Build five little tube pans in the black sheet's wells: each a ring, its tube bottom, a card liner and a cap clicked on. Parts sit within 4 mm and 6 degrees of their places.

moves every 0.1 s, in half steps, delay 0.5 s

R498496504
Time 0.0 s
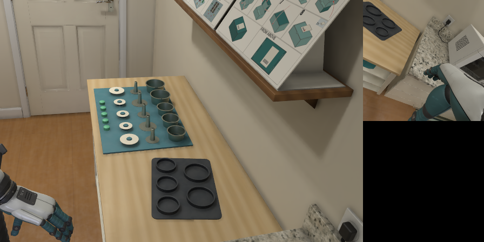C532 R434669392500600500599500512096t515488623i521606624m504606625r487607622l472604602e370684362

hold
Ri501500500r500489501l500498501
Ri502500500m501500500r500458494l502476507
Rm502500500r502437467l506446496
Rm502500500r503451448l507440468
Ri501500500l505464455
Rl501491466
Rl500501485
Rr500501495
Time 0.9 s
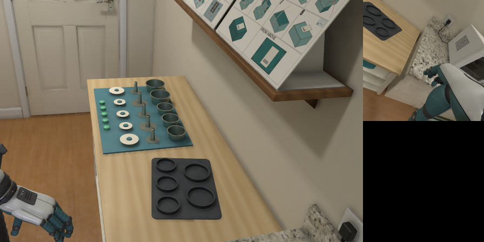C532 R434669392500600500599500512096t515488623i523605624m505606625r488560612l474574609e370684362

R499488502l500500497
R496472503e497480501
R496454503499500497500e498464508
R496440503e498454513
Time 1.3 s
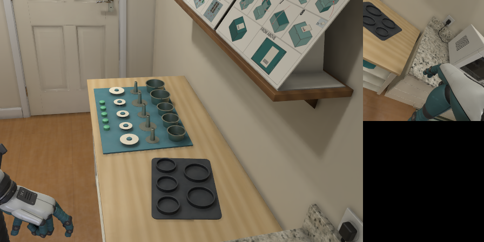C532 R434669392500600500599500512096t515488623i524605624m506606625r490539570l479539562e370684362

R496446503500500500500e499458515
R499456502e493460510
R502474501e492474503
R501492503
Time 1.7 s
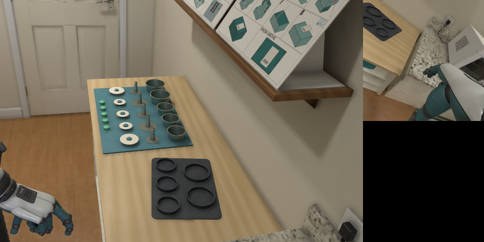C532 R434664392500600500599500512096t515488623i524605624m506606625r490540566l478539559e371681363

hold
hold
hold
hold
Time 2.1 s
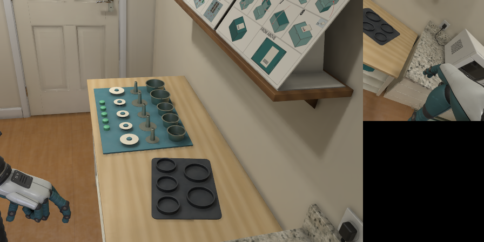C532 R434656392501600500599499512096t515488623i524605624m506606625r490540566l478539559e371674367

hold
R502494501
R510496503503502499500
R523498503508502497500
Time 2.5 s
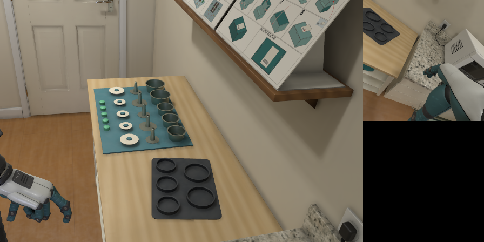C532 R434657392500600500599500512096t515488623i524605624m506606625r490540566l478539559e371675367

R537500503512504495500
R550500502515506492500
R563506504515510492500
R575512506518510491500
R584520510517512493500
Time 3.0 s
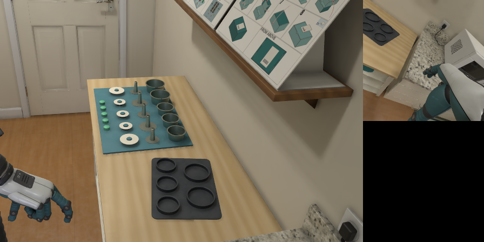C532 R436657392501600502599499511096t515488623i524605624m506606625r490540566l478539559e372675368

R591528514517512493500
R596538523516512495500
R596548532513512495500
R595556542509512500500
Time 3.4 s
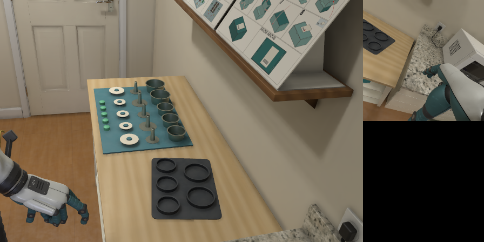C532 R448658392506599513600493506096t515488623i524605624m506606625r490540566l478539559e377678375

R592564557504510502500
R585568571499506502500
R575570584494502504500
R565570594491498505500
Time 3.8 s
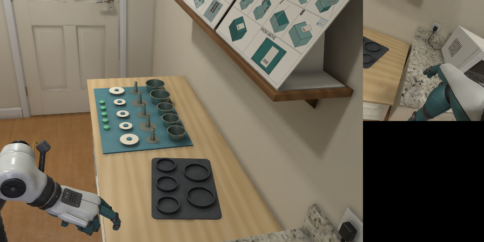C532 R466666396510597523600490498096t515488623i524605624m506606625r490540566l478539559e385681389

R554566603487496505500
R543562608484492505500
R533554610482490505500
R523546607480486504500
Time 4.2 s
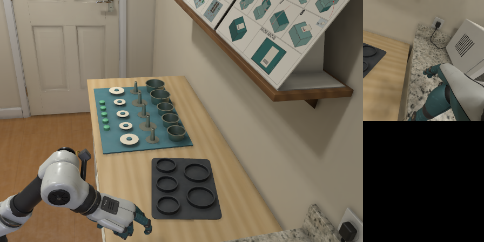C532 R483679408508597524600493493096t515488623i524605624m506606625r490540566l478539559e392682409

R515538601481486502500
R507528590483486503500
R502520577484488501500
R499514562487490500500
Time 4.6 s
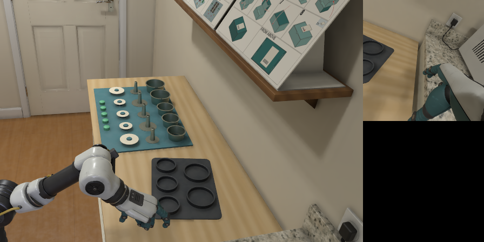C532 R492692427503599515600497499096t515488623i524605624m506606625r490540566l478539559e395679427

R498508544491492500500
R498502526
R497498510498498499500
hold
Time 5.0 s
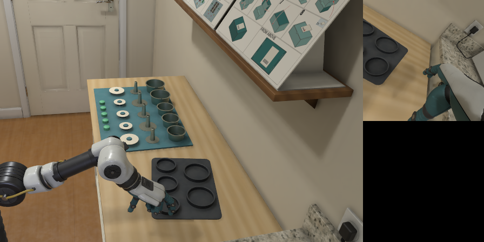C532 R495698444500600504600500508096t515488623i524605624m506606625r490540566l478539559e396676440

R497498501
hold
Rt500502501i500497501m500498500
R497506501t500512501i500485501m500488500
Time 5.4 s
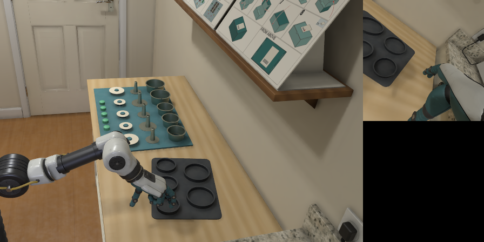C532 R495700450500600500599500511096t515488623i524605624m506606625r490540566l478539559e395675444

R497522501t500511501m500488500
R496540503t500513500i500490500m500488500
R497548501t500512500i500490500m500488500
R497546501t500513500i500489500m500488500
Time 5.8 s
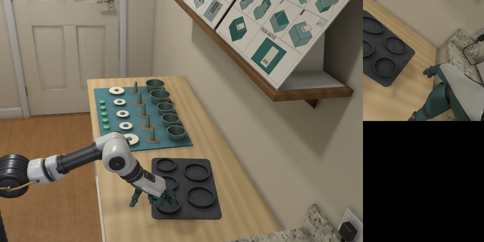C532 R495700450500600500599500512096t515488623i524605625m506606625r490540566l478539559e395675444

R497534501t500514500i500490500m500488500
R496516503t500511500i500489500m500488500
R496504503t500510500i500488500m500488500
Rt500509500i500492500m500488500
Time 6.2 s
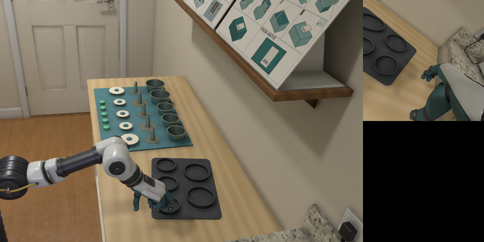C532 R495707450500600500599500512069t515505624i524588626m506589625r490540566l478539559e394677444

Rt500508500i500494500m500495500
Rt500503500m500496500
Rt500499500m500499500
Rt500504499i500496499m500496499r500500499
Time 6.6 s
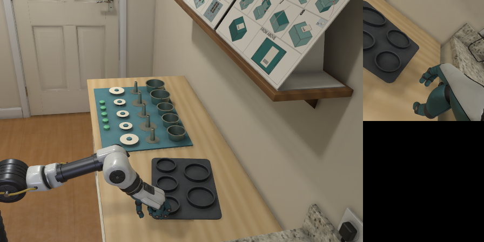C532 R495712450500600500599500512038t515520624i524572626m506573625r490540566l478539559e393679443

R496494503t500501500i500499500m500499500r500501500
R496492503t500505499i500498499m500498499r500500499l501501499
Rt500500501i500501500m500501500r500500501l501500500
hold
Rt500499500l500500501
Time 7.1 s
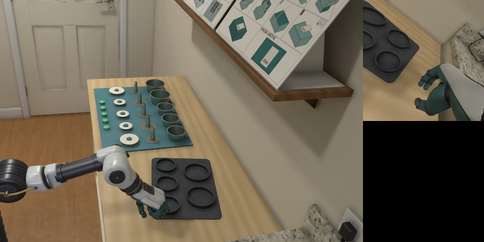C532 R495712450500600500599500512026t515525624i524566626m506566625r490540566l478539559e393679443

hold
hold
B502504502
B506510505
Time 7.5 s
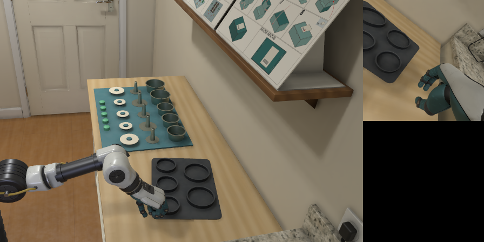C532 R495712450500600500599500512022t515528624i524565625m506565625r490540566l479539560e393679444

B510519509
B515527513
B519536516
B523543519
B525549522
R496496500 B528554526
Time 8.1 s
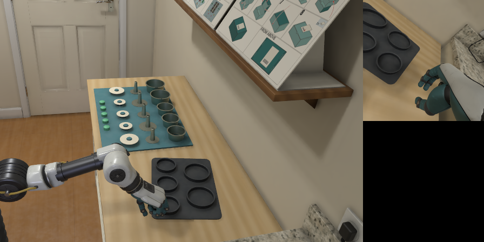C532 R496711454500600500599500513022t515528624i524565625m506565625r490540567l479539560e395679449

B530558527
B532561529
B533564530
B534565530
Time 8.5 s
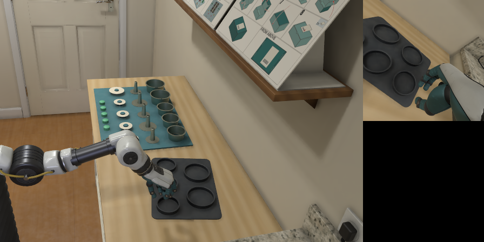C532 R503712480500600500598500517022t515528624i524565625m506565625r490540567l479539560e403679472

B534565530
B533564530
B531561528
B530557526
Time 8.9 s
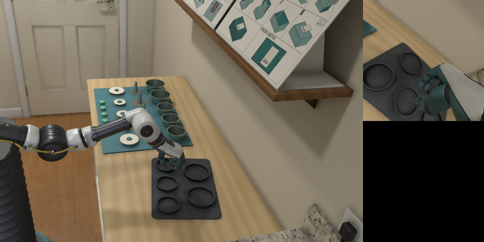C532 R510712522500600500597500525022t515528624i524565625m506565625r490540567l479539560e411679506

B527551524
B524546522
B521541519
B517533515
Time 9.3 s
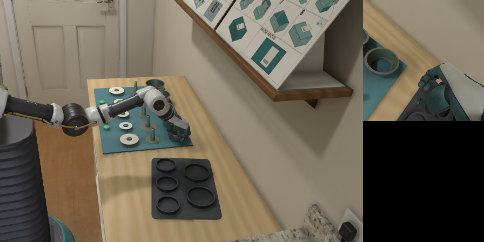C532 R515712567500600500594500534022t515528624i524565625m506565625r490540567l479539560e418680542

B513525511
B509516508
hold
hold
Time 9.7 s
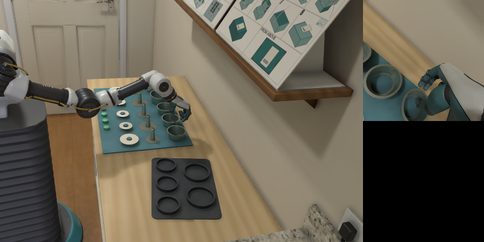C532 R516712603500600500592500540022t515528624i524565625m506565625r490540567l479539560e420680570

hold
hold
hold
hold
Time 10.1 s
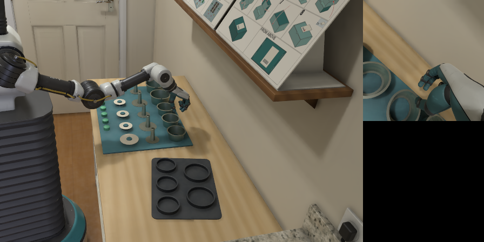C532 R515712620500600499590500543022t515528624i524565625m506565625r490540567l479539560e421680581

hold
hold
hold
hold
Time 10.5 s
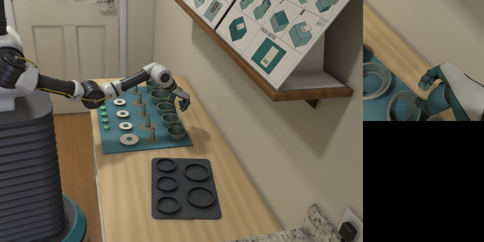C532 R516712618500600500591500542022t515528624i524565625m506565625r490540567l479539560e421679580

hold
R498520504
R499542506
R497556505
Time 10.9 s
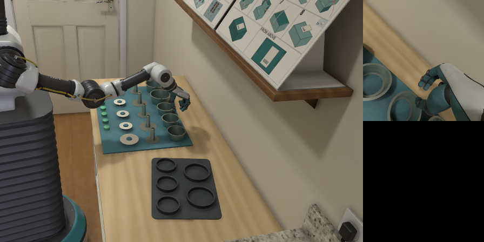C532 R516712619500600500591500543022t515528624i524565625m506565625r490540567l479539560e421679580

R498548504
R497536501
R496526500t500504500i500495500m500496500
R496516500
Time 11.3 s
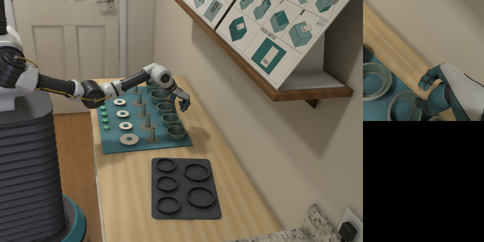C532 R516716619500600500591500543022t515528624i524565625m506566625r490540567l479539560e421680580

R497510501t500504500i500495500m500496500
Rt500503500i500495500m500496500
Rt500503500i500495500m500496500
Rt500503500i500495500m500495500
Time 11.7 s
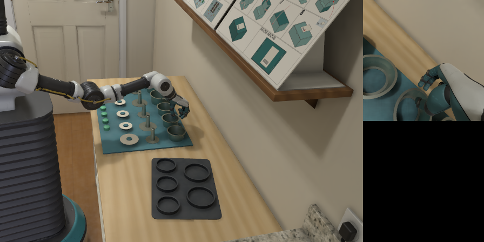C532 R516724620500600500591500543020t515529624i524564625m506565625r490540567l479539560e420681580

Rt500504500i500495500m500495500
Ri500495500m500495500
Rt500504500i500496500m500495500
Rt499504500m500496500
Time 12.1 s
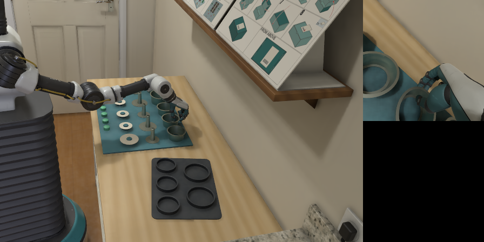C532 R516726620500600500591500543009t515534624i524557626m506559625r490540567l479539560e420682580

Rt500503499i499497499m500499499r500500499
Rt501510496i498493497m500497497r500500497l500500498
Rt502517493i497490496m500494496
Rt502517493r500500497l501500497
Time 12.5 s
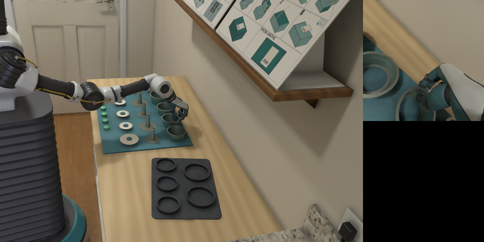C532 R516726620500600500591500543001t516537624i524552626m506553625r490540567l479539560e420682580

R496484500t502517493m499493496r500500497
R496462500i497491496r500500497l501501497
R496432498t502516494r500500497
R497408492m499493497r500500497l500500498
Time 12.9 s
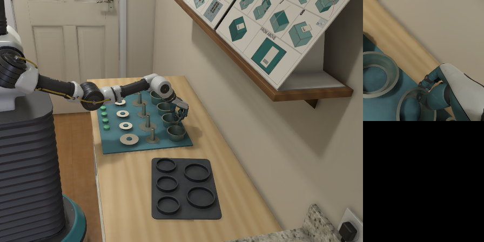C532 R516726620500600500591500542000t515539624i524551625m506552624r490540564l479539558e420682580

R499404466r500500497l500500498
R498422428499500502500
R499448394498500504500m500494497r499501498l500501498
R498472378497500505500
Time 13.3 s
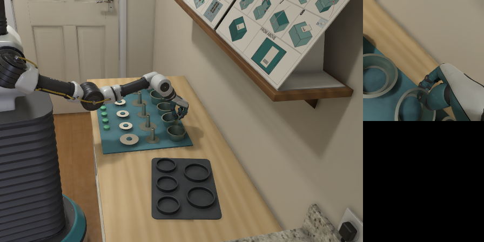C532 R516720619500600500591500542000t515539624i523551625m506551624r490540561l479540555e420681580

R498486372
R498494372497500505500r500501499l500501499
R498496374
R498496372497500505500
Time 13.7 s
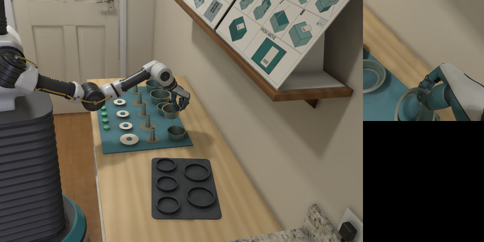C532 R516705608500600500591500542000t515539624i523551625m506551624r490540558l479540553e423682575

R498496372r500502499
R500494373498500504500
R498496374498500504500
R498494372498500504500
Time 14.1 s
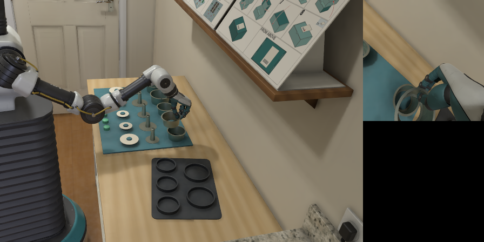C532 R516704584497600498590503542000t515539624i523551625m506551624r490541556l478541551e425688559

R498498374497500505500
R498500372
R499506375498500504500
R499514375498500504500
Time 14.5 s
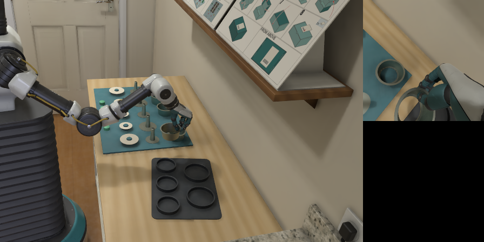C532 R516704559495600497590506542000t515539624i523551625m506551624r490543556l478542551e427690540

R498528387498500504500
R496542409498500504500
R497548438498500504500
R499542466
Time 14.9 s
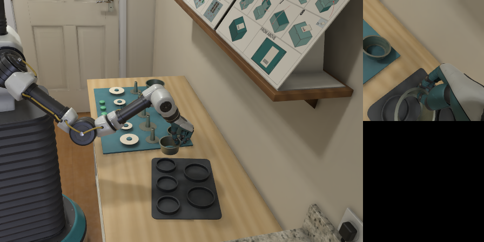C532 R516705535492600496590509542000t515539624i523551625m506551624r490543556l478542551e426687520

R499528488499500502500
R496514498
hold
hold
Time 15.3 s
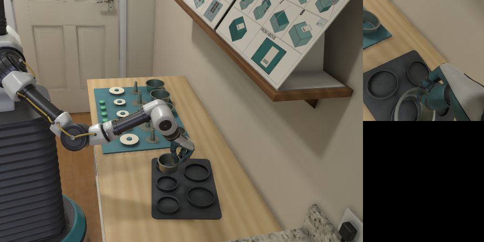C532 R516713516489599495590512542000t515539624i523551625m506551624r490543556l478542551e424684509

R497494501
hold
R496494498
R493498496
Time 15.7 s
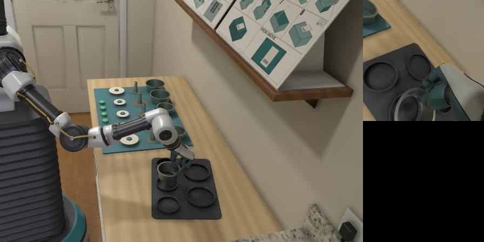C532 R516717514488599495590513542000t515539624i523551625m506551624r490543556l478542551e423684509

R493518496
R494536499
R496542500
R497532501
R497520501
R496512503t501513495i499494497m500496498
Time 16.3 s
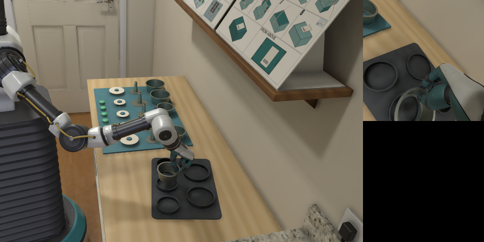C532 R516717514488599495590513542000t515539624i523551625m506551624r490543556l478542551e423685508

R497504501t500504498i500498499m500499499
R497500501t500499500i500501500m500501500
Rt500497500i500503500m500503500
Rt500495500i500505500m500505500
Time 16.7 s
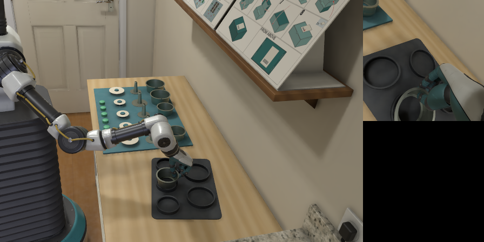C532 R516725513488599495590513542000t515539624i523551625m506551624r490543556l478542551e422687509

Rt500486500i499516500m500515500r500498504l500498504
Rt500491501i500514500m500513501l500499503
Ri500509500m500508501r500498507l501498506
hold
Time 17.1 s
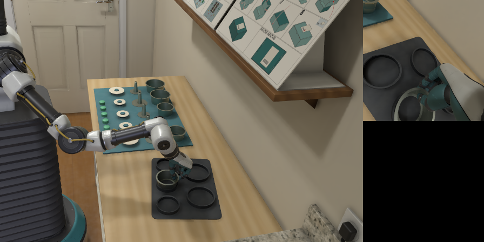C532 R516727514488599495590513542000t515537624i523552625m506552624r490543556l478542551e421687510

R497488501r500500504l501499504
R497470501r500500502
R498450504r500500502
R501436507l500500501
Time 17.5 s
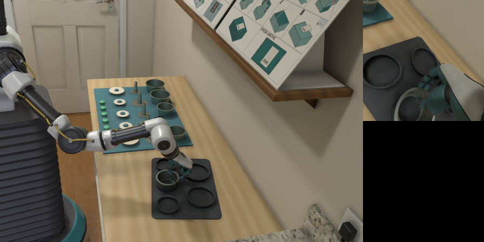C532 R516727514488599495590513542025t515526624i523566625m506566625r490541559l478540554e421687510

R505442513504500493500t500504499i500499500m500499500
R507462517508500479500t501509498i500497499m500497499r500500498l500501498
R504484515510500476500t500503500i500499500m500499500r500500501l500501500
R500494509t500498500i501500500r500500501l500500501
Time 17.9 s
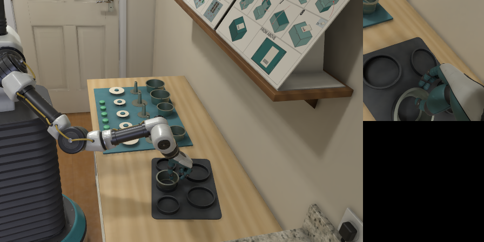C532 R516724513488599495590513542026t515526625i523567625m506567625r490540565l479539559e422686509

Rt499496501
hold
hold
B500500501
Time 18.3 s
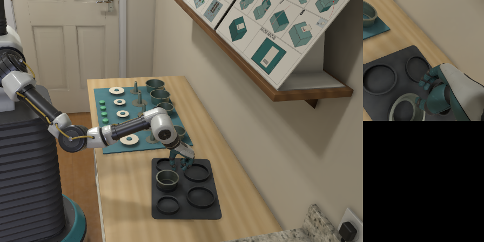C532 R517716516496600497590505543018t515532623i523565625m506565625r490540565l479539558e420686505

B501504508
B502510520
B503518535
B503525549
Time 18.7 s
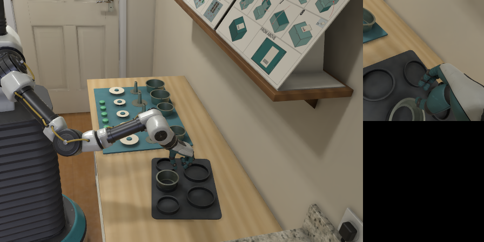C532 R518715517500600499590500543022t515528624i524566625m506566625r490540566l479539560e419687505

B504530561
B505534570
B505537575
B504538577
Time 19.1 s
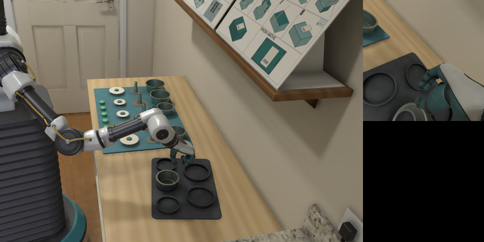C532 R519716526500600500589500546023t515528624i524566625m506566625r490540566l479539560e422687513

B504537575
B504535570
B504531562
B504526553
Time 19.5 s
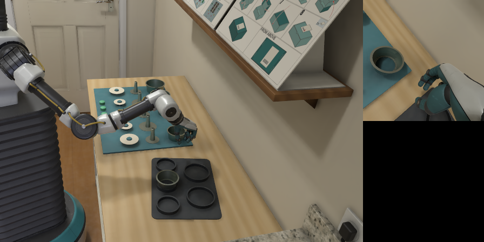C532 R521715573500600500579500561023t515528624i524566625m506566625r490540566l479539560e428687544

B503518539
B502511524
hold
hold
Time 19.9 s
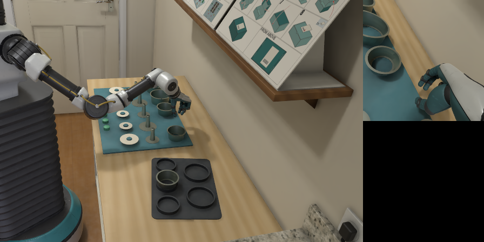C532 R512715626500600499565500576023t515528624i524566625m506566625r490540566l479539560e428687577

hold
hold
hold
hold
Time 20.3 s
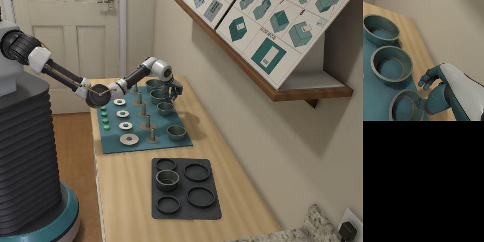C532 R505715651500600499557500582023t515528624i524566625m506566625r490540566l479539560e426687590

hold
hold
R498518499
R498538499
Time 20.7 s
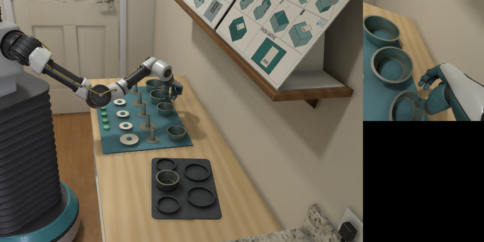C532 R505716650500600500557500582023t515528624i524566625m506566625r490540566l479539560e426687590

R496548498
R496536498t500506500i500496500m500495500
R496524500
R497514501t500506500i500496500m500495500
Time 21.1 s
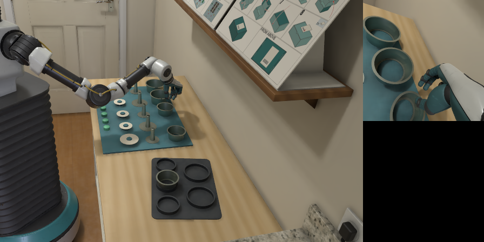C532 R505716650500600500557500582023t515528624i524566625m506566625r490540566l479539560e426687590

Rt500505500i500496500m500495500
R498498499t500505500i500496500m500495500
Rt500505500i500496500m500495500
Rt500505500i500496500m500495500
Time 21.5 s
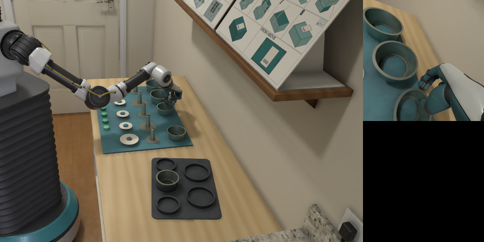C532 R505724650500600500557500582017t515531625i524564625m506563625r490540566l479539560e424689590

Rt500505500i500495500m500495500
Rt500501500i500495500m500499500
Ri499495500
Rt501506498i499499499m499496498
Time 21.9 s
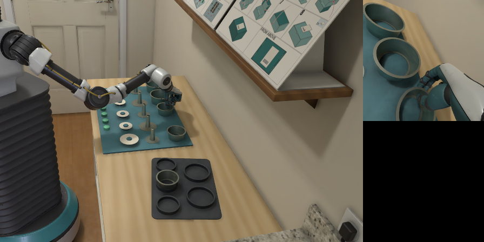C532 R505726650500600500557500582005t515537625i524559625m506557625r490540566l479539560e424690591

Rt501514495i498497498m499493497r500500498l500500498
Rt502521492i498494497m499490496r500500497l501500497
Rt502520492i498492497m499490495r500500497
R496486498i498491496r500500497l501501497
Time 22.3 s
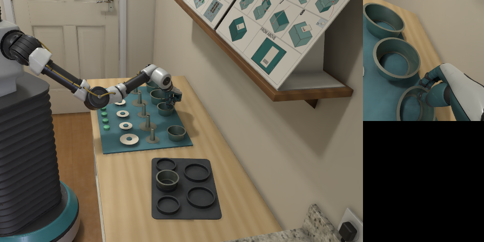C532 R505726650500600500557500582000t515539625i524554626m507554626r490540566l479539560e424690590

R496470498r500500497
R498446499r500500497l500500498
R498426499r500500497l500500498
R502418496496500503500
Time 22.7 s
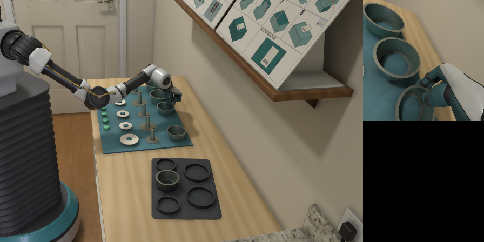C532 R505726650500600500557500582000t515542624i523555625m506553626r490540564l479539558e424690590

R506420492490500506500r500501497l500501498
R512436488487500509500
R516462486484500510500
R512484486487500509500t501518493r499501499l500501499
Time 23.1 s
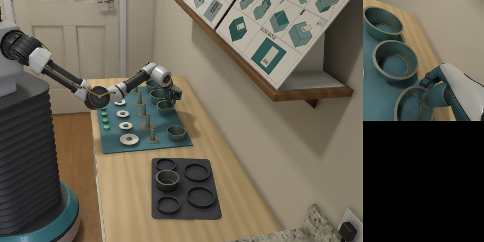C532 R505720650501600500557500582000t515542624i523554625m505552625r490540560l479540555e426687590

hold
hold
Rr500501499
hold
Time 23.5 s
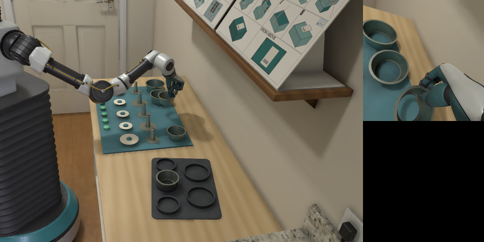C532 R507707648496600494557507582000t515542624i523554625m505552625r490541557l479541552e430680597

hold
R497496501 B499497496
B496492489
B493485481
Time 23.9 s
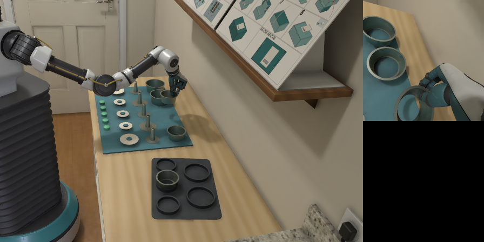C532 R509706647493599489556513582000t514542624i523554625m505552625r490542556l478542552e430678600

B490479473
B487474465
B484469459
B482466454
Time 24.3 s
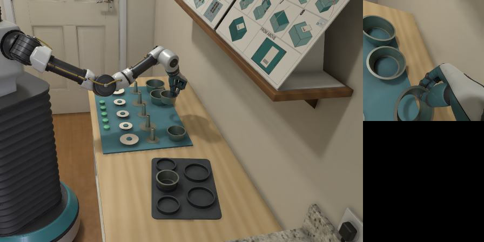C532 R510706644493599489557513581000t514542624i523554625m505552625r490542556l478542551e431678597

R495494502500500500500 B480462449
Rt500518493l500500499 B479460446
B478459444
R496496498 B478459444
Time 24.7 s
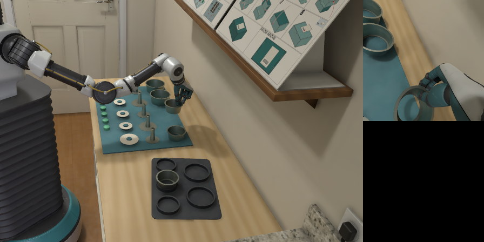C532 R518706614492599490565513575000t514542624i523554625m505552625r490542556l478542551e435678576

B478459445
B480461448
B481464451
B483467455
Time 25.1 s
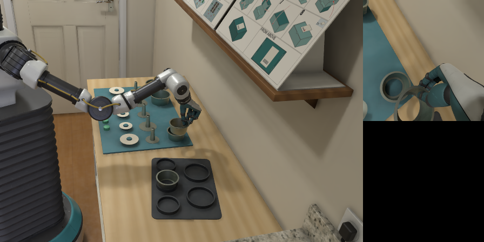C532 R524706567490599491575513564000t514542624i523554625m505552625r490543556l478542551e436678542

B485471461
B488476468
B491481475
B494487483
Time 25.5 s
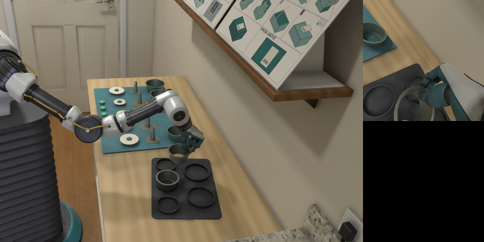C532 R523706519489599493584513552000t514542624i523554625m505552625r490543556l478542551e433678509

B497494491
hold
hold
hold
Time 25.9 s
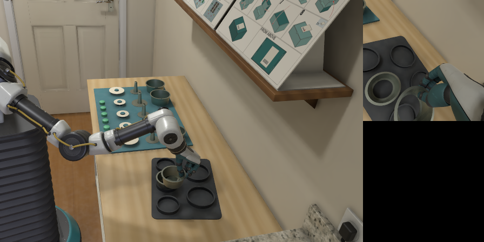C532 R519706489489599494589513544000t514542624i523554625m505552625r490543556l478542551e428678487

hold
hold
hold
hold
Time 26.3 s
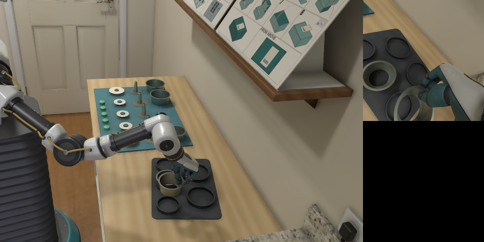C532 R518706485489599494590513542000t514542624i523554625m505552625r490543556l478542551e427678484

Rt499518492i499492497r500501500
hold
hold
R494518499
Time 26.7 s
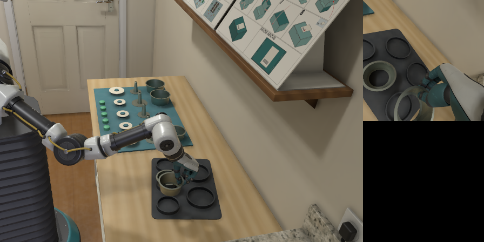C532 R518706485488599494590513542000t514542624i523554625m505552625r490543556l478542551e427678484

R491542500
R491556500
R493554501
R496552500
R496552503
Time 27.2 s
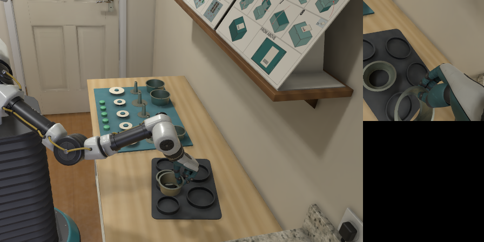C532 R518706485489599494590513542000t513542624i523554625m505552625r490543556l478542550e426679484

R497542501
R497530501
R496516500
R497510501t500514495i499494498m500493497
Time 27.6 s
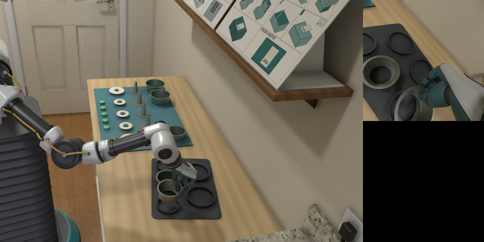C532 R517717485488599494590513542000t513542624i523554625m505552625r490543556l478542550e424683484

R497504501t500505498i500498499m500498499
R497500501t500499500i500501500m500501500
Rt500497500i500503500m500503500
Rt500496500i500505500m500505500
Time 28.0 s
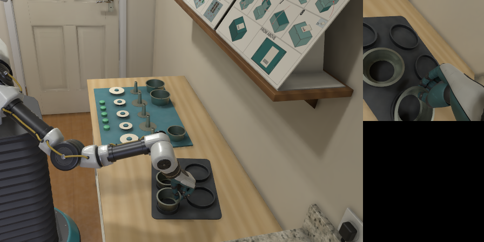C532 R517725485488599494590513542000t513542624i523554625m505552625r490543556l478542550e423685485

Rt500485499i500514500m500514499r500498503l500499503
Rt501488500i500510501m501512500r500499503
Rr500498506l501498506
Ri500501500r500499504l501499503
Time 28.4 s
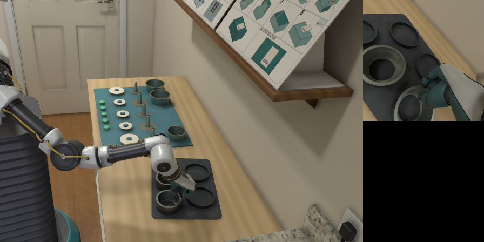C532 R517727485488599494590513542000t514540625i524555625m505554626r490543556l478542550e423685485

R496486503
R496470503r500500502l500500502
R501450503r500500502
R507436504r500500502
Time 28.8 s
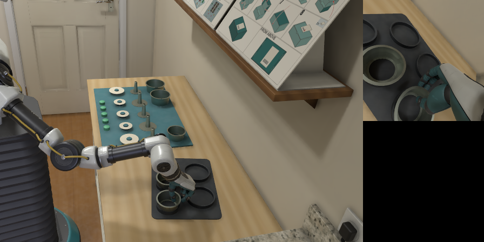C532 R517727485488599494590513542024t514527624i524567626m505567625r490542559l478540553e423685485

R513442504504500493500t501504500i500499500m500498500r500499502l501500502
R517464506510500480500t501508498i499497499m500496498r500499500l501500500
R513486504512500477500t500503500i500499500m500498500r500500501l500500501
Rt500498500m501500500r500500501l500500501
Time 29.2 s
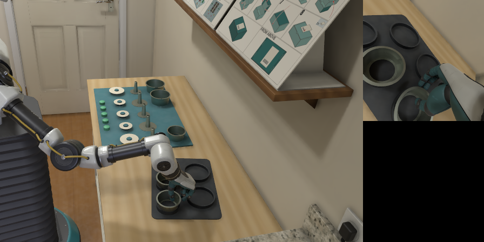C532 R517724485488599494590513542026t515526624i524567625m506567625r490541563l478539557e423684484

hold
Rm500501500
hold
hold
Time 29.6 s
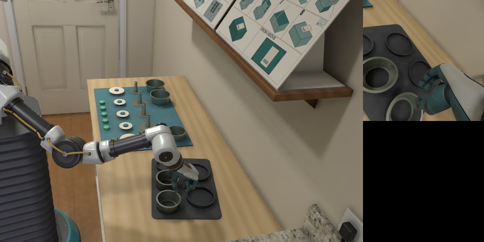C532 R521716486496600497590505543019t515531624i523565625m506565624r490540565l479539558e423683482

B502502505
B504506515
B507512527
B511517538
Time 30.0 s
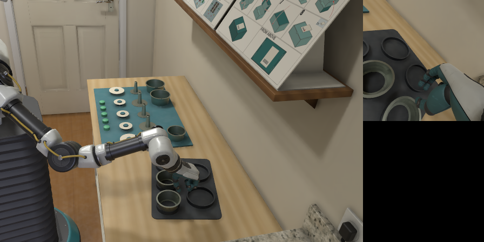C532 R521716486500600500590500543023t515528624i524566625m506566625r490540566l479539560e422683481

B514521547
R498496504 B516525556
B518529565
B519532572
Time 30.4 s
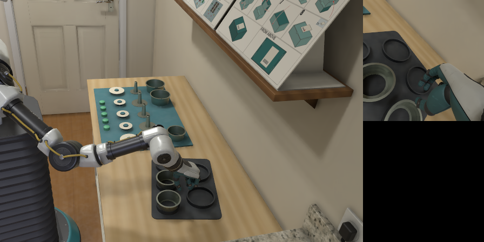C532 R523716492500600500589500545023t515528624i524566625m506566625r490540566l479539560e425683487

B520534577
B521536580
B522538584
B522538584
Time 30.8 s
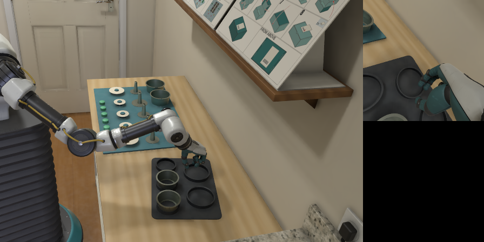C532 R531716532500600500582500557023t515528624i524566625m506566625r490540566l479539560e435683515

B522537583
B522535580
B521534577
B519531570
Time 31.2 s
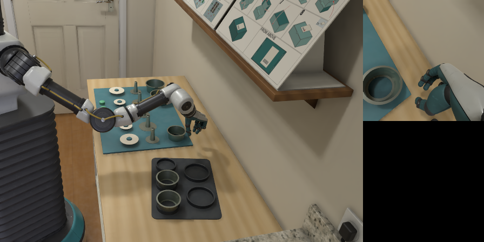C532 R531716593500600500567500574023t515528624i524566625m506566625r490540566l479539560e441683556

B517529564
B515524555
B512520546
B510516536
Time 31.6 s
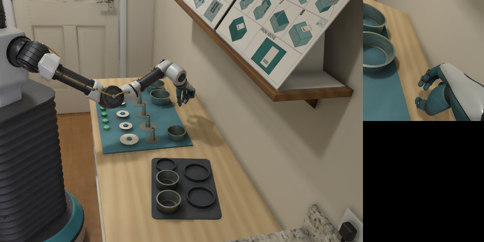C532 R516715656500600499548501588023t515528624i524566625m506566625r490540566l479539560e438683598

B507511525
B504506513
hold
hold
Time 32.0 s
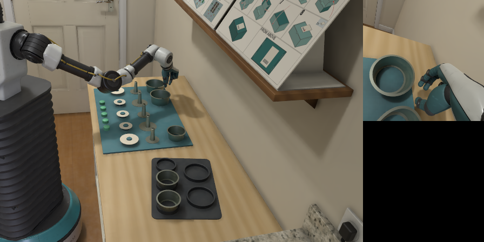C532 R495715700500600499532501595023t515528624i524566625m506566625r490540566l479539560e430683627

hold
hold
hold
hold
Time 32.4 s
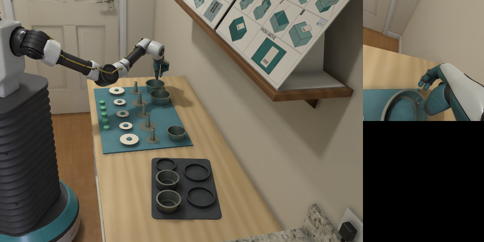C532 R486716715500600499526501597023t515528624i524566625m506566625r490540566l479539560e426683635

hold
hold
R499514497
R498530499
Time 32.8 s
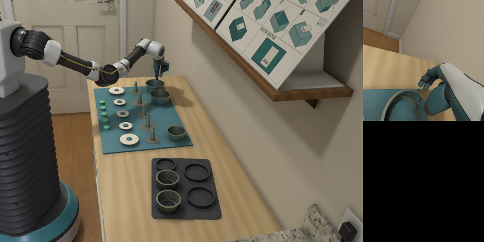C532 R486716714500600500526500597023t515528624i524566625m506566625r490540566l479539560e426683635

R496536498
R496528498t500504500i500495500m500495500
R496518498
R496510498t500504500i500495500m500495500
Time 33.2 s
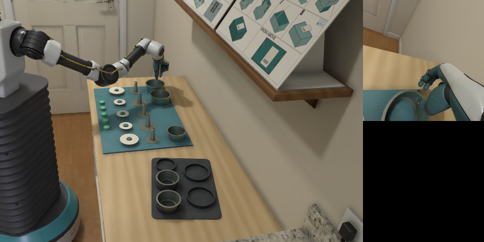C532 R486716714500600500526500597023t515528624i524566625m506566625r490540566l479539560e426683635

Rt500503500i500495500m500495500
Rt500503500i500495500m500495500
Rt500503500i500495500m500495500
Rt500503500i500495500m500495500
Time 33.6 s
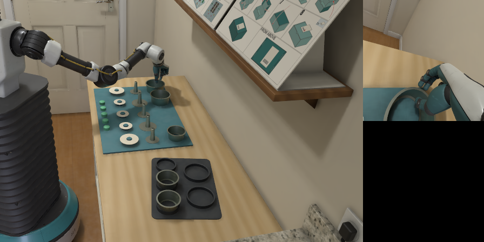C532 R486722714500600500526500597018t515530624i524563625m506563625r490540566l479539560e425685635

Rt500503500i500495500m500495500
Rt500504500i500495500m500496500
hold
Rt500502499i499497499m500498499
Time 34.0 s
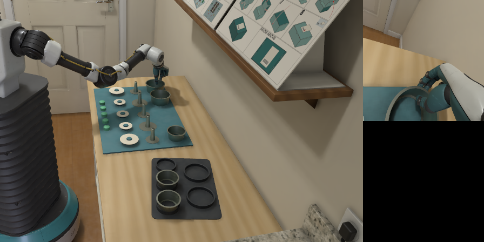C532 R486724714500600500526500597008t515534624i524557625m506557625r490540566l479539560e425685635

Rt501510496i498494497m500495497r500500498l500500498
Rt502518493i497491496m499492495r500500497
Rt502521492i497491496m499491495r500500497l501500497
R498486499i497491496r500500497
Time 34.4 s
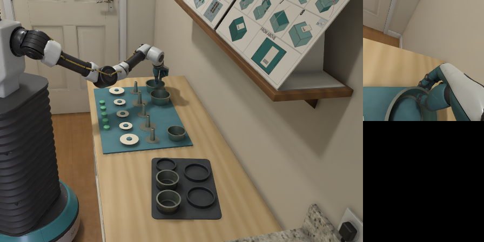C532 R486724714500600500526500597000t515537624i524552626m506552626r490540566l479539560e425685635

R498468499r500500497l501501498
R498444499i498490496r500500497l501501498
R496422500r500500497l500500498
R491414505497500501500l500500498
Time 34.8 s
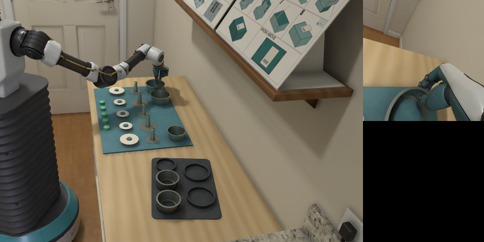C532 R486724714500600500526500597000t515538624i524551625m506551625r490540563l478539558e425685635

R486418511489500504500t502519492r500501497l500500498
R480438517484500505500
R479464521479500505500l500501498
R479486516483500503500
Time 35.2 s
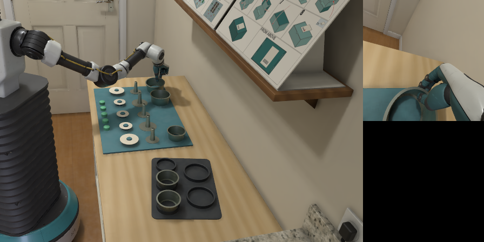C532 R486718714500600500526500597000t515539624i524551625m506551625r490540560l479540555e426683636

Rr499501499
R494494499
hold
Rr500502499l500501500
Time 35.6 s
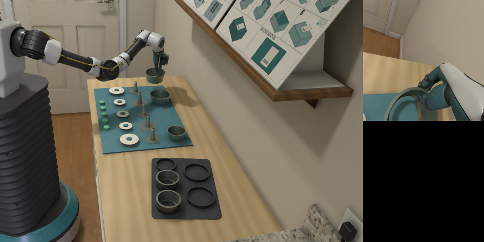C532 R484704717498600493526507596000t515539624i524550625m506551625r491541557l479540552e425676646

hold
B498498498
B495494494
B491490489
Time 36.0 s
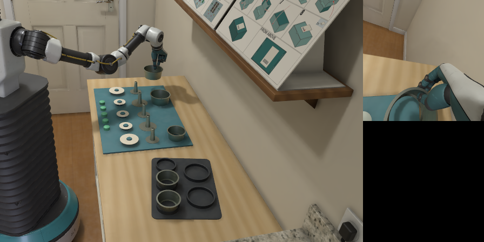C532 R482704718497599487526513596000t515539624i524550625m506551625r490542556l478541551e423675649

B488486484
B484482479
B481478475
B478474471
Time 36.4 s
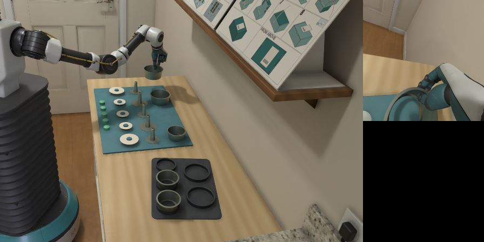C532 R483704718497599487526513596000t515539624i524550625m506551625r490543555l478542551e424675647

B475471468
B472469465
B470467462
B469466460
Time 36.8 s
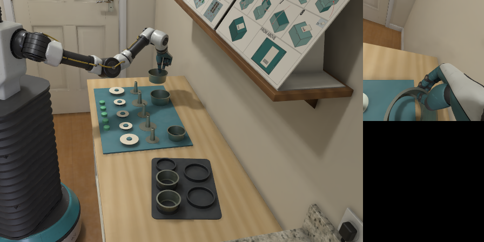C532 R493704702496599487531513594000t515539624i524550625m506551625r490543555l478542551e431675633

B468464458
R496496500 B467463458
B467463458
B467463458
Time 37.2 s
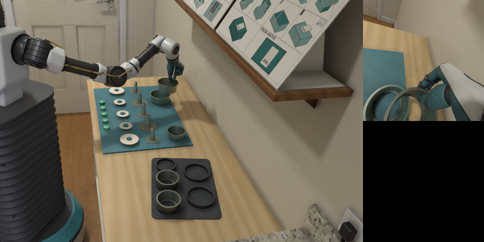C532 R510704671495599488539513591000t515539624i524550625m506551625r490543555l478542551e442675607

B467464458
B468465460
B470466461
B472468464
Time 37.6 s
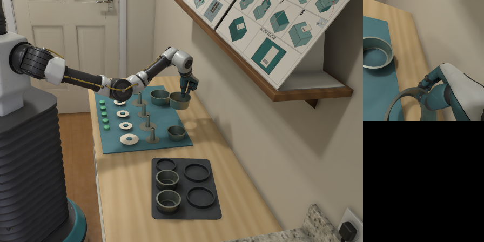C532 R526704630494599488550513586000t515539624i524550625m506551625r490543555l478542551e452675575

B474472467
B477474471
B481477474
B484481478
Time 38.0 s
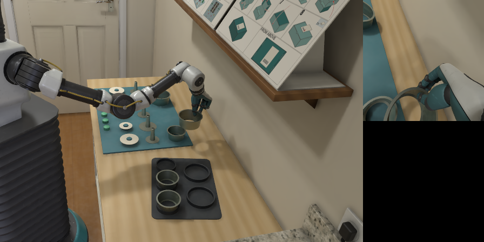C532 R537704588492599489560513579000t515539624i524550625m506551625r490543555l478542551e457675542

B487485483
B490489488
B494493492
hold
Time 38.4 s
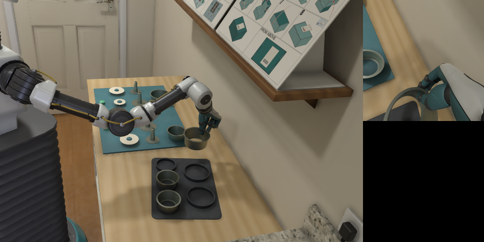C532 R543704554492599490567513573000t515539624i524550625m506551625r490543555l478542551e459675518

hold
hold
hold
hold
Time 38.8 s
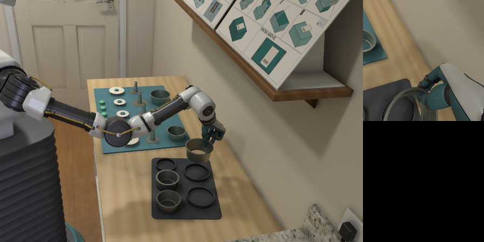C532 R544704538491599491570513570000t515539624i524550625m506551625r490543555l478542551e458675507

R496498498
R498518504
R500542509
R500556509
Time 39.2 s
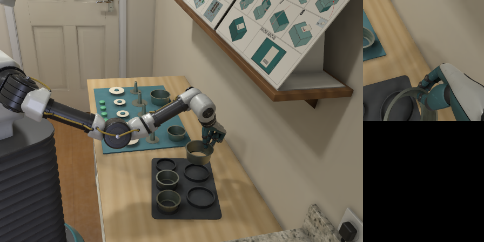C532 R544704537491599490570513570000t515539624i524550625m506551625r490543555l478542551e458675507

R498554504
R496554500t503519492m499492496
R495552497
R496542500
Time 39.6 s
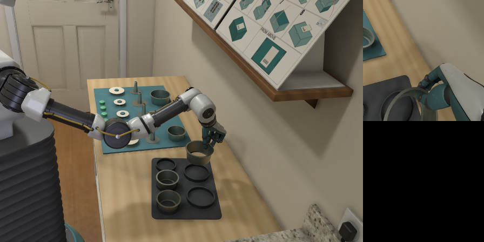C532 R545706537491599491571513570000t515539624i524550625m506551625r490543555l478542551e458676507

R496530500
R497518501
R496510500t502515495i498493497m500494498
R496504500t501505498i499497499m500498499
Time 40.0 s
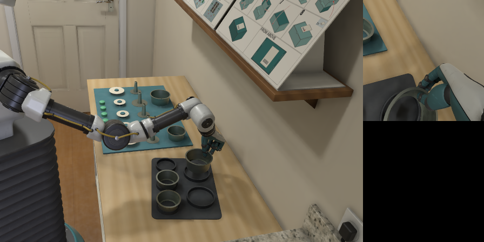C532 R545718538491599490570513570000t515539624i524550625m505551625r490543555l478542551e456679508

Rt500499500i500501500m500501500
Rt500497500i500503500m500503500
R496496500t500496500i501507501m500505500
Rt500487500i500517501m500515500r500498504l501498503
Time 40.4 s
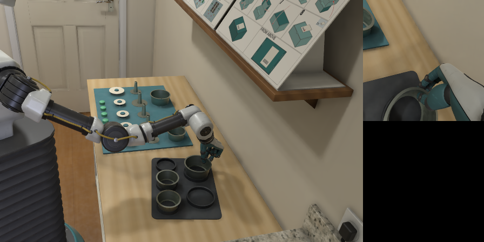C532 R545724538491599490571513570000t515539624i524550625m505551625r490543555l478542551e456680508

Rt500490500i500515500l500499503
Rt500495500i499508499m501509500r500498507l500498505
Rr500500504l500499503
R498488499r500500502
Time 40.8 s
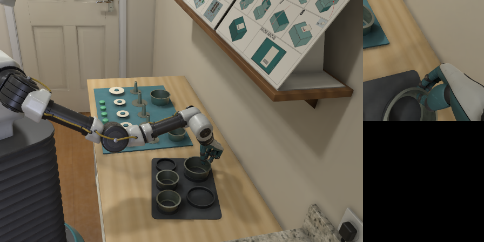C532 R545725538491599490571513570002t515536624i524553625m505553625r490543555l478542551e456680508

R498474499r500500502l501500502
R499458497
R499446493r500500502
R503452486505500494500t500502500i500499500m500499500r500499502l500500502
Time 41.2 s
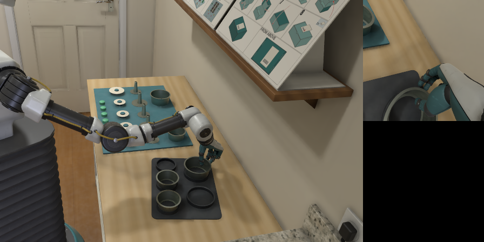C532 R545725538491599490571513570026t515526624i524568626m506567625r490541562l478540556e456680508

R505468480516500486500t500507499i499496499m500497499r500499500l501500500
R503488479518500482500t500502500i500498500m500499500r500500501l500500501
R500494487512500488500t500506498i500496499m500496499r500500499l500500499
Rt500497501i500501501m500500501r500500501l500500501
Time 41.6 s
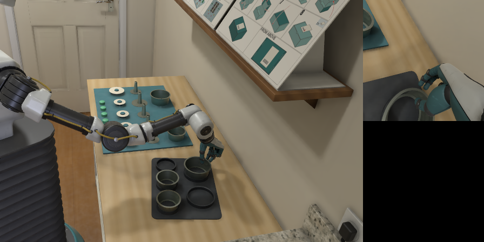C532 R545720538491599490570513570026t515527624i524567625m506567625r490541564l479539558e457679508

hold
R496496503
hold
hold
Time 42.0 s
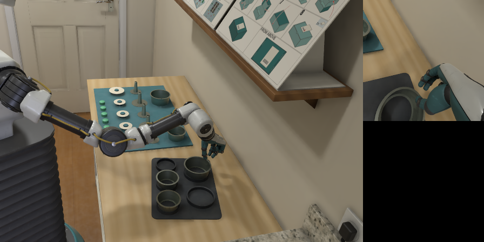C532 R547715534500600498571501570019t515531624i524565625m506566625r490540565l479539559e455682498

B501502503
B505507513
B511516528
B517525543
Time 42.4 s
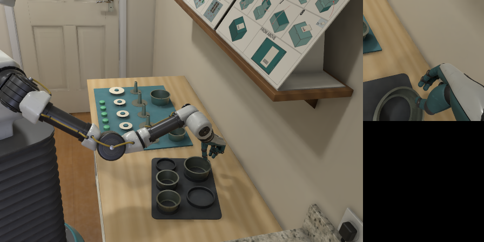C532 R547715535500600500571500570022t515528625i523566626m506565626r490540566l479539560e455682498

B521532556
B524538566
B527542573
B528544576
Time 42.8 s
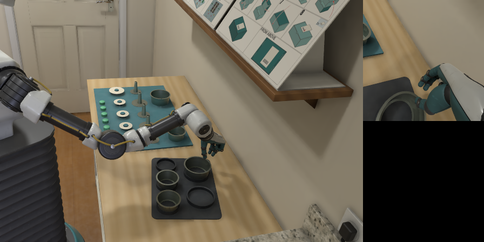C532 R546715544500600500569500573022t515528625i523566626m506565626r490540566l479539560e455682506

B528545577
B527543574
B525539567
B521533558
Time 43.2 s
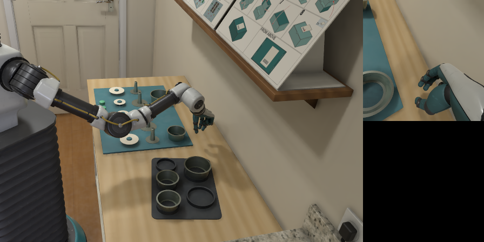C532 R535716599500600500554500584022t515528625i523566626m506565626r490540566l479539560e453682543

B517526545
B512517531
B506509516
hold
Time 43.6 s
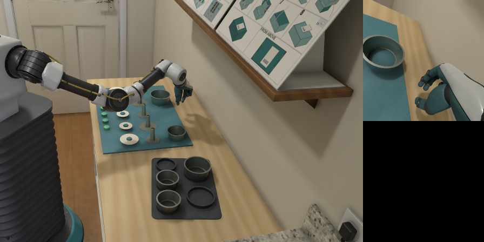C532 R511715658500600499535500594022t515528625i523566626m506565626r490540566l479539560e442682585

hold
hold
hold
hold
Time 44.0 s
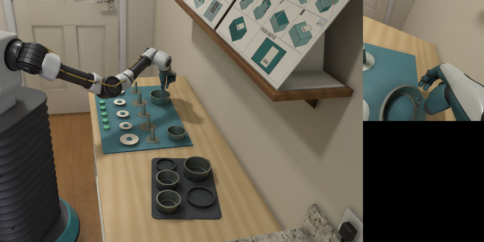C532 R495715682500600499526500597022t515528625i523566626m506565626r490540566l479539560e435682603

hold
hold
hold
R496502500
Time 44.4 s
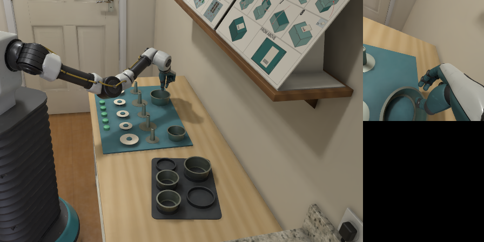C532 R496715682500600500526500597022t515528625i523566626m506565626r490540566l479539560e434682604

R493510505
R493522505
R495528502
R496528498
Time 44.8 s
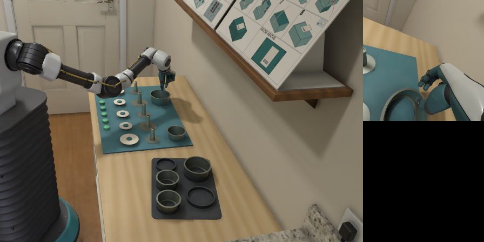C532 R495715682500600500526500597022t515528625i523566626m506565626r490540566l479539560e434682604

R497522496t500506500i500493500m500494500
R499512497
R498506499t500506500i500493500m500494500
Rt500505500i500493500m500494500
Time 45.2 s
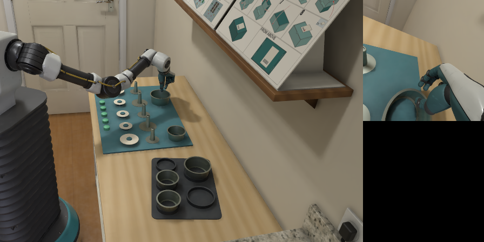C532 R495719683500600500526500597022t515528625i523566626m506565626r490540566l479539560e433683605

R496496498t500505500i500493500m500494500
Rt500505500i500493499m500494500
Rt500505500m500495500
Rt500504499i500496499m500498499
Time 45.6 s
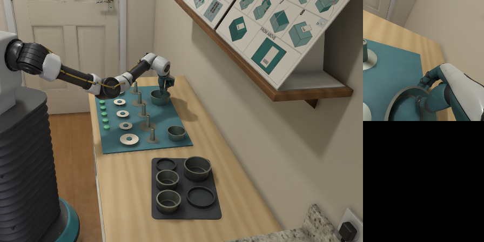C532 R495724683500600500526500597010t515534625i523559626m506559626r490540566l479539560e433684605

Rt501512495i498493497m500496496r500500498l500500498
Rt502519492i497489496m499492495r500500497
Rt502522490i497488495m499491495r500500497l501500497
Rt502521491i497488495r500500497
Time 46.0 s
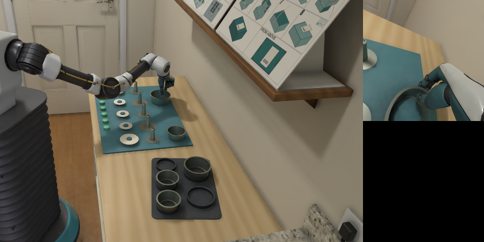C532 R495724683500600500526500597000t515538625i524553626m506552626r490540566l479539560e432684605

Rr500500497l501501498
Rt502518493i496491496m500493497r500500497l500500498
R496488498t502515495i496492497m500495498r500500497l500500498
R496472498i497492497l500500498
R497450496m500494497r500501497l500501498
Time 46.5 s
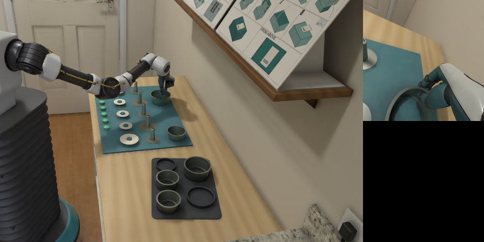C532 R495724683500600500526500597000t515540624i525551626m506552625r490540563l479539557e432684605

R497430496l500501498
R495420487497500501500
R493416474493500501500t502516494r499501499l500501499
R493432456489500504500t503518493l500501499
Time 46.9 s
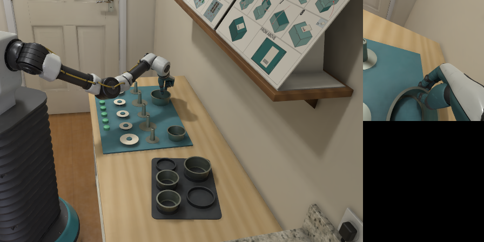C532 R495723683500600500526500597000t515539624i524551626m506552625r490540559l479540554e433684604

R493456445487500503500t503520492i497491496m499492496r500502499
R492480445487500505500t503522490i496489495m499491495
R493492456487500505500r500501499
R494494472489500504500t503522491
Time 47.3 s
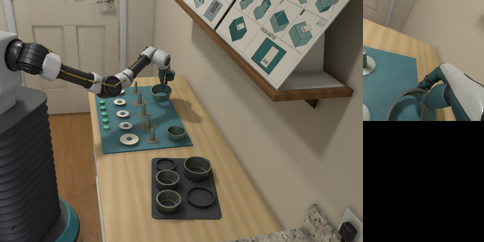C532 R495711681500600499526501597000t515539625i524550626m507552625r490541557l479541552e435681603

hold
hold
hold
hold
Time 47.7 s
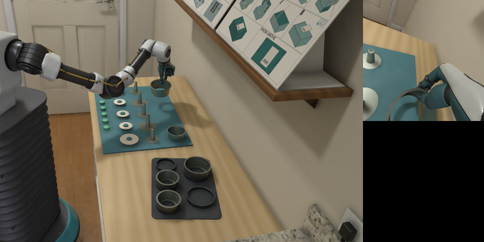C532 R494704672498600491526509596000t515539624i523551625m507552625r490543556l478542551e439680597

B498498497
B495494492
B491489487
B488484481
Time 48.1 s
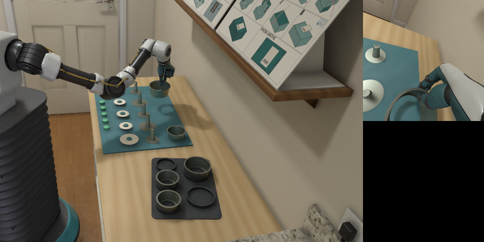C532 R493704669497599487526513596000t515539624i523551625m507552625r490543556l478542551e439679597

B484480476
Rt503516494i499493497m499495498 B481476470
B478473466
B475470463
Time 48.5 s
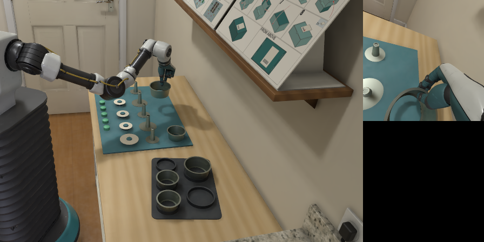C532 R496703666497599487527513595000t515539624i523551625m507552625r490543556l478542551e441679592

Rt503517494i498492497m499494497 B473467460
Rt503519492i498490496m499493496 B471466457
Rt503521491i497489496m499492496 B470464454
Rt503522491 B469463454
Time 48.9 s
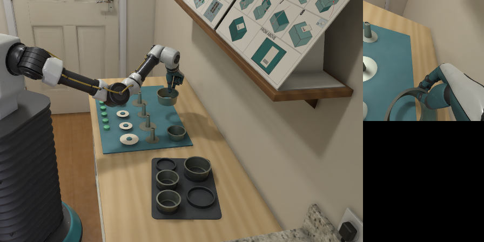C532 R509704643496599488534513593000t515539624i523551626m507552625r490543556l478542551e449679573

R496494498 B469463454
Rt502515494i498492497m500495498 B470464454
B471465456
Rt503517493i498491496m499494497 B472466458
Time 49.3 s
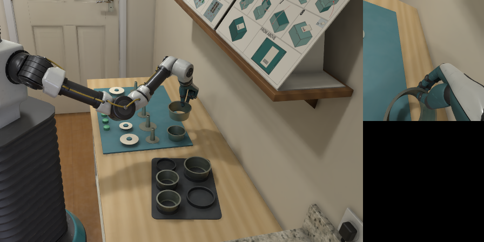C532 R526704607494599488545513588000t516539624i524551626m506552625r490543556l478542551e458679543

Rt503519492m499493496 B473469460
Rt503521491i497490496m499492496 B476471463
Rt503522491 B479474468
Rt503519493i497490496m499494497 B482478473
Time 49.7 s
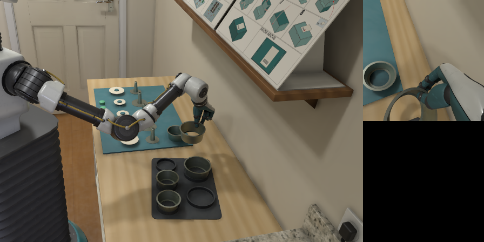C532 R539704563493599489556513582000t515539624i524551626m506552625r490543556l478542551e464679510

Rt503515494i498492497m500495498 B486482478
B489486483
Rt503518493i498491496m500494497 B493491489
Rt503521491i498489495m499492496 B497496495
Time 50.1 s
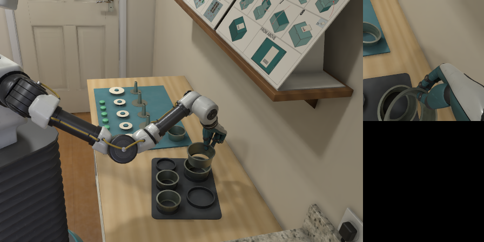C532 R546703526492599490565513575000t515540624i524551626m506552625r490543556l478542551e465679482

Rt503522491
hold
hold
hold
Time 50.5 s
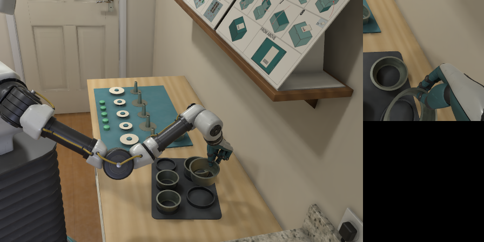C532 R548704505491599491569513571000t516539624i523551626m506552625r490543556l478542551e465679469

hold
R493518496492500498500
R488542496486500497500
R488558501487500500500
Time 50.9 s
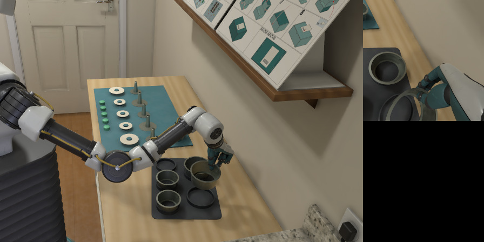C532 R548704504491599490570513570000t516539624i525550625m506552625r490543556l478542551e465679468

R493554501t503519493i496492497m500493497
R496554500t503517493m500494497
R496554498t503516494i497492497m500495497
R496544498
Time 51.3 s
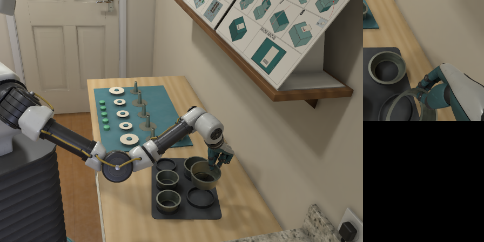C532 R547706504492599488570515570000t516539624i525550625m506552625r490543556l478542551e464681469

R496530500
R497518501
R496512500t502512496i498494498m499496499
R498504499t501504499i499498500m500499500
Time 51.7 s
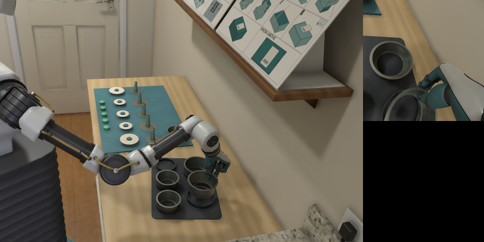C532 R547717503491598483570518569000t516540624i524551626m506552625r490543556l478542551e461685470

Rt500499500i500501500m500501500
R497498501t500497500i501506501m500503499
Rt500496499i501506500m500505499
Rt500487499i501517499m500513500r500500503l501498502
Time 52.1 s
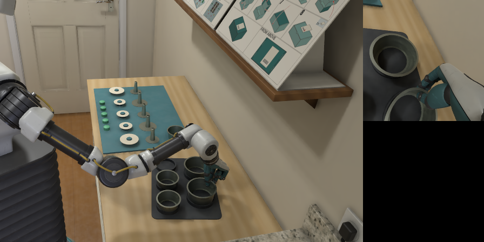C532 R547724503491598483570518569000t516539624i525551626m507553625r490543556l478542551e460687470

Ri500518498r500499503l501497503
Rt499494500i499509498m500508501r500498507l500499504
Ri499503499r500499504l500499503
R496484498i499500500
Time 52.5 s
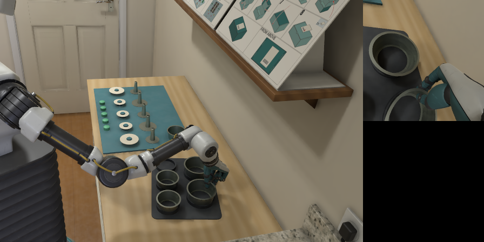C532 R547725503491598483570518569003t516536625i524552626m506555625r490543556l478542551e460687470

R496462498r500500502l500500502
R494444513l500500502
R486436538r500500502
R477450569501500498500r500500502l501500502
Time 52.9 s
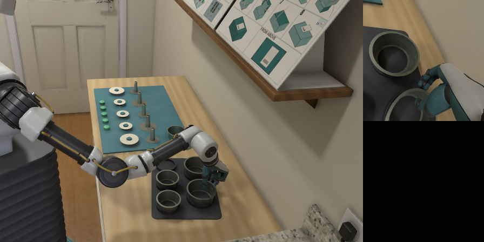C532 R547725503491598483570518569027t515525624i524567625m507567625r490541561l478540555e460687470

R471468595504500497500
R467486608504500497500t500502500m500498499
R465492612505500498500t501507499i500498500m500496499r500500499l500500499
R465494612506500496500t500502500i500501500m500499500r500499501l500500501
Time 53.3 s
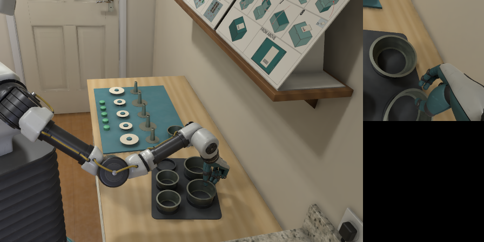C532 R546719505491598483570518569026t515526624i523567625m507567626r490541564l478539557e461686471

R466496610506500496500t500498500i500500501m500502500l500500501
R465496612506498496500t500497501i500500501m500502501
R465496612i500499500m500501500
R465496612505500498500
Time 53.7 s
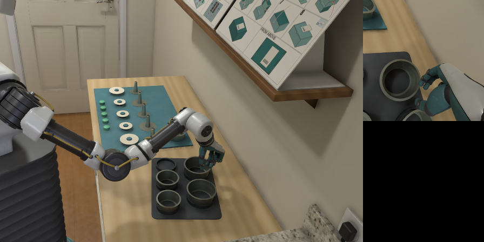C532 R541714523493599485570516570024t515527624i523567625m507566625r490541565l479539559e459689485

R465496612506500496500i500499500m500499500
R465496612506500496500t500501500
R463496611504500496500
R465496612506500496500
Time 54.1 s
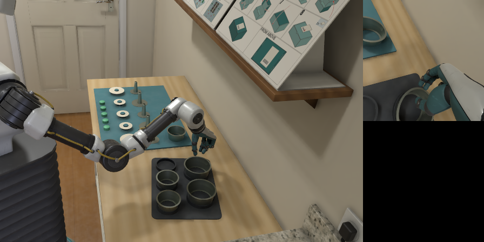C532 R535713544495599489570511570025t515527624i523567626m507567625r490540566l479539560e455691501

R465498612506500496500
R467500604506500496500
R469506594506500496500
R476512571506500496500
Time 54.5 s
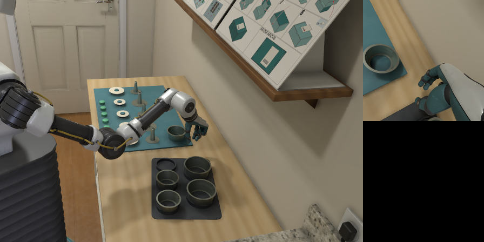C532 R529713566496600493570508571023t515528625i523566626m507566625r490540566l479539560e449688516

R482518545506500496500
R489516522
hold
R497500501501500498500
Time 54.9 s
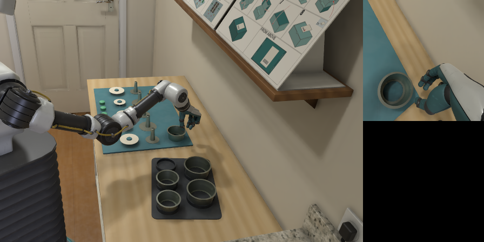C532 R523714587498600496570504571023t515528625i523566626m507566625r490540566l479539560e444683528

hold
hold
R497514501
R498530504
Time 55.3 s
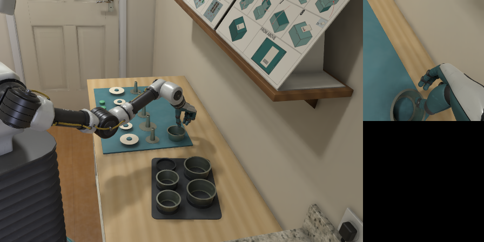C532 R521717595500600499570501571023t515528625i523566626m507566625r490540566l479539560e442682531

R497536501
R497524501t500505500i500494500m500495500
R496516498
R498510499t500505500i500493500m500495500
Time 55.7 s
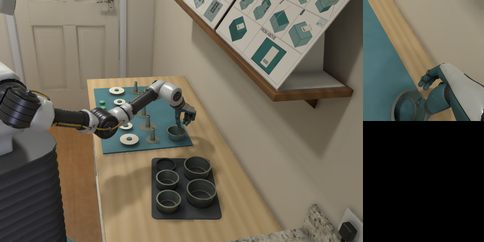C532 R521718596500600500570500571023t515528625i523566626m507566625r490540566l479539560e441683531

Rt500505500i500493500m500495500
Rt500505500i500493500m500495500
Rt500505500i500493500m500494500
R496496500t500505500m500494500
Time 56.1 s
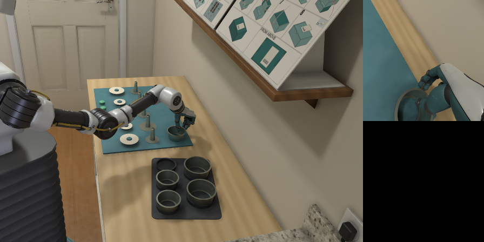C532 R521724596500600500570500571017t515531625i524563626m507563626r490540566l479539560e441683531

Rt500506500m500495500
Rt500506498i499494498m500499499
Rt501512495i498491497m499497497r500500498l500500498
Rt502519491i497488495m499493495r500500497l501500497
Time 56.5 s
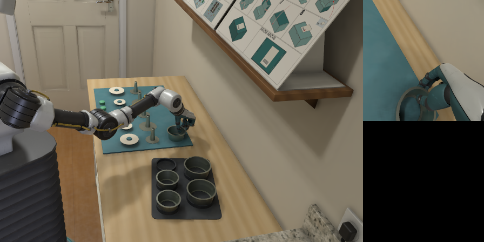C532 R521726596500600500570500571004t515537625i524554626m507557626r490540566l479539560e441683531

R498496499r500500497
Ri497491496r500500497l501501497
Rr500500497
Rt503518493r500500497l500500498
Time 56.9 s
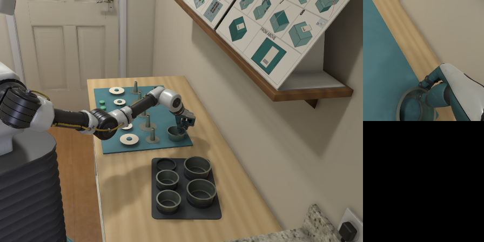C532 R521726596500600500570500571000t515538625i524552626m507553625r490540566l479539560e441683531

R498492499r500500497l500500498
R498476499
R496452498r500501497l500501498
R495426497
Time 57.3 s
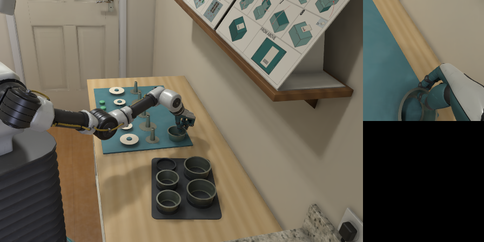C532 R521726596500600500570500571000t515539624i524550625m506552624r490540562l479540556e441683531

R493412488500498500500
R485424457497490501500r499501499l500501499
R476448421496482503500
R469476396494476504500
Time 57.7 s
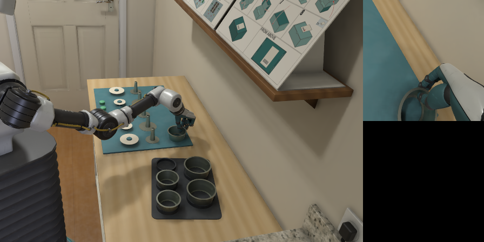C532 R521724596500600500570500571000t515539624i524550625m506552624r491540559l479540553e441683531

R468488388494474504500r500502499
R468498388493472505500
R467500390493472505500
R465504389493472505500
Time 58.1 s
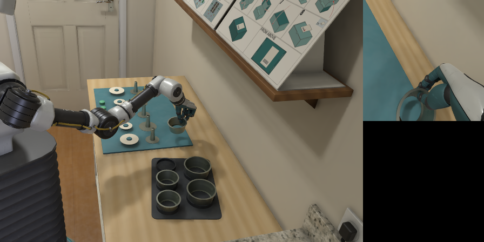C532 R520710591500600499568501573000t515539624i524550625m506552624r490541557l478541552e442686527

R466510392493474505500
R471524405493474505500
R477534424493472505500
R485538453495472506500
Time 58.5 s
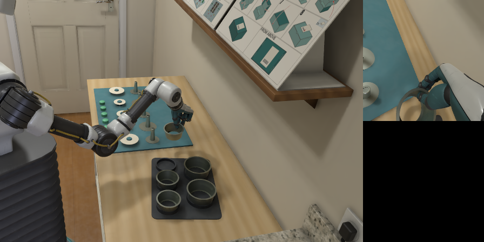C532 R514708570499600496554504584000t515539624i524550625m506552624r490543556l478542551e444696511

R492532476496474504500
R495520493496484503500
hold
R497498501
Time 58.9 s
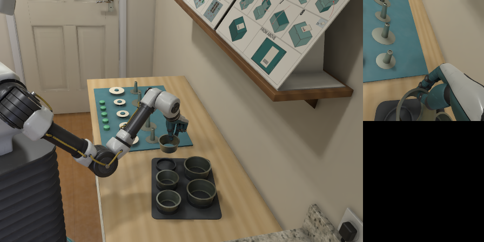C532 R508711551498600491539509592000t515539624i524550625m506552624r490543556l478542551e447702492

hold
hold
hold
R495496502
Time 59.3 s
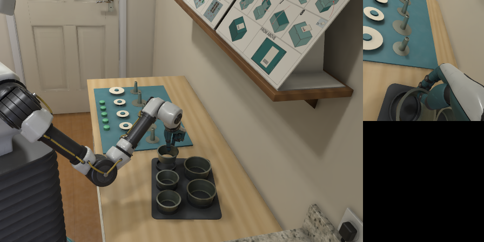C532 R507717546497599488525513596000t515539624i524550625m506552624r490543556l478542551e447702488

R492500503498500499500
R492518503t504518493m499494497
R495536502
R496542500
R496534498
R498520499501500498500
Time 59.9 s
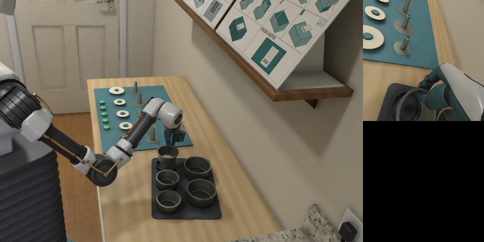C532 R507717546497599488525513596000t515539624i524550625m506552624r490543556l478542551e447702488

R498512499t503514495i498493497m500496498
R497506501t501505498i499498499m500498499
R497502501t500499500i500501500m500501500
Rt500497500i500503500m500503500
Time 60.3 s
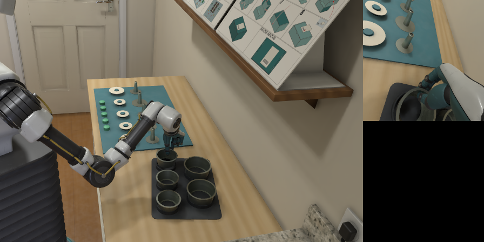C532 R506724547497599487525513596000t515540624i524550625m506552624r490543556l478542551e444705488

Rt500495500i500506500m500505500
Rt500486500i500513499m500514500r500498504l500499502
Rt500490500i500514500m500511501r500499504l501498506
Rr500500505l500499504
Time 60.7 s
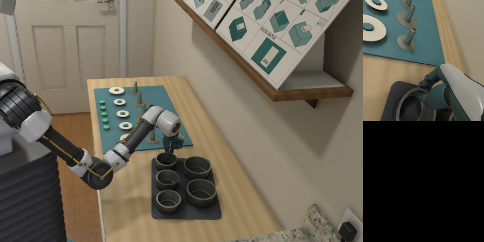C532 R506727546498599487525513596000t515539624i524551626m506553624r490543556l478542551e443705487

Rr500499505
R497484501i500501500m500501500r500499505l500500502
R496462500r500499503
R489440513r500500502
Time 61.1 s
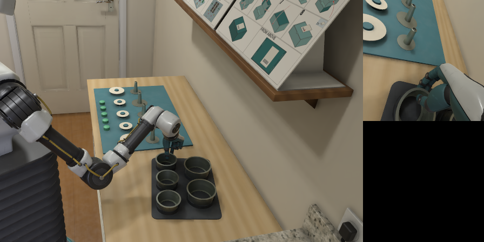C532 R506727546498599487525513596018t515529624i524561625m506563624r490541558l478541553e443705487

R480428531l500500501
R466434559503500499500l500500501
R456452581505500498500
R446472596507500499500
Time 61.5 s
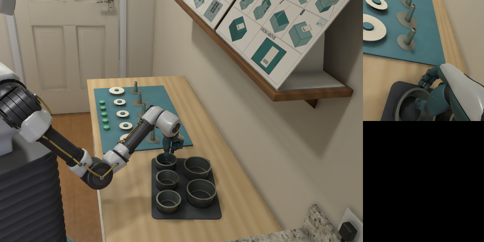C532 R506726547498599487525513596026t515526624i524568625m506567625r490541564l478540557e444705488

R441486600510500498500l501499501
R444494595510500498500
R451498585510500498500
R460498567510500498500
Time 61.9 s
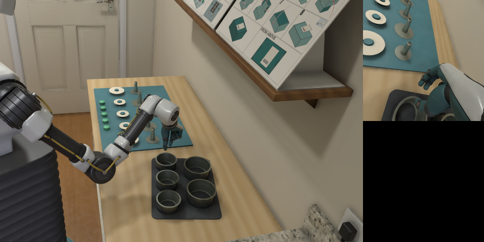C532 R503714554498599488525512596026t515526624i524568625m506567625r490541566l478540558e443703499

R472500548510500498500
R482498527508500497500
hold
hold
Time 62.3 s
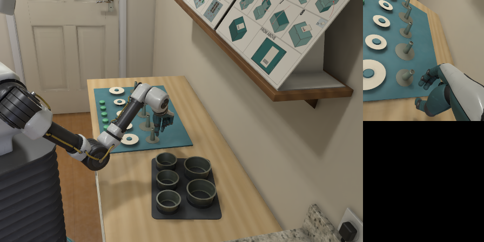C532 R492712573499600494526506597026t515526624i524568625m506567625r490541566l479539559e433703515

hold
R497516501
R496532503
R495538502
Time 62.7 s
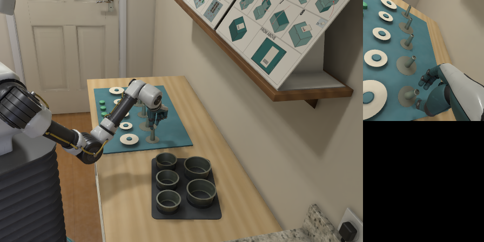C532 R488712581500600500526500597026t515526624i524568625m506567625r490541566l479539559e428704519

R497528501t500504500i500495500m500495500
R497518501
R498510499i500495500m500495500
R497502501t500503500i500495500m500495500
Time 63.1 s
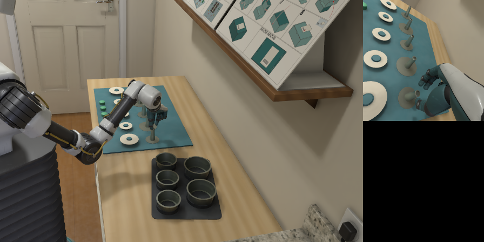C532 R488715582500600500526500597026t515526624i524568625m506567625r490541566l479539559e427705518

Rt500503500i500495500m500495500
Rt500503500i500495500m500495500
Rt500503500i500495500m500498500
Rt500499500i500494500m500501500
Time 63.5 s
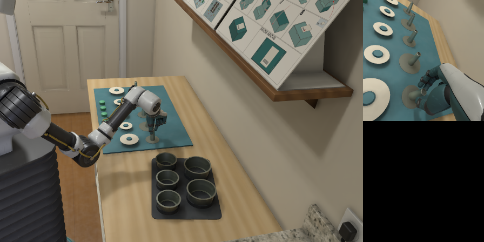C532 R488720582500600500526500597018t515530624i524563625m506562625r490541566l479539559e426706517

Rt500504499i499498499m500497499
Rt501511497i499496498m500494497r500500498l500501498
R496486498i499498498m500495498r500500497l501500497
R496466498t501512497i499496498m500495498l501500497
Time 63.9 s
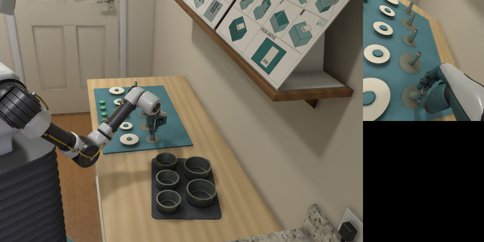C532 R488720582500600500526500597011t515531624i524557626m506558626r490541566l479539559e426706517

R502444487i499495498r500500497l501500498
R511432470m500494497r500500497l500500498
R520438441t501512496r500500497l500500498
R530454417m499493497r500500497l500500498
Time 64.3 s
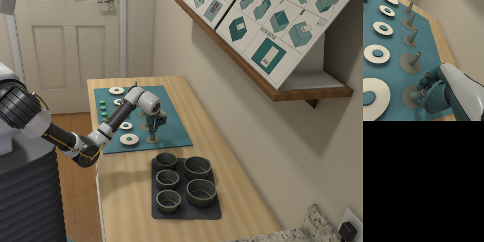C532 R488720582500600500526500597009t515532624i524556625m506557625r490541564l479539558e426706517

R536474400t501513496i498494498l500501498
R539488394t501514495i498493497m499492496r500501497l500501498
R537494393t502515495i498492497m500491496l500501498
R536496395
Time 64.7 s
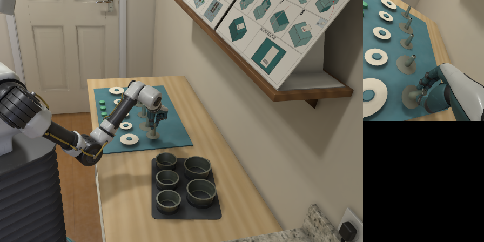C532 R490709577500600500526500597009t515533624i524556625m507558625r490540561l479539555e431704515

R535496401m500492496r499501499l500501499
R531498410t501515495
R523502431
R513510455r500501499
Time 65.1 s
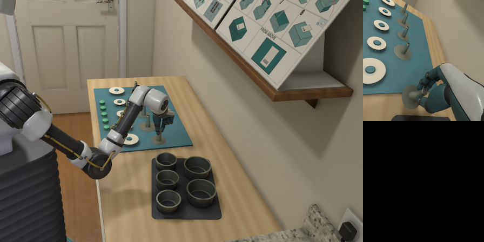C532 R497707557500600500526500597008t515533624i524556625m506557625r491541557l479540552e443705493

R505512480
hold
hold
R498496499
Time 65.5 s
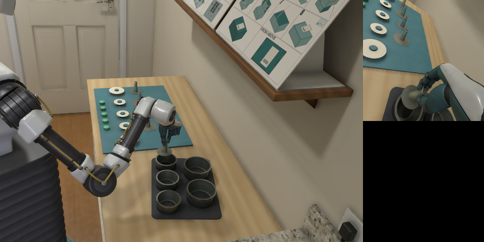C532 R504707539500600500526500597008t515533624i524556625m506557625r490542557l478541551e450699468

hold
R498500499
R497522501
R498544504
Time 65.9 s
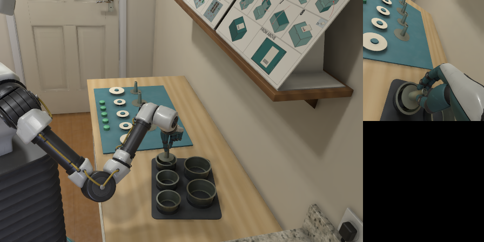C532 R505709537500600500525500597008t515533624i524556625m506557625r490542556l478541551e450698464

R498552504
R498542504
R497528501
R498516499t500512496i499495498m500494497
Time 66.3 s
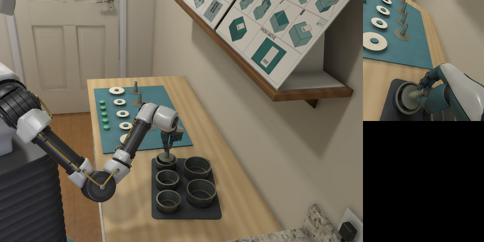C532 R505710537500600500526500597008t515533624i524556625m506557625r490542556l478541551e450698463

R498508499t500504499i500498499m500498499
R497504501t500499500i500501500m500501500
Rt500497500i500503500m500503500
Rt500495500i500505500m500505500
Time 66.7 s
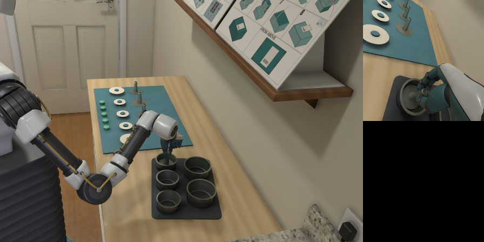C532 R505719537500600500526500597008t515533624i524556625m506557625r490542556l478541551e446702464

Rt500495500i500508500m500507500r500500503l500500503
Rt500498500i500506500m500505500r500499504l500499503
Rr500498507l501498506
R496484500t500501500r500499504
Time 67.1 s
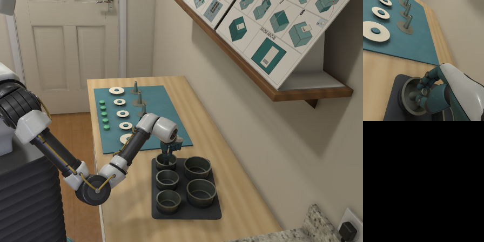C532 R505721537500600500526500597012t515531624i524558625m506559625r490542556l478541551e446702464

R496462500r500500503l500500503
R495438511r500500502l500500502
R489424528r500500502
R478432558500496500500r500500502
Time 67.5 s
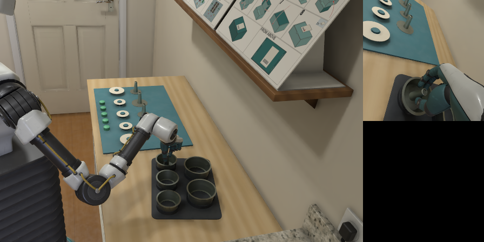C532 R505721537500600500526500597023t515527624i524565625m506566625r490541561l478540555e446702464

R467452589500492500500l500500501
R459476611500490500500t500499500i500501500r500499501
R455488618500490500500
R455494618498488499500m500501500
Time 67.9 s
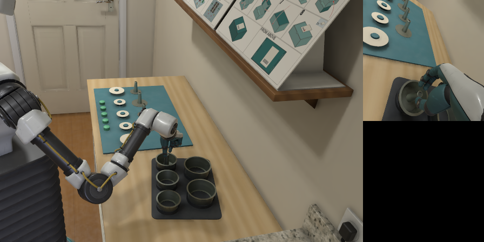C532 R504712539500600500526500597023t515528624i524565625m506566625r490541564l479539559e449700467

R456496616498488499500
R456496616500488500500i500501500m500501500
R456496616501490498500
R458496617501490498500t500499500
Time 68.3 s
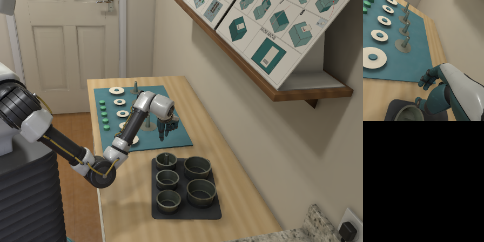C532 R498706558500600501520500598023t515527624i524566625m506566625r490540566l478539559e444704494

R458500617501488498500
R459506611501488498500
R463514598501488498500
R471522573501490498500
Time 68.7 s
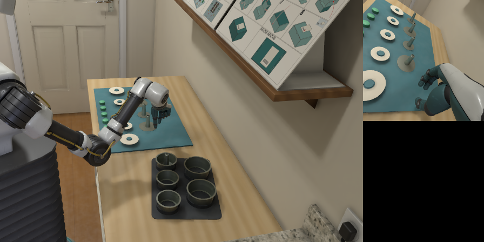C532 R490706581500600500513500599025t515527624i524567625m506567625r490540566l478539559e435700519

R483526543500490500500
R490522520500492500500
hold
R497502501503498499500
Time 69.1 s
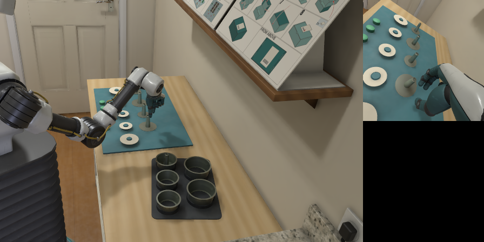C532 R482708602500600500505500600026t515526624i524567625m506567625r490540566l478539559e428692533

hold
hold
hold
hold
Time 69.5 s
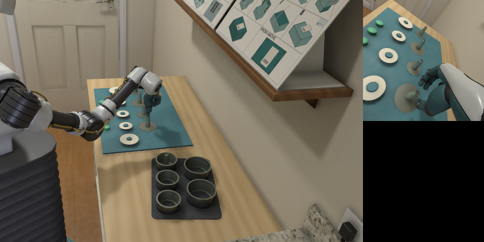C532 R481712608500600499499501600026t515526624i524567625m506567625r490540566l478539559e427690536

hold
hold
R498496499
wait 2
R497514501
R496532503
R497538501
R497528501t500504500i500496500m500495500
R498518499
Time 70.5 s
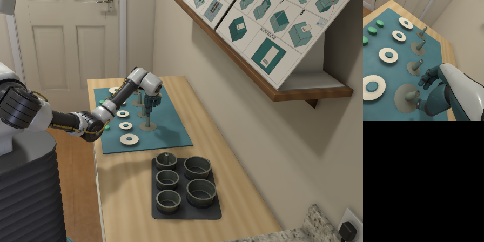C532 R481712608500600500499500600026t515526624i524567625m506567625r490540566l478539559e427690536

R496512500t500504500i500496500m500495500
Rt500503500i500496500m500495500
Rt500503500i500496500m500495500
R498496499t500503500i500496500m500495500
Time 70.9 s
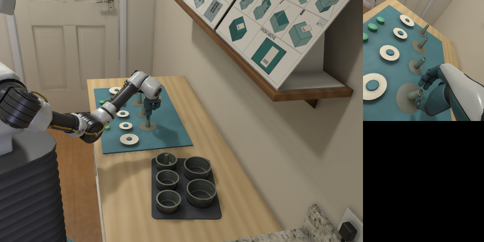C532 R481718608500600500499500600025t515526624i524567625m506567625r490540566l478539559e426692535

Rt500499500i500496500m500499499
Ri500496500m500500499
hold
Rt500508498i499499499m500496499r500500499
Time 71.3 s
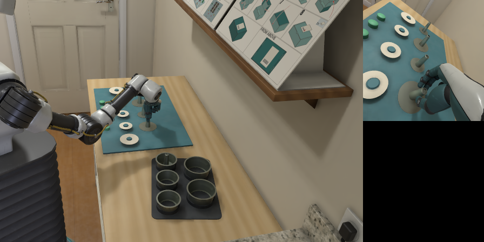C532 R481721608500600500499500600014t515531624i524561625m506560626r490540566l478539559e426693534

R497486501t501512497i499498498m500494498r500500497l501500497
R497464501t501509498i499498499m500496499
R504438493500504500500t501509498i499496499m499495498r500500497
R514420476498508499500t501510497m499494497r500500497l501500498
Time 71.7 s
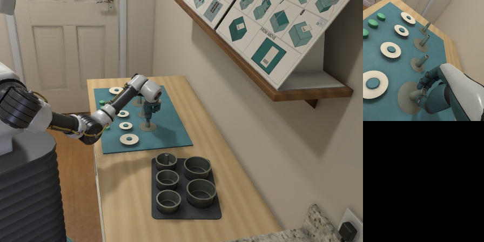C532 R481720608500600500499500600013t515530624i524557626m506558625r490540566l478539559e426693534

R531424451498514499500t501511497i499494498r500500497l501500498
R547438427500516500500m500494497r500500497l500500498
R560464409500516500500t500512497m500493498r500500497l500500498
R567482401500516500500t500511497m500494498l500500498
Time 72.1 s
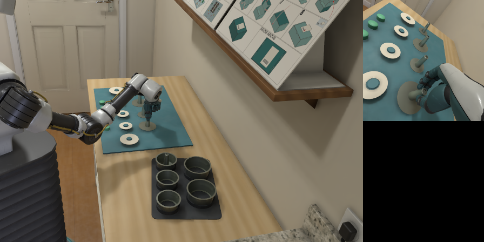C532 R481717608500600501499499600010t515533624i524558625m507557625r490540563l479539557e427691535

R567492399500516500500r500501498l500501498
R567496399499514502500
R567494399499514502500
R567496399500516500500r499501499l500501499
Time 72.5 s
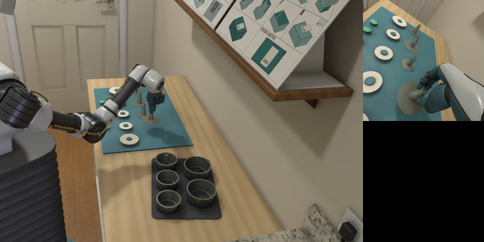C532 R488704598500600500508500600009t516533624i524558625m506557625r490540560l479540554e433692530

R567496401500516500500
R567496399500516500500
R567496399500516500500m499493497r500502499
R567496399498516499500
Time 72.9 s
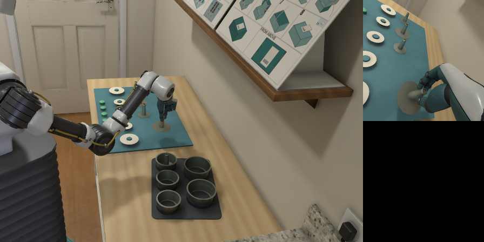C532 R501703579500600500518500598009t516533624i524558625m506557626r490540557l479540552e444695515

R567496399498516499500
R567496401500516500500
R564500407501516498500
R558504415501516498500
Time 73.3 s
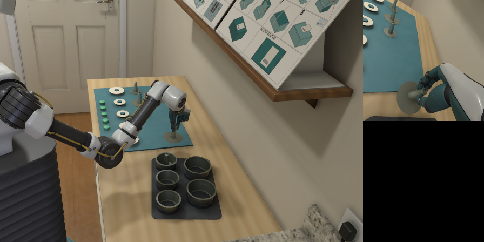C532 R515703560500600500528500596009t516533624i524558625m506557626r490541557l478541551e453694497

R544512434500516500500
R528516456500516500500
R511516478500512500500
hold
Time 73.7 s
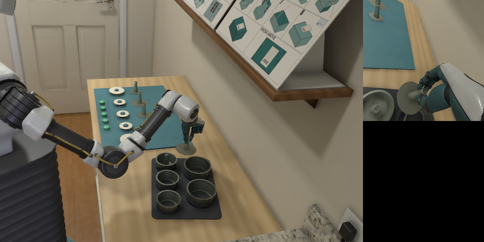C532 R528703540500600500538500592009t516533624i524557625m506556625r490543556l478541551e459689481

hold
R497496501
Rt499510497
hold
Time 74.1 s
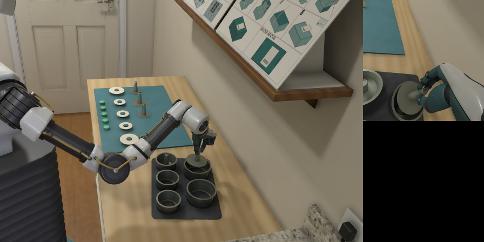C532 R536706529500600500548500588009t516533624i524557625m506556625r490543556l478541551e460688474

R499500502
R498508504
R498532504
R497552501
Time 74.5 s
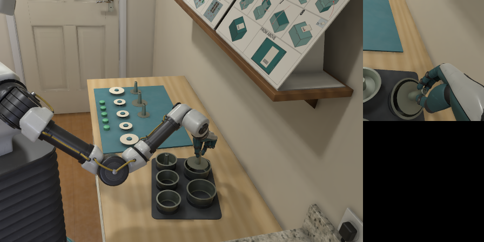C532 R536707528500600500549500587009t516533624i524557625m506556625r490543556l478541551e460688473

R496556498
R498544499
R497528501
R496516500t499508498i499497499m500495497
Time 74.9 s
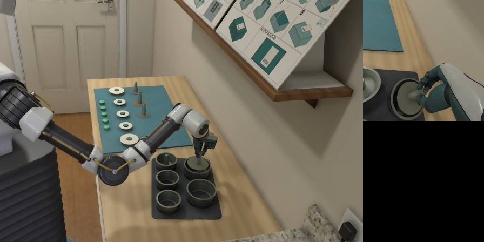C532 R537709529500600500549500587009t515533624i524557625m506556625r490543556l478541551e459689474

R496506500t500503499i500499500m500498499
R497502501t500499500i500501500m500501500
Rt500497500i500503500m500503500
Rt500496500i500505500m500505500
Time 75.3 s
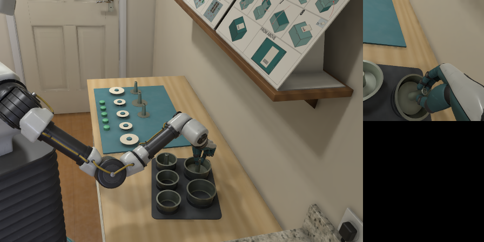C532 R537719529500600500549500587009t515533624i524557625m506556625r490543556l478541551e457692474

Rt500495500i500506500m500509500r500500503l500499502
Rt500498500m500506500r500499504l501498505
R496496498r500498507l500499504
R496484498t500501500i500501500m501500500r500499504
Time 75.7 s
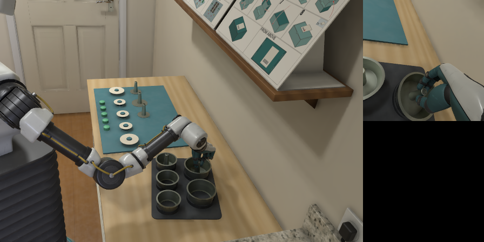C532 R537721529500600500549500587011t515531624i524558625m506557625r490543556l478541551e457692474

R496464498r500501503l500500502
R498442508r500500502
R499434524r500500502
R499450533t500498500i500502500m500502500l500500502
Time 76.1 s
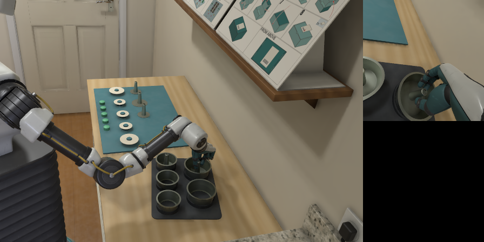C532 R537721529500600500549500587023t515527624i524564625m506565625r490542560l479540555e457692474

R500482531r500499501
R500504518t500499500r500499501
R498506508r500499501l501500501
R497500501
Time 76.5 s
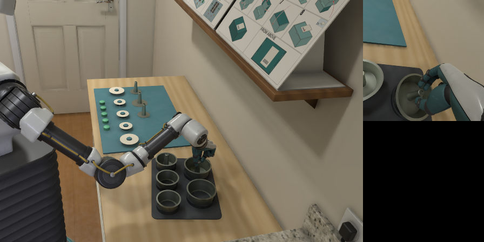C532 R537715529500600500549500587022t515528624i524565625m507565625r490541564l478540557e459690476

hold
hold
hold
hold
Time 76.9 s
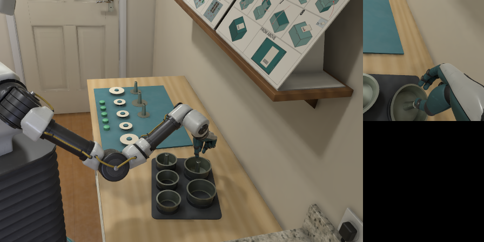C532 R537712535500600500549500587026t515526624i524567625m507567625r490540565l478540559e459689481

B501502503
B504509513
B507519528
R495494506498500499500 B510530543
B513539556
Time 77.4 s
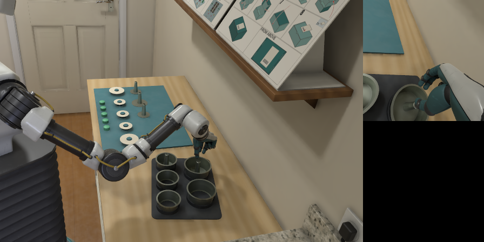C532 R537712535500600500549500587025t515526624i524567625m507567625r490540566l479540559e459690481

B516546566
B517550572
R499498497 B518553576
B517553577
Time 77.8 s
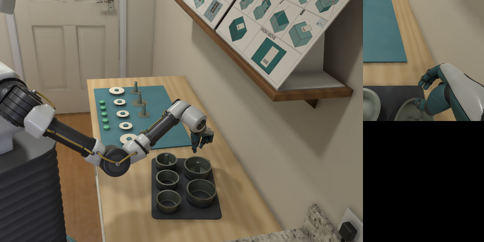C532 R532712554500600500543500590025t515526624i524567625m507567625r490540566l479540559e457690496

B516550573
B515546567
B513538556
B511531545
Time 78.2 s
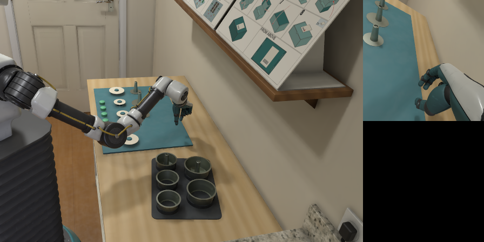C532 R508712608500600500524500597025t515526624i524567625m507567625r490540566l479540559e447690535

B508520529
B504510515
hold
hold
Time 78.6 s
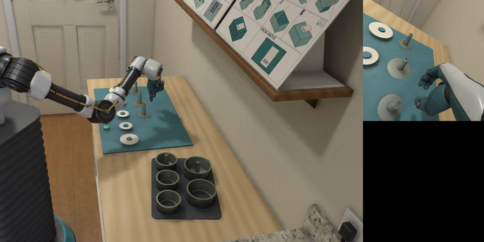C532 R475712653500600499504501600025t515526624i524567625m507567625r490540566l479540559e430690569

hold
hold
hold
hold
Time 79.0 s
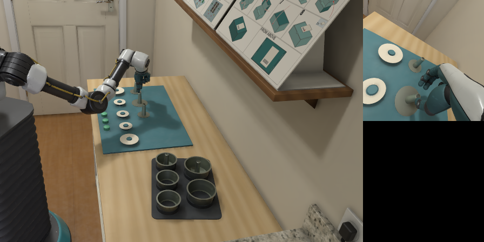C532 R464712665500600500499501600025t515526624i524567625m507567625r490540566l479540559e424690579

hold
hold
R500502496
R503508495
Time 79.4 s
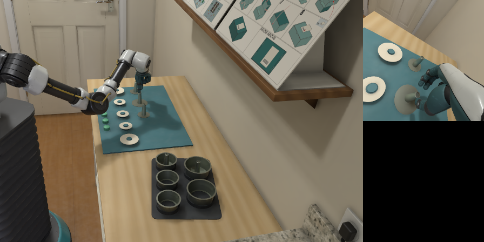C532 R464712664500600500499500600025t515526624i524567625m507567625r490540566l479540559e423690579

R503522495
R499530497
R496530498
R496524498t500505500i500496500m500495500
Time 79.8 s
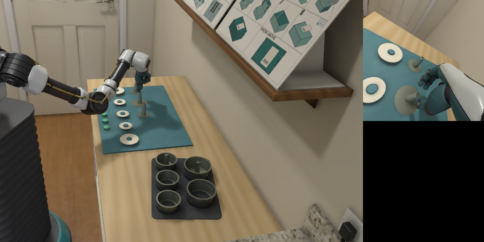C532 R465712664500600500499500600025t515526624i524567625m507567625r490540566l479540559e423690579

R498514499
R498508499t500505500i500496500m500495500
Rt500505500i500496500m500495500
Rt500504500i500496500m500495500
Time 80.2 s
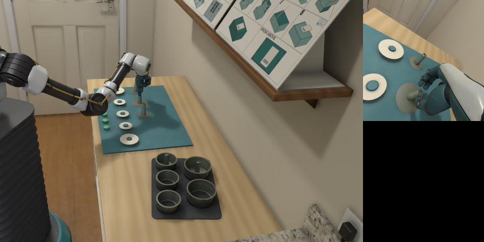C532 R465718664500600500499500600025t515526624i524567625m507567625r490540566l479540559e423691578

Rt500502500i500495500m500495500
Rt500499499i500495500m500500499
Rt500502499i500499500m500498499
Rt501510497i499499499m499496498r500500499l500500499
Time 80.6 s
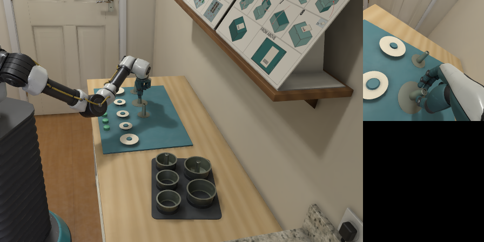C532 R465721664500600500499500600014t515532625i524562625m507561625r490540566l479540559e422692577

Rt501515496i499497498m499493498r500500497l500500497
Rt501514496i499495498
Rr500500497l501500497
R496496498m500493497r500500497
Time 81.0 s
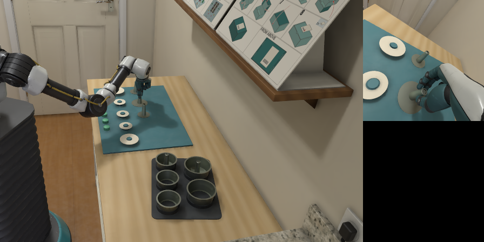C532 R465720664500600500499500600012t515531624i524558626m507559625r490540566l479540559e422692577

Rr500500497l501501498
Rr500500497l500500498
hold
Rr500501497l500500498
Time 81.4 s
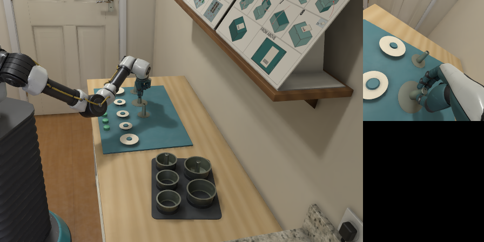C532 R465720664500600500499500600009t515535624i524559625m506559626r490540563l479540556e422692577

hold
R496486498
R496468498r499501499l500501499
R496444500
R494426499
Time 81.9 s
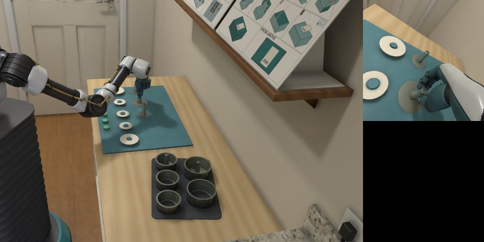C532 R465720664500600500499500600009t515535624i524558625m506558626r490540559l479540553e422692577

R487420500t500511497i498494498r500502499l500501499
R477426502
R468444502
R465468503
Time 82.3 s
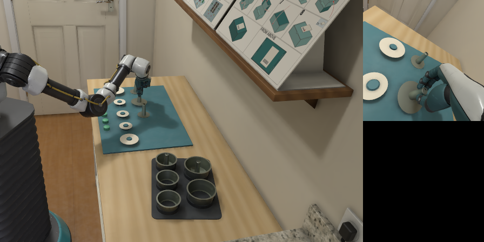C532 R465716664500600500499500600009t515535624i524559625m506558626r490541557l478541552e423691578

R472488502
hold
hold
hold
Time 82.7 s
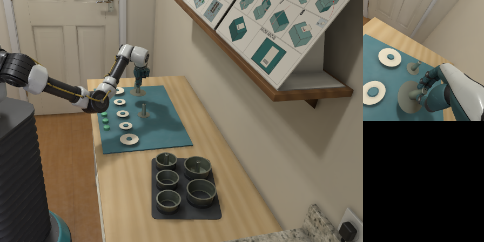C532 R462703664500600500499500600009t515534624i524558625m506558626r490543556l478542551e424688580

hold
B499497495
B496491486
B493484475
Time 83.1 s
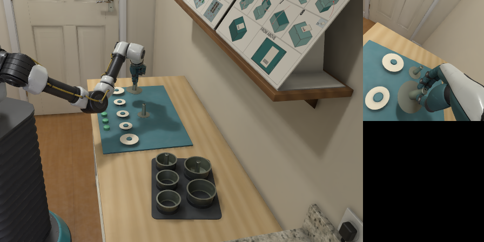C532 R458702665500600500499500600009t515534624i524558625m506558626r490543556l478542551e423689581

Rt499512496 B491478465
B488473456
B486468447
B484464440
B482460434
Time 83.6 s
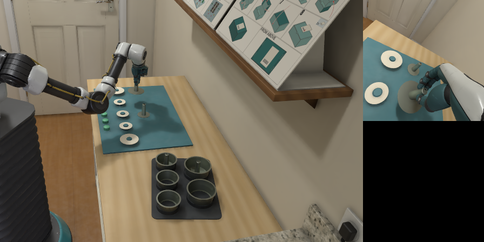C532 R465702658500600499503501600009t515534624i524558625m506558626r490543556l478542551e427689574

B480458431
B479457428
B479456426
B480456428
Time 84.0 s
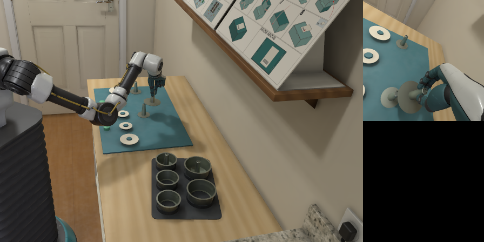C532 R491702626500600500517500598009t514535624i524558625m506558626r490543556l478542551e441689550

B481458431
B482460435
B483464440
B485468447
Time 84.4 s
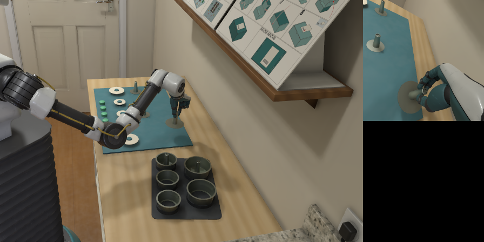C532 R518702577500600500537500593009t514535624i524558625m506558626r490543556l478542551e453689512

B488473455
B490478464
B493484474
B496491485
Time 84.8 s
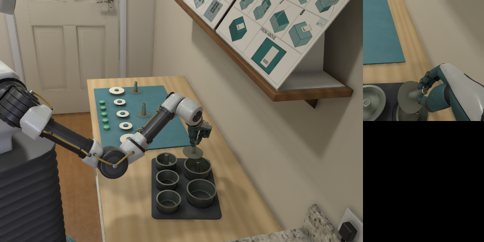C532 R534702527500600500554500584009t514535624i524558625m506558626r490543556l478542551e458689476

hold
hold
hold
hold
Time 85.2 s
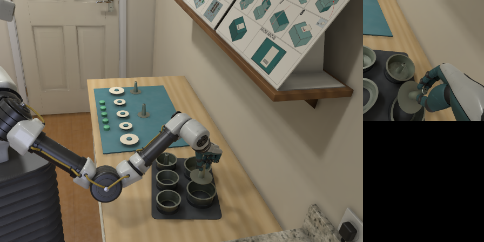C532 R538702497500600500563500578009t514535624i524558625m506558626r490543556l478542551e457689455

hold
R497496496
hold
hold
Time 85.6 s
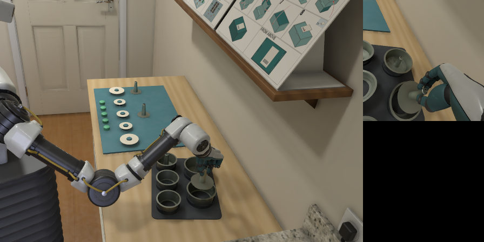C532 R538702495500600500563500577009t514535624i524558625m506558626r490543556l478542551e457689453

R497518496
R499544493
R499566493
R499568497
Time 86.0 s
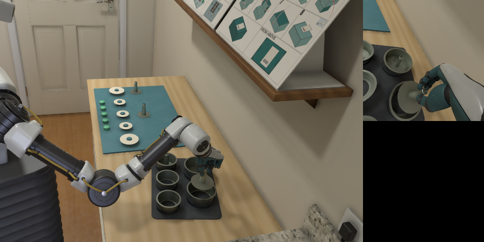C532 R538702494500600500564500577009t514535624i524558625m506558626r490543556l478542551e457689453

R497560501
R497546501
R496528500
R496516500t500508498i499496499m500495498
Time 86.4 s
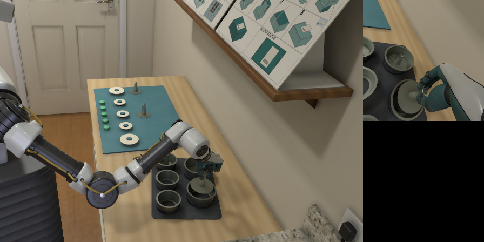C532 R539709494500600500564500577009t514535624i524558625m506558626r490543556l478542551e455691452

R497508501t500503499i500499499m500498499
Rt500499500i500501500m500501500
R497500501t500497500i500503500m500503500
Rt500495500i500505500m500505500
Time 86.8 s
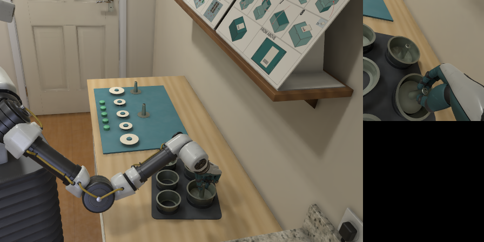C532 R539720494500600500563500577009t514535624i524558625m506558626r490543556l478542551e452695451

Rt500495500i500506500m500507500r500498503l501498502
Rt501497500i500504501m500504500r500497504l501497504
Rr500500505l500499504
R496482500r500499503l500499503
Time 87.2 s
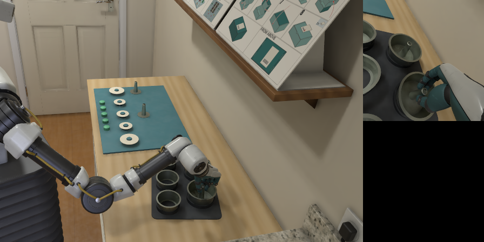C532 R539721494500600500564500577013t514532624i524560625m506560626r490543556l478542551e452695451

R496462503r500500502
R495434511r500500502l500500502
R489416526r500500502l501500502
R482428545t500499500i500501500m500501500r500500502
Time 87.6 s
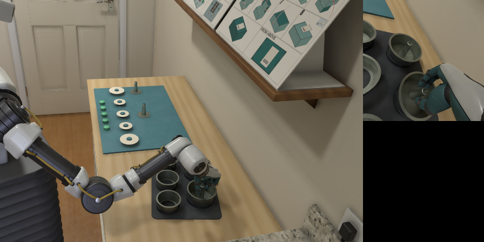C532 R539721494500600500564500577023t515528624i524566626m506566626r490541560l478540554e452695451

R475466564r500500502l500500502
R477504560t500498500r500500502l500500502
R486524538t500499500
R494524513500498500500r500499501
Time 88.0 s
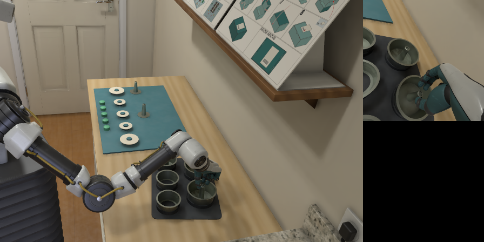C532 R538712495500600500564500577023t515528624i524566626m506566626r490541563l478539557e454693453

R497514501i500501499
hold
hold
hold
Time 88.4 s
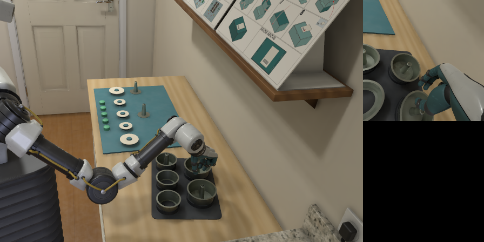C532 R535710506500600500563500577025t515526624i524567626m506567626r490541565l479539559e453695462

B500501501
B501506508
B503515521
B506526536
B508536550
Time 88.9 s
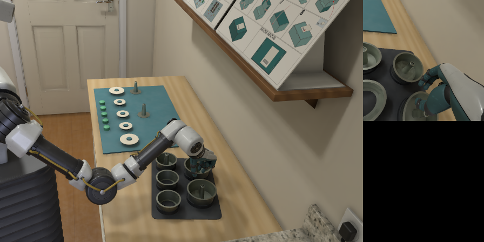C532 R535712506500600500563500578026t515526624i524567625m506567626r490540566l479539560e453695462

B509546562
B509552570
B510555575
B510555576
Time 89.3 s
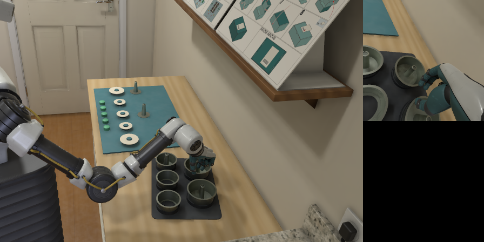C532 R533712515500600500560500580026t515526624i524568625m506567626r490540566l479539560e452695472

B509554574
B508550569
B508544560
R497496496 B507535548
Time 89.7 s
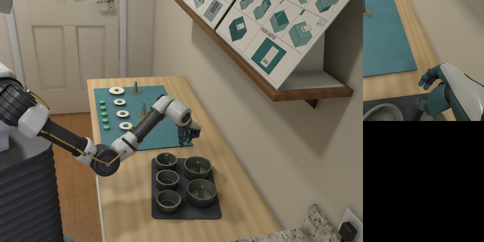C532 R516712566500600500544500590026t515526624i524568625m506567626r490540566l479539560e445695509

B505524534
B503512518
hold
hold
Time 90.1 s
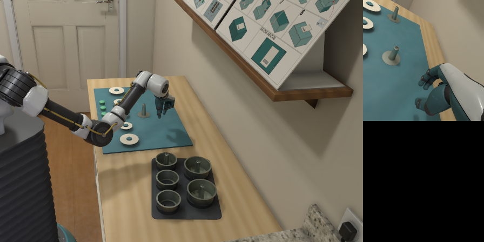C532 R488712616500600500525500597026t515526624i524568625m506567626r490540566l479539560e430695544

hold
hold
hold
hold
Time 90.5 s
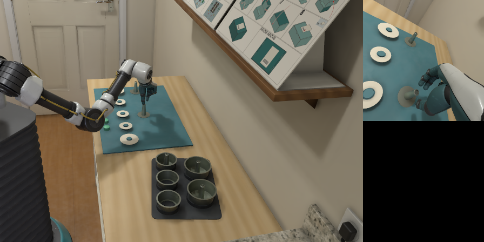C532 R473712634500600499517501599026t515526624i524568625m506567626r490540566l479539560e424695555

hold
hold
R495502502
R490510506
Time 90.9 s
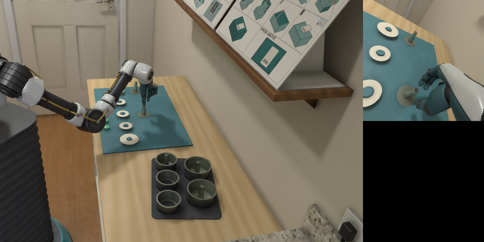C532 R474712634500600500517500599026t515526624i524568625m506567626r490540566l479539560e424695555

R490522506
R494532504
R498532499
R498524499t500505500i500496500m500494499
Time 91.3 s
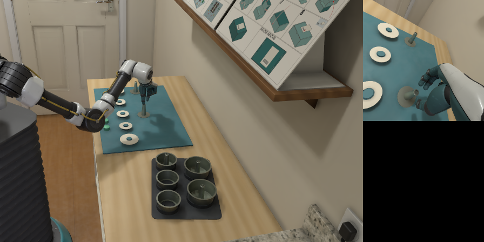C532 R474712634500600500517500599026t515526624i524568625m506567626r490540566l479539560e424695555

R498512499
R496508498t500505500i500496500m500495500
Rt500505500i500496500m500496500
Rt500504500i500496500m500495500
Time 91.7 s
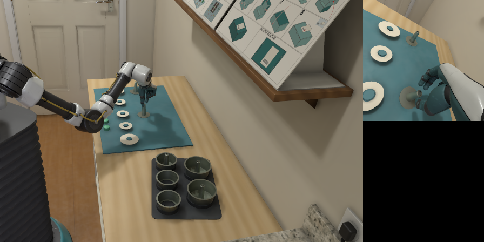C532 R473717635500600500517500599026t515526624i524568625m506567626r490540566l479539560e422697555

Rt500499500i500496500m500497500
Rt500499500i500496501m500500499
Ri500496500m500501499
Ri500494500
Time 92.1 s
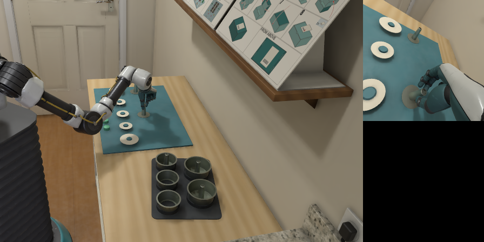C532 R473720635500600500517500599015t515532624i524563625m506561625r490540566l479539560e422698554

Rt500505499i499498499m500499500
Rt501510497i499497498m500496499r500501498l500500498
Rt501511497r500500497l501500497
Rt501510497i499495498m500496498r500500497
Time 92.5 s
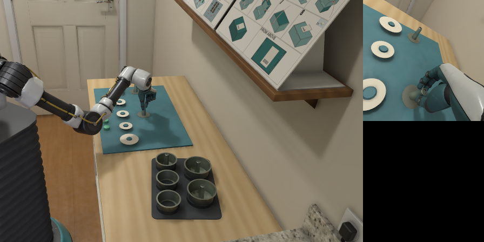C532 R473720635500600500517500599013t515531625i524559626m506559625r490540566l479539560e422698554

Rt501511497m500495498r500500497l501501497
Rt501512496i499494498m500494497r500500497
Rr500500497l500500498
Rr500500497l500500498
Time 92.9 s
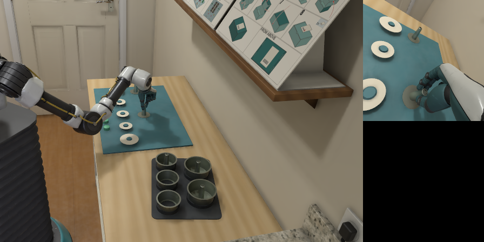C532 R473721635500600500517500599010t515533624i524557625m506559625r490540565l479539558e422698554

R498492499t501511497l500500498
R498478499r500501498l500501498
R496458498
R496434496
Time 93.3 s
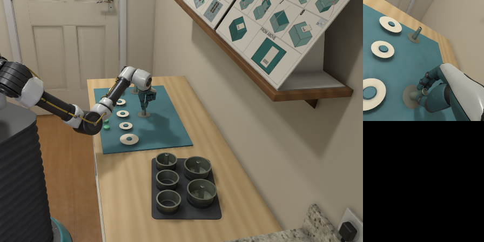C532 R473721635500600500517500599009t515534624i524556625m507559625r490540561l479540555e422698554

R494420490r499501499l500501499
R492422480
R486438469
R487462462r500501499
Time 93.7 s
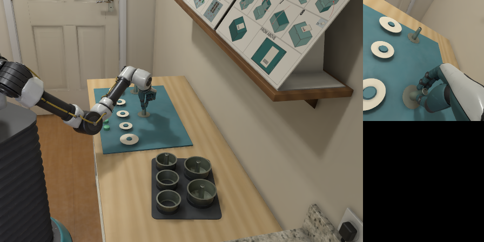C532 R473719635500600500517500599009t515534624i524556625m507559625r490541558l479540552e422697555

R487482467
R492494480t502512496m499493497r500501499
R495496493t502511497
hold
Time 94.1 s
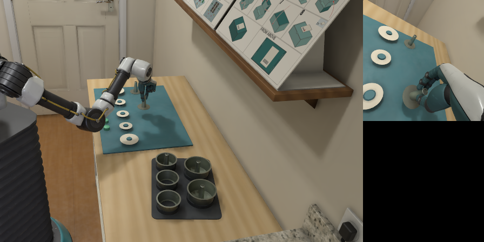C532 R472706632500600500517500599009t515534624i524556625m507559625r490542557l478542551e426694554

Rt501511497
hold
B499499497
B496495487
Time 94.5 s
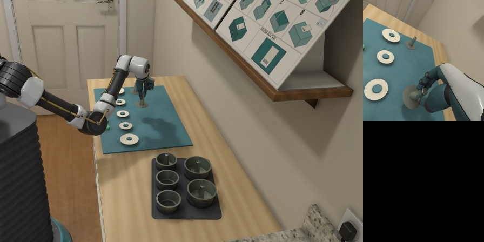C532 R471702627500600500517500599008t515534624i524556625m506559625r490543556l478542551e428695549

B492488472
B487482456
B482477443
B479474434
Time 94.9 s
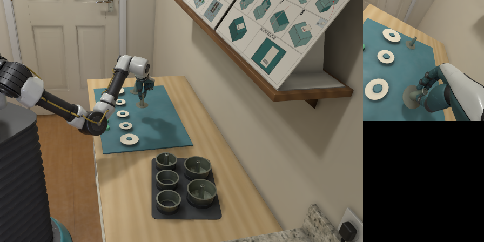C532 R471703627500600500517500599008t516534624i524556625m506559625r490543556l478542551e428695549

B477471427
B476471424
B475471424
B477472428
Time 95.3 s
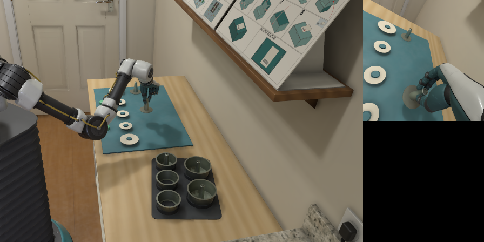C532 R482703608500600499526501597008t516534624i524556625m506559625r490543556l478542551e432695529

Rt500511496i499496499 B480474435
B483478444
B487483458
B492489473
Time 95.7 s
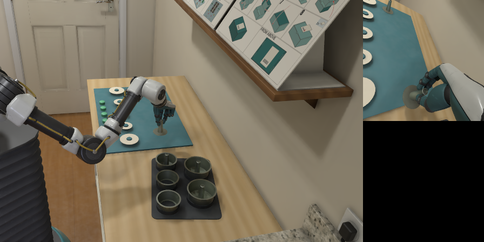C532 R499703559500600500546500589008t516534624i524556625m506559625r490543556l478542551e434695493

B496495488
hold
hold
hold
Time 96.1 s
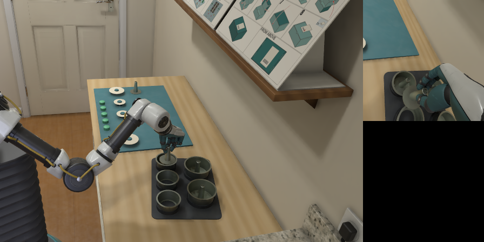C532 R506703516500600500561500580008t516534624i524556625m506559625r490543556l478542551e431695466

hold
hold
hold
Rt499510497
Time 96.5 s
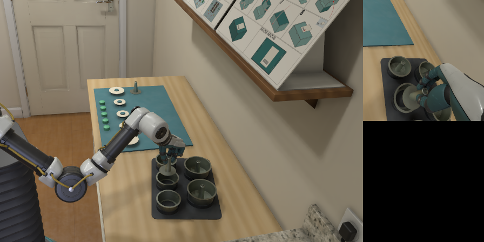C532 R506702509500600500563500578008t516534624i524556625m506559625r490543556l478542551e430695462

hold
hold
hold
R499520502
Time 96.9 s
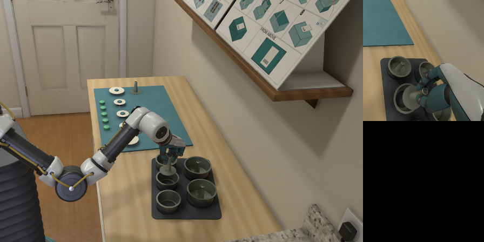C532 R506703509500600500563500577008t516534624i524556625m506559625r490543556l478542551e430695462

R500544504
R500566504
R498564504
R497558501
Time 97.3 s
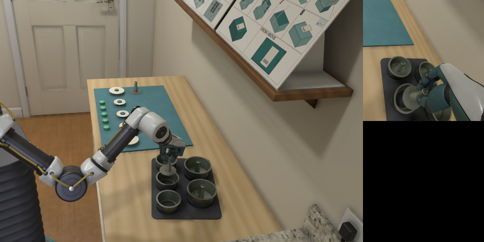C532 R506703509500600500563500578008t515534624i524556625m506559625r490543556l478542551e430695462

R497542501
R497526501
R497516501t500508498i499497499m500494498
R497508501t500503499i500499499m500498499
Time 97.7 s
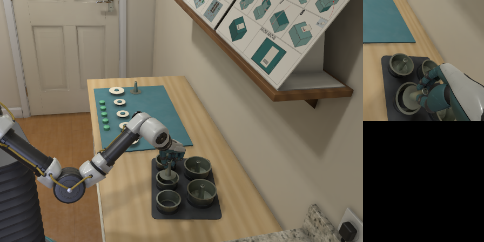C532 R507712509500600500563500578008t515534624i524556625m506559625r490543556l478542551e427699462

R497502501t500499500i500501500m500501500
Rt500497500i500503500m500503500
R497498501t500496500i500505500m500505500
Rt500495500i500509500m500506500r500500503l500499501
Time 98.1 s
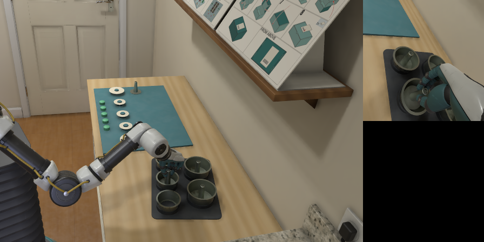C532 R507720510500600500563500578008t515534624i524556625m506559625r490543556l478542551e424701462

Rt500498500i500507500m500503500r500499504l501498505
Ri500504500r500498507l500499504
R497486501r500499504l500499502
R497470501r500501503l500500502
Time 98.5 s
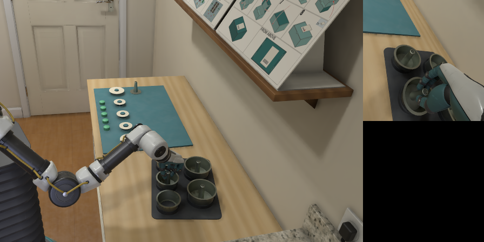C532 R507721510500600500563500578013t515531624i524558625m506561625r490543556l478542551e424701462

R498448504r500500502
R501430512r500500502
R506428529t500499500m501501500l500500502
R513438555r500499501
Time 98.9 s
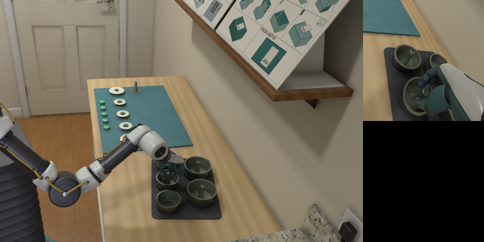C532 R507721510500600500563500578022t515528624i524566625m506565625r490541562l478540555e424701462

R514468567t500498500i499502500m500502500r500499501
R515498565r500499501l501500501
R507522544
R503528521
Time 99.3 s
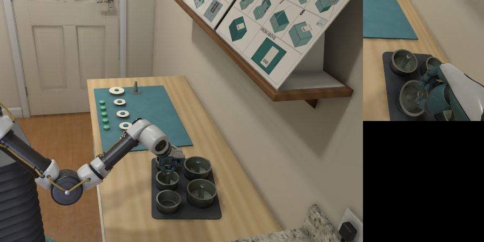C532 R507712511500600500563500577022t515528624i524566625m506565625r490541564l478540557e428698465

R500520504l500499501
R498510499
hold
hold
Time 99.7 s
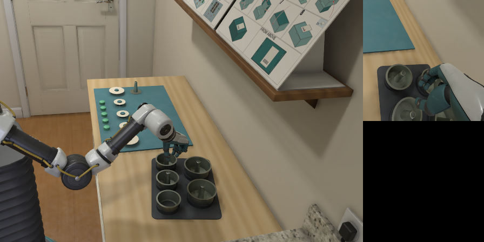C532 R510708522499600500563501578026t515527624i523567625m506567625r490540566l478540559e430694479

hold
hold
B503502506
B509506517
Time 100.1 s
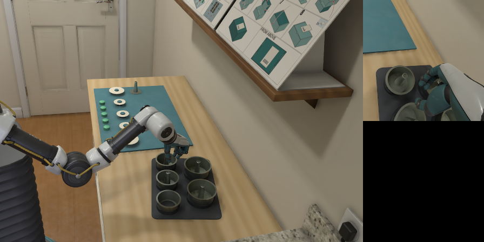C532 R511712524500600500563500578026t515527624i523568625m506567625r490540566l478539560e429695479

B517511531
B523516543
B529521554
B533525563
B537528571
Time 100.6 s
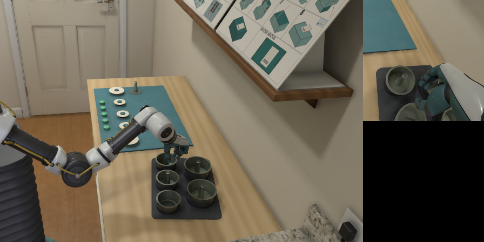C532 R511712526500600500562500578026t515527624i523568625m506567625r490540566l478539560e430695483

B539530576
B541531579
B542531581
B541531580
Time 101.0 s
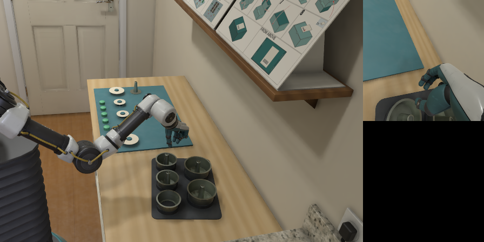C532 R510712561500600500552500586026t515527624i523568625m506567625r490540566l478539560e436695510

B539530576
B537528571
B533524564
B528520555
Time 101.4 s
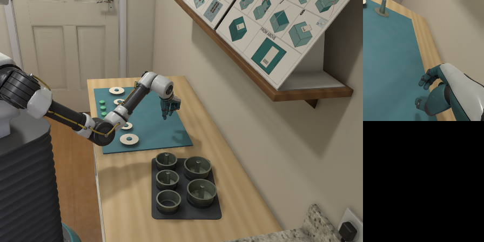C532 R498712618500600500531500595026t515527624i523568625m506567625r490540566l478539560e436695553

B523516544
B517512531
B510507518
hold
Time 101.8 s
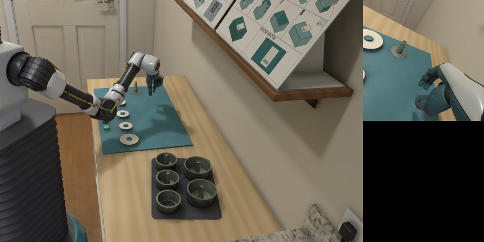C532 R474712669500600499511501599026t515527624i523568625m506567625r490540566l478539560e429696590

hold
hold
hold
hold
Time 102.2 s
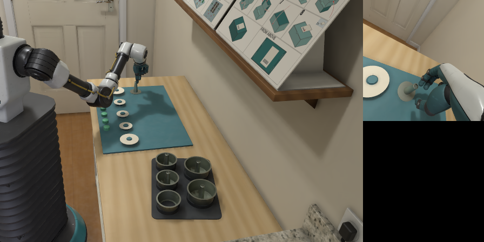C532 R457712694500600499499501600026t515527624i523568625m506567625r490540566l478539560e423696608

hold
hold
hold
R499514497
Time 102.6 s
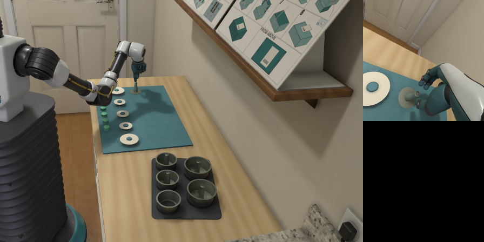C532 R457712694500600500498500600026t515527624i523568625m506567625r490540566l478539560e423696608

R498532499
R498540499
R498532499t500504500i500497500m500496500
R498520499
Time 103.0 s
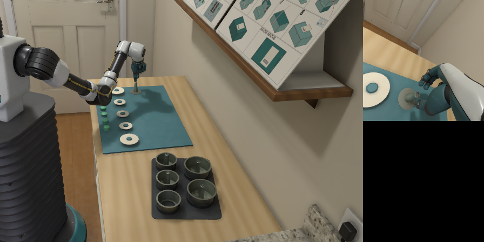C532 R456712695500600500498500600026t515527624i523568625m506567625r490540566l478539560e423695608

R496512498t500504500i500496500m500496500
R498502499t500504500i500496500m500496500
Rm500496500
R498496499t500504500i500496500m500496500
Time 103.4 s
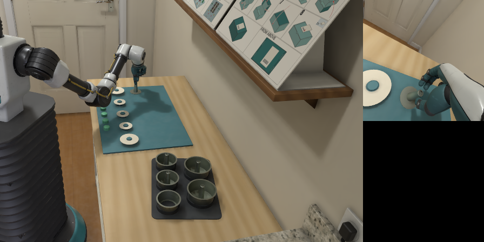C532 R457718695500600500498500600026t515527624i523568625m506567625r490540566l478539560e422697607

Rt500504500i500496500m500496500
Rt500499500i500496500m500501500
Rt500503499i500499500m500499499
Rt501510497i500498499m500496498r500501498l501501498
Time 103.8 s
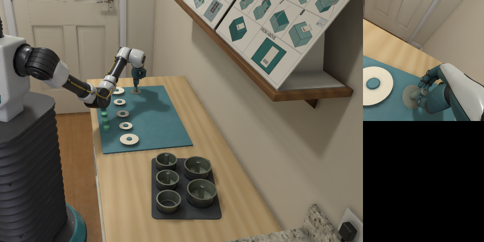C532 R457721695500600500498500600015t515532624i523562625m506561625r490540566l478539560e421698606

R496486498t501511497r500500497
R496470498t501511496i499496498m500495498r500500497l501500497
R496446498i499494498r500500497l501500497
R494428495t501510497m500494498r500500497
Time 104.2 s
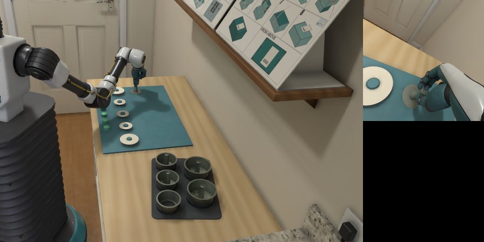C532 R457720695500600500498500600012t515532625i524559625m506560625r490540566l478539560e421698606

R487420491r500500497l500500498
R477426484r500500497l500500498
R470448479
R470472479r500501497l500501498
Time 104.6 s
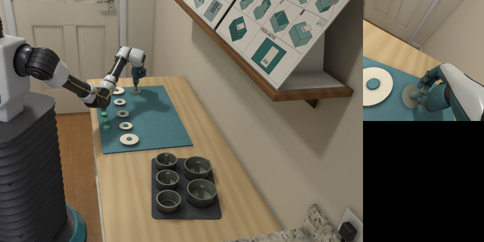C532 R457718695500600500499500600009t515535624i524560625m506559625r490540563l479539557e422697607

R477490484t501511496l500501498
R487496491
Rr499501499l500501499
Rt501511497l500501499
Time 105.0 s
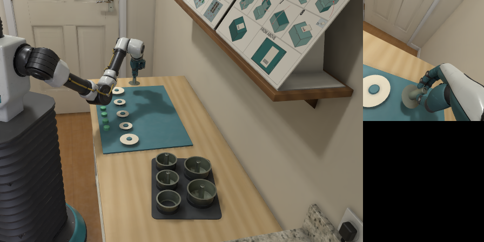C532 R454704693500600500499500600009t515535624i524560625m506559625r490540559l479539554e423695609

hold
Rr500502499
B497498495
B493494485
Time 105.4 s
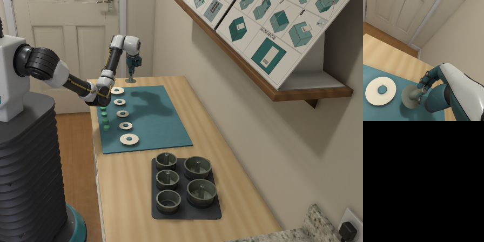C532 R450702691500600500499500600009t515535624i524560625m506559625r490541557l479541552e422697608

B487489473
B482485463
B476481453
B471478444
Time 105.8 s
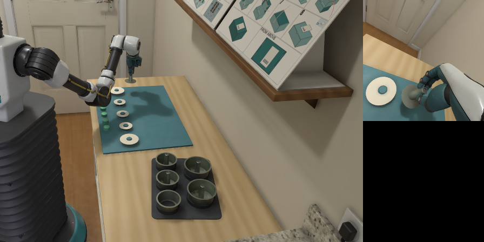C532 R450702691500600500499500600009t515535624i524560625m506559625r490542556l478541551e422696607

B467475435
B464473429
B461471423
B459470420
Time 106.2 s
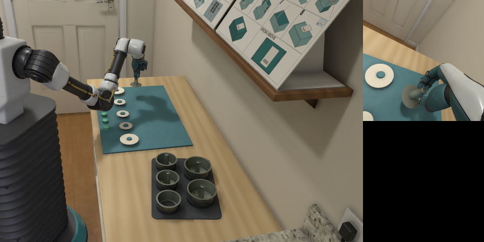C532 R464702674500600500507500600009t515535624i524560625m506559625r490543556l478541551e430697590

B457468416
B457468415
B458469417
B459470420
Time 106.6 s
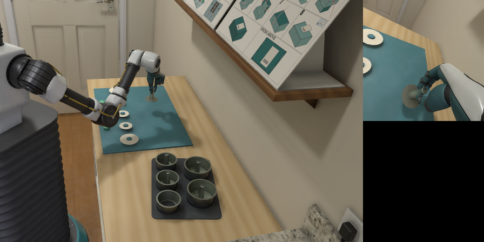C532 R489702631500600500526500597009t515535624i524560625m506559625r490543556l478541551e439697554

B461471424
B464473428
Ri498494498m499493497 B467475435
B472478444
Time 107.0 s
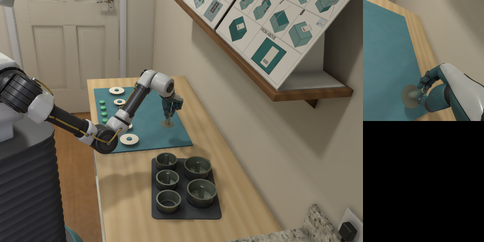C532 R508702572500600500548500588009t515535624i524560625m506559625r490543556l478541551e441697509

B476481453
B482486463
B488490474
Rt500510497m500495497 B493494485
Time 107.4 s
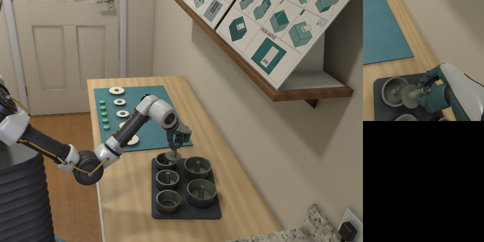C532 R512702517500600500566500575009t515535624i524560625m506559625r490543556l478541551e434696471

hold
hold
hold
hold
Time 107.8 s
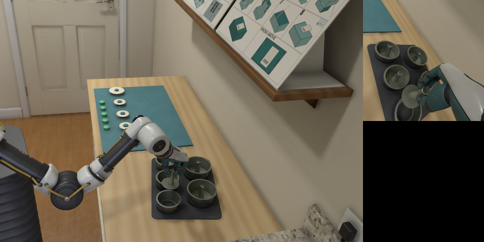C532 R509702485500600500575500566009t515535624i523560625m506558625r490543556l478541551e427696452

hold
R498520499
R500544500
R499568502
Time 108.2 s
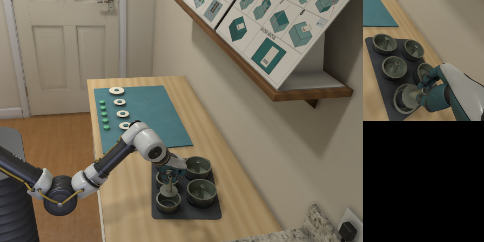C532 R508702481500600500576500565009t515535624i523560625m506558625r490543556l478541551e426696450

R499568502
R497560501
R497542501
R497526501
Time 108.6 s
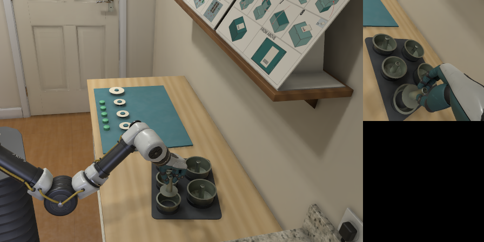C532 R508705481500600500576500565009t515535624i523560625m506558625r490543556l478541551e425698449

R497514501t500507498i500496499m500496499
R497508501t500502499i500499499m500499499
Rt500499500i500501500m500501500
Rt500497500i499503500m500503500
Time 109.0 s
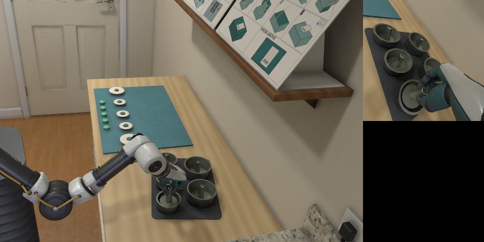C532 R509717481500600500576500565009t515535624i523560625m506558625r490543556l478541551e421702449

Rt500496500i500505500m500505500
R498498499
Rt500497500i500501500r500499502l500499502
Ri500500501m500501500r500498506l501497503
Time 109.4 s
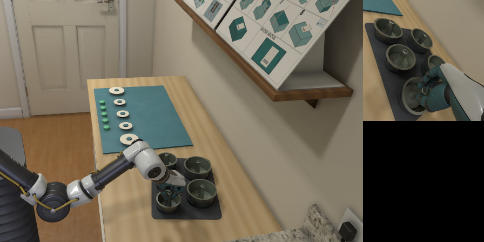C532 R509721481500600500576500565010t515534624i524560625m506559625r490543556l478541551e420703449

Rm501501500r500499504l501498505
R497494501r500497504l500499503
R497482501m500501501r500498504l500500502
R496470503l500500502
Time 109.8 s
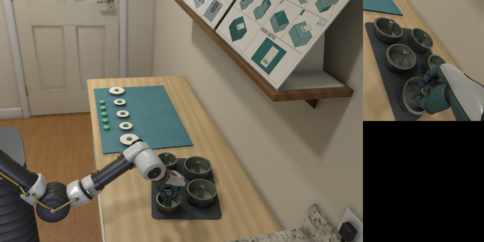C532 R509721481500600500576500565019t515530624i523565625m506564625r490543556l478541551e420703448

R498456504
R499452506t500494501i500506500m500505500r500501502l501500502
R501460512t500482501i500518500m500517500
R499476515t500479500i500521500m500521500l500500502
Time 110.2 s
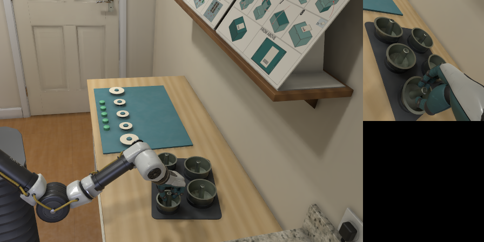C532 R509721481500600500576500565021t515529624i523565626m506565625r490540562l478539556e420702448

R498490513i500515499l500500501
hold
hold
hold
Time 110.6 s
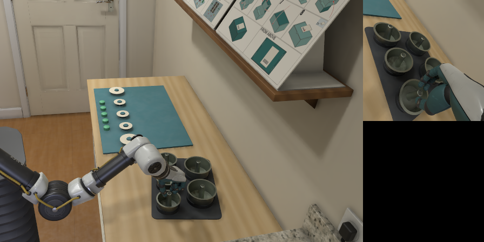C532 R509714481500600500576500565028t515525625i523569626m506569626r490540565l479539558e423700450

hold
B500500502
B500501509
B501502520
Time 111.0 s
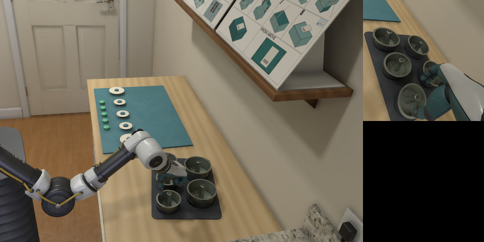C532 R509712483500600500576500565065t515507624i523587625m506587626r490540566l479539559e423700451

B502503532
B503503542
B503504552
B503505561
B503506568
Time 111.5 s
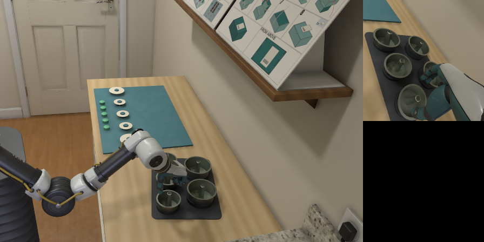C532 R509712486500600500575500566066t515507624i523587625m506587626r490540566l479539559e424700454

B504507574
B504507579
B504507582
B504507583
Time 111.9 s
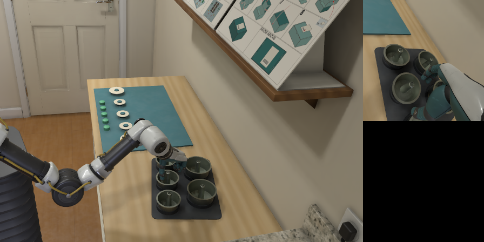C532 R508713510500600500565500576066t515507624i523587625m506587626r490540566l479539559e428700469

B505507583
B504507582
B504507579
B504507574
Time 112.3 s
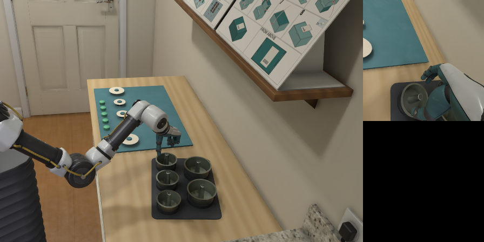C532 R499712550500600500548500588066t515507624i523587625m506587626r490540566l479539559e430700492

B504506567
B503505560
B502504551
B502504543
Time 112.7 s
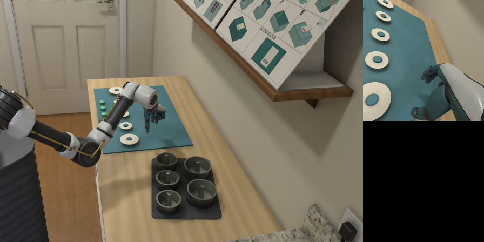C532 R480713589500600500525500597066t515507624i523587625m506587626r490540566l479539559e427700517

B502503532
B501502521
hold
hold
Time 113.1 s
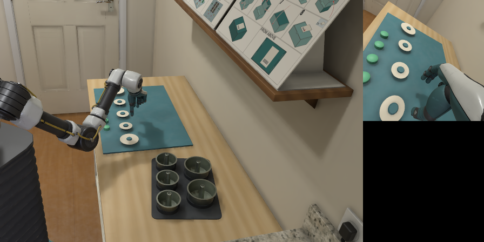C532 R459712617500600500507500600066t515507624i523587625m506587626r490540566l479539559e420700535

hold
R498496499
hold
hold
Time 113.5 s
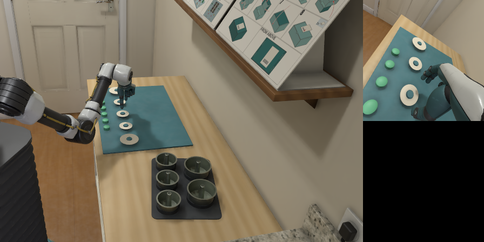C532 R447713628500600500499500600066t515507624i523587625m506587626r490540566l479539559e417700541

hold
hold
R498520499
R499542502
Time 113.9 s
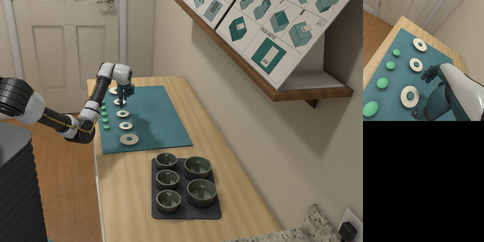C532 R448712627500600500499500600066t515507624i523587625m506587626r490540566l479539559e417700541

R497560501
R497556501
R498546499
R498534499
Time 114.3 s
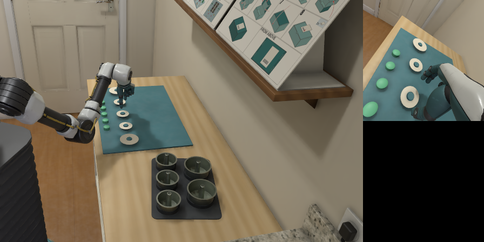C532 R448713627500600500499500600066t515507624i523587625m506587626r490540566l479539559e417700541

R498520499
R496512498t500506500i500494500m500495500
R498504499
Rt500505500i500494500m500495500
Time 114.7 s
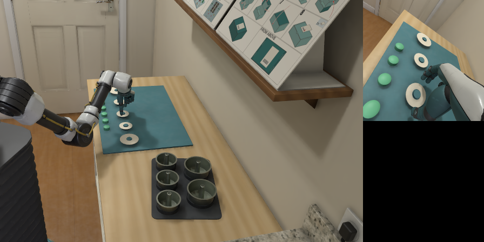C532 R448725628500600500499500600066t515507624i523587625m506587626r490540566l479539559e415703538

Rt500501500i500499500m500499500
Rr500500499l500500499
Rm500501500
hold
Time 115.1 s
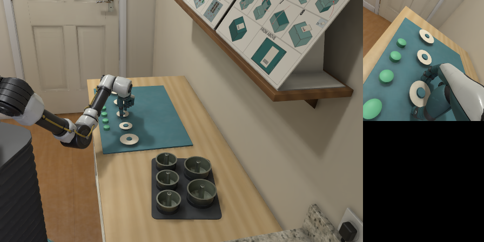C532 R448728628500600500499500600057t515511624i523583625m506584626r490540566l479539559e414704537

Rt500502500m500499500
Rr500500499
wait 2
R498488499
R498476499
R499458497
R497444496
R499432493
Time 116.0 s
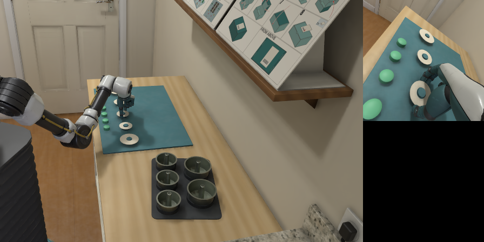C532 R448728628500600500499500600056t515511624i524582625m506583626r490540564l478539558e414704537

R501430489
R504448482
R505472480
R505488485
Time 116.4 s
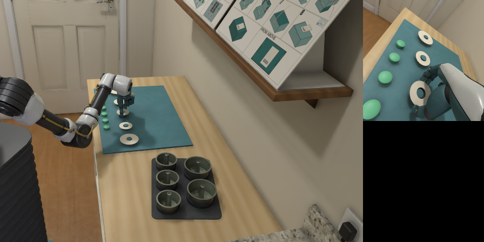C532 R448724628500600500499500600056t515511624i524582625m506583626r490540564l478539558e415702538

hold
hold
hold
hold
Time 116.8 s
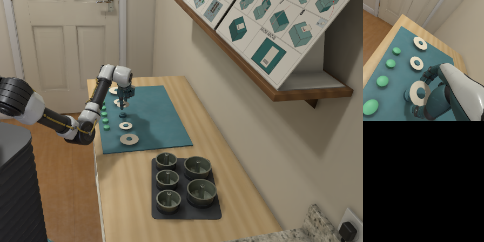C532 R449713626500600500499500600056t515511624i524582625m506583626r490540564l478539558e418700538

hold
B500500495
B499499485
B498498473
B498497463
B498496453
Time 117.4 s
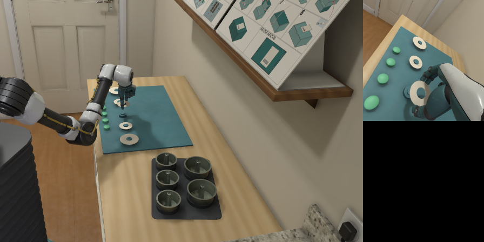C532 R449712624500600500499500600056t515511624i524582625m506583626r490540564l478539558e419700538

B497495444
B496494436
B496494429
B496494422
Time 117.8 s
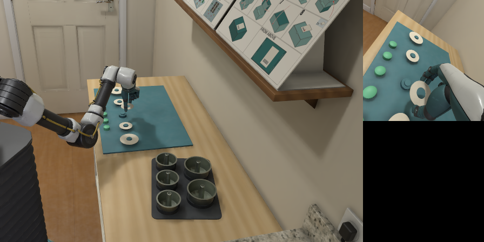C532 R458712616500600500506500600056t515511624i524582625m506583626r490540564l478539558e422700531

R496496498 B495494420
B495494417
B495494417
B495493417
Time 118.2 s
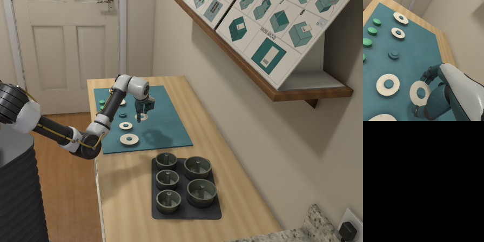C532 R479712590500600500523500597056t515511624i524582625m506583626r490540564l478539558e428700513

B496493420
B496494425
B496495430
B496495436
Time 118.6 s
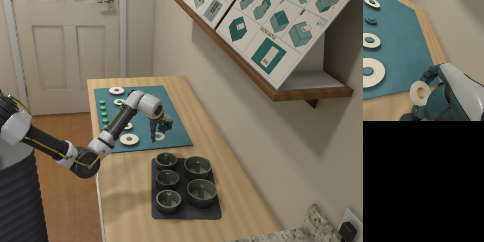C532 R498712551500600500545500589056t515511624i524582625m506583626r490540564l478539558e431700488

B497496445
B497496454
B498497464
B499498475
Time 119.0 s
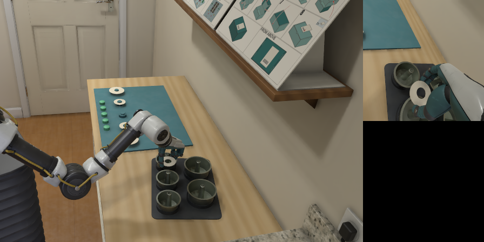C532 R507713511500600500564500577056t515511624i524582625m506583626r490540564l478539558e428700465

B500499486
hold
hold
hold
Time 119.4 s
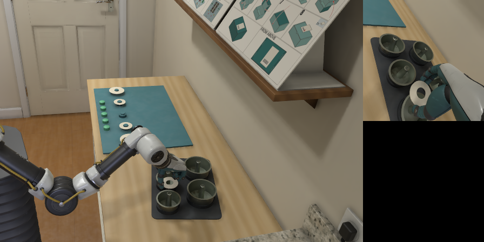C532 R508712486500600500574500567056t515511624i524582625m506583626r490540564l478539558e424700451

hold
hold
R497514501
R499530502
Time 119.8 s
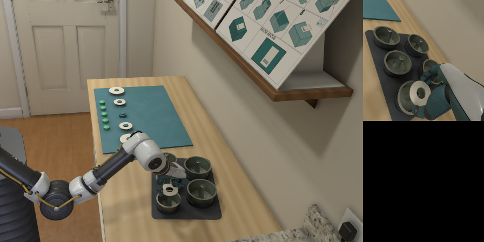C532 R509712481500600500576500566056t515511624i524582625m506583626r490540564l478539558e423700449

R497536501
R497526501
R497516501
R497512501
Rt500501500
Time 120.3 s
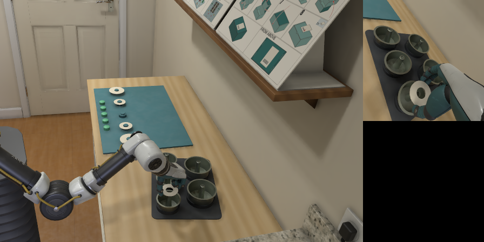C532 R509715481500600500575500566056t515511624i524582625m506583626r490540564l478539558e422701449

R496502503t500499500i500501500m500501500
Rt500496500i500504500m500504500
Rt500495500i500505500m500506500
Ri500504500
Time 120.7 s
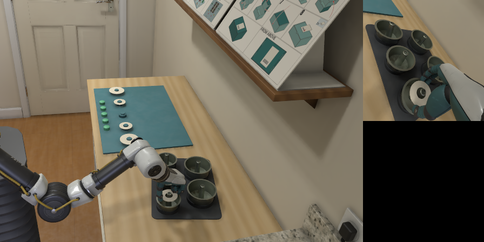C532 R509720481500600500575500566056t515511624i524582625m506583626r490540564l478539558e421703448

Rm500502500r500500501l500500501
Ri500501500
R498488499t500494500i500506500m500505500r500500501
R497476501r500500501
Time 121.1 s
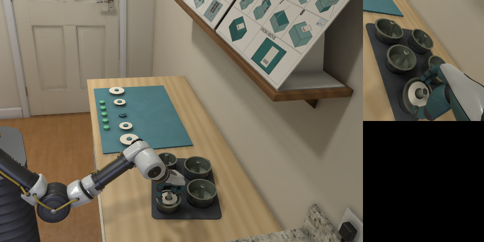C532 R508721482500600500575500566063t515508624i524586625m506586626r490540564l478539558e420703448

R501462503t500491500i500509500m500509500l501500500
R503454508
R505460512
R505472516
R505488513
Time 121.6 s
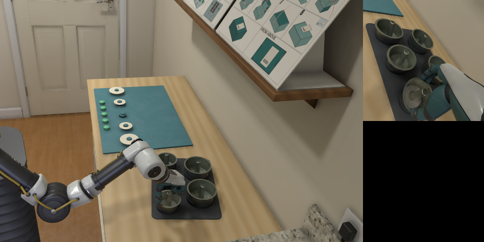C532 R509720481500600500575500566073t515503625i524591625m506591626r490540565l478539559e421702448

R503494508
hold
hold
hold
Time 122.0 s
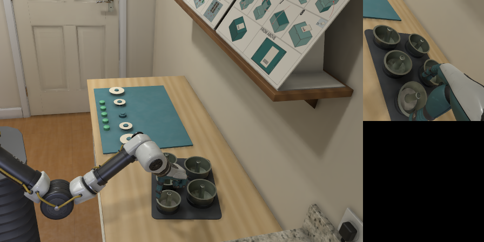C532 R510713483500600500575500566088t515496624i524599625m506598626r490540566l479539559e424700451

hold
hold
R497498501
hold
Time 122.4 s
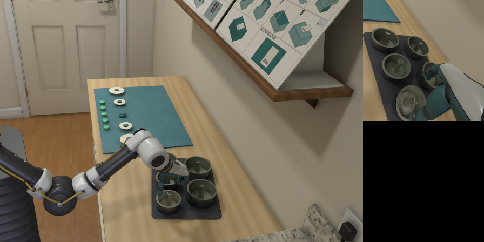C532 R510712484500600500575500566088t515496624i524599625m506598626r490540566l479539559e424699452

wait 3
B502503505
B505508515
R498496504 B509514526
B512519537
B516525548
B518530557
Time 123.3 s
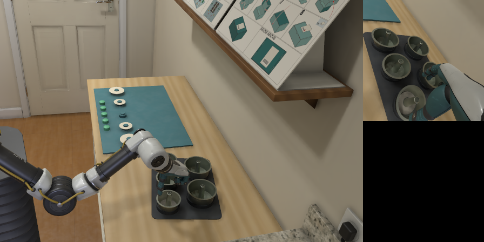C532 R510713485500600500575500566088t515495624i524599625m506598626r490540566l479539559e424699453

B521535565
B523538571
B524542576
B525544580
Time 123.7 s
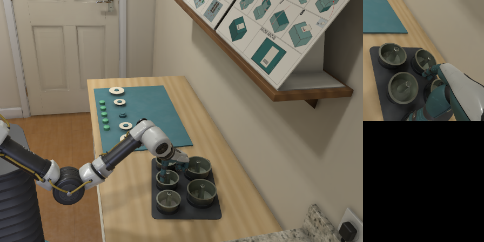C532 R511713511500600500568500573088t515495624i524599625m506598626r490540566l479539559e428699471

B525545582
B525545584
B525544582
B525543580
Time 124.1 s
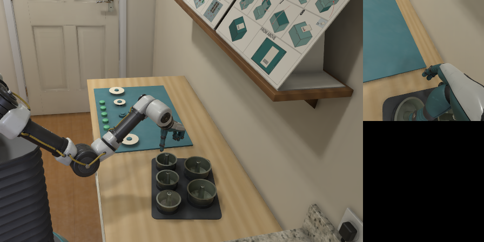C532 R504713563500600500552500585088t515495624i524599625m506598626r490540566l479539559e431699507

B523540575
B522538571
B520534564
B518530556
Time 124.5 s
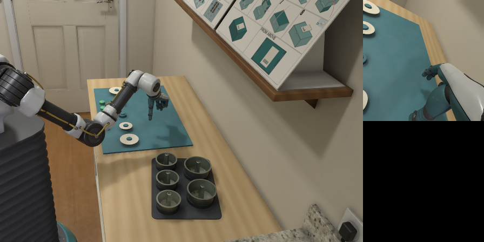C532 R481712621500600500531500595088t515496624i524599625m506599626r490540566l479539559e424699549

B515524545
B512519536
B508513525
B504507514
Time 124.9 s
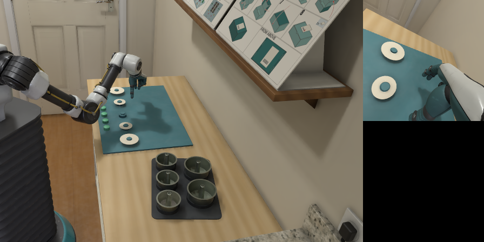C532 R452712666500600500510500599088t515496624i524599625m506599626r490540566l479539559e411699583

hold
hold
hold
hold
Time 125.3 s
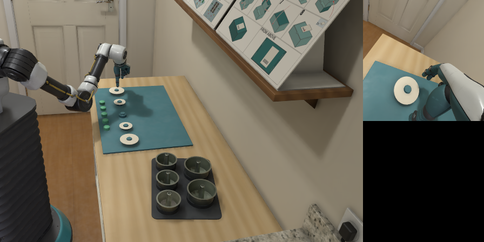C532 R432713687500600500499500600088t515496624i524599625m506599626r490540566l479539559e401699600

hold
hold
hold
hold
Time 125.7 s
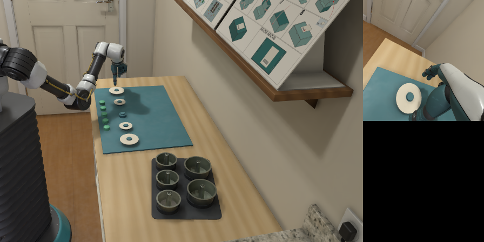C532 R432712688500600500499500600088t515496624i524599625m506599626r490540566l479539559e400699601

R499516497
R499538497
R497558496
R496558498
R496550498
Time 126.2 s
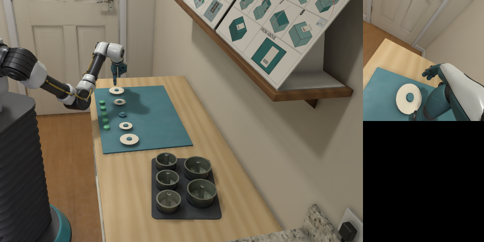C532 R431712688500600500499500600088t515496624i524599625m506599626r490540566l479539559e400699602

R498536499
R498520499
R498512499t500505500i500494500m500496500
R498504499
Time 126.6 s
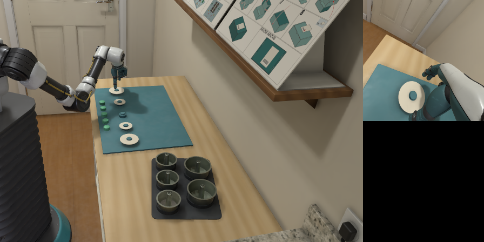C532 R431720688500600500499500600088t515496624i524599625m506599626r490540566l479539559e399702599

R498500499t500504500i500495500m500496500
Rt500501500i500499500m500500499
hold
Rt500501500i500498500m501500500r500500499l500500499
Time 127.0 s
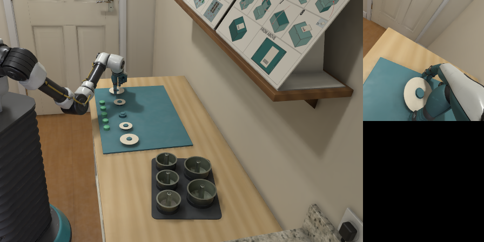C532 R431728688500600500499500600087t515496625i524598625m506598626r490540566l479539559e398703598

Rm500499500
hold
Rt500502500i500499500
hold
hold
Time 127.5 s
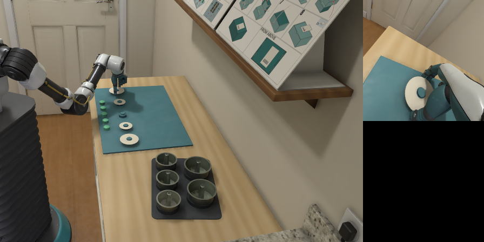C532 R431728688500600500499500600078t515500624i524592625m506594625r490540565l479539558e398704598

R496488498
R496478498
R498462499
R501450503
R502438510
R505432518
R511444532
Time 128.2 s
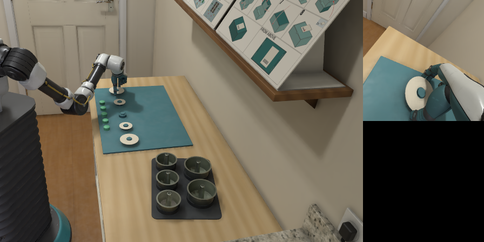C532 R431727688500600500499500600078t515500624i524593625m506594625r490540565l479539558e398703598

R515462543t501501500
R514482540500502500500
R510490529
R505496513
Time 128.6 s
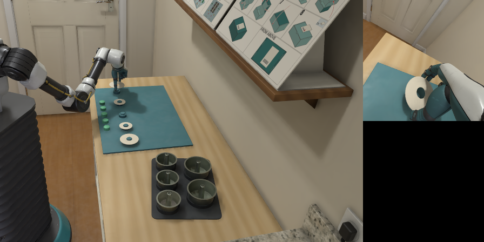C532 R432717690500600500499500600078t515500624i524593625m506594625r490540565l479539558e399699602

hold
Rt500501500
hold
hold
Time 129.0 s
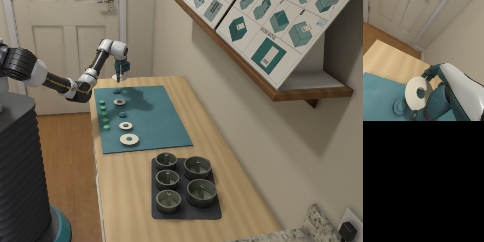C532 R435713697500600499500501600078t515500624i524593625m506594625r490540565l479539558e399692610

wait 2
B499497495
B497491485
B494485474
B491478464
B489472453
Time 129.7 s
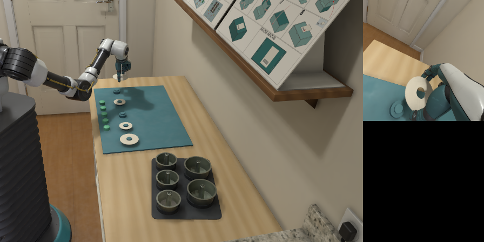C532 R435713698500600500500500600078t515500624i524593625m506594625r490540565l479539558e399692610

B487467444
Rt499502500 B484463437
B482459430
B480456424
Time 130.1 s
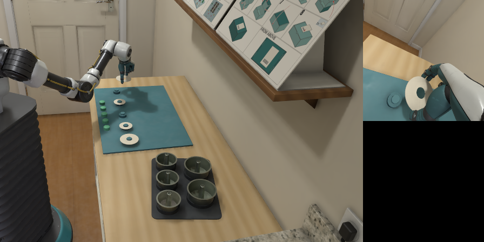C532 R446713690500600500505500600078t515500624i524593625m506594625r490540565l479539558e407692601

B480455421
B479453418
Rt501501500 B479453418
Rt501501501 B479453418
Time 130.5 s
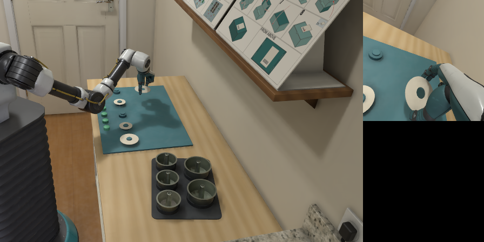C532 R477713657500600500521500598078t515500624i524593625m506594625r490540565l479539558e426692574

B479454420
B480456424
Rt500503500i500498500m500499500 B482459430
B484463436
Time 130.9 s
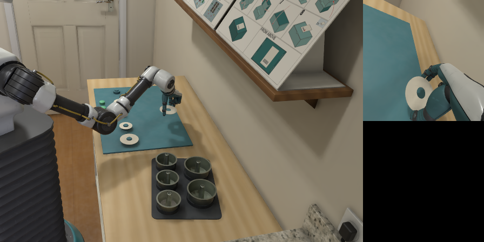C532 R511713604500600500543500590078t514500624i524593625m506594625r490540565l479539558e442692535

B486467444
B489473453
B492478462
B494484473
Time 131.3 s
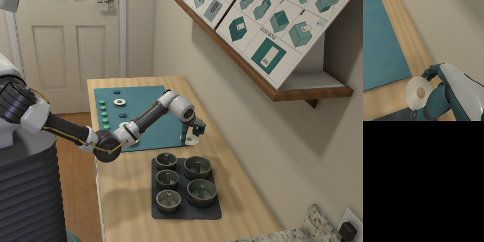C532 R531713546500600500562500578078t515500625i524593625m506594625r490540565l479539558e449692495

B496491485
hold
hold
hold
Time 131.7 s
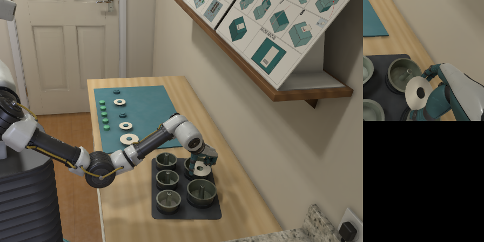C532 R537712504500600500573500568077t515500624i524592625m506594625r490540565l479539558e448692470

hold
hold
hold
hold
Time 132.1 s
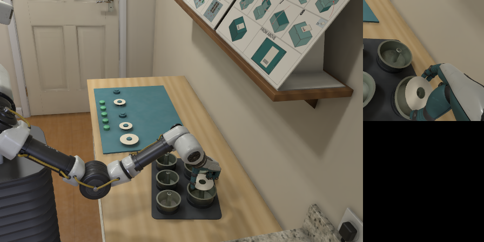C532 R538712494500600500576500565077t515500624i524592625m506594625r490540565l479539558e448692465

hold
R500508500
R504520497
R502526496
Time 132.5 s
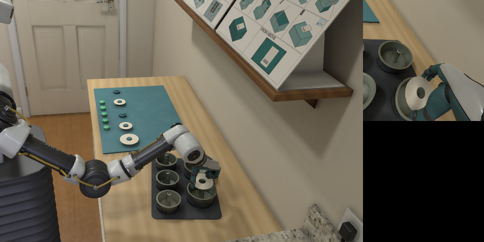C532 R538713494500600500576500565077t515500624i524592625m506594625r490540565l479539558e448692465

R499520497
R498512499
R497506501t500502500
R497502501t500501500i500499500
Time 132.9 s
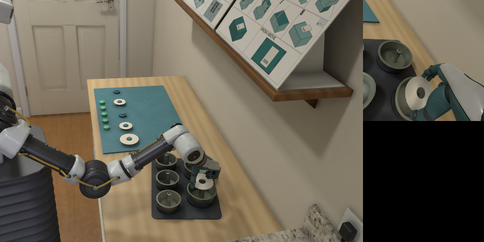C532 R538714494500600500576500565077t515500624i524592625m506594625r490540565l479539558e448692465

Rt500499500i500501500m500501500
R497498501t500497500i500504500m500504500
Rt500495500i500505500m500506500
Rt500495500i500506500r500500501l500500501
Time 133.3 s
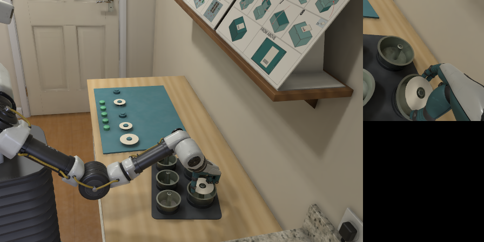C532 R539718494500600500576500565077t515500624i524592625m506594625r490540565l479539558e447693464

hold
hold
R493482505500494500500t500503501i500497501m500498501
R487468513500488500500r500500499l500500499
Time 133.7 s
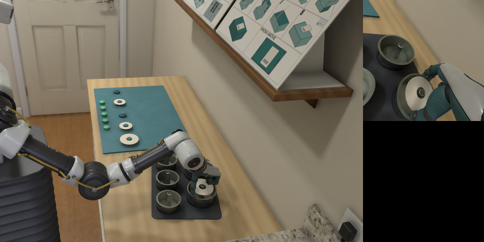C532 R539718494500600500576500565083t515498624i524595625m506596625r490540565l479539558e447693464

R473462531500484500500t500505500i500494500m500495500r500500501l501500500
R458468549500484500500t500509500i500491500m500491500r500500501
R445480562500484500500t500499500i500501500m500500499r500501500
R440488566500484500500t500501500i500497500m500497500
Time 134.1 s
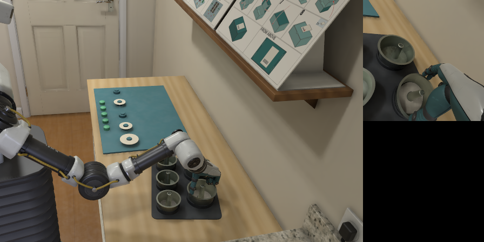C532 R539718494500600500575500566090t515495624i524599625m506599625r490540566l478539559e447693464

R443496566500484500500t500502500i500496500m500495500
R451496558500484500500t500507499i500497499m500495500
R464498542500484500500t500502499i500497500m500497500
R474496530500484500500t500502500r500499501
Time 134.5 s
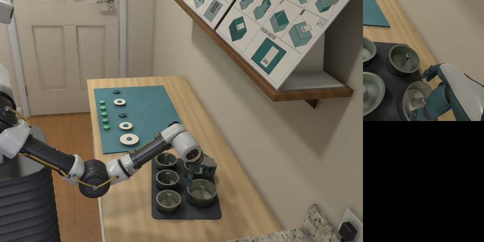C532 R532712502500600500568500573076t515501625i524592626m506592625r490540566l479539559e446694468

R486496515m500498500r500499500
Rt500501500i500501500m501500500
Rt500501500i499500500r500500499
Ri499500500l500500499
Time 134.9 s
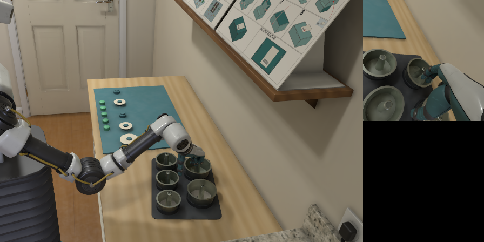C532 R523712513500600500560500580069t515505624i524589625m506588625r490541566l479539559e441697475

Ri500499500m499500500
Rr500501499 B500502503
Rm500499500 B501506511
B502513524
Rr500500501l500500501 B503520538
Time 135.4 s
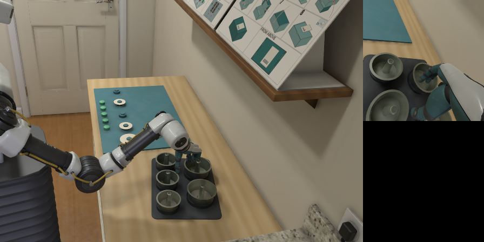C532 R522712515500600500556500583067t515506625i523588626m507588625r490540565l479539559e440697476

B503528550
B504533560
B504537568
B504540574
B504543579
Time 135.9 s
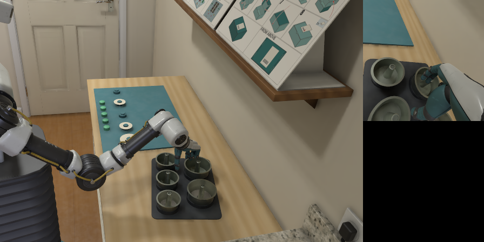C532 R520712525500600500552500585066t515506625i524587626m506587625r491541565l479539558e440697486

B504544580
B504544581
B504542577
B504538571
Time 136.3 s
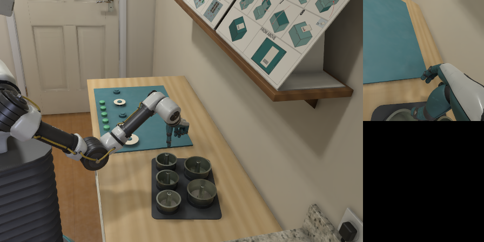C532 R506712568500600500536500593066t515506625i524587626m507587625r491541566l479539559e434697516

B504534563
B503529553
B503523542
B502516530
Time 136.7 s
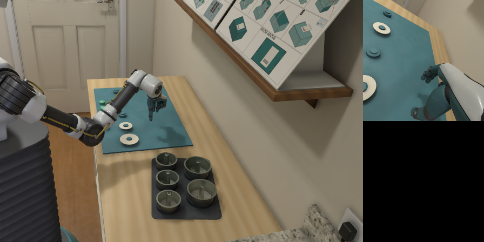C532 R478712616500600500514500599066t515506625i524587626m507587625r491541566l479539559e420697550

B501509517
hold
hold
hold
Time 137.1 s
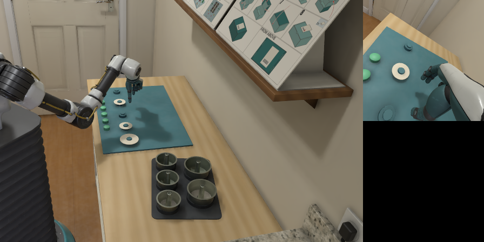C532 R451712648500600500497500600066t515506625i524587626m507587625r491541566l479539559e407697571

hold
hold
hold
hold
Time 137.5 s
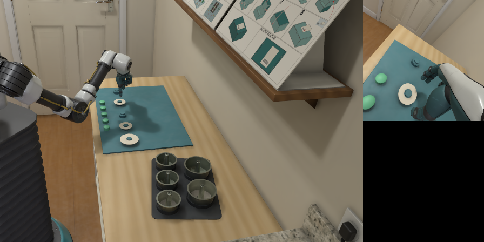C532 R443712655500600500493500600066t515506625i524587626m507587625r491541566l479539559e404697574

hold
R487520505
R474542512
R475560510
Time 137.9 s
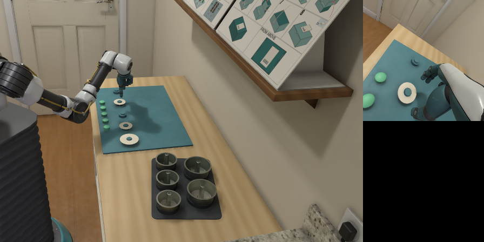C532 R443712655500600500493500600066t515506625i524587626m507587625r491541566l479539559e403697574

R487556505
R498548499
R498536499
R498520499
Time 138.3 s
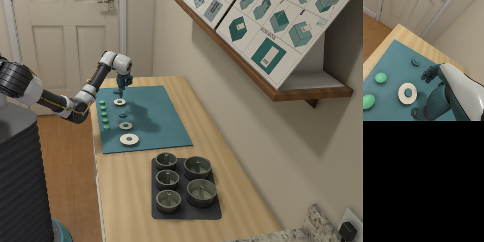C532 R441716656500600500493500600066t515506625i524587626m507587625r491541566l479539559e401699574

R496510498t500504500i500496500m500495500
R498504499
Rt500504500i500496500m500495500
R498498499t500504500i500496500
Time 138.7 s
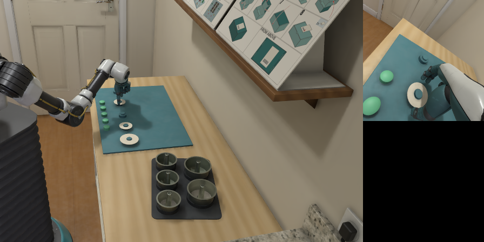C532 R440726657500600500493500600066t515506625i524587626m507587625r491541566l479539559e399701572

Rt500500499i500499500m500499500
hold
Rr499500499l500500499
Rt500502501i500499500m500498500
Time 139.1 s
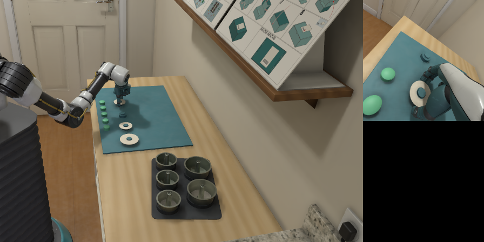C532 R440728657500600500493500600058t515510625i524583626m507582625r491541566l479539559e399702572

Rr500500499
hold
Rt500502500
hold
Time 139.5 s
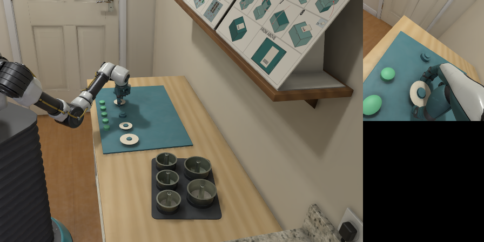C532 R440728657500600500493500600057t515509624i524582626m507582625r490541565l479539559e399702572

R498492499
R498482499
R498466499
R498450499
R499438502
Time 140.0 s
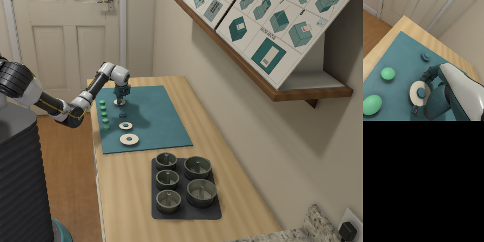C532 R440728657500600500493500600056t515510625i524582626m507581626r490540565l479539558e399702572

R501428507
R505438512
R509458518
R508482515
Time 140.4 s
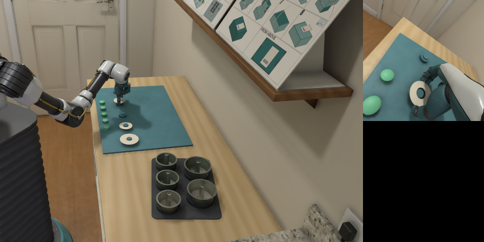C532 R440724657500600500493500600056t515510625i524582626m507581626r490540565l479539558e399701573

hold
hold
hold
hold
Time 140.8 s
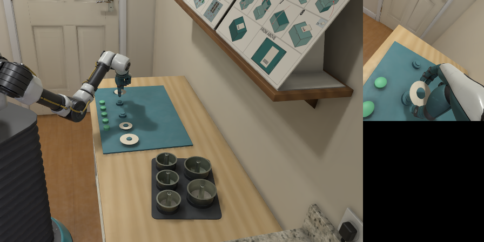C532 R441713659500600500493500600056t515510625i524582626m507581626r490540564l479539558e402696577

B498497494
B495492482
R499496497 B491486469
B488481456
B484476445
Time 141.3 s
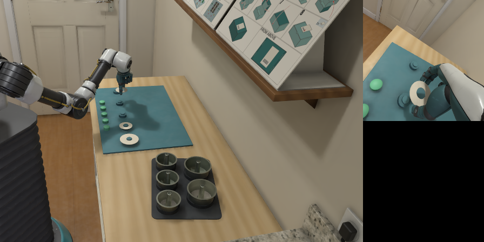C532 R442712660500600500493500600056t515510625i524582626m507581626r490540564l479539558e402694578

B481472436
B479469430
B478467424
B476465420
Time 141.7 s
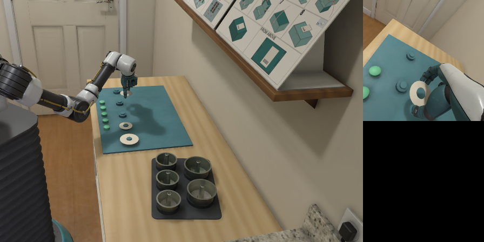C532 R454712646500600500501500600056t515510625i524582626m507581626r490540564l479539558e408695567

B476465419
B476466421
B478468426
B480470431
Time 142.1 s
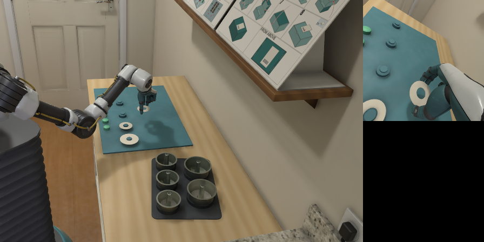C532 R481712605500600500520500598056t515510625i524582626m507581626r490540564l479539558e420695537

B483474439
B486478450
B489483462
B493489475
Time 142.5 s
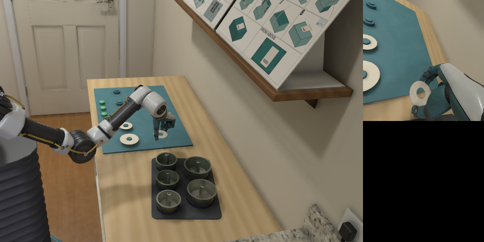C532 R500712553500600500542500591056t515510625i524582626m507581626r490540564l479539558e425695501

B496495487
hold
hold
hold
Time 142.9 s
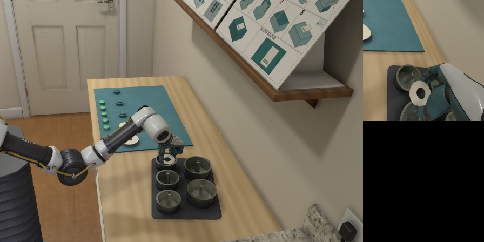C532 R506712517500600500555500584056t515510625i524582626m507581626r490540564l479539558e424694477

hold
hold
hold
hold
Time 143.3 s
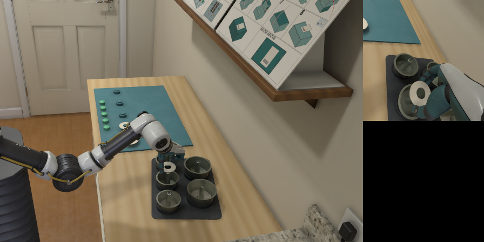C532 R506712512500600500557500582056t515510625i524582626m507581626r490540564l479539558e424694473

hold
R500508491
R500520482
R500532482
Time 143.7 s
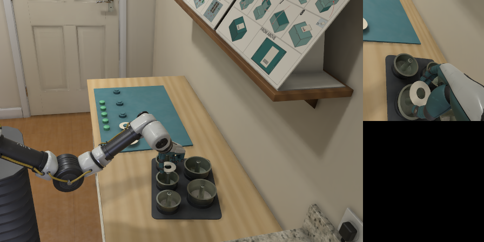C532 R506712512500600500557500582056t515510625i524582626m507581626r490540564l479539558e424694473

R498530495
R497522501
R496514503t500501500
R497506501m500499500
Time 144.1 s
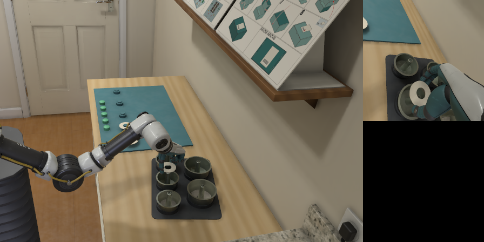C532 R507714510500600500557500582056t515510625i524582626m507581626r490540564l479539558e424695472

R497502501t500499500i500501500m500501500
Rt500497500i500504500m500504500
Rt500494500i500506500m500506500
R497496501t500496500i500505500m500506500
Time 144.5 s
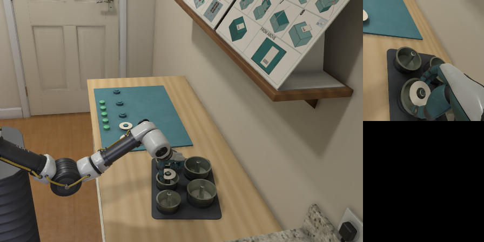C532 R507720509500600500557500582056t515510625i524582626m507581626r490540564l479539558e422697470

Rr500500501l500500501
hold
R496486503r500500501
R494468508
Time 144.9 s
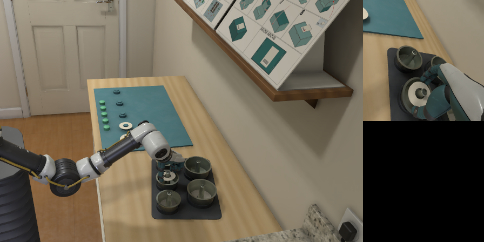C532 R507720509500600500557500582063t515507625i524585626m507585626r490540564l479539558e422697470

R482454527t500501500m500499500
R467454553r500500499l501500499
R455468574r499500500l501500500
R452482579
R459492569500498500500r500500499l500501500
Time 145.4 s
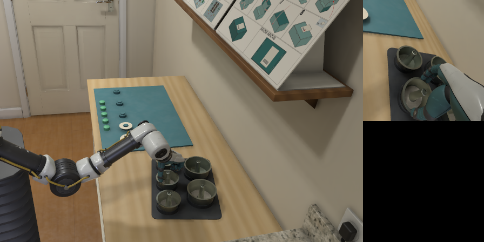C532 R507719510500600500557500582068t515505625i524588626m507588626r490540566l478539559e422697471

R468496551
R480498531l500500499
hold
R496498504t500499500i500501500r500500502l500500501
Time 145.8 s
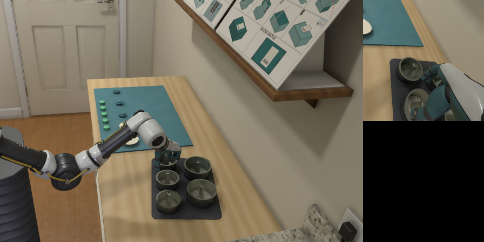C532 R501712520500600500557500582067t515506625i524588626m507588626r490540565l479539559e419696481

Rt500501500i500501500r500500501l500500501
Rt500501500i500500499
Ri500499500r500500499l501500499 B500500501
B500500508
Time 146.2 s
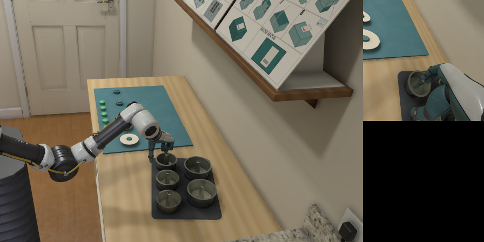C532 R496712529500600500556500583067t515506625i524588626m507588626r490540564l479539558e415696486

Rr500500501l500500501 B500500521
R497496501l500500501 B500499536
B500499550
B500499561
B500499570
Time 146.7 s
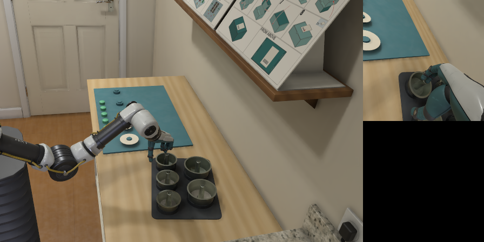C532 R496712529500600500556500583066t515506625i524588625m507588626r490540565l479539559e415696487

B500499575
B500499576
B501499573
B501499568
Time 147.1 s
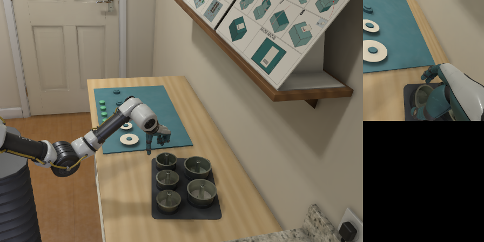C532 R490712546500600500546500589066t515506625i524587626m507587626r490540566l479539560e415696497

B500499559
B500500548
B500500533
B500500518
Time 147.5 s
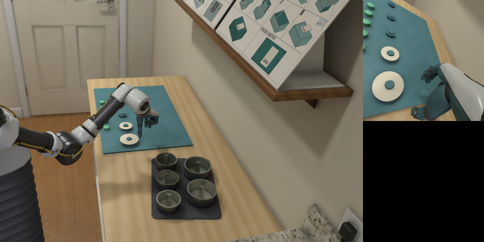C532 R474712577500600500526500596066t515506625i524587626m507587626r490540566l479539560e411696513

hold
hold
R497500501 B500500500
R492520507
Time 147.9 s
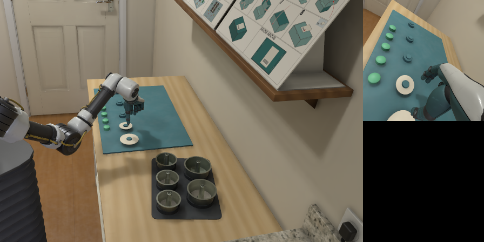C532 R459712597500600500511500599066t515506625i524587626m507587626r490540566l479539560e407696523

R487542513
R488558512
R493556505
R497548501
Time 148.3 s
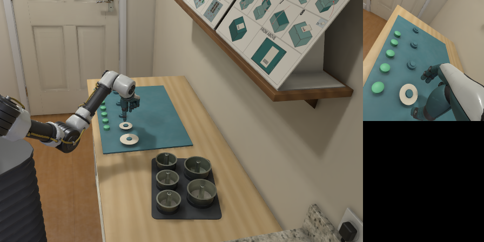C532 R457712599500600500509500600066t515506625i524587626m507587626r490540566l479539560e407696523

R498536499
R498520499
R498510499t500504500i500496500m500495500
R498504499
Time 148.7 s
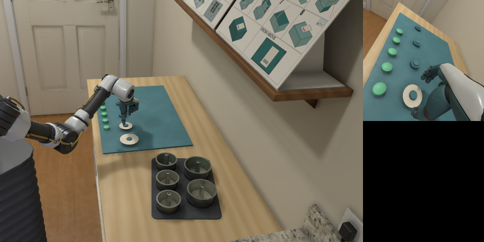C532 R455721602500600500509500600066t515506625i524587626m507587626r490540566l479539560e405698522

Ri500496500m500495500
Rt500504500i500496500m500497500
Rt500501500i500500499m500499500
Ri500501500r500500499l500500499
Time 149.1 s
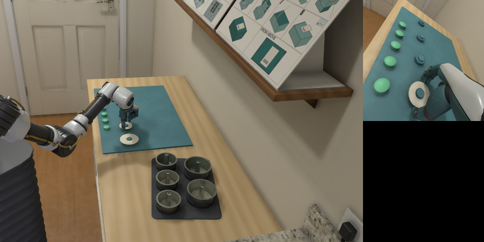C532 R455727601500600500509500600066t515507625i524587626m507587626r490540566l479539560e404700521

hold
Ri500499500m500498499
Rr500500499
Rt500501500
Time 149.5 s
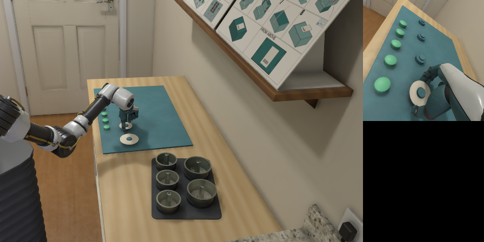C532 R455728601500600500509500600057t515510625i524582625m507582626r490540566l479539560e404700521

hold
hold
R496486498
R499474497
R504454493
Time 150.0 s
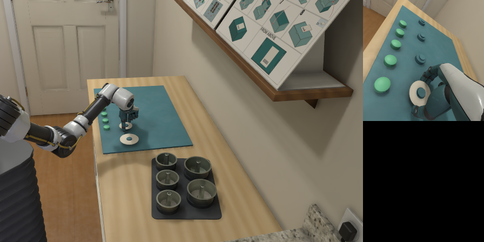C532 R455728601500600500509500600057t515510625i524582625m506581625r490540565l478539559e404700521

R511442483
R528436462
R544442442
R558458424
R565474414
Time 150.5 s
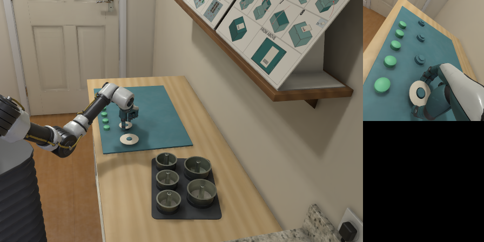C532 R455726601500600500509500600057t515510625i524582625m506581625r490540564l478539559e405699521

R569486409
R570492408
R569496409
R569496409
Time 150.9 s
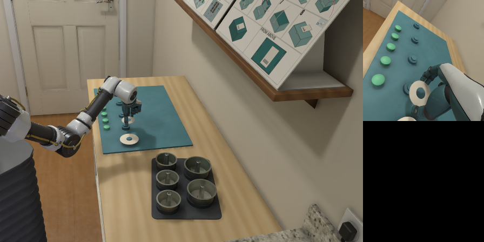C532 R462715593500600501509499600057t515510625i524582625m506581625r490540564l478539559e412699517

R569496409
R570496408
R569496409
R569496409
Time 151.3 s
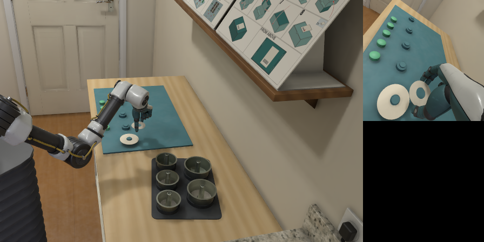C532 R475713576500600500509500600057t515510625i524582625m506581625r490540564l478539559e426701502

R563496417
R553496428
R540496446
R525496463
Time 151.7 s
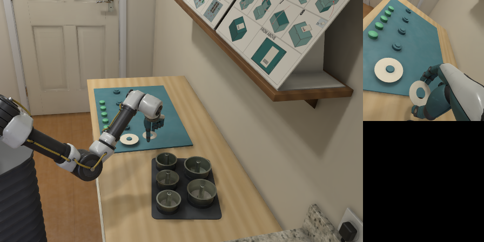C532 R489713559500600500509500600057t515510625i524582625m506581625r490540564l478539559e438698484

R512496479
hold
hold
hold
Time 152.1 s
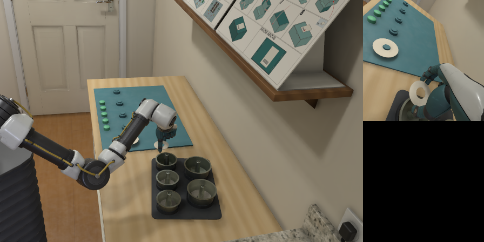C532 R501713543500600500509500600057t515510625i524582625m506581625r490540564l478539559e445693470

hold
R497496501
hold
hold
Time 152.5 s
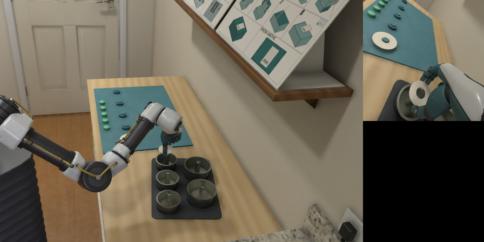C532 R504713540500600500509500600057t515510625i524582625m506581625r490540564l478539559e446692468

hold
R500506491
R504516482
R504526482
R501528489
R496524498
R496516500
R497508501t500501500m500499500
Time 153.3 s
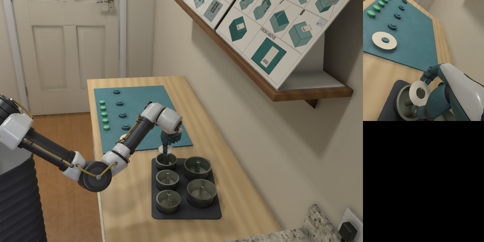C532 R504714539500600500509500600057t515510625i524582625m506581625r490540564l478539559e446692467

R498502499t500499500i500501500m500501500
Rt500496500i500504500m500504500
Rt500495500i500505500m500505500
Rt500497500i500505500m500505500
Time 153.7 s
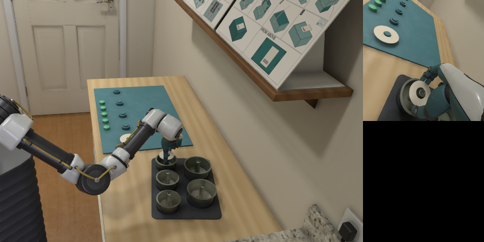C532 R505719538500600500509500600057t515510625i524582625m506581625r490540564l478539559e445693465

Rr500500501l500500501
Rm500502500
R494486504t500497500i500503500m500503500r500500501
R488468507i500502500
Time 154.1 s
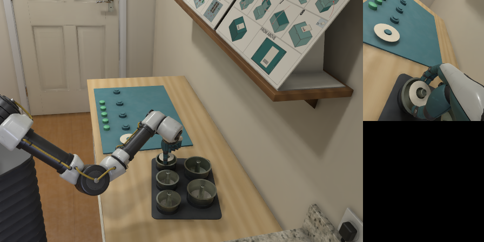C532 R505721537500600500509500600061t515508625i524584625m507584625r490540564l478539559e445693465

R471456523t500496499i500504500m500504500
R447458543
R423470565t500496500i500504500m500504500
R412484575
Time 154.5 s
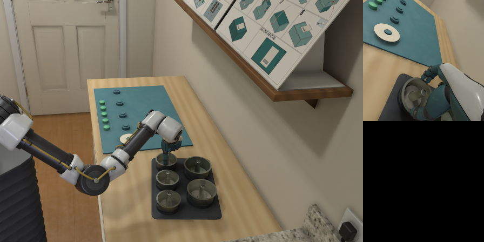C532 R505720538500600500509500600069t515505625i524589625m507588625r490540565l478539559e445693465

R407492579t500496500i500504500m500504500
R405496580
R404498582t500497500i500503500m500504500
R405502580
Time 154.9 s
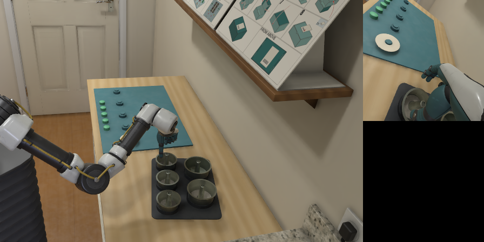C532 R496713545500600500509500600077t515501624i524593625m507593625r490540566l478539560e443696471

R412510575
R423518565
R440528549
R463530529
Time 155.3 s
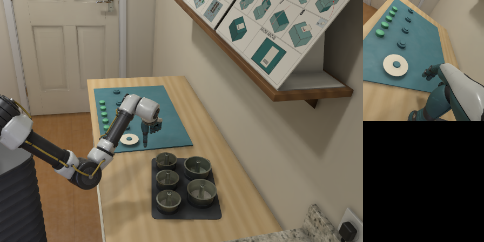C532 R479713560500600500509500600086t515496624i524597625m507597625r490540566l478539560e431704487

R483526512
R495512502500502500500
hold
hold
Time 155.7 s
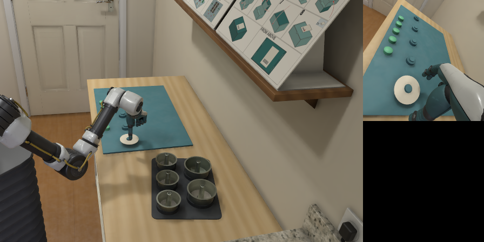C532 R464717573500600500509500600088t515495624i524598625m507599625r490540566l478539560e416708501

hold
R497514501
R496530503
R496536500
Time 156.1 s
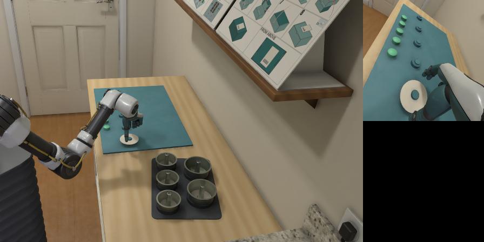C532 R463720575500600500510500600088t515495624i524598625m507599625r490540566l478539560e412709502

R497526501
R498516499
R497510501t500505500i500494500m500494500
hold
R497500501t500505500i500495500m500494500
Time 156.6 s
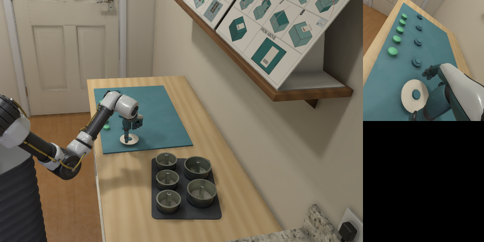C532 R462724575500600500510500600088t515495624i524598625m507599625r490540566l478539560e411710501

R498498499t500501500i500499500m500499500
Rl501500499
Rr500500499
hold
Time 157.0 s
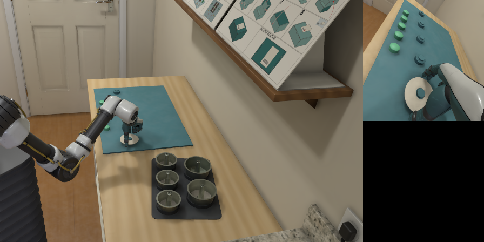C532 R462728575500600500510500600082t515498624i524595625m507595625r490540566l478539560e410711500

Rt500502500i500499500m500498500
hold
hold
hold
R498486499m500499500
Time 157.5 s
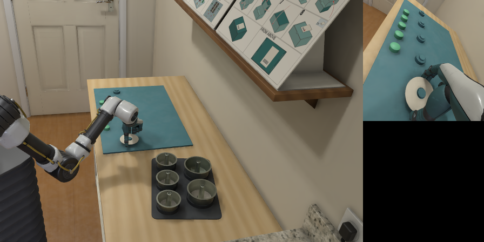C532 R462728575500600500510500600078t515500624i524592625m507593625r490540565l479539559e410711500

R498474499
R504454496
R514442489
R537438476500506500500
R559444462500512500500
R577458449500516500500
R588470443500518500500
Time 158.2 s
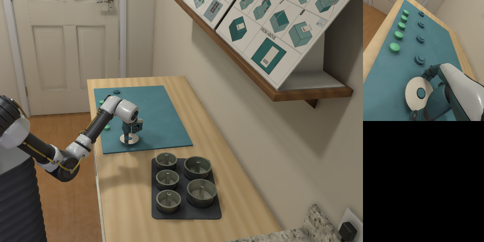C532 R462726575500600500510500600078t515500624i524592625m507593625r490540565l479539559e412710501

R592484441500518500500
R592492441500518500500
R593496439500518500500
R595496440501518498500
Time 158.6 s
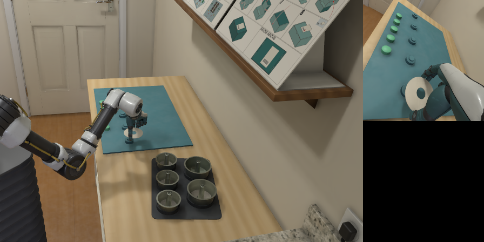C532 R471715570500600500514500599078t515500624i524592625m507593625r490540565l479539559e422706497

R595496440499518497500
R595496440499518497500
R593494439500518500500
R593494439500518500500
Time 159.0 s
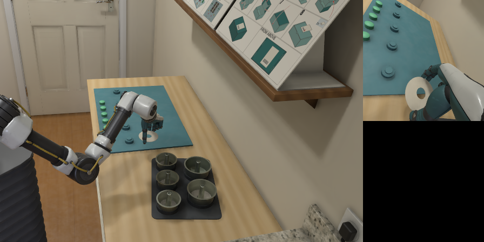C532 R489713559500600500526500597078t515500624i524592625m507593625r490540565l479539559e435701485

R593496439501518498500
R592496441501516498500
R583496445501516498500
R572494453498518499500
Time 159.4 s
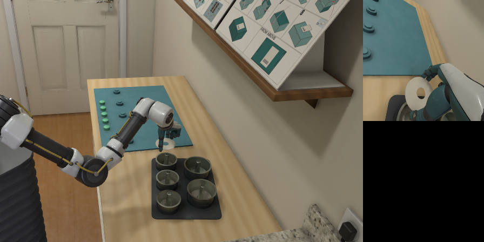C532 R507713547500600500537500593078t515500624i524592625m507593625r490540565l479539559e444694477

R553496464499518497500
R536496477499518497500
R515498487
hold
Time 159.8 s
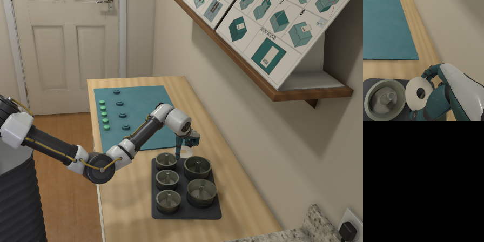C532 R525713535499600500547500588078t515500624i524592625m507593625r490540565l479539559e450686475

hold
R496496498500500500500
hold
hold
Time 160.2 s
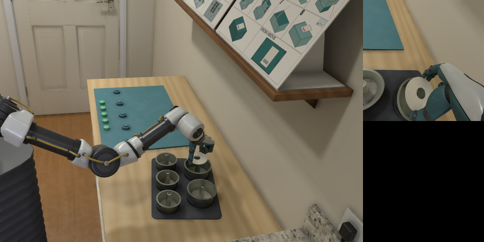C532 R536713529500600500557500582078t515500624i524592625m507593625r490540565l479539559e452682477

R497508501
R496522503
R496526503
R497518501t499502500
R498506499t500501500
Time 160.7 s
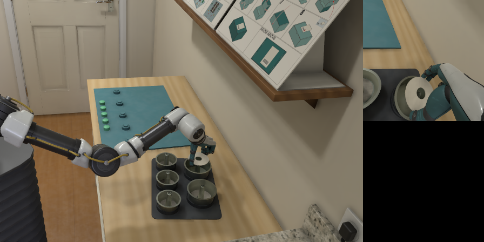C532 R536713529500600500558500582078t515500624i524592625m507593625r490540565l479539559e452682477

R496502498t500499500i500501500m500501500
Rt500497500i500504500m500504500
R496498500t500495500i500506500m500506500
Rt500495500i500506500r500500501
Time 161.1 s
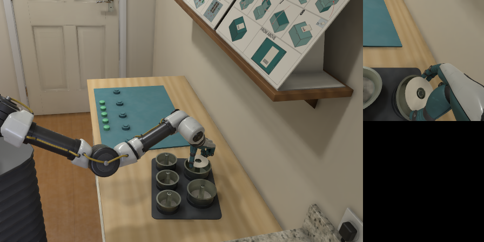C532 R536717529500600500558500582078t515500624i524592625m507593625r490540565l479539559e451683477

Rt500498500l500500501
hold
R492486503500494500500t500503500i500498500m500498500
R482470509500482500500r500500499l500500499
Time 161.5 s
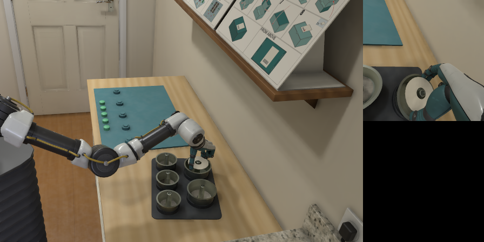C532 R536718529500600500558500582083t515497624i524595625m507596625r490540565l479539559e451683477

R464462523500472500500t500505500i500495500m500495500r500500501l500500501
R442468541500466500500i500499500m500498500r499500500l501500500
R422480558500466500500t500505500i500496500m500495500r500500501l500500501
R409488567500466500500i500499500m500498500r500500499l500500499
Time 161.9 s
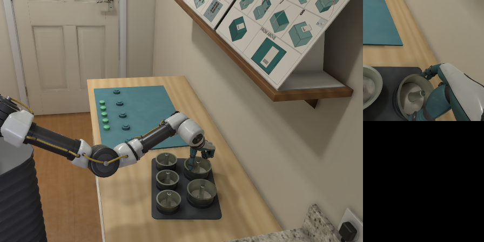C532 R536718529500600500557500582089t515495624i524599625m507599625r490540566l479539559e451683478

R405494571500466500500i500498500
R402496572502466501500t500504500i500495500m500495500r500500501l501500500
R402498572502466501500t500506500r500500501l500500501
R403496570500466500500t500506500i500495500m500495500
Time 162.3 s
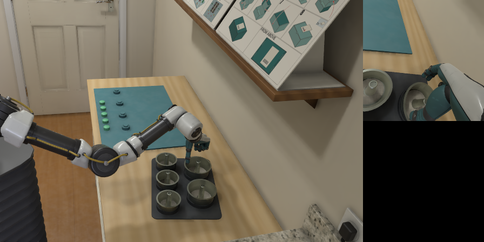C532 R527713536500600500539500592079t515500624i524595625m507595625r490540566l479539560e450684478

R405496571499466502500t500506500i500495500m500495500
R404496573499466502500i500495500m500495500
R402496572500466500500t500505500i500495500m500495500
R403496570500466500500t500504500i500495500m500495500
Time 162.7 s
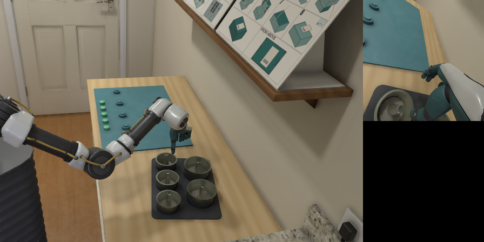C532 R509713550501600500518500598069t515505624i524590625m507589625r490540566l479539560e445691483

R403496570502466501500t500504500i500495500m500495500
R405496571500466500500t500504500i500495500m500495500
R405496571500468500500t500504500i500495500m500495500
R404496573500466500500t500504500i500495500m500495500
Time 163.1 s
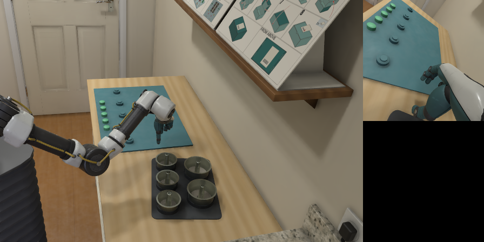C532 R491713564501600500495500600057t515511624i524584625m507583625r490540566l478539560e438695494

R405496571499466502500t500504500i500495500m500496500
R402496572499466502500t500503500m500497500
R403496570500468500500t500500501i500499500m500499500r500500499l501500499
R402498572500466500500t500500501
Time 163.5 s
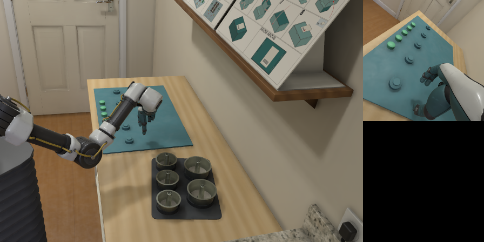C532 R473713578501600500473500596046t515516624i524577625m506577625r490540566l478539560e428696507

R405500571500466500500t500501500i500499500
R405504571500466500500r500500501
R410512565503466499500l500500501
R422522555503466499500t500501500
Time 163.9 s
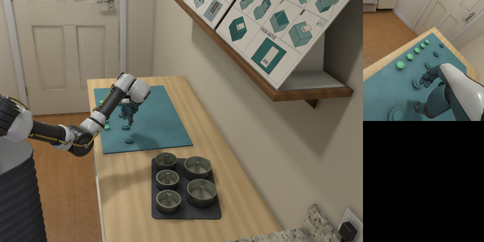C532 R455713592500600500453500588038t515520624i524573625m506573625r490540566l479539560e418693520

R443532539500468500500i500501500
R466534523500468500500
R486524511500474500500
R495510502
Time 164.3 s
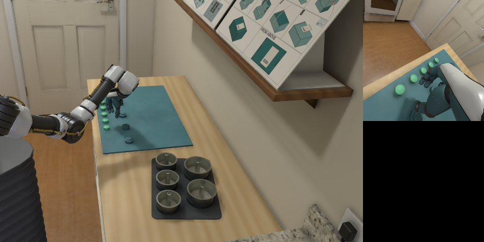C532 R437714605500600500434500575036t515521624i524572625m506573625r490540566l479539559e408687530

hold
hold
hold
R496516500
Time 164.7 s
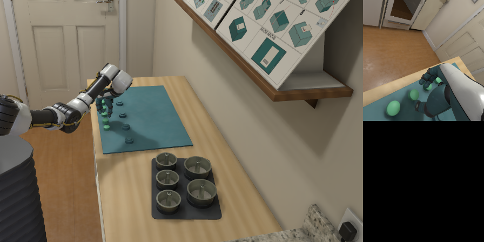C532 R430721611500600500420500560036t515521624i524573625m506573625r490540567l479539560e407681535

R496532500
R496538500
R498528499t500505500i500495500m500496500
R498518499
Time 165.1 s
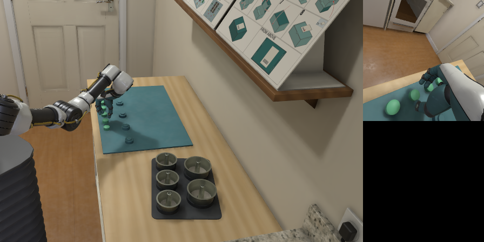C532 R430721611500600500419500558036t515521624i524573625m506573625r490540567l479539560e407680535

R498510499t500505500i500495500m500496500
Rt500505500i500495500m500496500
Rt500504500i500495500m500496500
Rt500499500i500499500m500495500
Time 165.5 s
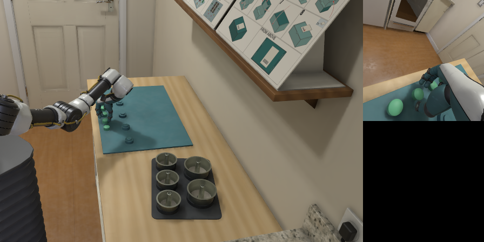C532 R429728611500600500419500558034t515523625i524571625m506572625r490540567l479539560e407681535

Rt500506498i499497499m500498499r500500499l500500499
R496498498t501516496i499493498m500495498r500500497l500500498
Rt502520494i499492497m500494497l501500497
Rt502517495i499492498r500500497
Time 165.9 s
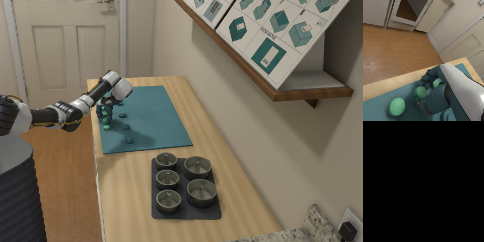C532 R430729611500600500419500558024t515527625i524566626m506567625r490540567l479539560e407681535

Rt502517495i499491498m499492497r500500497l501500497
Rt502517495r500500497
R496498498t502518495i498490497r500500497l500500498
Rr500500497l500500498
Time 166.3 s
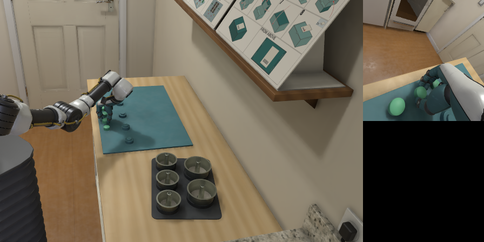C532 R430729611500600500419500558021t515529624i524565625m507566625r490540564l479539558e407681535

Rt502519494m500492497l500500498
Ri499490497m500491497r500501498l500501498
Rt502520494
Rr499501498l500501499
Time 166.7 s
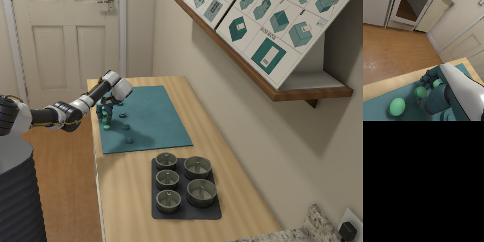C532 R429729611500600500419500558021t515529624i524565626m506566625r490540561l479539555e407681535

R496486498t503524492i498488496m500489496r499501499l500501499
R496466498
R504440493500502500500r500502499l500501499
R515420483500506500500
R534422463500512500500
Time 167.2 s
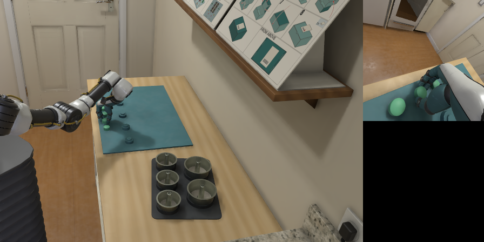C532 R429729611500600500419500558021t515529624i524564625m506566625r491540558l479540552e407681535

R555438442500514500500
R572460426500514500500
R580476419500514500500
R581488417500514500500
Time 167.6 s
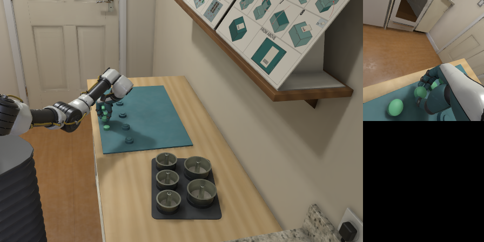C532 R430722610500600500419500559020t515530624i524564625m506566625r490542556l478542551e407681534

R581494417498514499500
R581496417497514501500
R581496417499514502500
R581498417500514500500
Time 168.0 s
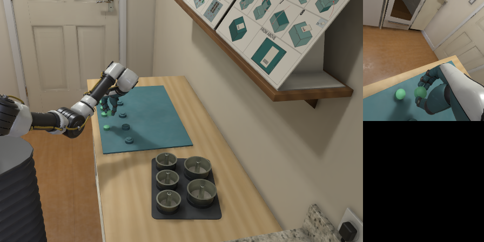C532 R441712599500600501425500566020t515530624i524564625m506566625r490543556l478542551e414687527

R583498418500514500500
R581498417500514500500
R581496417500514500500
R581496417500514500500
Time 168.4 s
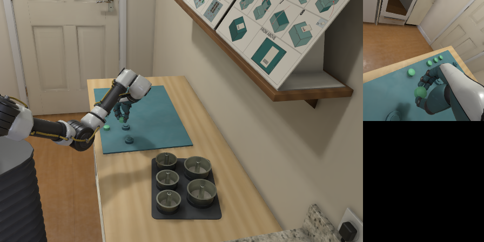C532 R457711584500600500431500573020t515530624i524564625m506566625r490543556l478542551e426691515

R581496417500516500500
R582496416500516500500
R582496416500514500500
R577496422498514499500
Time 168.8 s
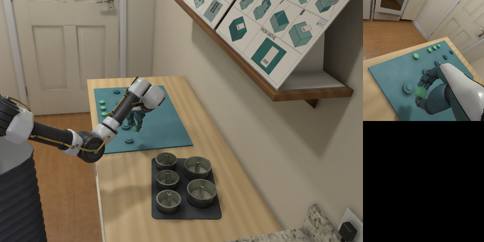C532 R473711568500600500438500579020t515530624i524564625m506566625r490543556l478542551e437692501

R570496430499514497500
R554496444501514498500
R538496459501514498500
R521496475500512500500
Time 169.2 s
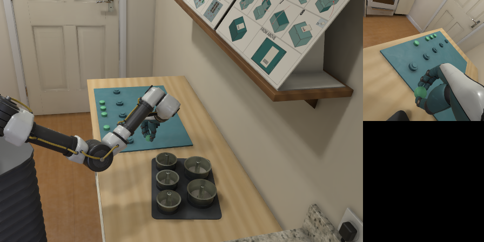C532 R489711552500600500447500585020t515530624i524564625m506566625r490543556l478542551e446688487

R508496488
hold
hold
hold
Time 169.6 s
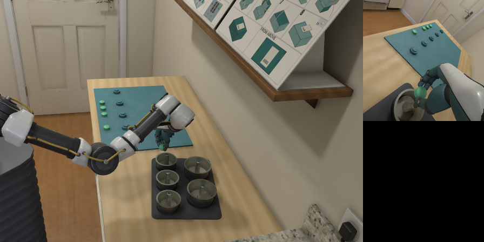C532 R502711539500600501455500589020t515530624i524564625m506566625r490543556l478542551e451683479

hold
R496510498t504532486i497483494m499485493
R496524498t505534485i497482494m499484493
R496528498t505535484i497481493m499483492
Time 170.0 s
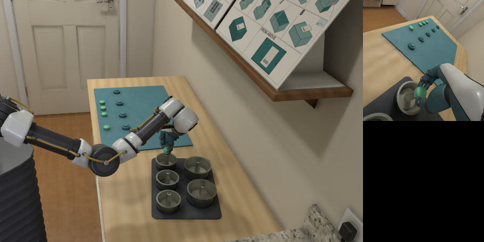C532 R505711537500600500458500591020t515530624i524564625m506566625r490543556l478542551e451683478

R498520499
R498514499
R496510500
R496514500
R498518499
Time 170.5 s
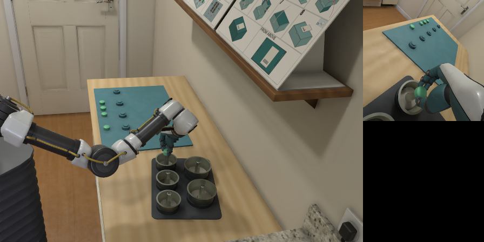C532 R505715537500600500458500591019t515531624i524565625m506565625r490543556l478542551e451684478

R498518499
hold
hold
R498506499
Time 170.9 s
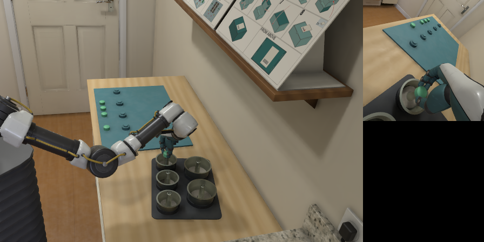C532 R505717537500600501458500591019t516530624i524564625m505565624r490543556l478542551e450684478

R496498498t502527489i498486495m500488495
R496496498t501510498i499495499m500496499
Rt500499500i500501500m500501500
Rt500497500i500503500m500503500
Rt500496500i500505500m500504500
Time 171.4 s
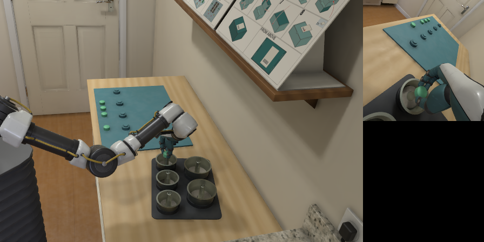C532 R505717537501600501458499591019t516530624i524564625m505565624r490543556l478542551e450684478

Rt500493500i500506500m500506500r500499502l500498504
R497496501t500495500i500503500m501505500r500498506l500499503
Rt500498500m501500500r500500505l501498505
Rr500499503l501500503
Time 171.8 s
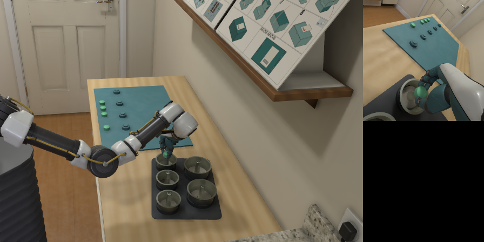C532 R505717537500600500458500591023t516528624i524566626m505567625r490543556l478542551e450684478

Rr500500502l500500503
Rr500500502l500500502
Rr500500502
Rr500500502l500500501
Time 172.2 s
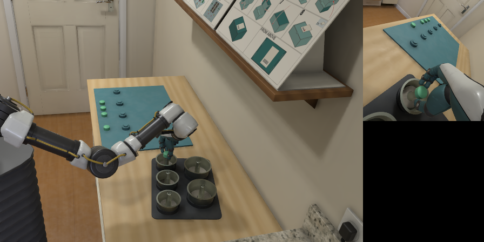C532 R505717537500600500458500591035t515522624i524571625m506573625r490541560l478540554e450684478

Rr500500502l500500501
R496484498
R496464500r500499501
R480452513m500501501l501499501
R456454534
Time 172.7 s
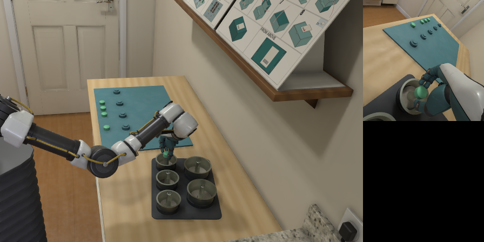C532 R505717537500600500458500591033t515523624i524571625m506571625r490541565l478540558e450684478

R431470555
R416484566
R411492572
R408496573
R407496575t500499500
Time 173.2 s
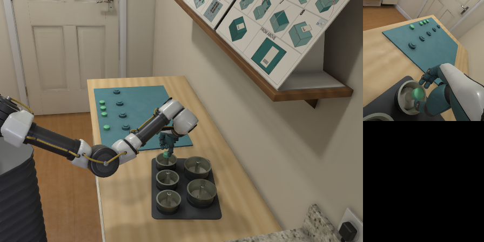C532 R503711538500600500458500591034t515523624i524571625m506571625r490540566l479539560e450684478

R406498574
R407496575
R408496573
R407496575i500501500m500501500
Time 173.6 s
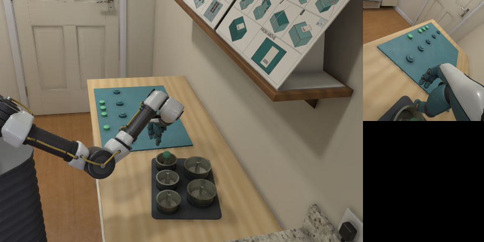C532 R488708551500600500458500591034t515523624i524571625m506572626r490540566l479539560e443692485

R408498573
R408498573
R408502573
R409510571
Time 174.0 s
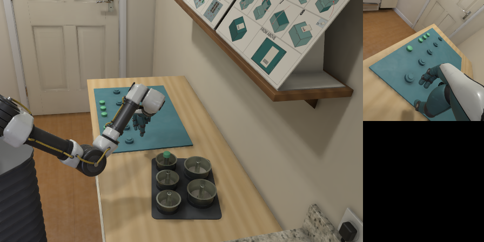C532 R471708565500600500458500591034t515522624i524571625m506572626r490540566l479539560e432698498

R411520572
R419532565
R434544552
R455548533
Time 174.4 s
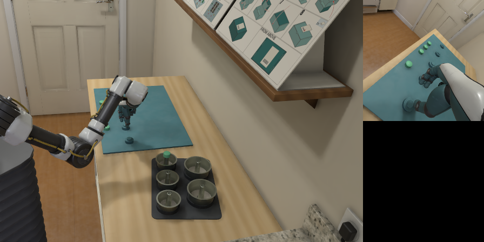C532 R454709580500600500458500591035t515522624i524572626m506572626r490540566l479539560e416700513

R475542519
R490526506
R495512502
hold
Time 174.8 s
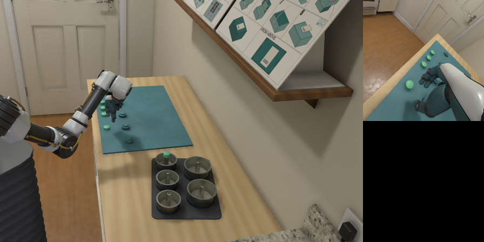C532 R438714593500600500458500591035t515522624i524572626m506573626r490540566l479539560e401700522

hold
R498496499
hold
hold
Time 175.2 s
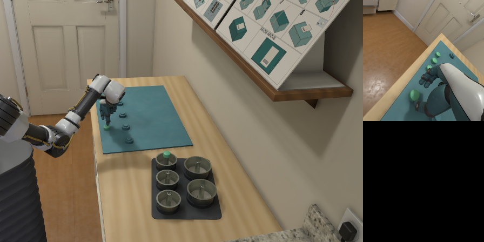C532 R434721596500600500458500591035t515522624i524572626m506573626r490540566l479539560e397701522

hold
R500496500
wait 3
R496514498
R496530500
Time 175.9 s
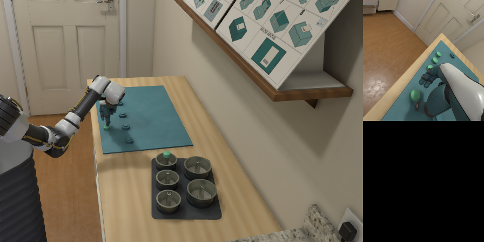C532 R434721596500600500458500591035t515522624i524572626m506573626r490540566l479539560e397701522

R496536498
R497528501t500505500i500495500m500494500
R498520499
R497510501i500494500m500494500
R498502499t500504500i500494500m500494499
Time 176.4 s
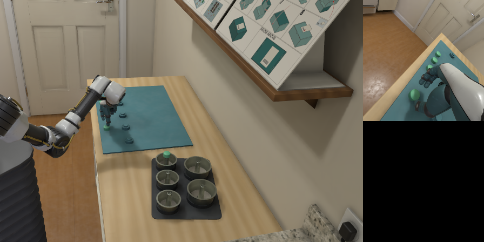C532 R434723596500600500458500591035t515522624i524572626m506573626r490540566l479539560e397702521

Ri500494500m500494499
Rt499500500i500499500m500499500
Rt500509497i499496498m500496498r500500499l500501499
Rt501519494i498492497m500492496r500500497l500500497
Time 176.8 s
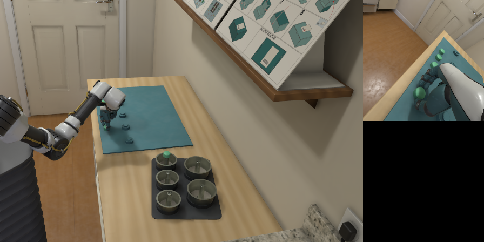C532 R434729597500600500458500591026t515526624i524568626m506567626r490540566l479539560e396703520

Rt502525492i498489496m499489495l501500497
Rr500500497l501500497
Ri499489497m499489496r500500497l501501497
Rr500500497
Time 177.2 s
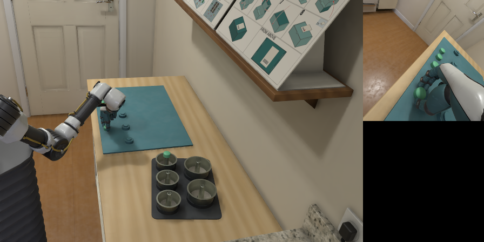C532 R434729597500600500458500591023t515526625i524564626m506564626r490540566l479539560e396703520

R496498500r500500497l500500498
Ri498489496r500500497l500500498
R496500500
hold
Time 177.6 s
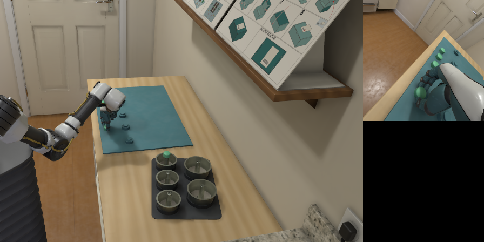C532 R434729596500600500458500591020t515529624i524563625m505564625r490540562l479539556e396703520

Rr500501499l500501499
hold
R497486501
R497464501r499501499l500501499
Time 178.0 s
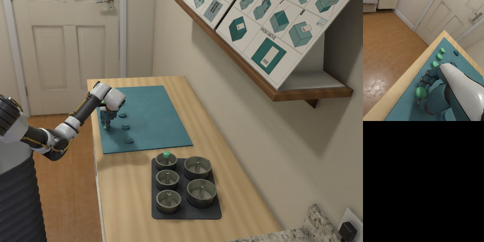C532 R434729597500600500458500591020t515529624i524563625m505564625r491540558l479540553e396703520

R504436496500506500500
R518416486500514500500
R541416471500522500500r500501499
R568430453500526500500
R588454439498526499500
R598474432498526499500
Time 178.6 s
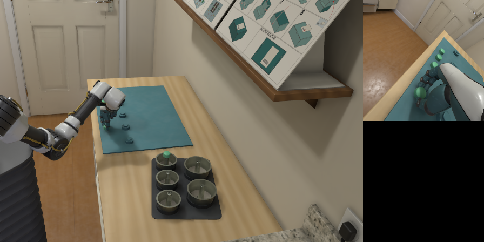C532 R434726597500600500458500591020t515529624i524563625m505564625r490541557l478541551e397702521

R601486432500526500500
R603494431500526500500
R602496430500526500500
R601498432500526500500
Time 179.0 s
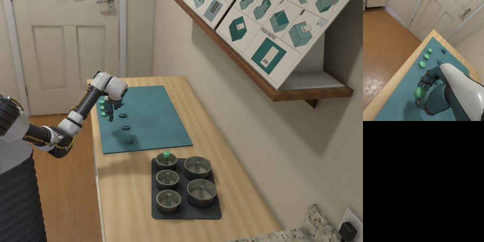C532 R443712590500600500472500596020t515529624i524563625m505564625r490542556l478542551e406701518

R601498432500526500500
R603496431501526498500
R602496430501528498500
R601496432501528498500
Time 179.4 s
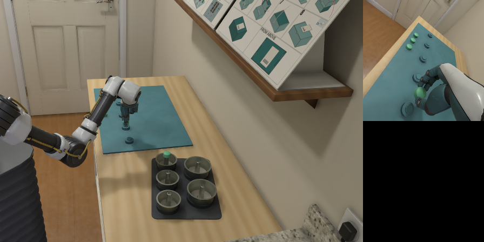C532 R463710577500600500489500599020t515529624i524563625m505564625r490542556l478542551e422702505

R601496432500526500500
R602496430500526500500
R602496430500526500500
R601496432499526497500
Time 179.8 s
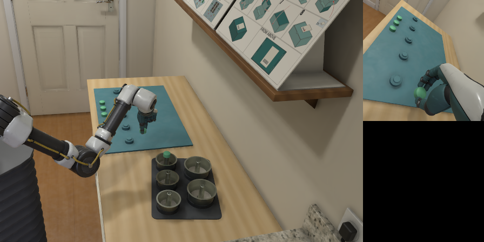C532 R483710564500600500506500600020t515529624i524563625m505564625r490542556l478542551e435699491

R601494432499526497500
R601496432499526497500
R595496433501526498500
R585498441501526498500
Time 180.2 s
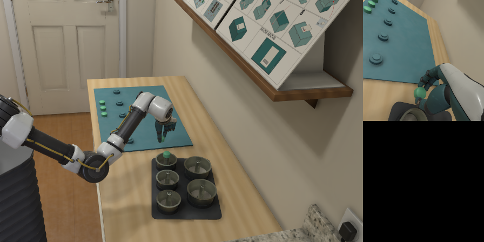C532 R503710551499600500524500597020t515529624i524563625m505564625r490542556l478542551e444693480

R568498453501526498500
R545502467498526499500
R525504481498522499500
R508502493
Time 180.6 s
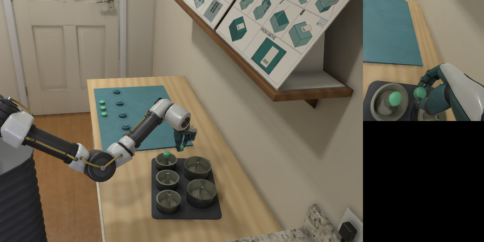C532 R523710538500600500540500592020t515529624i524563625m505564625r490542556l478542551e450685476

hold
hold
hold
hold
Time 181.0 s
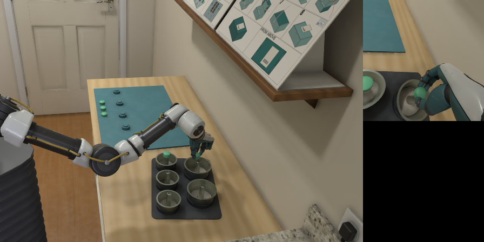C532 R535711529499600500555500583020t515529624i524563625m505564625r490542556l478542551e453681477

hold
R496494500
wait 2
R496496498
hold
R496498498t503527490i497487496m501487494r500501500
R496510500t504533486i497483494m500484492
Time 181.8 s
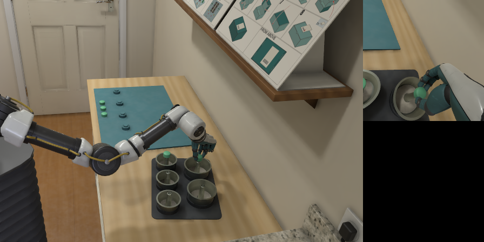C532 R536711529500600500558500582020t515529624i524563625m505564625r490542556l478542551e453681477

R497522501t504534485m500483492
R497526501
R498518499
R496512498
R496510498
R496514498
R496518498
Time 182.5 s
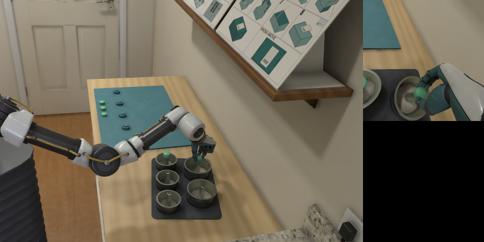C532 R536714529500600500558500582019t515529624i524563625m507564625r490543556l478542551e452682477

hold
hold
hold
R496506498
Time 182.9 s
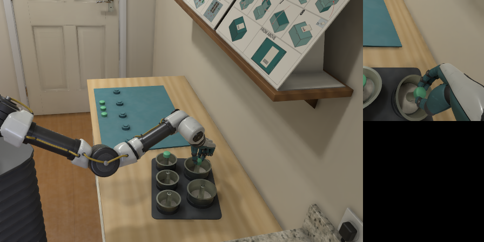C532 R536716529500600500558500582019t515529624i524563625m507564625r490543556l478542551e452682477

R496496498t503526491i498487496m498487495
Rt501509498i499495499m499495499
R496496498t500499500i500501500m500501500
Rt500497500i500503500m501503500
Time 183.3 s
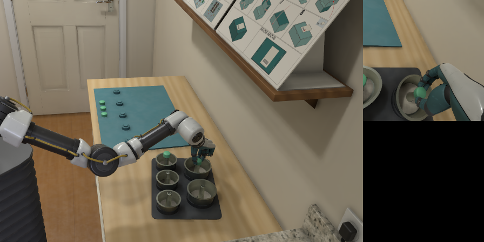C532 R536716529501600500558499582019t515529624i524563625m507564625r490543556l478542551e452682477

Rt500496500i500505500m501505500
Rt500495500i499507500m500506500r500499502l500500503
Rt500497500r500498506l500499503
Ri500502500m499502500r500499505l501498506
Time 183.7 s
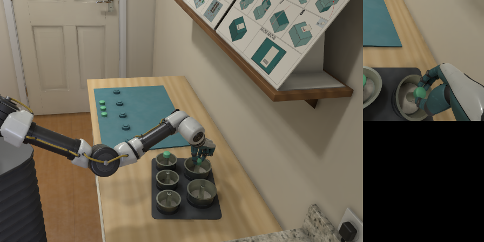C532 R536716529500600500558500582022t516527624i524564625m507564626r490543556l478542551e452682477

Rl500499503
Rr500500502l500500503
Rr500500502l500500502
Rr500500502
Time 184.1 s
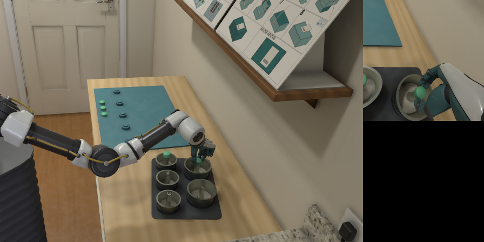C532 R536716529500600500558500582033t515522624i524571625m507571625r490541559l478541553e452683477

Rr500500502
Rl500500501
R496484500r500499501
R494462504r500499501l501499501
R478450518
R453456541500496500500
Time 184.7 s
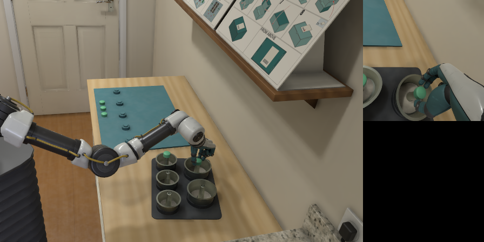C532 R536716529500600500558500582034t515522624i524571625m506571625r490541565l478540558e452683477

R425472566500492500500i500501500
R412486579500490500500
R405494585500490500500
R404496586500492500500
R405496585500492500500m500501500
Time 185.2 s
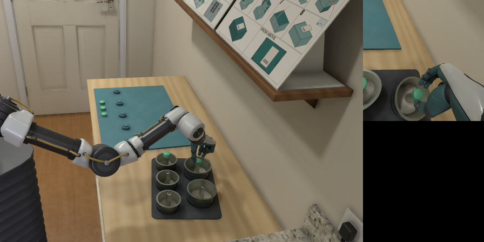C532 R534710531500600500558500582034t515522624i524571625m506571625r490540566l479539560e451683477

R405496585500492500500
R404498586500490500500
R404498586500490500500
R404498586499490502500t500499500
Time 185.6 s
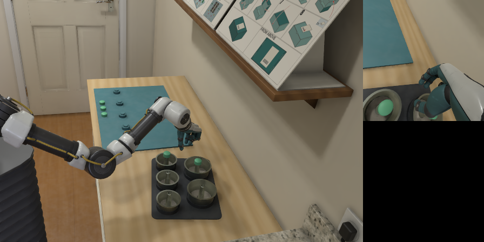C532 R518708546500600500552500585034t515522624i524572625m506571625r490540566l479539560e444691484

R405500585499492502500
R407506585500492500500
R407516584500492500500
R415530576500490500500
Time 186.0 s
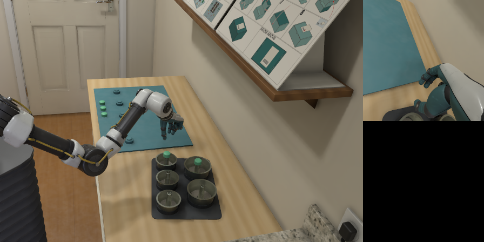C532 R500708562501600500548500588035t515522624i524572625m506572625r490540566l479539560e434697497

R429544563500490500500
R451550540500492500500
R471544522502492501500
R488530507503494499500
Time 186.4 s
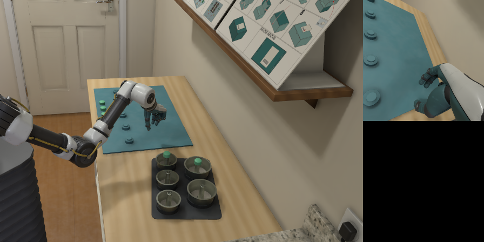C532 R483710579500600500543500590035t515521624i524572625m506572625r490540566l479539560e420699511

R495516502
R498502499500498500500
hold
hold
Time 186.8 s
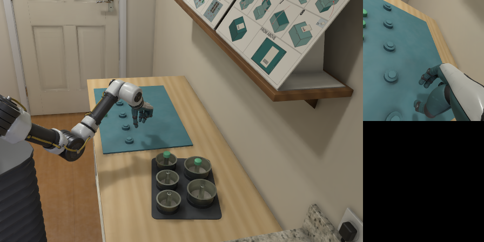C532 R471718590500600499537501593035t515521624i524572625m506572625r490540566l479539560e411700516

hold
hold
hold
R498496499
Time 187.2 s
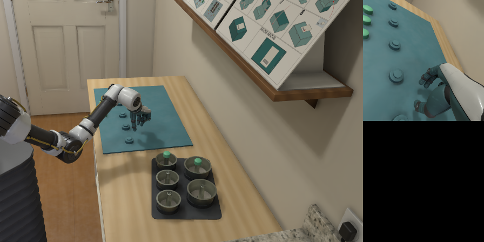C532 R470722590500600500535500594035t515521624i524572625m506572625r490540566l479539560e411701515

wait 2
B501501504
B506505516
R497496501 B512511533
Ri500501500 B517518549
B521522562
B524524569
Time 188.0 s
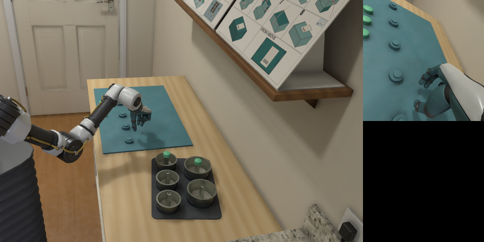C532 R470721591500600500535500594035t515521624i524572625m506572625r490540566l479539560e411701516

B524525570
B522523565
B519519556
B515515543
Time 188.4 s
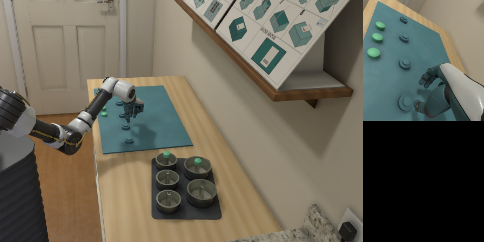C532 R454721615500600500522500597036t515521624i524572625m506572625r490540566l479539560e405701534

B509509525
hold
hold
hold
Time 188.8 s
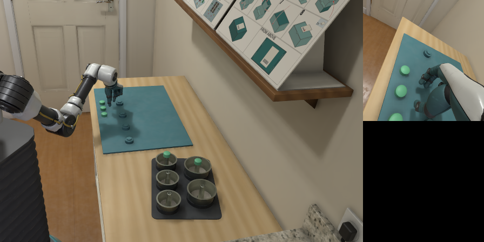C532 R425721648500600500504500600036t515521624i524573625m506572625r490540566l479539560e393701558

hold
hold
hold
hold
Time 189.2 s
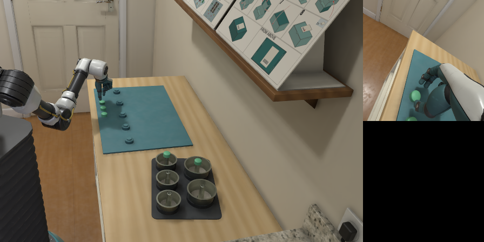C532 R417721654500600500499500600036t515521624i524573625m506572625r490540566l479539560e389701563

hold
hold
hold
hold
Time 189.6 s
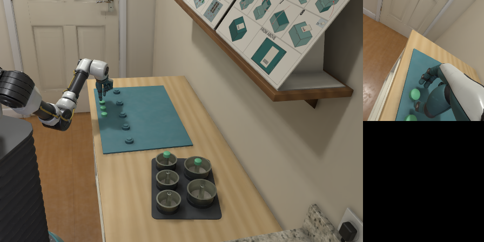C532 R418721654500600500499500600036t515521624i524573625m506572625r490540566l479539560e389701563

R497514501
R497530501
R497536501
R498528499t500504500i500495500m500495500
R498518499
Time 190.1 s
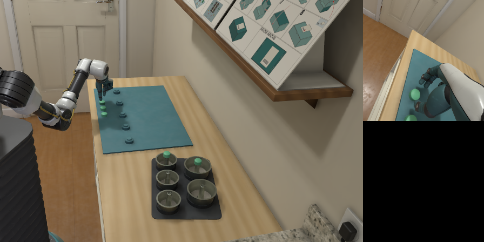C532 R418721654500600500499500600036t515521624i524573625m506572625r490540566l479539560e389701563

R497512496t500504500i500495500m500495500
Rt500503500i500495500m500495500
Rt500503500i500495500m500495500
Rt499500500i500494500m500499500
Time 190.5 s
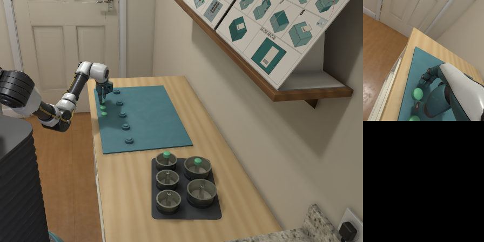C532 R418727655500600500499500600036t515521624i524572625m506572625r490540566l479539560e389702562

Rt499499500i499496500
R498498499t500509498i499496499m500495498r500500499l500500499
Rt502519495i498494497m499491496r500500497l500500497
Rt502516497i499495498m500493498l501500497
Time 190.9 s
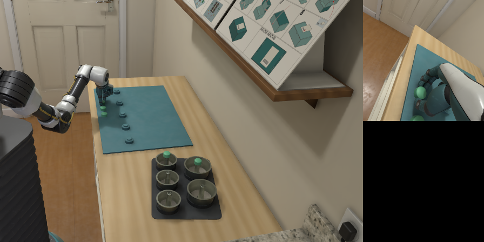C532 R418729654500600500499500600025t516526624i524565626m506565626r490540566l479539560e389703561

Rt502516496i499494498m500493498r500500497
R498494499t502516496i499492498m500492497r500500497l501501497
R498480499
R498460499r500500497l500500498
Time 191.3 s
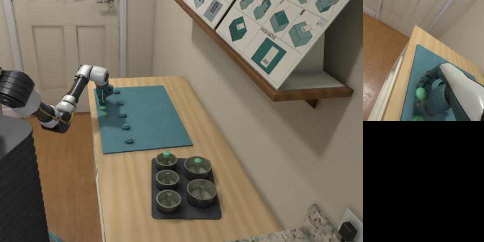C532 R418729654500600500499500600022t515526624i524562626m506564625r490540565l479539559e389703561

R498434499r500500497l500500498
R501420498
R505416498
R512426499r499501499l500501499
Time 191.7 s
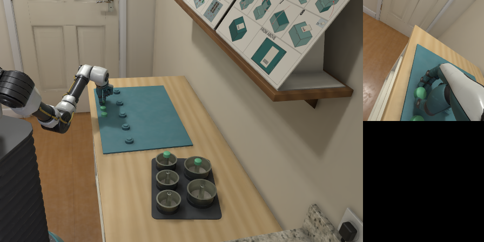C532 R418729654500600500499500600021t515527624i524563625m507564625r490540561l480540555e389703561

R518450500
R522474500
R516490499r500501499l500501499
hold
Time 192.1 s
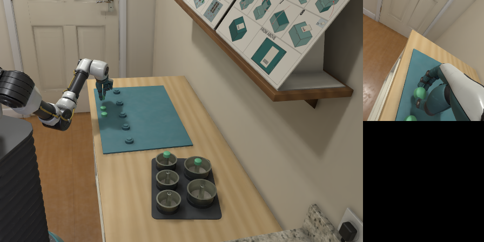C532 R418717654500600500500500600021t515527624i524563626m507564625r491540558l479540553e390699565

hold
Rr500502499
hold
hold
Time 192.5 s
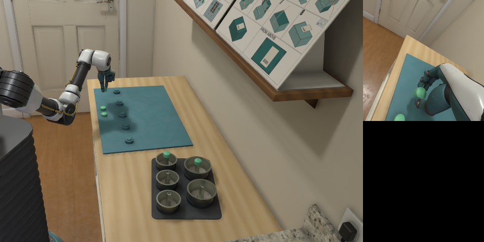C532 R422709655500600500500500600021t515527624i524563626m507564625r490541557l479541552e394696567

hold
R498498499
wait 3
B500500498
B499499492
B498497482
R497496496 B498496472
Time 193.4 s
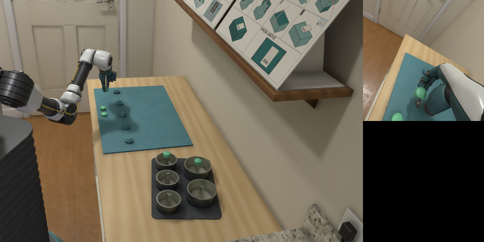C532 R422709655500600500499500600021t515527624i524563626m507564625r490543556l478542551e394696567

B497494462
B496493454
B495492446
B494492438
B494490431
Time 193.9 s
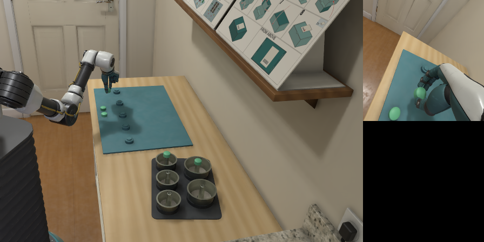C532 R429709650500600500504500600021t515527624i524563626m507564625r490543556l478542551e397696563

B493489425
B493489422
B492489418
B492488415
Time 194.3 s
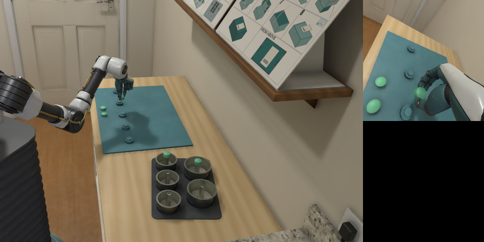C532 R452710631500600500519500598021t515527624i524563626m507564625r490543556l478542551e406696550

B492488415
B492488414
B492488415
B492488418
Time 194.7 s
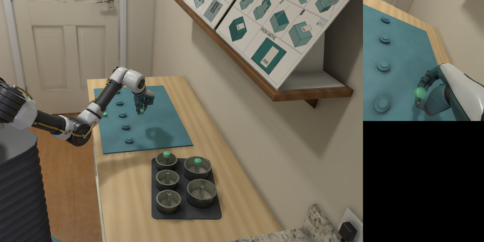C532 R479710597500600500540500591021t515527624i524563626m507563625r490543556l478542551e417696528

B493489422
B493490427
B494491433
B495491439
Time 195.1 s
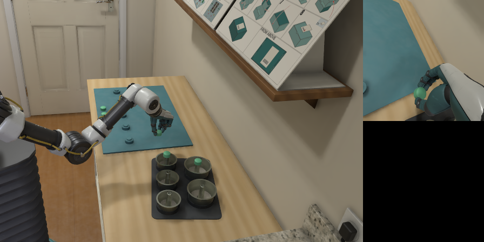C532 R499710554500600500561500579021t515527624i524563626m507563625r490543556l478542551e422696503

B496492447
B496493455
B496495464
B497496473
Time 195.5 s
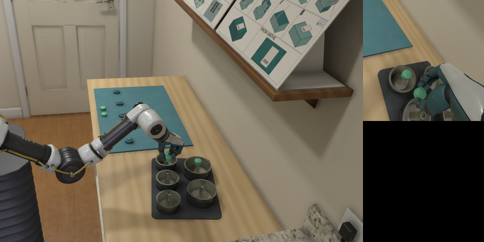C532 R507710513500600500577500564021t515527624i524563626m507563625r490543556l478542551e421696480

B499498483
hold
hold
hold
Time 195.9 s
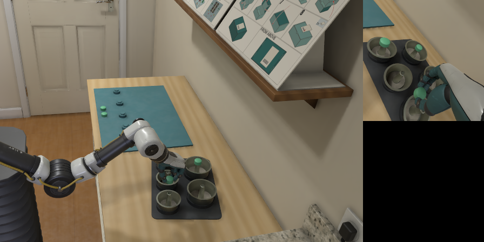C532 R508710487500600500585500553021t515527624i524563626m507563625r490543556l478542551e418696465

hold
R496496498
hold
hold
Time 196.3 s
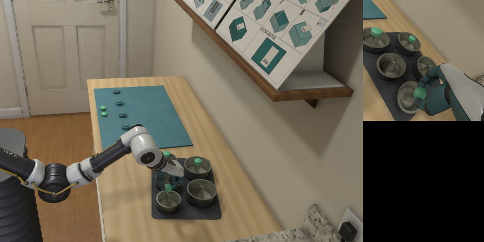C532 R508710481500600500586500550021t515527624i524563626m507563625r490543556l478542551e418696462

hold
R501510503t502523492i498490496m499489495
R505522503t502525491i498489496m499488495
R504530502t502526491i498487496m499487495
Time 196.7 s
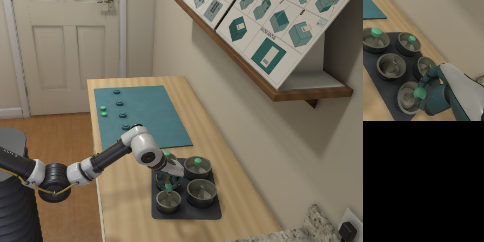C532 R508710481500600500586500550021t515527624i524563626m507563625r490543556l478542551e418696462

R502524501
R497518501
R497510501
R497508501
R497510501t502527490i498486495m500486494
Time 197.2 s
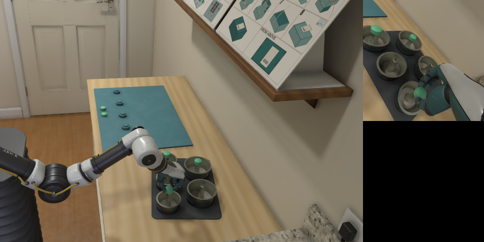C532 R509713482500600500586500551020t515528624i524563625m506563625r490543556l478542551e417697462

R497514501t503531488i498484494m500485493
R497518501t503534486i497483493m500483492
R497518501t504536484i497483493m499482492
R497518501t504536485m499483493
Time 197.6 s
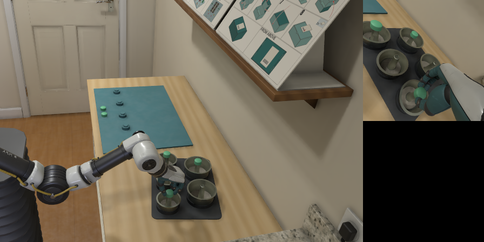C532 R509716482500600500586500551020t515528624i524563626m505563625r490543556l478542551e416698462

hold
hold
hold
R497506501
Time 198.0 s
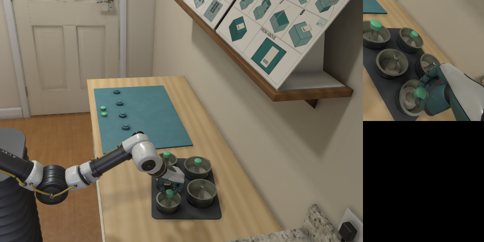C532 R509717482501600500586499550019t515528624i524562625m506563625r490543556l478542551e416698462

R497498501t503528490i497487496m500487495
R497496501t501510498i499496499m500495499
Rt500499500i500501500m500501500
Rt500497500i500503500m500503500
Rt500496499i500504499m500505499
Rt500495500i500507500m500507500r500498504l500499501
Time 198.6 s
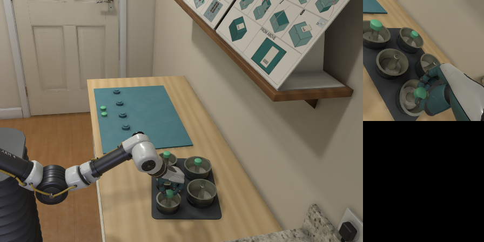C532 R509717482500600500586500551019t515528624i525562625m506563625r490543556l478542551e416698462

Rt500497500i499506500r500499504l501498505
Rt499500500r500498507l500499504
Rt500501500i499501500l500499503
Rr500501503l500500502
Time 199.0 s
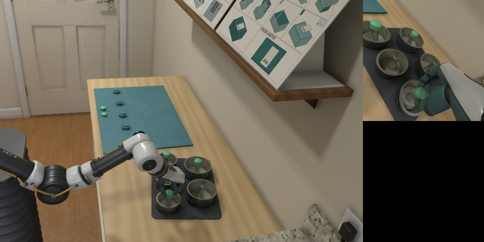C532 R509717481500600500586500551025t515525624i525565625m506565625r490543556l478542551e416698462

Rm500499500r500500502
Rr500500502l500500502
hold
Rl500500502
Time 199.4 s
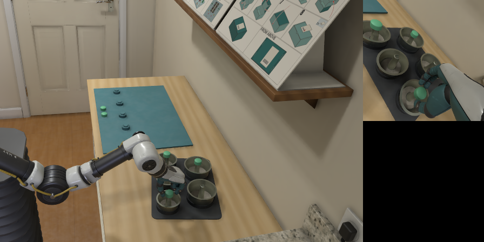C532 R509717481500600500586500550034t515522624i524571625m506571625r490541562l478540555e416698462

R497486501l501500501
R496470503l501500501
R488456505t500499500i500501500m500502500
R471452513
R464468514
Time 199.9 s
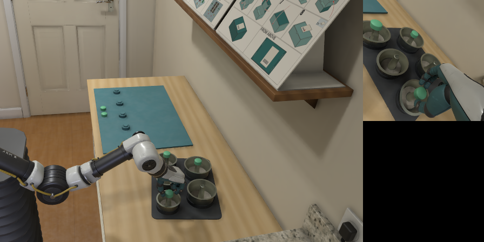C532 R509717481500600500586500551033t515522624i524571625m506570625r490541565l478540558e416698462

R470492512
R483508507
hold
R496502503500498500500
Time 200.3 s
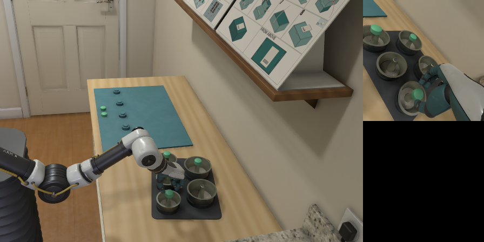C532 R507710482500600500586500550035t515522624i524572625m506572625r490541566l479540559e417697463

hold
hold
hold
B500500505
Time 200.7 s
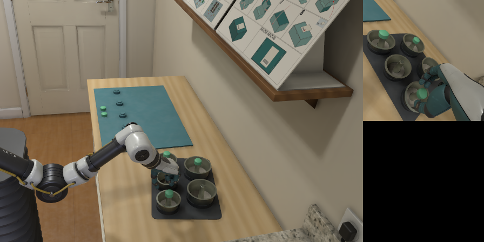C532 R503710484500600500586500550036t515522624i524572625m506572625r490541566l479540559e414699465

B501501513
B501502523
B501503533
B502503543
B502504551
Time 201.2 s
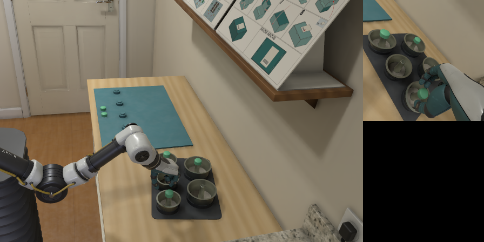C532 R503710484500600500586500551036t515522624i524572625m506572625r490541566l479540559e414699465

B502505559
B502505565
B503505572
B503506577
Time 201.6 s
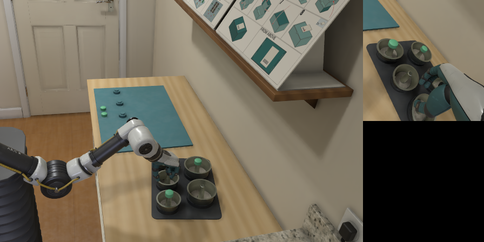C532 R503710500500600500581500559036t515522624i524572625m506572625r490541566l479540559e416699473

B503506581
R497496501 B503507583
B504507585
B504507585
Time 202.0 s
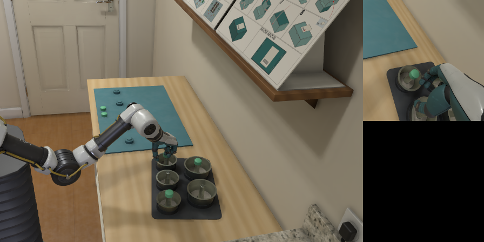C532 R498710532500600500569500573036t515522624i524572625m506572625r490541566l479540559e418699489

B503506585
B503506582
B503506579
B503506574
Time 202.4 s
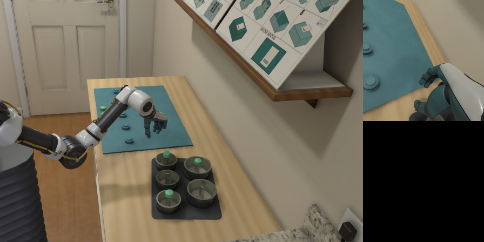C532 R484710572500600500550500587036t515522624i524572625m506572625r490541566l479540559e416699511

B502506569
B502505562
B502504556
B502503547
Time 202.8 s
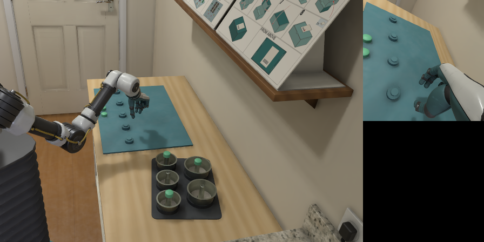C532 R461710607500600500528500596036t515522624i524572625m506572625r490541566l479540559e409699532

B502503538
B501502529
B501502519
hold
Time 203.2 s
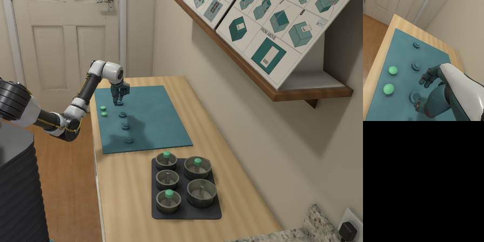C532 R437710630500600500509500600036t515522624i524572625m506572625r490541566l479540559e400699546

hold
hold
R491520500
R485544504
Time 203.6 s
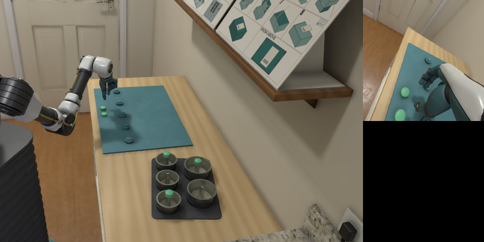C532 R424710639500600500500500600036t515522624i524572625m506572625r490541566l479540559e395699553

R482566505
R490570502
R496562498
R499546497t500505500i500496500m500495500
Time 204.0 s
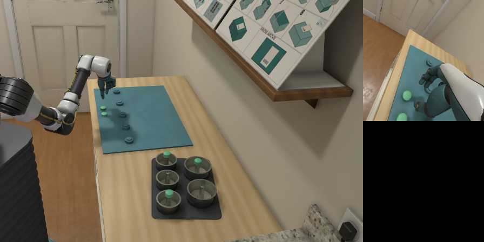C532 R423711639500600500500500600036t515522624i524572625m506572625r490541566l479540559e394699553

R501528498
R498518499i500496500m500495500
R498508499t500504500i500496500m500495500
Ri500496500m500495500
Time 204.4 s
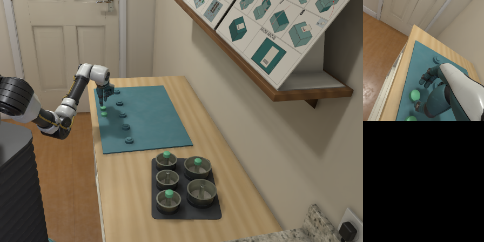C532 R421725640500600500500500600036t515522624i524572625m506572625r490541566l479540559e392703549

Rt500499500i500496500m500499500
Rt500501500i500499500m500499499
Rt501511498i499497499m500495498r500500499l500500499
Rt502520495i499493498m500491497r500500497l500500497
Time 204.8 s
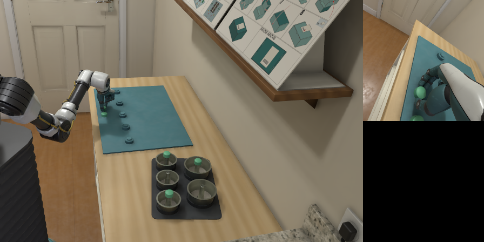C532 R422729640500600500500500600025t515527624i524567625m506566626r490541566l479540559e392704548

Rt501518495
R498486499t501517495i499492498m500491497r500500497l501500498
R498468499r500500497l501501498
R500442500l501501498
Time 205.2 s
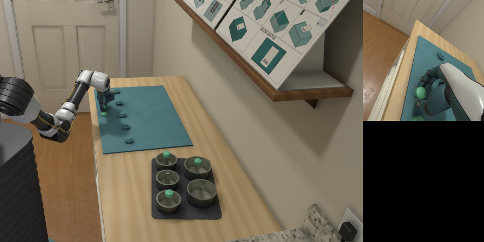C532 R422729640500600500500500600023t515527624i524565625m506565625r490541565l479540559e392704548

R503420499r500500497l500500498
R511414501l500500498
R525418503r500501497l500500498
R533442505
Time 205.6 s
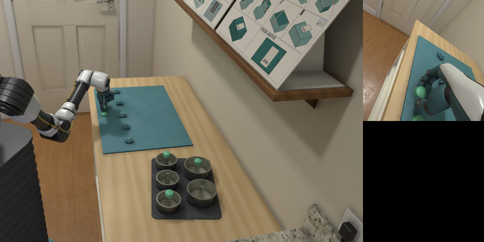C532 R422727640500600500500500600021t516529624i524565625m506564625r490541561l479540556e392704548

R533468505500502500500l500501498
R525490503r499501499
hold
R503496499
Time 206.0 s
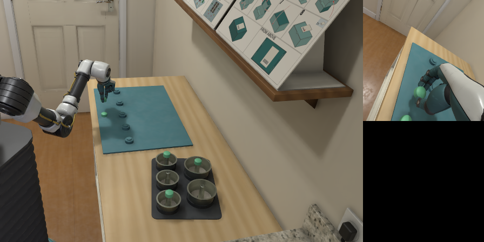C532 R424713640500600500500500600021t516529624i524565625m506564625r491541558l479540553e395699553

hold
hold
hold
B500500495
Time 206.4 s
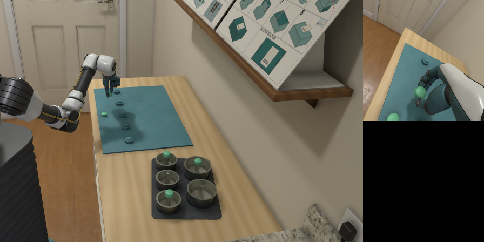C532 R430709641500600500501500600021t516529624i524565625m506564625r490542557l479541551e399696554

B499499485
B498498473
B497496462
B497495452
B496495442
B495495434
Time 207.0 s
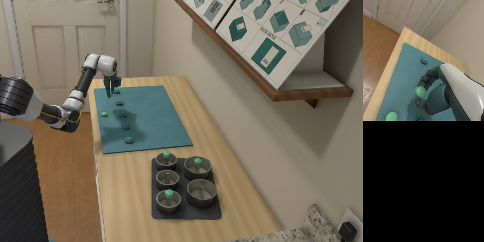C532 R432709640500600500503500600021t516529624i524565625m506564625r490542557l478541551e400696553

B494494427
B494493422
B494493418
B494493417
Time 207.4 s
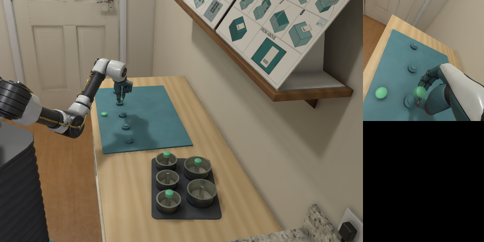C532 R451709624500600500516500599021t516529624i524565625m506564625r490542557l478541551e408696542

B494493416
B494493419
B494494421
B495494427
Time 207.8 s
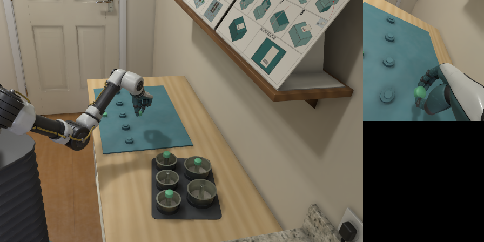C532 R477709593500600500537500593021t516529624i524565625m506564625r490542557l478541551e417696522

B495494432
B496495440
B496496448
B497497459
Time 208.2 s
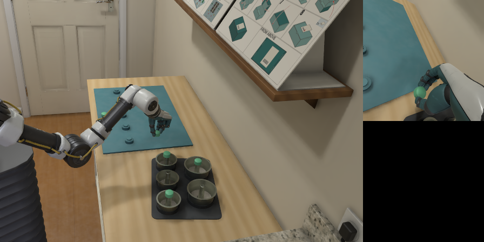C532 R496709554500600500558500582021t516529624i524565625m506564625r490542557l478541551e422696499

B498497470
B499498481
hold
hold
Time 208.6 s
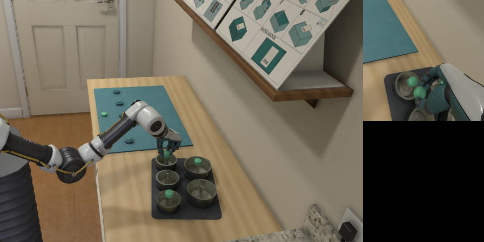C532 R505709522500600500571500570021t516529624i524565625m506564625r490542557l478541551e422696482

hold
hold
hold
hold
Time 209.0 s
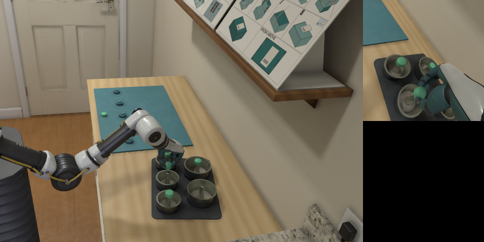C532 R507709510500600500576500565021t516529624i524565625m506564625r490542557l478541551e421696475

R499510493t501519494i499490497m499490496r500501499
R499524488t501524491i498488496m499487495
R499532488t502525491i498487496
R499526497m500487495
R497516501i498486496
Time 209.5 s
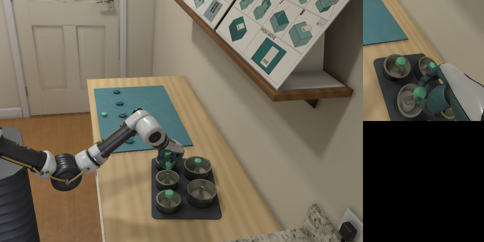C532 R506709511500600500576500566021t516529624i524565625m506564625r490542557l478541551e421696475

R497512501
R497508501
R497510501t502527490i498486495m499486494
R497514501t503530487i498485494m499484493
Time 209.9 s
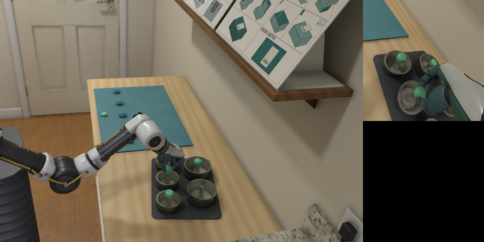C532 R507714509500600500575500566020t515529624i524565625m506564626r490543556l478541551e420698473

R497518501t503534486i497483494m499483493
R497518501t504535485i497483494m500483493
hold
hold
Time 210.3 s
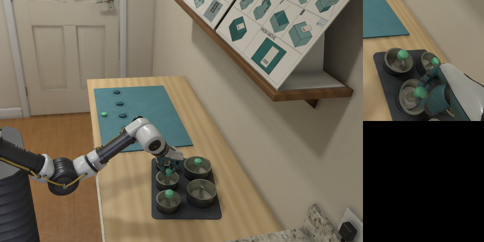C532 R507716509500600500575499566020t515529624i524564625m506564625r490543556l478541551e420699473

R496506500
R496498500t502528490i497487496m499488495
R496496500t501510498i499495499m500495499
Rt500499500i500501500m500501500
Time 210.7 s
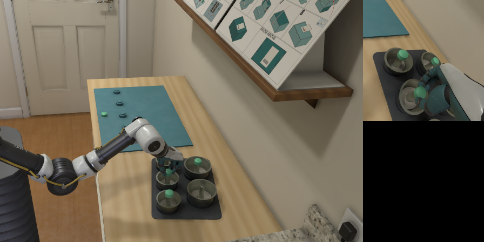C532 R507717509501600501576499566019t515529624i524563625m506563625r490543556l478541551e419699473

Rt500497500i500503500m500503500
R496498500t500495500i500505500m500505500
Rt500495500i500506500m500506500r500498503l500500503
Ri500504500m500505500r500498506l500499503
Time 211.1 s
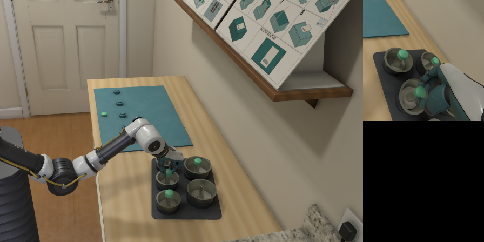C532 R507716509500600500576500566020t515529624i524564625m506563625r490543556l478541551e420699473

Rt500499500i499501500m500502500r500500505l501498506
Rr500500503l500499503
Rt500501500r500500502l500500503
Rr500500502l500500502
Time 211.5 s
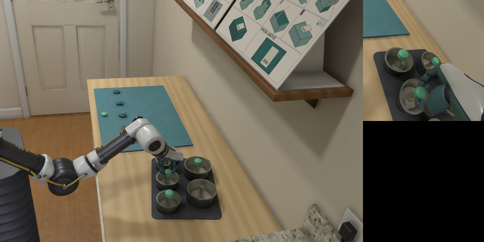C532 R507717509500600500575500566029t515524624i525568625m506568626r490543556l478541551e419699473

Rr500500502
Rr500500502l500500502
hold
R497486501r500499501l501500501
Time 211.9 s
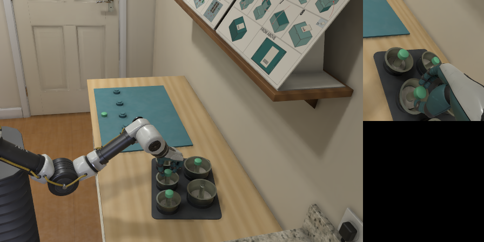C532 R507717509500600500575500566033t515523624i524570625m506571625r490541563l478540557e419699473

R496470503r500499501
R487456505t500499500i500501500m500501500
R470452507
R462466508i500502500m500501500
R470492507t500499500i500501500
R482508505
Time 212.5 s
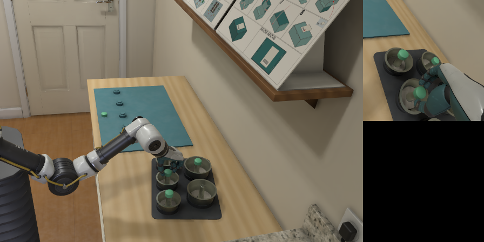C532 R507715509500600500576500566033t515523624i524570625m506571625r490541566l479540559e420698473

R492508503
hold
hold
hold
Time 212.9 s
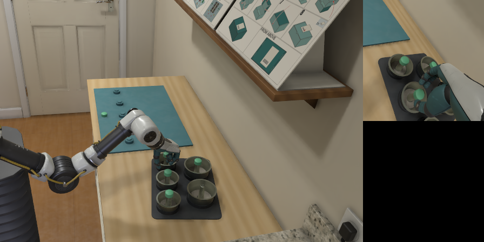C532 R502709510500600500576500566035t515522624i524572625m506572626r490540566l479540559e418699475

hold
B500500505
B500500515
B500500527
B500501538
B500501548
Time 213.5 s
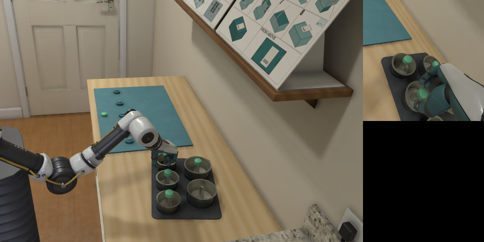C532 R501710510500600500576500566035t515521624i524572625m506572626r490540566l479540560e417700476

B500501557
B500500566
B500500572
B500501578
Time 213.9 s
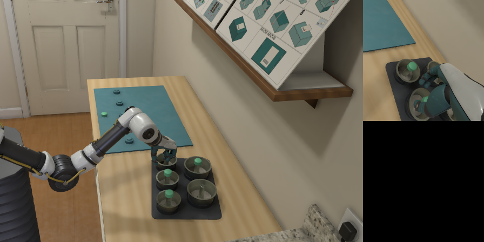C532 R499710522500600500571500571035t515521624i524572625m506572626r490540566l479540560e418700481

B500501581
B500501583
B500501584
B500501583
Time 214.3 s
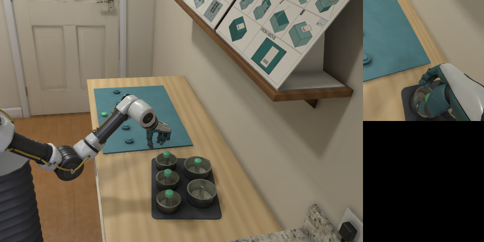C532 R490710550500600500557500582035t515521624i524572625m506572626r490540566l479540560e418700496

B500501579
B500501575
B500501569
B500500562
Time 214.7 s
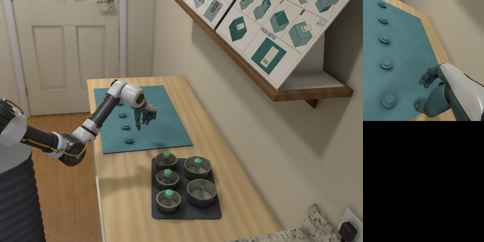C532 R470710585500600500536500593035t515521624i524572625m506572626r490540566l479540560e413700515

B500500553
B500500543
B500501533
B500501522
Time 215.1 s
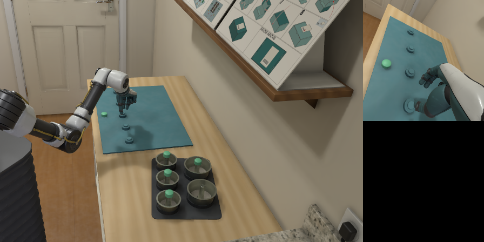C532 R446710611500600500515500599035t515521624i524572625m506572626r490540566l479540560e405700531

B500500510
hold
hold
R496520496 B500500500
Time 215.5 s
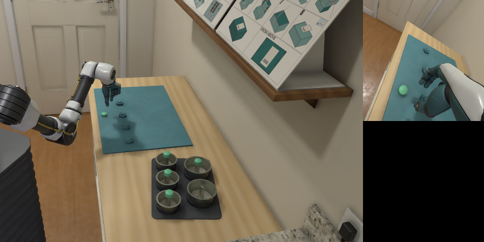C532 R429710625500600500502500600035t515521624i524572625m506572626r490540566l479540560e399700539

R492544494
R492566494
R497568496
R499562497
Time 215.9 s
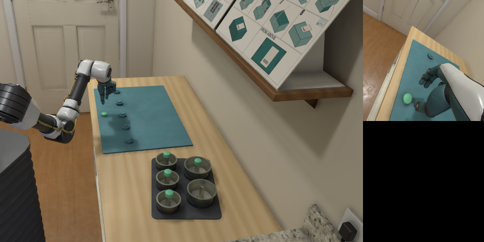C532 R426710626500600500500500600035t515521624i524572625m506572626r490540566l479540560e398700540

R499548497t500505500i500495500m500494500
R498530499
R496518498t500505500i500495500m500494500
Rt500504500i500495500m500494500
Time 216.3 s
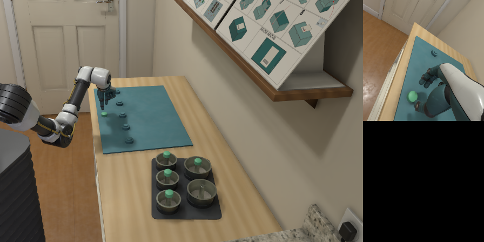C532 R425721626500600500500500600036t515521624i524572625m506572626r490540566l479540560e396704536

Rt500501500i500495500m500499500
R498498499t500499500i500494500
Rt500506498i500498499m500496498
Rt501515496i499495498m500492497r500500498l500500498
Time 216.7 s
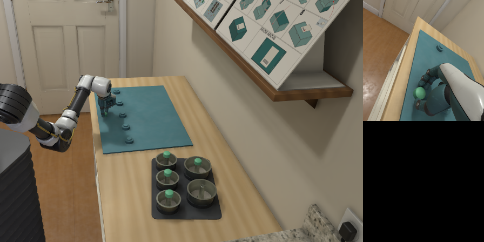C532 R426729626500600500500500600026t515526624i524567625m506566626r490540566l479540560e396706534

Rt502523493i498492497m499489496r500500497
Rt501518495i499493498m499491497r500500497l500500497
R498488499r500500497
R498470499r500500497l501501498
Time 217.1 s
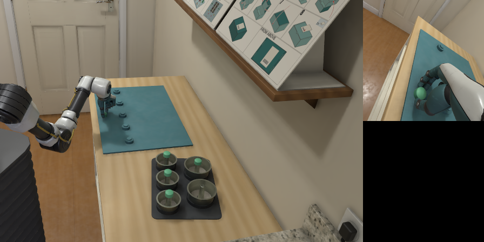C532 R425729626500600500500500600023t515526624i524563625m507564625r490540566l479540559e396706534

R503446499r500500497l501501498
R509428500
R526422502r500501497l500500498
R547424503
R570438503r500501498l500500498
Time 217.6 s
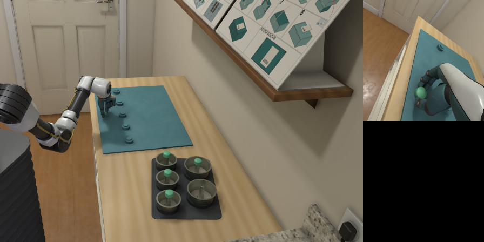C532 R425729626500600500500500600021t515528624i524563625m506564625r490540562l479540556e396706534

R585460504
R587478505i498492498r499501498l500501498
R581490504t502518495i498492497m500490496
R565494503t502521494i498491497m500489496r500501499
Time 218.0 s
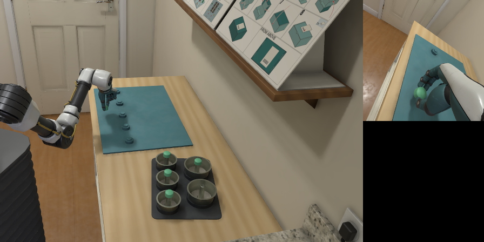C532 R429716626500600500500500600021t515528624i524563625m506564625r490541559l479541554e401701538

R546494502t502523493i499490497r500501500
R527496500t502524492i499489496m500488495
Rt501517495i499492497m500491496
Rt501516495
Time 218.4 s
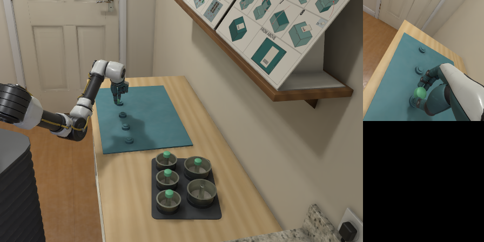C532 R445710627500600500500500600021t515528624i524563625m506564625r490542556l478541551e414694540

R498496499i498493498
hold
hold
hold
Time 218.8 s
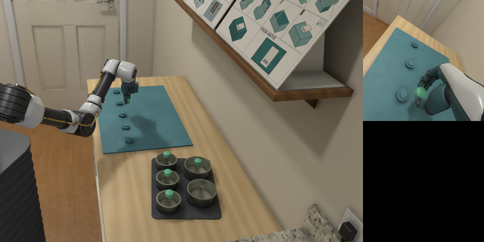C532 R453709628500600500500500600020t515528624i524563625m507564626r490543556l478542551e418691540

B501499495
B502498485
B503497473
B505496462
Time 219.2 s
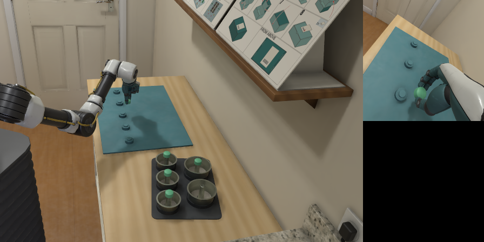C532 R454709628500600500500500600021t515528624i523564625m507564625r490543556l478542551e418691540

B506495453
B507494444
B508493435
B509492428
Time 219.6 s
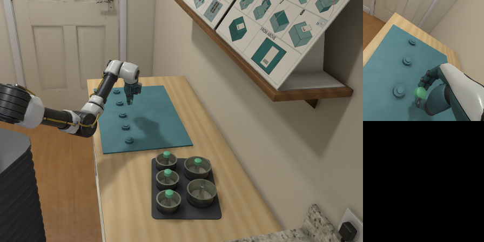C532 R460709624500600500504500600021t515528624i523564625m507564625r490543556l478542551e421691538

B510492423
B510491420
B510491418
B510491417
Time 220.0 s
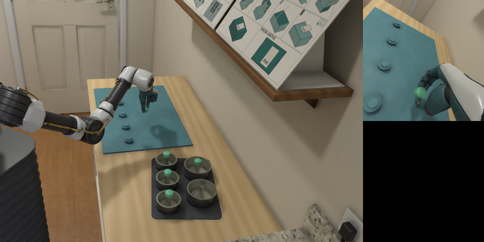C532 R483709605500600500519500598021t515528624i523564625m507564625r490543556l478542551e431691526

B510491418
B510491419
B509491424
B509492430
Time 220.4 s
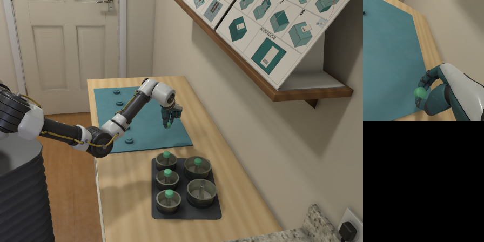C532 R510709572500600500541500591021t515528624i523564625m507564625r490543556l478542551e442691507

B508493437
B507494445
B505495455
B504497466
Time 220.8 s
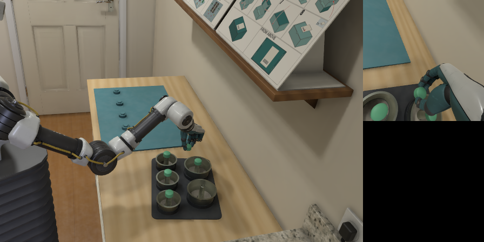C532 R529709533500600500561500579021t515528624i523564625m507564625r490543556l478542551e448691485

B503498476
B502499487
hold
hold
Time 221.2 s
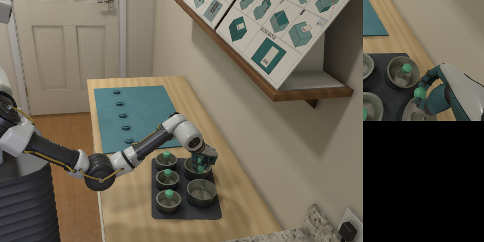C532 R537709503500600500573500569021t515528624i523564625m507564625r490543556l478542551e449691469

R497498501 B500500500
R497510496t502523492i499489496m499488495
R498526495t502525491i499488496m499487494
R498532495
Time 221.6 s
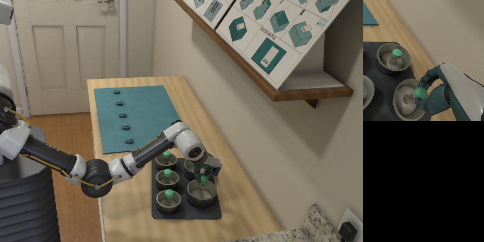C532 R539709495500600500576500565021t515528624i523564625m507564625r490543556l478542551e449691465

R498526499
R497514501
R496510503
R496508503
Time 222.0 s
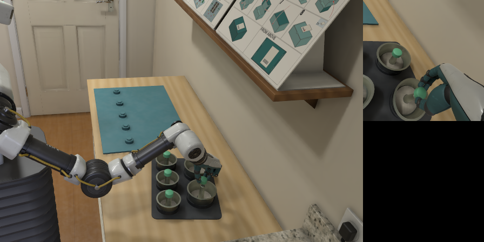C532 R539712494500600500576500565020t515528624i524563625m506564625r490543556l478542551e448691464

R497510501
R497514501t503528489i498487495m499485494
R497518501t503532487i497485495m499484493
R497518501t504535485i497484494m499483492
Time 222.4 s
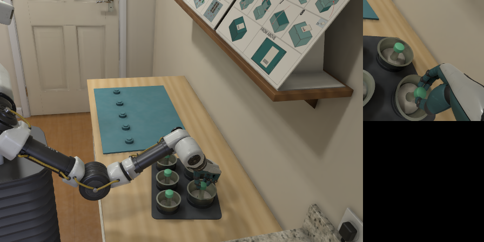C532 R539716494500600500576500565020t515529624i524563625m506564625r490543556l478542551e447693464

Rm499483493
hold
R497516501
hold
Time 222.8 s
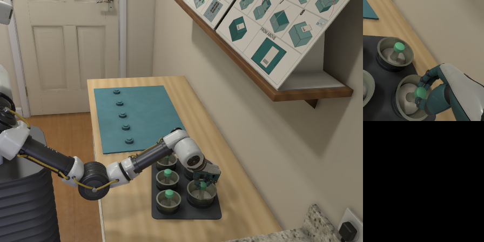C532 R539717494501600500576499565020t515528624i524562625m506564625r490543556l478542551e447693464

R497512501
R497502501
R497496501t502519495i498492498m500491497
Rt500499500i500499500m500499500
Rt500498500i500502500m500502500
Rt500497500i500504500m500504500
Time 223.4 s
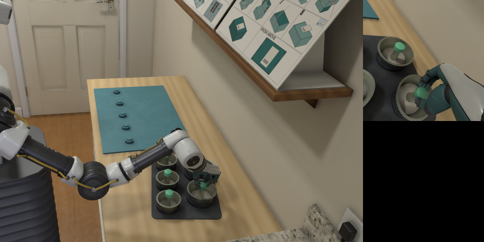C532 R539717494501600500576499565019t515528624i524562625m505563625r490543556l478542551e447693464

Rt500496500i500506500m500506500r500499502l500499501
Ri500506500m500506500r500497503l501497503
Rt500498500m501503500r500498506l501498505
Rr500499504l500499503
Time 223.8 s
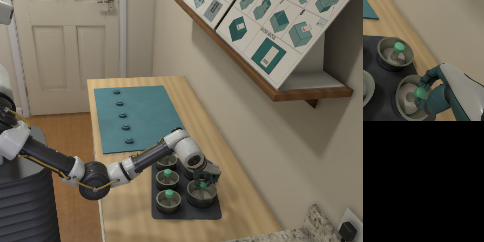C532 R539717494500600500576500565023t515526624i524563625m505564625r490543556l478542551e448693464

Rt500501500l500500502
Rr500500502l500500502
hold
Rr500500502l501500502
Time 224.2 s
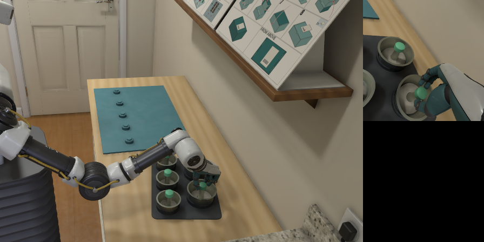C532 R539717494500600500576500565033t515522624i524570625m506571625r490540560l479539554e447693464

Rr500500502
R497492501r500500502l500500502
R497474501r500500502
R496448498t500493500i499507500m500507500l500500501
R495420493t500489500i499511500m500511500
R490404484t500494500i500505500m500505500
R478402463t500487500i500512500m500512500
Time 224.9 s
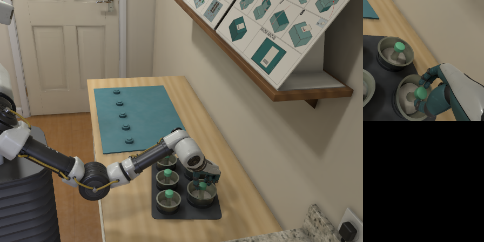C532 R539717494500600500576500565033t515523624i524571625m506571625r490540565l479539558e447693464

R467412441t500495500i500505500m500505500
R458440423t500485500i500514500m500515500
R458470423t500486500i500512500m500514500
R464492438i500511500
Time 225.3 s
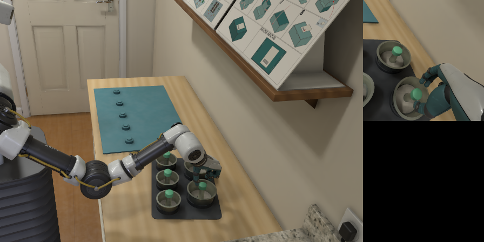C532 R538707493500600500576500565048t515515624i523579625m507579625r490540566l479539560e450690463

R475496456
R484498479i500502500
hold
hold
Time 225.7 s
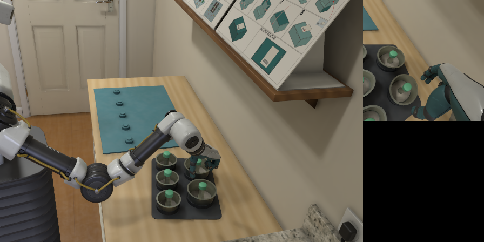C532 R532693482501600500576499565074t515503625i524591625m507592625r490540566l479539560e450690451

hold
hold
hold
hold
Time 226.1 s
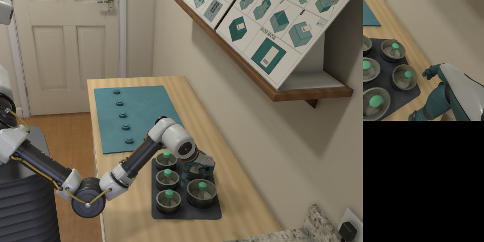C532 R528692474500600500576500565090t515494624i524599625m507599625r490540566l479539560e449691443

hold
hold
hold
hold
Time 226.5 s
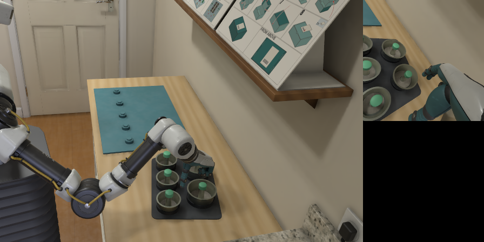C532 R528693474500600500576500565090t515494624i524599625m507599625r490540566l479539560e449691443

R497496501
hold
hold
hold
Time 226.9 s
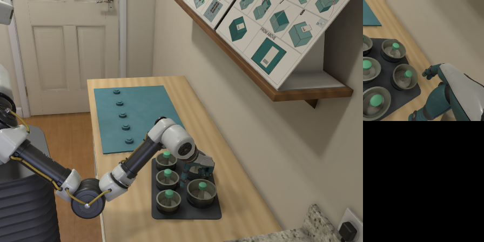C532 R528693474500600500576500565090t515494624i524599625m507599625r490540566l479539560e449691443

done
